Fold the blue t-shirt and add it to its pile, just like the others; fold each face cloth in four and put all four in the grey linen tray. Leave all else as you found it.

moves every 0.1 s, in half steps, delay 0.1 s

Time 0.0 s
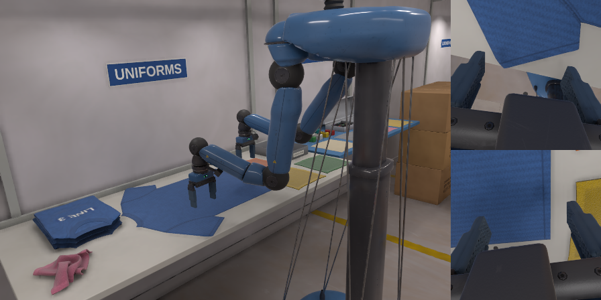C516 R522635685500600500569501572094e587592641 L473641571500600500570500572094e542606540

hold
L491496506498494502500
L476490513497486505500
L467486518497482505500
L465484519497480507500
L465482521497480507500
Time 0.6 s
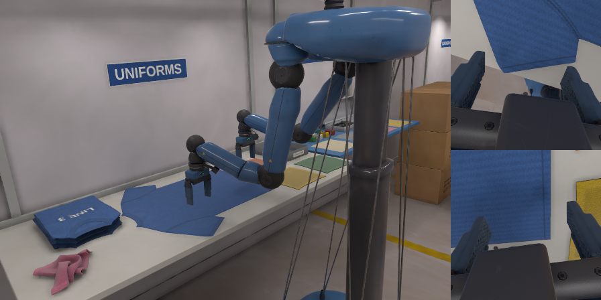C516 R522635685500600500569500572094e587592641 L467638574497600498561504579094e538605542

L464480523497480507500
L464480523497478509500
L464478523497476509500
L462474527500476510500
L461472530500476510500
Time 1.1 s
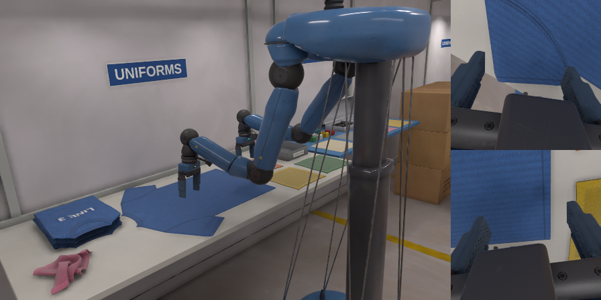C516 R522635685500600500569500572094e587592641 L457633580490599494542510590094e529603548

L461470530500474510500
L461468531500474510500
L461464533500474512500
L460462536501472514500
L460458538503470514500
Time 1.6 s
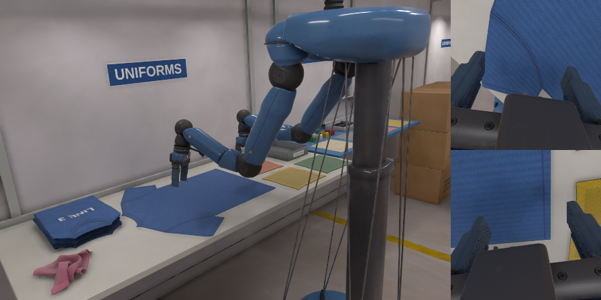C516 R522635685500600500569500572094e587592641 L446624589482598490517513598094e520598555

L460454540504470513500
L463452541504470513500
L465450541505468515500
L465448543505468515500
L467446545507470515500
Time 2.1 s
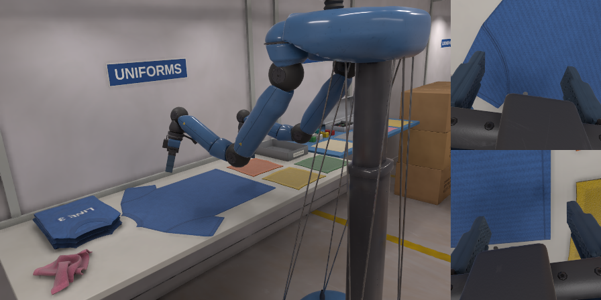C516 R522635685500600500569500572094e587592641 L435611600472595487485510598094e511591565

L471442544507470517500
L473440543507470517500
L475440543509470517500
L477440543511470516500
L481440542511472516500
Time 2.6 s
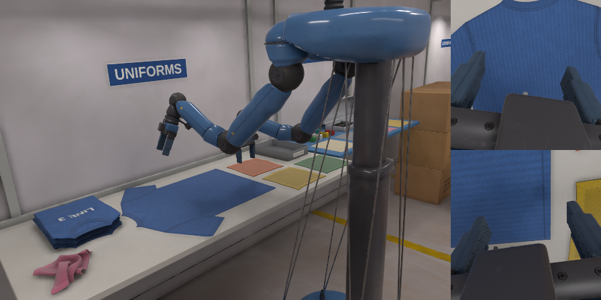C516 R522635685500600500569500572094e587592641 L427595613462591484456498590094e504580576

L483438542511472514500
L484440537511474514500
L488440537511476516500
L490442534513476514500
L492442534513476514500
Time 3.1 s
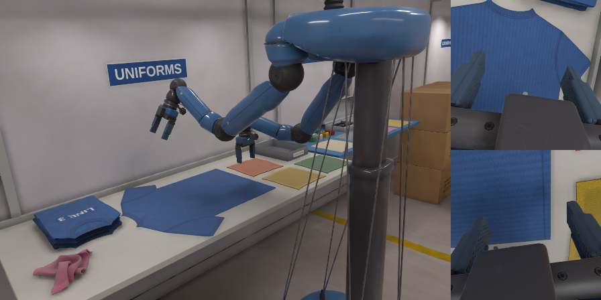C516 R522635685500600500569500572094e587592641 L423578624454587482436481575094e500569586

L494444532511478514500
L495446529510480512500
L497448529512480512500
L499448527512480512500
L500450524512482512500
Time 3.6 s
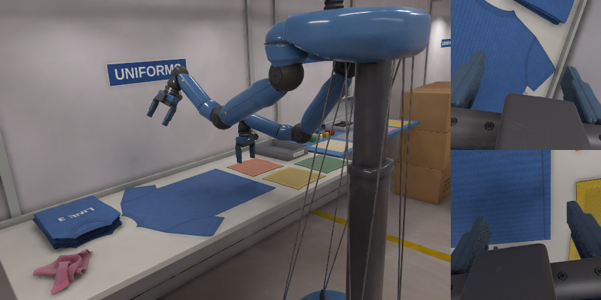C516 R522635685500600500569500572094e587592641 L421563632447583482425465557094e498559594

L502450522512484510500
L502452522512484510500
L502452520510482510500
L503466516508488509500
L501486506
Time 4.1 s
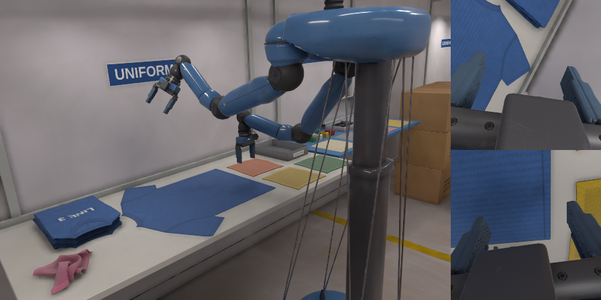C516 R522635685500600500569500572094e587592641 L422550639442579481421452539094e498550599

hold
hold
hold
hold
R519512492500494500500 L500526490499502496500
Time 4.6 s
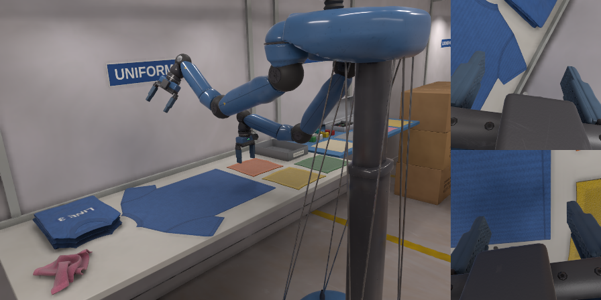C516 R522635685500600500569500572094e587592641 L422549639441579481422451539094e498549600

R536524487498490498500 L500552478497504492500
R542530484498488498500 L499562472496506491500
R541528482498488500500 L501564471496506491500
R545528480498488498500 L502566467496506489500
R547528479498486498500 L506568466498508488500
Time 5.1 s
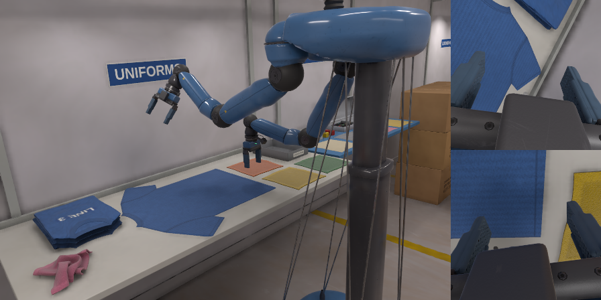C516 R532642681500600498562501579094e594597637 L421564633447583481420459544094e498557595

R549528477496486499500 L508570464498508488500
R552528474496486499500 L509574460496508489500
R556528472496484501500 L513576459496508489500
R557528469496482501500 L516576454497508486500
R561526467496482499500 L522578451499508484500
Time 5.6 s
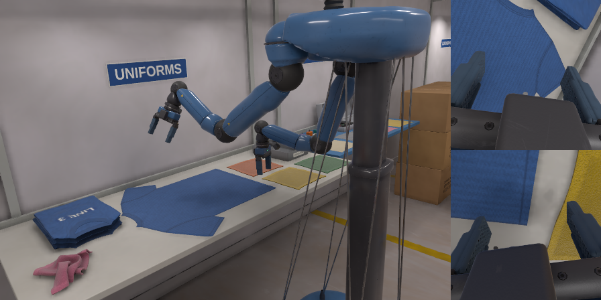C516 R545649675501600495551504586094e606603629 L424583623454587483420468550094e501571585

R563524464496482499500 L525580449499508486500
R564522460496482499500 L529580448499510486500
R565518458496482501500 L533578447499510484500
R565516458496482501500 L539576446499510484500
R565514458496482499500 L541574444499510486500
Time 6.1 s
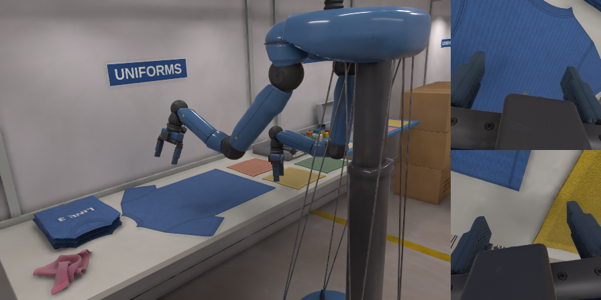C516 R564656663502600491534508594094e621606618 L432607608467593486421481558094e507585572

R565510454494482499500 L545570445501510486500
R563506454494482501500 L547568447501508484500
R561504454496482501500 L550562448501508486500
R557502455496482501500 L552558450504508487500
R555498455494482501500 L553552454504508487500
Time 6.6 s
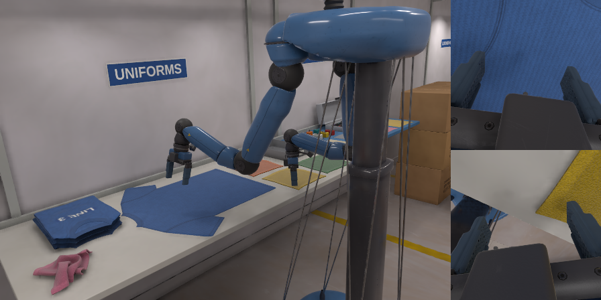C516 R581658651503599487516512598094e636606605 L445626593479597490425491565094e518596559

R553494456494484501500 L553548456504508487500
R547494457496484503500 L554542460504508487500
R543492460496484503500 L552538464504508487500
R542490462496486501500 L549534467504506489500
R538490465496488501500 L549530467504506489500
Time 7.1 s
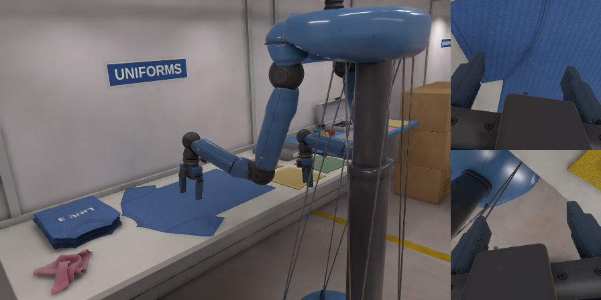C516 R595656639503599484500516599094e648602592 L460638581490599495429497571094e531603548

R534488465496488501500 L550526471504506491500
R532488466496488503500 L548524473504504491500
R533486468496488503500 L546522475504504491500
R529486470496490501500 L543518478503506493500
R517492483498494500500 L526510487501504496500
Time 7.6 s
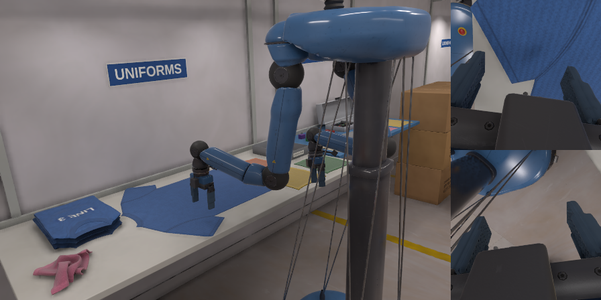C516 R603653630503598481490519598094e656597582 L472645574498600499433499574094e542606540

R505498495
hold
hold
L500500500
hold
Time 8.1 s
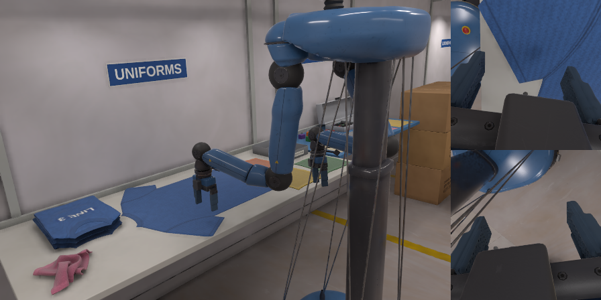C516 R606652628504598481487520597094e658596580 L475646573500600500434500575094e545606539

hold
L504500499 B501501500
L508500499 B502503499
L508500499 B503504499
L508500499 B504504499
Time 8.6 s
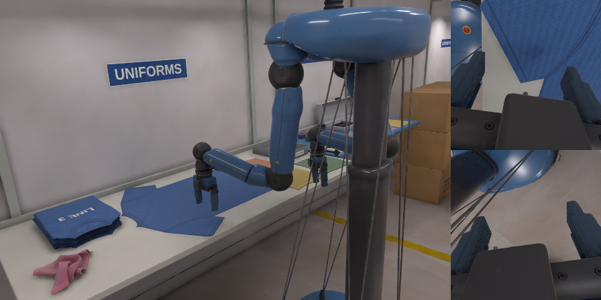C516 R605652628504598481487520597094e657596580 L475646572500600500434500575094e545606538

L512500498500498500500 B505504498
L516500497 B506506498
L520500496 B506507498
L520500496 B507507498
L520500496 B508507497
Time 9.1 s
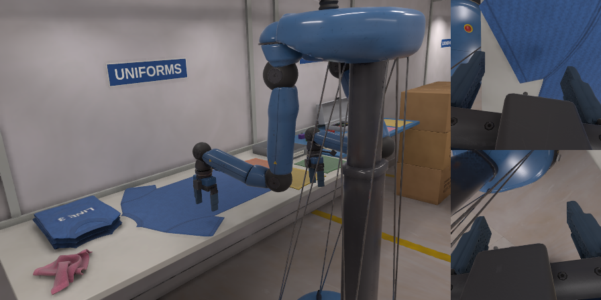C516 R601652628503598481488520597094e653596580 L475646572500600500434500575094e544607537

L524500496500498500500 B508509497
L526500497 B508510497
L526500495 B509510497
L526500495 B510510497
L530500495500498498500 B510510497
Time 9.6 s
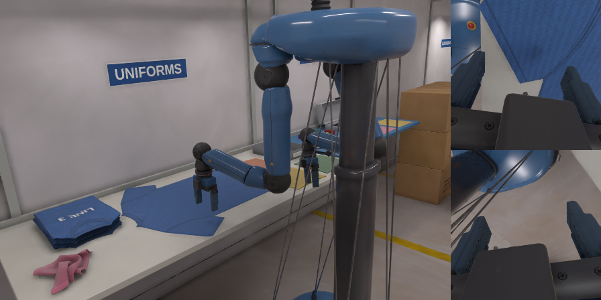C516 R595652627503598481489520597094e646596579 L475646572499600500434500575094e543607534

L530500495 B511511497
L532500496500498500500 B511511496
L532500496 B511512496
L531500494 B511512496
L531500494502498500500 B512512497
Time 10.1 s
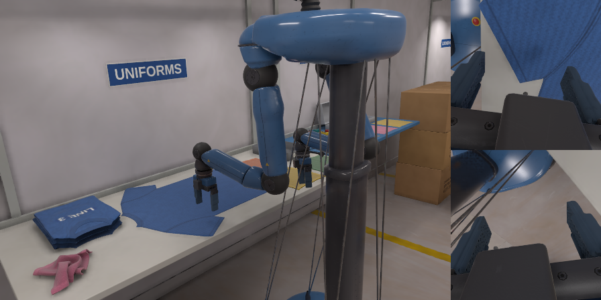C516 R588652627503598480490520598094e638596578 L475646573500600500434500575094e541606531

L531500494 B512512497
L531500494 B511512496
L532500496 B511512496
L534500496500498500500 B511511496
L533498494 B511511496
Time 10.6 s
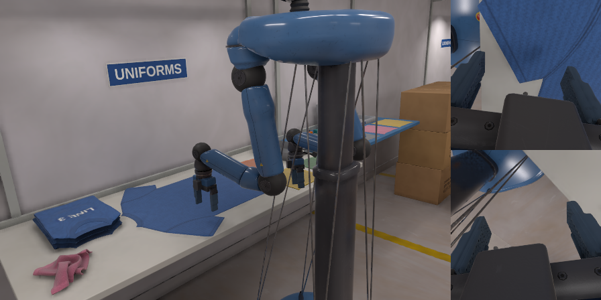C516 R579652627503598480492520598094e629596577 L475646573500600501434499575094e538605525

L530498495500498498500 B511511496
L528500495 B510511497
L528502497500498500500 B510510497
L528500495 B509510497
L526498495 B509509497
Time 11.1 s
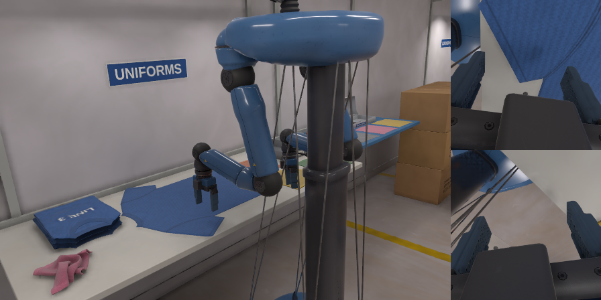C516 R571652627503598480493520598094e621596577 L475646573500600500434500575094e534603520

L524500496 B508509497
L522500496 B508508498
L520500496500498500500 B507507498
L518500499 B506507498
L516500499 B505506498
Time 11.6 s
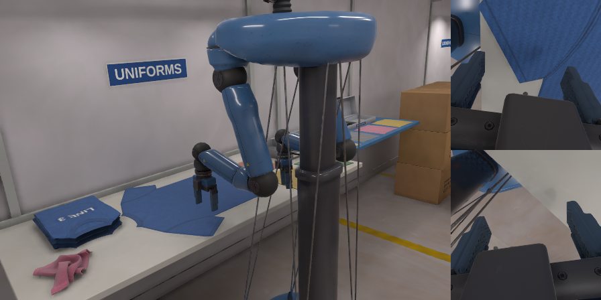C516 R566652627502598480494520598094e615596576 L475646573500600500434500575094e529601515

L514498497 B505505498
L512498498 B504504499
L510500498 B503503499
L508500499 B502502499
B502502499
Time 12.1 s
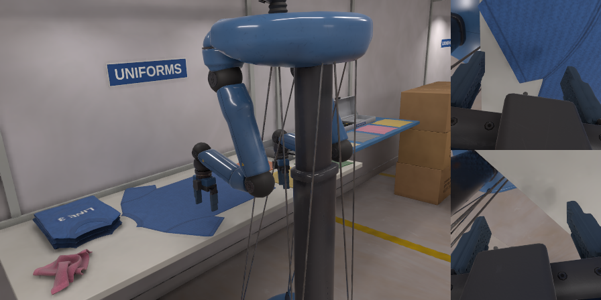C516 R563652627502598480495520598094e611596576 L475646573500600500434500575094e526600512

hold
hold
hold
hold
R502500520502492502495 L501504494500500500494
R501500540504486501489 L502510487500500500486
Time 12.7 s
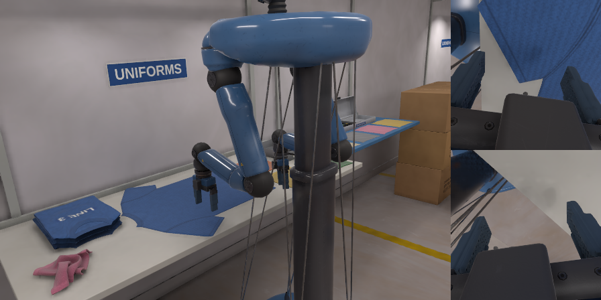C516 R562652627502598480495520598094e610596576 L475646573500600500434500575094e525600512

R498500547504484501500 L501514486
R496502547504482501483 L499514486500500500478
R494504548507480503500 L501516486
R492504548507478503492 L503518485500500500489
R491504548507476503500 L501520486
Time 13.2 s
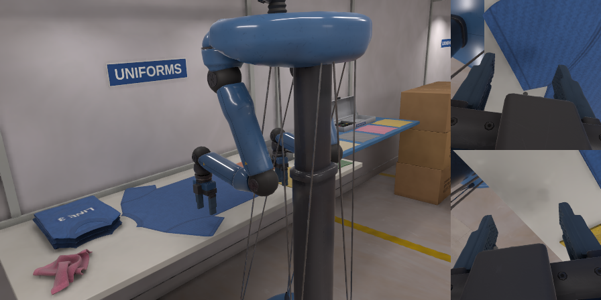C516 R562653640503599485478515596076e602600580 L475650569500600500434500575072e529598510

R487506549507474503491 L501520486500500500490
R482508546507474503500 L502522487
R481508542509474503492 L502522489498500500493
R481512538509474503500 L503522493
R478512536507476505493 L503522495
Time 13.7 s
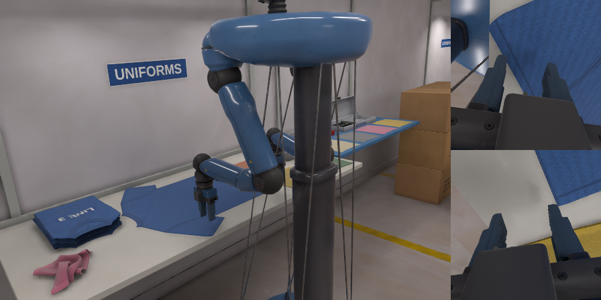C516 R558655653503600492455508589051e596603588 L476656565500600500434500575044e533596509

R479512530507476505500 L502522498
R478514526507478503496 L502522498
R480516522505482503500 L502520498
R479518520504486501500 L502518498
R478530512502492502500 L502518500
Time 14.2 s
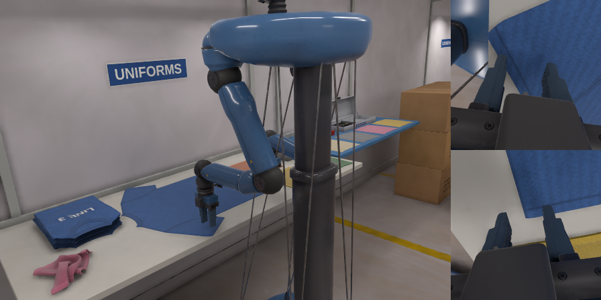C516 R552659661500600499437501577040e594605594 L476662564500600499434500575044e533596509

R479538506 L500516500
R488526502 L500510500
R496508501
R500500500
hold
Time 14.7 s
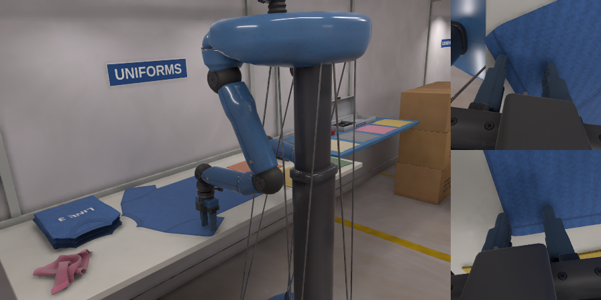C516 R548666663500600500434500575040e593605597 L477666564500600500434500575044e533596509

hold
R500502500 L500500500
R500504500 L500502500
R500504500
R500504500 L500502500
R500504500 L500502500
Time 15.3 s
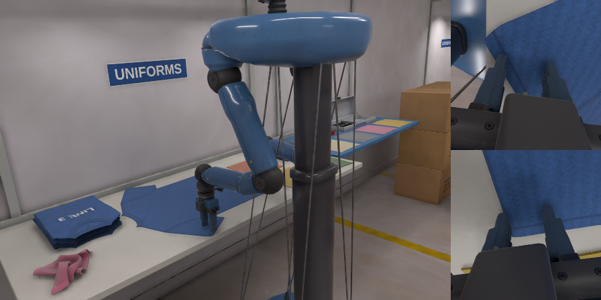C516 R548666663500600500434500575040e593605597 L477666564500600500434500575044e533596509

R500504500 L500502500
R500504500 L500502500
R500504500 L500502500
R500504500 L500502500
R500504500 L500502500
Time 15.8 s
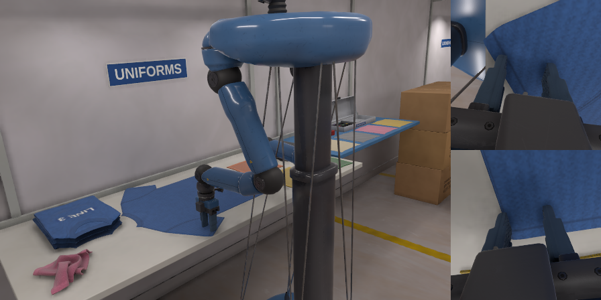C516 R548667663500600500434500575040e592605597 L477667564500600500434500575044e533596509

L500504500
R500502500
hold
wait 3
R500504500 L500502500
hold
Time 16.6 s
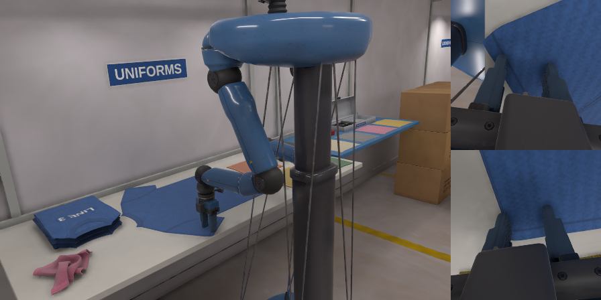C516 R548668663500600500434500575040e592605597 L477667564500600500434500575044e533596509

L500502500
R500506500
L498502500
R500504500500500498494 L498502502500498500493
R498504502 L497502505
R497506505500500500490 L495504505500500500490
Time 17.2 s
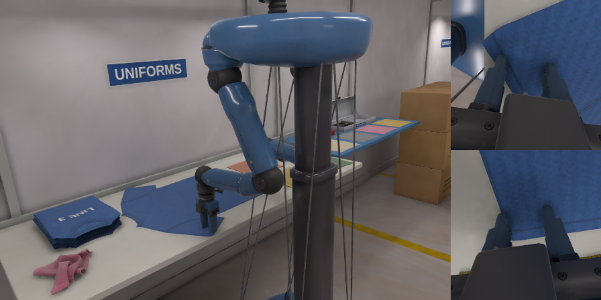C516 R548668663500600500434500575040e593605597 L477668564500600500434500575044e533596509

R496506503 L495504505500500500490
R496506503500500498492 L495504505500500500490
R495506505 L495504507500500500490
R497506505498500498494 L495506507500500500490
R497506505 L495506507500500500490
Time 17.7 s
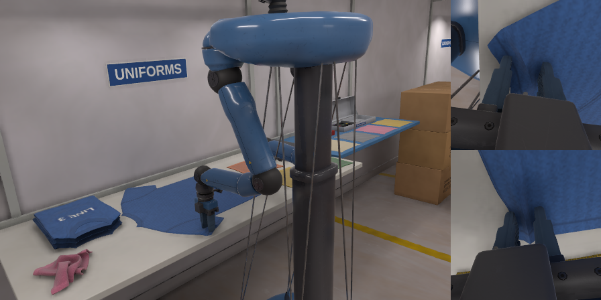C516 R547668664500600501434499575017e592606598 L475668566500600500434500575027e532597510

R497506505500500500495 L495506505500500500490
R495506505 L495506505500500500490
R497506505500500500496 L495506505500500500492
R495506507 L495506507
L495506507500500500495
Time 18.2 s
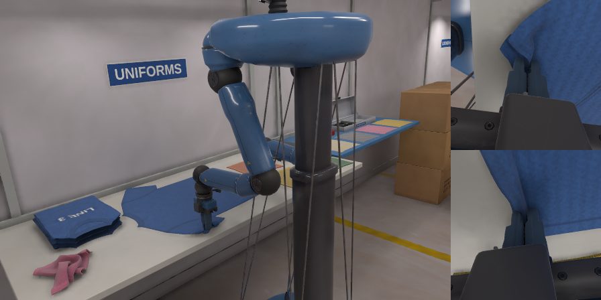C516 R546668665500600500434499575006e591606599 L474668567500600500434500575006e531598512

R495506507 L493504507
hold
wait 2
L498506502
hold
R496504503
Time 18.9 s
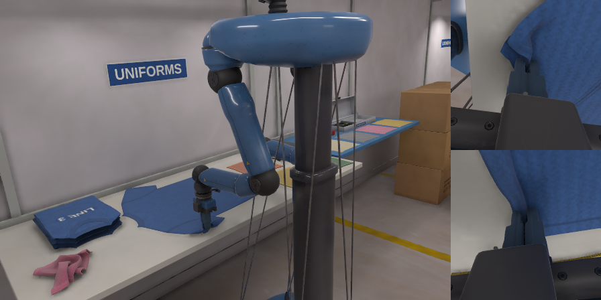C516 R545668666500600500434500575006e591606600 L474668567500600500434500575003e530598512

hold
hold
hold
R497496505 L492488510505500505500
R494488509502500502500 L483470519512500510500
R492484510505500503495 L482462522512500510500
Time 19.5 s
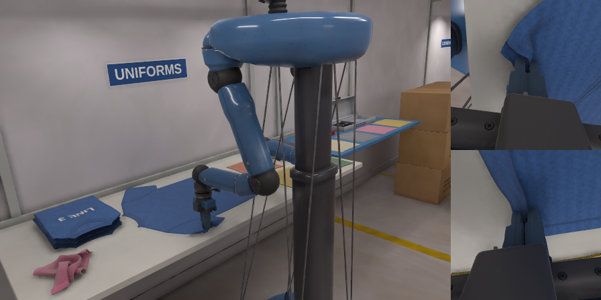C516 R545668666500600500434500575006e590606600 L473667568499600501434498575003e530598512

R493482507505500503500 L483458519510500508500
R495482507503500504500 L483458519510500508500
R494482509503500504500 L480458522510500508500
R492482510 L476456527510500508500
R490482510502500502500 L475456529507500507500
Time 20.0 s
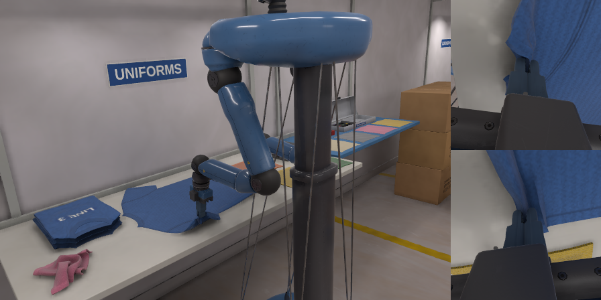C516 R543663669497600504434495575004e590606601 L468655574490599511434485574003e531598512

R488482512 L471456532505500505500
R488482512 L468458536
R488482514 L466460539
R487482517498500498500 L463462541
R485486517495500497500 L460466546500502498500
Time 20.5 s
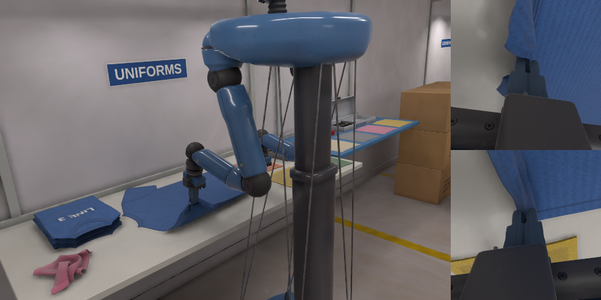C516 R540658672496600505434494575004e588606604 L460643583486598515435479573003e523602519

R483488519495500497500 L456472551
R483490519495500495500 L453480553498500498500
R481494520493500493500 L451488556495500497500
R482496522493500493500 L451496556495500495500
R484500521490500492500 L451502556495500495500
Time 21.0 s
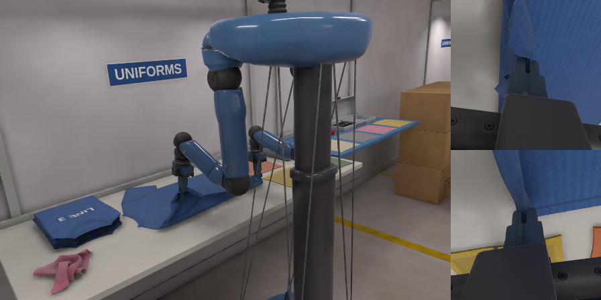C516 R535655677500600500434500575004e582607613 L447637598488598513435482574003e506607536

R483502519488500490500 L453510553493500493500
R483504517488500488500 L456518551488500492500
R485508517488500488500 L460526546488500490500
R487512517486500488500 L461530544490500490500
R486512515488500488500 L464534539490500492500
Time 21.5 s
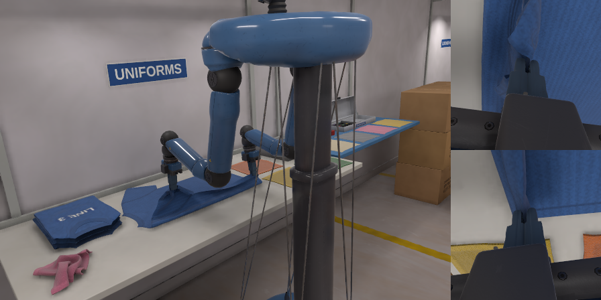C516 R531656683510599489435515574004e572605625 L434641612496600504434495575003e489605554

R488512512488500490500 L468536536490500492500
R490514512488500492500 L473538531490500492500
R492514512490500492500 L475538529493500493500
R492514510492500491500 L476538527493500493500
R491514508490500492500 L478538524493500493500
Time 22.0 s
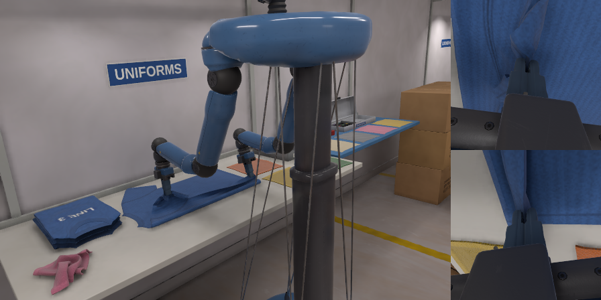C516 R527660686520595478437530571004e564601636 L426651622505600495434507575003e477599567

R493514507490500492500 L482536522493500493500
R493512507493500493500 L483536519493500493500
R493512507493500493500 L483534519493500493500
R495512505493500493500 L485532517493500493500
L492518510
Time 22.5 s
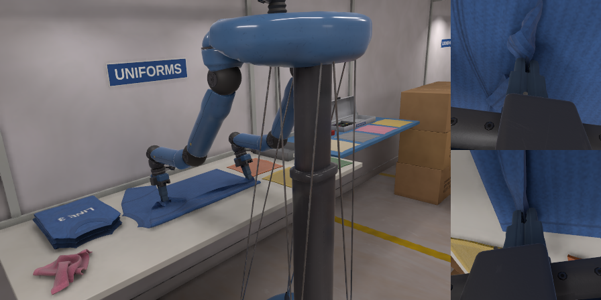C516 R525664688527592470439540569004e558597644 L420662628512598487435518574003e467590578

hold
hold
hold
hold
R500500502498500498500
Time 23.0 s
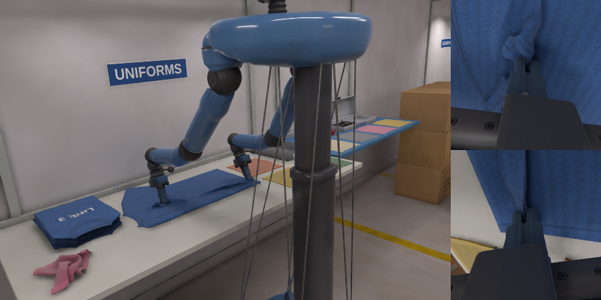C516 R525664689528591469440542568004e556595645 L419664629514598485435520573003e464586581

hold
R500500500500500500500
L500500500
hold
R500498500500500500511 L500500500500500500512
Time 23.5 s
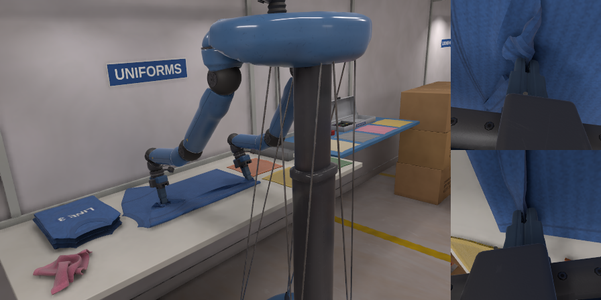C516 R525665689528590468440543568004e556595646 L419664630514598485435520573003e464586581

R498498502 L498500502498502500500
R495498507500500500526 L495500505498502498527
R492500512 L490500510
R488500512 L488500510500500500500
R488498512503500504500 L490498512503500504500
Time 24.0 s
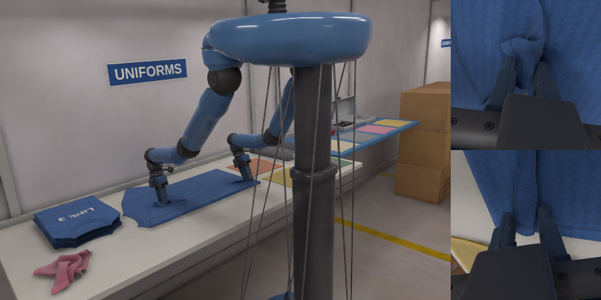C516 R524665690528591468440542568030e555594647 L418665631514598484436521574030e461583584

R490500510508500509500 L492498510505500507500
R488500514512500510500 L488500514507500507500
R483498519512500510500 L483500519509500506500
R478498524512500510500 L478498524510500508500
R476498527512500510500 L476498527508500509500
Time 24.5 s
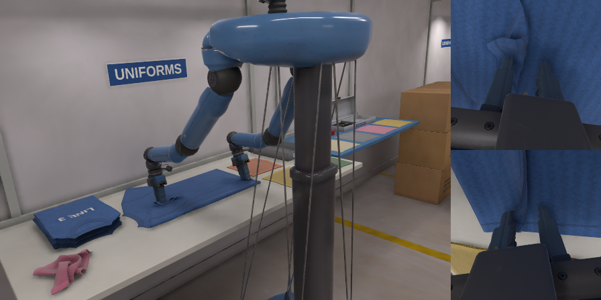C516 R520664694522594475437533571030e555594647 L414664635509599489435514575030e460582585

R476492525512500510500 L476492527507500507500
R480486524512500510505 L480484524509500506505
R487474517512500510500 L485472519509500506500
R492460510512500510507 L492462510507500507507
R493462497510500508500 L503458491505500505500
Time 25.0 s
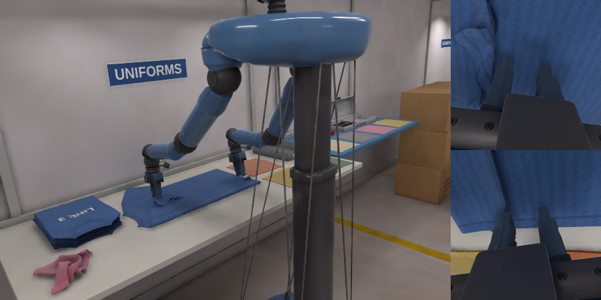C516 R515662701514598485435520573030e556595646 L409662641503600497434504575030e459580586

R497470484505500507500 L513460471502500502507
R498474478505500507500 L519464460
R499476474507500505504 L524472455
R501482471507500505500 L529484448
R502490467505500505500 L532494443
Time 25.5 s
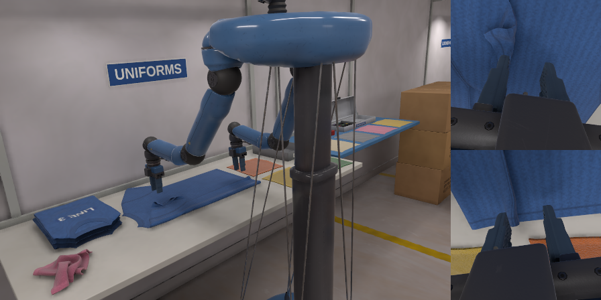C516 R513652697506600494434509575041e560599639 L412651634500600500434500575039e467591576

R503498463503500504500 L538500438
R505500458502500502500 L539502436500500500504
R507502458502500502500 L539506436
R507504458503500504503 L537508436
R507506460 L536508441
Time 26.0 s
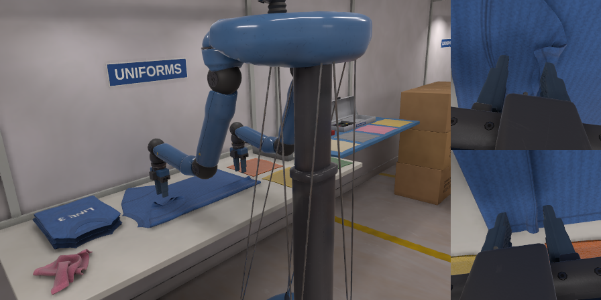C516 R514651687503600497434504575041e566603629 L422650618500600500434499575043e479601562

R507506462502500502504 L535510445
R508508466 L533512449
R509508470500500502500 L530512454
R505506481 L519508472
R501502494 L506502491
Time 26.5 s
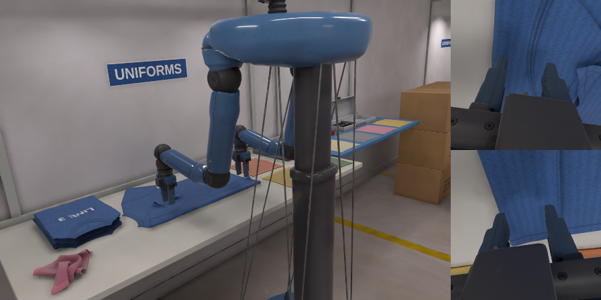C516 R516653677500600499434501575045e572605621 L431653602500600500434500575043e491605550

hold
hold
hold
R502514500 L500514500
R502528498 L502528498
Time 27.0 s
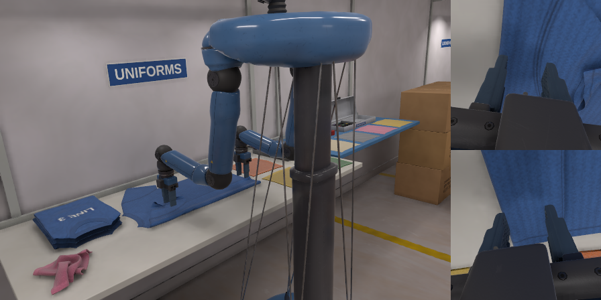C516 R516654676500600499434501575045e573606621 L432654601500600500434500575043e491606549

R502538498 L504538497
R502540498502500500500 L502540500
R502538498 L500538500
R500532500 L500532500
R500516500 L502518498
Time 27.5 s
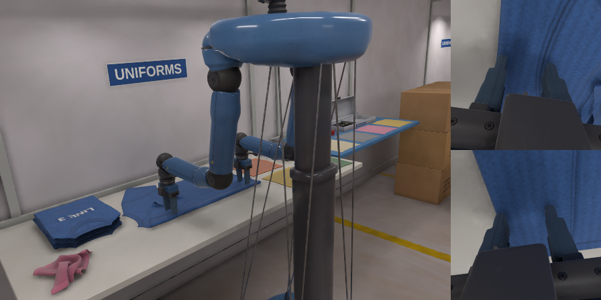C516 R517664675500600500434500575045e574606620 L432664601500600500434500575043e492606548

hold
L500498500
hold
R500500500
L500500500
hold
R500502500 L500502500
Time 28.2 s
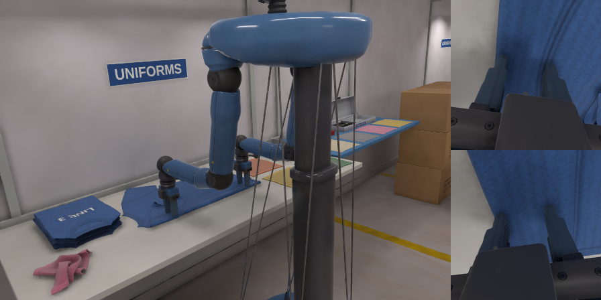C516 R517666675500600500434500575045e574606620 L432666601500600500434500575043e492606548

R500504500 L500504500
R500506500 L500504500
R502506500 L500504500
R502506500 L500506500
R500506500
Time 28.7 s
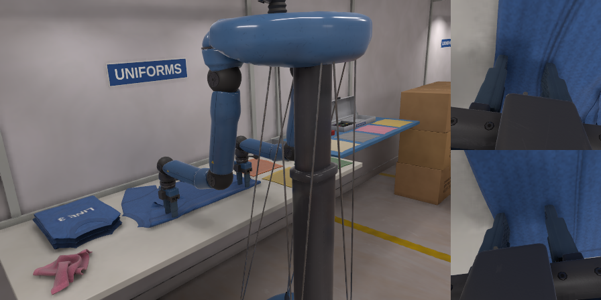C516 R517667676500600500434500575045e574606620 L432667601500600500434500575043e492606548

R500506500
R502508500
L500504500
R502506498 L502504500
R507506493 L505504495
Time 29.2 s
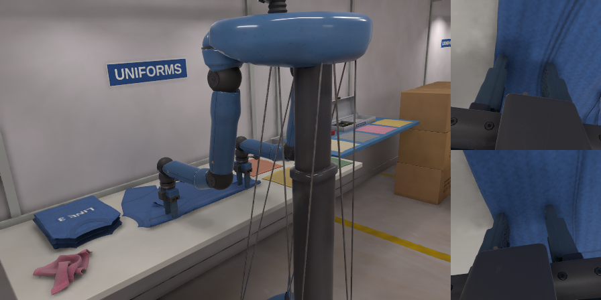C516 R517667676500600500434500575045e574606620 L432667601500600500434500575043e492606548

R512506488 L510504488
R519506480 L517504481
R524506473 L524504473498498498500
R527506469 L527504469
R528506466 L529504468
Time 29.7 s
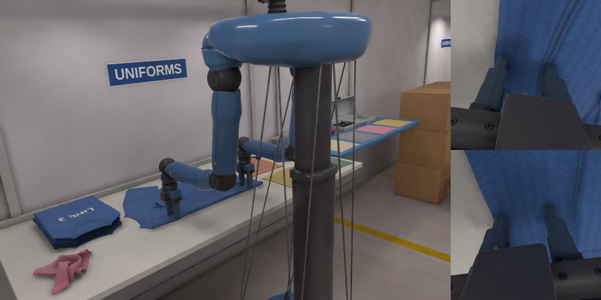C516 R520667672500600500434500575045e577606616 L436667597500600500434500575043e495606545

R527506469 L527504471
R524506473 L524506475
R520506478 L519504480
R515506483 L513504483
R510506490 L508506490
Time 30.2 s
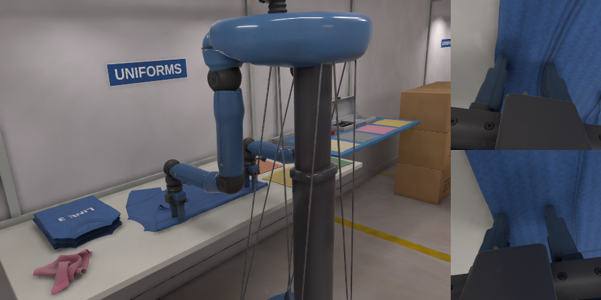C516 R526667665500600500434500575045e584607610 L442667591500600500434500575043e502607539

L505504495
hold
hold
R503506495 L504504497
R510506490 L508504490
R517506483 L515504483
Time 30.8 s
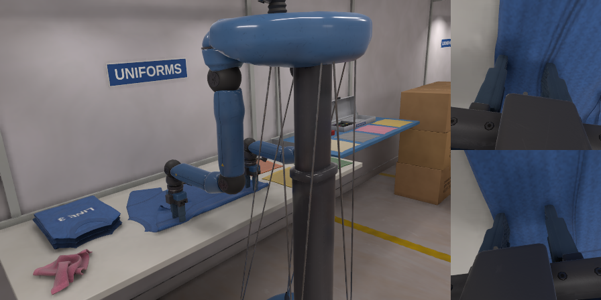C516 R527667665500600500434500575045e585607609 L442667590500600500434500575043e503607539

R522506476 L522504476
R525504471 L525504471
R530506466 L528504466
R534506461 L534504461
R537504457 L537504459
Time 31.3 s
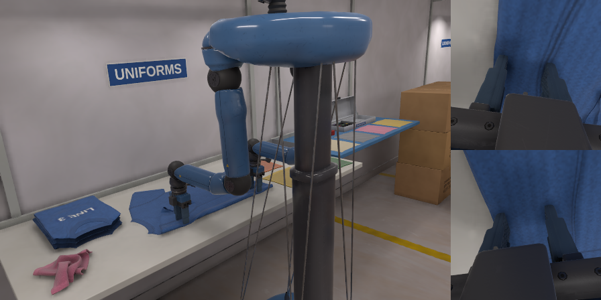C516 R532668659500600500434500575045e590606604 L447667584500600500434500575043e509606534

R540504454 L540504454
R542506454 L542504452
R542506454 L540504454
R539504456 L539506458
R536504461 L536504461
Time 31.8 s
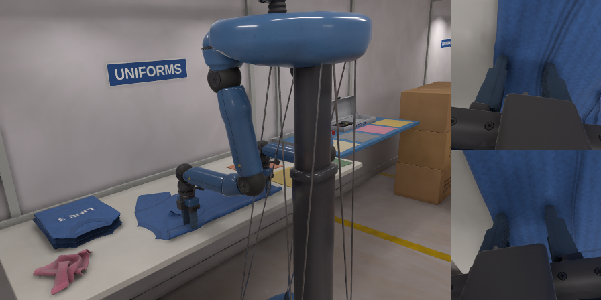C516 R542667647500600500434500575045e602603594 L457667573500600500434500575043e521604525

R531506468 L530504466
R526506473 L525506471
R522504476 L520504476
R517504481 L517504481
R510504488 L512504488
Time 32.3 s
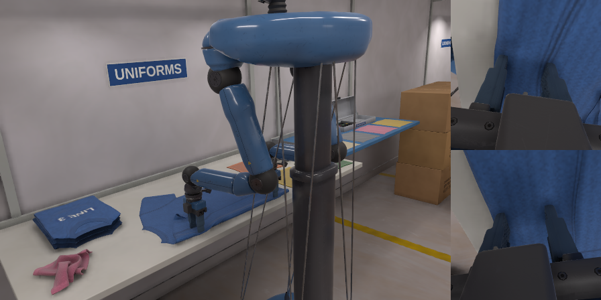C516 R549667639500600500434500575045e610600588 L464667565500600500433500575043e530600520

hold
hold
hold
R500490500500498500497 L502496500500502500496
R499474504500498500495 L503490506
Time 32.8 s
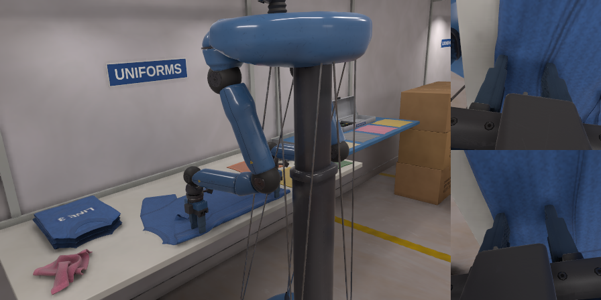C516 R550667638500600500434500575045e611599587 L466667563500600500434500575043e532600520

R496470509 L506488519
R492472512 L504492536
R491478516 L497500551
R487480521 L488506559
R486482523 L478506557
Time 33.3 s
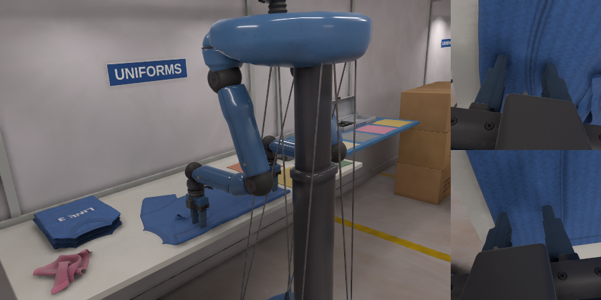C516 R548660641500600500433500575040e609600588 L466666572500600499434500575043e526601518

R484482525 L469504550
R481482532 L465502545
R482484534 L465500541
R478484536 L463500541
R475484541 L463500541
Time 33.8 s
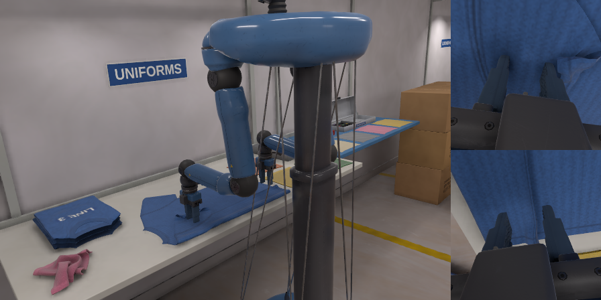C516 R544655649500600500433500574040e601603593 L458667584500600499434501575039e514605528

R474486545 L463500541
R472486548 L463500541
R470486550 L463500543
R470488550 L463500543
R470488550 L463500541
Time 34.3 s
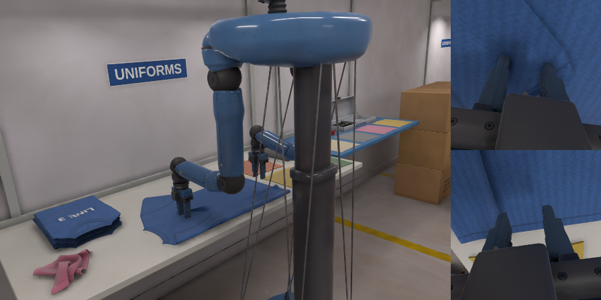C516 R536651663500600500433500574040e590606603 L447667598500600499434501575039e503607539

R470488550 L465500541
R472488548 L465500541
R472488546 L463496541
R471490544 L461480544502506500500
R473490543 L462466546502512500500
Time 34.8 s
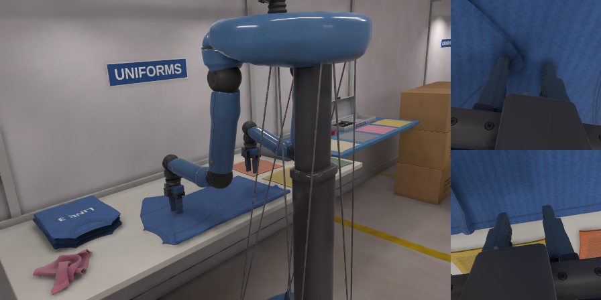C516 R528648676500600500433500574040e579607615 L436666609500600499435501576039e492606550

R473490543 L463462543500514500500
R473490543 L463464543500514500500
R475492541 L462466546500514502500
R475492539 L460468546500514502500
R475492539 L460470548500516500500
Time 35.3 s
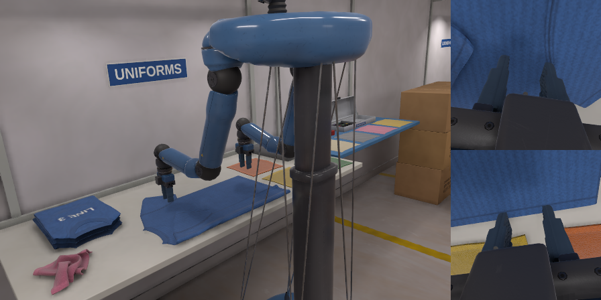C516 R520646688500600500433500574040e570604627 L426656622500600500445500584039e481601562

R476494537 L460472548500518500500
R478494535 L458474548500520500500
R478494535 L458474548500520500500
R480496534 L458476548500518500500
R481496532 L458478550500518500500
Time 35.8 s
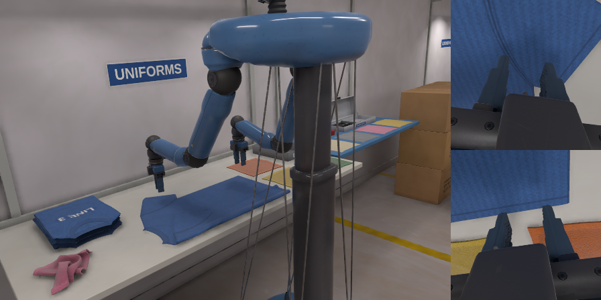C516 R514644698500600500433500574040e563601636 L414649635500600499461501592039e469592576

R481496530 L456478551502520500500
R481496530 L456480551502520502500
R483498528 L458484548500518502500
R484498525 L460486548500518500500
R489498516 L473490531500512500500
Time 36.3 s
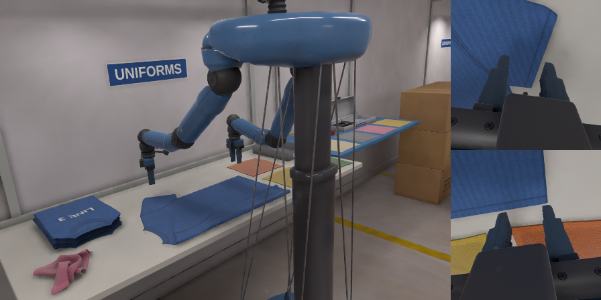C516 R509644707500600500433500574040e558597643 L402644650500600500479500598039e457576590

hold
L502500500
hold
hold
hold
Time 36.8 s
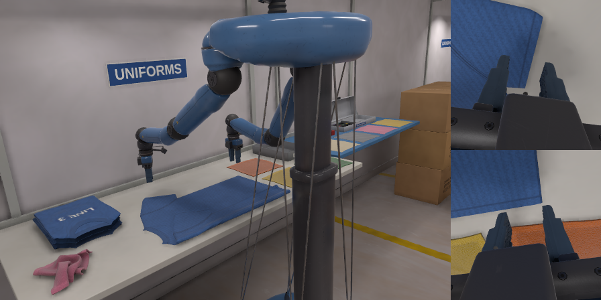C516 R508643708500600500433500574040e556595645 L400643652500600500482500598039e452567595

R500504500 L500504500
R500514500e500512500 L500514500e500514498
R502528500e500530502 L500528500e500532498
R502540500e500542500 L500542498e500542500
R500550500e500542500 L500550500e498538502
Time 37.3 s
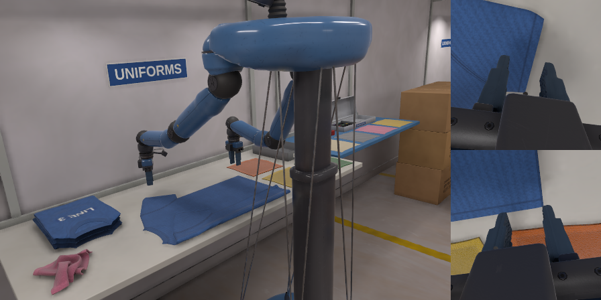C516 R508647708500600500433500574040e556598645 L400647652500600500482500598039e452570595

R500550500e500540500 L500550500e496534503
R500542500e500540500 L500540500e500538500
R500538500e500540500 L500538500e500542500
R500538498e500542500 L500540500e500542500
R500536498e500542500 L500536500e502546498
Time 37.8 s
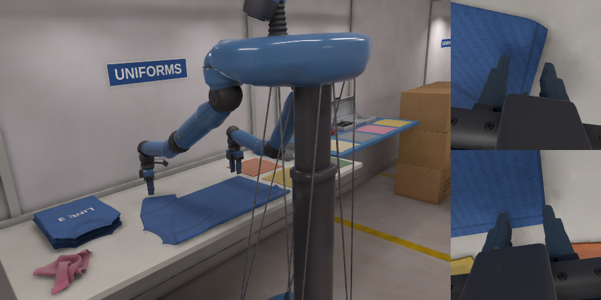C516 R508661708500600500433500574040e556610645 L400661652500600500482500598039e452581595

R500524500e498536502 L500524500e503548495
hold
hold
hold
R502502498
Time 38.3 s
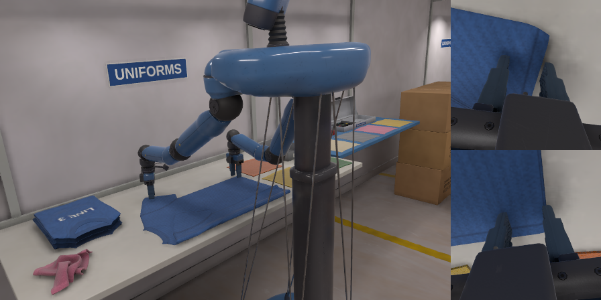C516 R508665708500600500433500574040e556617645 L399665652500600500482500598039e452589595

hold
R500504500 L500504500
R502512500 L501514496
R504520497 L501520494
R502518498 L501516496
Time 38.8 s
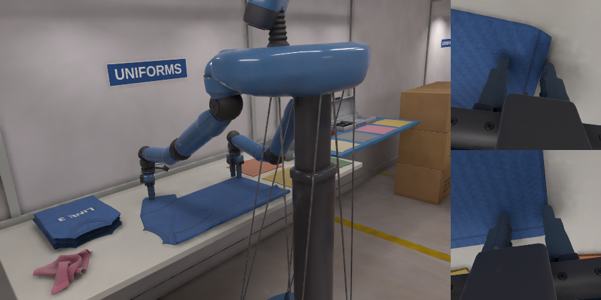C516 R508667708500600500433500574040e556617645 L400667652500600499482501598039e452589595

R500510498 L500508498
R500510498 L502510498
hold
L502508498
hold
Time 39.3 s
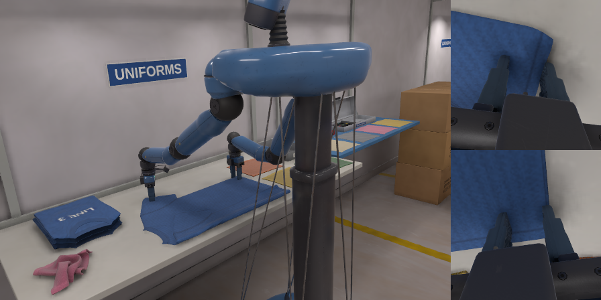C516 R508668708500600500433500574040e557617645 L400668652500600500482500598039e452588595

R500508500
R502508498500500500494 L502508498500500498494
L501508496
R503508495500500500490 L503508493498500500490
R503508495 L503508491498500500500
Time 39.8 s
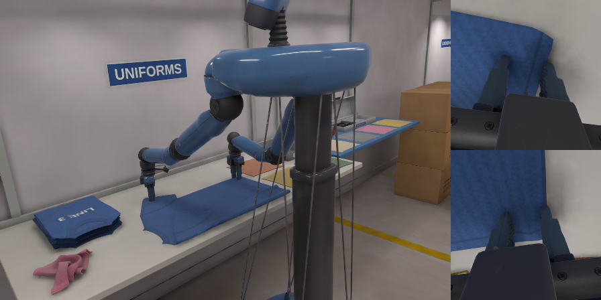C516 R508668707500600500433500574030e557618645 L400668651500600501482499598039e452589595

R503508495500500500492 L503508491500500498490
R505508495 L503508491500500498492
R503508495500500500495 L503508491498500500490
R503508495 L501508492
R503508495500500500494 L501508494498500498494
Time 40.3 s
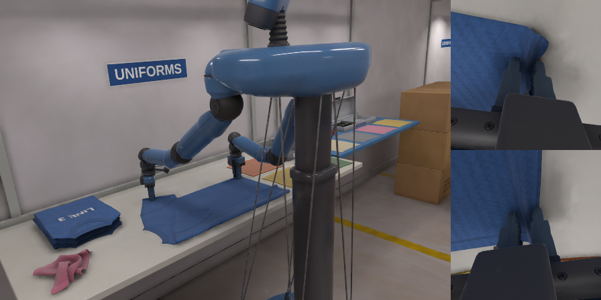C516 R509668706500600500433500574017e558619644 L400668650499600500483499598016e453592593

R505508495 L503508491
R505508495498500500497 L503508491500500500497
R505508493 L503508491
R505508493 L503508491498498498495
R505508493500500498495 L502508489
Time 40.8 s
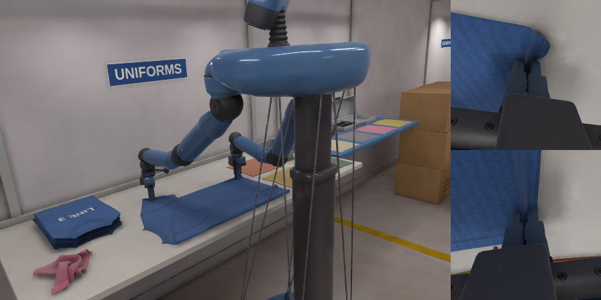C516 R510668705499600500433500574007e559619643 L400668649499600501483499598004e454595591

R505510495 L503508491
R503508495 L503508493
hold
hold
L501510496
R502510498
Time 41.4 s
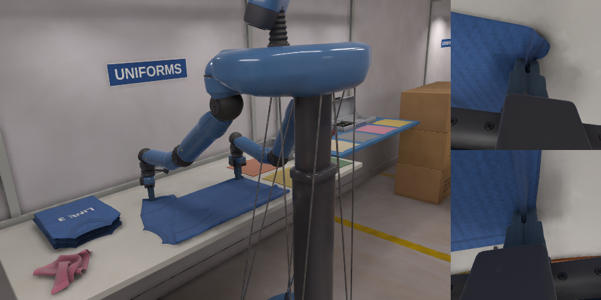C516 R511668705500600500433500574004e559620642 L400668648500600500482500598004e454595590

hold
hold
hold
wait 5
R505502493500502500500 L510492488500496500500
R508494490502502502500 L517476481500492500500
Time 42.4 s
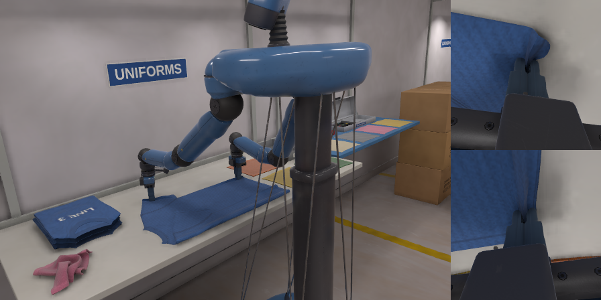C516 R511668705500600500433500575004e559620642 L400668647500600500482500598004e454595591

R508488490503502504500 L517464481500490502500
R508482490505500503500 L518458478501488504500
R508482490505500503500 L520458478503488504500
R508482490505500505500 L520460478505488503500
R509482492505500505500 L522460476505488505500
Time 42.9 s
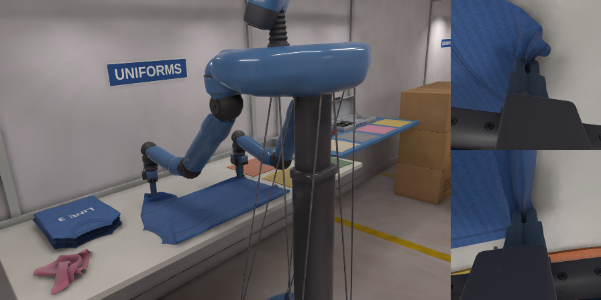C516 R513664702497600504434495575004e562622638 L405657642497600503472497596004e461606583

R508482490505500505500 L524458473505488505500
R510482488505500505500 L525458471505488505500
R512482488507500505500 L527458469505486507500
R514482485507500507500 L530458464508486509500
R514482485507500507500 L534460461510486510500
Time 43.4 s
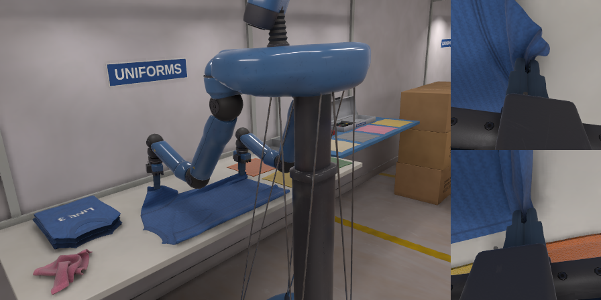C516 R516659699492599510434487574004e566624633 L412646634490599508461489591004e469614575

R516484485507500507500 L537462459513486514500
R515486483509500506500 L539466456515486516500
R517486481510500508500 L540470452517484517500
R518488478510500508500 L544476449519484517500
R520492478510500508500 L548482449519486515500
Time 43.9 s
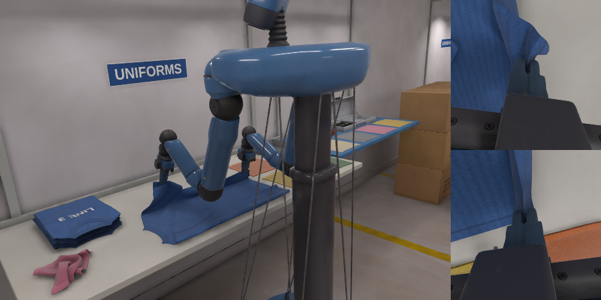C516 R520655694484597517436477573004e572627625 L423636621474594519452470582003e482623562

R521494480510500510500 L549488446517486513500
R518496478510500510500 L547496447514486510500
R518500478510500508500 L547502447511488506500
R518502478512500508500 L545510447511488502500
R517504481512500508500 L544516449511488502500
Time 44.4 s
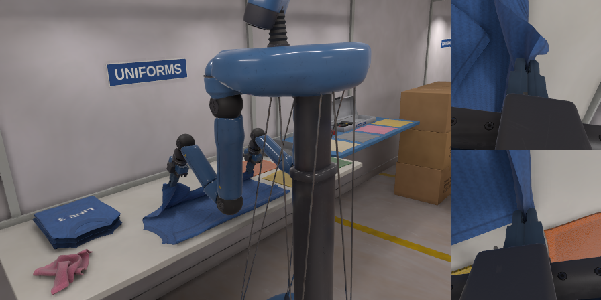C516 R525654688476593527438464570004e581629613 L437634606462588528446454570003e500629542

R517508481510500508500 L544522451511488502500
R517510481508500509500 L540528454508488501500
R515512483508500509500 L537532457506490499500
R514514485509500506500 L536534461506490499500
R512514488509500506500 L532536466506490499500
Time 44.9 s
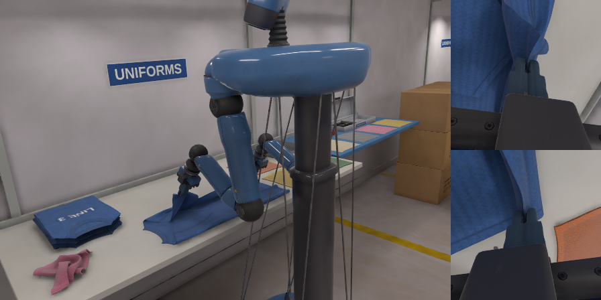C516 R529656683470589534441455567004e590628601 L447641594458586531439449561003e517626522

R512514488507500507500 L529538468506492499500
R512514488505500505500 L525538469506492499500
R510512488505500505500 L523538471506492499500
R508512490507500505500 L522538476504494497500
R508514490507500503500 L520536478504494497500
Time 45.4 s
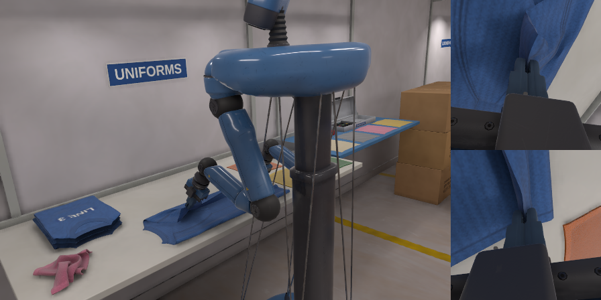C516 R533660680465585540444447564004e596626591 L455652585457584532434446552003e529618506

R507514493505500503500 L518536478504494497500
R507514493503500506500 L517536481504494499500
R507514493503500504500 L517534481504494499500
R507512493505500503500 L515530483504496497500
L510518490
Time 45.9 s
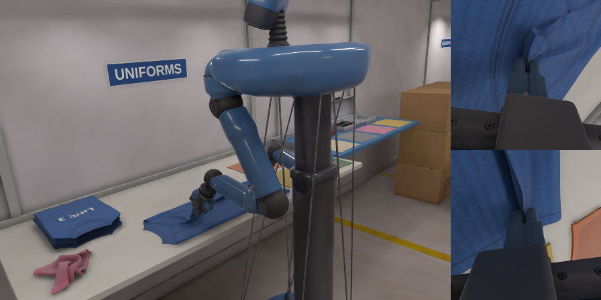C516 R535664678462582543446442561004e599624585 L460662579456584532430446547003e535612498

L504506497500498500500
hold
hold
hold
hold
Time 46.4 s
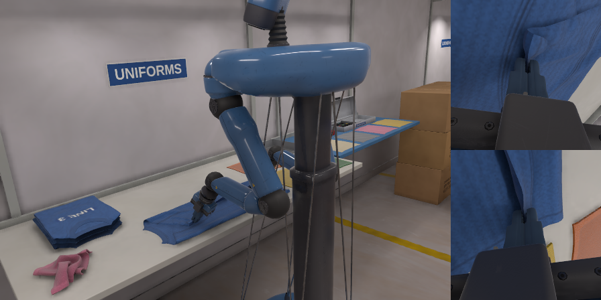C516 R535665677461581544447442561004e600623584 L461664579456584532430446546003e535611496

hold
hold
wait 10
R503494495493500495510 L504496497495500493510
R507490493486500488526 L509492494489500486526
R508494490481500483500 L511494492486500480500
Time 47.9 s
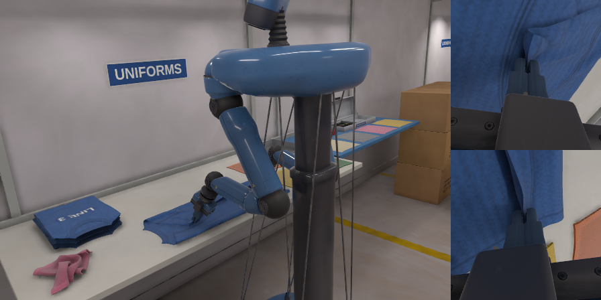C516 R535664677463583542446444562004e600624585 L461663578458585531429448547003e535612498

R510498488478500478500 L513500492484500477500
R512504488475500476500 L515506491481500475500
R512508488473500476500 L515508491481500475500
R512508486473500476500 L514506489481500475500
R513506483474500478500 L518506489481500475500
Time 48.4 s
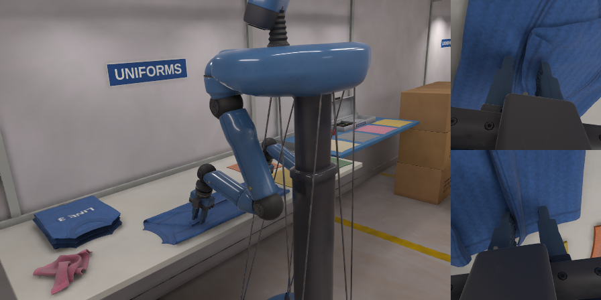C516 R538664674478594525438467571030e593627596 L465663576476595518421470553029e531618507

R517504483478500482500 L520504486484500479500
R519502482483500485500 L522502486489500484500
R519502480 L523502484
R516500479498500498500 L523500484498500498500
R513498483 L525498481
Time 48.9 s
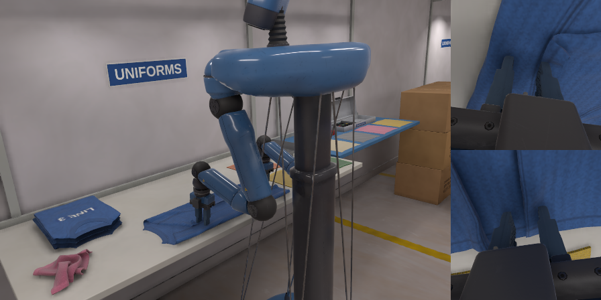C516 R543666669495600505434493575030e589628602 L471665572494600505417493555029e528621512

R510496488 L527496481
R508484490 L522484486
R508474490 L513474492
R505482495 L506482497
R502494498
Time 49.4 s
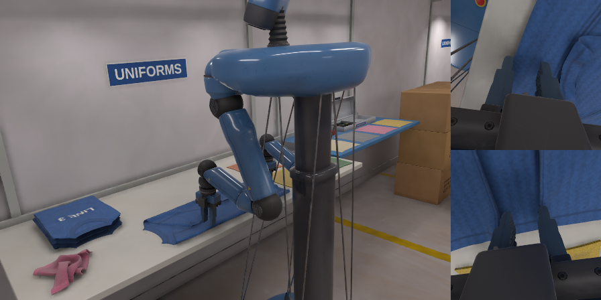C516 R546662665495600505434493575030e591628599 L476661568494600504417493556029e531618506

hold
R500500500 L500500500
L500498500
R500490500e500490502 L500490500e500490500
R500474500e500474500 L500474500e500474500
R500460500e498462502 L500460500e498462500
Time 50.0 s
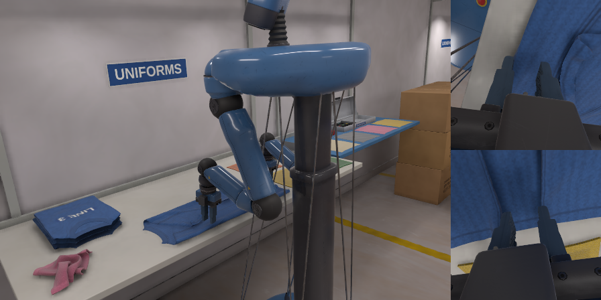C516 R546661665495600505434493575030e591627599 L477660568494600504417493556029e531617506

R500450500e498460502 L500450500e498460502
R500450500e498460502 L500450500e498462502
R500458500e498460502 L502458500e500462500
R500464500e500462500 L502464500e500460500
R500474500e502460498 L500474500e502460500
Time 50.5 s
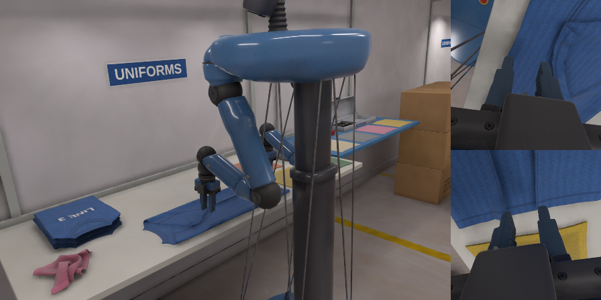C516 R546649665495600505434493575030e591616599 L477648568494600504417493555029e530606506

Re503474495 Le502474500
hold
hold
hold
L500498500
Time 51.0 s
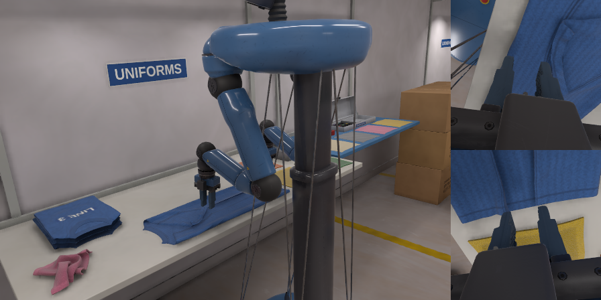C516 R546645665495600505434493575030e591611599 L477644568494600504417493556029e531601506

R498498500500502500500 L502498502
R494498499500508500500 L505500507500508500500
R490500500500514500500 L510502512500518500500
R488502502498518500500 L513502516498520500500
R486502503498518500500 L511502518498520500500
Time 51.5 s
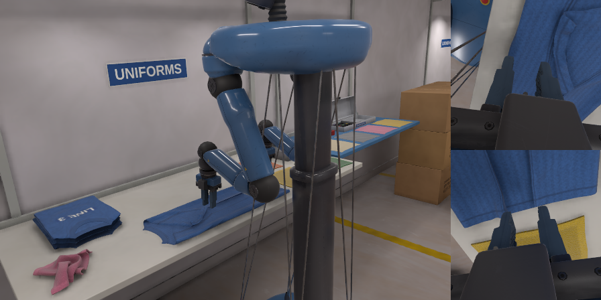C516 R544645665496600505440493580030e591611599 L479644570495600504422493562029e529601505

R486502501500518500500 L511502518500522500500
R486500501500520500500 L513502518500522498500
R486500501500520500500 L516500519500522498500
R486502501498520500500 L516500519500522500500
R486502501498522500500 L514502520500524500500
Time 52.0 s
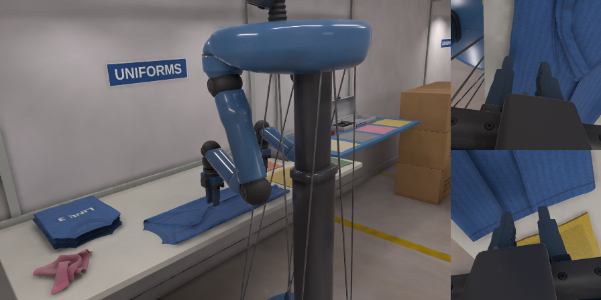C516 R540646665497600505456494589030e590611602 L482645575496600504437494577029e522603504

R484502501500522500503 L514504520500524500503
R482502501500522502500 L516502521498526500500
R484502501498522502500 L516502521498526500500
R484502501498524500500 L516502521500526500500
R482502501500524500500 L518502523500528500500
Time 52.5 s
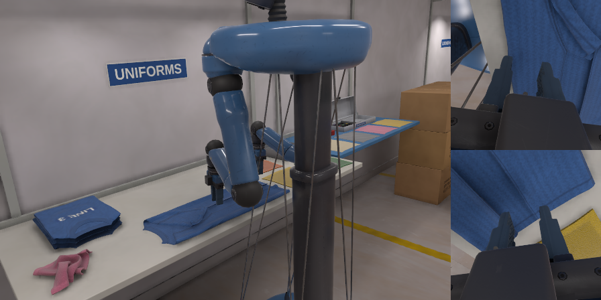C516 R536646665497600505474495596033e588612605 L486646580496600504455495589032e515604505

R480502502500526500500 L519504525500530500500
R480502502498526500500 L519504525500530498500
R480502502498526500500 L519502525498530498500
R480502502500528500500 L519502525498530500500
R480502502500528500500 L519502527500532500500
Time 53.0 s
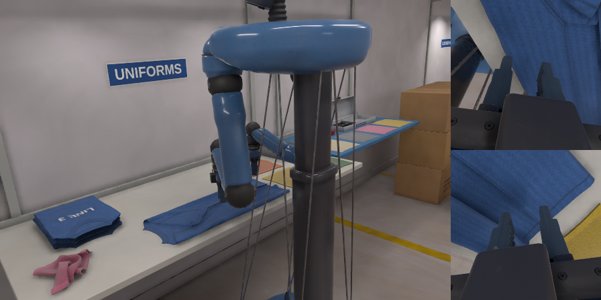C516 R530647666499600504502496600033e585612608 L492647588498600504485496599032e509607509

R480502502498528502503 L521504527500532500503
R480504500498530502500 L521504527498532500500
R478504500498530500500 L519502527498532500500
R478502502498528500500 L519502527500534500500
R480502502500528500500 L521504527500534498500
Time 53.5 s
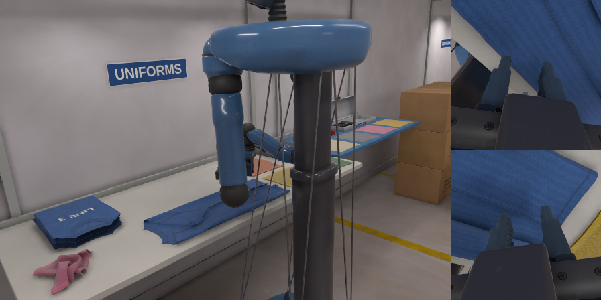C516 R524648666499600503530497595036e582612612 L497648596498600503517497599035e505609516

R480502500500528500500 L521504527498532498500
R480502500498528502500 L519502525498530500500
R480502502498528502500 L519502525500532500500
R480504502500528500500 L519502527500532500500
R480502502500528500500 L519504525500530500500
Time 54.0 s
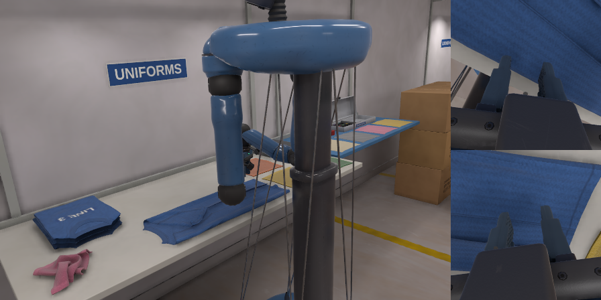C516 R519649666500600503555498584036e578612615 L503649603499600503547498588035e503611523

R480502502498526500503 L519502525500530500503
R482502501498526500500 L518502523498528500500
R482502501500524500500 L518502523498528500500
R482502501500524502500 L518504521500528498500
R482502499498524502500 L516502521500526498500
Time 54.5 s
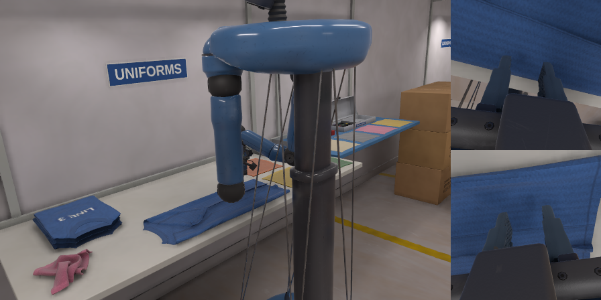C516 R513650667501600502574498568039e574611618 L508650610500600502570499572035e502612531

R484502499498522500500 L516502519500524500500
R484502501500520500500 L516502519500524500500
R484502501500520500500 L514502520498524500500
R486502501498520500500 L514502520498524500500
R486500503498520500500 L513502518500522500500
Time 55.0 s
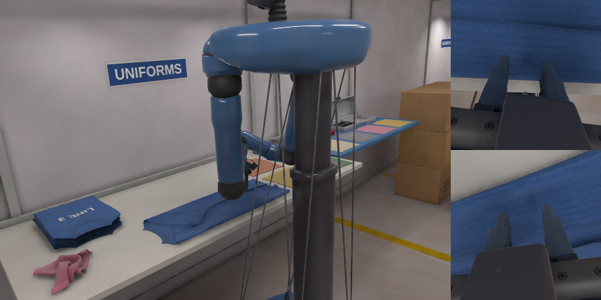C516 R509651667501600501586499551039e571611620 L512650615500600501585500553038e502612538

R486500503500520500500 L513502518500520500500
R486502501500518502500 L513502516500520500500
R487502498500518502500 L513500516500522500500
R487500498500518500500 L513502516500520500500
R488500500500516500500 L511502514500518500500
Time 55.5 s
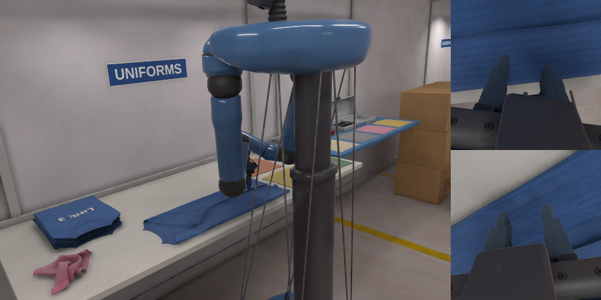C516 R505651667500600500594500534039e569610621 L516651620500600500594500535038e503612543

L506500509
R498500500
hold
L500500498500500500500
hold
B499496503
B497490508
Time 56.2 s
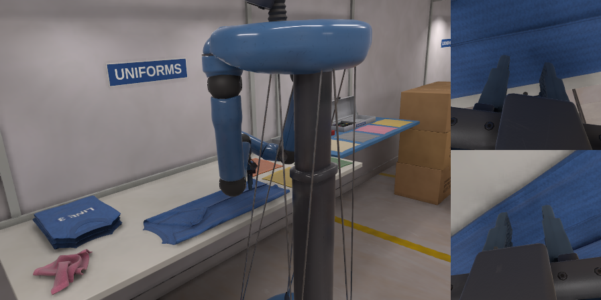C516 R504651667500600500596500529039e567610622 L517651622500600500596500529038e504612545

L502498502 B495483513
B492478517
B491472521
B489467525
B488462529
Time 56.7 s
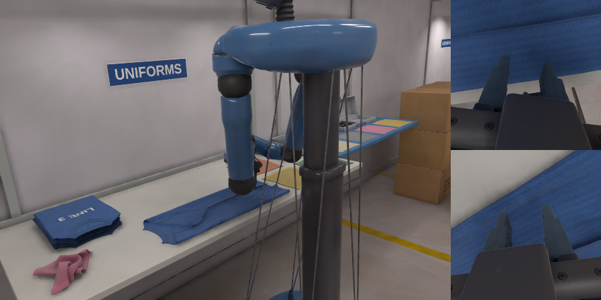C516 R507651668500600500594500534039e573610626 L523651624500600500594500534038e514612547

B487458532
B487455534
B486454535
B486453536
L500500500 B486452537
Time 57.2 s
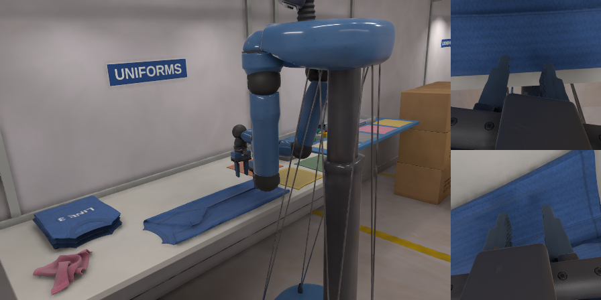C516 R516651672500600500589500545039e587610639 L538651630500600500589500545038e538612552

B486451537
B486453537
B486455535
B487458532
B488462529
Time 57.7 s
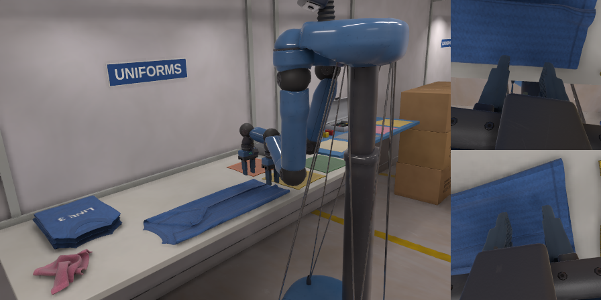C516 R525651678500600500583500556039e600610655 L551651638500600500582500557038e564612562

B490466526
B491471522
B493477518
B494483514
B496489509
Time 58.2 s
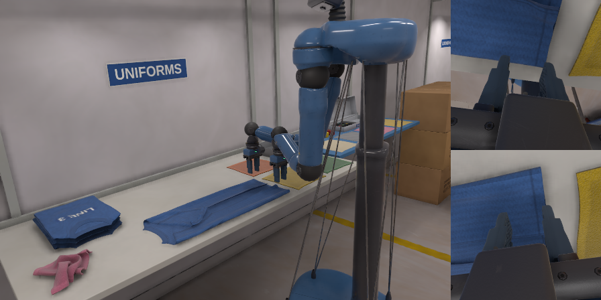C516 R531651683500600500576500565039e608610667 L562651647500600500576500565038e581612571

B498495504
hold
hold
hold
hold
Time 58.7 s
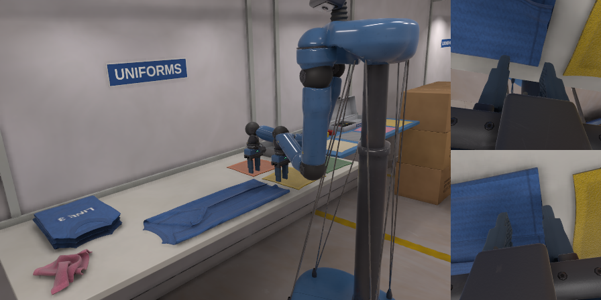C516 R532651684500600500575500566039e609610669 L563651648500600500575500566038e583612573

hold
R500516500500500500503 L500516500500500500503
R496534499500500500505 L496534499500500500505
R494544499 L494544499
R494546499500500500506 L494546501500500500506
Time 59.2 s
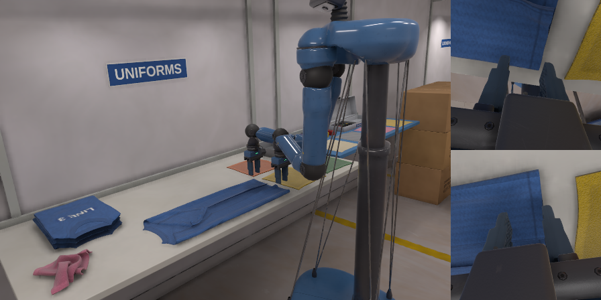C516 R532655684500600500575500566039e609610669 L563655648500600500575500566038e584612572

R494544501 L496544501
R494538501 L496536501
R498520500 L498520500
hold
hold
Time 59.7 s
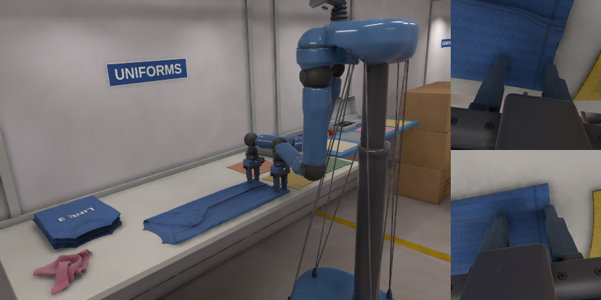C516 R530665684500600500575500566045e609610669 L562665648500600500575500566044e584612571

R500500500
L500500500
R500504500 L500504500
R500512500 L500510500
R500514500 L500512498
R500512500 L500510498
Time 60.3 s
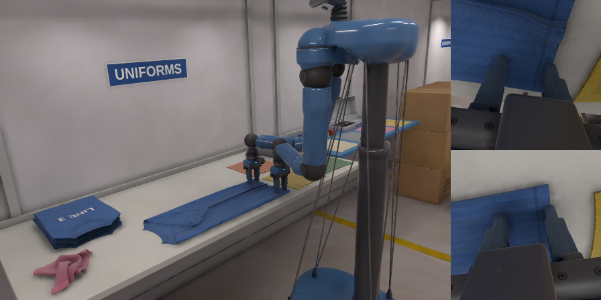C516 R530667684500600500575500566045e609610669 L562667648500600500575500566044e584612571

R500510500 L500508500
R500510500 L500506500
hold
R500508500
R500508498498500500493 L500504498498500500493
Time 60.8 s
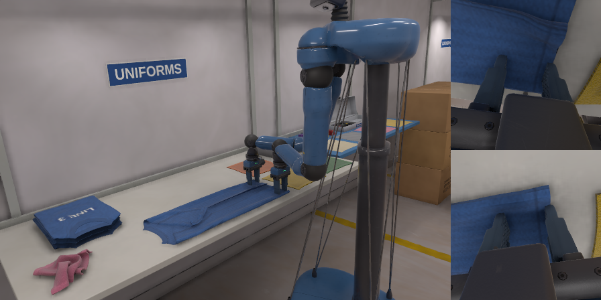C516 R530668684500600501575500566045e609610669 L562667648500600500575500566044e584612571

R497508496 L497504496
R495508495500500500490 L495506495500500500490
R495508495500500500490 L493506493
R495508495500500500490 L493506493498500500490
R495508495498500500490 L493506493498500500490
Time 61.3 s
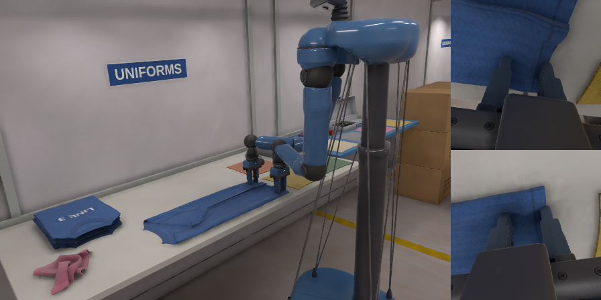C516 R530668683500600500575500566036e608610669 L561667647500600501575500566035e584612571

R495508495498500500490 L495506493498500500490
R495508495 L495506493
R495508495500500498492 L493506493500500500492
R495508493 L493508493
R495508495500500500496 L493508493498500500495
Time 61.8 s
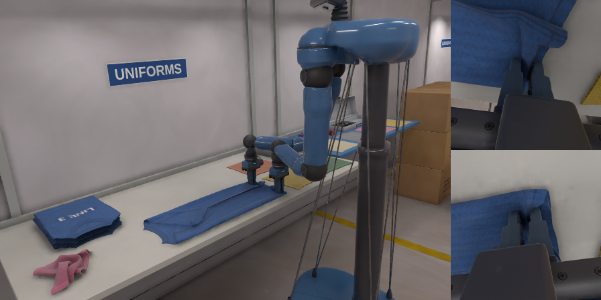C516 R528668682500600500575500566012e607609669 L560667646500600501575500566013e584612570

R495508495 L493506493
R495510495 L493508493498500500495
R493508493 L493508493500500500495
hold
L495508495
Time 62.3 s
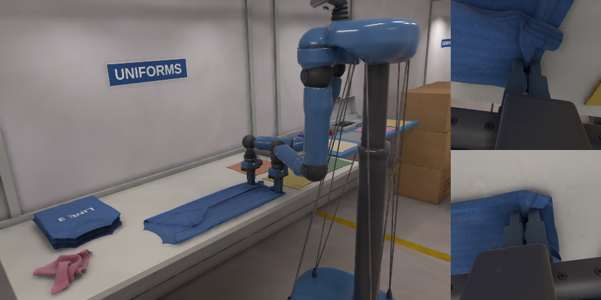C516 R527668681500600500575500566008e606609669 L559667645500600501575500566007e584612569

hold
hold
L497506496
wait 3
R497496494 L495494493498500500500
R493482493498500502500 L490482490
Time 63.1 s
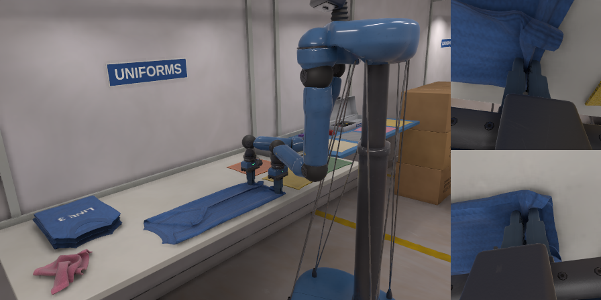C516 R527668681500600500575500566008e606609669 L559667645500600501575500566007e584612569

R490470492501500504495 L488470492498500502500
R490462490501500504500 L490462492501500504500
R488456488501500506500 L490456488501500506500
R485450486503500508500 L485452486501500508500
R483446483504500509500 L481448483502500510500
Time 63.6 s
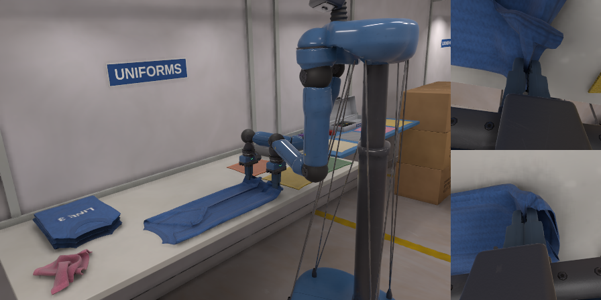C516 R524658678496600501575503566005e605609668 L555657642496600501575503566007e585612568

R478444480504500511500 L476446480504500511500
R474446478504500511500 L474446478504500511500
R471448477502500512500 L473448476502500512500
R471454477502500512500 L473454476502500512500
R473460476504500509500 L473460476504500509500
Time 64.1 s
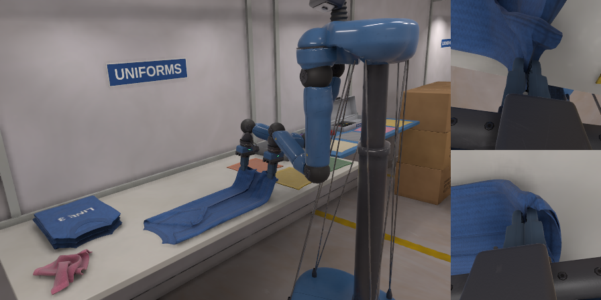C516 R517643672485599504574509566005e603608667 L548642636485599504574508566007e586612565

R476466478503500508500 L474466478503500508500
R478472478501500508500 L476472480501500508500
R478476482501500506500 L480476481501500506500
R481480485501500504500 L483480485501500506500
R490488492501500504500 L490490492
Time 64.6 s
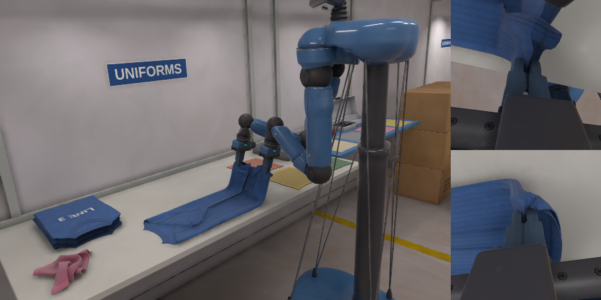C516 R510634666478597507574512567005e598607665 L542634630479597507574511567007e587612563

hold
L500500500
R500500500
hold
hold
hold
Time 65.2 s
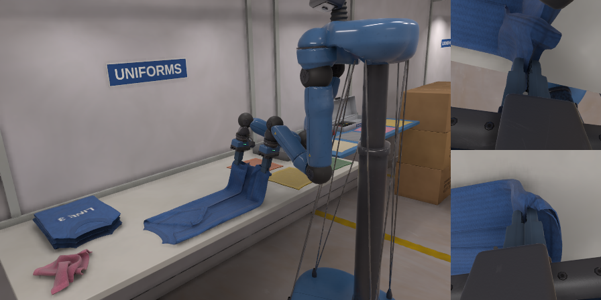C516 R510633665477597507573513567005e597607664 L541633630478597507574512567007e587612563

R500500498
hold
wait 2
B501501500
B503506500
B506514500
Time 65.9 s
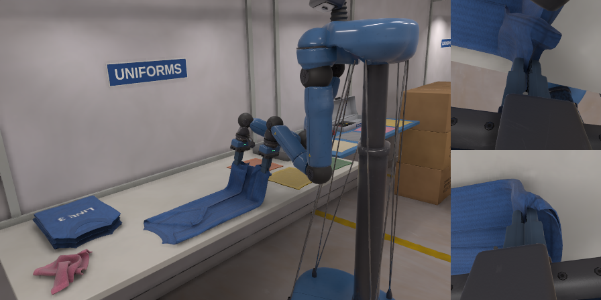C516 R509633665477597507573513567005e597606664 L541633630478597507574512567007e587612562

B510523500
B515532500
B519540500
B522547500
B524552500
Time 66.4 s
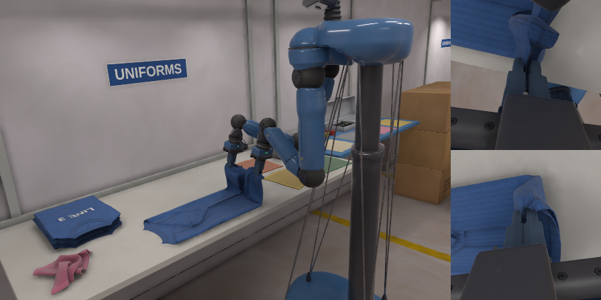C516 R498633655477597507573513567005e585607654 L530633620477597507574513567007e575612552

B526555500
B527558499
B527559499
B527559500
B527558500
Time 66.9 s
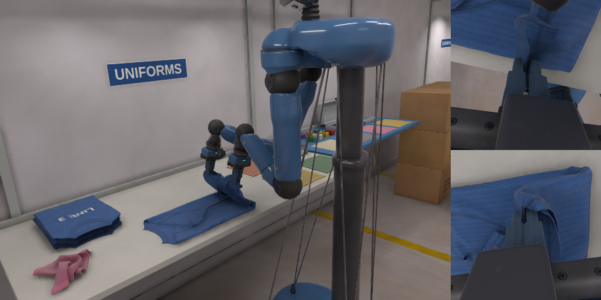C516 R472633632477597507574513567005e560606631 L503633597478597507574512566007e549612529

B526556500
B524552500
B521546500
B518540500
B515532500
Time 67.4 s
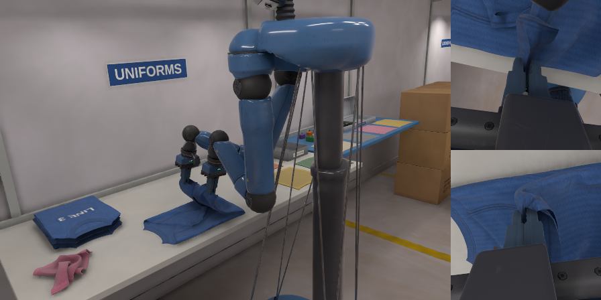C516 R447634610477597507574512567005e535606609 L478633574478597507574512566007e525612507

B511524500
B507515500
B503506500
hold
hold
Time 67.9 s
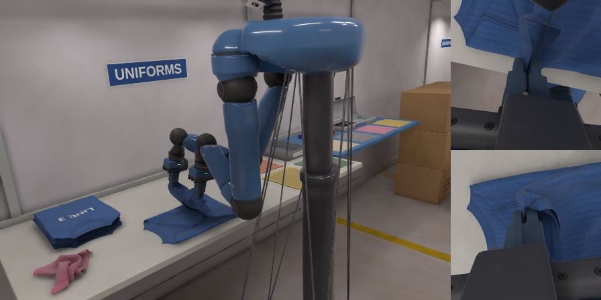C516 R437634601477597507574512567005e525606600 L468633566478597507574512567007e515612499

hold
hold
hold
R498500498
hold
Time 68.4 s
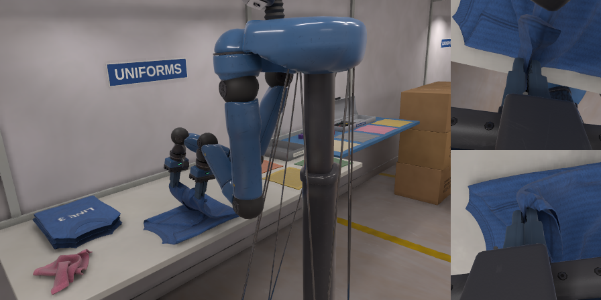C516 R438634602477597507574513567005e525607601 L469633567478597507574512566007e515612499

hold
hold
hold
hold
R491502496500500498500 L493502493500500498500
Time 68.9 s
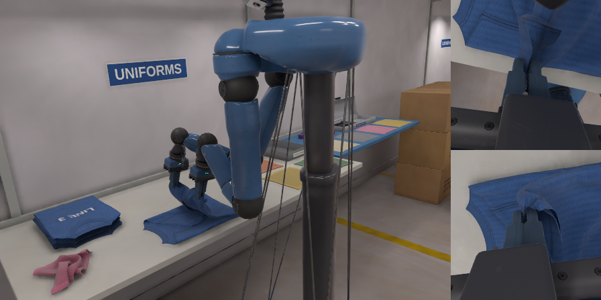C516 R438633602477597507574513567005e525606601 L469633567478597507574512566007e515612499

R484504491499500496500 L486506488
R481510487499500494500 L481512487499500496500
R481516485499500492500 L481518485499500494500
R479522484497500492500 L481522483497500492500
R478526480497500492500 L478526480496500491500
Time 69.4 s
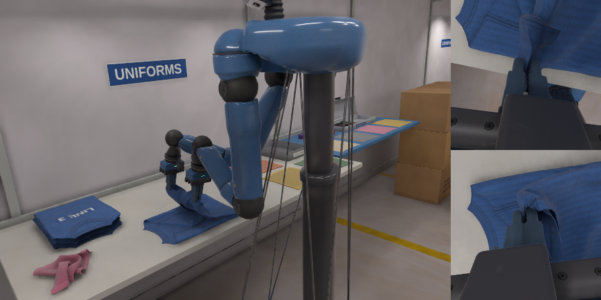C516 R434636599482598507574509566005e520604600 L465636564481598507574510566007e516612499

R476530478496500491500 L476530478496500491500
R476534478496500489500 L476534478496500489500
R474538478496500487500 L476538478496500487500
R473540476494500487500 L476540478496500487500
R476540478494500489500 L476540478496500487500
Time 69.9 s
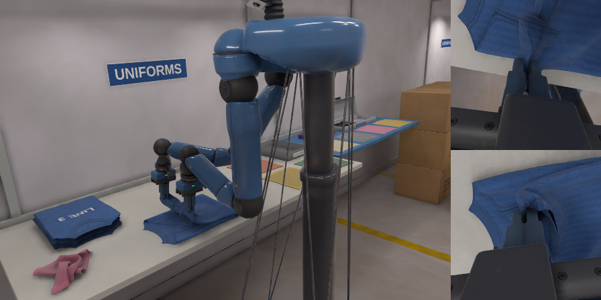C516 R427645594492600503575504566005e510599598 L459645558492600503575504566007e515612501

R478538482496500491500 L478540480496500491500
R483536485 L483538483497500494500
R487534486 L486534488
R490532490500500500500 L488530490
R490526492 L492528491
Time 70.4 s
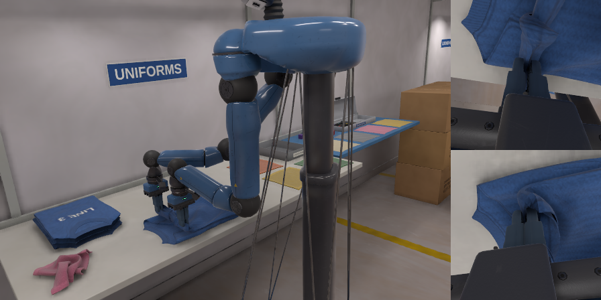C516 R421656589500600500575500566005e501593596 L453656553500600500575500566007e513612503

R491524494 L493526493
R493522493 L493522493
R497512496
hold
L502500500
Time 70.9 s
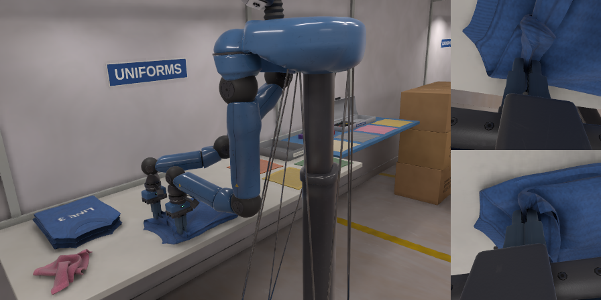C516 R419663587500600500575500566005e498590595 L451662551500600500575500566007e514612503

hold
hold
hold
R500500498500500500512 L498500498500500500510
R495502495 L495504497500500500509
R490506492500500500526 L493506493500500500523
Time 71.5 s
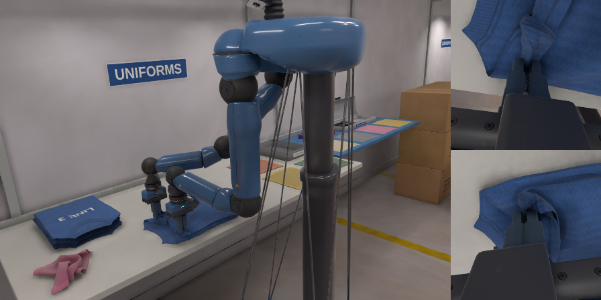C516 R419662587500600500575500566005e498591595 L451662551500600500575500566007e514612503

R486504488 L488506490
R485504486 L485504486
R483504487 L485502484
R483502487 L483502485
R481500485 L481502485
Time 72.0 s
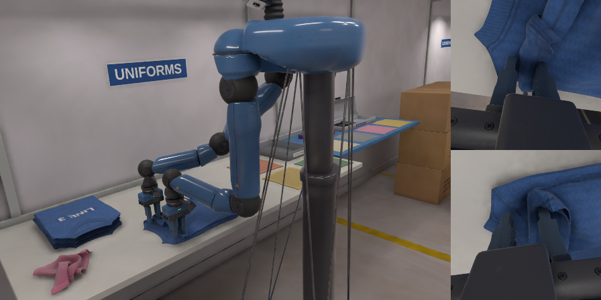C516 R416664584500600500575500566031e493586594 L448664548500600500575500566030e513612503

R481498483 L483498483
R485484486 L487484486
R495468493500498500497 L493470493
R507452505 L505454505500500500497
R519446517500500500494 L519444517500500500494
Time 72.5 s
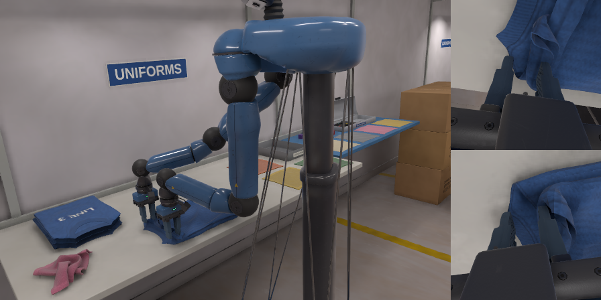C516 R412661580500600500575500566031e488580592 L443661544500600500575500566030e512612504

R536456532 L536454532
R548472542500500500495 L548472542500500500490
R556490549 L553490547
R558500550 L556502549
R553508547 L551508546
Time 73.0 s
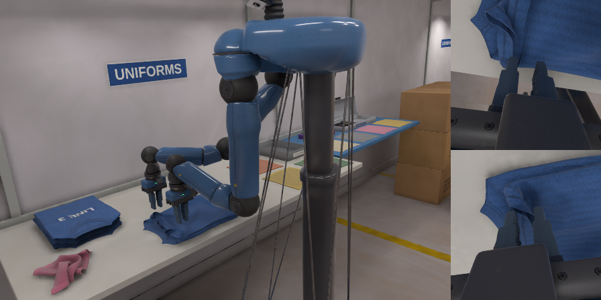C516 R422651589499600500575501567020e502594597 L454651553500600500575500566020e513612503

R544512539 L541510537
R524508522 L524508520
hold
R500500500 L500500500
hold
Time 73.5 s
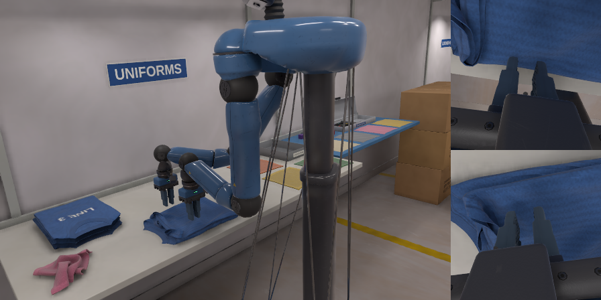C516 R431652597500600500575501567020e511600600 L463653561500600500575500566020e514612502

hold
R497514496 L498512498
R493534493500502498500 L493532493
R483544487 L483542485
R474542478 L474542478
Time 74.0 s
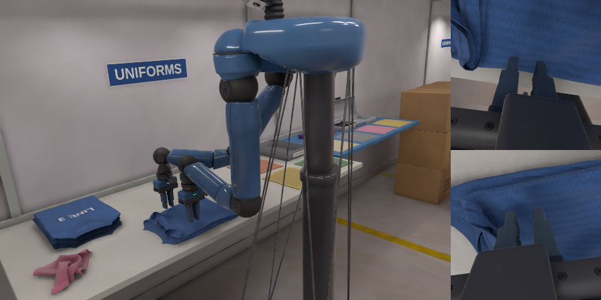C516 R430656596501600500575500566020e510599600 L462656561500600500575500566020e514612502

R470532471 L469534473
R468520469 L468520469
R466510470 L468510469
R466504470500500502500 L468506471
R466502472 L466504472
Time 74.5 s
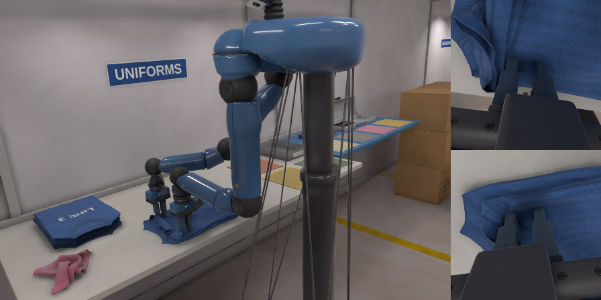C516 R422664589501600500575499566020e500592596 L454664553500600500575500566020e514612502

R466504472 L466502470
R466504470 L466502470
R466502472 L466502472
R469502477 L474502478
R481500483e436406483 L483500485
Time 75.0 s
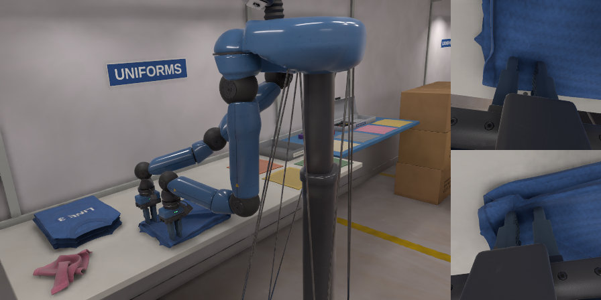C516 R413665581501600500575499566020e487578592 L444665545500600500575500566020e512612504

R494498491e457430489 L485500486
Re483470497 L485500486
hold
L498498498
hold
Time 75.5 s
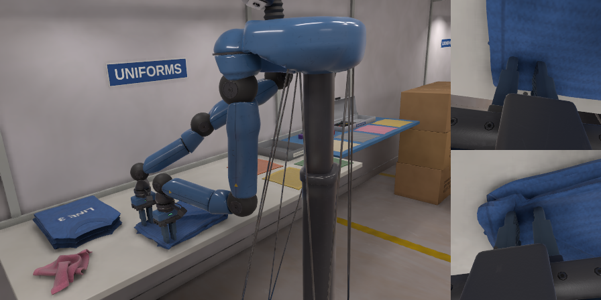C516 R410665579500600500575500566020e477564589 L440665542500600500575500566020e511612504

hold
hold
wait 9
R496490499e523542504 L500490500
R498478498500500500515 L500476500500500500514
R507464503 L502462502
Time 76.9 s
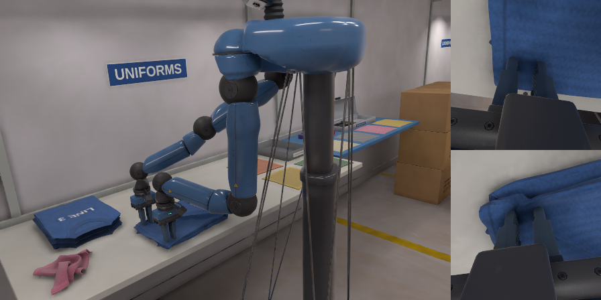C516 R410664579500600500575499566020e479568590 L440663542500600500575500566020e511612504

R509452506500500500535 L507454505500500500535
R512448510 L512452508
R514452512500500500540 L512454510500500500540
R514464512500500500529 L512464512500500500528
R512472510 L512474512
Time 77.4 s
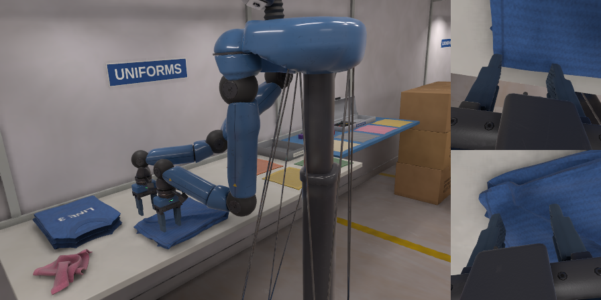C516 R413651581500600500575500566063e491583592 L443651544500600500575500566063e510612505

R509484506 L509484506
hold
hold
L500502500
R500498500
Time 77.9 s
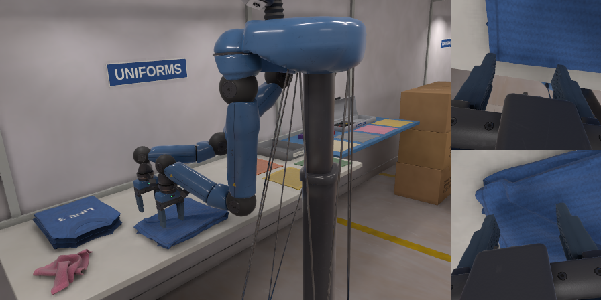C516 R414649582500600500575500566070e493586593 L444648545500600500575500566069e510612505

R500498502 L502500502 B500501500
R505500503 L505498503 B501502500
R507500507 L507498507 B502504500
R510500508 L510500508 B503506500
R512500510 L512502510 B504508500
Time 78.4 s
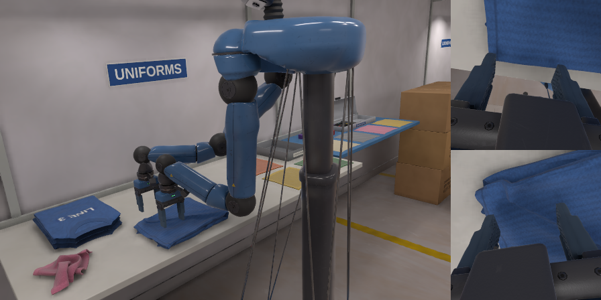C516 R414648582500600500575500566070e493587593 L444648545500600500575500566069e509612505

R514500512 L512500512 B504509500
R515500514 L515500514 B504510500
R519500517 L519500515 B505511500
R522498518 L521498516 B506512500
R522500518 L522498518 B506513500
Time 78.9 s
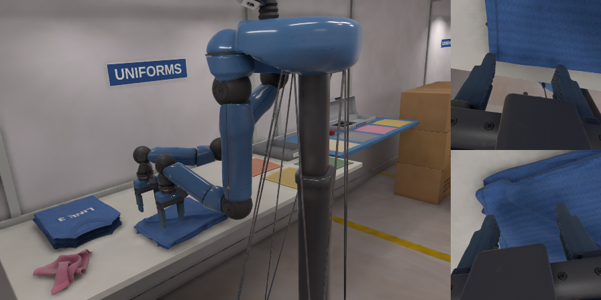C516 R414648582500600500575500566070e494591591 L444649545500600500575500566069e506612500

R520500519 L522500520 B506514500
R522500520 L522500520 B506514500
R524500520 L524500520 B507514500
R524500520 L524500520 B507514500
R524500520 L524500520 B506514500
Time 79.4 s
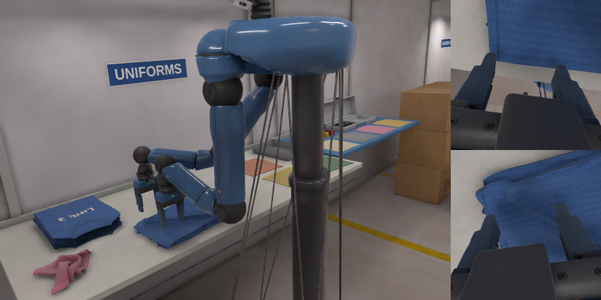C516 R414648582500600500575500566070e494596588 L444649545500600500575500566069e501612494

R522500520 L522500520 B506514500
R522500518 L522500518 B506513500
R519500517 L519498517 B506512500
R519500517 L519498515 B505511500
R517500515 L517500515 B504510500
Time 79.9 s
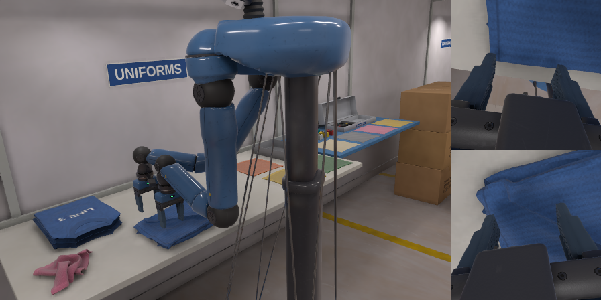C516 R414649582500600500575500566070e493600585 L444649545500600500575500566069e495612488

R515500514 L515500514 B504509500
R514498510 L512498512 B503507500
R510498508 L510498508 B503506500
R507500507 L507500505 B502504500
L505500503 B501503500
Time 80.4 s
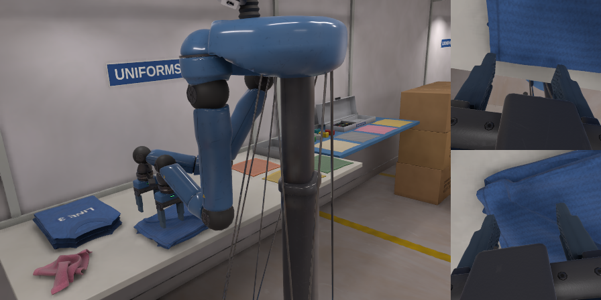C516 R414648582500600500575500566070e493602583 L444648545500600500575500566069e492612485

hold
hold
R500500498 L500500498
R490506488502500498500 L491508494502500498500
R477512474505498495503 L479516487505498495503
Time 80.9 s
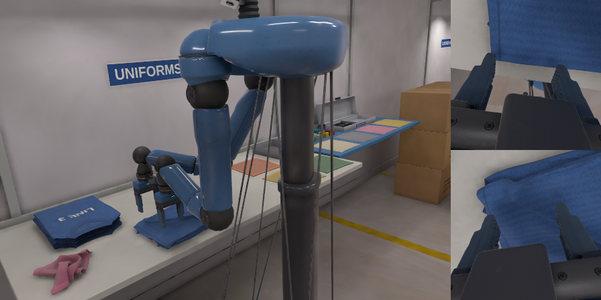C516 R414649581500600500575500566070e493602582 L444649544500600500575500566069e491612484

R472518467507496493500 L475522484507496493500
R472524467507496493504 L475528484507496493505
R477528472507498493500 L479532486507498493500
R482532481507498493500 L486534490509498492500
R490534490505498495500 L493534497507498493500
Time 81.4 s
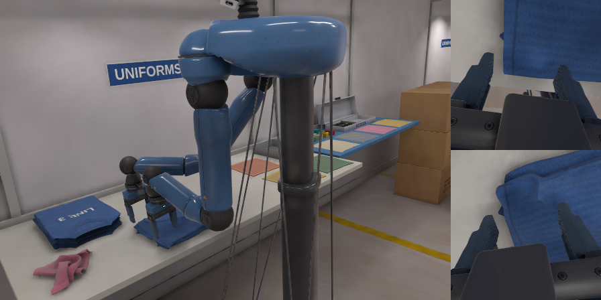C516 R406656573508599507573490568074e483596578 L437656540507599507573490568074e491612484

R497536496504498497500 L498534500
R500536498 L500532500
R500532500 L502530498
R500520500 L500516500
R500506500500500500500 L500504500
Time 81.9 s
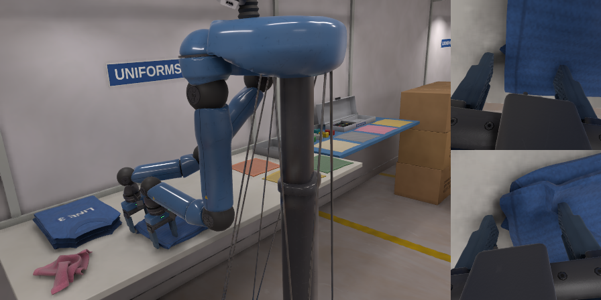C516 R406665572510599509572486568074e478592576 L437665540510599509572487568074e492612483

hold
hold
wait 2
R500504500 L500504500
R500512500 L500510500502498500500
R500514500
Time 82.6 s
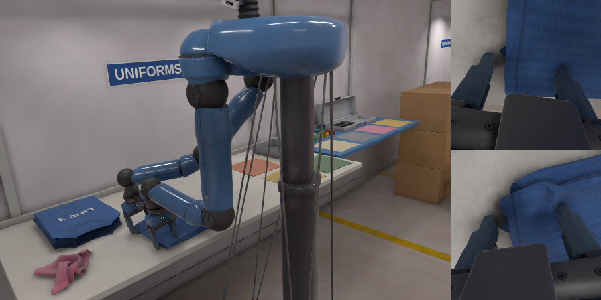C516 R406666572510599509572486568074e478592576 L437666540510599509572487568074e492612483

R502510500
R502510502 L500502500
L500506500
R502508502 L500506500
L500506500
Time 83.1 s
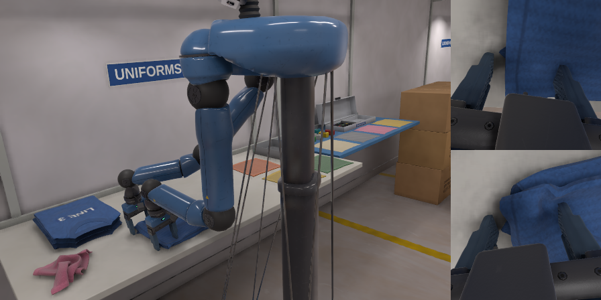C516 R406667572509599509572487568074e477591576 L437667540510599510572486568074e492612483

R502508502504500497493 L500506502500500498493
R505506503 L503504504502500498500
R507508507504500497490 L505504505504500497486
R510508508505500495490 L507504507503500495500
R512506510505500495490 L508504509505500495491
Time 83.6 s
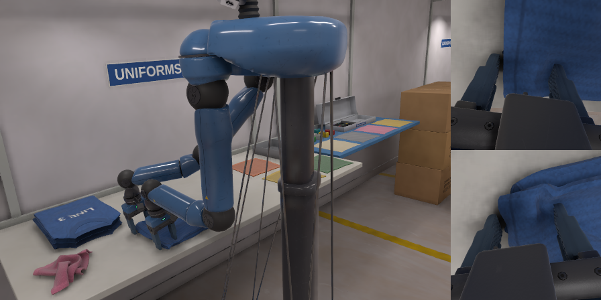C516 R406667572510599510572486568065e478592576 L437667540510599510571485568061e492612483

R514508512505500493500 L510504508505500495490
R512506512507500493490 L510502510505500495493
R514506512507500493490 L510502510505500493500
R512506512507500493493 L508502509507500493492
R512508510507500493500 L508504509507500493500
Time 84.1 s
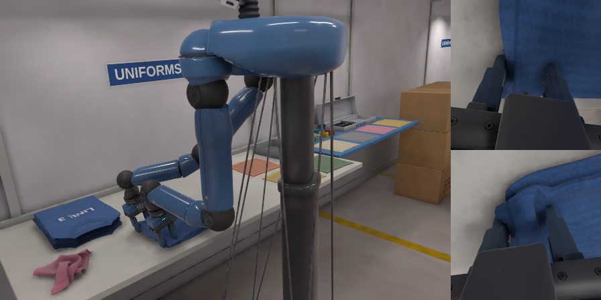C516 R407667574514598514571481567046e477591575 L439667542515598514571479568040e492612483

R512508512509500492490 L507502507507500493493
R515508514508500490490 L508502509507500493500
R515506514506500491490 L508502509505500495492
R515506514 L508502509
R515504514504500497490 L505500507502500500493
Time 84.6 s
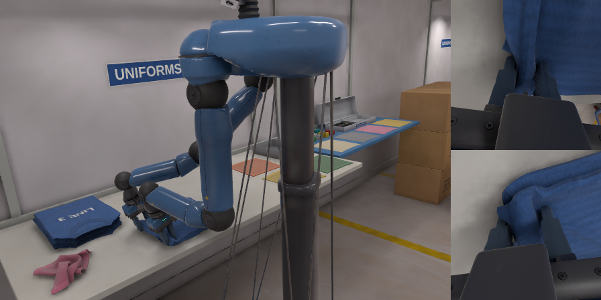C516 R409667575519597518570474566037e474589575 L441667544520596519570473567025e492612483

R512504510502500500490 L508500509
R507502507502500500490 L507500507500500500491
R505502505502500498490
R505504503500498498491 L502502502500500500494
R503506504500500500493 L500504502500500500494
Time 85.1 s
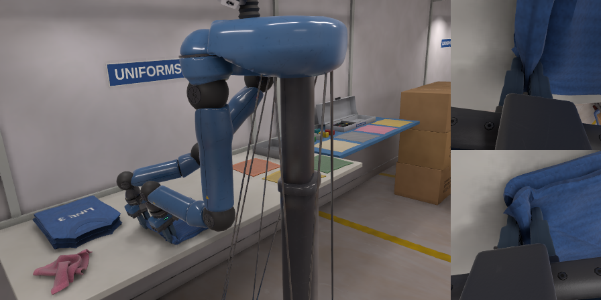C516 R411667577520596519570472566012e476590575 L442667545520596519570472566007e492612483

R503508504500500500494 L500504502
R503508504500500500494 L500504502
R502508502500500500495 L500506502
R502508502500500500495
R502506502
hold
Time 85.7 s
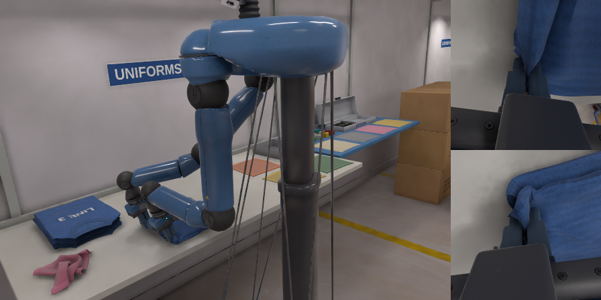C516 R411666577520596520570472566010e476590575 L442667545520596519569472566007e492612483

hold
L502506502
hold
L500504500
hold
L500506502
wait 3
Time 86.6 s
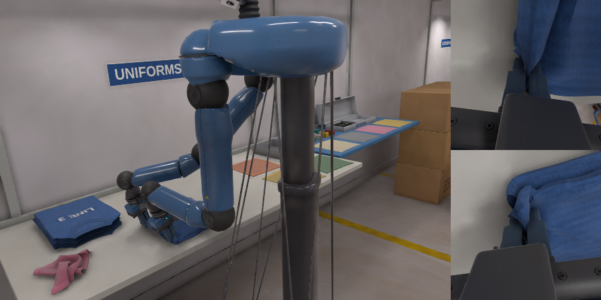C516 R411666577520596520570472566010e476590575 L442667545520596519569472566007e492612483

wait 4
R500506502498500500500
R503498504496500503500 L502496502496500503500
R505488505493500505500 L503486504495500505500
R505480505491500506500 L505476505493502507500
R507472505491500508500 L507470505491502508500
R507466507492500510500 L507468505490500510500
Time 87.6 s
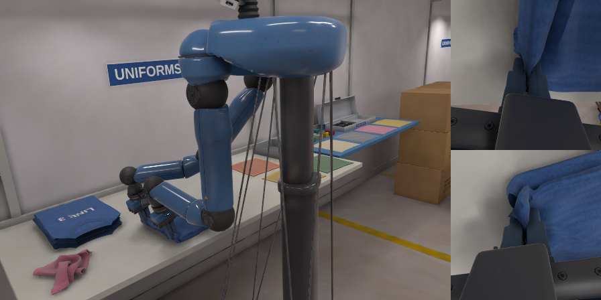C516 R412663578516598514571479567009e481594577 L443663546516598515571478567007e492612483

R510466508491500508500 L507464507492500510500
R510464508491500508500 L510464508491500508500
R510464510493502507500 L510464510493500507500
R510466512493502505500 L510466512493500507500
R512470512493500505500 L510470512495500505500
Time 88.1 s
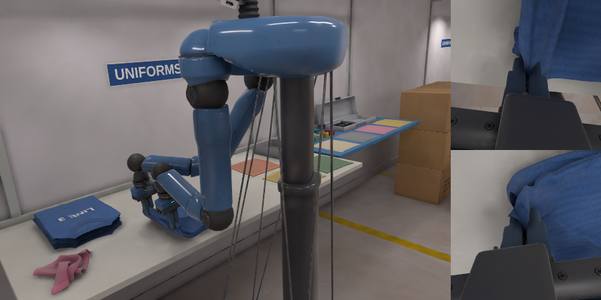C516 R414654580508599508572489568009e489600580 L445654548508599508572489568007e491612484

R512474510495500505500 L512474510494500503500
R510478508497500505500 L512476508494500503500
R505486505 L505486505
hold
L500500500
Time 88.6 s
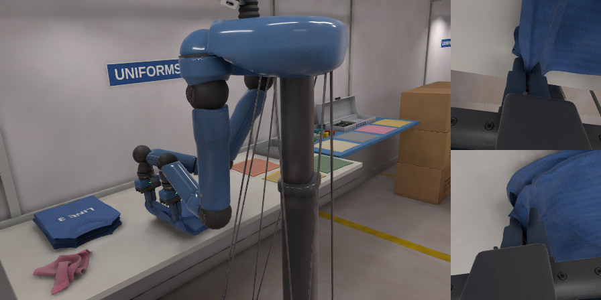C516 R417647583504600503573495569009e493602582 L448648551505600503572494569007e490612486

hold
hold
L500500500500500502500
hold
hold
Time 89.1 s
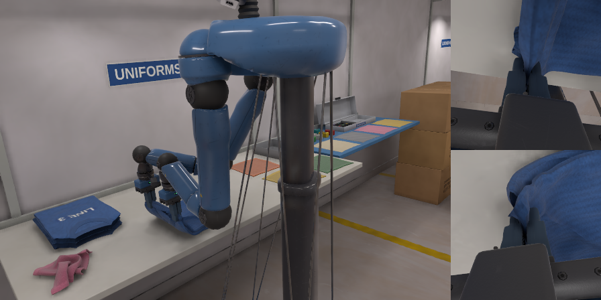C516 R417647583504600503572494569009e493602582 L448648551504600504572495569007e490612486

hold
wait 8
R503492508497500509500 L503492506497502509500
R506486513497502517500 L504482511497502517500
R509482517501502516500 L504480513501502516500
R509480519504504511500 L504480513504504511500
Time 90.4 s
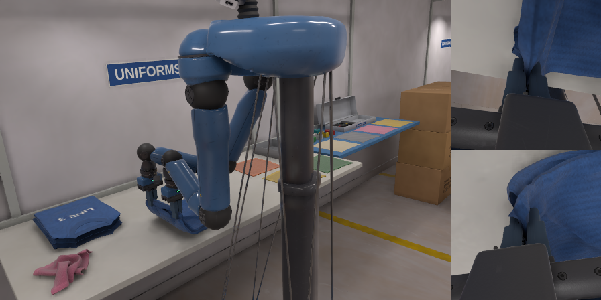C516 R417646585497600502573501568009e497604583 L448645552496600503573501568007e490612486

R508480519506506509500 L502480512506506509500
R506480519506506509500 L500480512506506509500
R508478519506506511500 L501478514506506509500
R508476521506506511500 L501476516506506511500
R509474525506506513500 L501472516506506513500
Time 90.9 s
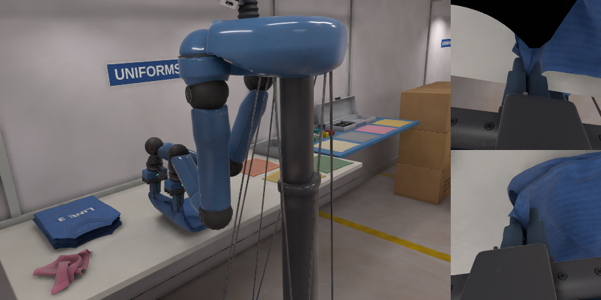C516 R419640589488599507576504565009e503606583 L449640556488599508576504565007e490612486

R511472525506508513500 L501472516506508513500
R509468527507510515500 L499468516507510515500
R509466527507510515500 L497466517507510515500
R507464527507510517500 L493464518507510517500
R507462529505512517500 L491462518506512519500
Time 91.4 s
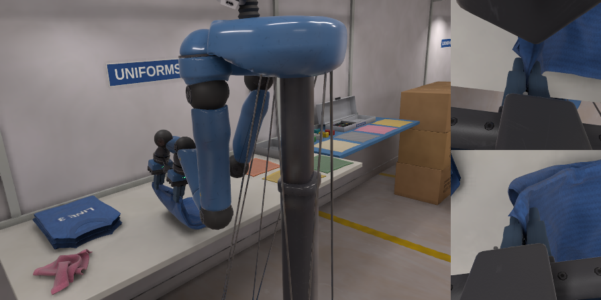C516 R422632597476596515580511559009e509608584 L448632560476596515580511559007e490612486

R507458529504514520500 L489458516504514520500
R507454529504516522500 L487454517504514520500
R508452531504518524500 L483452517504516522500
R506450533502518524500 L479448518503518526500
R506448535501518526500 L477446518499520527500
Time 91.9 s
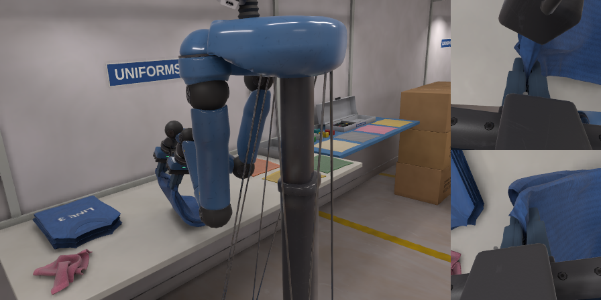C516 R424619606459588524584526547009e515610584 L444619566459588525584526547007e490612488

R506444533499520527500 L473444521497520527500
R508444533497522527500 L471442520497520527500
R505444530494520525500 L469442518495520527500
R502442524492518524500 L466442512492518524500
R497442517490518522500 L463442509490516522500
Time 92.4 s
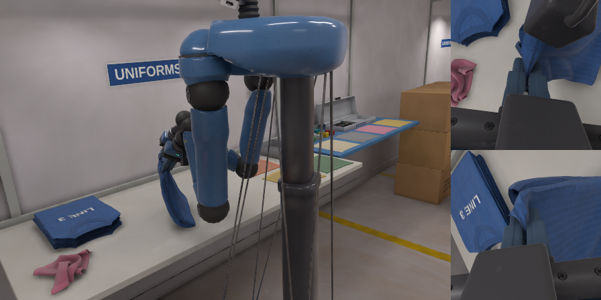C516 R426605614445578530583546532009e518611585 L437605571445577531583547531007e488611495

R492442510490516522500 L456442504490516522500
R484440501489516520500 L449440497489516520500
R479440494487516519500 L443440490487514521500
R475444486487514519500 L443442486487512519500
R472450483487512517500 L442448484487512517500
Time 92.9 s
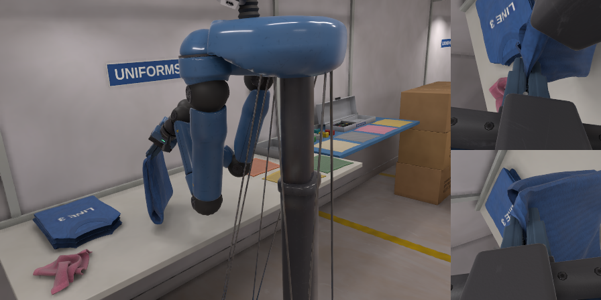C516 R422587615434569531574566511009e511609587 L422587571434568532574566512007e482609505

R472456481488512514500 L442454482486512515500
R474464478488512512500 L444464482488512512500
R473470476488510510500 L448472481490510510500
R473478476489508508500 L452478480489508508500
R475484476491508506500 L456482480489508506500
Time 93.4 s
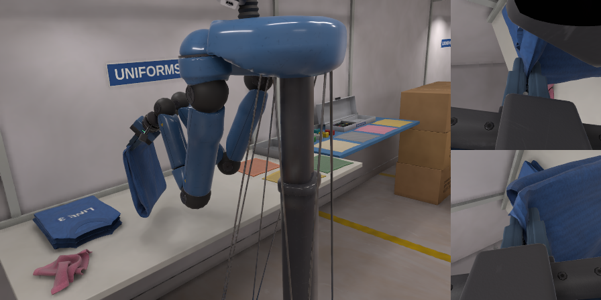C516 R414576610430564531566575495009e501605587 L406576566430564532566575496006e473606511

R475486474491508504500 L458486479491506506500
R475486476491506504500 L460488479491506506500
R475488476492506503500 L460488479492506503500
R475490474492506503500 L462490479492506503500
R475492474492506503500 L464492478492504503500
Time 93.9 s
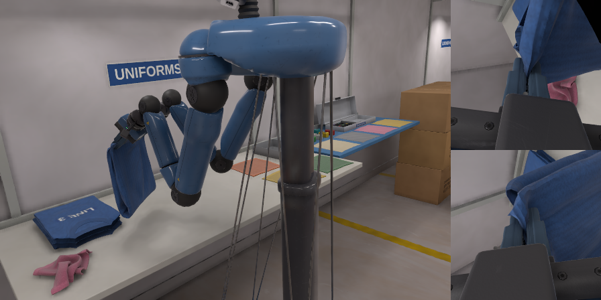C516 R407573603430564531563576485009e493602584 L395573560430564531563576485006e465604512

R477492476494504503500 L466492480494504503500
R480492477494504503500 L468494481496504503500
R480494479494504503500 L472494481496504503500
R480496479496504503500 L474494480494504503500
R482496479496502503500 L474496482
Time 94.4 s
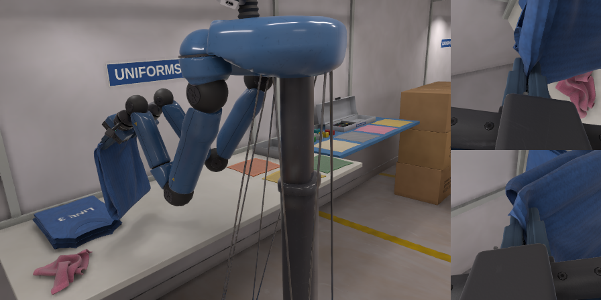C516 R401572596430564530561576478009e488599581 L385571554429564531560577479006e460602510

R484496479496502503500 L475498484496502501500
R482498481 L477498484496502501500
R483498483496504503500 L478498482496502503500
R485498482 L481498483
R492498489 L490498490
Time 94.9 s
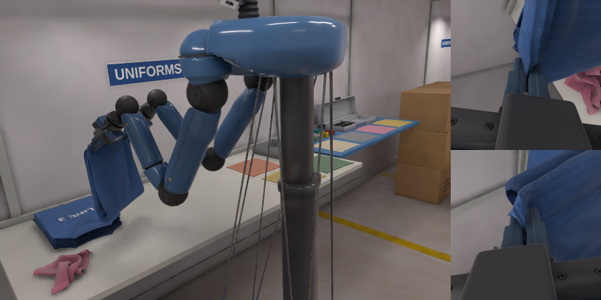C516 R396571591429564530559577475009e485597578 L379571550429564530559577475006e456601508

L498498498500502500500
hold
L502498500
hold
hold
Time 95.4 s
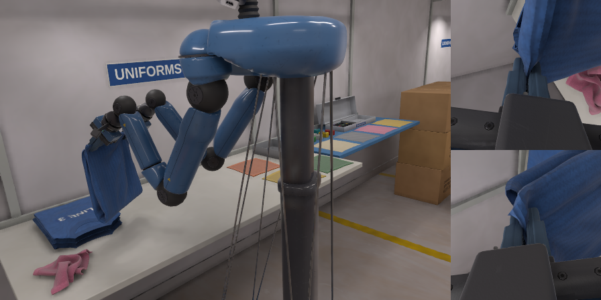C516 R395571590429564530559577475009e485597577 L378571549430564531559577475006e455601508

R502498500
hold
hold
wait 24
B502505497
B505514490
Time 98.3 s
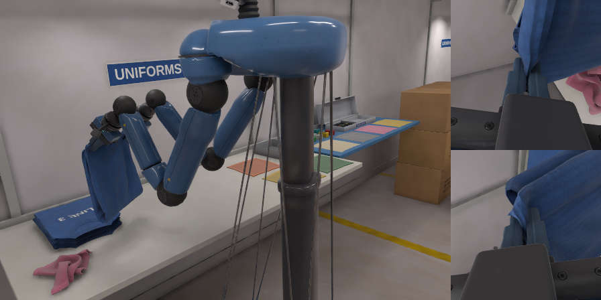C516 R395571590429564530559577475009e485597577 L378571549430564531559577475006e455601508

B508524482
B512534475
B515542469
R495500495 B518549463
B520555459
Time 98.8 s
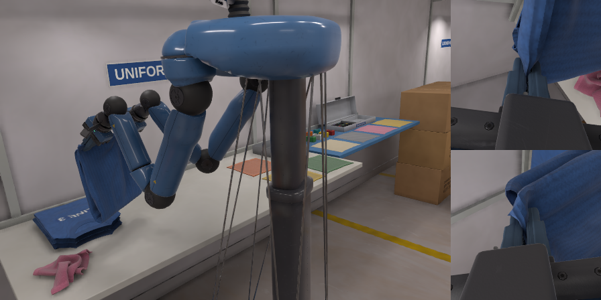C516 R390571590432564535557577470009e478597570 L370571550432564536556577470006e443601503

B522558456
B523560454
B523560453
B522559454
B521556457
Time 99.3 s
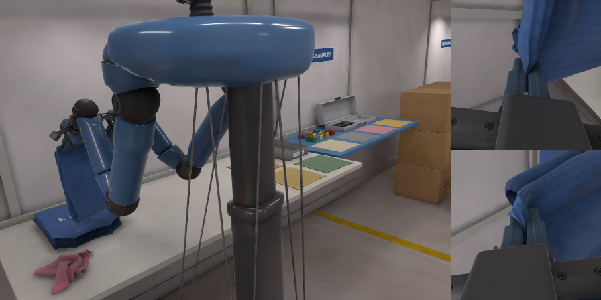C516 R377571589439564547551577461009e461597554 L350571553439564547551577461006e415601494

B520552460
B517547464
B514539470
B511530477
B507521484
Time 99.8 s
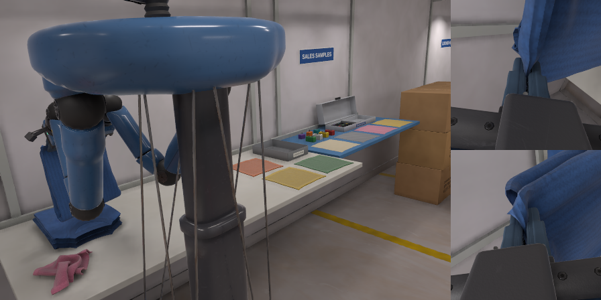C516 R366571590447564555545577454009e445597544 L334571559447564556545577454006e390601491

B503511492
hold
hold
hold
hold
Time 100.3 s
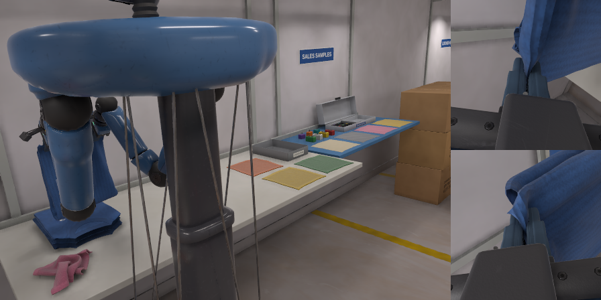C516 R365571591448564557543577453009e441597542 L332571560449564557543577453006e385601491

hold
hold
hold
hold
hold
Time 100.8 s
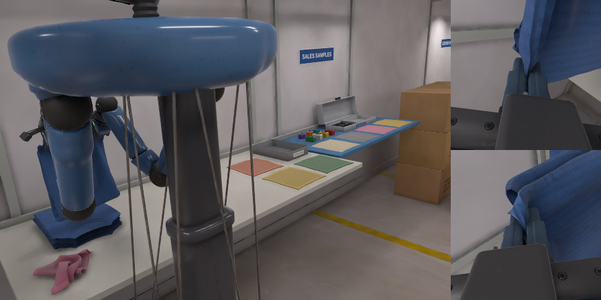C516 R364571591448564557543577453009e441597542 L332571560449564557543577453006e385601491

hold
hold
hold
R500500502 L499500504
R503498506500502500500 L500500510
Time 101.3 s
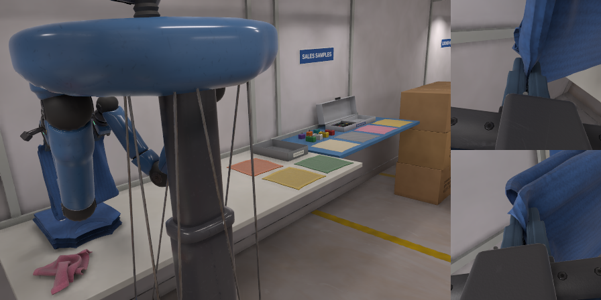C516 R365571591448564557543577453009e441597542 L332571561449564557543577453006e385601491

R500498510 L498498513
R494500513 L492500514
R487500517 L487500517
R480498522 L479500520
R471500530502500502500 L472500527500500502500
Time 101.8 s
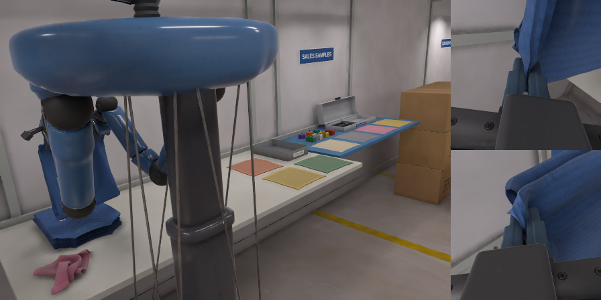C516 R364571594449564557543577452009e440596543 L330571564449564557543577453006e384600493

R466502535 L466502537
R461502544 L461502544502500502500
R456502551503500504500 L456502551503500504500
R451504556 L451506556
R448506558503500504500 L448506558502500502500
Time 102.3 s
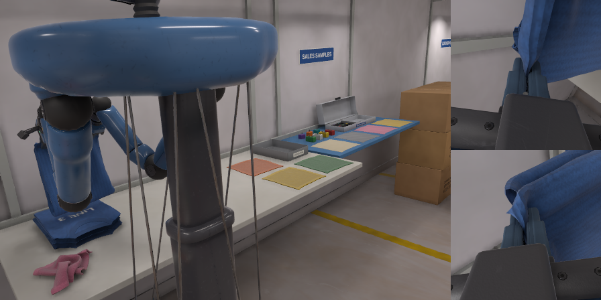C516 R353572605448563558542578453009e436592549 L320572575447563558542578454006e380596498

R444506561503500504500 L444506561505500503500
R442508563503500504500 L442508561
R444508561503500504500 L444508561503500504500
R446508559503500504500 L446508561
R451510554503498504500 L451510556503500504500
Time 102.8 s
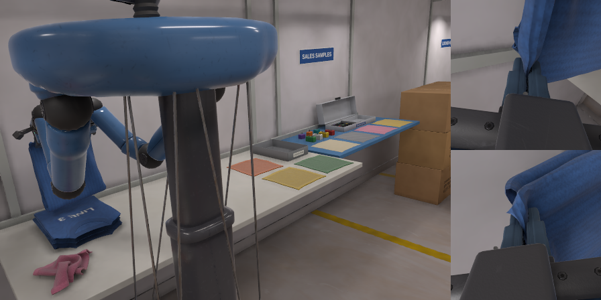C516 R338575622447561559540580455009e429582557 L304574592446560559541580455006e373587506

R454512551 L456512549
R461512544503500504500 L461512542502502502500
R466510535 L466510537502502502500
R472508527 L473508529503500504500
R480504522 L480506522
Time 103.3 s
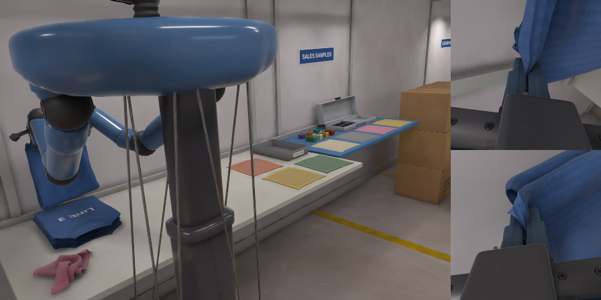C516 R327578635446559560539581457009e423572563 L293578605446559560539581456006e367578512

R487504517502500502500 L487504517
R490502512 L490502512
R493500507500500502500 L495500507
R497500505 L496500503
R500508500 L498508500
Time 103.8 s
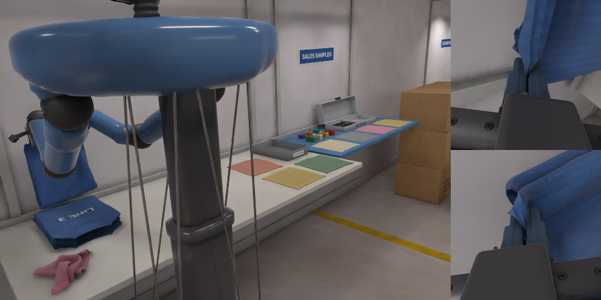C516 R321580640445558561539582457009e420566566 L288580611445558561538582457006e365574514

R502514498 L500514500
R502520498 L504522497
R504524497 L506524497
R509528492 L509528492
R514530485498500500500 L512530486
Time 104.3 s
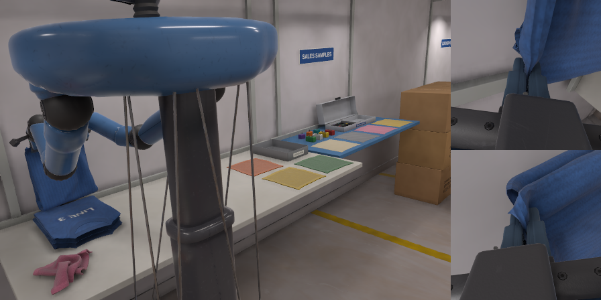C516 R321585640445558561539582457009e421568565 L288584610445558561538582457006e365575513

R520530476498500498500 L520532476498500498500
R529532468497500496500 L529530468497500496500
R534530463497500496500 L534530463495500497500
R536528461495502497500 L536528461
R534528461 L534528461498500498500
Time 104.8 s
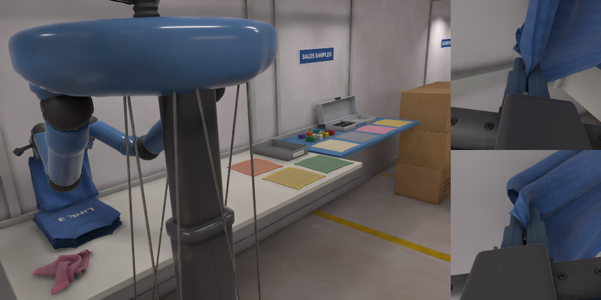C516 R328594634446560559540580456009e427578561 L294593604446560559540580455006e370584507

R532528464498500498500 L530528464495500497500
R527528469497500496500 L527526471495500497500
R524524475 L524526475
R519520480498500498500 L519522480498500498500
R515518483 L515516483
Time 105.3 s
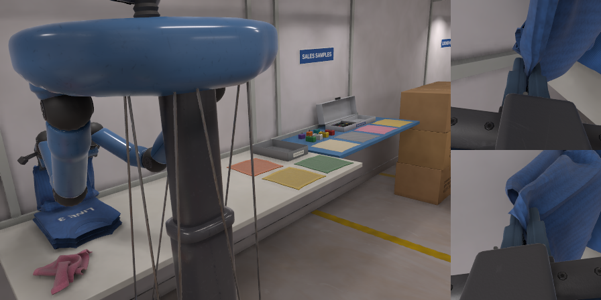C516 R335601625448563558542578454009e434588555 L302600595448563558542578453006e376593500

R512514488498500498500 L512512486498500498500
R510510490 L510512490
R505504493 L505504495
L502500498
hold
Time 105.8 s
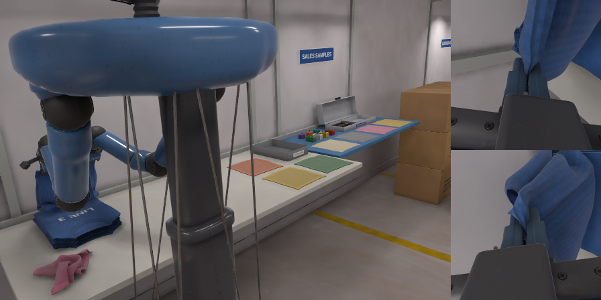C516 R339605621449564557543577453009e437591553 L306605591448564557543577452006e379596497

hold
hold
hold
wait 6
R504502491498500500500 L504504491
R507506482 L507510482
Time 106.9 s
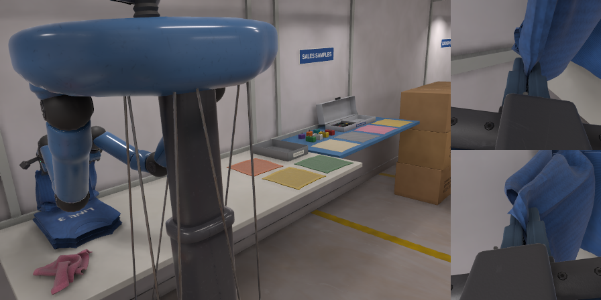C516 R339605621449564557543577453009e437591553 L306605591448564557543577452006e379596497

R508510478 L510512478
R510510476 L510510476
R514514475 L511514474500500498500
R515516473 L515516471
R517520469 L519520468
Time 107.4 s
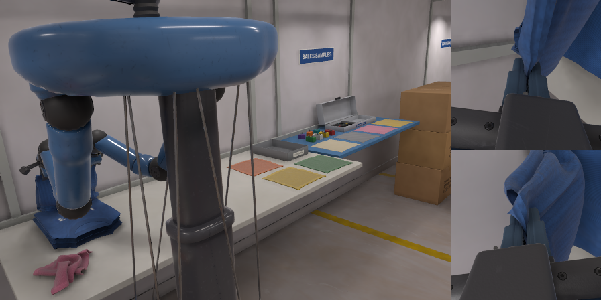C516 R342608615448564556543576452009e440594549 L308609585449565557544576452006e382600492

R520522466 L521522468
R524526465 L522526465
R526530465 L524530465
R528534464 L528534464
R530538464 L530538462
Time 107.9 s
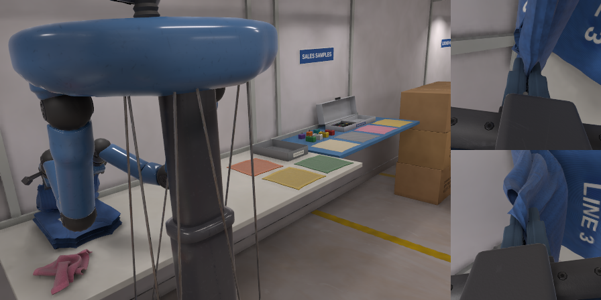C516 R348616605449565556543576452009e448600543 L315616575449565557544576452006e388605482

R530540464 L530540462
R528542464 L530542464
R526544467 L529544468
R527544469 L527546471
R526546473 L526546473
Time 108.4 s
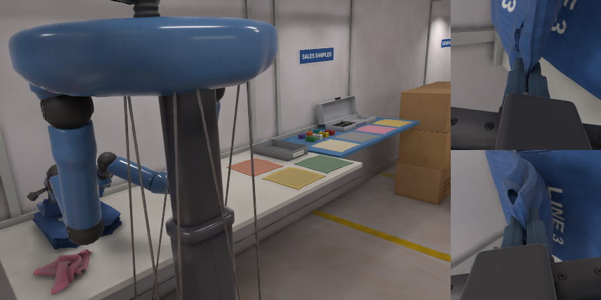C516 R356628595449565557543576452009e459606537 L323628566449565557544576452006e397610470

R524544477 L524544475
R521542480 L521542480
R517540483 L518538485
R514534485 L516534487
R512530488 L514532487
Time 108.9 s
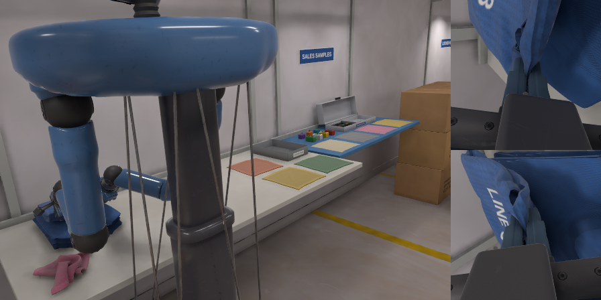C516 R361640590449565557543576452009e467609533 L328640560449565557544576452006e403612462

R510528490 L510528490
R511526492 L509524492
R509522494 L509522492
R507518495 L507520495
R503510495 L504512497
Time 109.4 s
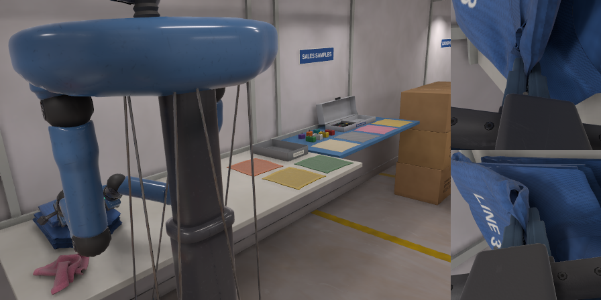C516 R364647588449565557543576452009e471610531 L331647558449565557544576452006e406612458

hold
hold
hold
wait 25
R499492504 L496490501
R496484509 L493480505500502502500
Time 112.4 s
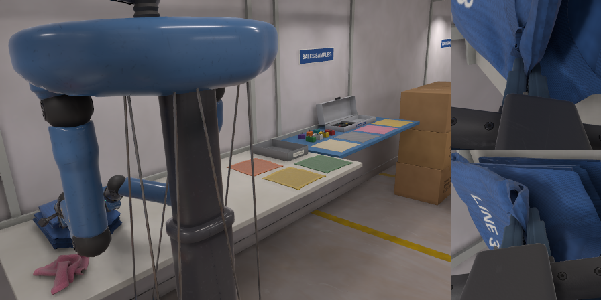C516 R364648587449565557543576452009e471610531 L331648558449565557544576452006e406612458

R494476509 L491474508
R492472510 L492472510
R488464514 L488464512
R485458517500502500500 L485458517
R480450522 L480450522
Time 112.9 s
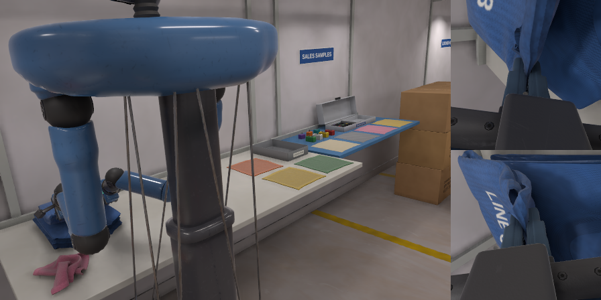C516 R362640591449565557543576452009e468609533 L328640560449564557543577452006e404612461

R474442527 L474442527
R469434532 L469434532
R466430537500500502500 L464430537
R459426544 L459426544500500502500
R452424549502500502500 L454422549502500502500
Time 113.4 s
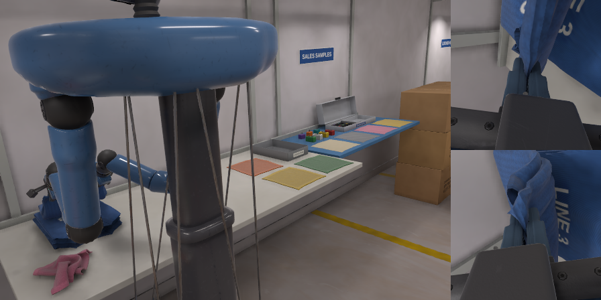C516 R353622599448564557542577452009e458606538 L320622569449564557542577452006e396609472

R447422554 L447420552502500502500
R445424555503500504500 L443424555503500504500
R445424555 L445426557503500504500
R447428554503500504500 L447428554503500504500
R447432552505500503500 L448432550503500504500
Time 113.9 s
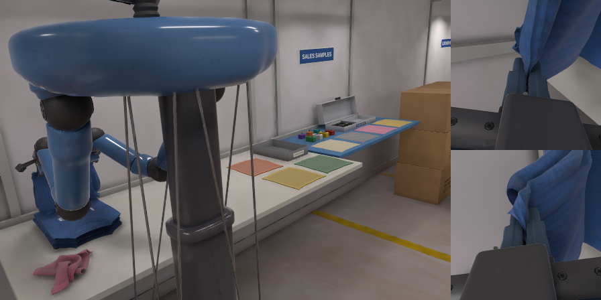C516 R338601615447562558541579454009e439594548 L305601585447561559541579454006e381600490

R450440548 L450440548503500504500
R453450543503500504500 L453450545
R459458540 L457458540502500502500
R464468535503500504500 L464468535
R469476530 L469476530503500504500
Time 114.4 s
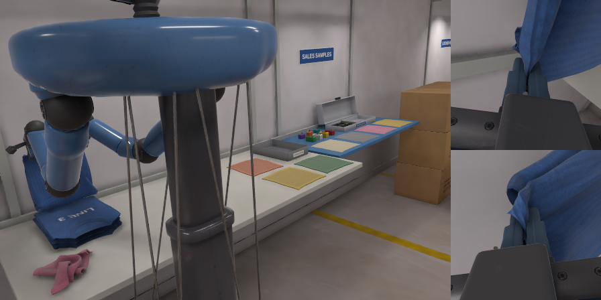C516 R325588628446559560539581456009e426579557 L292587597446559560540581456006e369586504

R474482525 L474482525
R479486520 L479486520502500502500
R482490515502500502500 L483488517
R486492513 L488494512
R493502507 L493502505
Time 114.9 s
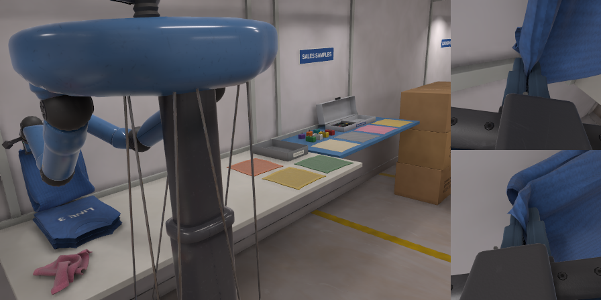C516 R318584634445558561539582457009e420568562 L285584604446558561539582457006e364578509

R500512500 L500514500
R504518497 L504516497
R505516495 L505516495
R508516490 L508518490
R510518488498500500500 L512518488
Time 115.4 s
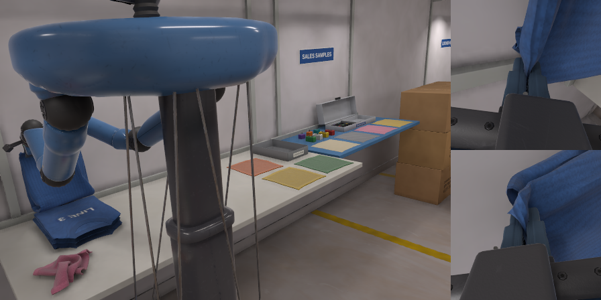C516 R318588634445558561539582457009e420568562 L285587604445558561539582457006e364579509

R515520483 L515518483498500500500
R519518480498500498500 L519520480498500498500
R522522476 L520520478498500498500
R524520473498500498500 L524520473498500498500
R527522471497502496500 L527522471497500496500
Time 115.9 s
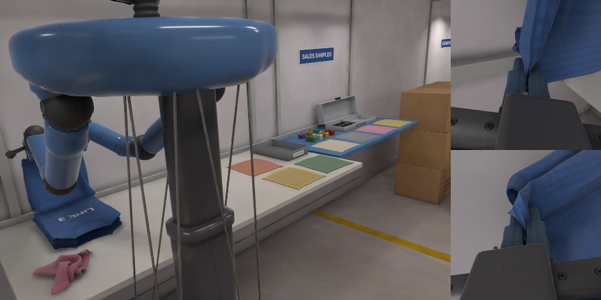C516 R323594629446559560540580456009e424576559 L290594599446559560539581456006e368585505

R531524468497502496500 L531524470497500496500
R533528468495500497500 L533528468495500497500
R535530467495500497500 L534530465495500497500
R536532463495500497500 L536534463495502497500
R538536461 L538536461
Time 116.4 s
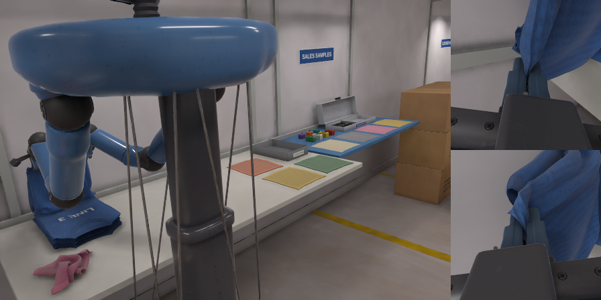C516 R332602620448563558542577453009e431586554 L299602589448563558542578453006e374593498

R540538460 L538536461
R540538460 L540538460
R540538460 L540540460
R540540462 L540542460
R540544462 L538544463
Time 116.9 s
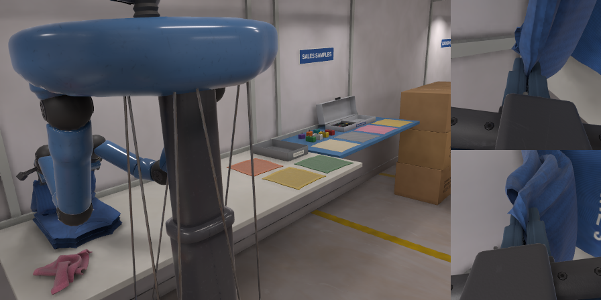C516 R343613608448564557543577452009e442597546 L309613578449564558542577452006e384603487

R536544465 L536544465
R534544465 L534544465
R533546468 L533544468
R529544470 L529546470
R528542473 L528544473
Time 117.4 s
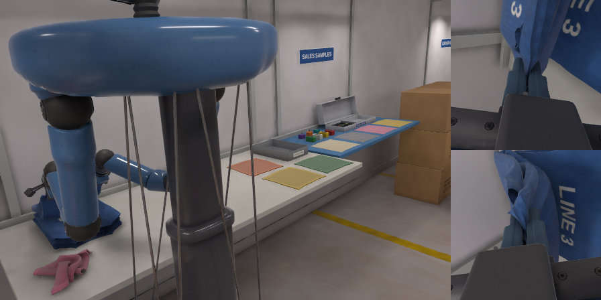C516 R352625599449564557543577452009e455604539 L319625569449564558542577452006e394609474

R526542475 L526542475
R522540478 L522540478
R519538480 L519538480
R517536483 L517536483
R514532487 L514532485
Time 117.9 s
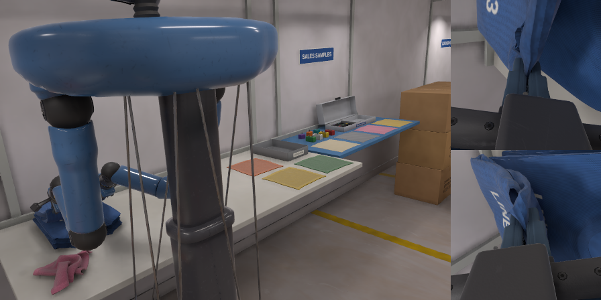C516 R358637593449564557543577452009e464608534 L325636563449564558542577452006e401611465

R512530488 L512528488
R510524488 L510524490
R508522490 L508524490
R507522493 L507522493
R507520495 L505520495
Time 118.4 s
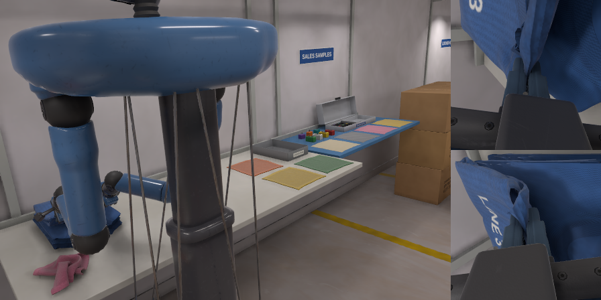C516 R361644590449564557543577452009e468609533 L328644560449564558542577452006e404612461

R505516495 L505518495
R505514495 L505516495
R503510495 L503508495
L502502498
hold
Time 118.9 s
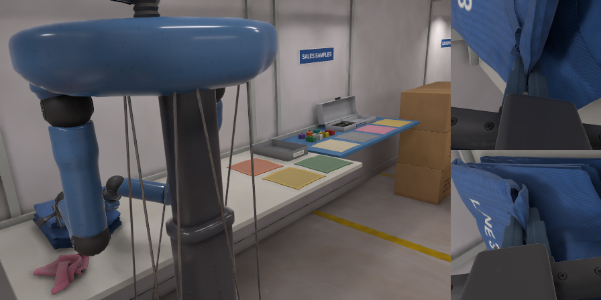C516 R362648589449564557543577452009e469610532 L329648558449564558542577452006e405612459

hold
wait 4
R502502500493500493510 L502502500493498493509
R504504499488500488520 L502504500485498486521
R504504497483500483500 L502504500481498483500
R504504497478500480525 L504504497478500482523
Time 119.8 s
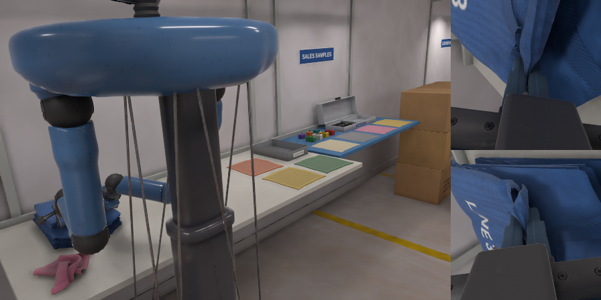C516 R363649588451569554546573449011e467609533 L329648558452569554547572449012e403612461

R502502498474500478500 L504502497476500478500
R500500498473500476504 L500500498473500476504
R498498500473500474500 L498498500473500474500
R498498502473500474500 L498500502473500474500
R497500505473500476500 L496500503473500474500
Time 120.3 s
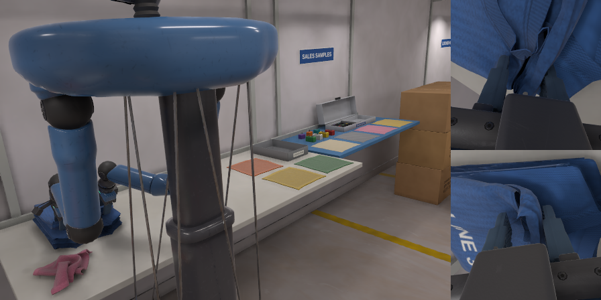C516 R363649588468588535559547435040e456605539 L330649558468588535559547435039e395609473

R496502503473500476500 L496502503473500476500
R502502500473500476500 L502502500474500478500
R507502493476500478500 L507502493476500478500
R514502485480500481500 L514500485480500481500
R520500478483502485500 L520500478483500485500
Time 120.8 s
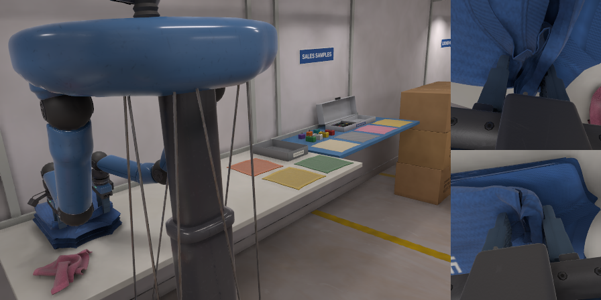C516 R363650588490599511567516427040e442596548 L330650558490599511567515427039e383602488

R526500473486502488500 L526500473486500488500
R527500471490500490500 L527500471490500490500
R529502468 L529502468
R527504469498500498500 L527504471498500498500
R527504471 L527504471
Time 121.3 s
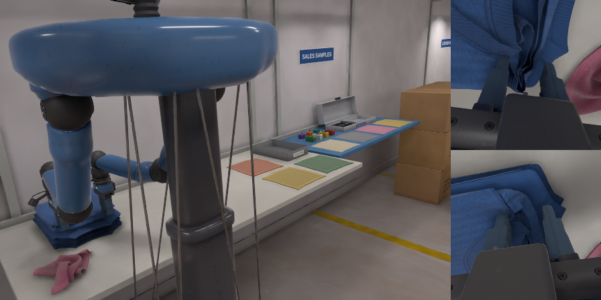C516 R370650581500600500567500426040e442596547 L336650551500600500567500426039e384602487

R527504471 L527504471
R527504471 L527504471
R526502473 L526502473
R522498476 L522498476
R518490478 L519490480500500500500
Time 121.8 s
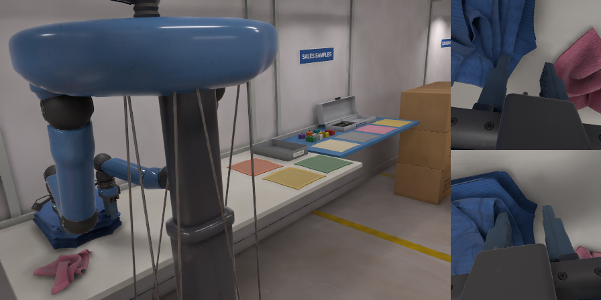C516 R377651573500600500567500426040e450602542 L344651543500600500567500426039e390607479

R514474485505500503500 L514472485505500503500
R508458490510500508495 L508458490510500508495
R500448500515500514500 L500448500512500512500
R492444510517500515490 L490446510517500515490
R483450519517500515500 L483452517519500517500
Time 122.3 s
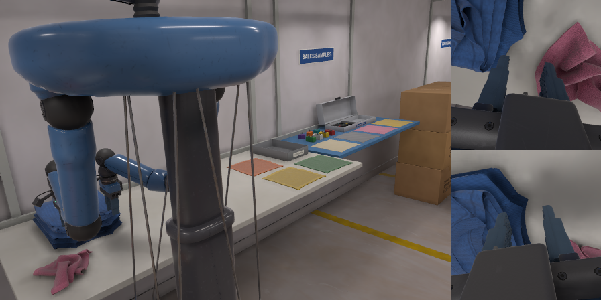C516 R380644569496600505567507426040e456605538 L347644539496600505567506426039e394609474

R480462522515500516500 L480462522515500516500
R486480515510500508500 L486478515508500509500
R497494505
L500500500
hold
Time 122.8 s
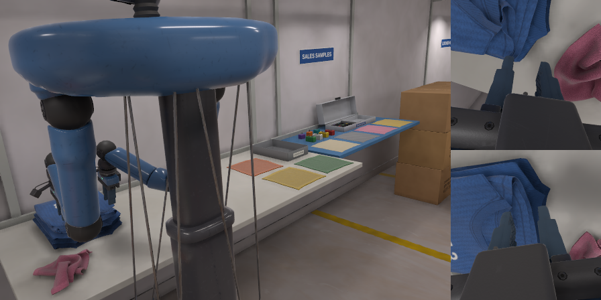C516 R376634573484597518565524428030e456605538 L343634543484597517565523428029e395609473

R498500502500500500497 L498500502500500500497
R486502515 L486500515
R477502531498500498500 L473502529500500498493
R470506538 L464506539497500496500
R469510542498500498490 L463512541497500496487
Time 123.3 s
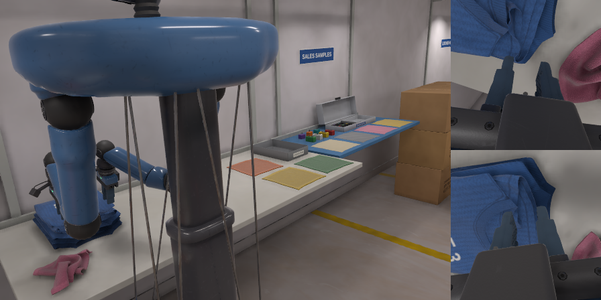C516 R374634576485597517565523428027e453604540 L340634546485597517566523428029e392608477

R469516542495500497500 L463514541498500498500
R469518540495500497495 L463516541498500498495
R472520536 L464520539497500496500
R477524533498500498500 L468524536497500496500
R483530528495500495500 L473530529495500497500
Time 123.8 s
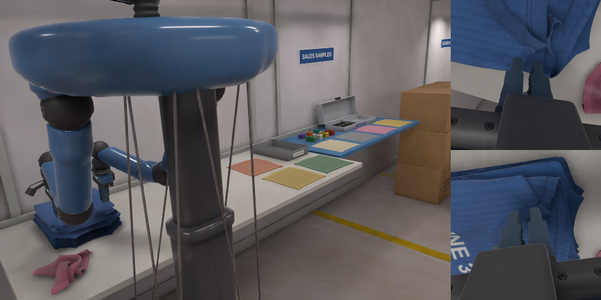C516 R365639588487598514566519427012e444597547 L330639558488598514566518427011e383602488

R486532523493500495500 L480534524495500495500
R489536516493500495500 L483536519495500495500
R492534512495500495500 L486534515495500495500
R495520507 L493520507
hold
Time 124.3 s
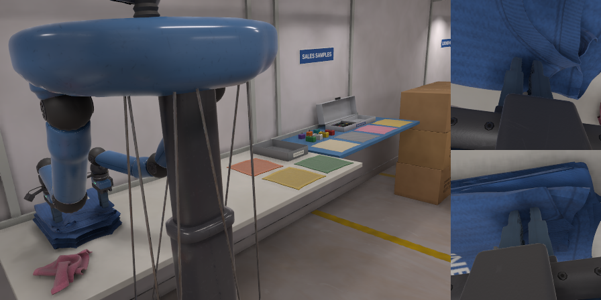C516 R362648593492599508566511426012e437591552 L324648564492599509567512427011e377595496

hold
hold
hold
hold
hold
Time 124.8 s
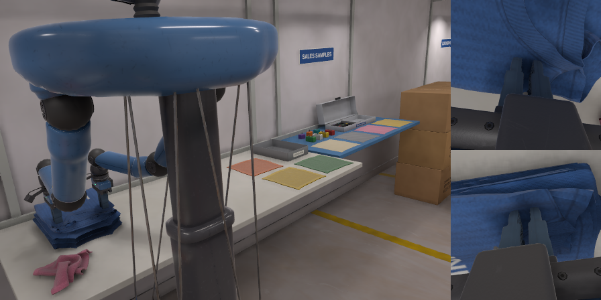C516 R361649594493599508566511426012e437591553 L324649565493599509567511426011e376595496

R500502500
R500500500
hold
hold
hold
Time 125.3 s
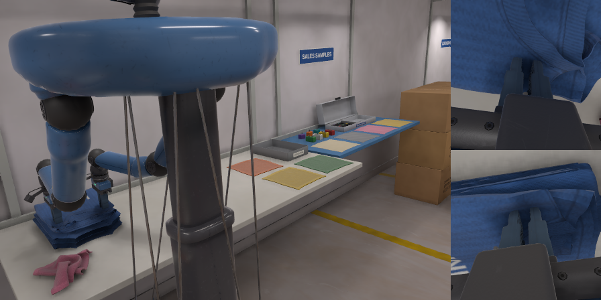C516 R361650594493599508566511426012e437591553 L324649565493599509567511426011e376595496

R500502500
R500504500 L500502500
R500504500
R500504500
R500504500
R500506500 L500500500
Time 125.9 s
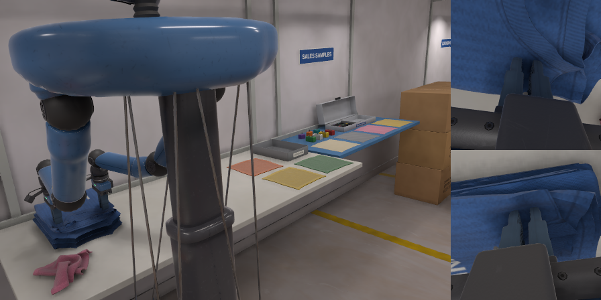C516 R361651594493599508566511426012e437591553 L324650565493599509567511426011e376595496

R500506500 L500502500
R500506500
hold
R498506500
L500502500
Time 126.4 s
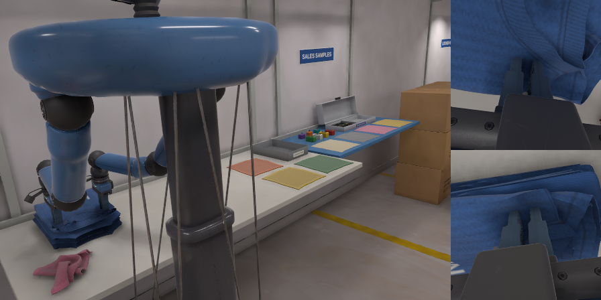C516 R361652594493599508566511426012e436590553 L324650565493599509567511426011e376595496

R500504500
R500504498 L500504498
R501504496 L503502495
R505504493 L507502493
R510506490 L510502490
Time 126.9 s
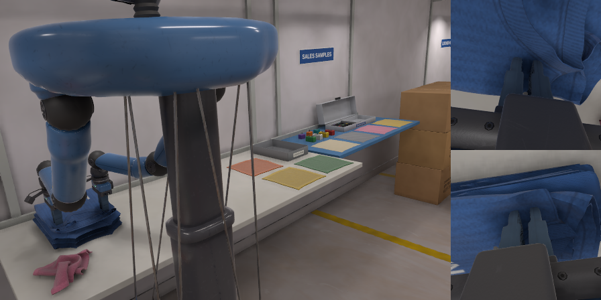C516 R361652594493599508566511426012e436591553 L324651564493599509567511426011e377596496

R514506485 L512502486
R515506483 L513502483
R515506483 L516504485
R514506485 L514504485
R512508488 L512504488
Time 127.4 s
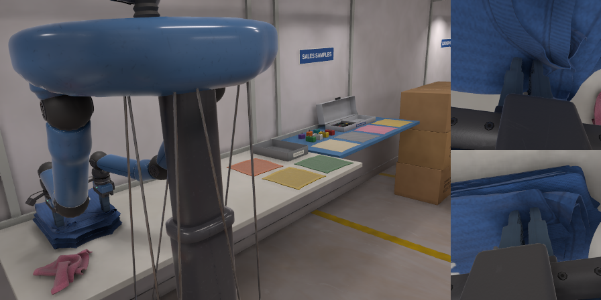C516 R363652591492599508566512426012e440594550 L327651561493599509567511427011e380599492

R510508490 L508504490
R509506492 L505502495
hold
L502502498
R506508497
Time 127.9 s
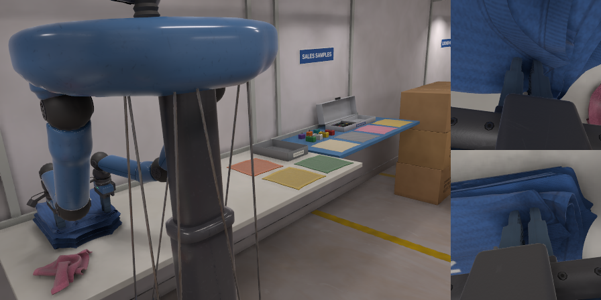C516 R365652589492599509566512426012e441595549 L329652559493599509567511426011e381600490

hold
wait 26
R507506495 L502502498
R509506492 L505504495
R511506492 L508504490
R512508490 L510504488
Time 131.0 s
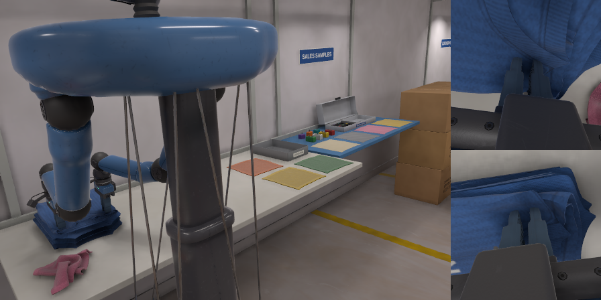C516 R365652589492599508566512426012e442596549 L330652558493599509567511427011e382601490

R514508487 L514504485
R516506485 L515506483
R516508485 L515506483
R516508485 L515506483
R514508485 L514506485
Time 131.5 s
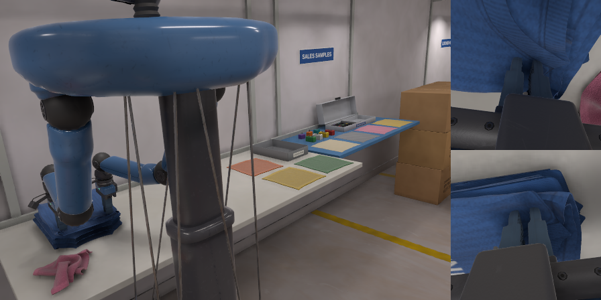C516 R368652586492599509566512426012e445598547 L333652555493599509567512427011e385603486

R512508488 L512506486
R510508490 L510506488
R510508490 L508506490
L507506493
hold
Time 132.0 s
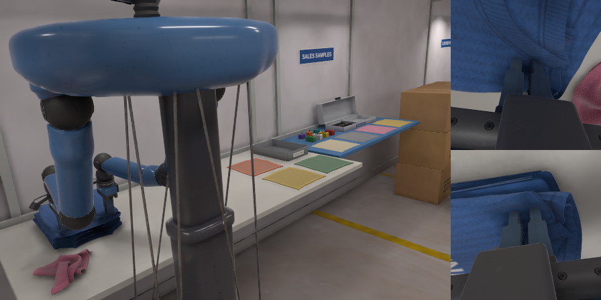C516 R370652584492599509566512426012e447599545 L335652552493599509567512427011e387604483

hold
hold
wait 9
R504494497 L502484498500502502500
R504480497500498500500 L502464498501502504510
R502474498502498502500 L503454493503500506500
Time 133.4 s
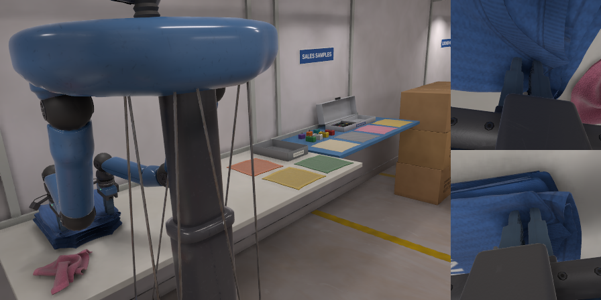C516 R370651584492599508566511426012e447600545 L336651552492599509566512426011e387605483

R502470498502500502505 L506452487503500506522
R505468495503500504500 L511454472505500505500
R509468492505500503510 L516456456505500507534
R516468485505500503500 L520462443505500507500
R522466478503500506505 L521470435505500507513
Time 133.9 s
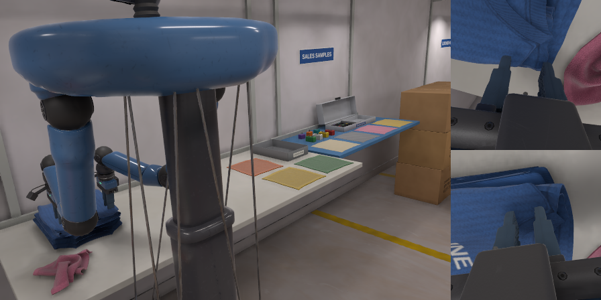C516 R371643583490599511567515427022e449601544 L338638545487598513565519427043e391607477

R528468475503500506500 L522482433505500505500
R530474472503500506505 L522492433503500504508
R531484470503500504500 L520498433
R531490472502502502503 L520500431502500502507
R530494472502502502500 L520498429
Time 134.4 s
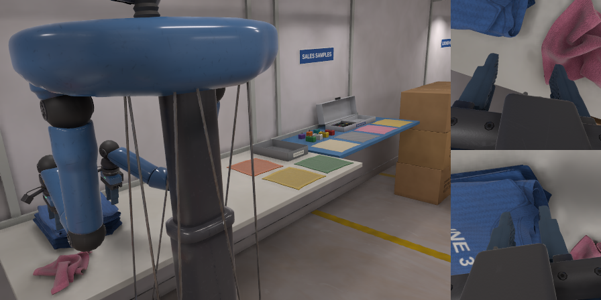C516 R379636575485598514566521428032e457605539 L344633527482597517564525428064e401611463

R530496472502500502503 L517498428500500502507
R531498472 L518498430501500504500
R532498474500500502503 L518498432503500504506
R530498474 L516500434
R528500477502500500500 L513500437500500502505
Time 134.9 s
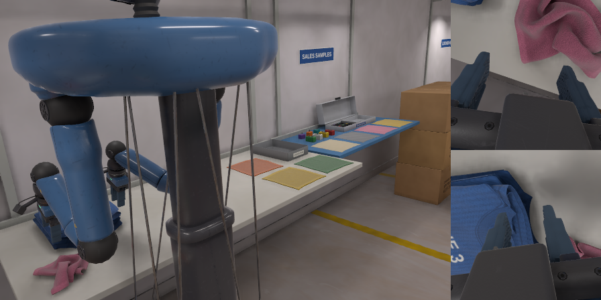C516 R387634568483597516565523428041e467609534 L349633507480596520564528428084e415612449

R527500479502500500500 L511498439
R527500479500500502504 L512500443500500502505
R525500479 L510500445
R523500480 L509500450
R514498487 L507500470500500500500
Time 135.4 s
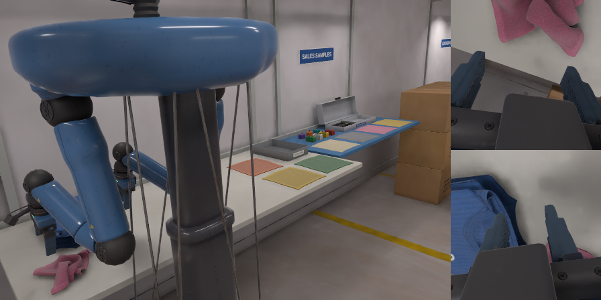C516 R395634562482597517565525428045e475611530 L352633491478595521563530428094e429609443

L503500491
hold
hold
hold
R502500500
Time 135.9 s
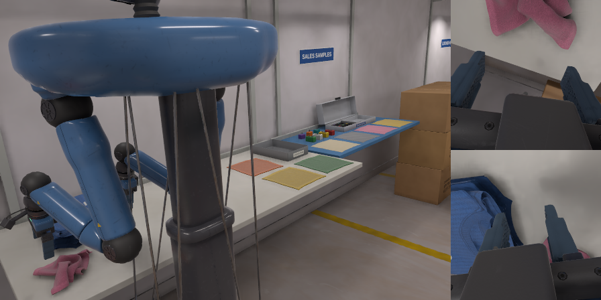C516 R397634560482597517565525428045e477611530 L353633487478595521563530428094e432608443

R504500499
hold
hold
hold
R493502493502490498500
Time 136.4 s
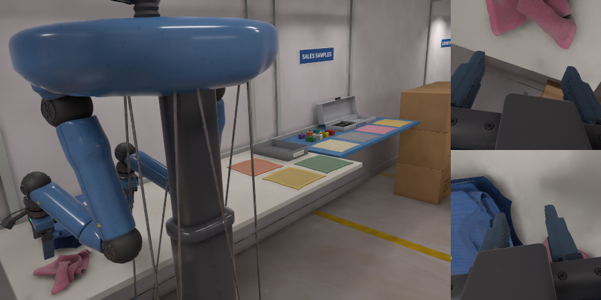C516 R397634560482597517565525428045e477611530 L353633487478595521563530428094e432608443

R487504484501482496500
R483504483501480496500
R483504483501478496500
R483506483501478496500
R481506483501478494497
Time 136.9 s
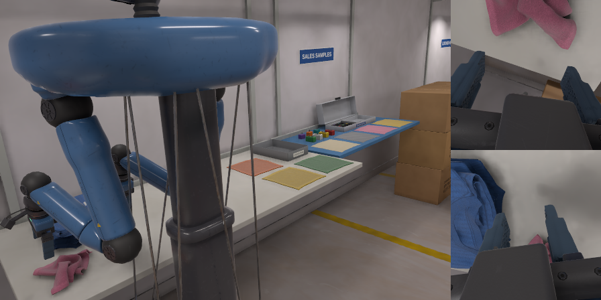C516 R393635556483597515577523441045e474611530 L353633487478595521563530428094e432608443

R481506483501476494500
R480506481501474496500
R478510480503472493500
R476510480503472493500
R476510480501470494500
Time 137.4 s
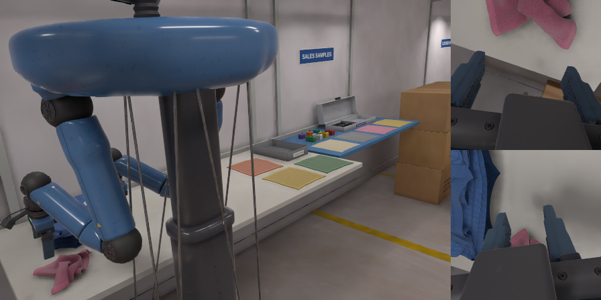C516 R387638551486598513591518462042e469610530 L353632487478595521563530428094e432608443

R476510480501470494500
R476510478503468493500
R476514478503466491497
R476514480501468492500
R474512480501468494500
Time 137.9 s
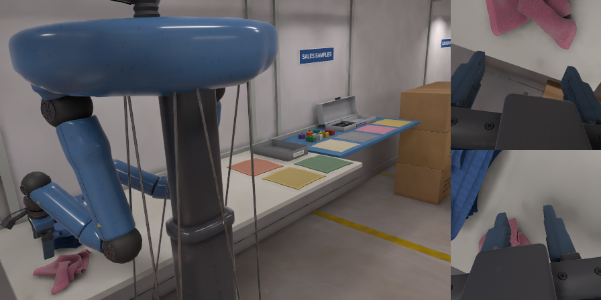C516 R380641545489599511599512492042e463608529 L353633487478595521563530428094e432608443

R474514478499466494500
R476516480497466494500
R476514480497468494500
R478516482499470494500
R479516484497470494500
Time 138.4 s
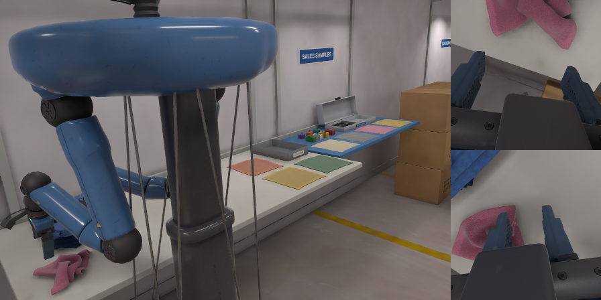C516 R373646539492599507597506523039e456606529 L353633487478595521563530428094e432608443

R479516484497470494500
R479516486497472496500
R481516487497474496500
R481514487499476496500
R483514487499476496500
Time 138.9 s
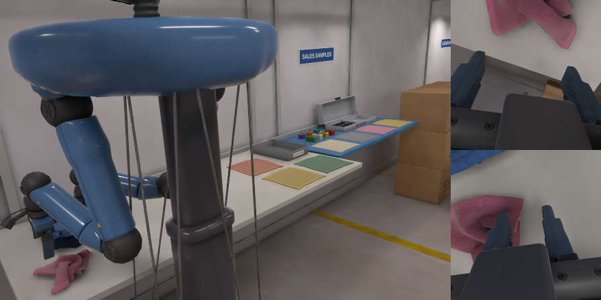C516 R368650535496600503587502548039e450603529 L353633487478595521563530428094e432608443

R486514488497478494500
R484514491497480496500
R484514491499480496500
R486512492499480496500
R493506495
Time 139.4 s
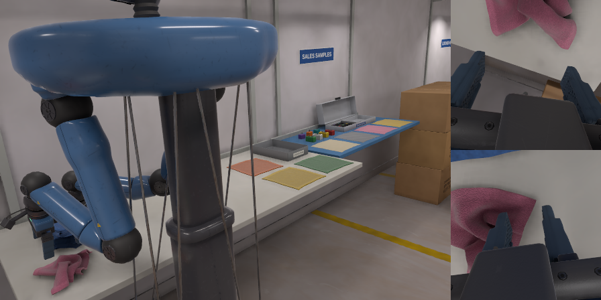C516 R363654532500600501575499566039e444600528 L353633487478595521563530428094e432608443

R498502498500496500500
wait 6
R500498500
hold
hold
hold
R500502502498508502503
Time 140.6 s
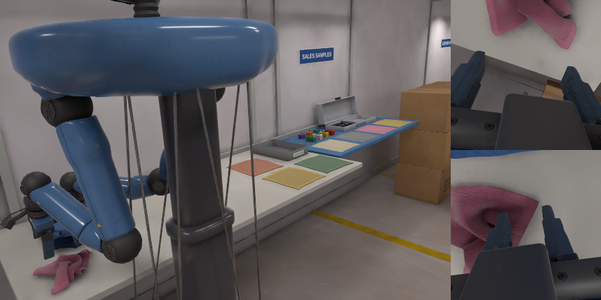C516 R363655532500600501573499568039e442599528 L353633487478595521563530428094e432608443

R500506502496514503504
R502510500496518503500
R502514500496520503500
R500518500497522505500
R500524500497524505503
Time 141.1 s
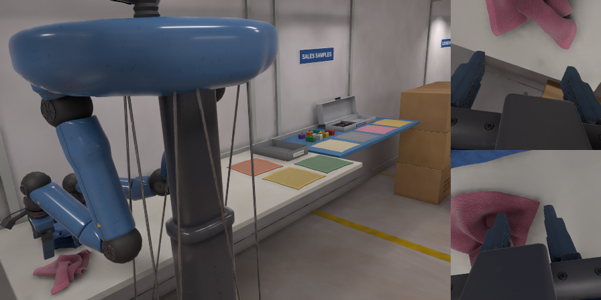C516 R363657532498600498581502558043e444600528 L353633487478595521563530428094e432608443

R500526500499520504500
R500528500498516502500
R500528500498510502500
R500526500
R500516498
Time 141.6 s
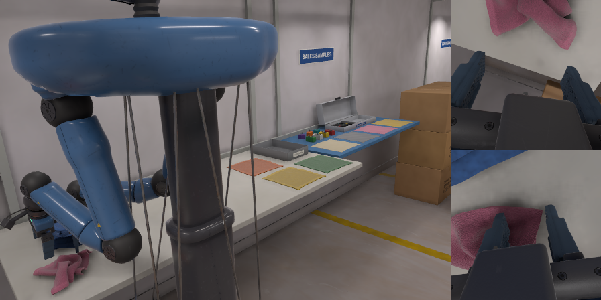C516 R363665532495600497590506543046e446601529 L353633487478595521563530428094e432608443

R500506498
R500500500
hold
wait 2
R500504500
R502510500502498498500
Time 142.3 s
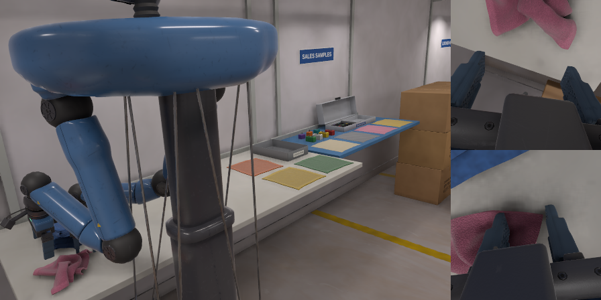C516 R363667532494600497590506543046e446601529 L353633487478595521563530428094e432608443

R502510500
R500508500500500500500
R502510500
hold
R502508500
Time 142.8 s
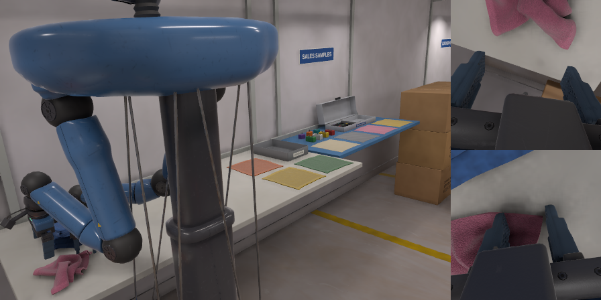C516 R363668532494600497590506544046e445601529 L353632487478595521563530428094e432608443

R502508500500500498494
R500508498500500500500
R497508496500500502490
R495508495
R493508495498500502490
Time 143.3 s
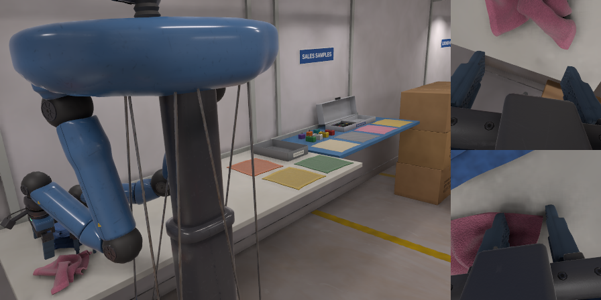C516 R363668532494600497590506544046e445601529 L353632487478595521563530428094e432608443

R493508497498500502492
R495508497498500502490
R495508497498500502500
R497508496498500502495
R495508497497500505500
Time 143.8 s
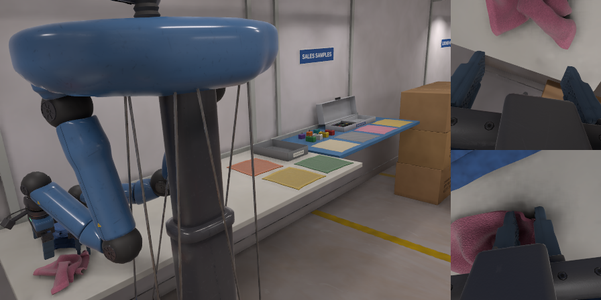C516 R361668531492600496589509544023e445601529 L353632487478595521563530428094e432608443

R495506497497500505494
R493508497499500504500
R495506497500500502494
R495506497500500502494
R497508496
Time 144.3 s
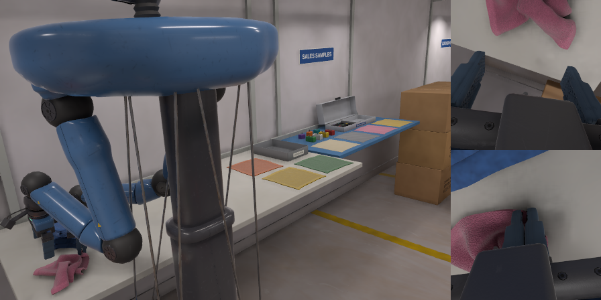C516 R359668530488599494589514544005e445601529 L353632487478595521563530428094e432608443

hold
hold
R500506498500500498490
hold
hold
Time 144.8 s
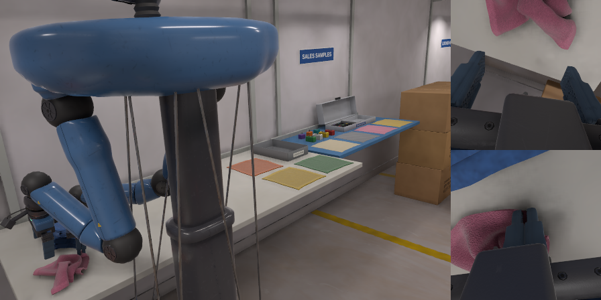C516 R359668530488599494589514544005e445601529 L353632487478595521563530428094e432608443

R500508500
hold
hold
hold
hold
R506488497504502497500
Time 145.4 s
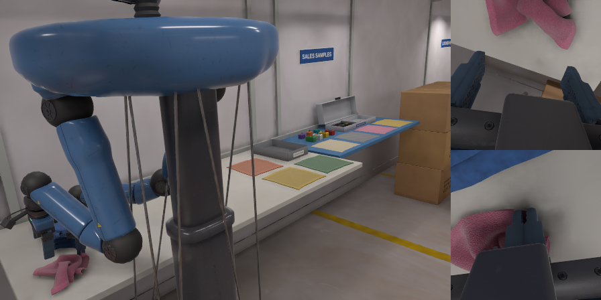C516 R358668530488599494589513544004e445600529 L353632487478595521563530428094e432608443

R509466494508502497500
R509454494509502494500
R511450496507502495500
R511446496508502497500
R511446496510502500500
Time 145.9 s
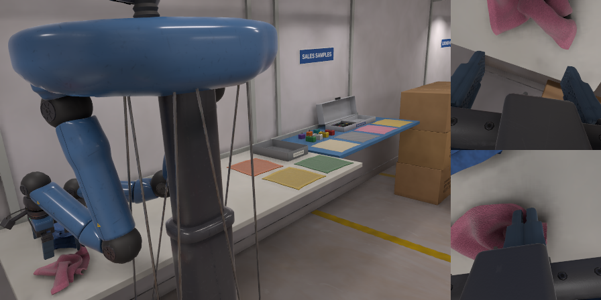C516 R360660529491600499590509543004e446601527 L353633487478595521563530428094e432608443

R512444498511500504500
R514442499510500508500
R519438505510500512500
R522434508511500514500
R526432511511502514500
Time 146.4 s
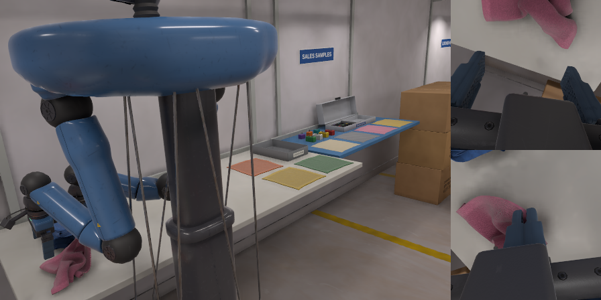C516 R364643529485598509589510544004e451604525 L353633487478595521563530428094e432608443

R527430513511502514500
R527430515513500514500
R528430519515498514500
R528430521515496516500
R529432523517496515500
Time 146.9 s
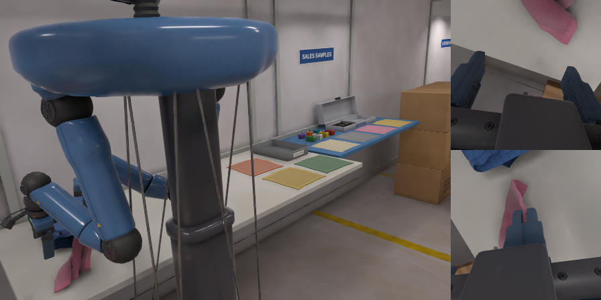C516 R372623533471594520587517546004e459607524 L353633487478595521563530428094e432608443

R531434527519496513500
R532434529519496513500
R532438529517496513500
R530442529517496513500
R528446530516496511500
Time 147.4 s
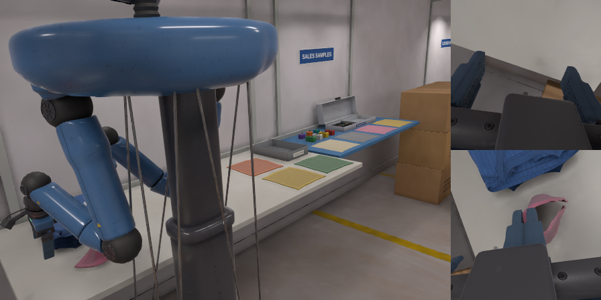C516 R381605540458584534583521552004e465609524 L353633487478595521563530428094e432608443

R527450528516496507500
R529454527515496505500
R529456527515496503500
R527460528514498501500
R525462528513498502500
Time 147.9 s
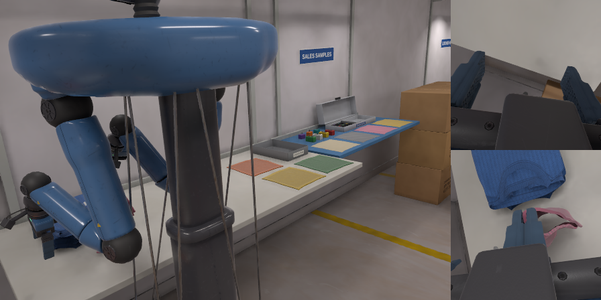C516 R389591548450575544579518559004e467609525 L353633487478595521563530428094e432608443

R525466528513498502500
R521470527513498502500
R511482516508498501500
hold
hold
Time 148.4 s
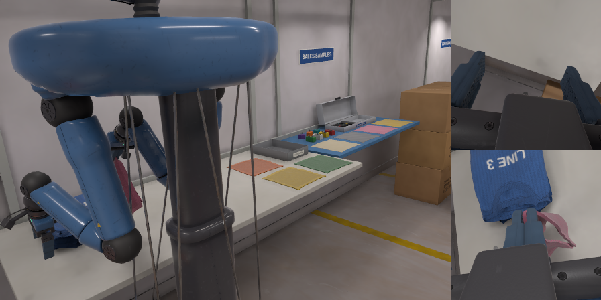C516 R395582555449569550578513562004e467609526 L353632487478595521563530428094e432608443

hold
hold
hold
hold
hold
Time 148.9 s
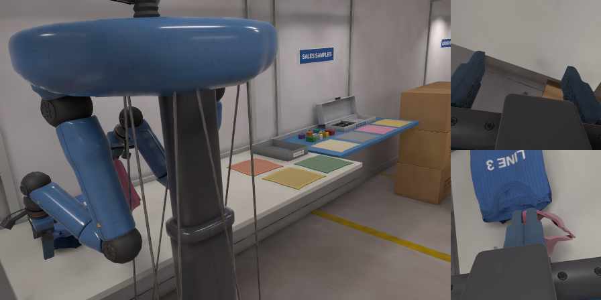C516 R394582555449569551578513561004e467609526 L353633487478595521563530428094e432608443

hold
hold
hold
hold
R502498500
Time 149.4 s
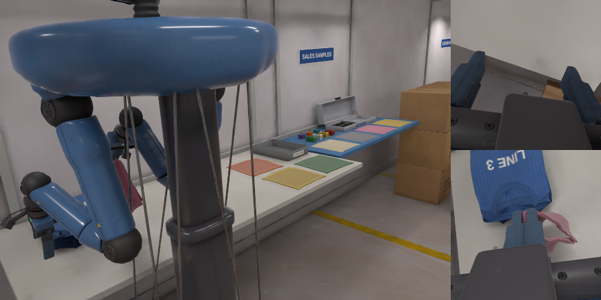C516 R394582555449569551578513561004e467609526 L353633487478595521563530428094e432608443

hold
hold
hold
hold
hold
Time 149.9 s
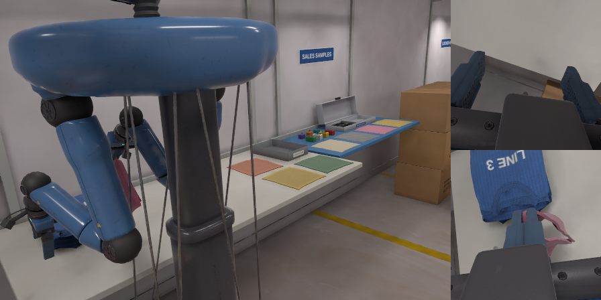C516 R395582555449569551578513561004e467609526 L353633487478595521563530428094e432608443

R500500500
hold
hold
hold
hold
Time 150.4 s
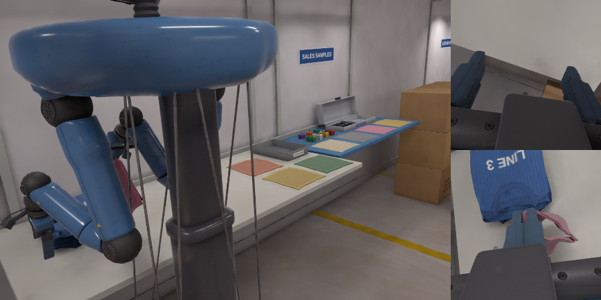C516 R395582555449569551578513561004e467609526 L353633487478595521563530428094e432608443

hold
hold
hold
hold
hold
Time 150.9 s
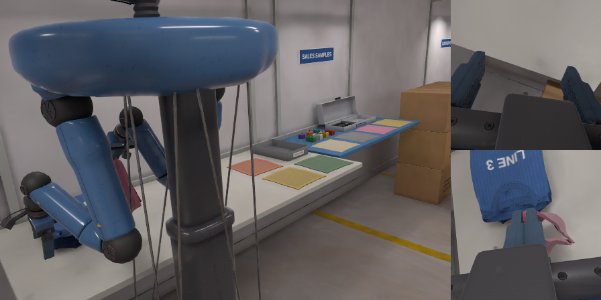C516 R395582555449569551578513561004e467609526 L353633487478595521563530428094e432608443

hold
B500498500
B500493500
B500486500
B500480500
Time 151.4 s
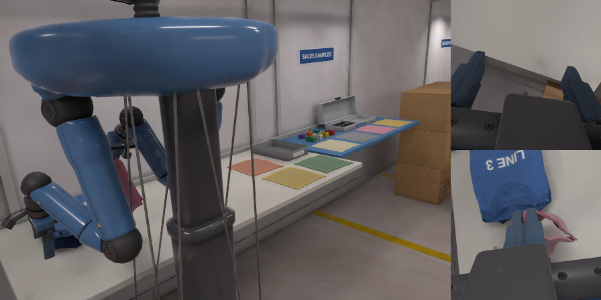C516 R395582555449569551578512561004e468609526 L354633487479595521563530428094e433608444

B500475500
B500469500
B500464500
B500459500
B500455500
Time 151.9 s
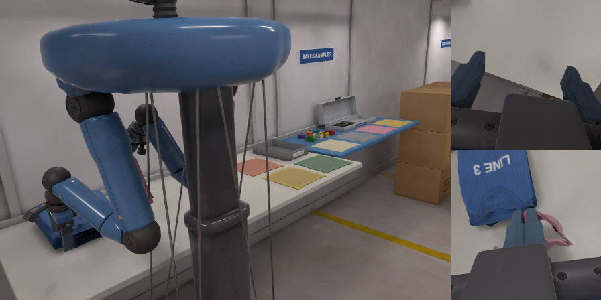C516 R407582565449569551578513561004e479609537 L365633498478595521563530428094e444608454

B501451500
B501448500
B500445500
B500442500
B500441500
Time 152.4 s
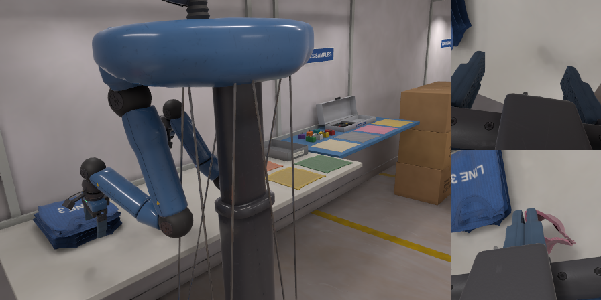C516 R427582584449569551578513561004e500609555 L386633516478595521563530428094e465608473

B500439500
B500438499
B500438499
B500440500
B500440500
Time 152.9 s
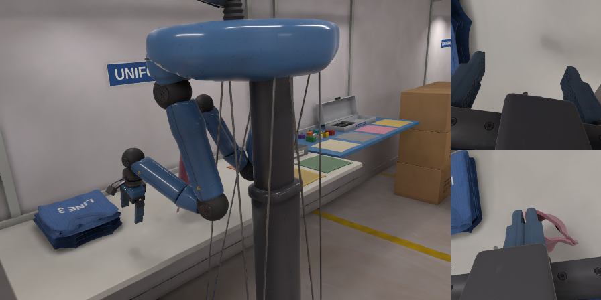C516 R453582607449569551578513561004e525609578 L412632539478595521563530428094e490608495

B501442500
L500500498 B501444500
B500447500
B500450500
B500454500
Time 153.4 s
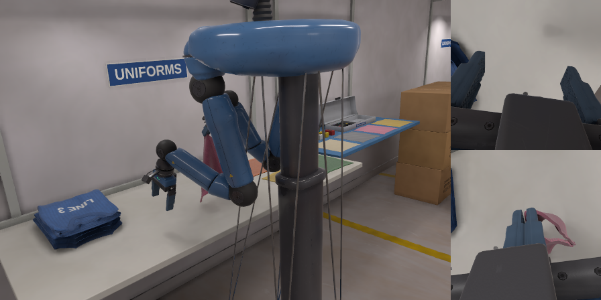C516 R477582629449569551578513561004e549609599 L436633561478595520563530428094e514608517

B500458500
B500463500
B500468500
B500474500
B500479500
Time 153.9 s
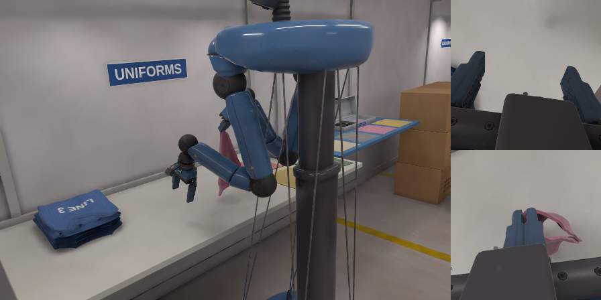C516 R494582644449569550578513561004e566609614 L453632576478595520563530428094e531608532

B500484500
B500490500
hold
hold
hold
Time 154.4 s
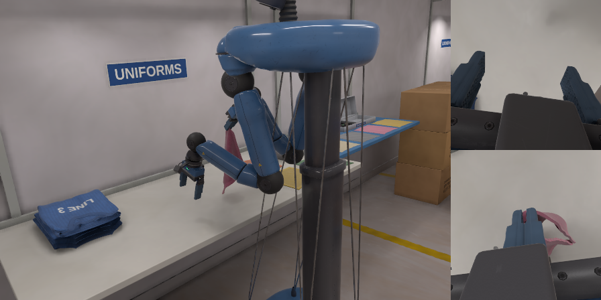C516 R500582649449569550578513561004e572609619 L458632581478595520563530428094e537608537

hold
hold
hold
hold
hold
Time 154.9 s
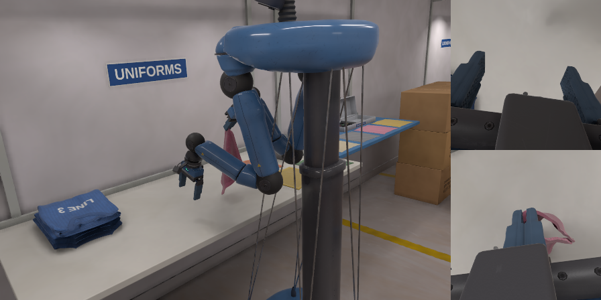C516 R499582648449569551578513561004e572609619 L458633580478595521563530428094e536608537

hold
hold
hold
hold
R498500500495504505500
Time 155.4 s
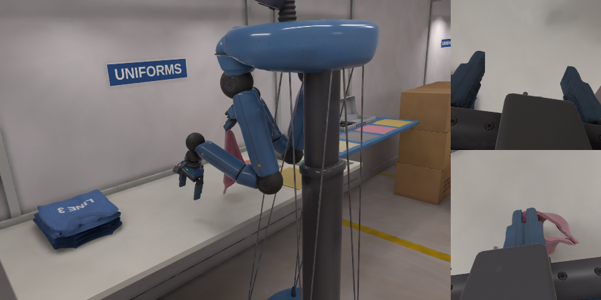C516 R499582648449569551578513561004e572609619 L458633581478595521563530428094e536608537

R496500499489510508500
R493500497488512510500
R493500497488512510500
R494500499488514510500
R494500499486514513500
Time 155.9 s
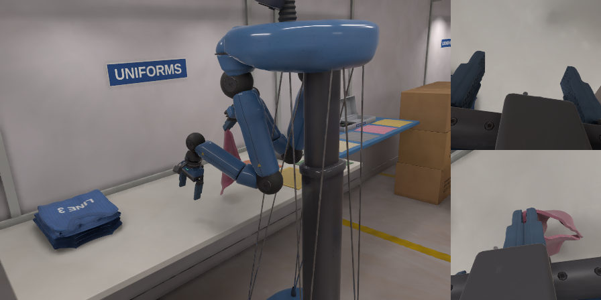C516 R498583648448570549582523553004e571609619 L458633581478595521563530428094e536608537

R493500497486514513500
R495502497486514511500
R493502497486514511500
R493502497486514513500
R493502497486514513500
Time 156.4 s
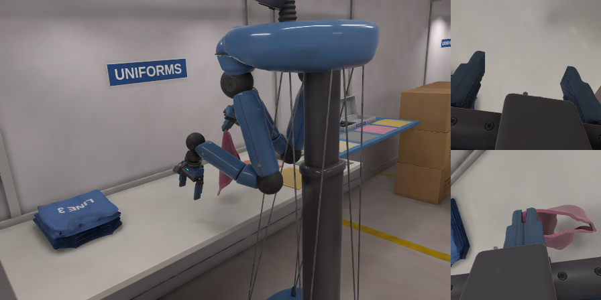C516 R496583648448571547584537539004e570609620 L458633581478595521563530428094e536608537

R493502497484516513500
R494502499484516513500
R494502499484516513500
R493502497484516513500
R491502496484516515500
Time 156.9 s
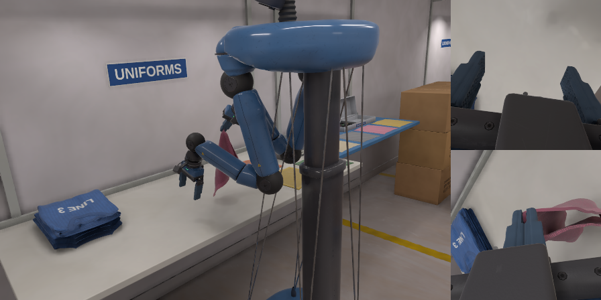C516 R494584647446571545584551520004e570609620 L458633581478595521563530428094e536608537

R491502497482518515500
R493502497482518515500
R493502495482518513500
R493504495480520514500
R493504495480520514500
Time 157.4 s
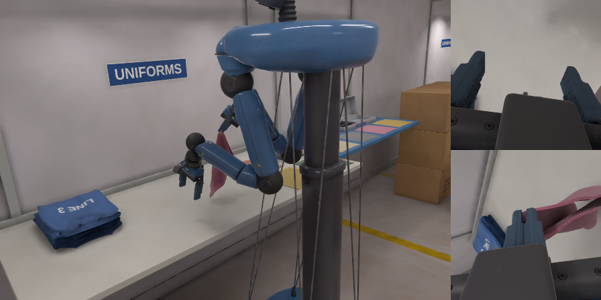C516 R492585646443571542576564495004e570609620 L458633581478595521563530428094e536608537

R493506495480520512500
R493506493478522512500
R493506493478522512500
R493506493480522512500
R493508493480522512500
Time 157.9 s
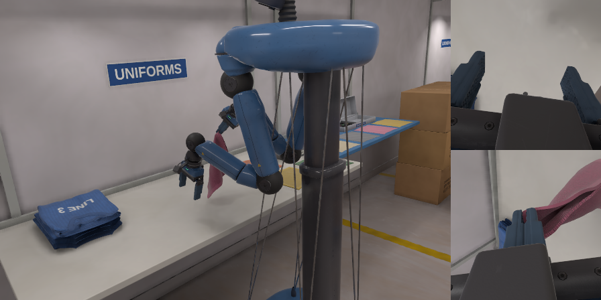C516 R490586644443572539564569467004e570609620 L458633581478595521563530428094e536608537

R493510493478522512500
R493512495478524512500
R494512499478524512500
R494516503477522510500
R493528516482516501500
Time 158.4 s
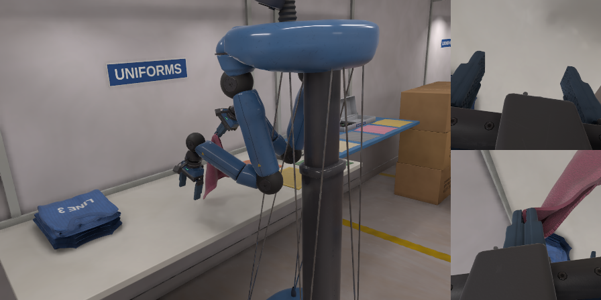C516 R488589643443574537548566443004e570609620 L458633581478595521563530428094e536608537

R491542528487510494500
R487554543490508492500
R485560553490508490500
R485558553492506489500
R487552549494504491500
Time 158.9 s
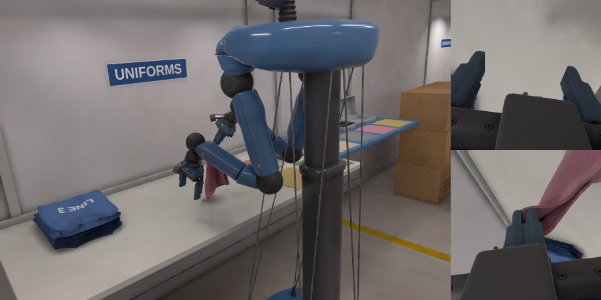C516 R485600651450580533541556428004e571609623 L458633581478595521563530428094e537608537

R486548547497504492500
R486548545497504494500
R488546545495502495500
R488544547495502493500
R488544547497504492500
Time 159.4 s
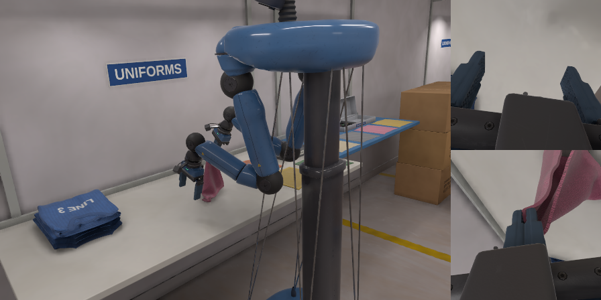C516 R481616666458586530543548423004e570609627 L458633581478595521563530428094e537608537

R488544545497504492500
R488542545497502494500
R487538543497502494500
R489538541497504494500
R489536541497504496500
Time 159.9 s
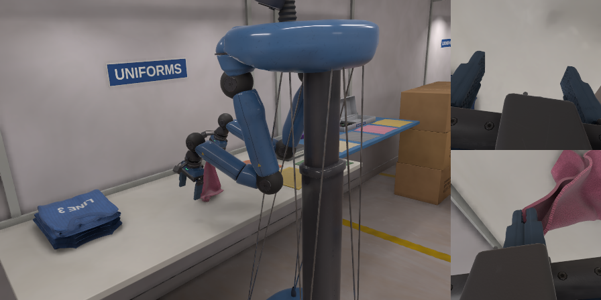C516 R477628679465589528544543421004e566607632 L458633581478595521563530428094e537608537

R489536543
R489534541499502496500
R489534539497504496500
R488532537497504496500
R490532536
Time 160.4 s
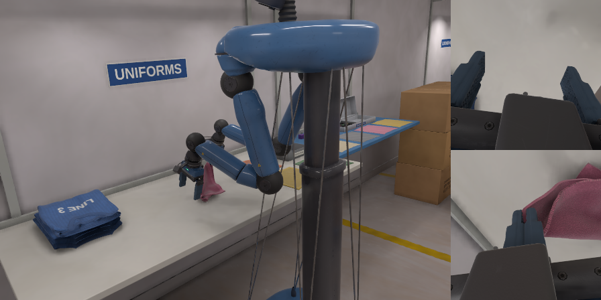C516 R474639690468591528542540419004e561604637 L458633581478595521563530428094e537608537

R490532536500502498500
R492532534497504496500
R490530534
R490530532500502498500
R492528532500504498500
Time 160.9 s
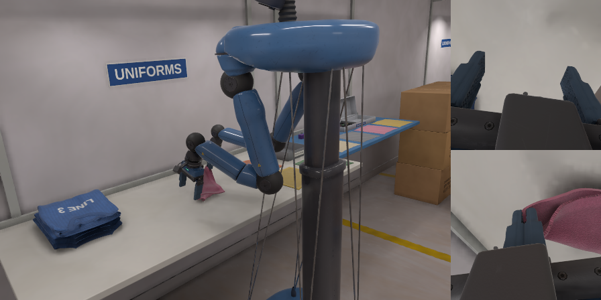C516 R471648700472592527541537417004e556601643 L458633581478595521563530428094e537608537

R492528532
R492530532500502500500
R491528530500502500500
R493526528498504498500
R497516517
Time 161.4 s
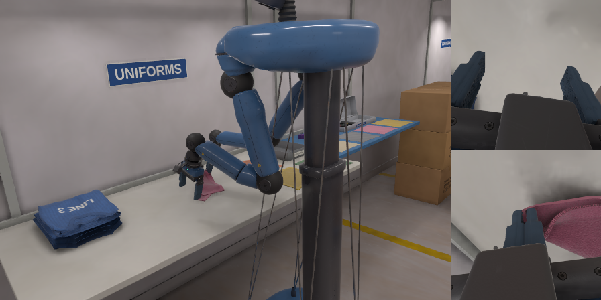C516 R469657709473592528540537416004e550596648 L458633581478595521563530428094e537608537

hold
hold
hold
R500498500500500500500
hold
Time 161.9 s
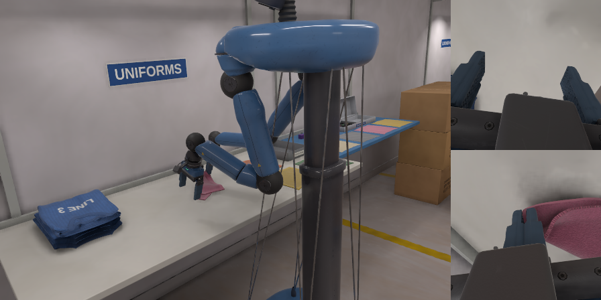C516 R468659711474593527539536415004e549594650 L458633581478595521563530428094e536608537

R498500500
hold
hold
R500498498
hold
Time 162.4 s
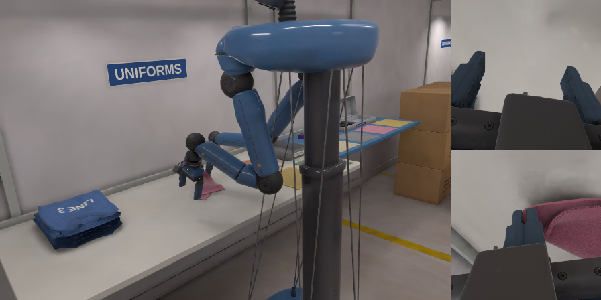C516 R468659712474593527539536415004e548594650 L458633581478595521563530428094e536608537

L501500504500500500496
R500500500497498505500 L508500521500496498500
R500500502493494507500 L515500540499492496492
R502500502492494510500 L517502550497490494500
R500500502492494512500 L518504554497490494496
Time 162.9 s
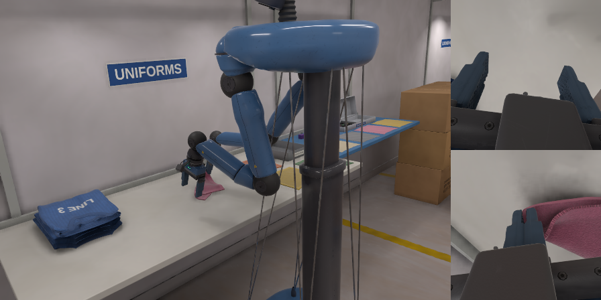C516 R468658712470592524540535415004e549594651 L460633587479596519566528431086e534609535

R500500500492492512500 L518506556499490494500
R500498500490490512500 L521506557499490494495
R500500500488490514500 L521506561499488494500
R500500500488490514500 L522508565499488494494
R502500500488490514500 L525510569499488492500
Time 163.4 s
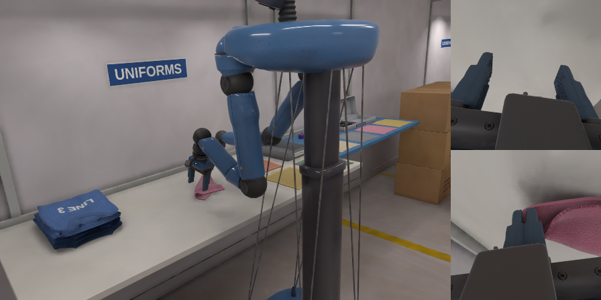C516 R468658712457589513543533416004e553596653 L465635603483597515575523438071e522611537

R502500502488490514500 L525512571499486492495
R502500502488490514500 L526512575499486492500
R500498500488490512500 L526514577499486492494
R500498498490492512500 L526516577499486492500
R502498500492492512500 L526516575499486492497
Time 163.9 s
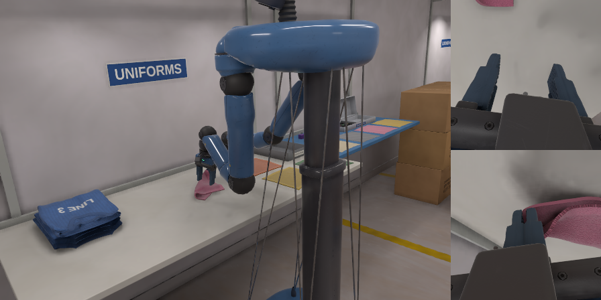C516 R468658712445583499547530417004e556595656 L473638624488599510584516448060e512612549

R502498500492492510500 L526516575499484494500
R500498500493494507500 L524518575499482496497
R500498500495496505500 L523520573497484496500
L523522569497484496500
L520524565499484496500
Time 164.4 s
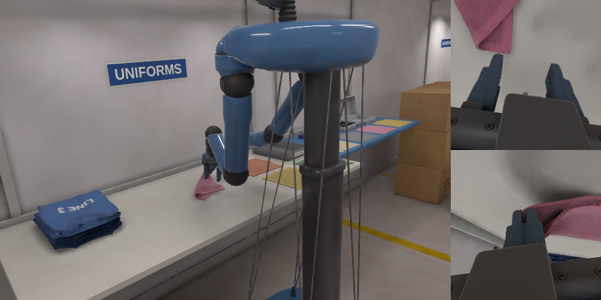C516 R468658712439579492549529418004e557594659 L479643642491599507591511460054e507610566

L519524560499486496496
L519524558498488498500
L518524556498488498500
L518522552500488498500
L517522548500488498496
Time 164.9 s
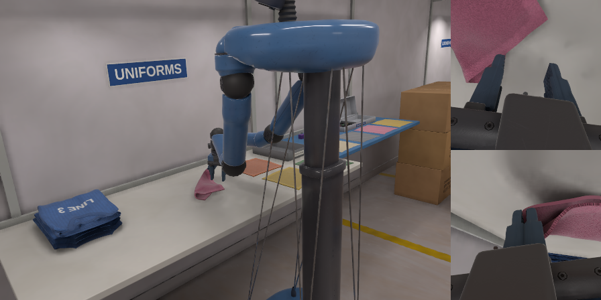C516 R468658712439579492549529418004e557594659 L485651661493600503596508474050e506606581

L516522546500488498500
L513520540500490498500
L508512523500494498500
L503502508
hold
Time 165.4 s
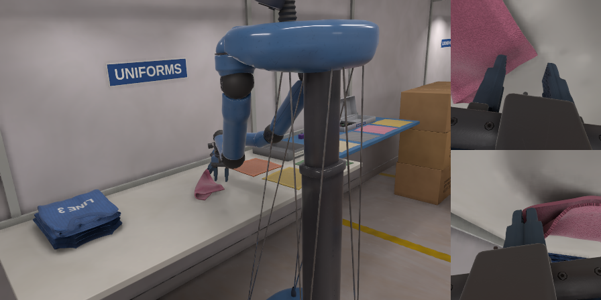C516 R468658712439579491549529418004e557594659 L488656671494600501598506483046e505601591

hold
L500500498
hold
R502500500
L498500500
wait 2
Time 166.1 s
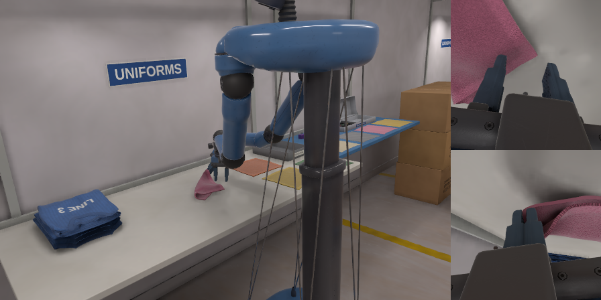C516 R468658712439579491549529418004e557594659 L488656671494600501598506482046e505601591

hold
L498508498500502500500
L495518497
L495524497500504500500
L495526497500504500500
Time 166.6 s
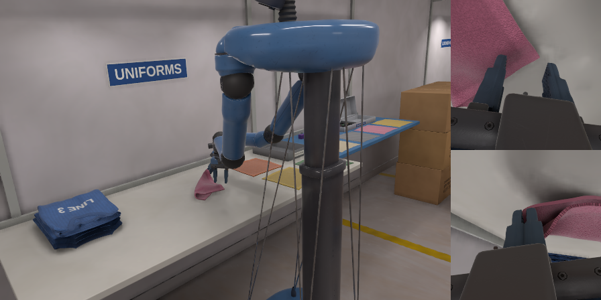C516 R468658712439579491549529418004e557594659 L487659670494600501598506481046e505601591

L496526499
L498526500500502500500
L500522500
L500518500
L500512500
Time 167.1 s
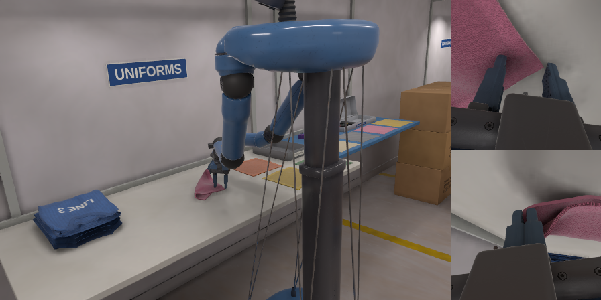C516 R468658712439579491549529418004e557594659 L486666670494600501598506479046e505601591

hold
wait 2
L500504498
L500508498
L500510500
hold
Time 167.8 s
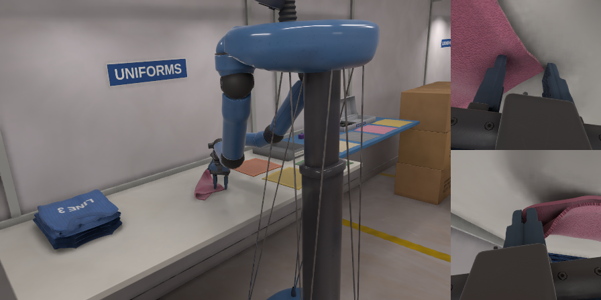C516 R468658712439579491549529418004e557594659 L486667670494600502598506479045e505601591

L502506498
hold
L500506498498500498494
L498506498
L496504499500500500490
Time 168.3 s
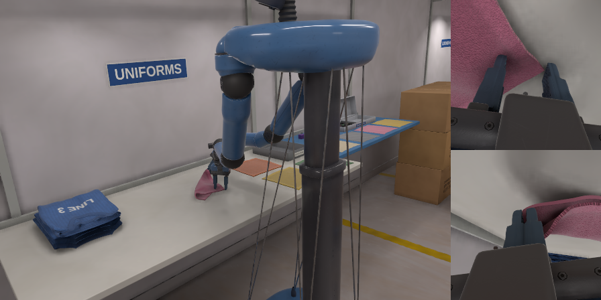C516 R468658712439579492549529418004e557594659 L486667670494600502598507479045e505601591

L494504499
L494506499500500500491
L492504499498500502500
L496506499498500502495
L494506499498500502500
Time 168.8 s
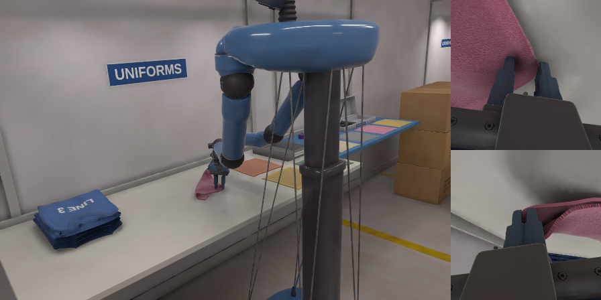C516 R468658712439579492549529418004e557594659 L485667671492600502597508479027e505601591

L494506499501500504494
L492506499501500506500
L494506499499500504495
L492506499499500504500
L494504499500500502494
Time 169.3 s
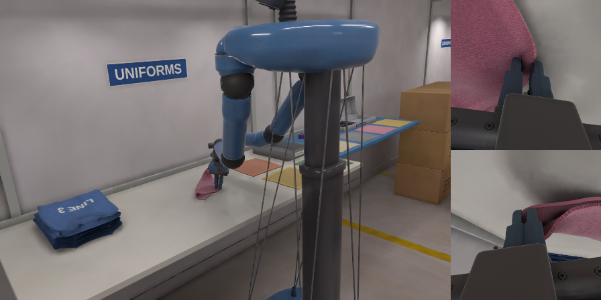C516 R468658712439579492549529418004e557594659 L483667671488599503597513479012e505601591

L494504499500500500494
L494508499
L494506499
hold
L498506498498500500490
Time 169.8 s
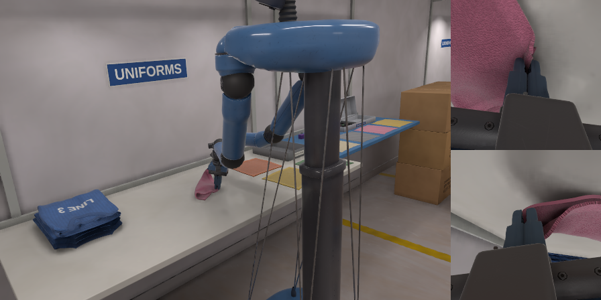C516 R468658712439579492549529418004e557594659 L482667671487599504597514479005e505601591

hold
L500508498
hold
hold
R500496500502500498500 L497500496
R502492498 L495492495498502500500
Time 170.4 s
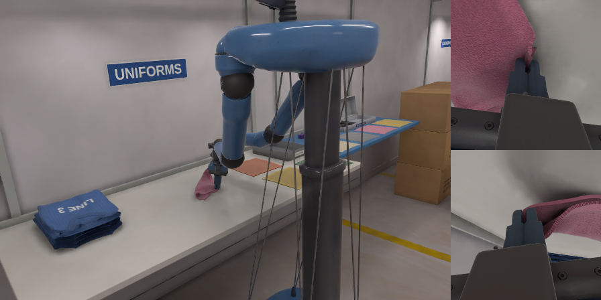C516 R468658712439579492549529418004e557594659 L482667671487599503597514479004e505601591

R502490498504498497500 L495488493498504502500
R502486498 L495482493500506502500
R503484495504498497500 L495476493502506502500
R503484495506496497500 L493474493502506502500
R503482495506496497500 L493474493500508502500
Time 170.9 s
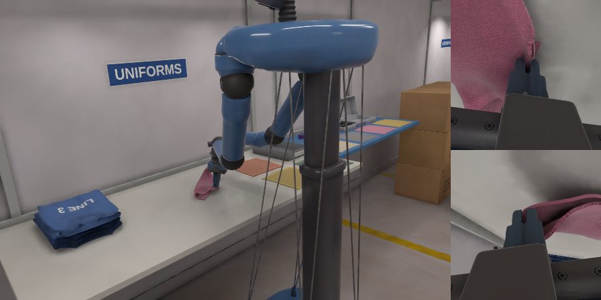C516 R469655711441580494550531419004e558596657 L480663670486599504596515475004e505602589

R506480497506496499500 L491470494500510502500
R506478497508496499500 L488468492501512504500
R506476497509496496500 L486466490501514504500
R507472495511494496500 L484462489501516504500
R507470495513494496500 L482458489503516504500
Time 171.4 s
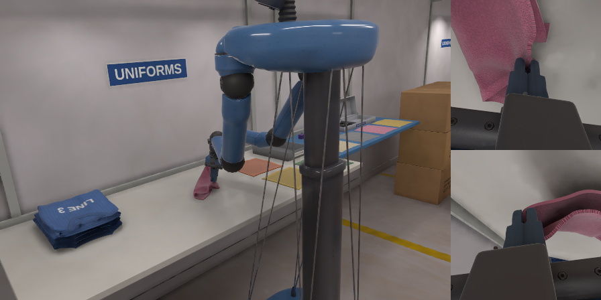C516 R470650710442581497553535423004e560598654 L478655668484598506593517467004e504603586

R507466495515494495500 L480456489503518506500
R509464492515492495500 L476454490501522508500
R511462492519490494500 L472454491501526508500
R513458492523488494500 L470452491502530510500
R516456489525486491500 L466450492502534512500
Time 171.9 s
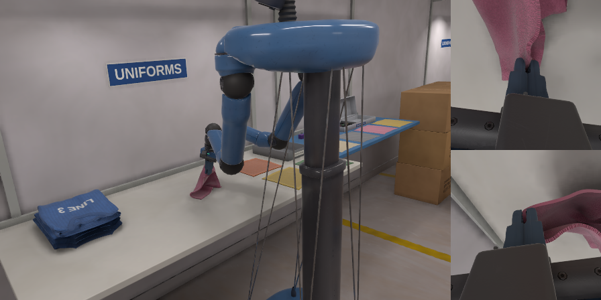C516 R473639708446584506560544433004e562601650 L471642665480597512583523449004e503605583

R516454487525486489500 L462450491502534512500
R518454485524486487500 L462450493502534512500
R515454481524484487500 L462452495501534514500
R513456481520486488500 L465452496501534514500
R511458482518486487500 L467454498500530512500
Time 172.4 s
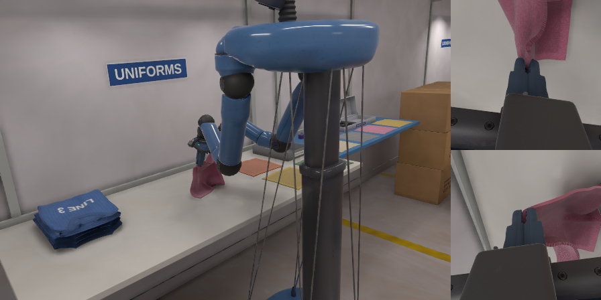C516 R477628705452586519571550451004e563603645 L462629663476595521562532428004e501605581

R509460482516488487500 L471458499500526510500
R505460481512490490500 L471460499502524510500
R503464483510490490500 L473462499502522510500
R501466484510490490500 L475466498500520510500
R501468484508492490500 L478468500499518508500
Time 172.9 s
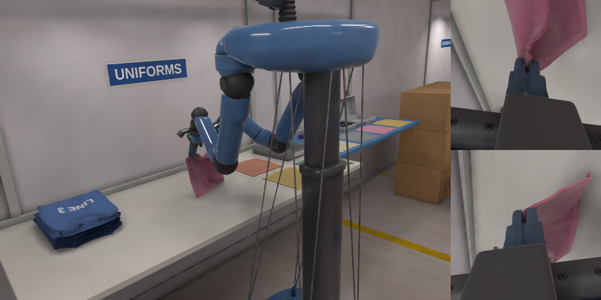C516 R479616699460587527582547469004e560603643 L452616662472591529536538415004e497604583

R499472486507494493500 L480472500499514508500
R500474488507494493500 L484474499499512506500
R500476488507494493500 L486476501501512506500
R498478488505494495500 L486478501501512506500
R498480490503494495500 L486482501501510506500
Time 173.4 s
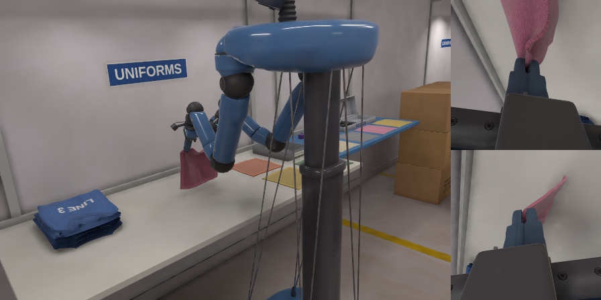C516 R479608695465588531588543478004e556601642 L447609662470590533521540411004e494602585

R498482490503494495500 L488482500499508504500
R498484490503496495500 L490484500499508504500
L494490499
hold
hold
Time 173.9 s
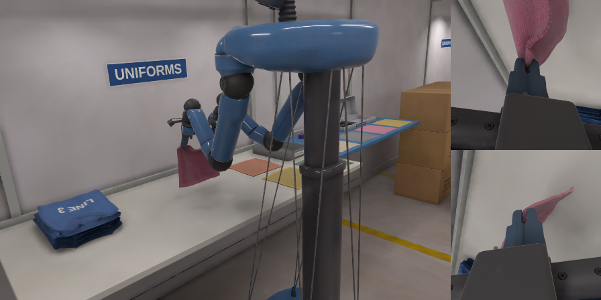C516 R479604693467589532590540482004e554600642 L444605662469589535513540409004e492601586

L500500500
hold
hold
hold
hold
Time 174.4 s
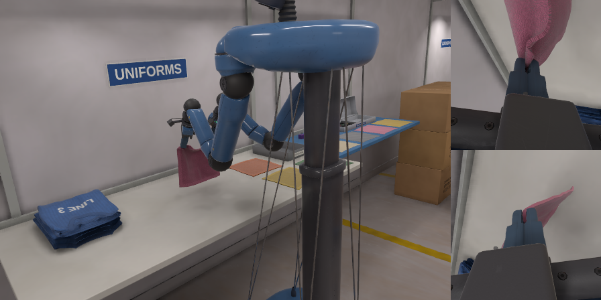C516 R479604693467589532590540482004e554600642 L444605662469589535513540409004e492601586

hold
hold
hold
hold
hold
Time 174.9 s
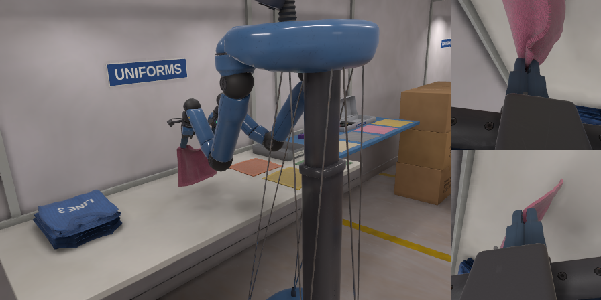C516 R479604693467589532590540482004e554600642 L444605662469589535513540409004e492601586

hold
hold
hold
hold
hold
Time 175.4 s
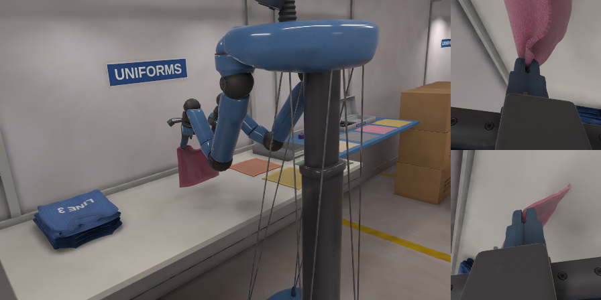C516 R479604693467589532590540482004e554600642 L444605662469589535513540409004e492601586

hold
hold
hold
hold
hold
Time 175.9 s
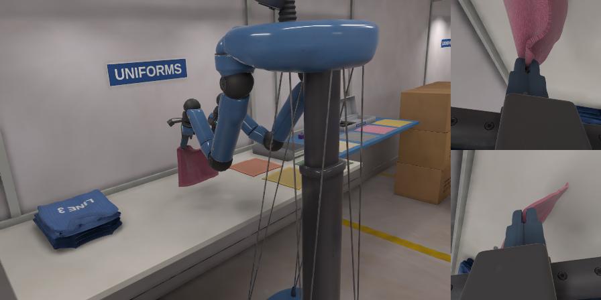C516 R479604693467589532590540482004e554600642 L444605662469589535513540409004e492601586

hold
hold
hold
hold
hold
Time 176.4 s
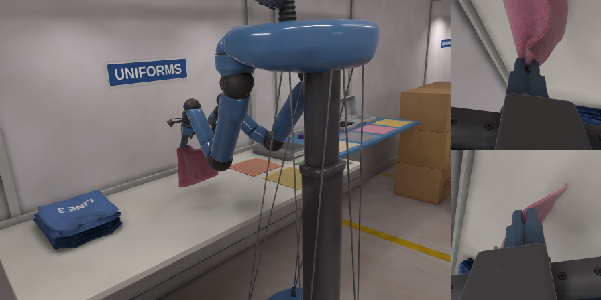C516 R479604693467589532590540482004e554600642 L444605662469589535513540409004e492601586

R506508499502498498500 L502506498500504500500
R510518498502496498500 L505514495
R509524496500496498500 L505520493498504500500
R509524494499498496500 L504524491496504501500
R509526492499498496500 L506526491496504499500
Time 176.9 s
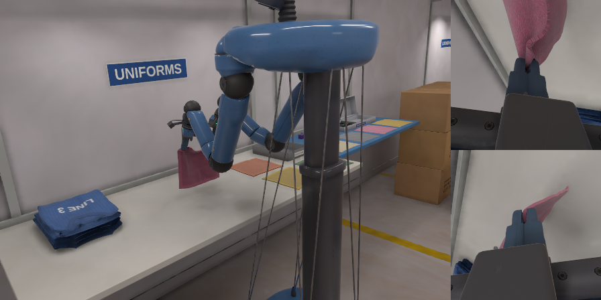C516 R480607693467589532591539484004e556601641 L445607662470589535511539409004e493602584

R508528490499496496500 L508528488
R512530488497496496500 L510530486496504499500
R518530485497496496500 L513530483496504499500
R523530480497498494500 L520530476496504499500
R526532473497498494500 L525532471494504499500
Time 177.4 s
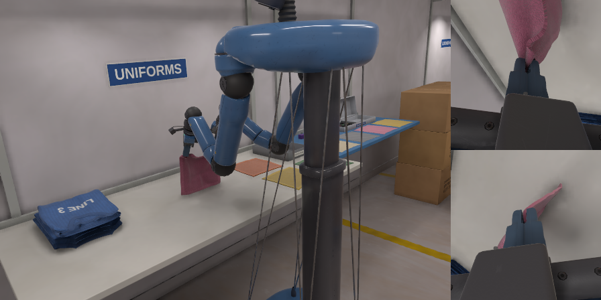C516 R483615690469590530592536486004e561604638 L447616658472590532509536407004e496605579

R529534468497498494500 L526534467493504497500
R530536466497496494500 L530536464493504497500
R532538466497496494500 L532538464493506497500
R532542466497496492500 L532542464493506495500
R534544463495498493500 L532544464493504495500
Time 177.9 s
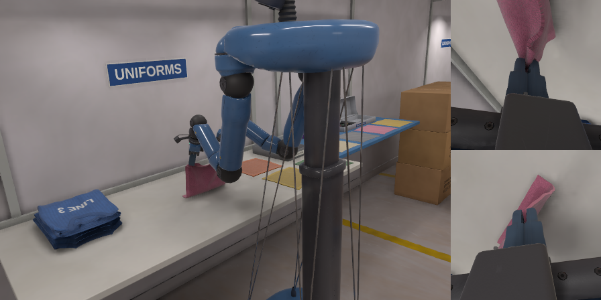C516 R491625681473593526594531487004e570608632 L455626649475593528506531405004e502609570

R534546461495498493500 L532546462493504497500
R536546461495496493500 L534546461491504496500
R536546461495496493500 L535546459491506496500
R536546461495496493500 L535546459493506495500
R536544461495496493500 L536544461493504495500
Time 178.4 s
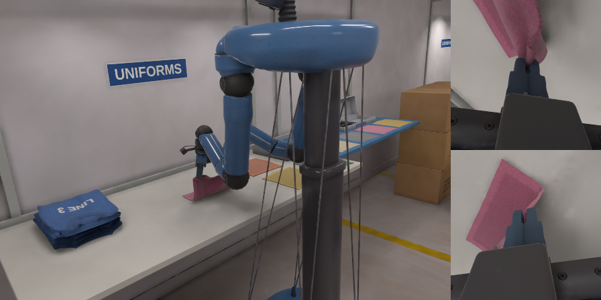C516 R501638671478595521596524489004e581611626 L464638638480595523503524403004e508611558

R534542461495496493500 L534542461491504496500
R534540463495498493500 L532540462491504496500
R532538466495498493500 L532538464493504495500
R530536466495496493500 L530536466493504495500
R529534468495498493500 L529532468493504495500
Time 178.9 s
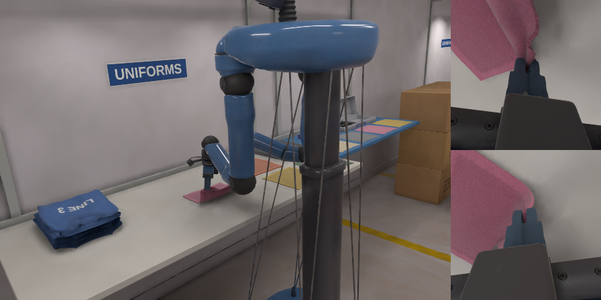C516 R510650661484597516598518490004e591612621 L473650628485597517500517401004e513612547

R527530471495498495500 L527530471493504495500
R524526473495498495500 L524528473495504497500
R522524476495498495500 L520524476495504497500
R518522478497498494500 L520522476495502497500
R517520481497498496500 L516520479495502497500
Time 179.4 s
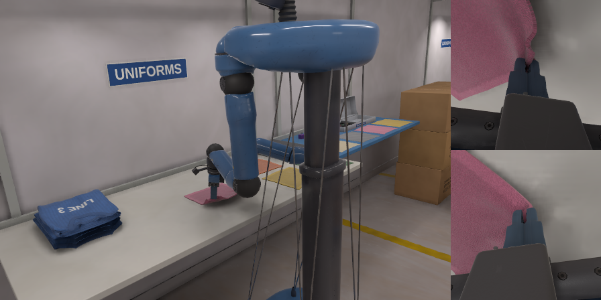C516 R517658652489599511599512492004e598612618 L480658620490599512497512401004e516612539

R517518483497498496500 L515518481495502497500
R515518483497498496500 L515516483495502497500
R513516483497498496500 L514516485
R512514488495498497500 L512514488498502498500
R507508493 L506508491
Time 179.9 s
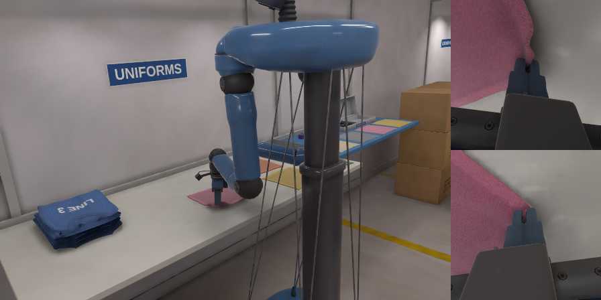C516 R522664647492599509599509493004e602612617 L484664615492599509496509400004e518611535

R504502497500500498500 L502502498498500498500
hold
hold
R497490505502508502500 L496490503502494502500
R493480507505514503500 L493480507506488501500
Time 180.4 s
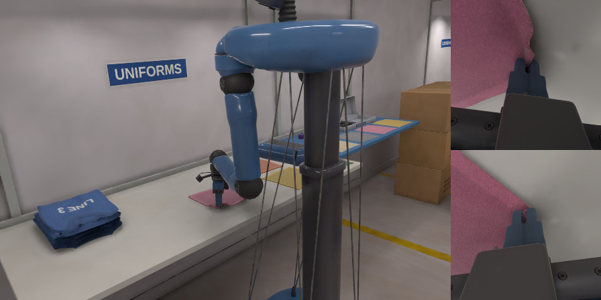C516 R523665647493599508599508493004e603612617 L485665614493599508496508400004e518611535

R493476507505516503500 L492476510506488501500
R491476508505516503500 L492474512506488501500
R492476510503516504500 L490474512504486501500
R490476512501518504500 L488474514504484501500
R488474514501520504500 L487474517504484501500
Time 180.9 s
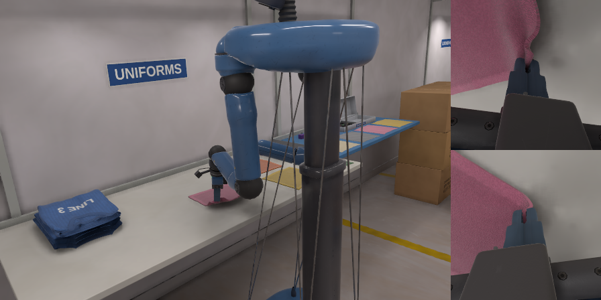C516 R521659649491599513597512479004e601612617 L483658616491599512507513401004e518611536

R488474514501520504500 L485472517504484499500
R487474517499522504500 L483472519502482498500
R485476519496524503500 L482474522499480496500
R484478521494524501500 L478476526499480494500
R480480524491524497500 L475480531497480492500
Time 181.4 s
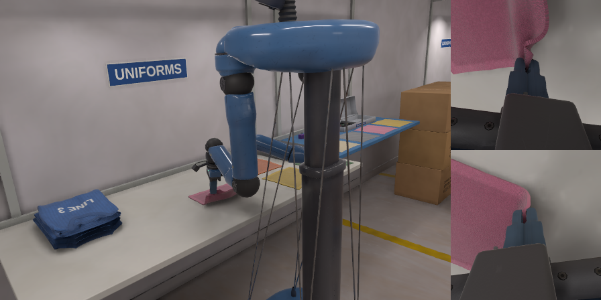C516 R517652653490599514591515460004e596612619 L479651622490599513524515404004e515612543

R476484527489526496500 L474484533492478491500
R475488529489528494500 L472488534490478492500
R475492529487528494500 L470492536490478490500
R475498529486526492500 L470498536488478490500
R475504529486526490500 L472502536486478490500
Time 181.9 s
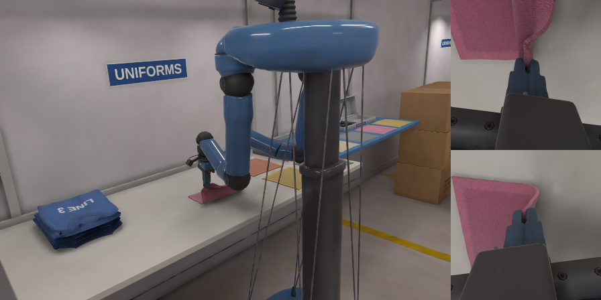C516 R511648661496600505578506438004e582611625 L471647631497600505544506410004e507611559

R477508529486528488500 L472508534484476489500
R478512526485526486500 L474512533484478489500
R480516524485526486500 L477516531484480489500
R482518522488524488500 L478520526484480491500
R483520519490522488500 L480522522484480493500
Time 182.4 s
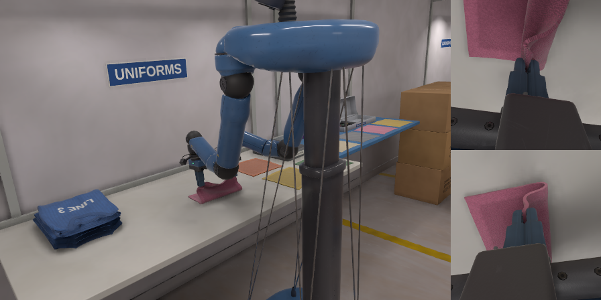C516 R504651668508599490560488421004e568607634 L464650640508599490561487422004e497606577

R487522517490522490500 L483522519487482494500
R488522514492522489500 L485522519489484496500
R490522512494520489500 L487524517489484498500
R490522510496518491500 L488524514489484498500
R490522510497516492500 L490524512491486497500
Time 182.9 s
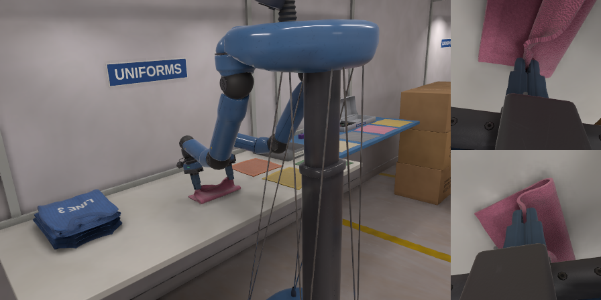C516 R500657673516597479540474412004e559602642 L459657646515597479572475436004e490599589

R492522510497514492500 L492522512491488497500
R494522509496514491500 L492522510491488497500
R493518507497514492500 L492520510492488499500
R497510505499510496500 L495512505
hold
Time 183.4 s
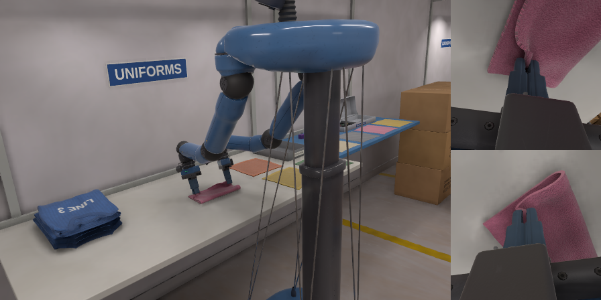C516 R498663676520594473525468409004e552597647 L456663649520594473579468448004e484592597

R502500500500500500500
R502498498
hold
hold
R497502505503500504510 L496502503505498503510
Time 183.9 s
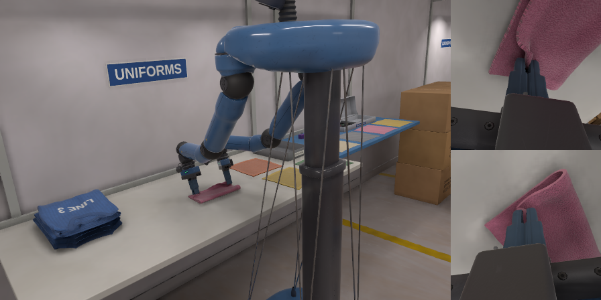C516 R498663676520594473524469408004e552597647 L456664649520594473579468448004e484592598

R496504509509500506524 L493502505509498506524
R498502511514500510500 L491502504514500510500
R496502513516500511500 L487502504517500513500
R495504515519500515500 L485504507519498515500
R493506518521500516500 L485506509521500514500
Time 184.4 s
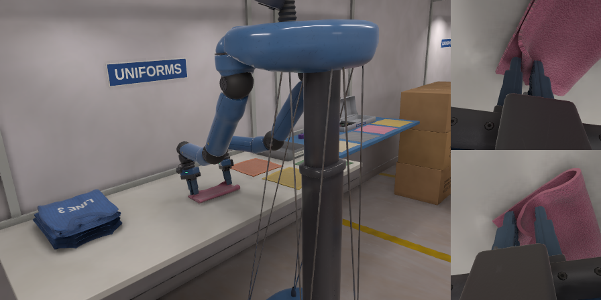C516 R497664678515597480526477406024e555600645 L454664650515597481581477446013e486596593

R492506522521500514500 L482506511519500515500
R489504528519500513500 L478504512517500513500
R487504531512500508500 L476504513512500510500
R489500530505500505500 L476500513507500505500
R490484524 L480486512
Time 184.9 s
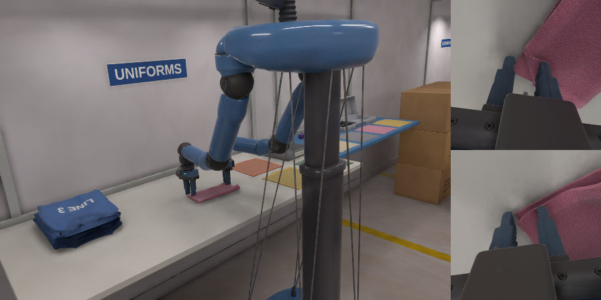C516 R494666685501600499527498404028e560603642 L448666653501600499583499444028e489600586

R495472515 L485472509
R501470506500492500500 L494470499500500502500
R509474496500482500503 L502476489500502502500
R513476494500478500500 L508480486
R511476494500478500500 L506478487502502502503
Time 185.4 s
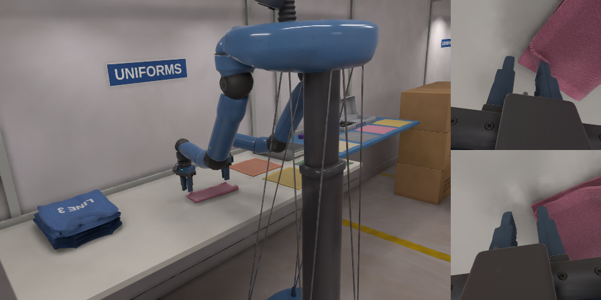C516 R494660689500600499534499406028e560602643 L445660654500600500583500444028e488600587

R509476496500478500500 L506480487500504502500
R509476494500478498504 L504480487
R509478494500476498500 L503478485500502500500
R509480494500474500500 L505478483502504502500
R509482494500474500500 L507480482
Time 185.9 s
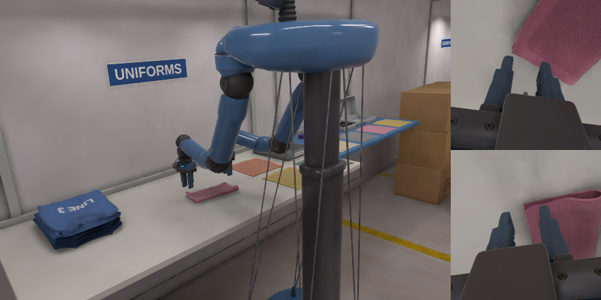C516 R497653687500600500554499416033e562603642 L446654651499600501581502442031e490602583

R509484492500474500503 L507480482500502502500
R509490492500472500500 L507480480500504502503
R507496493500470500500 L507480480502504502504
R507498493500470500500 L506482479502504500500
R507498493500468500500 L506484477500504500504
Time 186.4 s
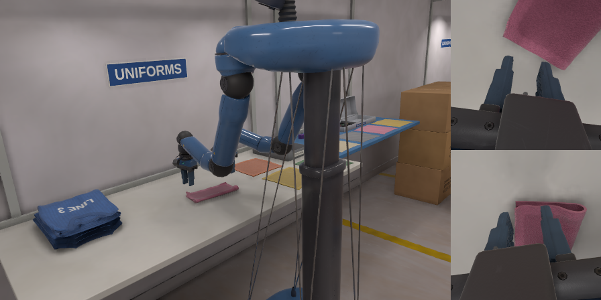C516 R499650685500600500574500433036e564605640 L448648645497600503579504439032e493605578

R506500491500468500500 L506486475500504502500
R506500491500466500503 L508488474503504504500
R504500491500466500500 L507488472503504504500
R504500489500466498504 L509490472500504502500
R504500489500466498500 L509490472500504502503
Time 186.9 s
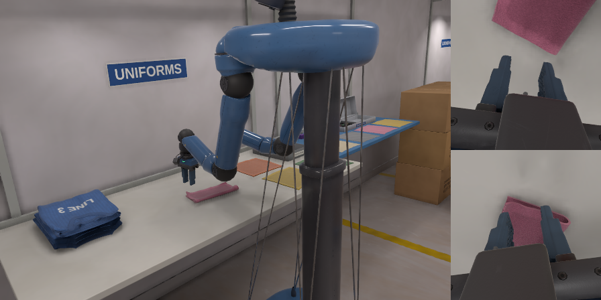C516 R501650683500600500592500460036e566606639 L450644638495600505576507436036e497607572

R504498489498466500505 L507490470503504504504
R504498489498466500500 L507490470503504504500
R502500489500468500500 L509490470500506502500
R500500490500468500500 L509490470500504502500
R500500490500468500500 L507492470502504502500
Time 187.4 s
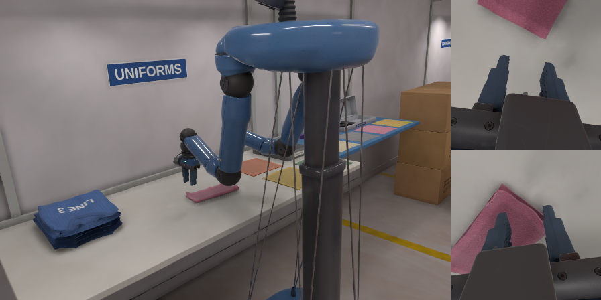C516 R501650680500600499599500489041e567606637 L452642631493600507574510433040e501610565

R500500490500470500500 L507494470502504502503
R500500488500470500503 L509494470501504504500
R498498488500470500500 L507494472501504504500
R498498490500472500500 L507494472502504502500
R498500490500474500500 L507496472
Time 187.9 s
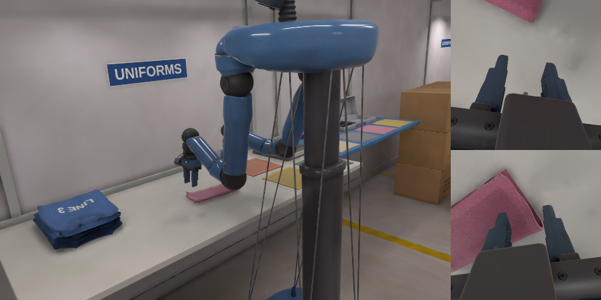C516 R501650677500600500598500522041e568607636 L454640622490599509570513430043e505611558

R498500490500476500500 L507496472500502502500
R497500492500476500500 L508496474500504502500
R496500491500476500500 L506498477500504502503
R496500491500478500500 L506498475500502502500
R496500491500478500503 L506498475502502502500
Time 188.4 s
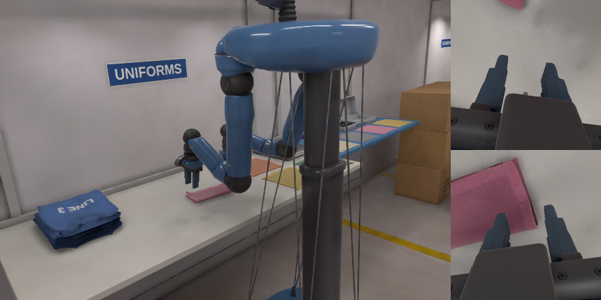C516 R500650674500600500589500545044e568607635 L456639615489599511568515428043e510612552

R495500493500478500500 L506498477502504502500
R497498492500482500500 L504500479
R497498494500490500500 L504500487
R500500498
L500500500
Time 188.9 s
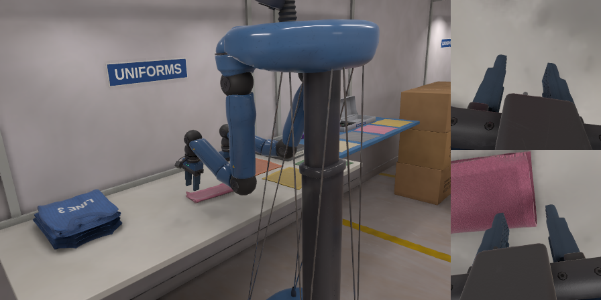C516 R499650672500600500580500560047e568607634 L458639609488599512566517427046e514612547

hold
hold
hold
R498512498496502503500
R494528499495504507503
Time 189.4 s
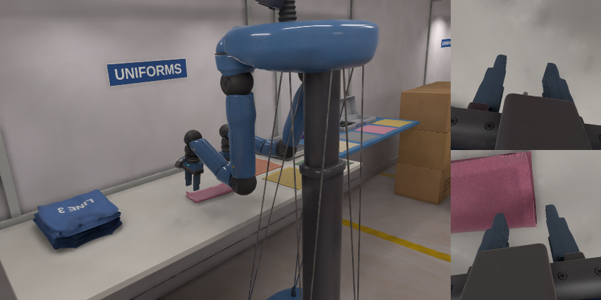C516 R499650672500600500580500560047e568607634 L458639609488599512566517427046e514612547

R494536499495506507500
R494540499495506507500
R496542499495506507500
R498540498497506507500
R498536498
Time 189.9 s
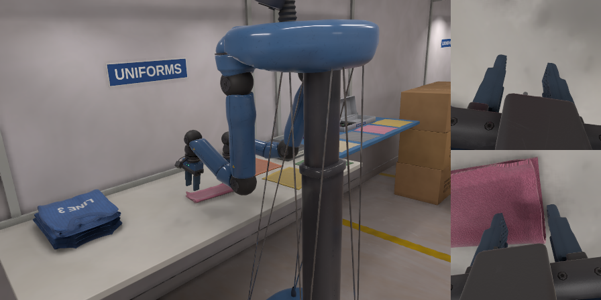C516 R498661672494600495583508555050e570608634 L458639609488599512566517427046e514612547

R500530500
R500516500
R500504500
hold
hold
R502502500
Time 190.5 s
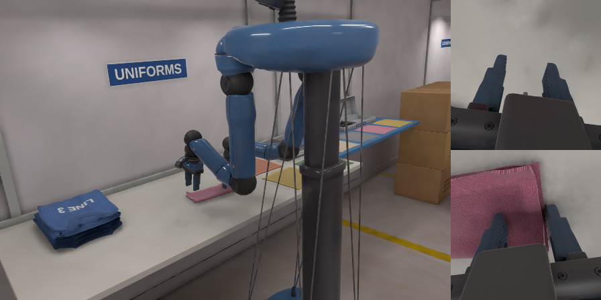C516 R497666672492600495584509554050e570608633 L458639609488599512566517427046e514612547

R502510502
R500512502
R500508500
R500506500
R500506500500500500500
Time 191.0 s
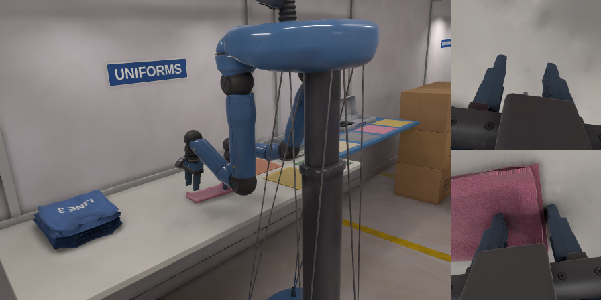C516 R498668672492600495584510554050e571608633 L458639609488599512566517427046e514612547

R500506500500500500493
R498506498498500500500
R495506497498500502490
R493506497498500502500
R495506495498500502490
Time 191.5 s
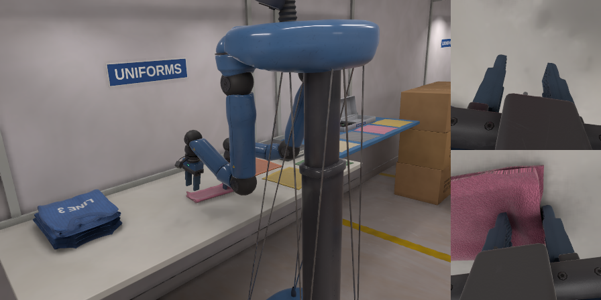C516 R497668672490599494583511554040e571608634 L458639609488599512566517427046e514612547

R493506495499500504490
R495506497496500503495
R495506495497500505500
R493506493497500505490
R493504493496500503500
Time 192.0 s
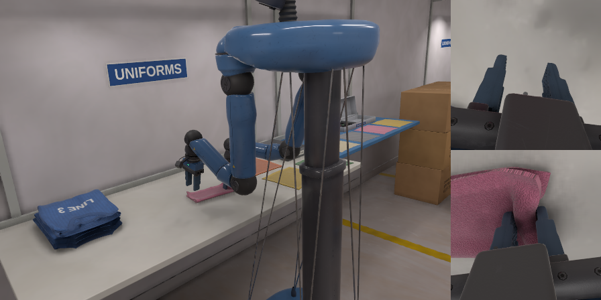C516 R495668671486599491583516554021e571608633 L458639609488599512566517427046e514612547

R495504495498500502493
R493506495
R495506495500500500492
R495504495500500500492
R497506496500500498495
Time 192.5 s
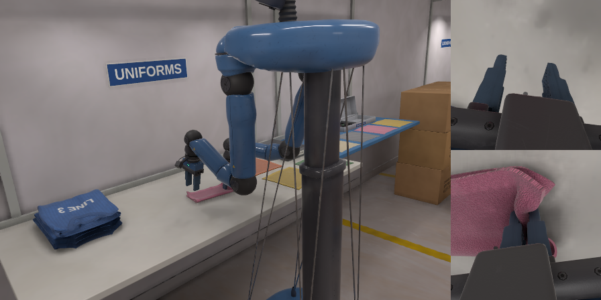C516 R494667670485598491582518554010e571608633 L458639609488599512566517427046e514612547

R497506496500500498495
hold
R500508498
hold
R500506498
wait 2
R495496495 L494500489
R490486492 L489500475500500502500
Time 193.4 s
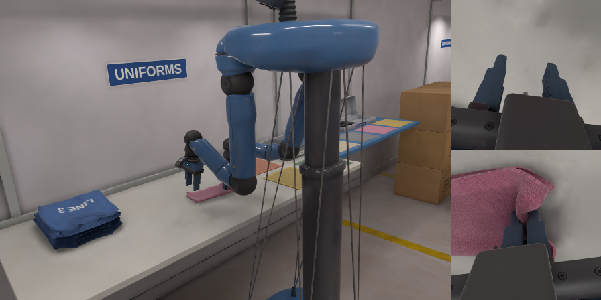C516 R493667669485598491583517554008e570608633 L458639609488599512566517427046e514612547

R486478490 L488500468
R484472491498500500500 L488500466
R484470491 L485498462
R484472489 L485498460
R481472487 L484500458
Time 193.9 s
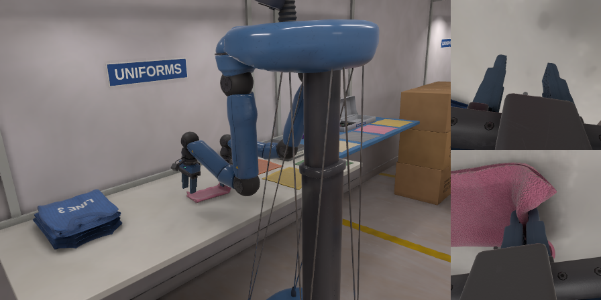C516 R490661667485598490583518553008e568607634 L454639600487598512566518427046e517612545

R477470486 L484500458
R474472482501500496500 L485500462
R470474481505500493500 L488500466500502500500
R465478478506500491500 L488500468
R463482474508500488500 L489500474
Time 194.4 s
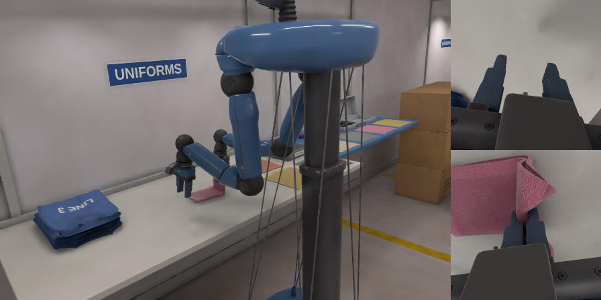C516 R484655663487599491583516553008e562605634 L450639590487598512566518427046e520612544

R461486475510500486500 L493500485
R459492475510500486500 L499500494
R461498475508500486500
R463504476508500486500
R465510478508500488500
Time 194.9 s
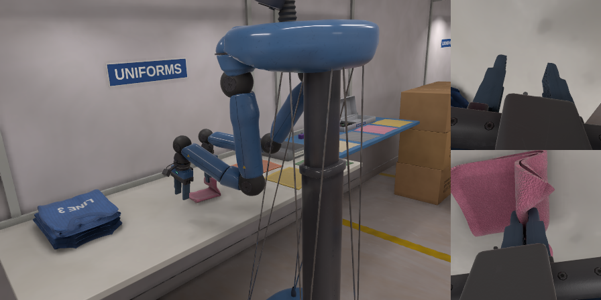C516 R472651656500600499584500554008e548599633 L449639586488598512565518426046e521612544

R468514479508498488500
R472518481508498490500
R477520484506500491500
R481522487506500491500
R482522489505500493500
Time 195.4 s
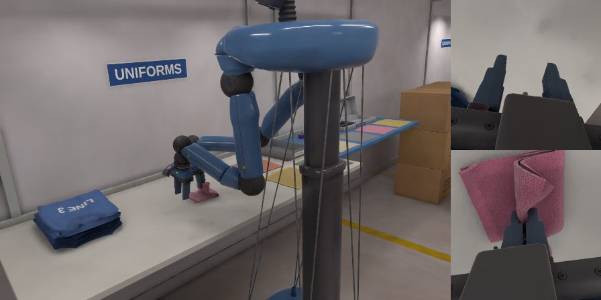C516 R464656650512599506583487554008e535590631 L449639586488598512565518426046e521612544

R486522490505500495500
R486520492505500495500
R486522492503500493500
R488518492503500495500
R495510495
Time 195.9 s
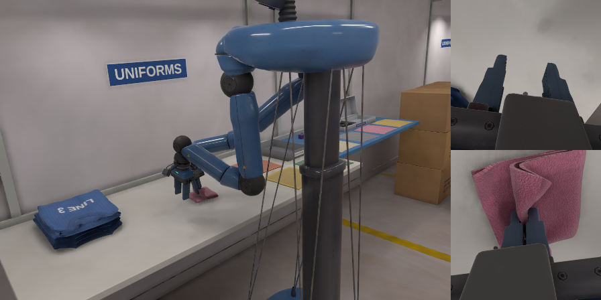C516 R460662648518598511582479553008e524579630 L449639586487598512565518426046e521612544

hold
hold
hold
R502500502500500498500
hold
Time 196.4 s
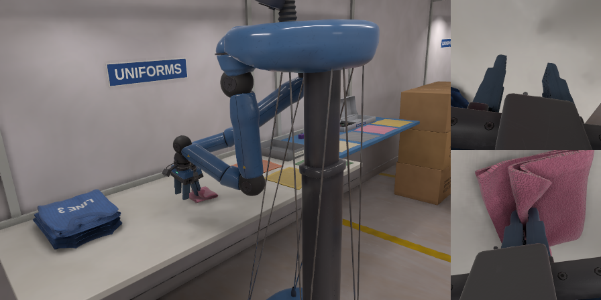C516 R459663647518598512582478553008e521576630 L449639586488598512565518426046e521612544

R498496498500500500510
R493492495499500504500
R490492492496500509526
R488496490490500514500
R486500490489500516500
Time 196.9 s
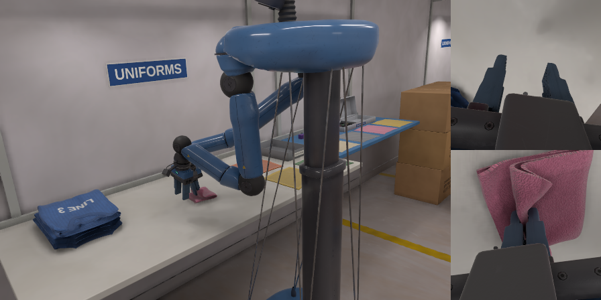C516 R457662646515598510582482554012e523578630 L449639586488598512565518426046e521612544

R486502490489500518500
R484502491489500518496
R482502489489500516500
R481498487488500514492
R481498487490500514500
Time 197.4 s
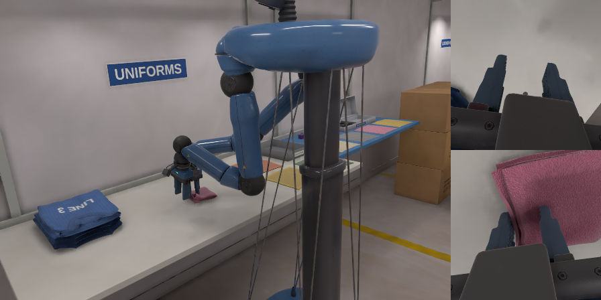C516 R453663643499600499584501554034e530586630 L449639586488598512565518426046e521612544

R482496489492500514492
R484498489494500511500
R484488489496500509500
R488472492
R500464498500500500506
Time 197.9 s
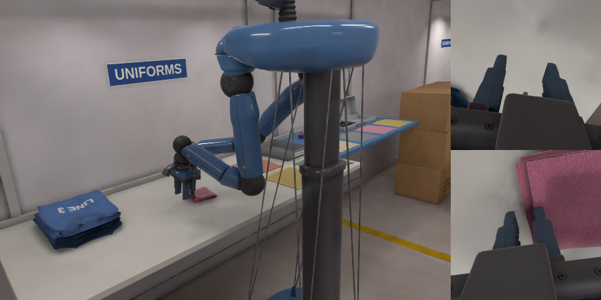C516 R449662640489599492583514554022e533588631 L449639586488598512565518426046e521612544

R514464508
R521466514502500498514
R526470518501500496500
R530476519501500496522
R536486522501500496500
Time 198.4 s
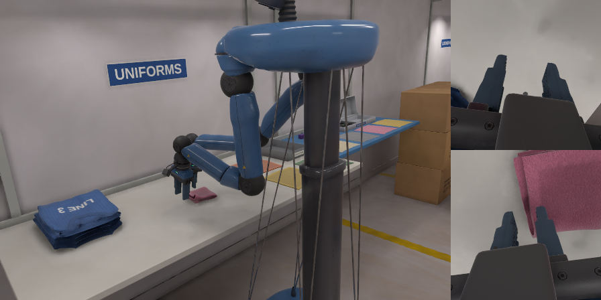C516 R451651642489599493583513554033e536591631 L449639586488598512565518426046e521612544

R539494525501500496507
R543498527
R543500527502500498505
R542500527504502497500
R539500525502500498504
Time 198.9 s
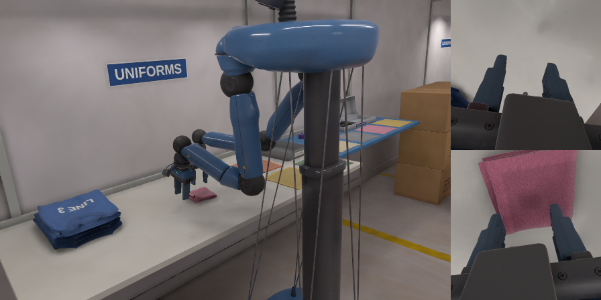C516 R462650649492599494583510554056e545597632 L449639586488598512565518426046e521612544

R535500524502500498500
R525500516
R511500506
R502500502
hold
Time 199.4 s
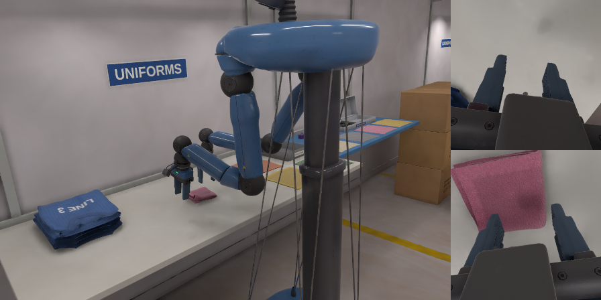C516 R470650654493600495584508554060e550600633 L449639586488598512565518426046e521612544

hold
R500512502498500500500
R499526504496502503496
R499536504497502507500
R499538504497502507495
R500540502497502505500
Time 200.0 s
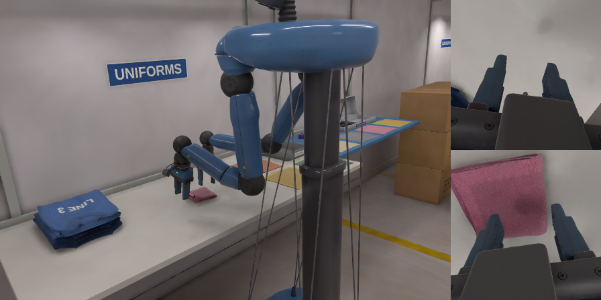C516 R470655655491599494584511553056e551600634 L449639586488598512565518426046e521612544

R500540500497500505500
R500536500
R500528502
R500516500
hold
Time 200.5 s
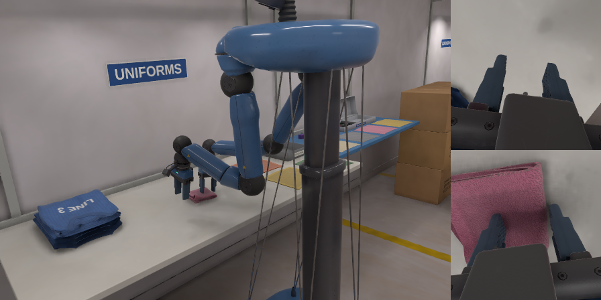C516 R470665655488599492584515552055e552601634 L449639586488598512565518426046e521612544

R500500500
hold
hold
R500504500
R500508500502502500500
R498510500
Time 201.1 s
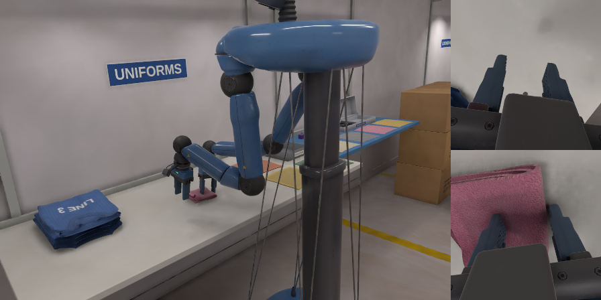C516 R470666655488599492584515552055e552601634 L449639586488598512565518426046e521612544

R500508500
R500504500500500500500
hold
R498506500500500500494
R496506499498500502500
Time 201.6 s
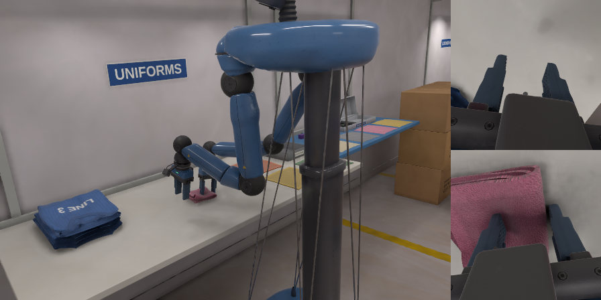C516 R470667655487599492584515552055e552601634 L449639586487598512565518426046e521612544

R495506497498500502489
R495506497498500502500
R497506496498500502493
R495506497497500505500
R497506496497500505494
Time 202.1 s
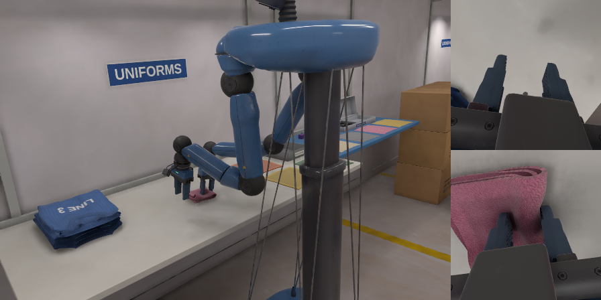C516 R468667655483598490583520552037e553601634 L449639586487598512565518426046e521612544

R495506495497500505500
R495506497496500503493
R495506495
R497506496500500500494
R495506495
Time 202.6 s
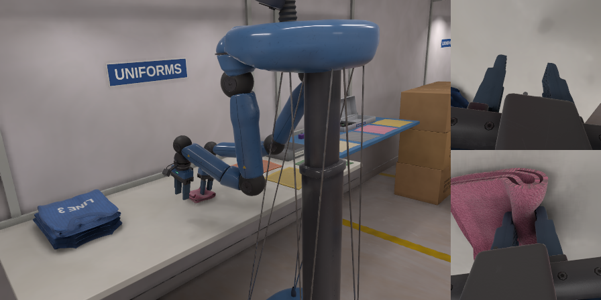C516 R466667654479597487583525551021e554602634 L449639586487598512565518426046e521612544

R497506494500500498490
R495504495500500498490
R497508496500500498492
R500508498500500498492
R502506498502500498492
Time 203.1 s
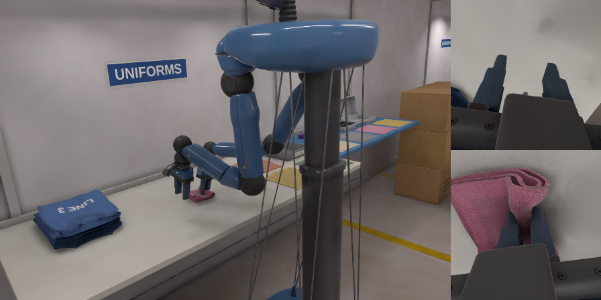C516 R465666653479597487583525550016e553601634 L449638586487598512565518426046e521612544

R500508498502498498492
R502508498500498498493
hold
hold
hold
hold
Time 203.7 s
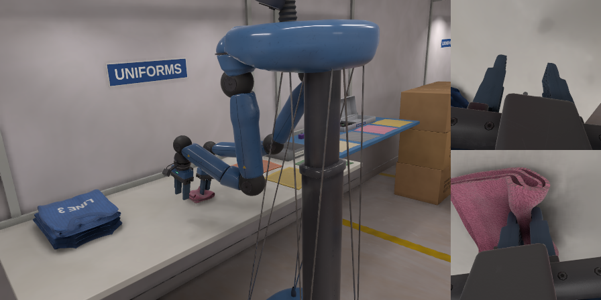C516 R465666653479597487582524551015e553601634 L449638586487598512565518426046e521612544

hold
R495482493502502500500
R490458490502504500500
R488450492502504500493
R489448496502506500493
R496452501502512500493
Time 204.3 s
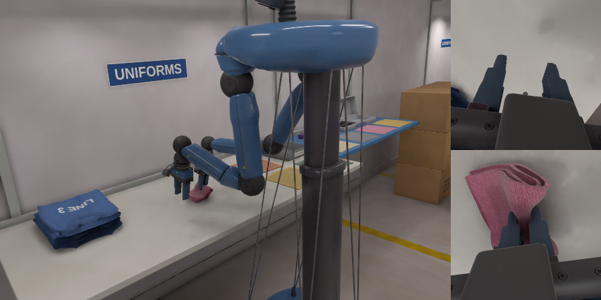C516 R463657652478597489584524549014e552601633 L449639586488598512565518426046e521612544

R499456508502518502500
R505460517503522504500
R509462525503524504500
R514464532502526502500
R517464538503528504500
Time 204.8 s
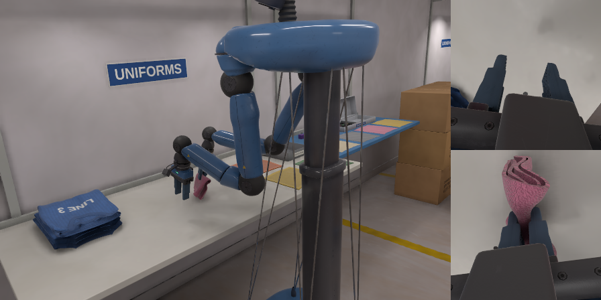C516 R464646656474597496591526533013e554602633 L449639586488598512565518426046e521612544

R520466545503530504500
R523466551505530503500
R526470554505532503500 L505498505
R525474557503532504500 L508496511500500502500
R525476558503530504500 L510494512
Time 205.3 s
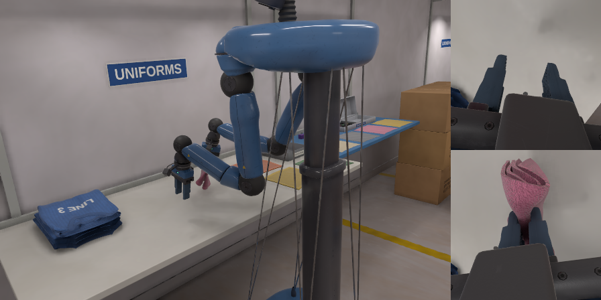C516 R470637669471596507596528506013e557603635 L449638587487598512565518426046e521612544

R523478561503528506500 L510492512
R522482563501526508500 L511492514
R520480567502526510500 L513494516502500502500
R519480572502526510500 L513494516
R518482574501526508500 L515492516
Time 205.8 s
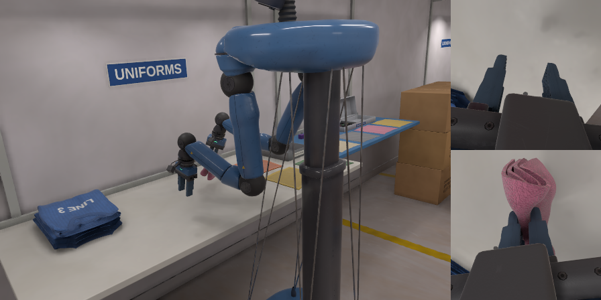C516 R476631687468593516592535482013e560603639 L452637591486598513565519427046e521611542

R518484576501524508500 L515490518500500502500
R516486578502524510500 L516492519
R517486580502524510500 L516492519502500502500
R517486580501524508500 L516492519
R515488581501522508500 L515492518
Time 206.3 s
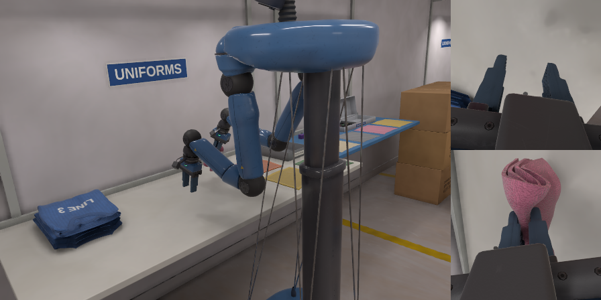C516 R481627709465590524582542462012e560601646 L457634596484598514565521427046e521611541

R515488581501522508500 L513490518502500502500
R514490579501522508500 L513490518
R514492577501520508500 L515492518
R514494575503518506500 L515494516
R513494573503518506500 L513494516502498502500
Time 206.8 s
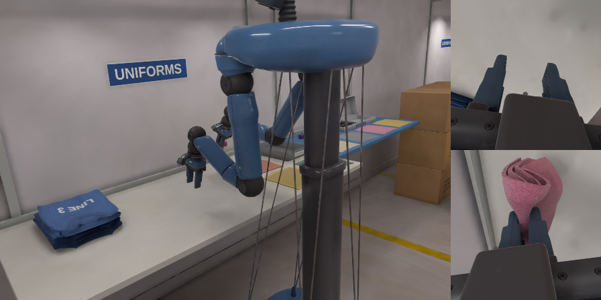C516 R485624732464588532571548448012e559597656 L461632601484597515565522427046e520611541

R511494571501518508500 L511492514
R511494571501518508500 L510494512
R513496569501516506500 L510494512
R511498563501514506500 L508494511
R507498539501510504500 L505496507
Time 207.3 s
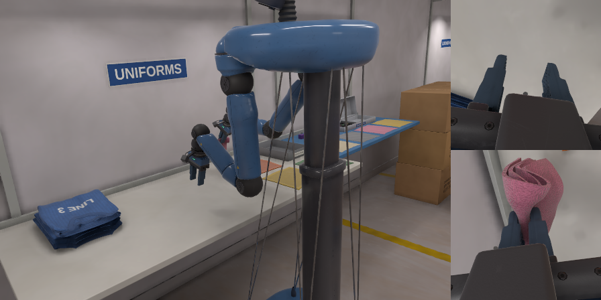C516 R489623751465586538559552438012e557590666 L464630604483597516565523428046e519612541

L502498502500500502500
hold
R500498498
hold
R500500500500502502500
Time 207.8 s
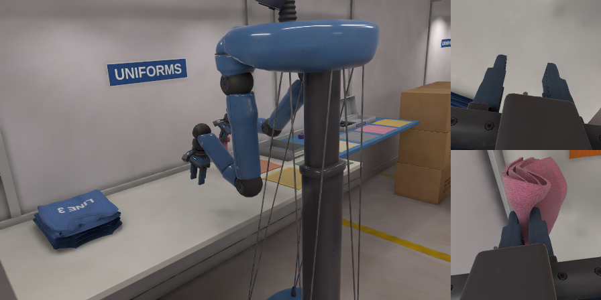C516 R489623755465585539557553437012e557588669 L464630605482597516565524428046e519612541

hold
hold
R502498500500502500500
hold
L500500500
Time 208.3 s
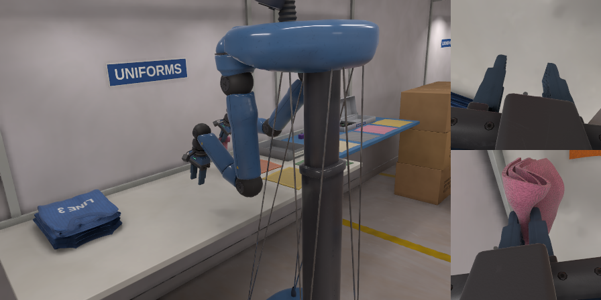C516 R489623755465585540557553437012e557589668 L464630605482597516565524428046e519612541

hold
hold
hold
hold
hold
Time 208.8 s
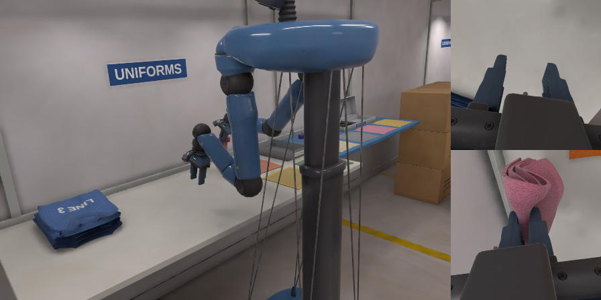C516 R489623755465585540557553437012e557589668 L464630605482597516565524428046e518612541

B500499500
B500493500
B500485500
B500477500
L507498505500500500500 B500471500
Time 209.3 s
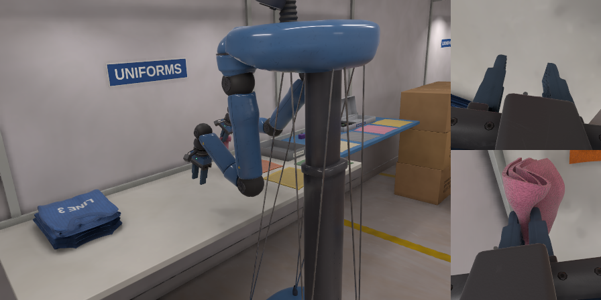C516 R492623757466585540557553437012e559589670 L467630607482597516565524428046e521612543

B501465500
L502498502 B501459500
B500454500
B500450500
B500446500
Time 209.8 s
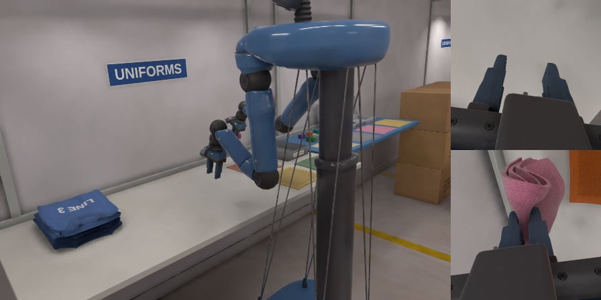C516 R508623772465585540557553437012e574589684 L483630623482597516565524428046e536612557

B501443499
B501441499
R500500502 B501440500
B500439500
B500439500
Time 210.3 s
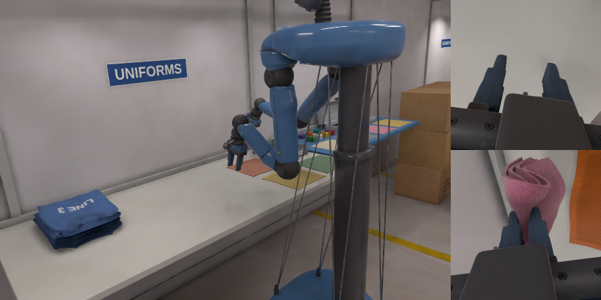C516 R533623795465585540557553437012e598588706 L508630645482597516565524428046e560612578

B500441500
B501444500
B501447500
B500450500
B500455500
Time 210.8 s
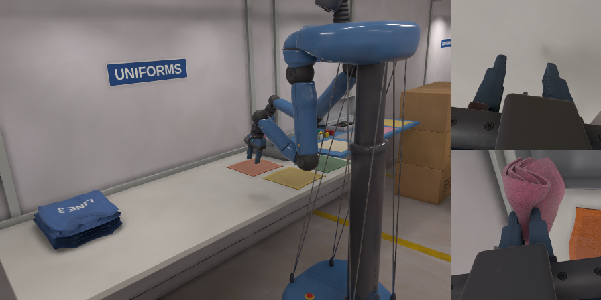C516 R557623816465585540557553437012e622588728 L532630666482597516565524428046e584612600

B500461499
B501467499
B500472500
B500479501
B500487500
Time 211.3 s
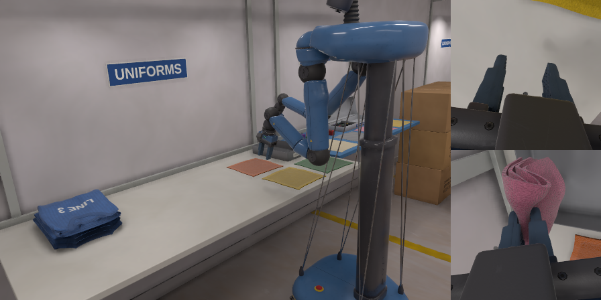C516 R571623828465585540557553437012e638588742 L546630679482597516565524428046e599612614

B500494500
hold
hold
hold
hold
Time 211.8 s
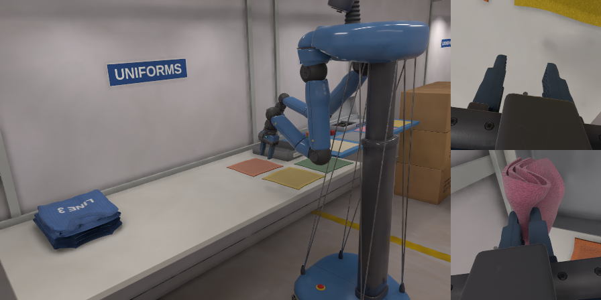C516 R573623830465585540557553437012e641588744 L548630680482597516565524428046e602612616

hold
hold
hold
hold
hold
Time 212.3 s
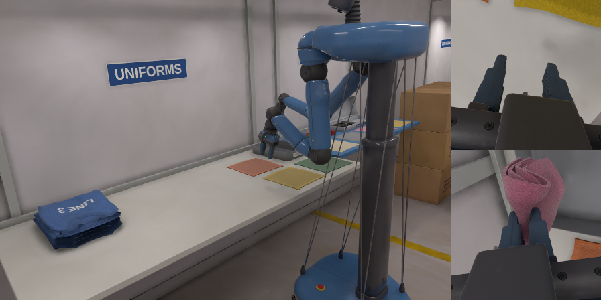C516 R573623830465585540557553437012e641588744 L548630681482597516565524428046e602612617

R500506500e500506500 L500506500e500506500
R500520500e500522500 L500520500e500522500
R500536500e500536500 L502536500e500536500
R500544500e500542500 L500544500e502542498
R500542500e500542500 L500544500e502540498
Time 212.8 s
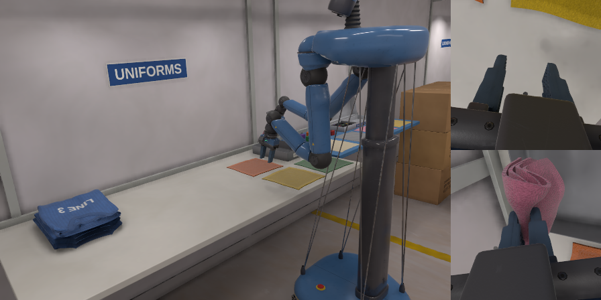C516 R573629830465585540557553437012e641593744 L548636681482597516565524428046e602616616

R500536500e500540500 L500536500e498540502
R502520500e500528500 L500520500e497530505
hold
hold
hold
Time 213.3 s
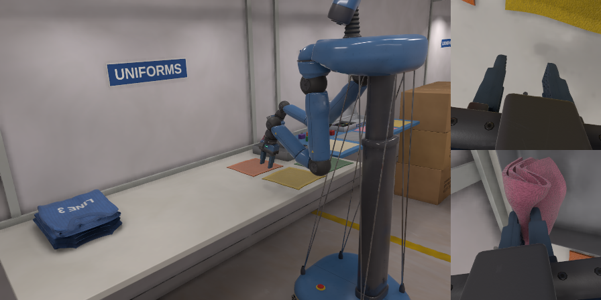C516 R573636830465585540557553437012e641601744 L548642681482597516565524428046e602624617

hold
hold
R498502500
R491506508505502505500
R487510517508502509500
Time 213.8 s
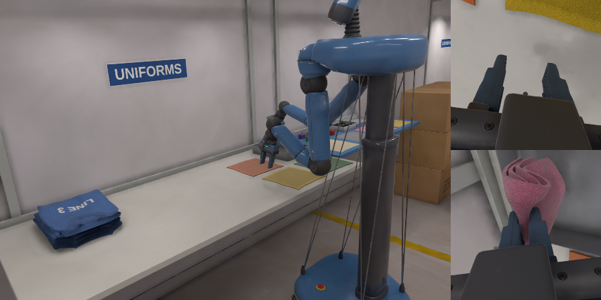C516 R573636831465585540556553437012e641601744 L548643681482597516565524428046e602624617

R485514519510500510500
R485516519510500510500
R489520516510502510500
R490520512512502512500
R497526505
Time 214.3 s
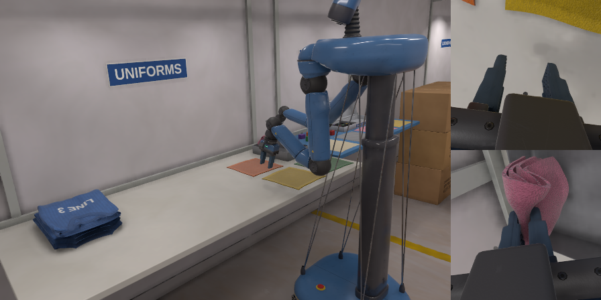C516 R569641836458577547551563442012e641601744 L548643681482597516565524428046e602624617

R500530500
R503534495500500500500
R505538493498500498500
R510538490493500495500
R514534485490500490500
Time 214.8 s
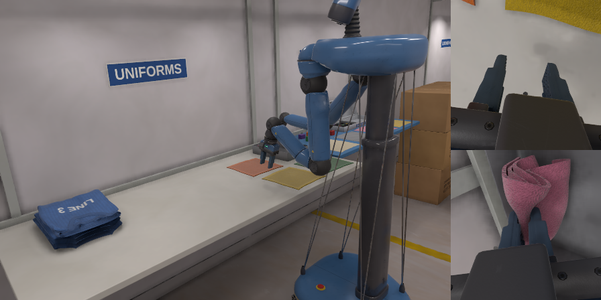C516 R570651835458577548551564442012e642603742 L548643681482597516565524428046e602624617

R515532483488500488500
R517530481486500488500
R517526483483500487500
R514522485483500487500
R512518488485500486500
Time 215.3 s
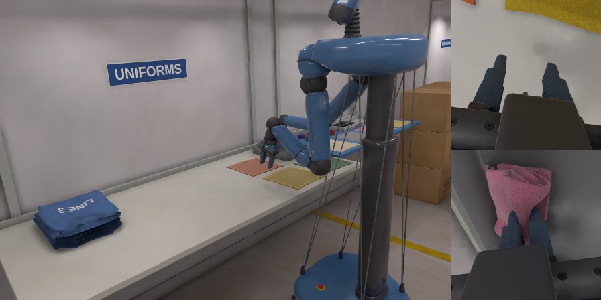C516 R574659830467587537558549435012e641601744 L548643681482597516565524428046e602624617

R510516488487500486500
R508514488488500488500
R508510490488500490500
R508510490488500490500
R507510493490500492500
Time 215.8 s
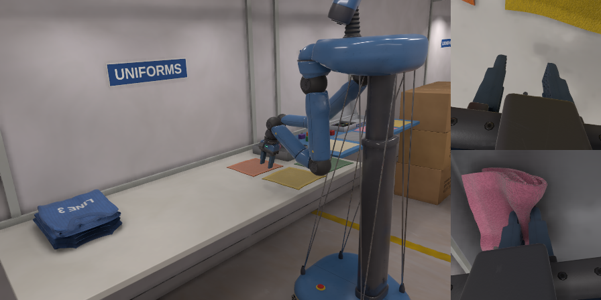C516 R576663827476593527562536430012e638596748 L548643681482597516565524428046e602624617

R505508495493500493500 L500500500
hold
hold
hold
R505504493493500495500
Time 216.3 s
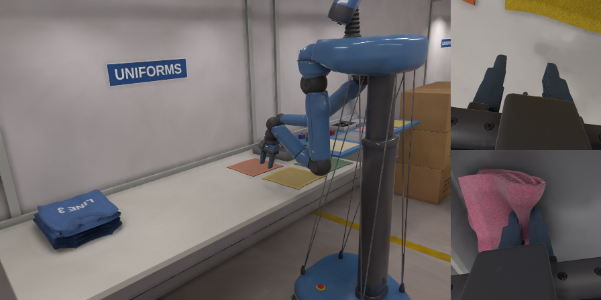C516 R577663827479595524563532429012e636593750 L548643681482597516565524428046e602624617

R510502490490500492500
R512500488488500490500
R514498485488500488500
R515502483488500488500
R514506485488500490500
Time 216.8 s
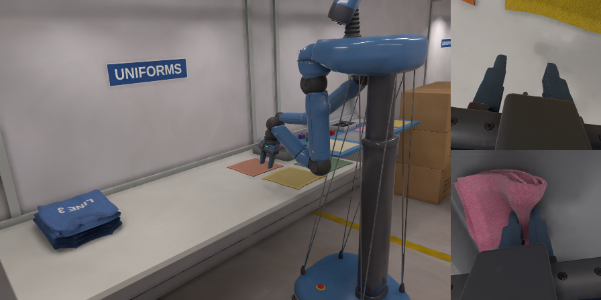C516 R579662824485598516565522427012e635591752 L548643681482597516565524428046e602624617

R510506490490500492500
R508508490490498492514
R508508490492498491500
R508506490493500493530
R512506488
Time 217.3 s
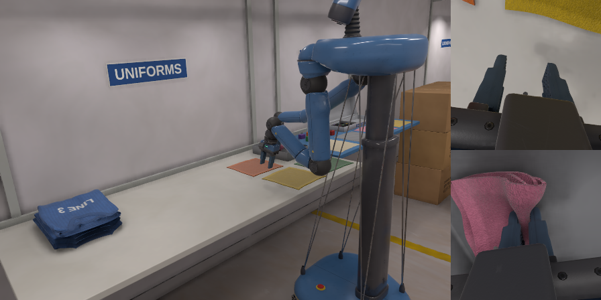C516 R581663822491599510566513426012e632586754 L548643681482597516565524428046e602624617

R512502488495500497531
R508496490
R505490493
R505478495 L500500500
R505462495502500502500
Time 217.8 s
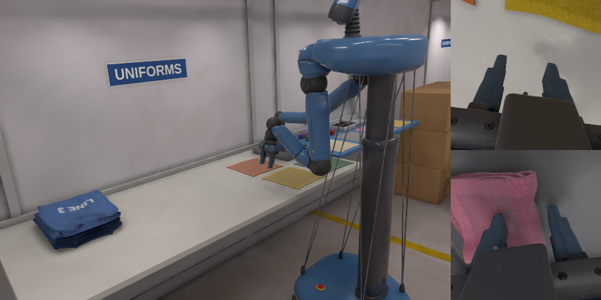C516 R583663820493600507566510426051e634589752 L548643681482597516565524428046e602624617

R507442495507500505500
R510432488510500508500
R517432481510500508497
R524438473510500508495
R529450470508500509500
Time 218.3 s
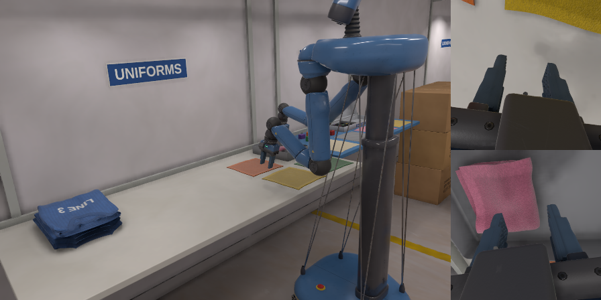C516 R586646816487598515566519427051e640600745 L548643681482597516565524428046e602624616

R527464471505500507500
R517480481
hold
hold
hold
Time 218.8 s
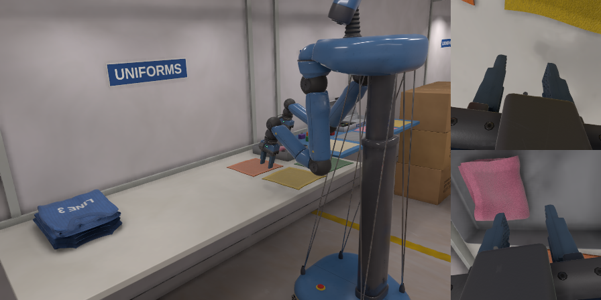C516 R591639811483597518565525428046e645607739 L548643681482597516565524428046e602624616

hold
hold
hold
R500490500e500492498 L500490500e500490500
R500474500e500476498 L500474500e500476500
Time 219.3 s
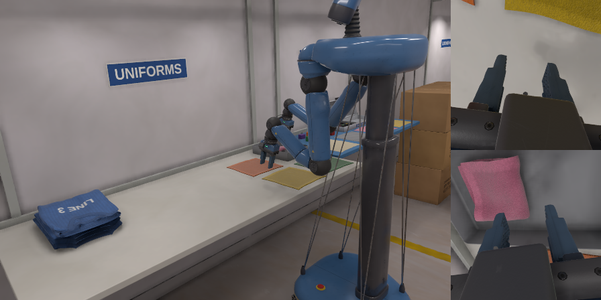C516 R591639811483597518565524428046e645607739 L548642681482597516565524428046e602624616

R500460500e500464500 L500460500e500464500
R500450500e498458500 L500452500e497460505
R500450500e498458500 L500450498e497460505
R500456500e500460498 L502456498e498460500
R500460500e500462498 L502460500e500460500
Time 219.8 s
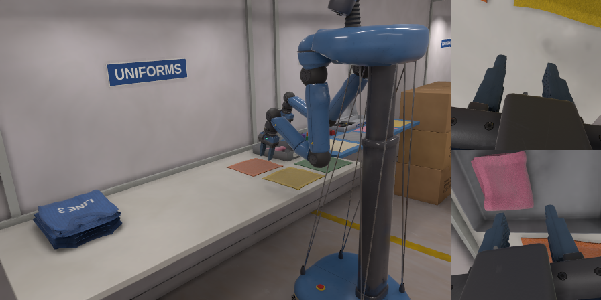C516 R591627811483597518565525428046e645597739 L548630681482597516565524428046e602615617

R500462500e500462498 L500464500e500460500
R500468500e501464496 L500468500e504460497
R502480500e503470495 L500480500e505466493
hold
hold
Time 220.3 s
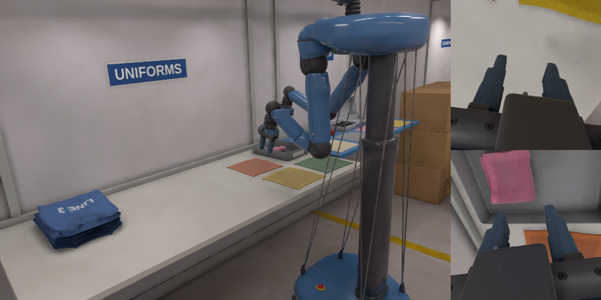C516 R591619811483597518565525428046e645587739 L548622681482597516565524428046e602604617

hold
R498498500
hold
R502502487 L507500495
R506506464500500498500 L522504488500500498500
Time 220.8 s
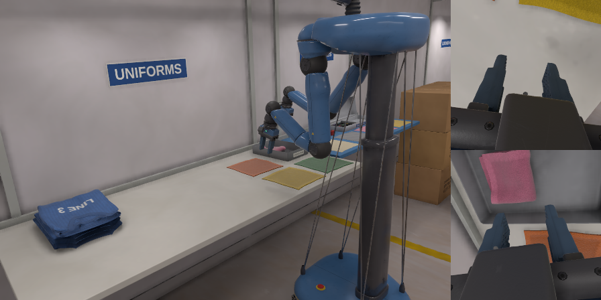C516 R591619811483597518565524428046e645587739 L548623681482597516565524428046e602604617

R509510450 L531506482
R512510445 L533508480498500498500
R512512443498500498500 L533508480
R510514443 L533510482498500498500
R512516441498502498500 L533512482497500496500
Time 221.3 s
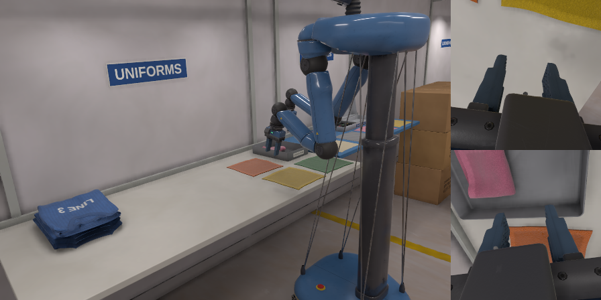C516 R593622797485597517565523428046e649593730 L556625676484597515565522428046e607603609

R511516437495500497500 L533512482
R513516437 L533514482500500498500
R514516432498500498500 L535516481497500496500
R518518430498500498500 L535516479497500496500
R517520428495500497500 L535518479497500496500
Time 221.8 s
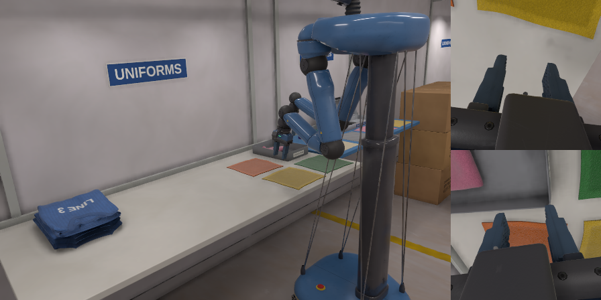C516 R597627779486598515565520427046e656599718 L566629671486598513566519427046e611600599

R519522423 L533520482497500496500
R518522421498500498500 L533522482
R520522421495500497500 L533524482497500496500
R522522421 L531524482
R524524418498500498500 L530526484497500496500
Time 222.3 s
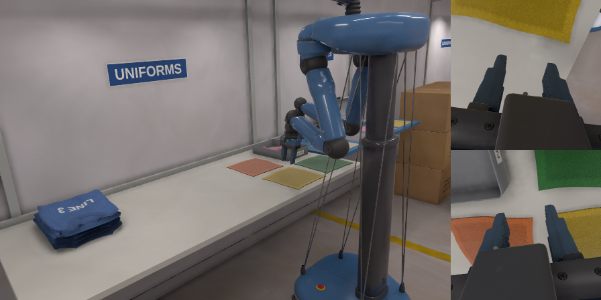C516 R602633757489599512566516426046e666603704 L575635666489599510566515427046e612596589

R525526416495500497500 L528526485497500496500
R527524412 L524528486497500496500
R529522405498500498500 L522528488497502496500
R533522402497500496500 L520528488497502496500
R535522402 L517528491497500496500
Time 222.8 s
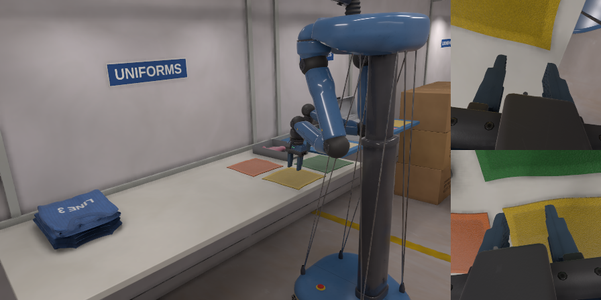C516 R610640732492599510566513426046e682604693 L582643662492599508566511426046e609593581

R535522402496500499500 L515528493497500496500
R534520406496500499500 L513528494497500496500
R530522417495500497500 L509526494
R527524426 L505526495498500498500
R523524437 L504526497497500496500
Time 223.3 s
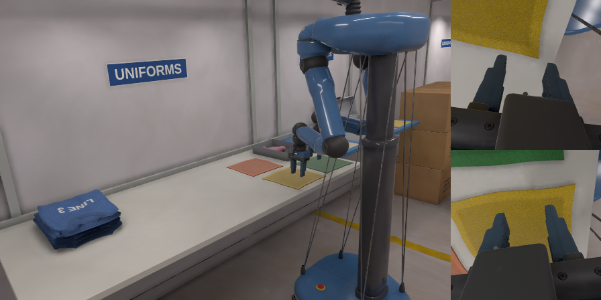C516 R619646707494600507566509426046e700602691 L585651660494600506567508426046e607592579

R519524448498500498500 L502524500
R513526459 L502524500
R511528470496500499500 L502524500
R507532482 L500526500
R503536491498500498500 L500526500
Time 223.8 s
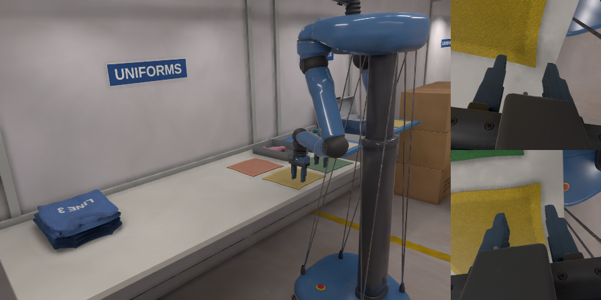C516 R624653695495600506566507425046e706600697 L586658659496600505567506426046e607592579

R499542496 L500526500
R500550500 L500526500
R500542500 L500520500
R500520500
hold
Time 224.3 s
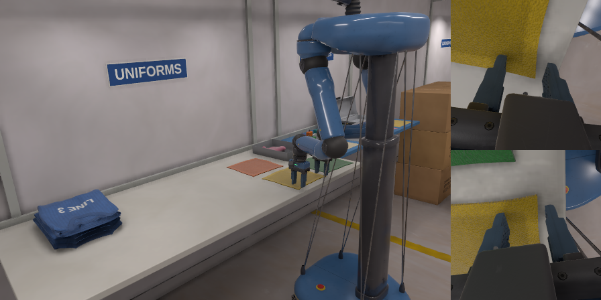C516 R624665694496600505566506425046e706600697 L586665659496600505567506426046e607593580

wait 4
L500498502
hold
hold
hold
R500506500500498500500 L500506500
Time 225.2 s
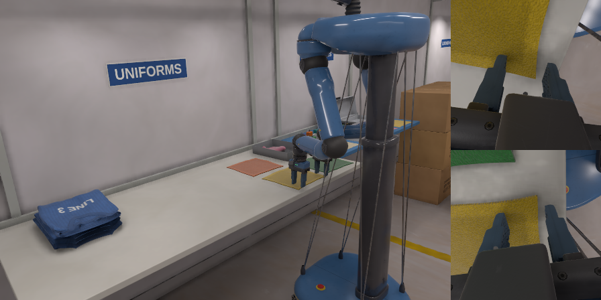C516 R624665694496600505566506425046e706600697 L586664659496600505567506426046e607593580

R502516500 L500518500
R502518500 L500522500
R502516500 L500516500
R500512500
R500510502 L500502500498500498500
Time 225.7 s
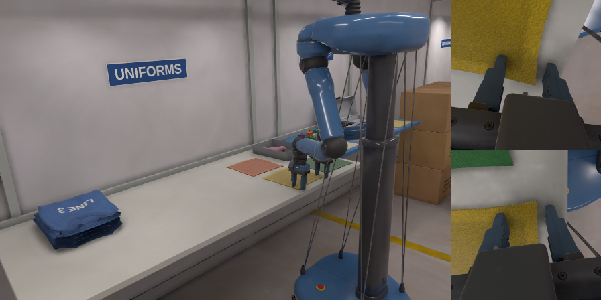C516 R624668694496600505567506426046e706600697 L586668660496600505567506426045e607593581

L500504500
R500508502
R500506502500500500495 L498504500500500500494
R499506504 L496504503
R495506505502500502489 L495504505502500502489
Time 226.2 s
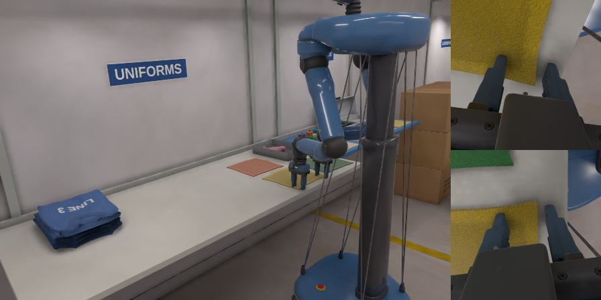C516 R624668694496600504567506426046e706600697 L586668660496600504567506426046e607593581

R493504507504500501500 L493504505
R492504510505500503485 L494504503500500500493
R495506507 L493504505500500502500
R495506507502500502493 L495504505503500504495
R496504509505500503500 L495504505
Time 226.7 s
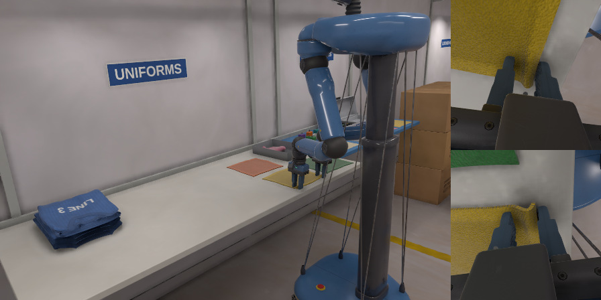C516 R623668695495600506567508426030e706600697 L585668661495600506567508426028e607594582

R495504507505500503494 L494504503503500504494
R495504507505500503500 L493504505505500503500
R493504507505500503494 L495504505505500503494
R493504507505500503500 L493504507
R495504507502500502494 L493504505500500502494
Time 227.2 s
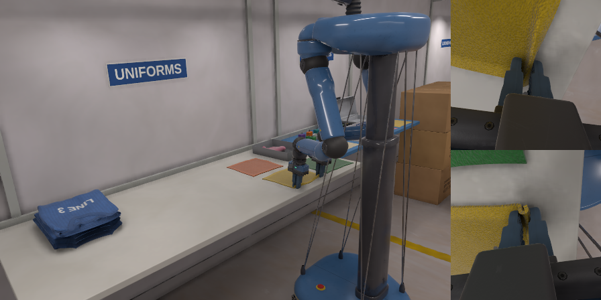C516 R622668696492599509567513426012e706600697 L584668662491599510567513427012e607593580

R495504507500500500494 L493504505500500500494
R497506505 L495506505
hold
R499506504 L496504503
R499506504502500500490
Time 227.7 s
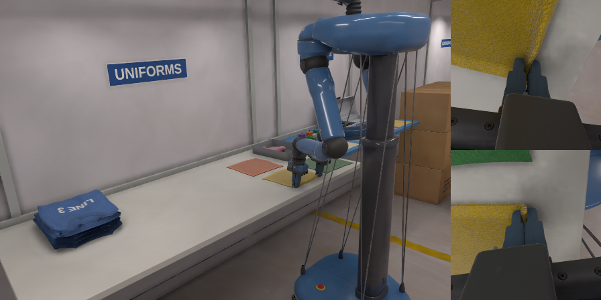C516 R621668697491599510566514427006e706600697 L583668663491599510567514427007e607593581

hold
L498506500
hold
hold
R497496507 L495494505500502502500
R492484512500500500500 L490482510
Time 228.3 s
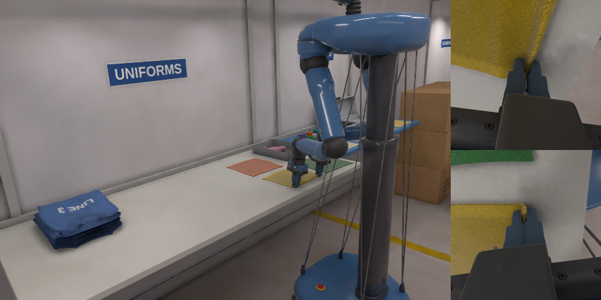C516 R621668698490599511566515427004e706600697 L583668663491599510567514427006e607593581

R488478514 L488478510500500502500
R488474514 L488474512
R488470514 L486470515
R489468516 L484468515500500502490
R483468519 L483468517
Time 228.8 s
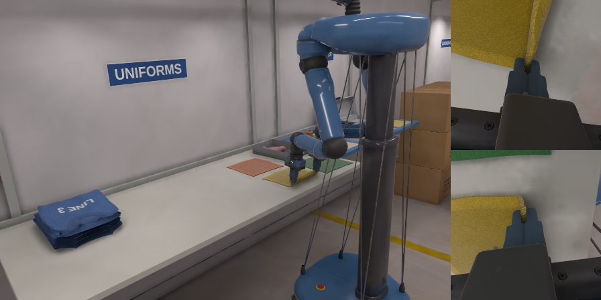C516 R618662701490599511566514427004e704601695 L580661666490599511566515426005e608595584

R480470522 L482470522
R476472527 L476472527498500498500
R475474529497502496500 L473474529497500496500
R472478534495502495500 L469478532495500495500
R468482536493500493500 L468482536493500493500
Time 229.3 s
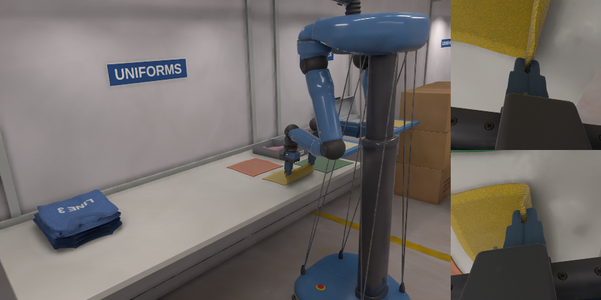C516 R613653708491599510566513426004e697602693 L574653673491599510566514426004e609598593

R466488539492500491500 L466488539491500494500
R464494539492500489500 L464494539488500492500
R464502539490500490500 L464502539488500490500
R468508536488500488500 L466508537488500488500
R472514534486500488500 L469514532486500488500
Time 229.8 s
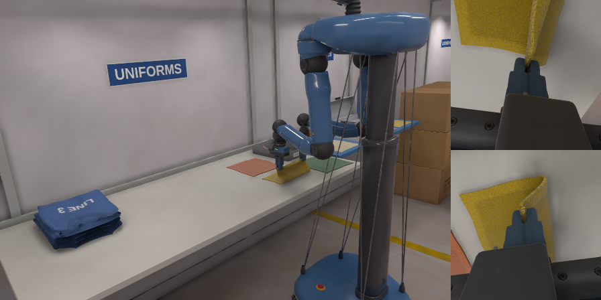C516 R603651718499600501567502426004e679605694 L565650683498600501567502426004e602604613

R473518529486500488500 L473518529486500488500
R476522527488500488500 L476522525488500488500
R480524524490500490500 L480524522488500490500
R483524519490500492500 L483524517490500492500
R487524517490500492500 L484524515491500494500
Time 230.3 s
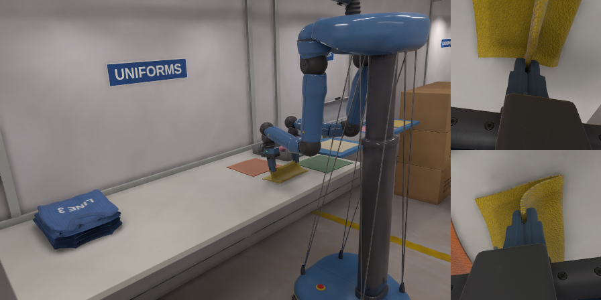C516 R596656726510599489566485426004e663603701 L557656691510599489566485426004e593604630

R488524514492500491500 L488526514491500494500
R490524512493500493500 L488524512493500493500
R490524512493500493500 L490524510493500493500
R492522510493500493500 L492522510493500493500
R495512505 L495512505
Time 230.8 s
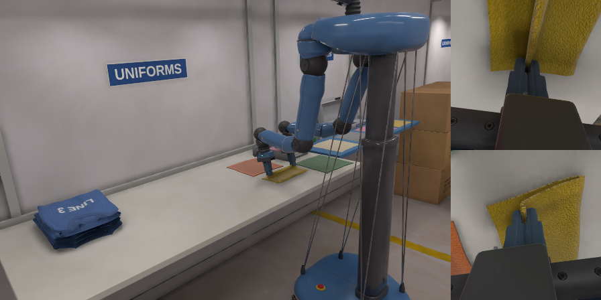C516 R592663730517597481565474428004e654601706 L554663695516597481565475428004e587603639

R498504502
R502500500
hold
L500500500
hold
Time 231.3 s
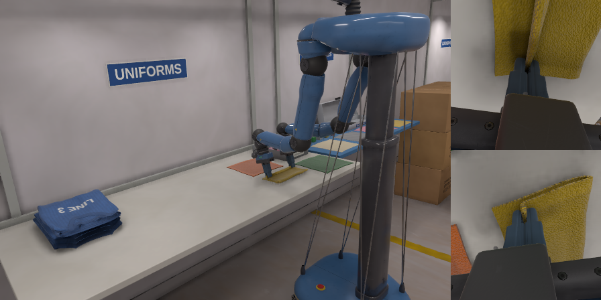C516 R592665731518596479564472428004e652600708 L553664696518596480564473428004e586602641

R500500502
R502500502
R502500502
hold
hold
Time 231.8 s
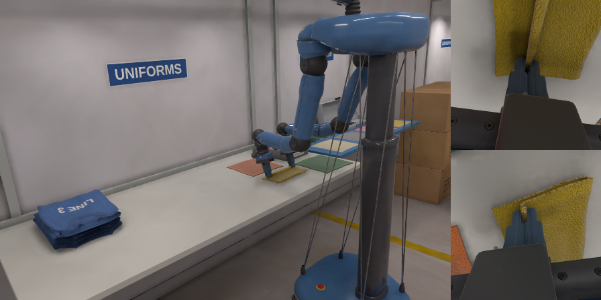C516 R592665731518596479564472428004e652600708 L553665696518596480564473428004e586602641

R498496502505500503510 L496498503503500504510
R493494507510500508526 L493496507507500507526
R492496512514500512500 L492496510514500510500
R490498512519500515500 L488498510517500515500
R490502512519500517500 L488502510517500517500
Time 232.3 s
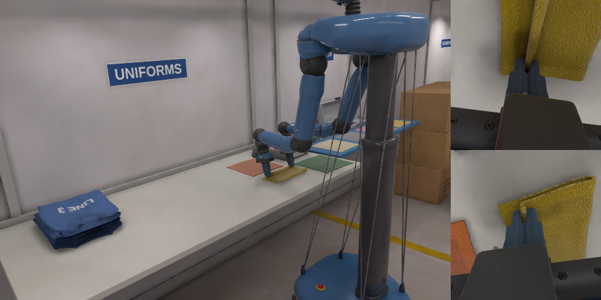C516 R590664733513598486565481427007e655601706 L552664698513598486565481427004e587603639

R488504512517498515507 L488504514517500517512
R485502517512498512500 L487504517514500512500
R481502520507500507496 L483502519509500506496
R479502520 L481502520
R481498520502500502500 L481498520
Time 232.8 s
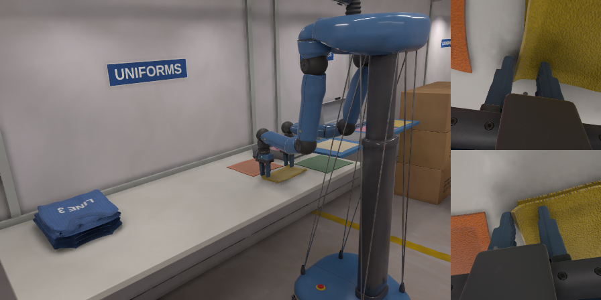C516 R587665737501600499567499426030e658602704 L548665702501600499567499426026e590604634

R486482515 L486482515500500502500
R493466507502498502500 L493468505503500504500
R498466498505492503500 L491466494505500503500
R498476488505484503504 L486472480505500503504
R495482485502480502500 L483474473505500503500
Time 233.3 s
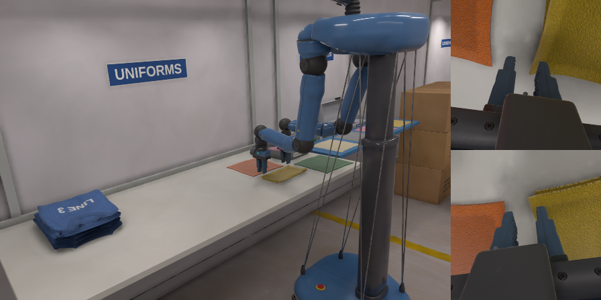C516 R583660740499600501568501427026e656602705 L544660705499600501567502426026e588603636

R494482487502478502506 L479476471503500504507
R494480487504478501500 L477478474503500504500
R493482485504478501500 L475478472505500505504
R492484481504476501500 L472478469505500505500
R492488479504474501504 L470480467503500504500
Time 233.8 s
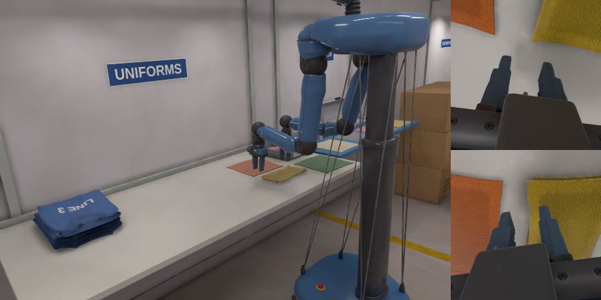C516 R582654736496600505582506444032e658602703 L538653697495600506567508426035e591604631

R490492477502472500500 L465482466
R489496475500472500500 L461484464500500500503
R487498474500470500500 L459484465
R487498472502470498503 L457484465
R484498468502468498500 L457486465
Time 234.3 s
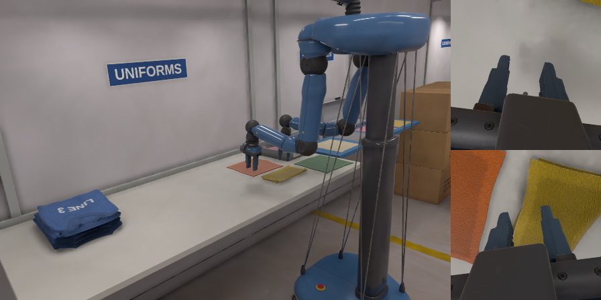C516 R579653730494600506594507468036e658602701 L528648687494600508566510426038e590604630

R484498466500468498500 L457488465498500502504
R481498465500468498500 L455490467
R481498463502466498503 L456490469
R479498463502466498500 L458492471
R479498461500468498500 L459494475
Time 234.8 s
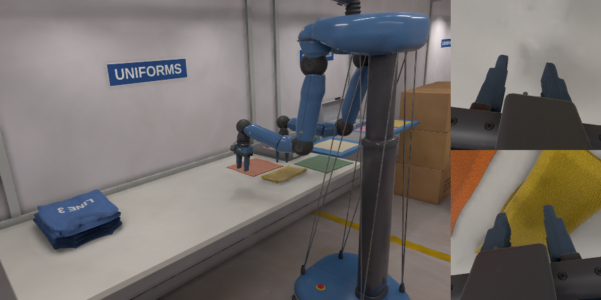C516 R574652720495600506600505499042e655602700 L516645678493600507566510426042e585604631

R479498461500468498500 L461496477
R477498462500468498503 L464496478500500500503
R477500462500470498500 L464496480
R477500462502472498500 L468498481
R477498462502472498500 L480498489
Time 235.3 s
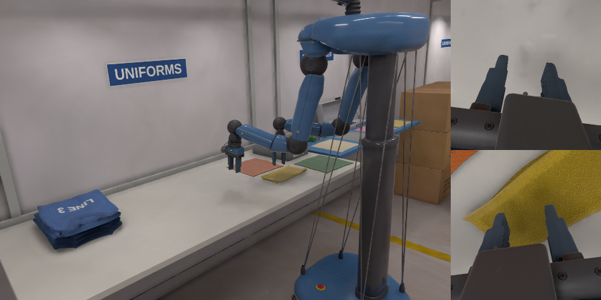C516 R568652709496600504595503530045e650600698 L505644671493600507566510426042e579602632

R479498463500474498503
R479498465500476498500
R480500467500476498500
R480500467500476498500
R480500467500478500500
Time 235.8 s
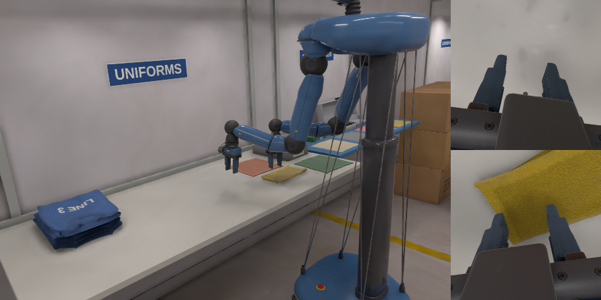C516 R561652699497600504585501553048e643598695 L502643670493600507566510426045e577602633

R478500467500480500500
R480498471500482498503
R489498482500488498500
R497498494500496500500
R502500500
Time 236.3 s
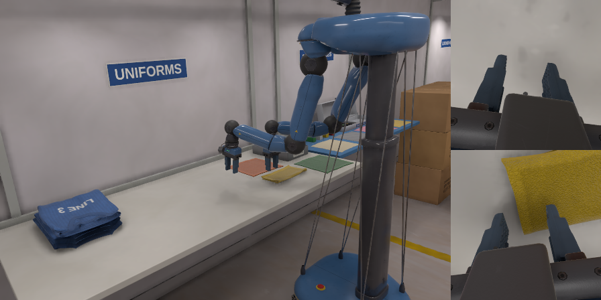C516 R556652691497600504574499567048e638596693 L502644670493600507566510426045e577602633

hold
hold
hold
R500512500501500496500
R502524502503500493500
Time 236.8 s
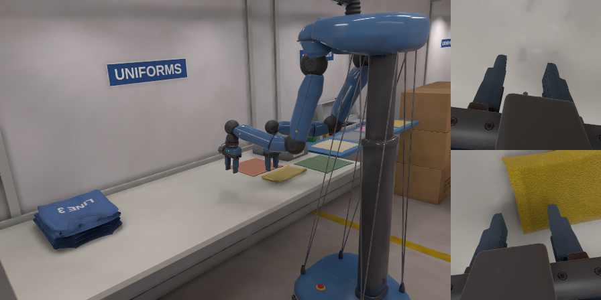C516 R557652691497600504574500567051e638596693 L502644670493600507566510426045e577602633

R502532502503500491500 L500500500
R502534502502498489500
R502536500503498491500
R502536500501500494500
R500532500
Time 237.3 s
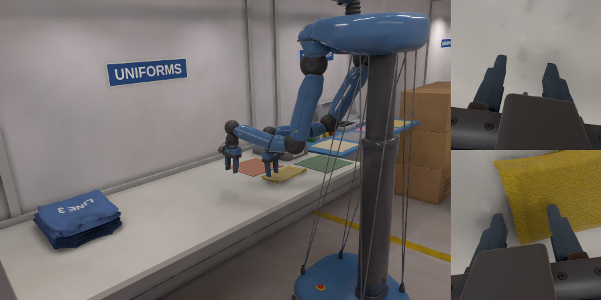C516 R557661692506600506573492568051e633593692 L502644670493600507566510426045e577602633

R502526500
R502514500
R500504500
hold
hold
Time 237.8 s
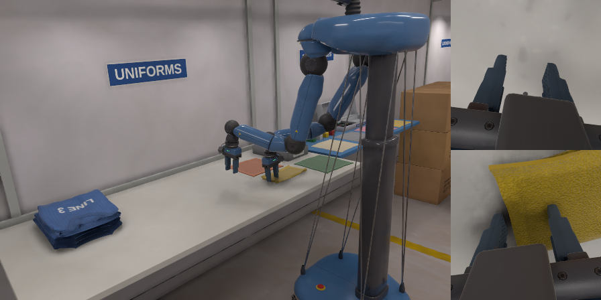C516 R557667692507600506573491567051e632592692 L502644670493600507566510426045e577602633

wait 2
R500504500
R502510500500498500500
R502510500
R500508500
R500508500
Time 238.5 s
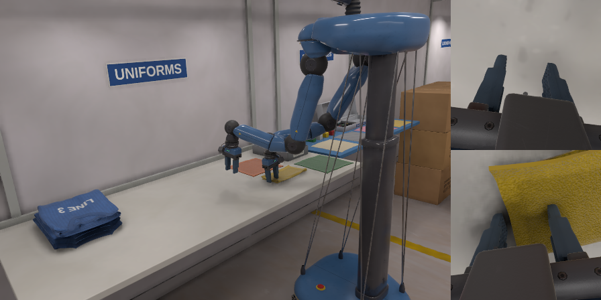C516 R557668692507600506573491568051e631592692 L502643670493600507566510426045e577602633

R502508500500500500493
R502506502
R505506503502500498487
R507506507504500497500
R509506506504500497487
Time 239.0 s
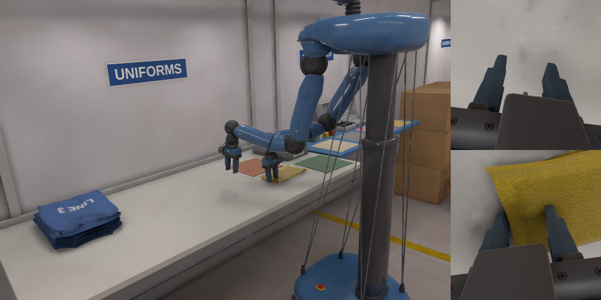C516 R557668692507600507573490568045e631592692 L502644670493600507566510426045e577602633

R509506506504500497500
R507506505504500497493
R507506507503500495500
R507506505503500495494
R507506507503500495500
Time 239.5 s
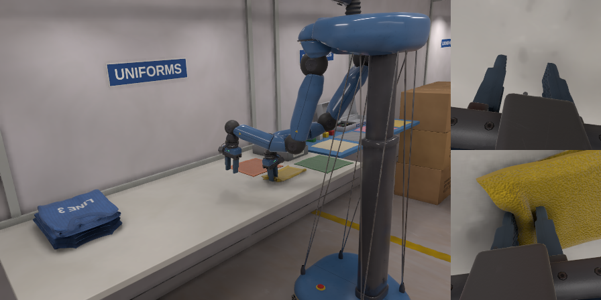C516 R559668694511599511572485567020e631592692 L502644670493600507566510426045e577602633

R507506505502500498493
R509504506
R509506506500500500493
R509506506500500498493
R511508506500500498495
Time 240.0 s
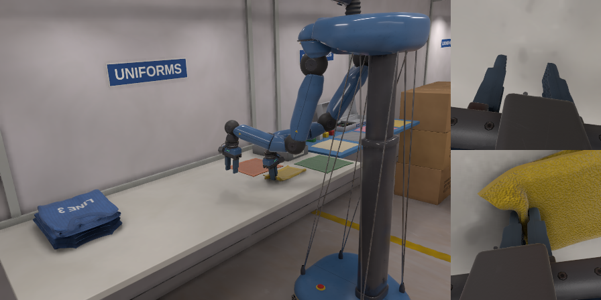C516 R560667694512599512572483567010e631592692 L502644670493600507566510426045e577602633

R509510506500500498495
R507510505
hold
R505508503
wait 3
R509498506502502500500
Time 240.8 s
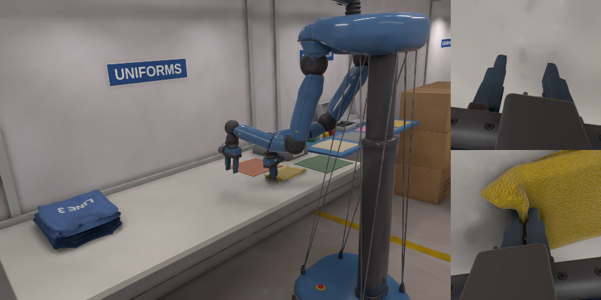C516 R560667695512599511572483567008e631592692 L502644670493600507566510426045e577602633

R514486512
R517480513
R514476512
R514474512
R517472513
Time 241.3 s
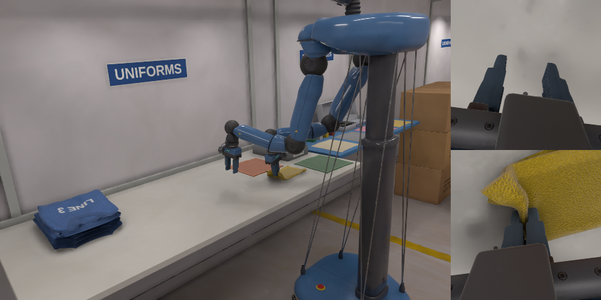C516 R563663697512598512572483567008e635594693 L502644670493600507566510426045e577602633

R519472517
R520472519
R524472522498502502500
R527474526495500505500
R532480529491500508500
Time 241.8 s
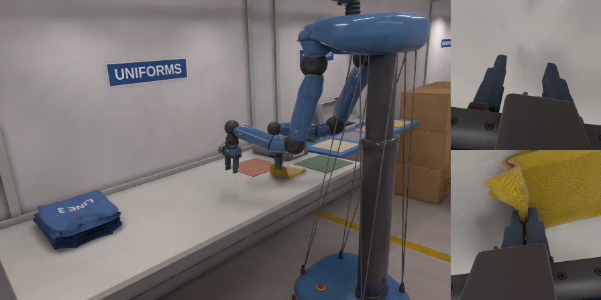C516 R569654703511599511573485567008e642597695 L502644670493600507566510426045e577602633

R534482530490500512500
R538488532488500512500
R539494534486500513500
R536500532486500515500
R534506530485500517500
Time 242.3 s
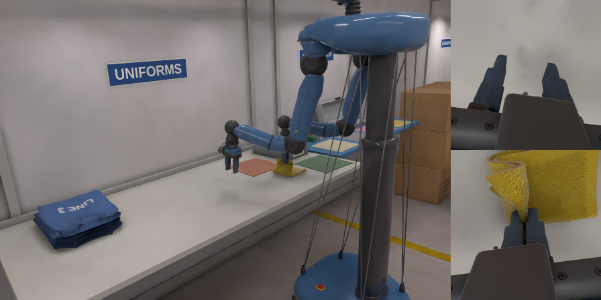C516 R579651712499600499574501568008e656602698 L502644670493600507566510426045e577602633

R532512529485500517500
R529516527487500517500
R524520522486500515500
R522522518488500514500
R517522517490500512500
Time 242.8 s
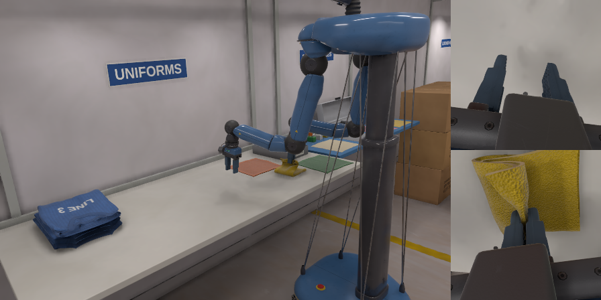C516 R587654718486598487572519567008e670604698 L502644670493600507566510426045e577602633

R515522514490500510500
R514524512490500510500
R514524510492500510500
R512522510494500509500
R508518509493502507500
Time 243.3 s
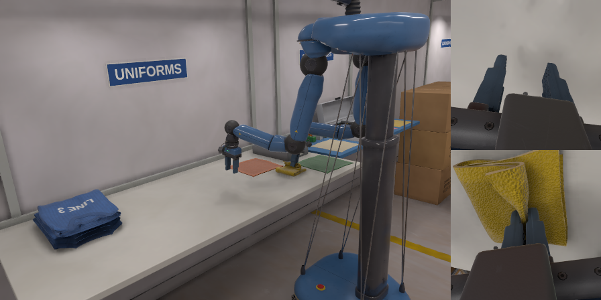C516 R591661723475594478569534564007e675605696 L502644670493600507566510426045e577602633

R505512505
R502504502498500502500
hold
hold
R505492503505500495511
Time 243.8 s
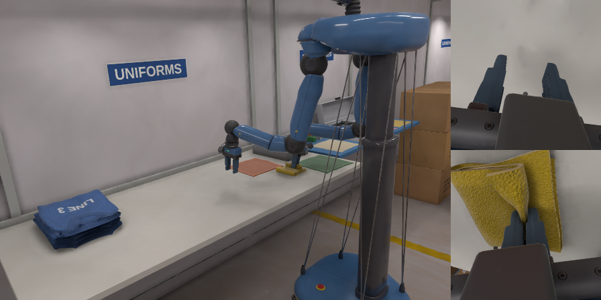C516 R592663724472593475568537563007e676605696 L502644670493600507566510426045e577602633

R510486508508498488527
R510488510513498483500
R510496512517500481500
R512500512521500480500
R514502512520500478496
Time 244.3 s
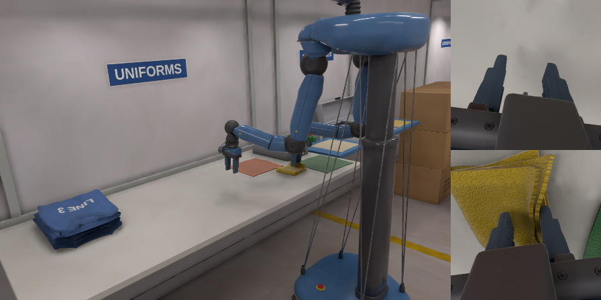C516 R595662726485598487572520567034e674605697 L502644670493600507566510426045e577602633

R515504514518500478500
R515504516515500483492
R517502515510500490500
R519502513503500495496
R517500513500500500500
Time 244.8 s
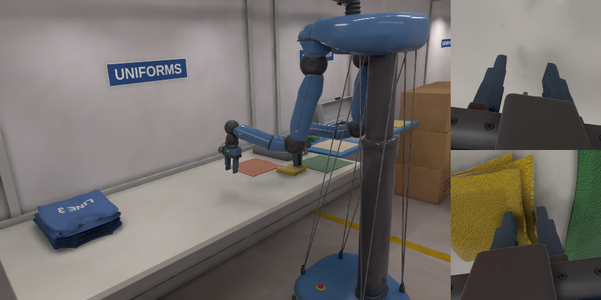C516 R599663730501600500573499568022e672604697 L502644670493600507566510426045e577602633

R515496516
R510484510
R503470504500500500518
R488464490495500505500
R474466478490500510533
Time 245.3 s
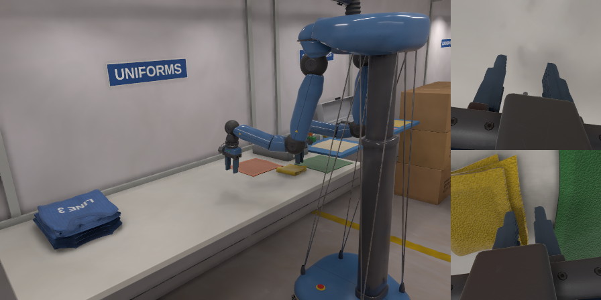C516 R602658732499600500573501568023e673604697 L502644670493600507566510426045e577602633

R473478476488500512500
R478490482488500512500
R490498490491500508500
hold
hold
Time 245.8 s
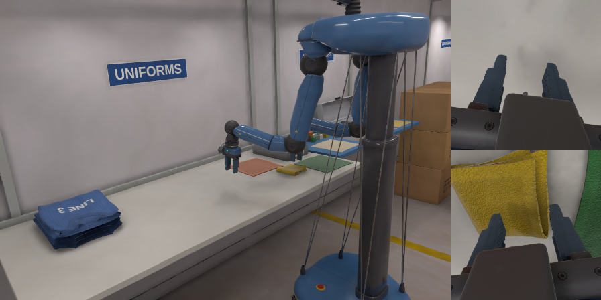C516 R596654728490599491573514567056e673604697 L502644670493600507566510426045e577602633

hold
hold
R498512502500500500503
R497526505500500502506
R497534505
R498538502502500500500
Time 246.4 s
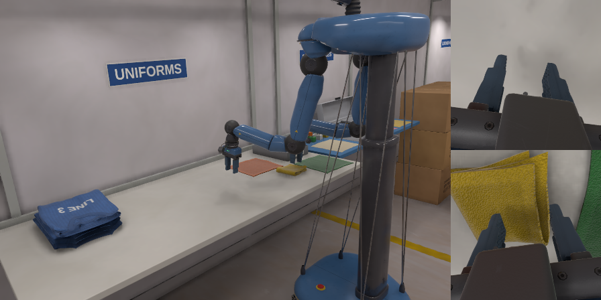C516 R596657728490599490573514567056e673604697 L502644670493600507566510426045e577602633

R500536502
R500530500
R500516500
R500504500
hold
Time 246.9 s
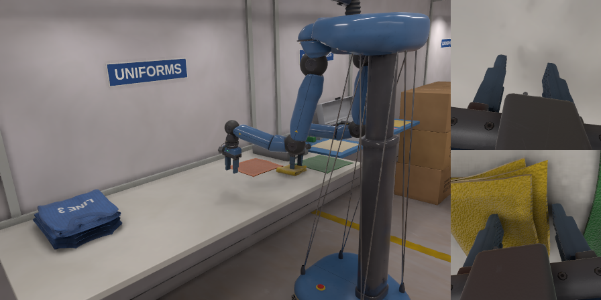C516 R596665729490599491573513567061e673604697 L502644670493600507566510426045e577602633

hold
R500504500
R500510500498500500500
R502510500
R502508500
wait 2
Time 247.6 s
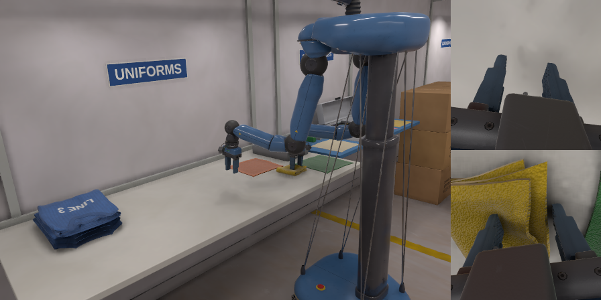C516 R596667729489599490573515567062e673604697 L502644670493600507566510426045e577602633

R500506498500500500493
R497506496
R495504495498500500486
R495504493496500503500
R495504495496500503489
R497504494496500503500
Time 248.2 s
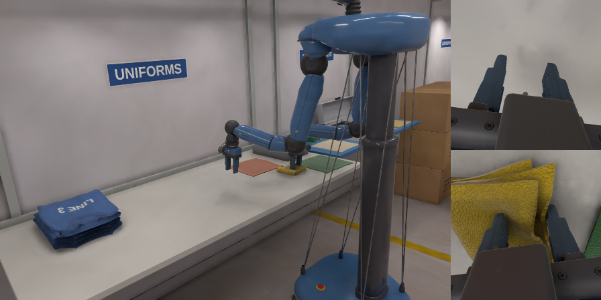C516 R595667728487598488572517567047e673604697 L502644670493600507566510426045e577602633

R497506494497500505492
R495506495495500505500
R497504494494500503493
R495504493496500503500
R497504494500500500492
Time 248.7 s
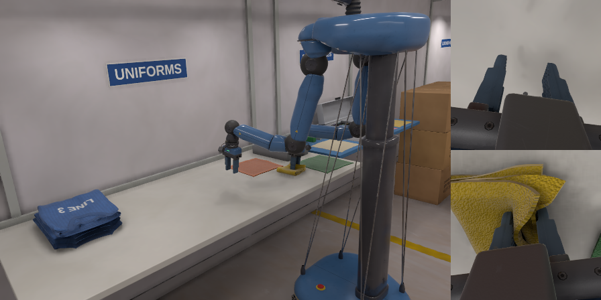C516 R593667726482597484571524566027e673604697 L502643670493600507566510426045e577602633

R495504495500500500500
R497504494500500500490
R497504494500500500490
R497506494500500498492
R497506496500500498492
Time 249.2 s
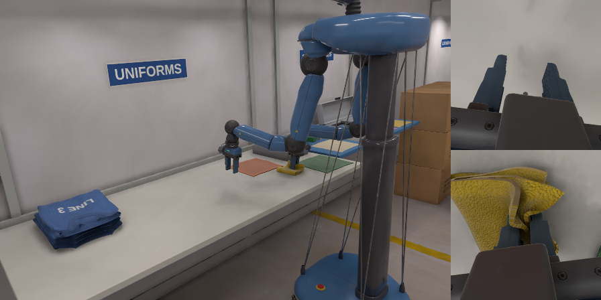C516 R592666725481597483571525566015e673604697 L502643670493599507566510426045e577602633

R500508498500500498493
R502508498500500498494
R502506498500500500494
hold
hold
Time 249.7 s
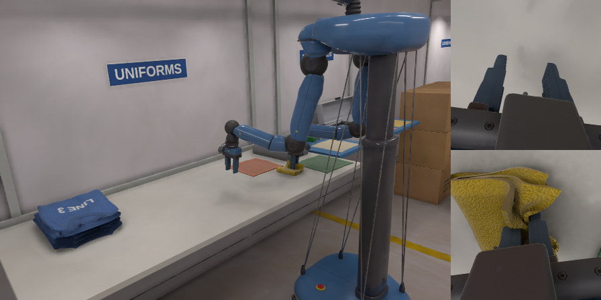C516 R592666725482597483571525566012e673604697 L502644670493600507566510426045e577602633

hold
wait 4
R497480492502504500500
R490456488504506499500
R488448490506508501500
R493448493507510503500
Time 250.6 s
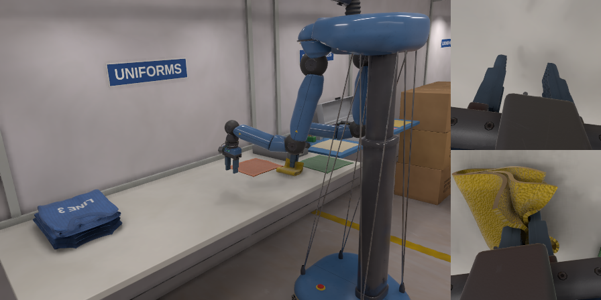C516 R590661724481597485572524565012e674605697 L502644670493600507566510426045e577602633

R498454500505514503500
R500460510503518504500
R500464522503522504500
R502466532503524506500
R501466540503526506500
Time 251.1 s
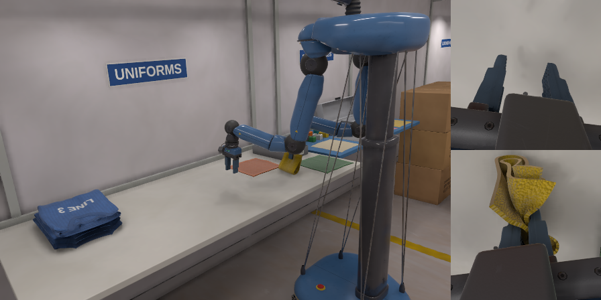C516 R589650724476597492579524557012e675605696 L502643670493600507566510426045e577602633

R503468548505526505500
R502470557505526505500
R503472562505528507500
R506476564505530507500
R504482564503532508500
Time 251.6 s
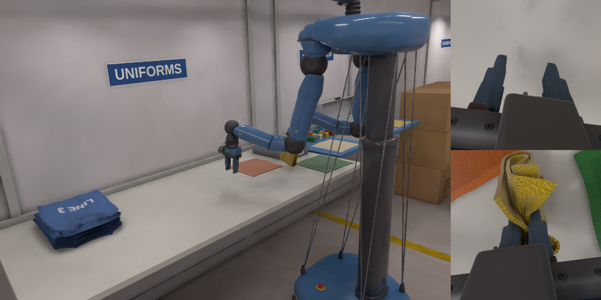C516 R590640739469595503590528535012e674604697 L502644670493600507566510426045e577602633

R501484563501532508500
R501486561499532508500
R501488561499532508500
R501490563499532508500
R500490565497532509500
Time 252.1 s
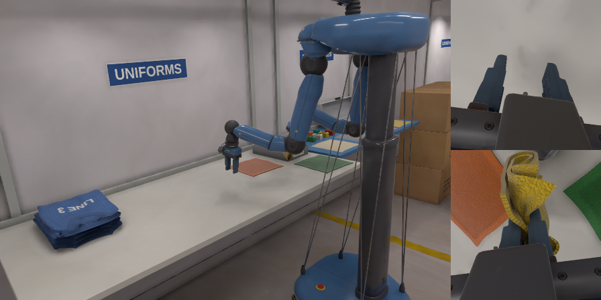C516 R591636757465593513594535507012e671604700 L502644670493600507566510426045e577602633

R500490565497532509500
R498490565499530508500
R498490565499530508500
R499490563497530509500
R497492564499530508500
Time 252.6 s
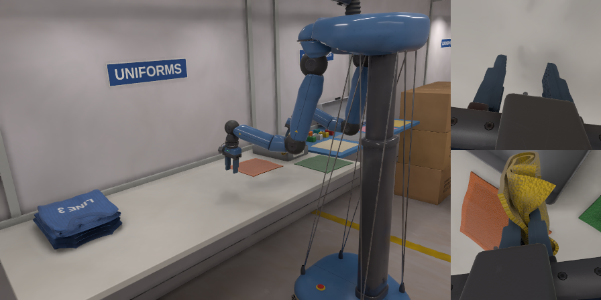C516 R590633775462590522588542479011e666603707 L502644670493600507566510426045e577602633

R497494562499528508500
R499494559499526508500
R498494557499526508500
R498496557499524506500
R496496556499522506500
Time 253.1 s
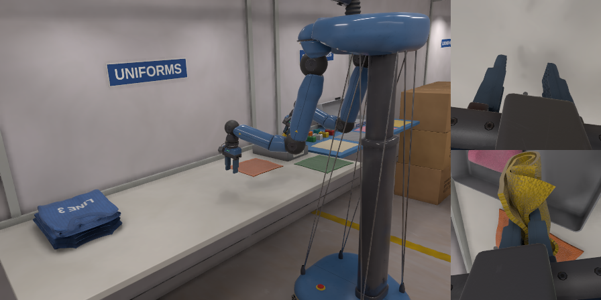C516 R590632793463587531577548457011e661601715 L502644670493600507566510426045e577602633

R496496554499522506500
R497496551499522506500
R497498549499522506500
R497498549499522506500
R498498545499518506500
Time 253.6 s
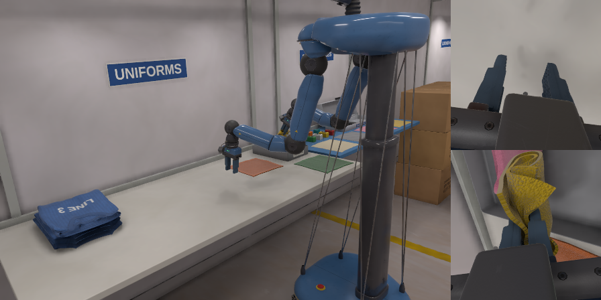C516 R589631808465586537564551442011e656597723 L502644670493600507566510426045e577602633

R499498527499512504500
hold
hold
hold
hold
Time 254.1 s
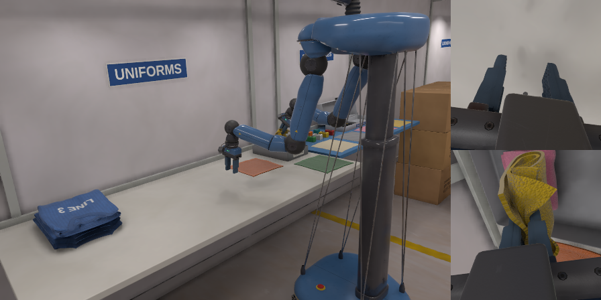C516 R588631814466585539557552436011e654596727 L502644670493600507566510426045e577602633

hold
hold
hold
R500510500500502502500
R500524502
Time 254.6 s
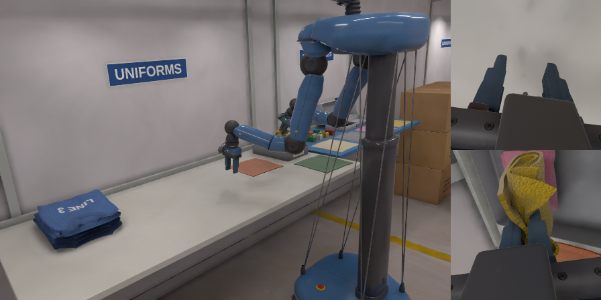C516 R588631814466585539557552437011e654596727 L502644670493600507566510426045e577602633

R500530502503502504500
R500530502
R500532500503502504500
R498532500
R500538498498500502500
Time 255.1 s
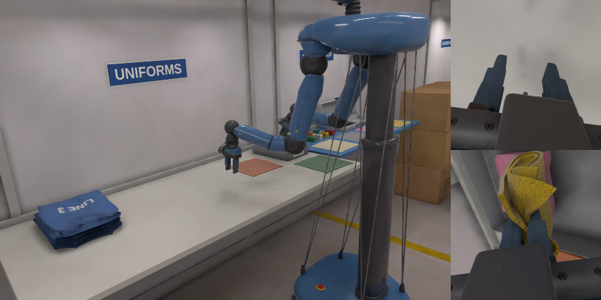C516 R588639814464584541555555437011e656597725 L502644670493600507566510426045e577602633

R504540497496500499500
R509542492491502494500
R510542488488502490500
R512538486486500488500
R514530485483500487500
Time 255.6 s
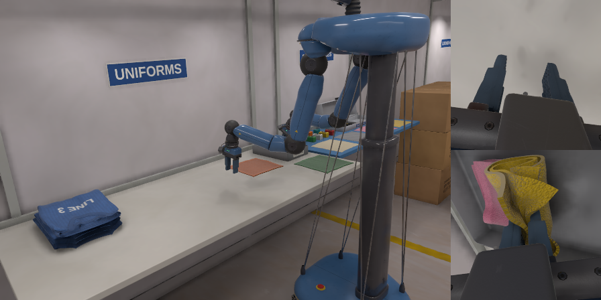C516 R589651813468587536557549434011e655596726 L502644670493600507566510426045e577602633

R515524483483500485500
R515520483483500483500
R515518483483500485500
R515518483485500486500
R514518485485500486500
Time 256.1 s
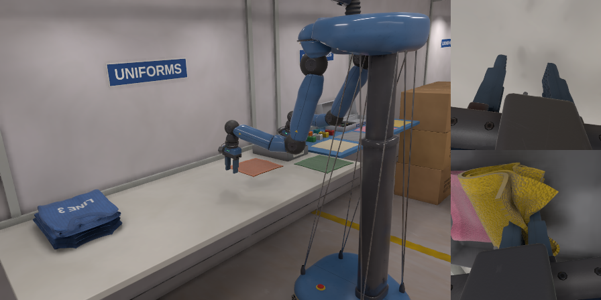C516 R593657809479595523562531429011e651593731 L502644670493600507566510426045e577602633

R512516486486500488500
R512512488488498488500
R512512488488498488500
R510510488488500490500
R510508488490500492514
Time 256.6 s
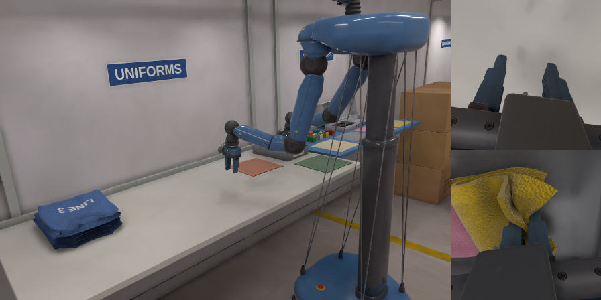C516 R596662805490599511566515426011e648590735 L502644670493600507566510426045e577602633

R507506493493500493500
R505502495495500495528
R505500493495500495500
R505498495495500497524
R502496498
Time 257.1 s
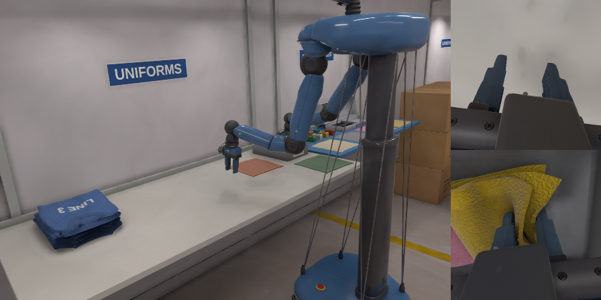C516 R598663803496600504566506425025e647588737 L502644670493600507566510426045e577602633

R500492500
R500480500
R498464502
R498448502
R498438502502500502503
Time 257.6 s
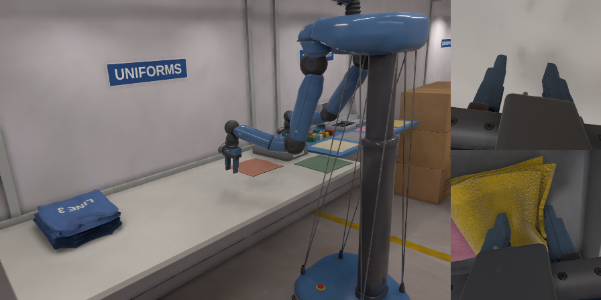C516 R598659802497600503566504425042e647589737 L502644670493600507566510426045e577602633

R500436500505500505500
R500438498507500505504
R494446487507500505500
R486458476505500505500
R491478481503500504500
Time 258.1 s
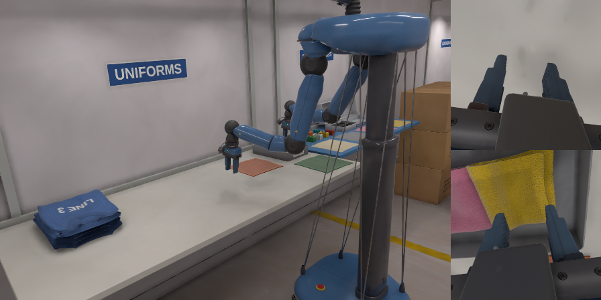C516 R598642801493599508566510426046e649591733 L502644670493600507566510426045e577602633

R497494494
hold
hold
R500500500
hold
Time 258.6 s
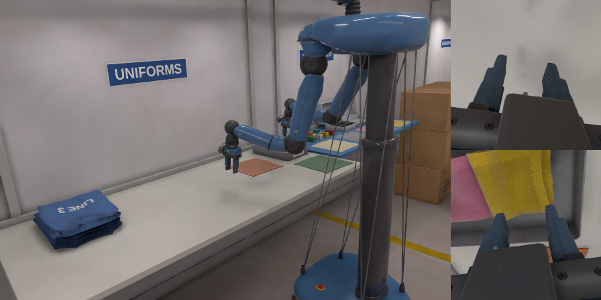C516 R596639799492599509566512426046e649592731 L502644670493600507566510426045e577602633

R502508502500500500496
R503522508498500498500
R506534513495500495490
R509540515495500495500
R508546511495500495492
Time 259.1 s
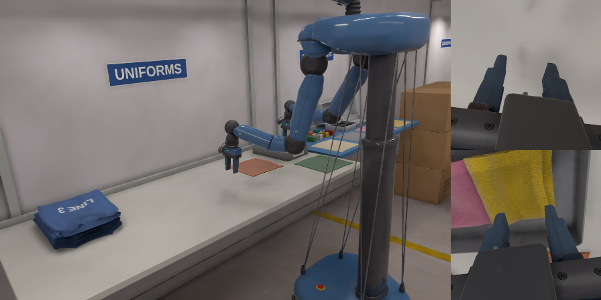C516 R597643801494600507566509425038e649591733 L502644670493600507566510426045e577602633

R505550507495500495500
R503550504495500495500
R500548502
R500544500498500498500
R500540500
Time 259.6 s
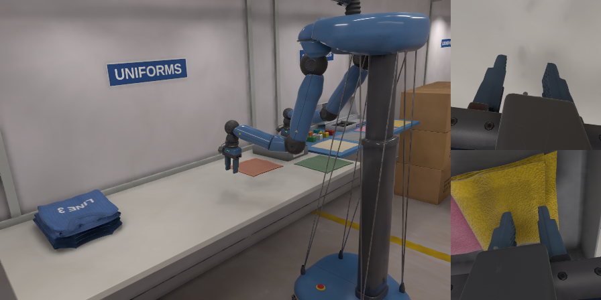C516 R598656803498600502566503425030e646588737 L502644670493600507566510426045e577602633

R500528500
hold
hold
hold
hold
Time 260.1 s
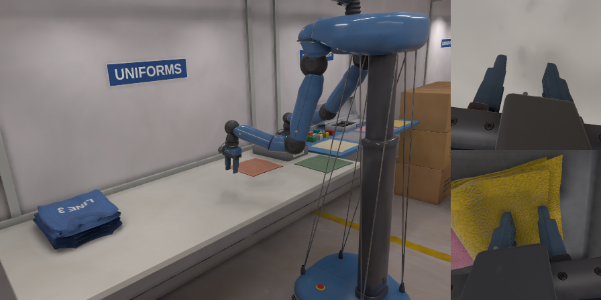C516 R598663803498600502566502425030e645586739 L502644670493600507566510426045e577602633

R500502500
hold
hold
hold
R500502500
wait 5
R502502498
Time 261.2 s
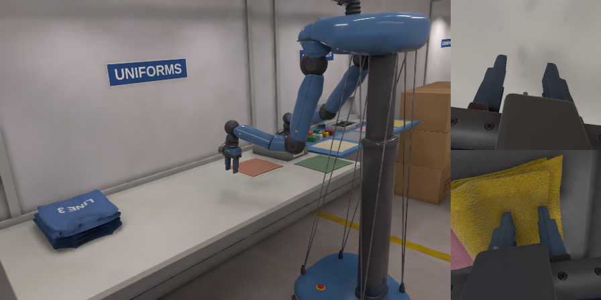C516 R598664803498600502566502425030e645586739 L502644670493600507566510426045e577602633

R503502495
R507502493
R508502490
R510502490
R512502488
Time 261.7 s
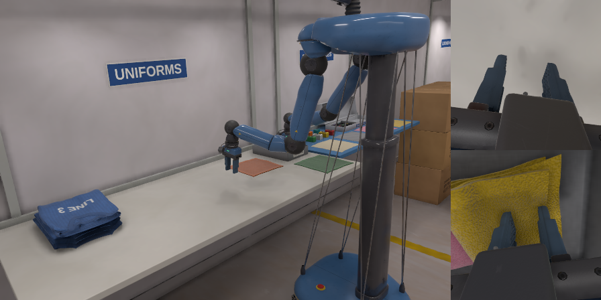C516 R599663801498600502566503425030e646588737 L502644670493600507566510426045e577602633

R512504488
R510504488
R508502490
R508504490
hold
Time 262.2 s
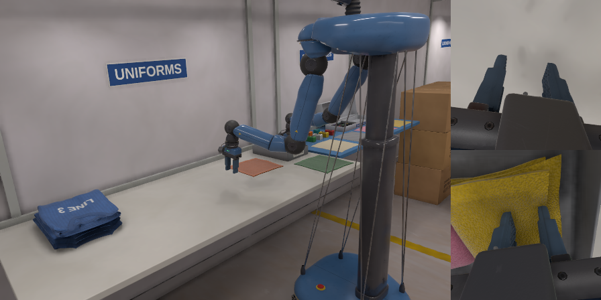C516 R601664799498600502566503425030e649591734 L502644670493600507566510426045e577602633

R504504497
hold
hold
R502484500 L516500521
R502464500 L531500545498502500500
R500454500 L536500552
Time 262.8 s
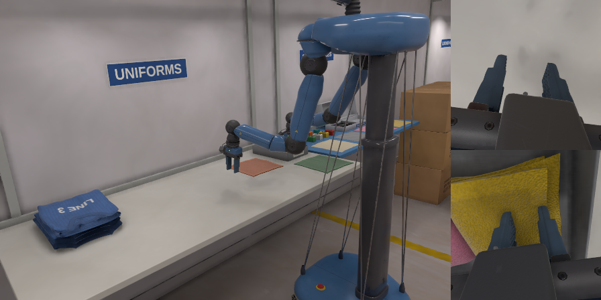C516 R602661798498600502566502425030e649591733 L504644673493600507566510426045e578602633

R496450501502500500504 L536500550
R489446494 L536502552500502498500
R483446487502500502507 L536504552
R480458481 L536504552
R477474474 L536504554
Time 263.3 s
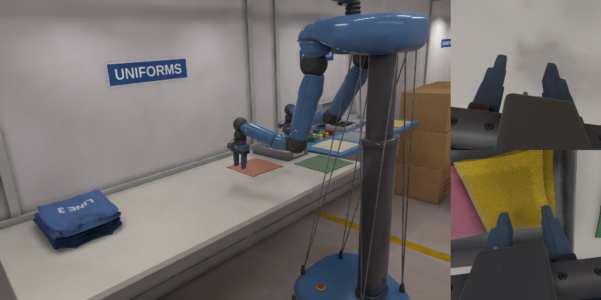C516 R599647797498600504566504425037e650592731 L514644688494600506565508425045e580602636

R475486464500500502500 L536506554500502498500
R475494452500502502505 L538508554
R472496438 L536508552500502500500
R471496430500502502500 L533510549500504500500
R472498424 L531510545
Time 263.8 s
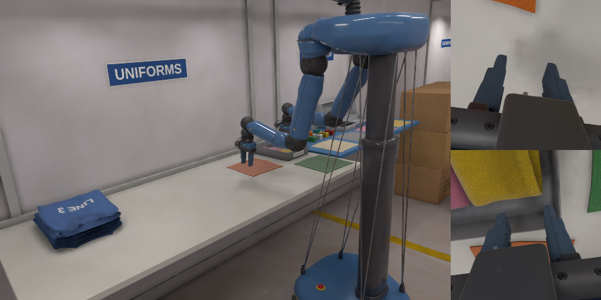C516 R592644783497600504565505425042e649595725 L525647703494600505564508423045e581602641

R470498422500502500504 L528512540502502498500
R469500428500502500500 L525512536
R468504435500502500500 L522514531500502498500
R466510437500502500500 L516516523
R466520435498504500500 L514516520500502500500
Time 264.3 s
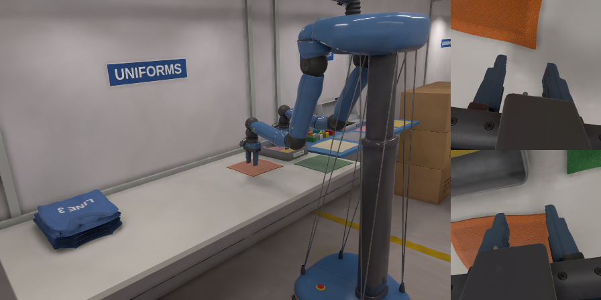C516 R583645764496600505564506423046e650598715 L532650713496600505562506422045e581600645

R467530439 L509516515500502500500
R470534447500502500500 L508516509
R478536459 L505516505500502498500
R485536472498502500500 L502518502
R491538485 L500526500
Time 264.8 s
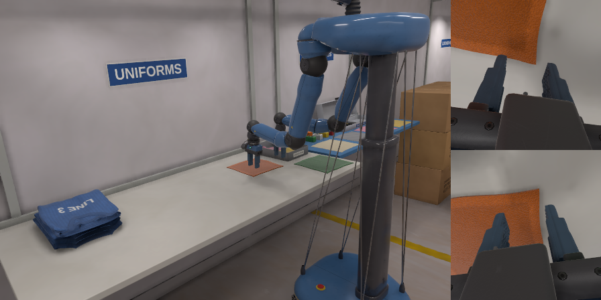C516 R575654749497600505562505422046e648598710 L534655716497600504561506421045e581600647

R495538495 L500534500
R500540498 L500538500
R502542498 L500536500
R502526500 L500522498
R500506500
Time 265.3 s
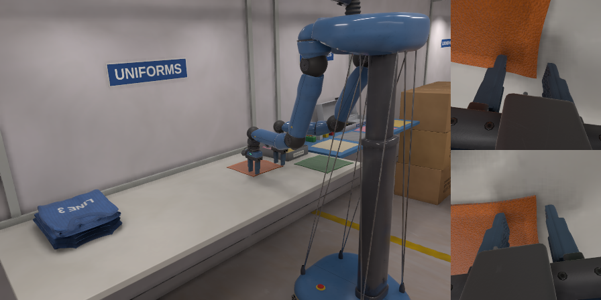C516 R575665748497600504561505421046e648598710 L534665716497600504561505421045e580600648

hold
R500500500
R500502500 L502500500
R498510502502500500500 L502510502
R499518504502500502500 L500516502
R498518502 L498510502
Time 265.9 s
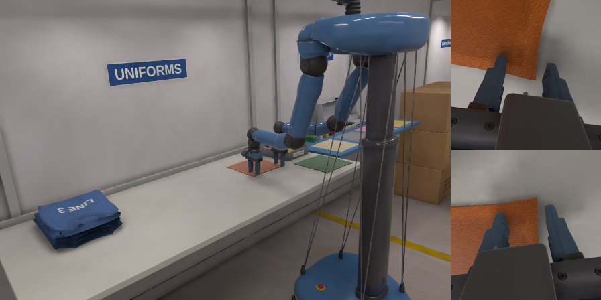C516 R574666748497600504561505421046e647598710 L534666716497600504561506421045e580600647

R500514500 L500504500
R500510500
L500502500
L498504500
R500508500502500500494 L498506502500500502495
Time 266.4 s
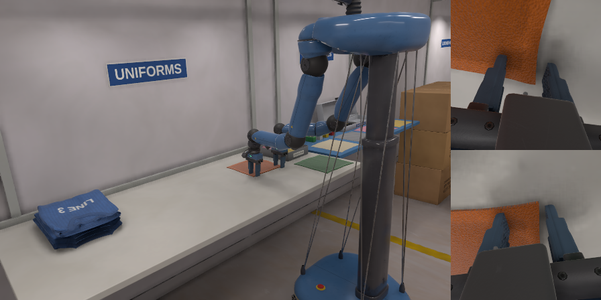C516 R574668748496600505561506421046e647598710 L534667716496600505561506421045e580600648

L496506503
R496508503502500502489 L495506505502500500489
R495506505 L495504505502500500500
R495506507502500502493 L495506505500500502494
R494506509 L495506507500500502500
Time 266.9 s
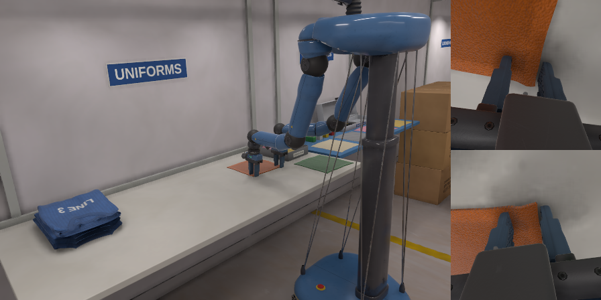C516 R574668749496600505562507421036e647598710 L533668717496600506561507421034e580600648

R495506507502500502494 L495506507502500502494
R496508509505502503500 L493506507504500501500
R497508507504500501494 L495506507505500503494
R496508509505500503500 L493506507
R496506509505500503495 L495506507503500504495
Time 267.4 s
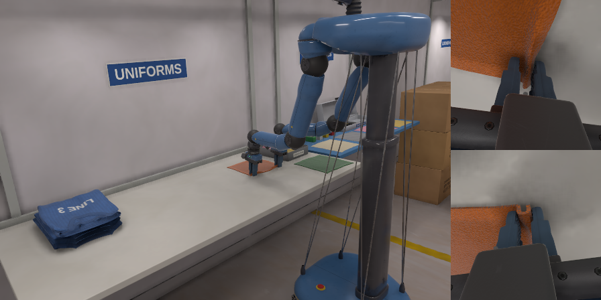C516 R573668750494599508561510422017e647598710 L532668718493599509561511421016e580600648

R494506509505500503500 L493506507505500503500
R495506507504500501494 L495506507502500502494
R493508507502502500494 L493506507500500500494
R495508507 L495508505500500500500
R497506505500500500500
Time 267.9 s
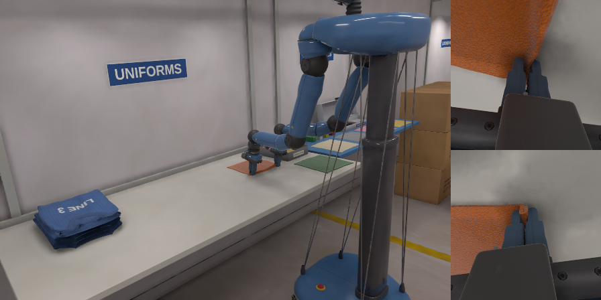C516 R572668751491599511561514422006e647598710 L531668720491599511561514422007e580600648

L496508503
R500508502
hold
hold
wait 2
R512500490 L510498488
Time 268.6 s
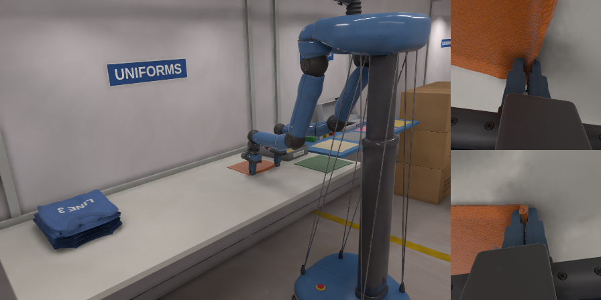C516 R571668752491599512561515422007e647598710 L531668720491599511561515422007e580600648

R524492477498500498500 L522492476498500498500
R531492470 L529494468
R534494465500500498500 L532496466
R536498463 L538498463
R538500461 L540500460500500500490
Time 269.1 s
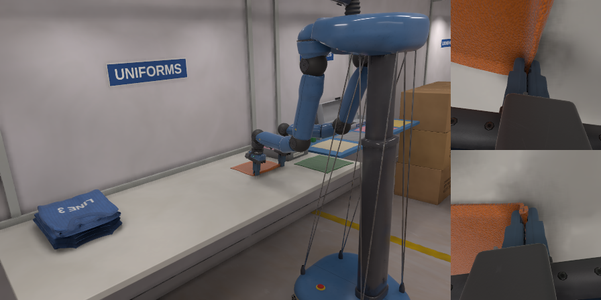C516 R578667745492599511561513422007e654601706 L538666713492599510561513422005e585602641

R541500460 L539500458
R543500458 L541500456
R544500453 L544502453
R546500453 L548502451
R548500451 L550502450
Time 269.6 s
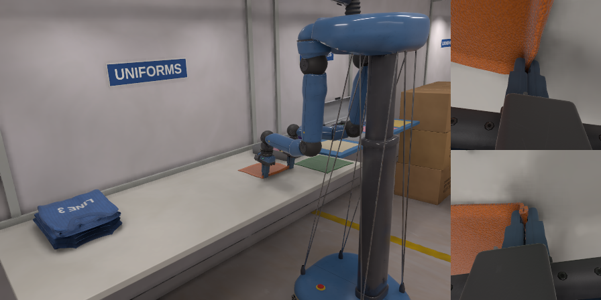C516 R590667733492599511561513422007e668604699 L549666701491599511561514422004e594604627

R548500451 L550502450
R548500453 L548502451
R546500453 L546502453
R543500456 L543502456
R541502458 L541502458
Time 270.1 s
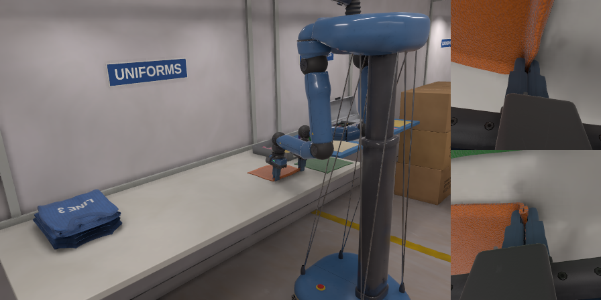C516 R603667719492599511561513422007e684604693 L562666687491599511561514422004e603604611

R540502460 L540502460
R536500463 L538502461
R532500466 L534502463
R531500468 L531502468
R519500482 L519502480
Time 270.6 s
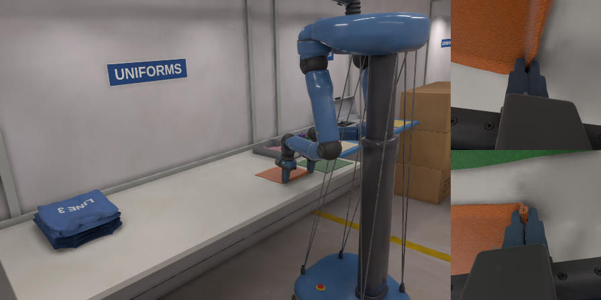C516 R613667709492599511561513422007e696603692 L573666677491599511561514422004e607600598

hold
hold
R498500500
hold
R498494502500500502500 L496496503
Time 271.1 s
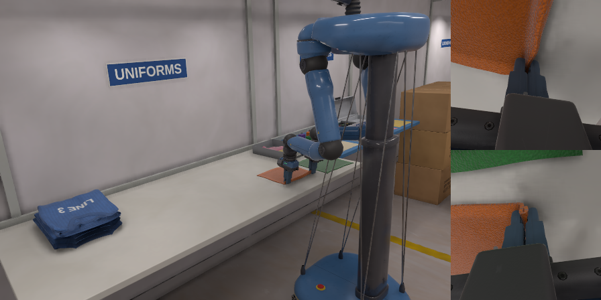C516 R615667707492599511561513422007e699602693 L574666675492599511561513422004e608599595

R495482507 L493484507502498502500
R492474510502500502500 L492476512
R490474512502500502500 L490474512
R488472514 L488472514
R489470516 L487470517
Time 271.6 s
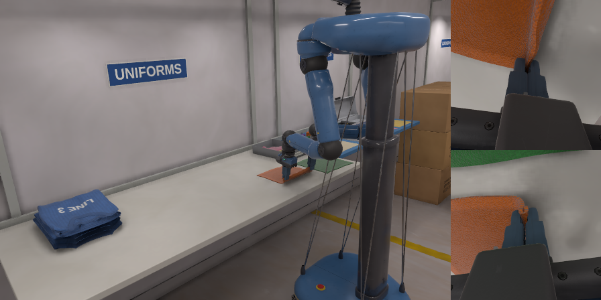C516 R613661710491599512561515422007e698602692 L572661678491599511561515422004e607600596

R487470517 L485470519502500502500
R483470519502500500500 L483470519
R480472524500500500500 L480472524498500500500
R479472528498500498500 L477472529498500498500
R476476533495500497500 L476476533495500495500
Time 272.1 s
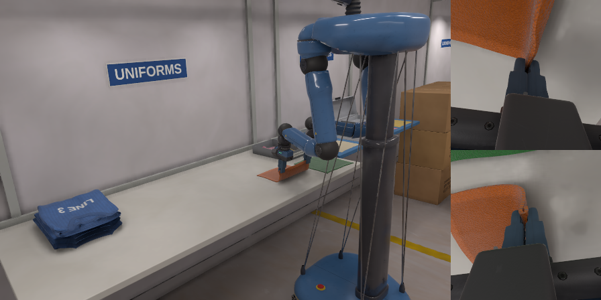C516 R608653715491599511561515422007e692603692 L568653683491599512561515422004e606602603

R472480536493500495500 L472480536493500493500
R470486538492500491500 L468486538491500494500
R468492538490500492500 L469494540491500494500
R468500538490500492500 L469500540488500492500
R470506538488500490500 L468506538486500490500
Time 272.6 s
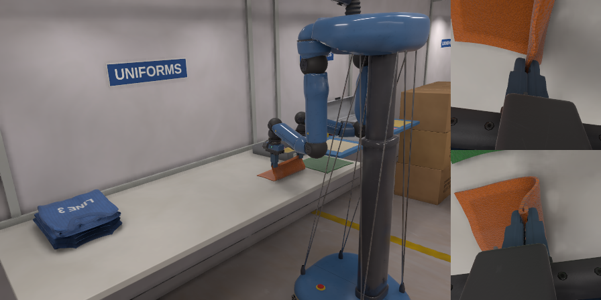C516 R600649726497600504562505421007e677605695 L559649694497600504562505422004e599604620

R472510536486500488500 L470512536486500488500
R476516533486500488500 L474516533486500488500
R477520529488500490500 L477520529486500490500
R480524524488500492500 L480524524488500490500
R484524521490500492500 L483524519490500492500
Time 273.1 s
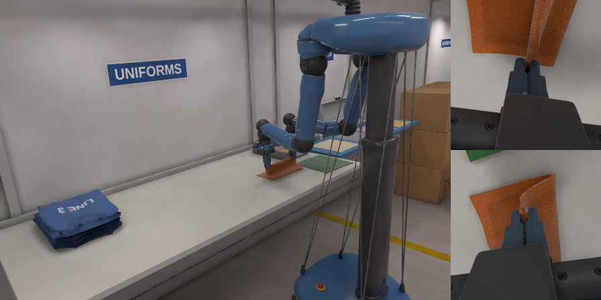C516 R593653735507599491561488422007e661603703 L552654703507599491562488422004e588603638

R487526519490500492500 L485524517490500492500
R488526514491500494500 L489526516491500494500
R488524514493500493500 L490526514491500494500
R490524514493500493500 L490524512491500494500
R492524512493500495500 L490524510493500493500
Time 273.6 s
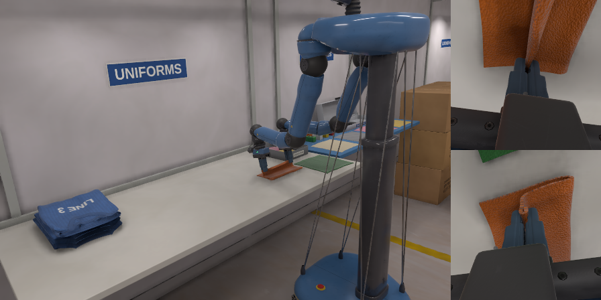C516 R589661740515597482560477424006e651599710 L548661708515597481560476424004e581600649

R493518507495500497500 L493518507495500495500
R496506503498500498500
hold
L502498500
hold
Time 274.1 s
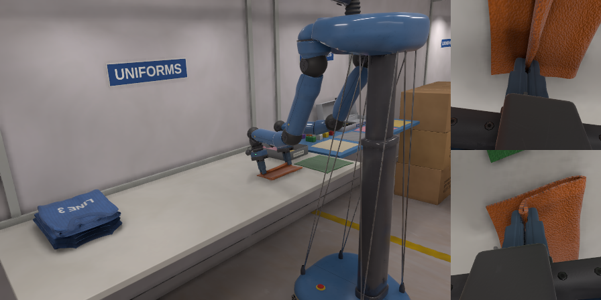C516 R588664741517596478559473424006e646597713 L547664709517596479560473425004e578597654

R498500502502500502508 L498500502502500502510
R495502507507500505500 L495500505505502505500
R494502509512500510524 L492500510510502510526
R492500512517500513500 L492500512517500513500
R490502512521500514500 L492500512519500515500
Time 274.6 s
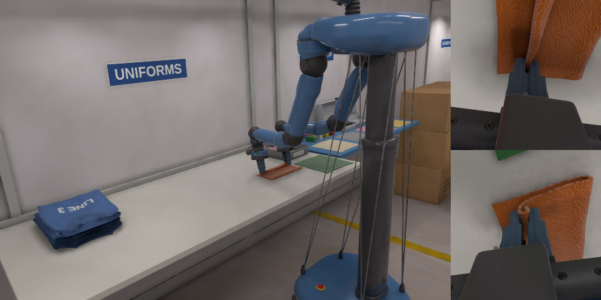C516 R587664743512598485561481423017e648598712 L546664711512598485560481423009e579598652

R488502512521500516500 L490502512519500517500
R488502514517500513500 L487504517517500513500
R487502519510500508500 L485504519512500508500
R484502521505500505496 L484502521507500505496
R482502524 L482500522
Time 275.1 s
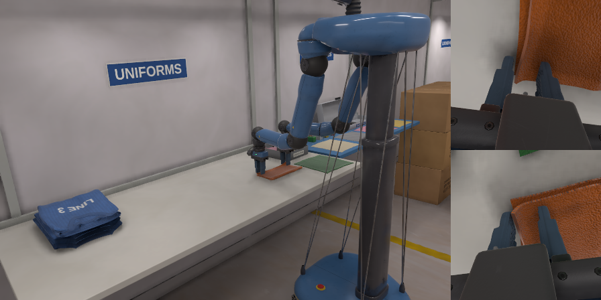C516 R583665747500600499562499421030e653600708 L542665715500600499562499421030e583600647

R485492519502500500500 L485490519
R490472512502500502500 L492472512502500502500
R494464503503496504500 L492464499505500503500
R499470492504488501500 L485466486505500503500
R497476486504482501504 L480472477505500503504
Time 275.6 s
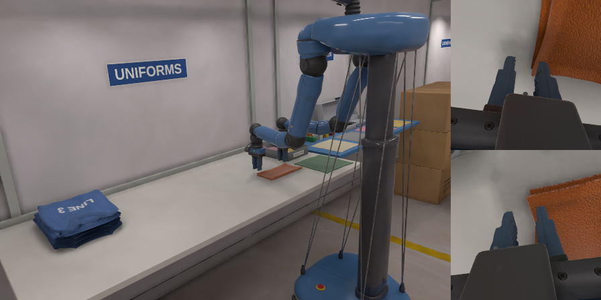C516 R580660750498600502564502423026e651599710 L538659718498600502562503421026e581600649

R494478487504478501500 L475474474503500504500
R492478487504478501506 L473474472505500503507
R491478485502478502500 L472474470505500503500
R493480483502476502500 L472476467505500503500
R492484481504474501500 L467478463503500504500
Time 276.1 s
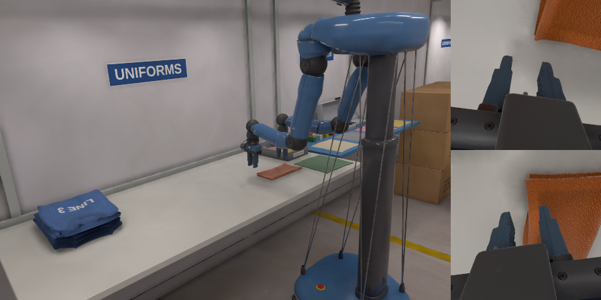C516 R578653746496600505578506438032e652600708 L531652710495600506561508421033e582601643

R490488479504474501504 L466484459501498504504
R488494478502474500500 L465486455
R486498476502472498500 L463486454500498500500
R483500475502470498500 L463486452500496500500
R482500471502468498503 L464486450500496500504
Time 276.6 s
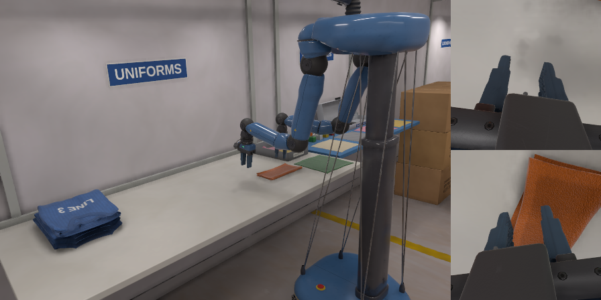C516 R575651740495600507592507461036e652600706 L521647698493599508562510423037e582602639

R482500469500468498500 L464488450
R482500467500466498500 L464490450498498500500
R479500465502466498500 L466492449
R477498465502468498503 L469492453500498502500
R475498466500468498500 L471494454500496502500
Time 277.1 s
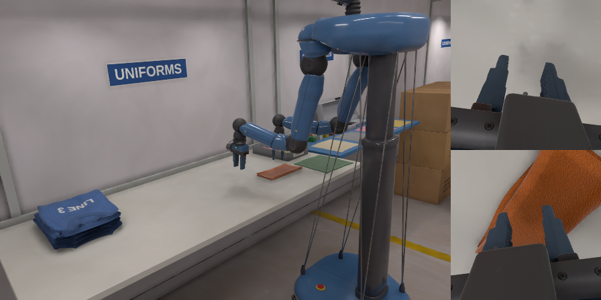C516 R570652731495600506600505492043e649600704 L512644684493600507564510424041e580602636

R475500464500466498500 L472496456498498500504
R475500462500468498500 L472496458498498500500
R475500464500470498503 L474496460500498500505
R475500464502470498500 L477498462500498500500
R475500464502472498500 L484500470
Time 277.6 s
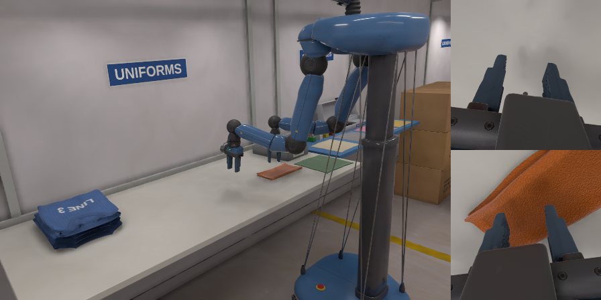C516 R562652721495600505597503523045e644598702 L504643673493599507566510425046e578602633

R475498466500474498500 L494500487
R476498468500474498503
R478500467500476498500
R478500469500478498500
R478500469500478498500
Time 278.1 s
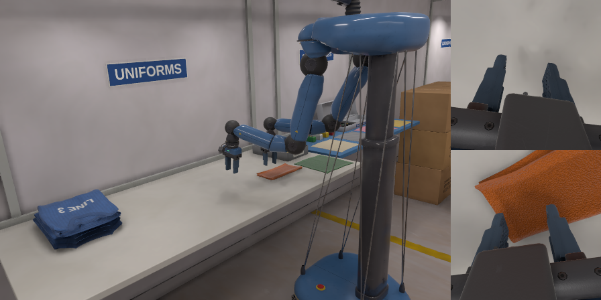C516 R556652712496600504589501546048e638595700 L502644670493599507566510426046e577602632

R476498470500478500500
R478500469500478500500
R484500477500484500500
hold
hold
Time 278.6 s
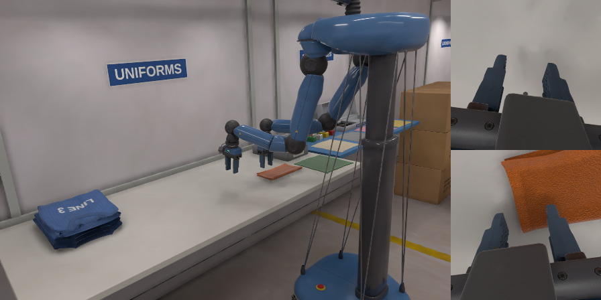C516 R550652704496600504579500562048e632593697 L502644670493599507566510426046e577602633

hold
hold
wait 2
R500500502
hold
hold
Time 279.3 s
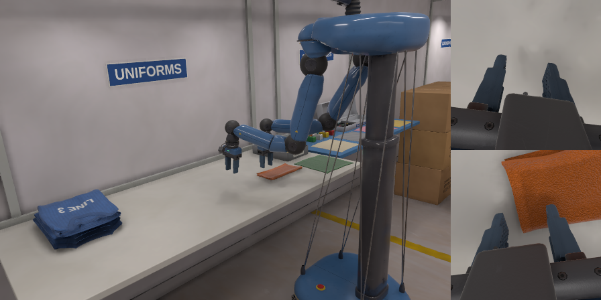C516 R550652705496600504579500562048e632593698 L502644670493599507566510426046e577602633

hold
R500510500501500496500
R500524500503500491500
R500532500502500487500
R500534500502498487500
R500536500503498491500
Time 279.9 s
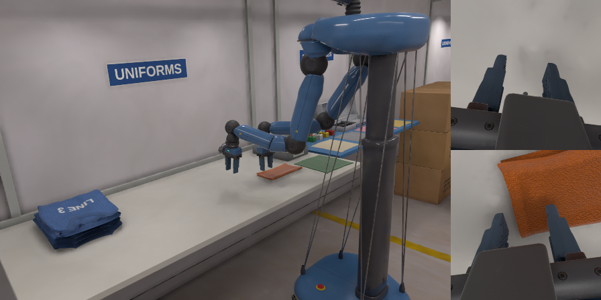C516 R550655705501600505579496562048e629590697 L503644670493599507566510426046e577602633

R502536500501500494500
R502532500
R502526500
R502514500
hold
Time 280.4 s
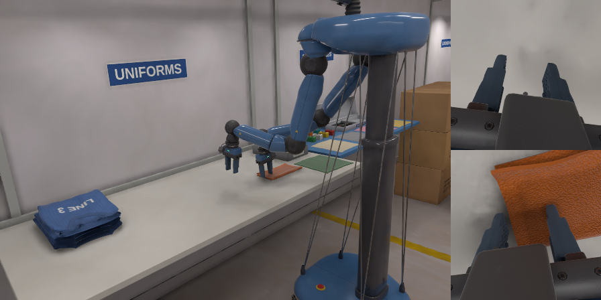C516 R551666705508600506578490562048e624587697 L502644670493599507566510426046e577602633

hold
R500500500
R500508502
R500512502
R500512502500500500503
R502510500
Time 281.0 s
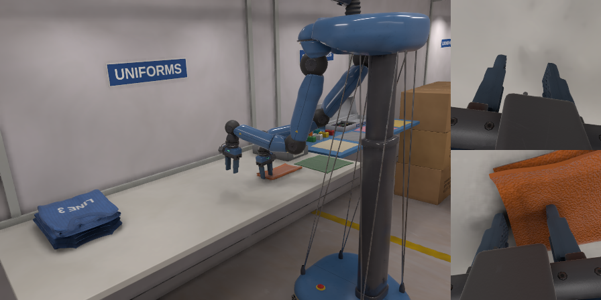C516 R551668705508600506578490562048e623586698 L503644670493599507566510426046e577602633

R502512502500500500503
R502510500500500500495 L498500500
R502508502
R505508503502500498488
R507506505
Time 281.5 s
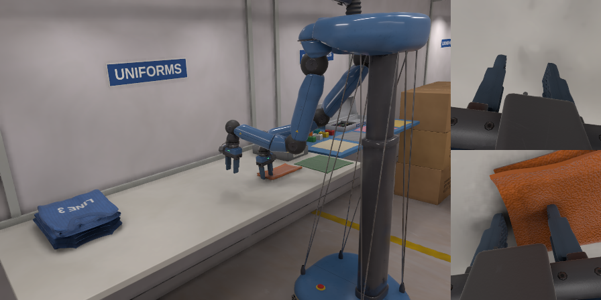C516 R551668705507600506578491562045e623586698 L503643670493599507566510426046e577602633

R509506504502500498492
R509506506503500495500
R507508505503500495494
R509506504503500495500
R507506505503500495494
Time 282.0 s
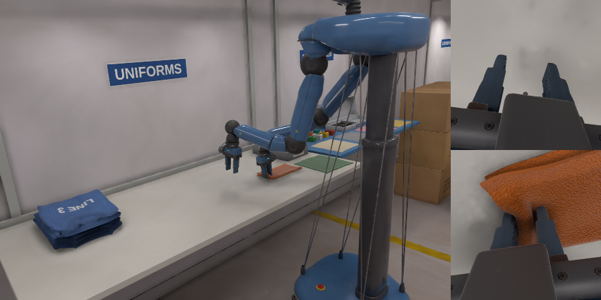C516 R552668706511599508578487562026e622586698 L503643670493599507566510426046e577602633

R509506504503500495500
R507506505502500498494
R509506506
R509506504500500500493
R509506504500500500493
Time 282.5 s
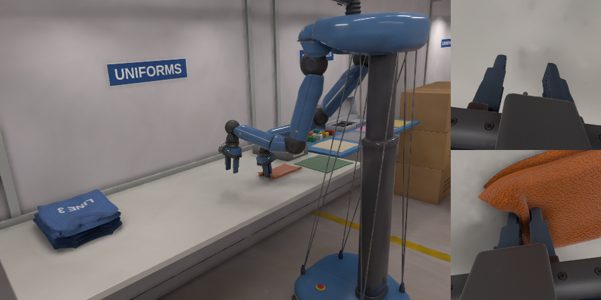C516 R554668707514599511577483561015e622586697 L502643670493599507566510426046e577602633

R509508506500500500495
R507506505500500498495
hold
hold
hold
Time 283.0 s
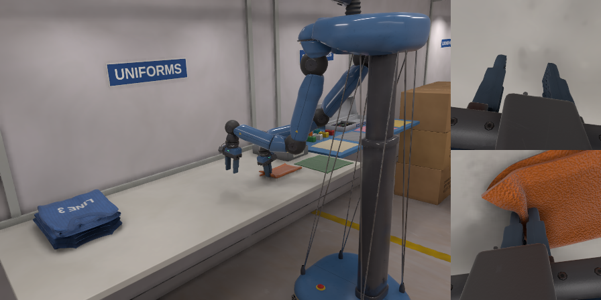C516 R554667708514598511577483561009e623586698 L502643670493599507566510426046e577602633

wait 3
R509496506
R514486510
R516480511
R516476509
R516474509
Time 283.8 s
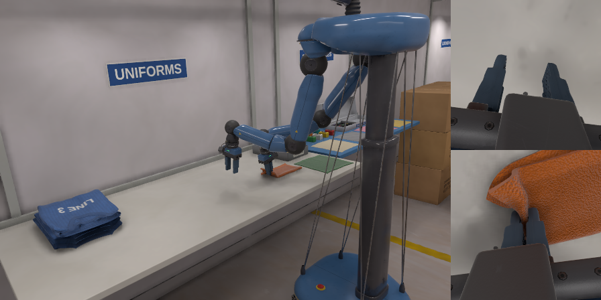C516 R556664710514598511577483561008e626589698 L502644670493599507566510426046e577602633

R516470511
R519470515
R521472516
R526474520498500502500
R529474523495500507500
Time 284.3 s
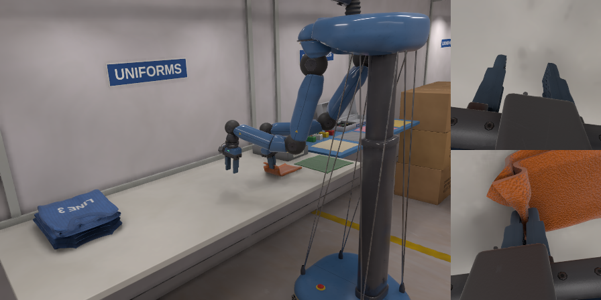C516 R561657713514598511577483561008e633593699 L502643670493599507566510426046e577602633

R531478525492500510500
R536482528490500512500
R538488530488500514500
R538494530488500514500
R536500528487500517500
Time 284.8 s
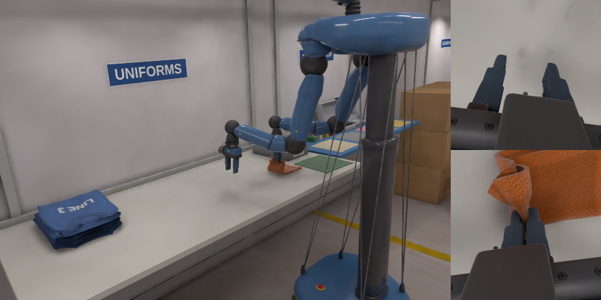C516 R570651720503600503578496562008e646599702 L502643670493599507566510426046e577602633

R536506528485500519500
R533512526487500517500
R529516523487500517500
R526520520487500517500
R523520516488500514500
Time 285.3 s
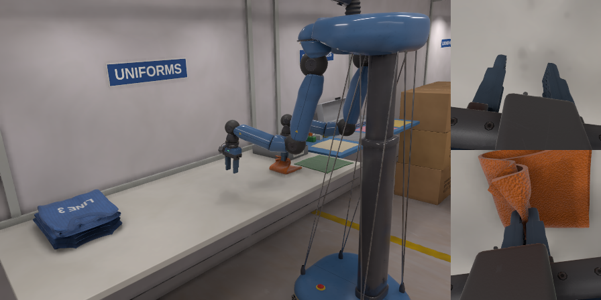C516 R580653728487599490577516562008e660603702 L502643670493599507566510426046e577602633

R519522515490500512500
R517524513492500512500
R514524510492500510500
R512522510494500509500
R512522508494500509500
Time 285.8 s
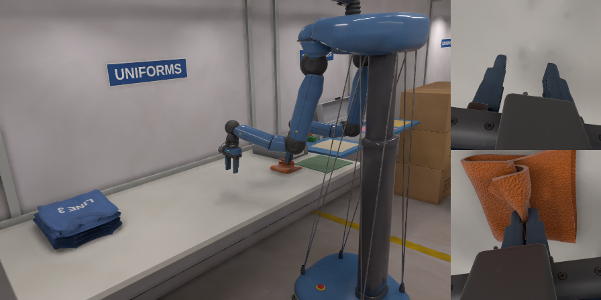C516 R585659732476595481574531559008e667604701 L502643670493599507566510426046e577602633

R511520506494500509500
R505510505
hold
R500500500
hold
hold
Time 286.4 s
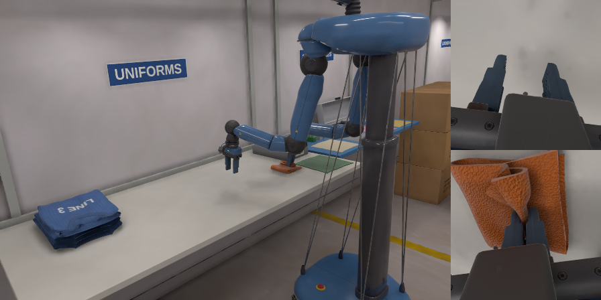C516 R587663733471593477572537558008e669604701 L502643670493599507566510426046e577602633

R505494503503502495511
R510488508506502489527
R512488510511500484500
R512494510516500479500
R514500510518500476500
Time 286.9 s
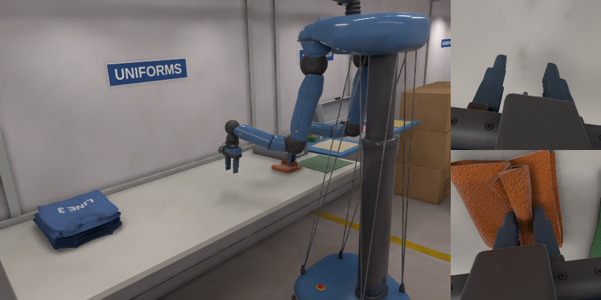C516 R589662735480597484576526560029e668604701 L502643670493599507566510426046e577602633

R514504512518500476496
R517506513516500479500
R517504513515500481492
R519502513510498488500
R519500513503500495488
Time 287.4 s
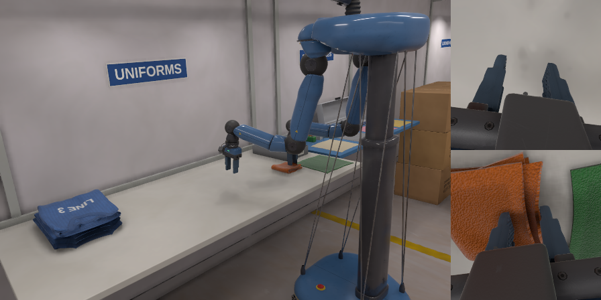C516 R593663738499600498579502562035e664603702 L502643670493599507566510426046e577602633

R519500513
R517496513
R512484510
R503470504498500502518
R491464494495500507500
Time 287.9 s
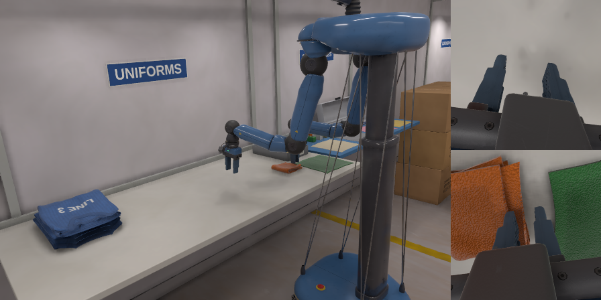C516 R597660742500600499579500562023e666604702 L502643670493599507566510426046e577602633

R481466485492500512533
R478478482490500512500
R481490483490500512500
R488496490494500509500
hold
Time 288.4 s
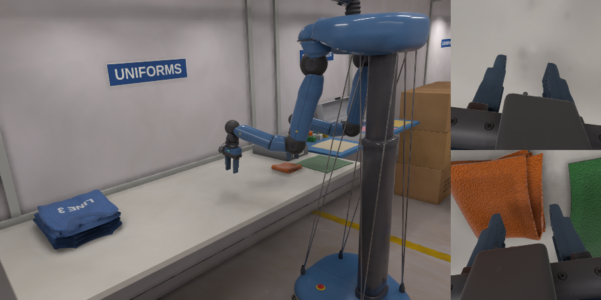C516 R593654738490599492578513561056e666604702 L502643670493599507566510426046e577602633

R500500500
hold
R500502500500500500503
R498514498
R497526496500500500505
R498534498
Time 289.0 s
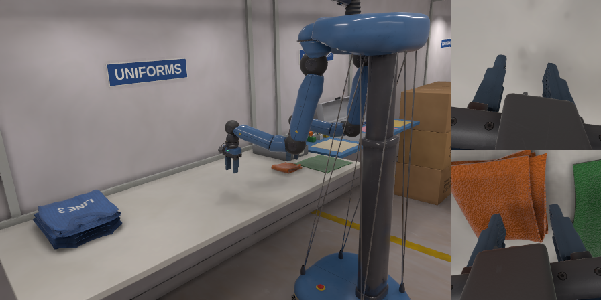C516 R592656738489599491578514561056e667604701 L502643670493599507566510426046e577602633

R500538498
R500536498
R500530500
R500516500
hold
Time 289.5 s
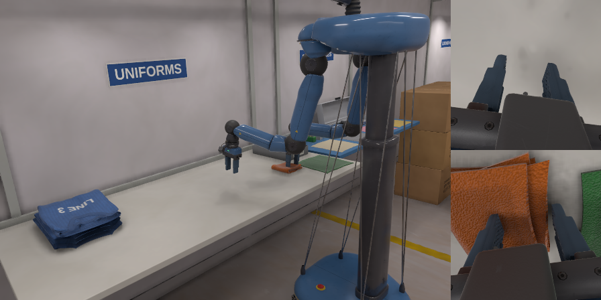C516 R592666737489599491578514561061e667604701 L502643670493599507566510426046e577602633

hold
R502502500
R502506500
R502508500500502500500
R502506500
R500504500500500500500
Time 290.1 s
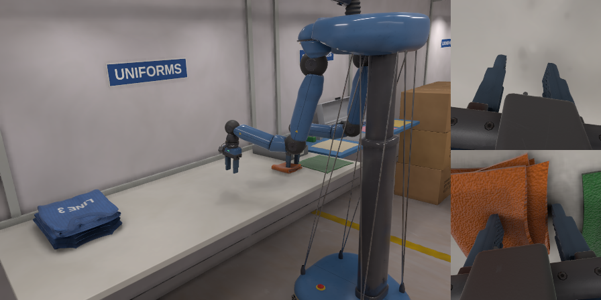C516 R592666737489599491578514561061e667604701 L502643670493599507566510426046e577602633

R500504500
R500506500500500500493
R498504498
R495504495498500502486
R495504495496500503500
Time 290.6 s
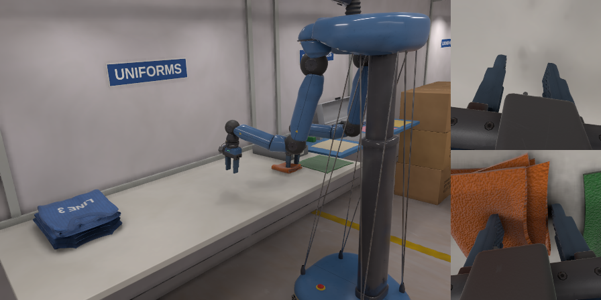C516 R592667737488599491578515561060e667604701 L503643670493599507566510426046e577602633

R497504494496500503488 L500500500
R497504494496500503500
R497506496497500505492
R495506495497500505500
R495504495497500505493
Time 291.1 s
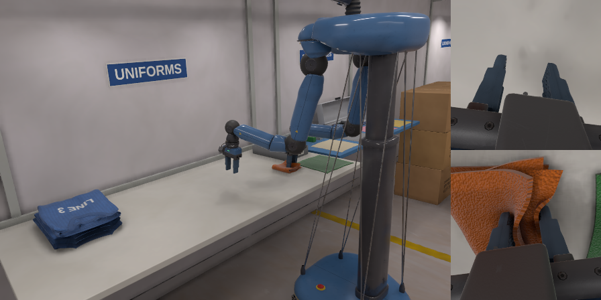C516 R590667736483598487577522560033e667604701 L503643670493599507566510426046e577602632

R495504495496500503500
R495506495498500500492
R493504493
R495504493500500500490
R495504495500500500490
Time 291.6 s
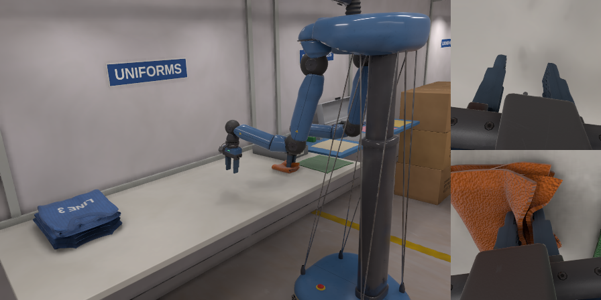C516 R588666735481597485577524560020e667604701 L503643670493599507566510426046e577602633

R497506494500500500493
R497506496498500500493
R500504498498500500494
R500506498500500500494
R500506498500500498494
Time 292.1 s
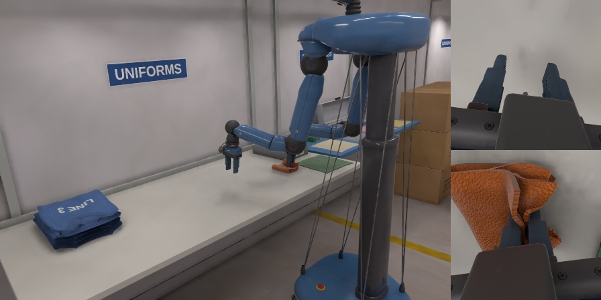C516 R588666734480597485576525559012e667604701 L503643670493599507566510426046e577602633

R500506498
hold
hold
R493482493502502502500
R488458488505506503500
R488448490505508503500
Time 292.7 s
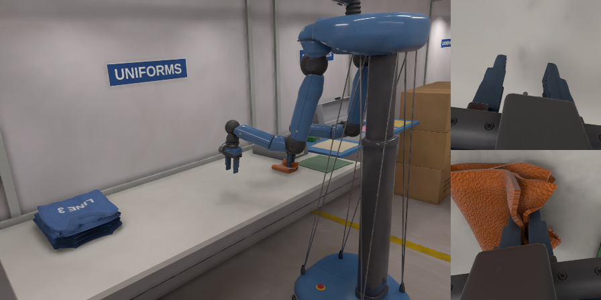C516 R587664734480597486577524559012e667604701 L503643670493599507566510426046e577602632

R493450493505508503500
R496456501505512503500
R499462506503516504500
R501464516501520506500
R502466524501522506500
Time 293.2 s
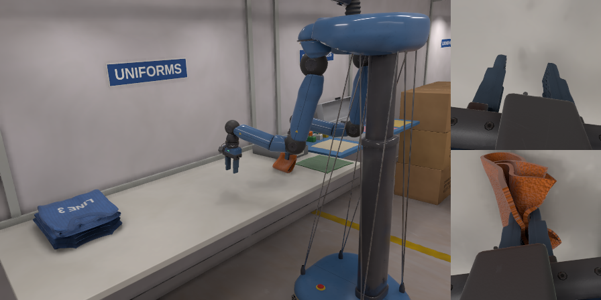C516 R585652733476597492582524552012e669604699 L502643670493599507566510426046e577602632

R504468534501524506500
R506468542503526506500
R507470548503528506500
R507472552503528506500
R508476553503528506500
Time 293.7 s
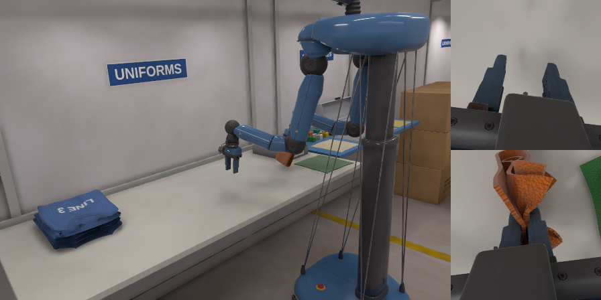C516 R586643743470595500590528533012e670604700 L502643670493599507566510426046e577602633

R506478556501528506500
R506480556501530508500
R506482554501530508500
R504484554499530508500
R504486556497532509500
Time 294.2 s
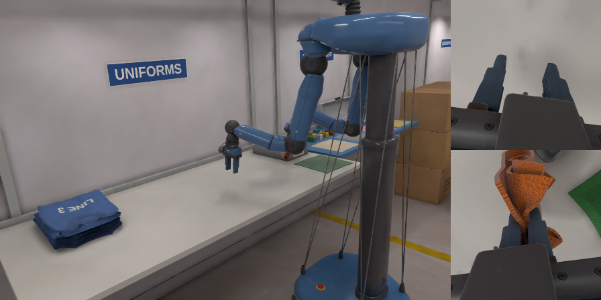C516 R588637758465593511594534508011e668604703 L502644670493599507566510426046e577602633

R503486558499532508500
R503484558499530508500
R503486558499530508500
R501488559500530510500
R500488557499528508500
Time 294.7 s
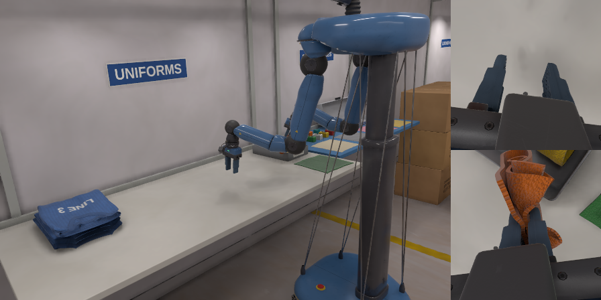C516 R589633774462591520589541481011e665603708 L502643670493599507566510426046e577602633

R502490557499528508500
R502490557499526508500
R500492557499526508500
R499494553499524506500
R499492553499524506500
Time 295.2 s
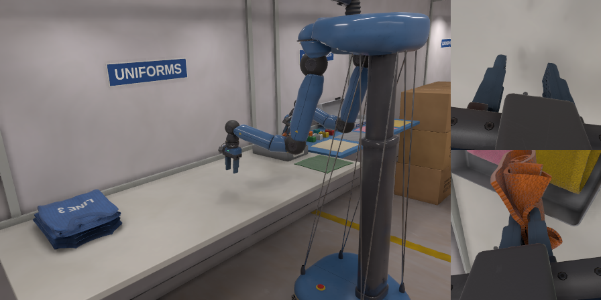C516 R589631790462588529578547459011e661601714 L502643670493599507566510426046e577602633

R501494551499522506500
R501496549499522508500
R500496547499522508500
R500496545499520506500
R500496545499520504500
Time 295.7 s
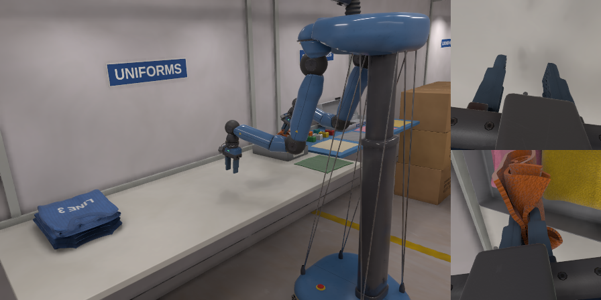C516 R589629804463586536565551444011e657598721 L502644670493599507566510426046e577602633

R500498543499518504500
R499498527501510504500
R499500508500504502500
hold
R500498498500502502500
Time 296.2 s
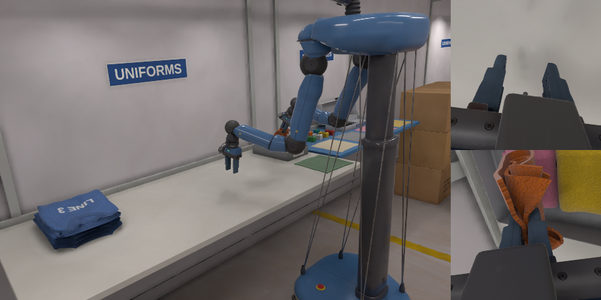C516 R589629813465585539557553437011e655596726 L502644670493599507566510426046e577602633

hold
hold
hold
hold
hold
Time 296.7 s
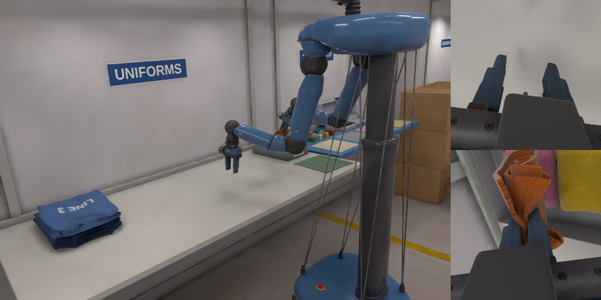C516 R589629813465585540556553437011e655596726 L502644670493599507566510426046e577602633

hold
hold
hold
R502514500500502502500
R502528500
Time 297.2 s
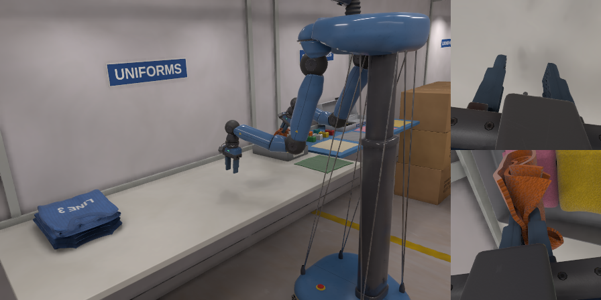C516 R589629813465585540556553437011e655596726 L502643670493599507566510426046e577602633

R502532498503502504500
R503532495
R505532495
R507530493
R512528486495502497500
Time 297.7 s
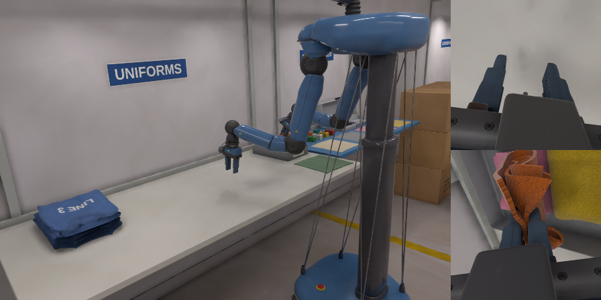C516 R590638812464584541555555437011e657598723 L502643670493599507566510426046e577602633

R520528478488502490500
R524526473483502487500
R525524471481502487500
R522524476481500485500
R517524481483500485500
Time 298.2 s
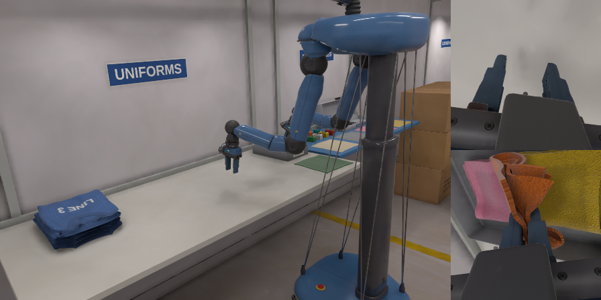C516 R595645806471590532559543432011e658598722 L502644670493599507566510426046e577602633

R514524485483500485500
R512522488483500485500
R508520490483500485500
R506520491485500486500
R507520493486500488500
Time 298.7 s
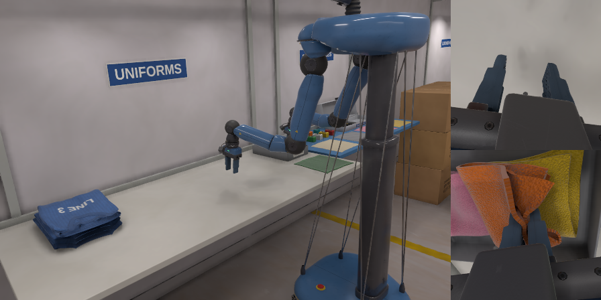C516 R598652802484597517564523426011e654595727 L502643670493599507566510426046e577602633

R505520493488500488500
R505520495488500490500
R503518495490498490513
R503510495493498493500
R503502495495500495527
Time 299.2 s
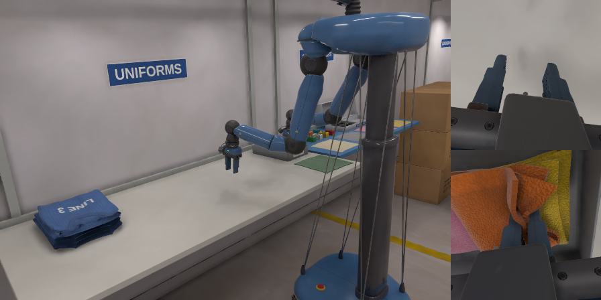C516 R600658801494600506566508425011e650592733 L502643670493599507566510426046e577602633

R505498495495500497500
R503496495495500497512
R504496497498500498500
R500494500
R500480500
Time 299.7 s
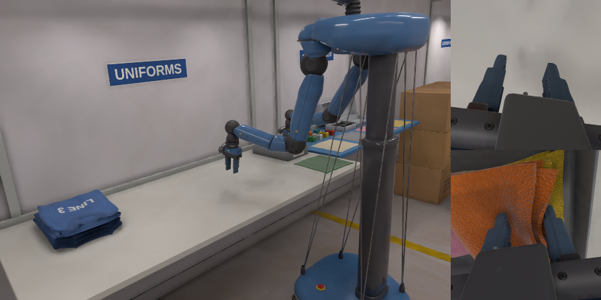C516 R600658800497600502566504425042e649591734 L503643670493599507566510426046e577602632

R498462502
R500450502502500502500
R500442500502500502503
R502444498505500503500
R505450495505500505504
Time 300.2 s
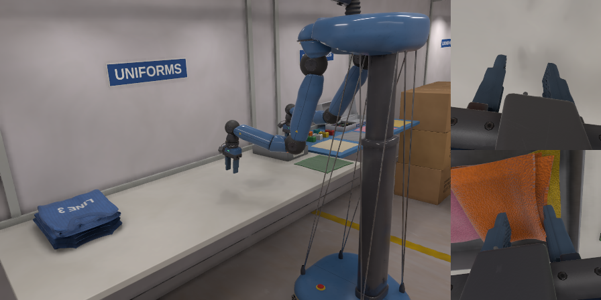C516 R600647800496600504566505425042e650591733 L502644670493599507566510426046e577602633

R514460485505500505500
R517470481507500505500
R512484486505500503500
hold
hold
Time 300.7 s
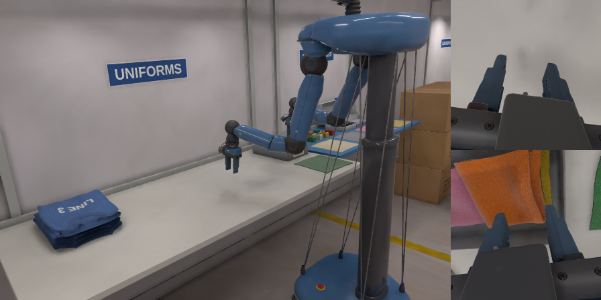C516 R603637797492599509566513426046e654595728 L503643670493599507566510426046e577602633

hold
hold
hold
hold
R508500478498500500504
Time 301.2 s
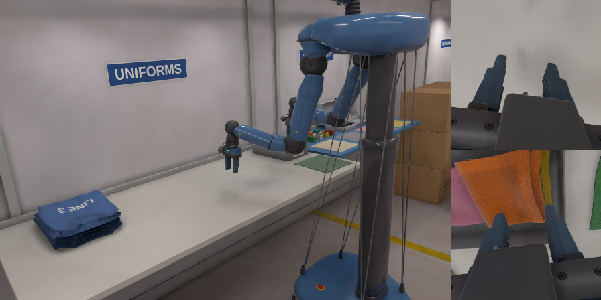C516 R603637797492599509566512426046e654595728 L502644670493599507566510426046e577602633

R513500457498502500507
R515502447
R517502446498502498512
R518502444
R518504440498502498504
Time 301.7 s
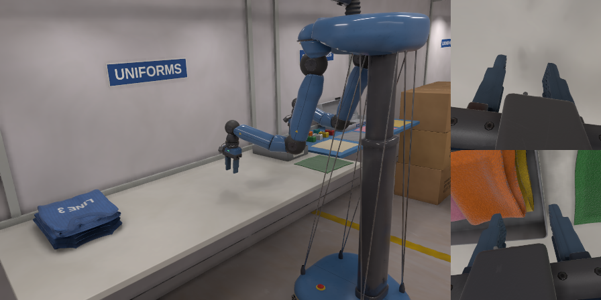C516 R606638786492599508565511425058e658599720 L502644670493599507566510426046e577602633

R519508438498502498500
R521508435498502498506
R522508431498502498500
R522510429495504497506
R524514429
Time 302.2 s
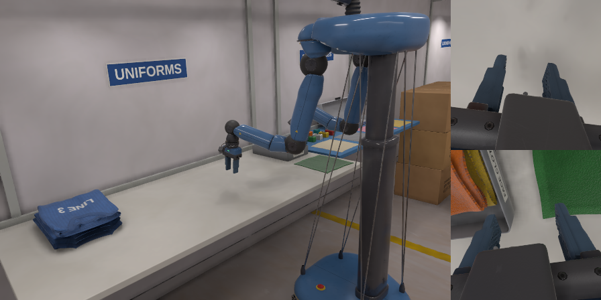C516 R612639768494600507563509423068e666603707 L502644670493599507566510426046e577602633

R524516429496502499507
R526524422495502497500
R528530420495502497506
R527536426497502496500
R523540435497502496505
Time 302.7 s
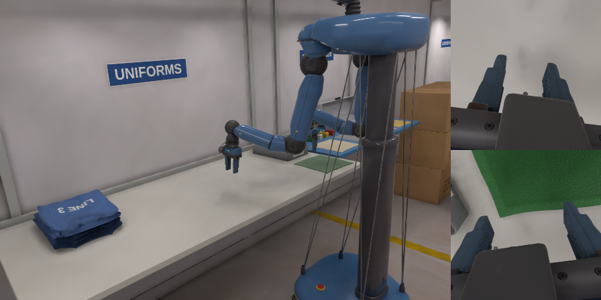C516 R619645747497600503562504421087e679605694 L502644670493599507566510426046e577602633

R517540450495502497500
R512542463495502497500
R507542480498502498500
R503544493
R502546498
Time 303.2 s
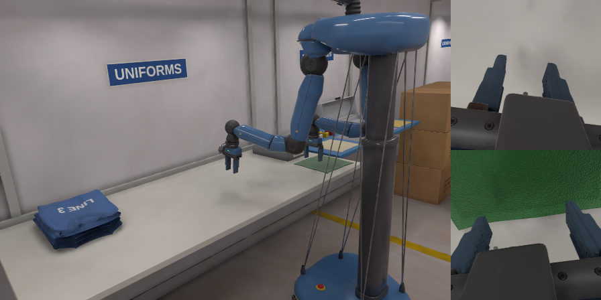C516 R623656735500600500560501420092e688604688 L503643670493599507566510426046e577602633

R500544498
R500528500
hold
hold
hold
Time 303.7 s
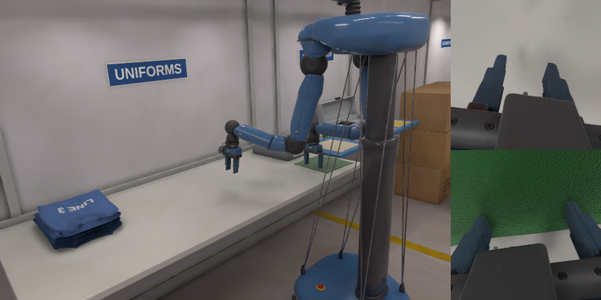C516 R623666735500600500560500420092e688604687 L502643670493599507566510426046e577602633

hold
R500502500
R500504500
R500504500
R500504500
R500506500
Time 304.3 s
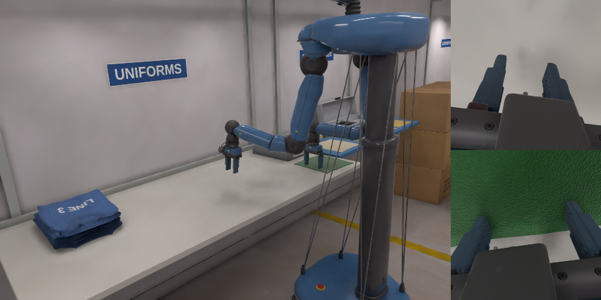C516 R623667735499600500560501420092e688604687 L502643670493599507566510426046e577602633

R500506500
R500504500
R500504500
R500506500
R500506498
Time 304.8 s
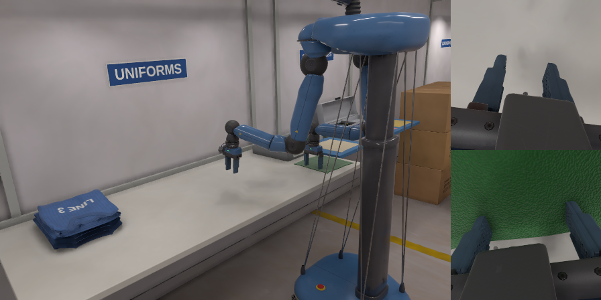C516 R623668735500600500560500420092e688604687 L503643670493599507566510426046e577602633

R490504492
R481504485
R476504480
R471504477
R467504474
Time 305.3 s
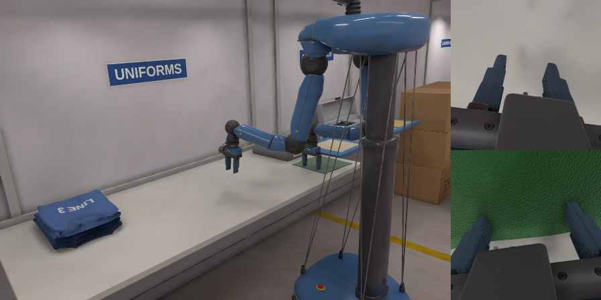C516 R619668731500600500560500420092e687604689 L503643670493599507566510426046e577602633

R462504470
R457504465
R450504462
R446504459
R443504455
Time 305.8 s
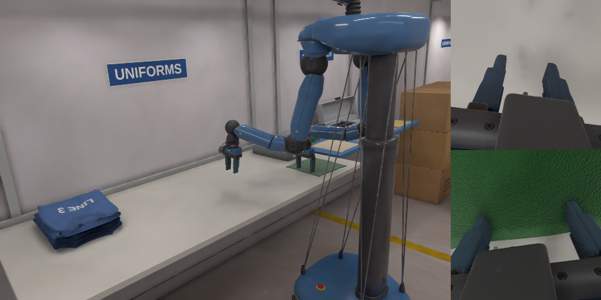C516 R609668724500600500560500420092e683604693 L503643670493599507566510426046e577602633

R438504450
R436504449
R434504449
R434504449
R436504451
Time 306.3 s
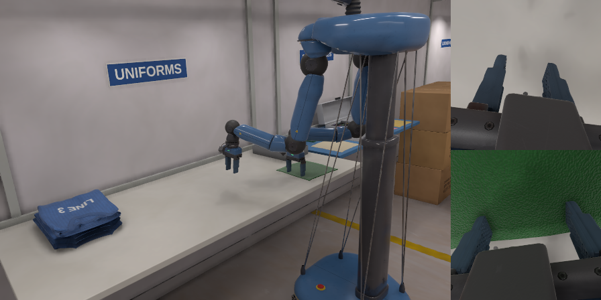C516 R592668711500600501560500420092e671604696 L503643670493599507566510426046e577602633

R441504454
R445504457
R450504460
R455504464
R459504467
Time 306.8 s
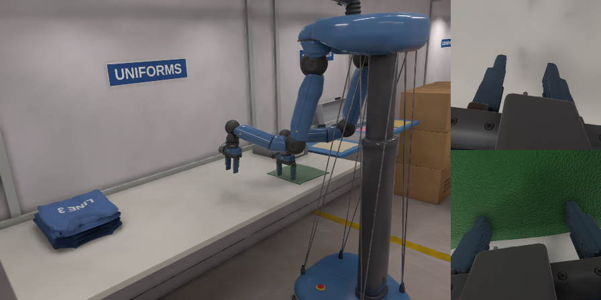C516 R576668698500600500560500420092e656602696 L503643670493599507566510426046e577602633

R464504472
R469504475
R472504479
R476504482
R486504488
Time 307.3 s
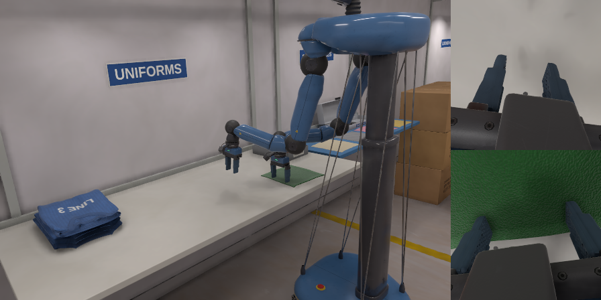C516 R567668691500600500560500420092e647599694 L503643670493599507566510426046e577602633

hold
hold
hold
R500486500 L519500494
R500470500500500500496 L539502489
R502468500 L547502487
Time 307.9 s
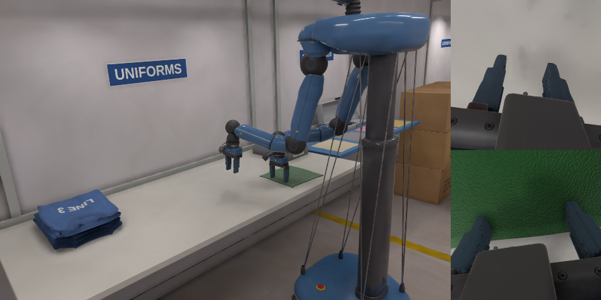C516 R566666690500600500560500420092e646599694 L504643669493599507566510426046e579602632

R506474501500500502491 L550502487500502500500
R511482502 L553502488
R517486505500500500495 L553504490
R528488509 L557506490498502498500
R541488511500502502493 L559508489
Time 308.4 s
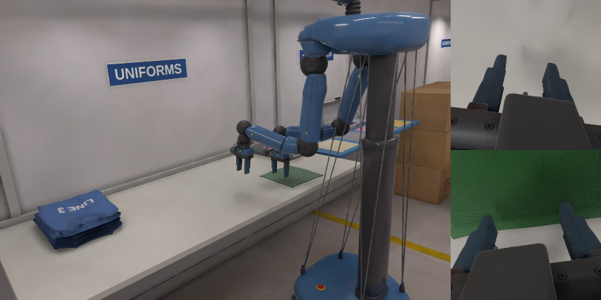C516 R568660691499600500560501420078e649600694 L518644666493599507565510425046e591604626

R551488511 L563508491
R559490514502500500494 L568508492500502500500
R568492516 L570508493
R572494515502500502493 L570510493500502498500
R572496515 L575510497
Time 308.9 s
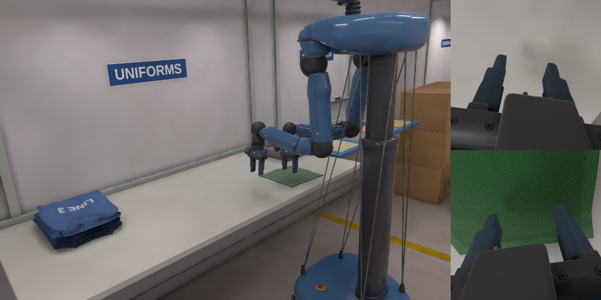C516 R583657695498600501560502420065e664604695 L536646664493600506564509424046e606604617

R572498513502500500496 L582512501500502498500
R567498510 L588512504500502498500
R564500507 L591512508500502498500
R566502504502500502500 L587514509500504498500
R568506504502500502495 L581516510
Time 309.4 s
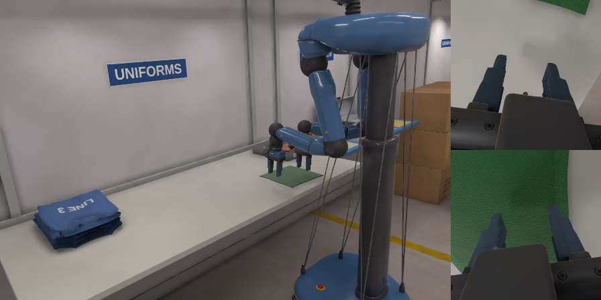C516 R602656698497600502560503420054e684604695 L559650664494600505563508423046e616600602

R564506503 L573516509500502498500
R557508502 L561518509499502496500
R547510500502498500500 L546520508
R535510500502498500497 L534522506500502498500
R518512501 L519522505
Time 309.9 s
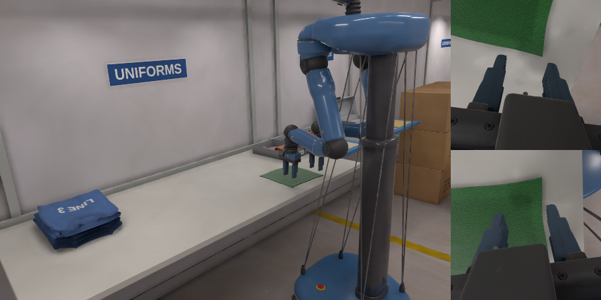C516 R619658698496600504560505420049e701601695 L578654666496600505561506421046e610597590

R508516501 L509526503
R502526500 L502536500
R500534500 L500542500
R500524500 L500528502
hold
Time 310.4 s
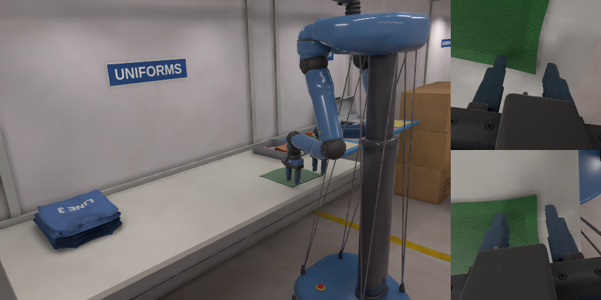C516 R622663698497600504560505420046e704601695 L580662667496600505561506421046e608597589

R500500500500500502500
hold
hold
L500502498
R500506500 L500510498500502498500
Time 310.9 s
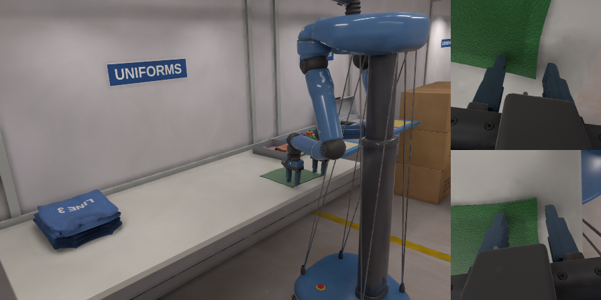C516 R622665698496600504560506420046e704601695 L580665667496600505561506421046e608597589

R500514500502500498500 L500520500
R498516500 L500520500
R498514500 L500514500
R500510500 L500508500
R500510500
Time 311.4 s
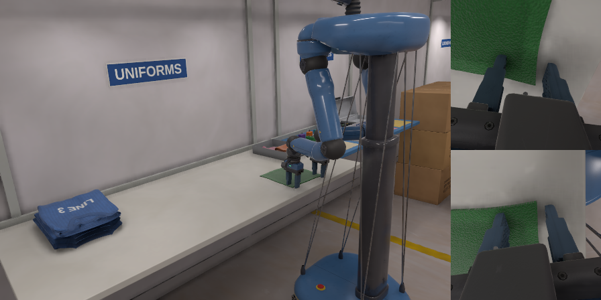C516 R622668698497600505560506420046e703601695 L580668667497600505560506420046e608597590

R500508500 L500506500
R500508500500500500495 L500504500500500500494
R498506502 L498504502
R497506505502500502489 L496504503502500500488
R495504507 L495504505
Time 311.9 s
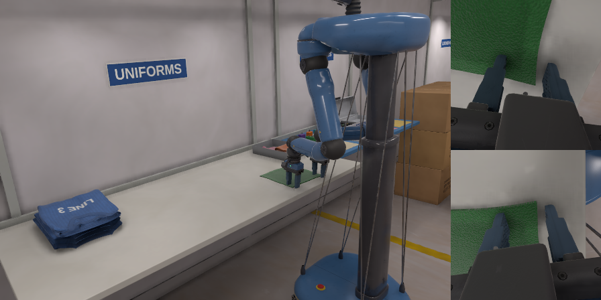C516 R622668698497600504560506420046e703601695 L580668667496600505560506420046e608597590

R497504507502500502493 L495504507502500502488
R495504507 L495504505
R497506507502500502495 L495504505502500502494
R495506507504500501500 L495504505502500502500
R497506507504500501494 L497504505503500504494
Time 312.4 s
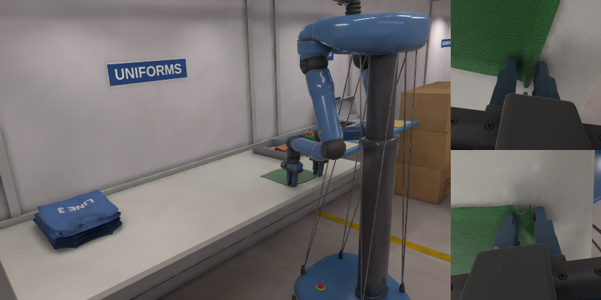C516 R620668700495600507560509421023e703601695 L579668668495600507560509420023e609597590

R496504509505500503500 L495504507505500503500
R496504509505500503494 L495504505505500503495
R495506507505500503500 L493504507
R497506507502500502494 L495504507502500502494
R497506507502502500494 L495504507500500500494
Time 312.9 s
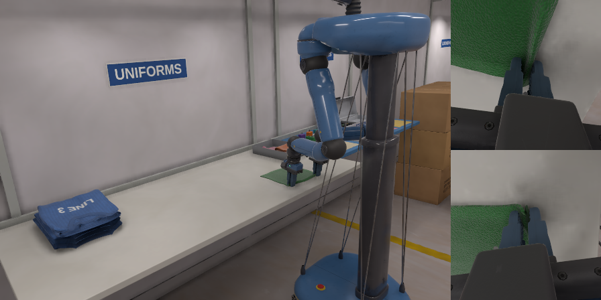C516 R619668701492599511560514421012e704601695 L578668670492599511559513421012e609597589

R497506507 L495506505
R497506507500500500500 L495506505500500500500
hold
L498506500
hold
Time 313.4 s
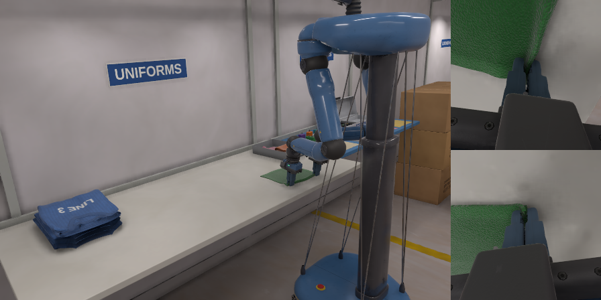C516 R619668702491599511559514421006e703601695 L578668671492599511559514421007e608597590

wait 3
R495494507 L495494505
R492482512 L490482510500498502500
R490476514502498500500 L488476514
R490472514 L488474514
R490470514 L488470514
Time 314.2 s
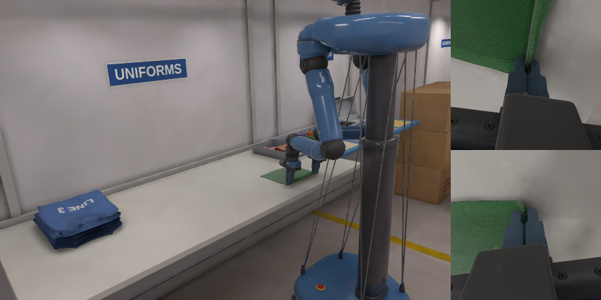C516 R618666704491599511560514421006e702601694 L576665672491599512560515421005e608598591

R489470516 L487468517500500502490
R486470521 L485470519
R482470524 L482470524
R479470528500500498500 L479470528498500498500
R476472533497500496500 L475474531497500496500
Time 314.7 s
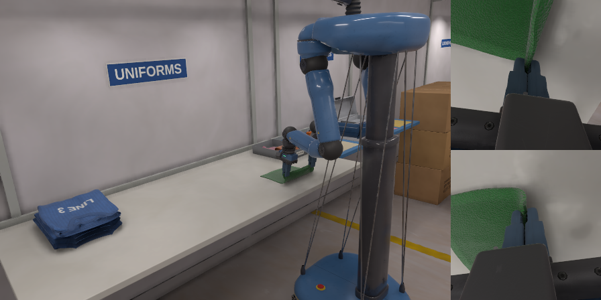C516 R614656709491599512560515422006e698602692 L572656678490599512560515421004e607600596

R474478535495502495500 L472478534495500495500
R472482538493500493500 L470482538491500494500
R471488540491500494500 L471488540489500494500
R469494542490500492500 L469494542488500492500
R469502540488500490500 L469502540488500490500
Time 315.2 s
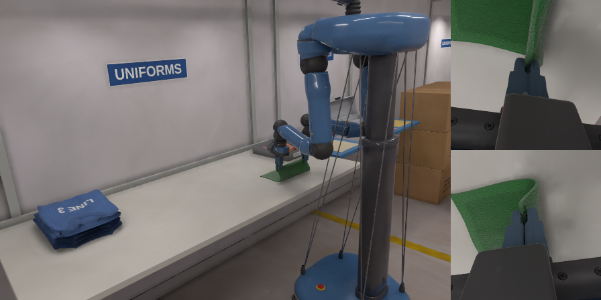C516 R606651719496600506560507421006e684604693 L565650688495600506560507421004e602604613

R470508538488500488500 L468508538486500490500
R474512535488500488500 L472514536486500490500
R477518533486500490500 L476518533486500490500
R481522528486500490500 L478520526486500490500
R482522526488500490500 L482522524488500490500
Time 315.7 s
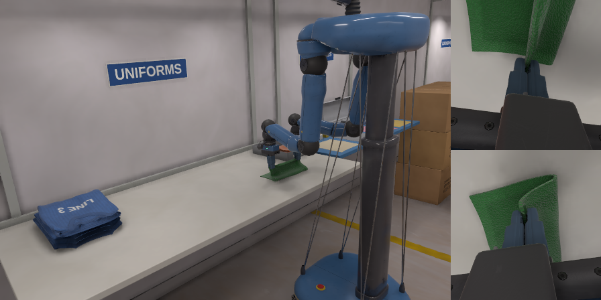C516 R598653730506600494560491421006e667604700 L557653698505600493560491421004e592604633

R486524521490500492500 L485526519490500492500
R487526517491500494500 L487526517491500494500
R488526514491500494500 L488524514491500494500
R490524514493500493500 L490524512491500494500
R492522512493500493500 L490524512491500494500
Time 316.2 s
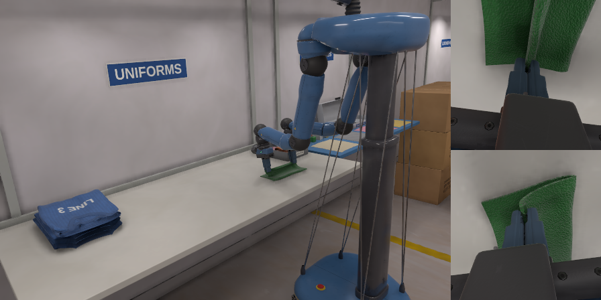C516 R594660735513598483559478422006e656601707 L552660704513598483559479422004e585601644

R494520511493500493500 L492522510493500495500
R495512507 L495512505495500497500
R500504502500500500490
R502500500500500500500
hold
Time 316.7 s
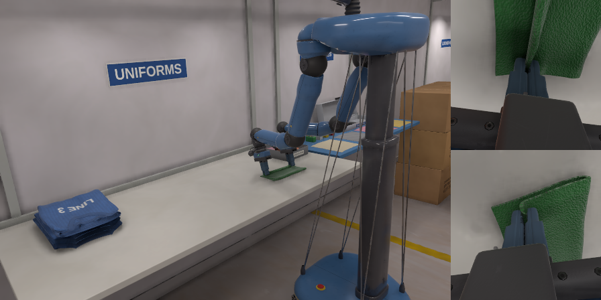C516 R592665738517596478558472423006e651599710 L550665706517596477558472424004e581599650

hold
hold
R497498505503500504510 L497498505505500503510
R495496507510500508525 L494498509511500506526
R494496511514500512500 L492498510516500511500
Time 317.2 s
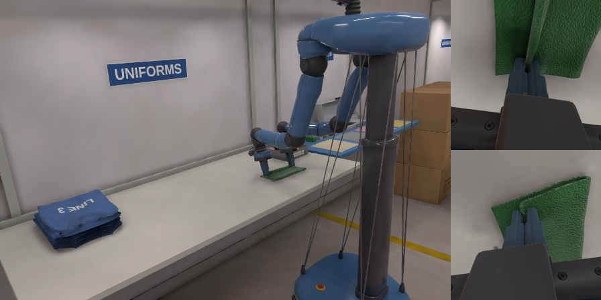C516 R592665738516597479558474423006e651600710 L550664706516597479558474423004e581599650

R492498512519500513500 L492500512519500515500
R488502514521500514500 L490502514519500515500
R488504514519500515503 L488504514519500515500
R485502517514500512500 L487502517514500512500
R485502519507500507496 L486502521507500507496
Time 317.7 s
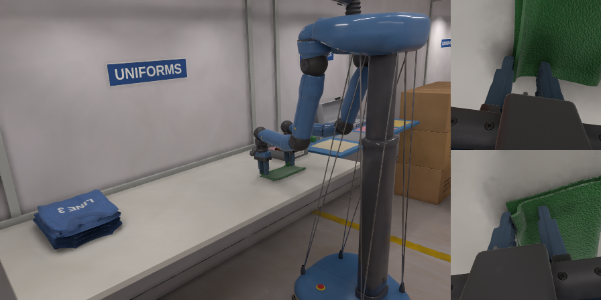C516 R589665742503600496560495420031e658602706 L548665710503600496560495420030e585602643

R484502521503500504500 L484500523
R484498521 L484498521502500500500
R489482516502500502500 L488484514502500500500
R493466507504498501500 L491466508502500502500
R495468497504492501500 L489464494505500503500
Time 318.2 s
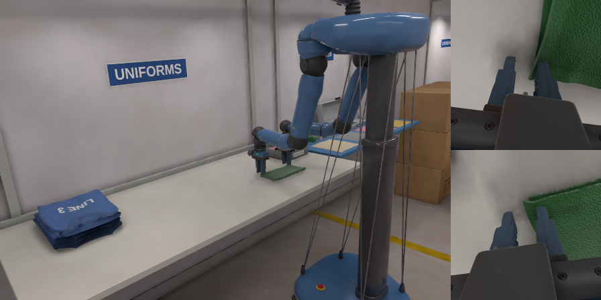C516 R585663747500600500560500420027e655601707 L543664715500600500560500420026e584601646

R496476491502484502503 L482470481505500503504
R496478487502480502500 L477474476505500503500
R494480487504478501505 L475476474505500505507
R492480487504478501500 L473476472505500505500
R491480485504476501503 L470476471505500503511
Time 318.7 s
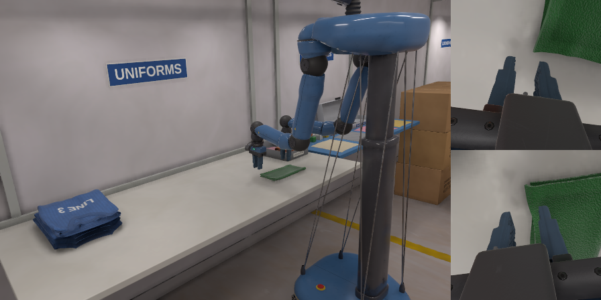C516 R584657745498600503570504428032e656601706 L539656711497600504560505421026e585602641

R491484481504476501500 L469478465505500503500
R490488479504474501500 L469482461503500504505
R490492477502472502500 L466484459500498502500
R488496478502472500503 L466486457500496500506
R484498477502472498500 L463484456500496500500
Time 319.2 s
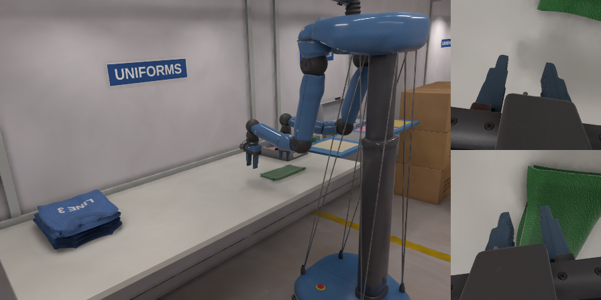C516 R581652740495600506586508450035e657602704 L529650701494599508561510421042e585603637

R483498473500470498500 L465486452498496500505
R482498469500468498500 L464488450
R482498469500468498503 L467488451500496502505
R480498467500466498500 L467488451
R477498465502466498500 L469492451498498500505
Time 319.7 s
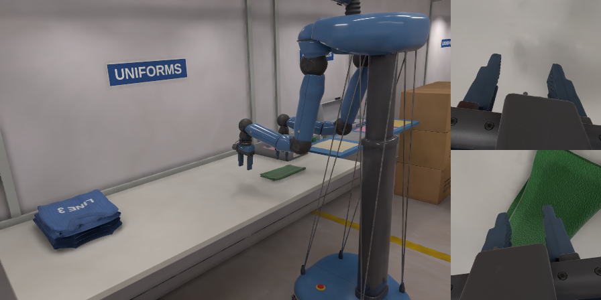C516 R576652732495600506597506478041e655601703 L520646688493599508563511423058e584603633

R475498464502466498500 L471494454498498500500
R475500464500468498504 L472494458500496500503
R475500464500468498500 L476496460
R473498464500468498500 L477496462498498500504
R475498464500470498500 L479498461498498500500
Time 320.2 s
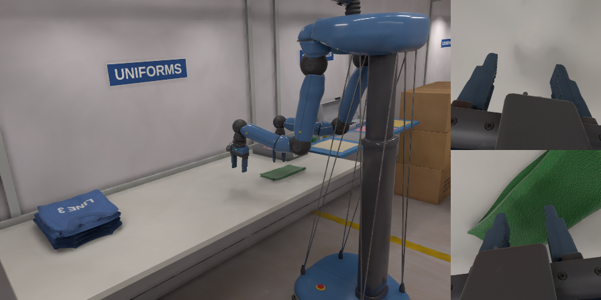C516 R569652722495600505599504510045e650600701 L512644675493599508565510425066e583603631

R475500464502472498500 L479498465
R473498464502472498500 L488500480500498500500
R475498466500474498504
R476500468500476498500
R476500468500476498500 L500498500
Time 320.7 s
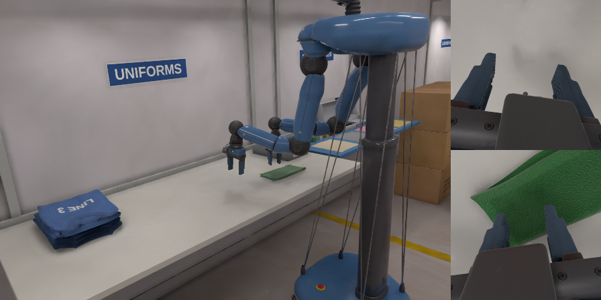C516 R562652712497600505593502537045e644598699 L508644668493599508566510426070e582603630

R476498470500478500500
R476498470500478500500
R476500470500478498500
R479500471500482498500
R489500484500490500500
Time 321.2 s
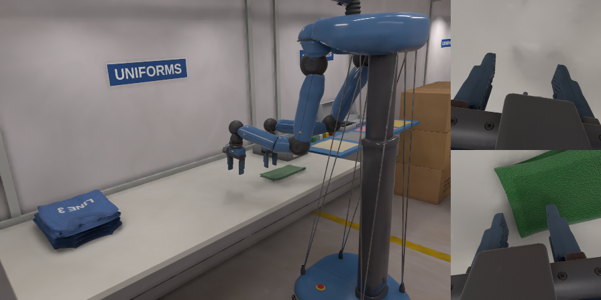C516 R555652703497600504583500556049e637595697 L507644668493600507566510426070e582603630

R497498494
hold
hold
R504512499501498496500
R506526499501496492500
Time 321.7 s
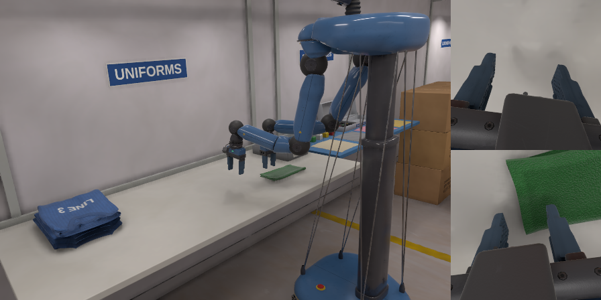C516 R554652701497600504580500560049e636594696 L508644668493600507566510426070e582603630

R504532499502496489500 L500500500
R504534501502496489500
R504536501501496492500
R504536501501498494500
R502532500
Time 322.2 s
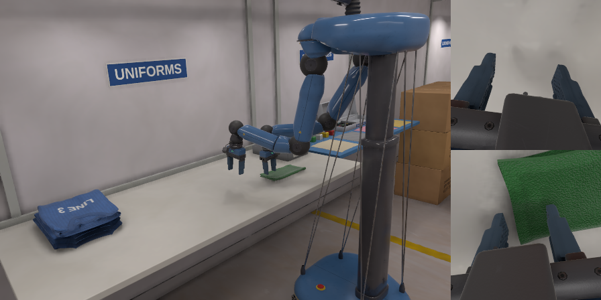C516 R555661701506600505577492563049e631592696 L507644668493600507566510426070e582603630

R500528498
R500516500
hold
hold
hold
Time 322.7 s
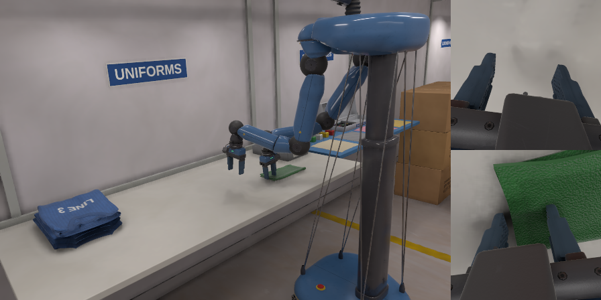C516 R555667701507600506577491563049e629591696 L507644668493600507566510426070e582603630

R500502500
R500508500
R500510500
R500508500
R500508500
R500508500
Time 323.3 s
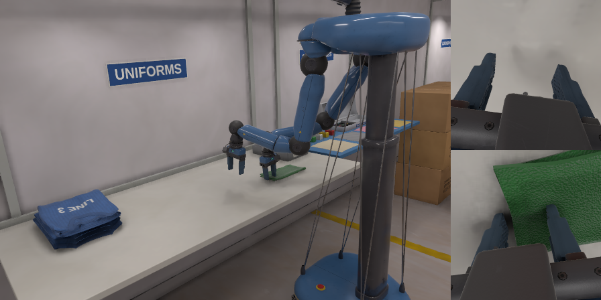C516 R555668701507600506577491563049e629590696 L508644668493599507566510426070e582603630

R502508502500498500496
R505508503
R507508505502500498489
R509508506
R510508508503500495484
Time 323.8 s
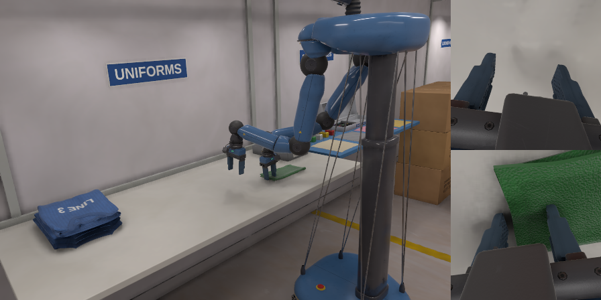C516 R555668701507600506577490563048e629591696 L508644668493599507566510426070e582603630

R509506506503500495500
R507508505503500495493
R509508506505500495500
R507506505505500495494
R509506506
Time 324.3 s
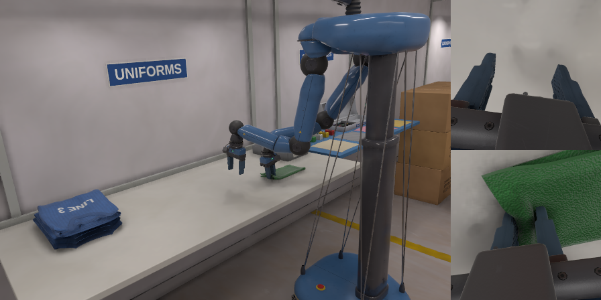C516 R557668703511599509576485563025e628590696 L508644668493599507566510426070e582603630

R509506506502500498494
R509506506
R509506504500498500493
R509506506500498500493
R509508504500500500495
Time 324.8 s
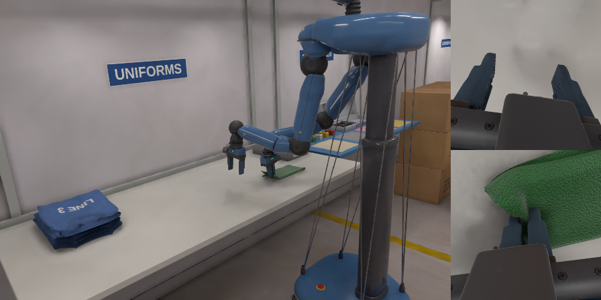C516 R558667704513599511576483563010e628590696 L508644668493599507566510426070e582603630

R507508503500500498495
hold
hold
R506508501
hold
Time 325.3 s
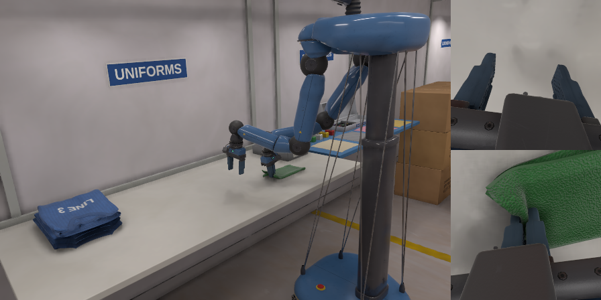C516 R559667704513599511576483563008e629590696 L508644668493599507566510426070e582603630

R504508501
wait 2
R509498504500502500500
R514486510
R516480511
R514476510500500498500
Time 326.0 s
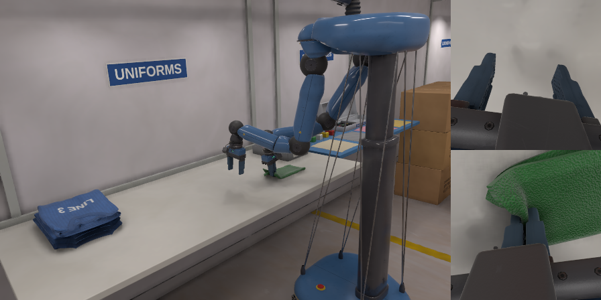C516 R560665705513599511576483562007e631592696 L507644668493600507566510426070e582603630

R514472510
R516472511
R519472515
R521472516500500500500
R526474520496500503500
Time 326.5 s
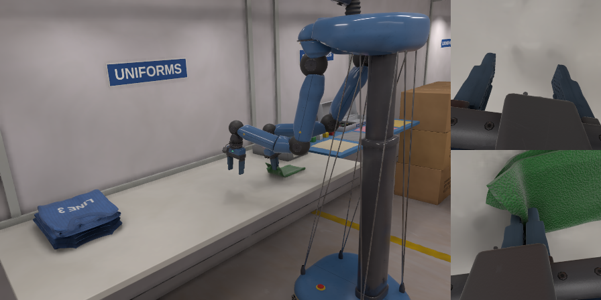C516 R565657709513599511576483562007e636595697 L507644668493600507566510426070e582603630

R527474524495500505500
R531478527494500509500
R535482526490500512500
R538488528488500514500
R536494530488500514500
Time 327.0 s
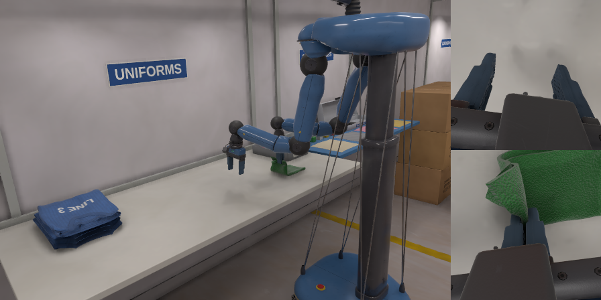C516 R573651716505600504577494563007e647599700 L507644668493600507566510426070e582603630

R536502530486500515500
R536508528485500517500
R533512526485500519500
R529516523487500519500
R526520520489500516500
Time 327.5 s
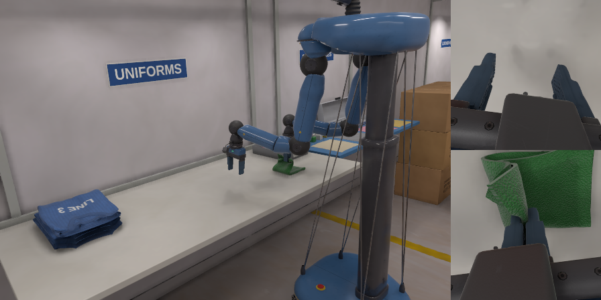C516 R583653723489599491577515563007e662603700 L508644668493600507566510426070e582603630

R523522516488500512500
R519522513490500512500
R515522514492500512500
R514524512492500510500
R512522510492500510500
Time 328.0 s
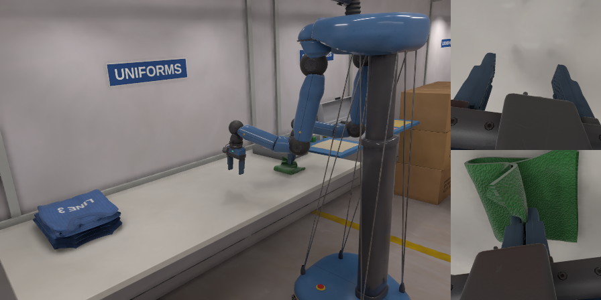C516 R588659728477596481574530561007e671604699 L507644668493600507566510426070e582603630

R512522508492500510500
R511520506494500509500
R507512503
hold
hold
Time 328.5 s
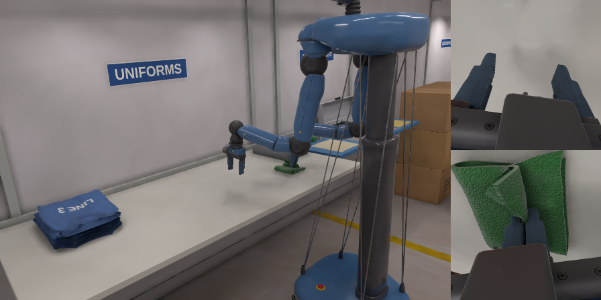C516 R591664730471593476572537559007e673604698 L508644668493600507566510426070e582603630

hold
R505492505503500495511
R510486508508500488527
R510488510513500483500
R512494510516500479500
R514500510518500476500
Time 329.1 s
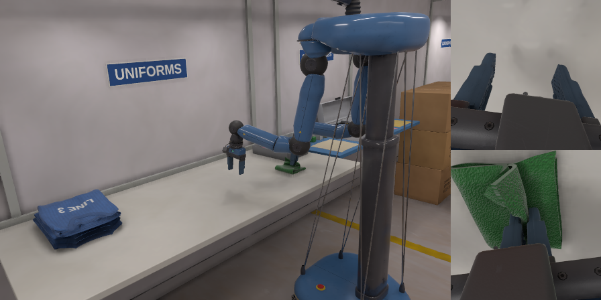C516 R593661732480597484575525561017e672604698 L508644668493600507566510426070e582603630

R514504512518500478506
R515504514516500479500
R517504513515500481492
R517502513510500490500
R519500513504500497496
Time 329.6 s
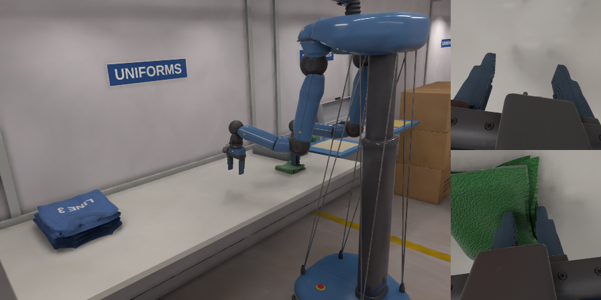C516 R597663735500600499577501563026e669604699 L507644668493600507566510426070e582603630

R519500515
R517498513
R512484510
R505470503498500500518
R493464493495500505500
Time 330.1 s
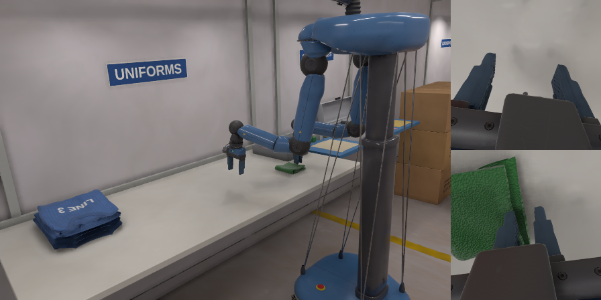C516 R601660738500600500577500563022e671604699 L508644668493600507566510426070e582603630

R481466485492500510533
R479478484488500512500
R481490485488500514500
R488496490
R495498497498500502500
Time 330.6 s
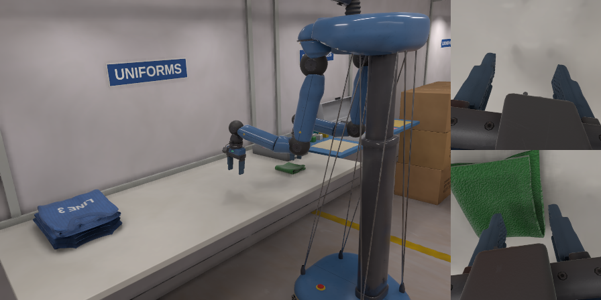C516 R597654735490599491577513563055e671604699 L507644668493600507566510426070e582603630

R500500498
hold
R500500500
hold
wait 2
R496512501500502500503
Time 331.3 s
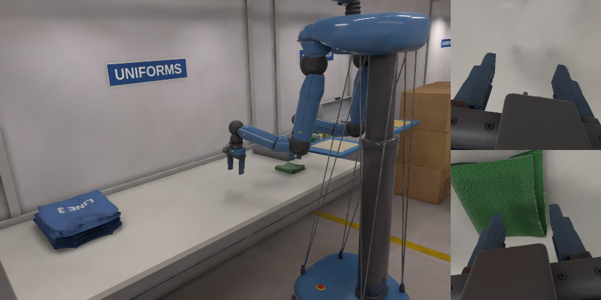C516 R596654734490599491577514563055e671604699 L508644668493600507566510426070e582603630

R492526503500502500505
R494534503500502500500
R496538501
R498538500500502502500
R500530500
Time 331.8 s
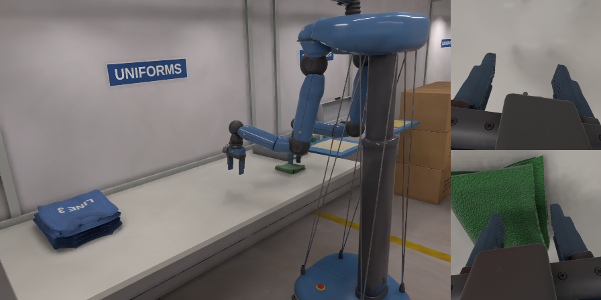C516 R595661735490599491578514561060e670604699 L507644668493600507566510426070e582603630

R502518500
hold
hold
hold
R500502500502500498500
R500508500
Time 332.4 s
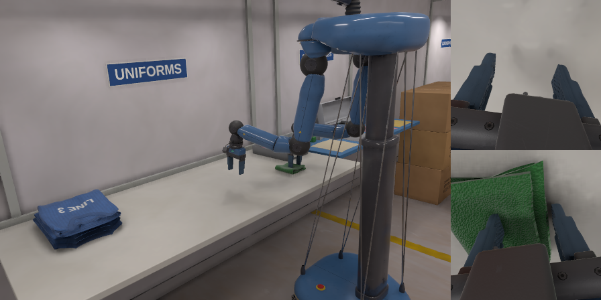C516 R595666735489599491578515561060e670604699 L508644668493600507566510426070e582603630

R500510498
R500508498
R502508500
R502506500
R500504498500500500493
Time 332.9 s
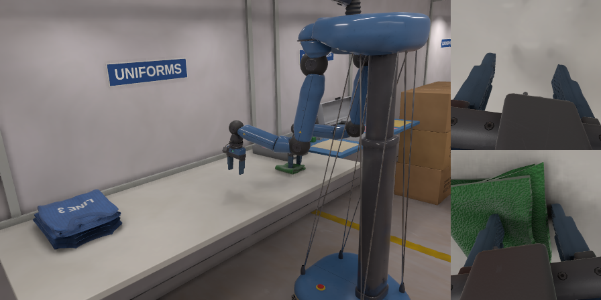C516 R595667735489599492578514561060e670604699 L508644668493599507566510426070e582603630

R497506496498500500500
R495506495498500502487
R493504493498500502500
R493504493496500503481
R497506496496500503500
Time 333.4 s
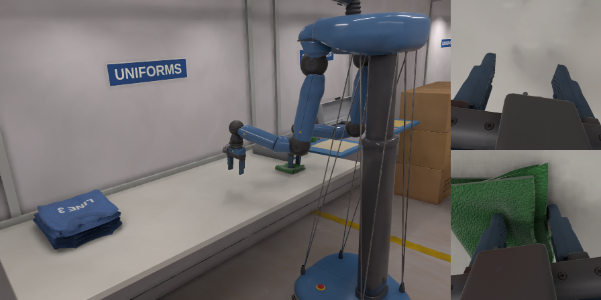C516 R593667734486599490578517561047e670604699 L508644668493599507566510426070e582603630

R497506496497500505492
R495506495495500505500
R497506496496500503493
R495504495498500502500
R495506495498500500492
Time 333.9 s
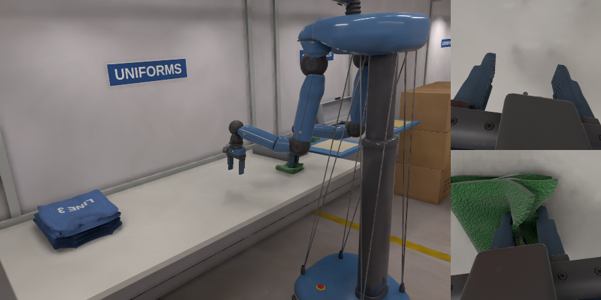C516 R592667733482597486577523560027e671604699 L508644668493599507566510426070e582603630

R495506495
R495506495500500500490
R495504495500500500490
R497506496500500498493
R497506496500500498493
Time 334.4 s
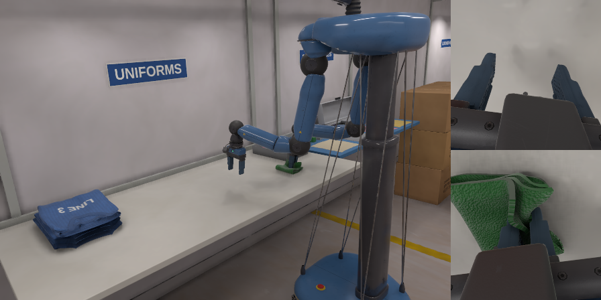C516 R591666732481597485576524560015e670604699 L508644668493599507566510426070e582603630

R497506496500500500493
R500506498500500500493
R500506498500500500494
hold
hold
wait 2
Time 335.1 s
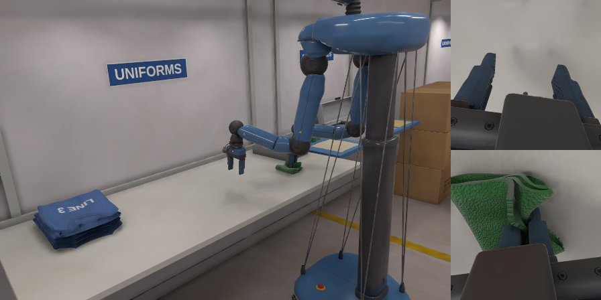C516 R590666732481597485577524560013e670604699 L508644668493599507566510426070e582603630

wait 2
R493482493502504500500 L500496500500500502500
R488456488504506501500 L502490498503500504503
R488448488507506503500 L502488498
R491448494505508503500 L504488497502500502500
R494454503503514504500 L504486497505500503500
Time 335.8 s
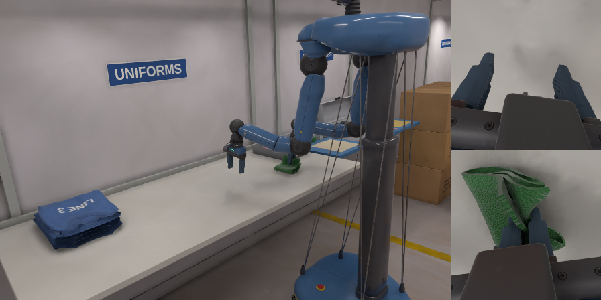C516 R588657729479597490579523557012e671604698 L508642668491599509566512426073e583603630

R496462513503518506500 L504486497
R498468523503522506500 L502486498503500504500
R496470535503524506500 L502486498503500504503
R494470548503526506500 L504484497505500503500
R492470556501526506500 L504484497505500503500
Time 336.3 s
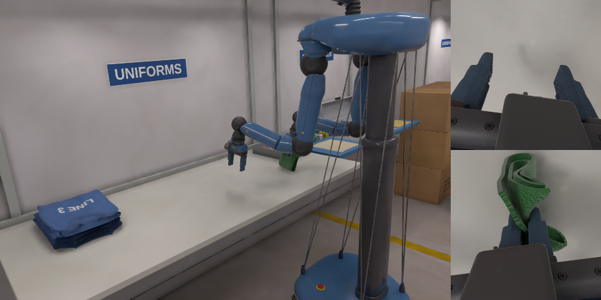C516 R587647736473596497587526542012e672604698 L509638667488599512566517427076e585604629

R490470567501528506500 L504484497503500504500
R491472575503528506500 L504484497503500504503
R492472577503528506500 L504482497505500503500
R489470575503530508500 L503480495505500503500
R487468574504532509500 L503480495505500503500
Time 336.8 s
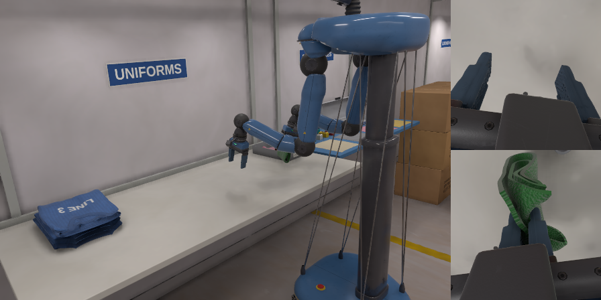C516 R585639755468595506593530519012e666603704 L510633666485598516565522427079e587604628

R487468572502530512500 L504480497505500505504
R487468574500528512500 L504480497505500505500
R485468576500530512500 L505480495505500503500
R484468578500530512500 L503482495505500503500
R484470578500530512500 L504480497505500505503
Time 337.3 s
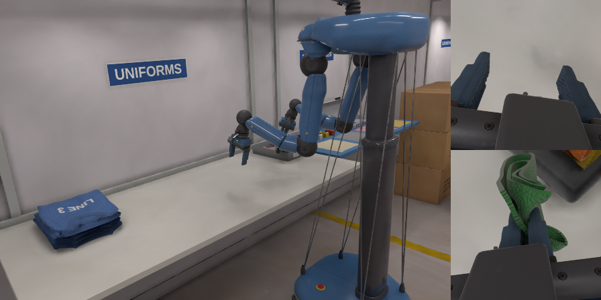C516 R581631776461591517591540493012e659601712 L511627665481596521564528429083e589604626

R484470578500528512500 L504480497505500505500
R484472578502528510500 L504482497505500503500
R484472578502528510500 L504482497505500503500
R481472577500526512500 L503482495503500504503
R483474574500526512500 L503482495503500504500
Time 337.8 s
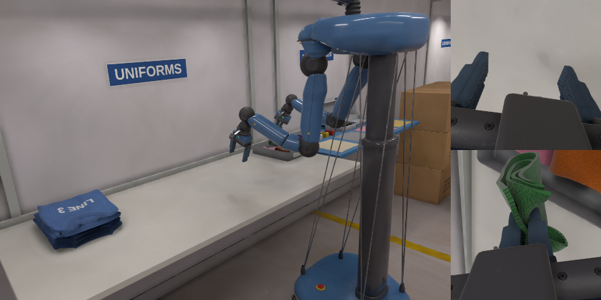C516 R576623798458587528582549470012e652596723 L511622664477594525563534430089e591604626

R483476572502524510500 L504484497505500503500
R482478570502524510500 L504484497505500503500
R484480568500524510500 L504484497503500504500
R484480566500522510500 L504486497503500504500
R483480564501520508500 L504486497504500501504
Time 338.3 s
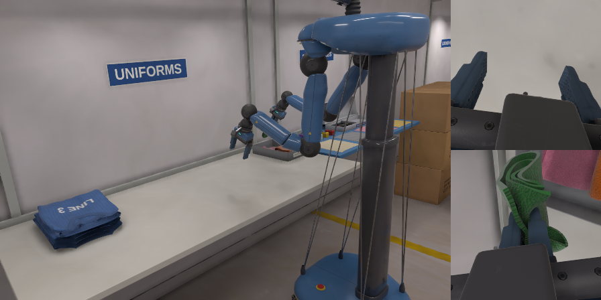C516 R571617818458583537569556453012e645589735 L512618664474592528562538431089e592604625

R485482562501520508500 L504488497504500501500
R487484561499520508500 L502488498503500504505
R486484559499518508500 L502486498
R485484553501516508500 L502488498502500502500
R492490532501510506500 L502492498
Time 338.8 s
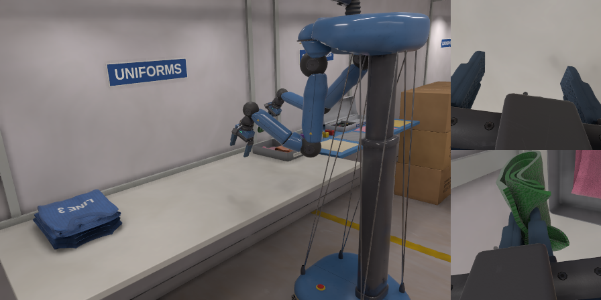C516 R567613836459580545556560443012e639579745 L513614663472591530561541432094e593604625

R498496511500504502500
R500498500
L500500500
R502500498500502502500
hold
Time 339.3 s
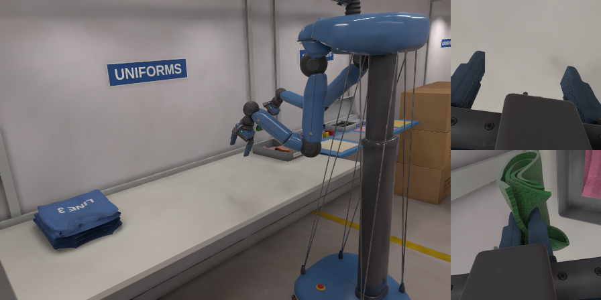C516 R566612838460579546553561442012e637576748 L513614663472591531561542433094e593604625

L500500500
R500508500e498508502 L500510500e502510500
R500524500e498524502 L502526500e502526500
R500540500e500538500 L502540500e504538499
R500550500e500542500 L500548500e506542499
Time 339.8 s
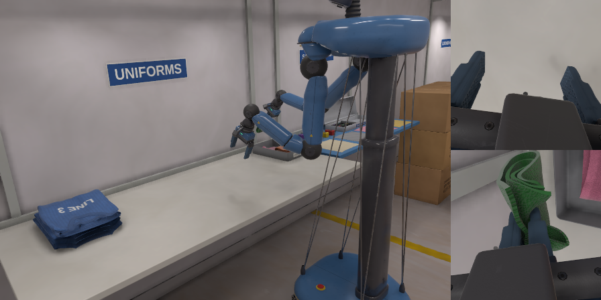C516 R566616838460579546553561441012e637579748 L513618663472591531561542433094e594607624

R500546500e500540500 L498546500e504540499
R500540500e500538500 L500540500e502538500
R500534500e500538500 L500534498e500538500
R502534500e500538500 L500536498e500540500
R500530500e500538500 L500532500e498538500
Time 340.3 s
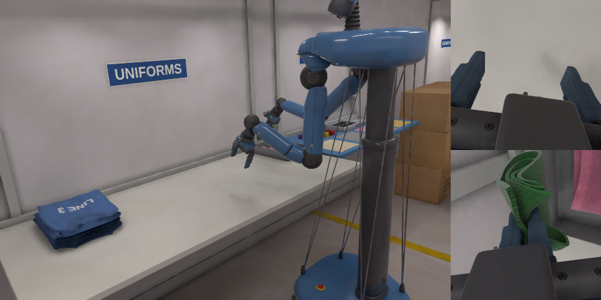C516 R566628838460579546553561441012e638590748 L513630663472591531561542433094e594618624

R500520500e498534502 L500520500e492536501
hold
hold
L502500500
hold
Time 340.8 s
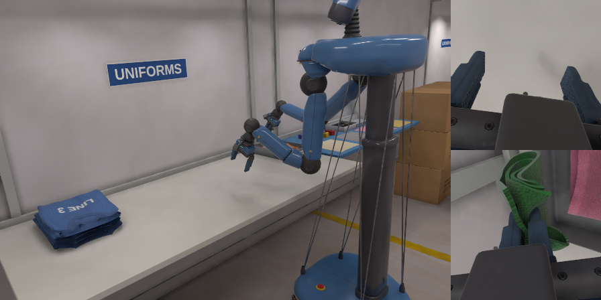C516 R566632839460579546553561441012e637596748 L513633663472591531561542433094e593625625

hold
R508506490
R517512481498502502500
R517514481
R514516485
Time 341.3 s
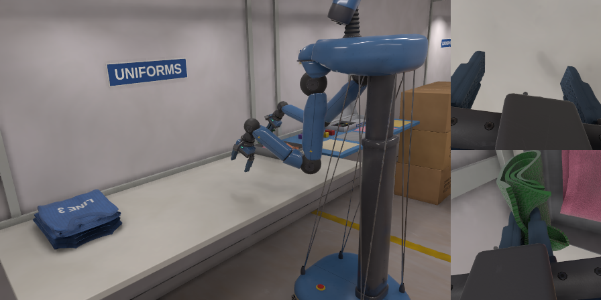C516 R568634836459579546552562441012e639599746 L513634663472591531561542433094e593624625

R510526490498502500500
R505532495498502498500
R503538495495500497500
R505542495495500497500
R508538490491502494500
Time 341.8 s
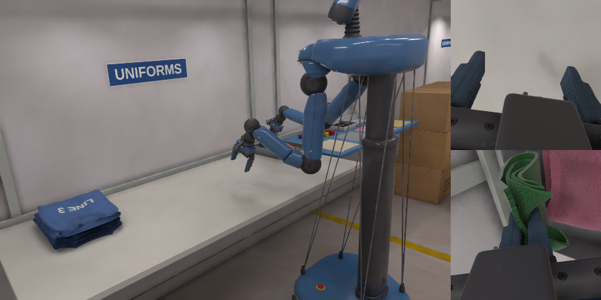C516 R570642834461581544553559440012e641601744 L513634663472591531561542433094e593624625

R512532486486502488500
R514528485483500487500
R515526483483500487500
R514524485485500486500
R510522488485500486500
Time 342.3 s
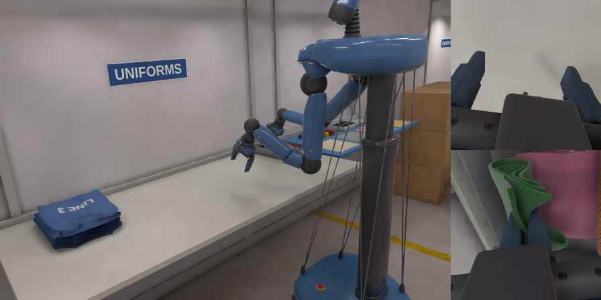C516 R574651830470589533559545433011e639599746 L513634663472591531561542433094e593624625

R508522490485500486500
R507522493486500488500
R505522493488500490500
R505520495490500492500
R503514495493500493500
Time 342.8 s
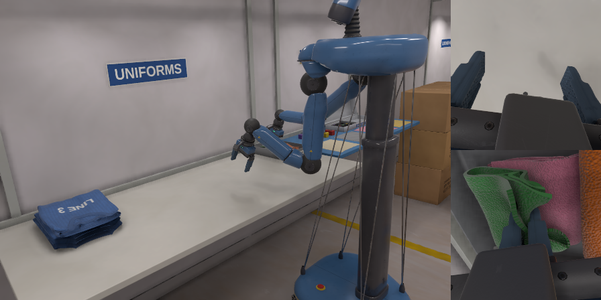C516 R575657828480595522563530428011e635592751 L513634663472591531561542433094e593624625

R502504498497500496500
hold
hold
hold
R502500500500500498513
hold
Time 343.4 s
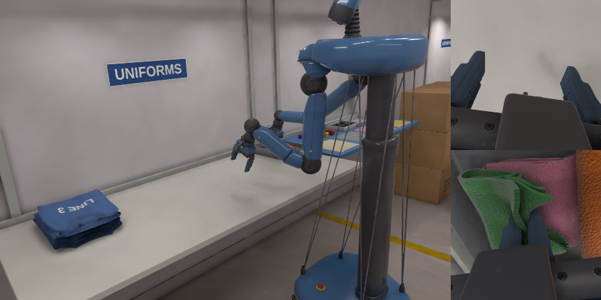C516 R576658827481596521564528428011e634590752 L513634663472591531561542433094e593624625

R502498500498500498527
R504496497
R506494497498500498528
R503490495500500500500
R502484498
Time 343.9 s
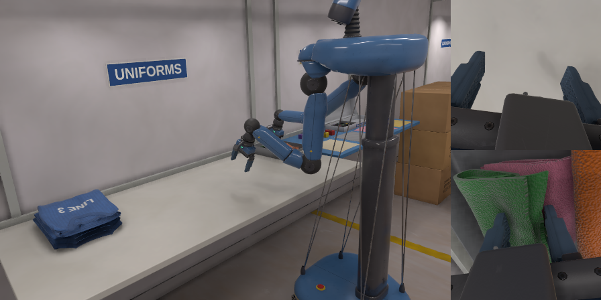C516 R576658827482596520564527428044e634590752 L513634663472591531561542433094e593625625

R502480498
R502474498502500502500
R502468498
R502464498503500504505
R504462497505500505500
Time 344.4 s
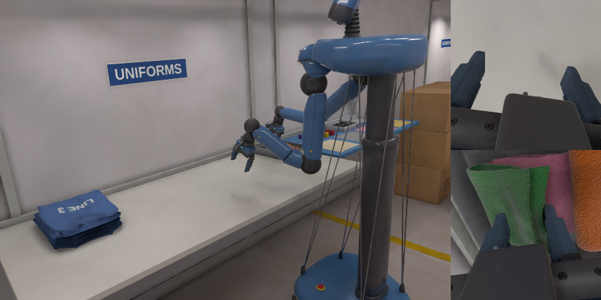C516 R577651826481596522564529428044e636593750 L513634663472591531561542433094e593625625

R506460497507500505510
R505458495507500507500
R504458491507500507504
R506462491507500507500
R506464491507500507500
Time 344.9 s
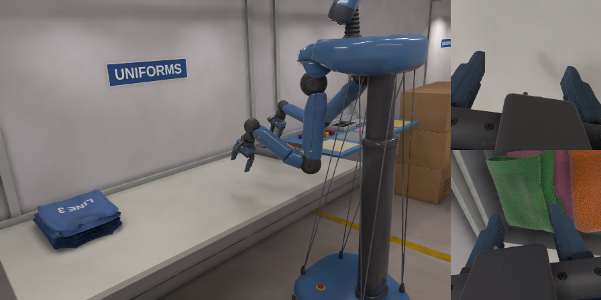C516 R578639825475593528562538431058e639599746 L513634663472591531561542433094e593624625

R506470491505500505500
R504474491505500505500
R503486495
R502496498500500500503
R500500500500500500500
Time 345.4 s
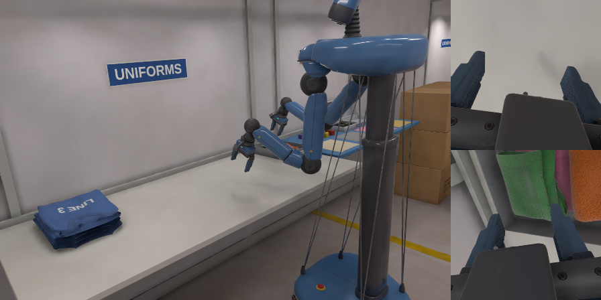C516 R579632823471590532560543433058e642603742 L513634663472591531561542433094e593624625

hold
hold
hold
R509488480502500500504
R515478461502500502509
R518474452503500504500
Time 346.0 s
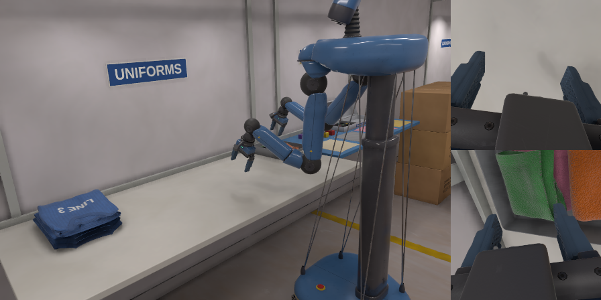C516 R580631821471590533560544433065e642604741 L513634663472591531561542433094e593624625

R517474450503500504506
R519476446502500502500
R520478443502500502507
R521480439505500503500
R522484433505500503504
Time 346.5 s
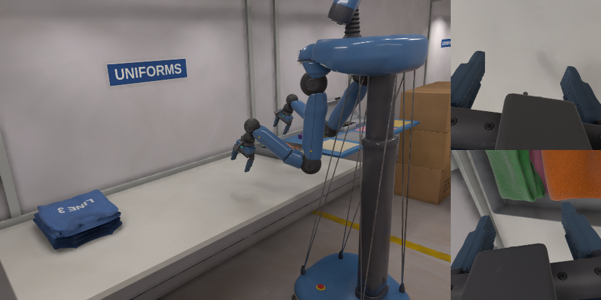C516 R585625807469588535559547434083e648611731 L513634663472591531561542433094e593624625

R524490429
R525496426500498502500
R525500424
R525502424500500500503
R523504427
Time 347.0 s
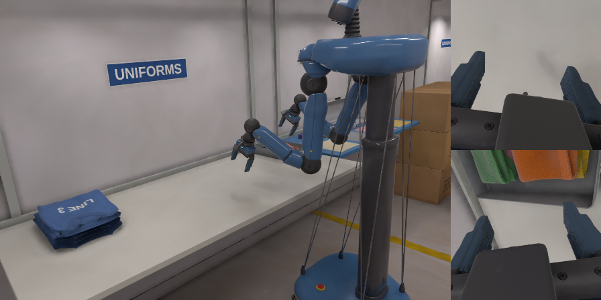C516 R591622789466586537558550436087e656619718 L513634663472591531561542433094e593624625

R524504429
R522506431
R521508435500500500503
R520508441
R517508446
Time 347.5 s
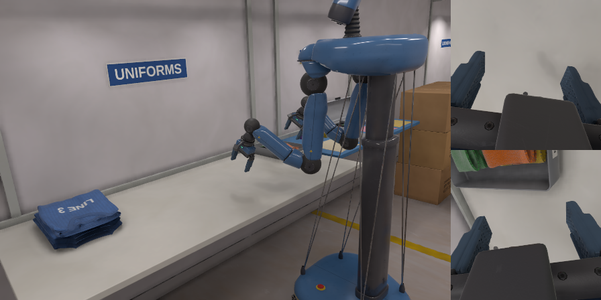C516 R598624767466586538558551436093e666623705 L513634663472591531561542433094e593624625

R515510448
R514510453
R509508472
hold
R500500500
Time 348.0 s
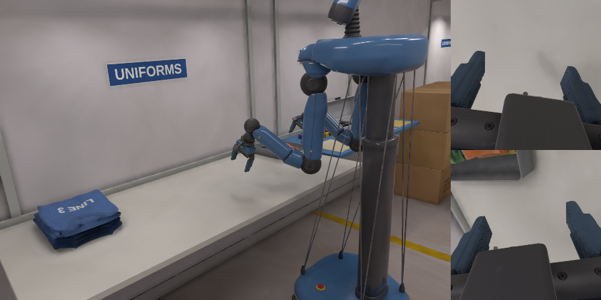C516 R602626754466586538558551436093e674624697 L513634663472591531561542433094e593624625

hold
hold
hold
hold
hold
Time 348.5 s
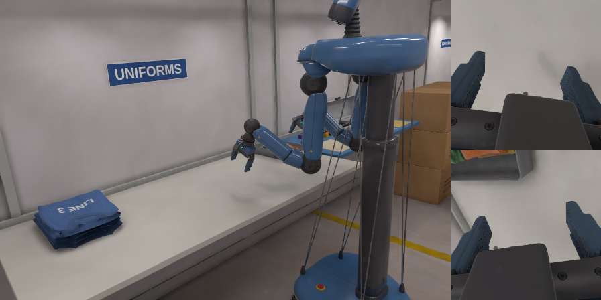C516 R602626754466586538558551436093e674624697 L513634663472591531561542433094e593624625

hold
hold
hold
hold
hold
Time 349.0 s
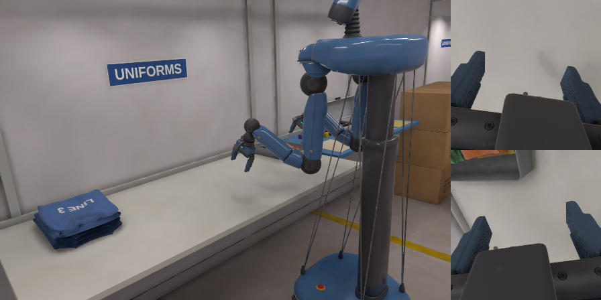C516 R602626754466586538558550436093e674624697 L513634663472591531561542433094e593624625

hold
hold
hold
hold
hold
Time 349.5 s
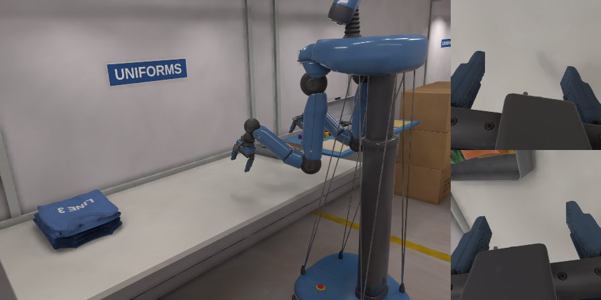C516 R602626754466586538558551436093e674624697 L513634663472591531561542433094e593624625

done
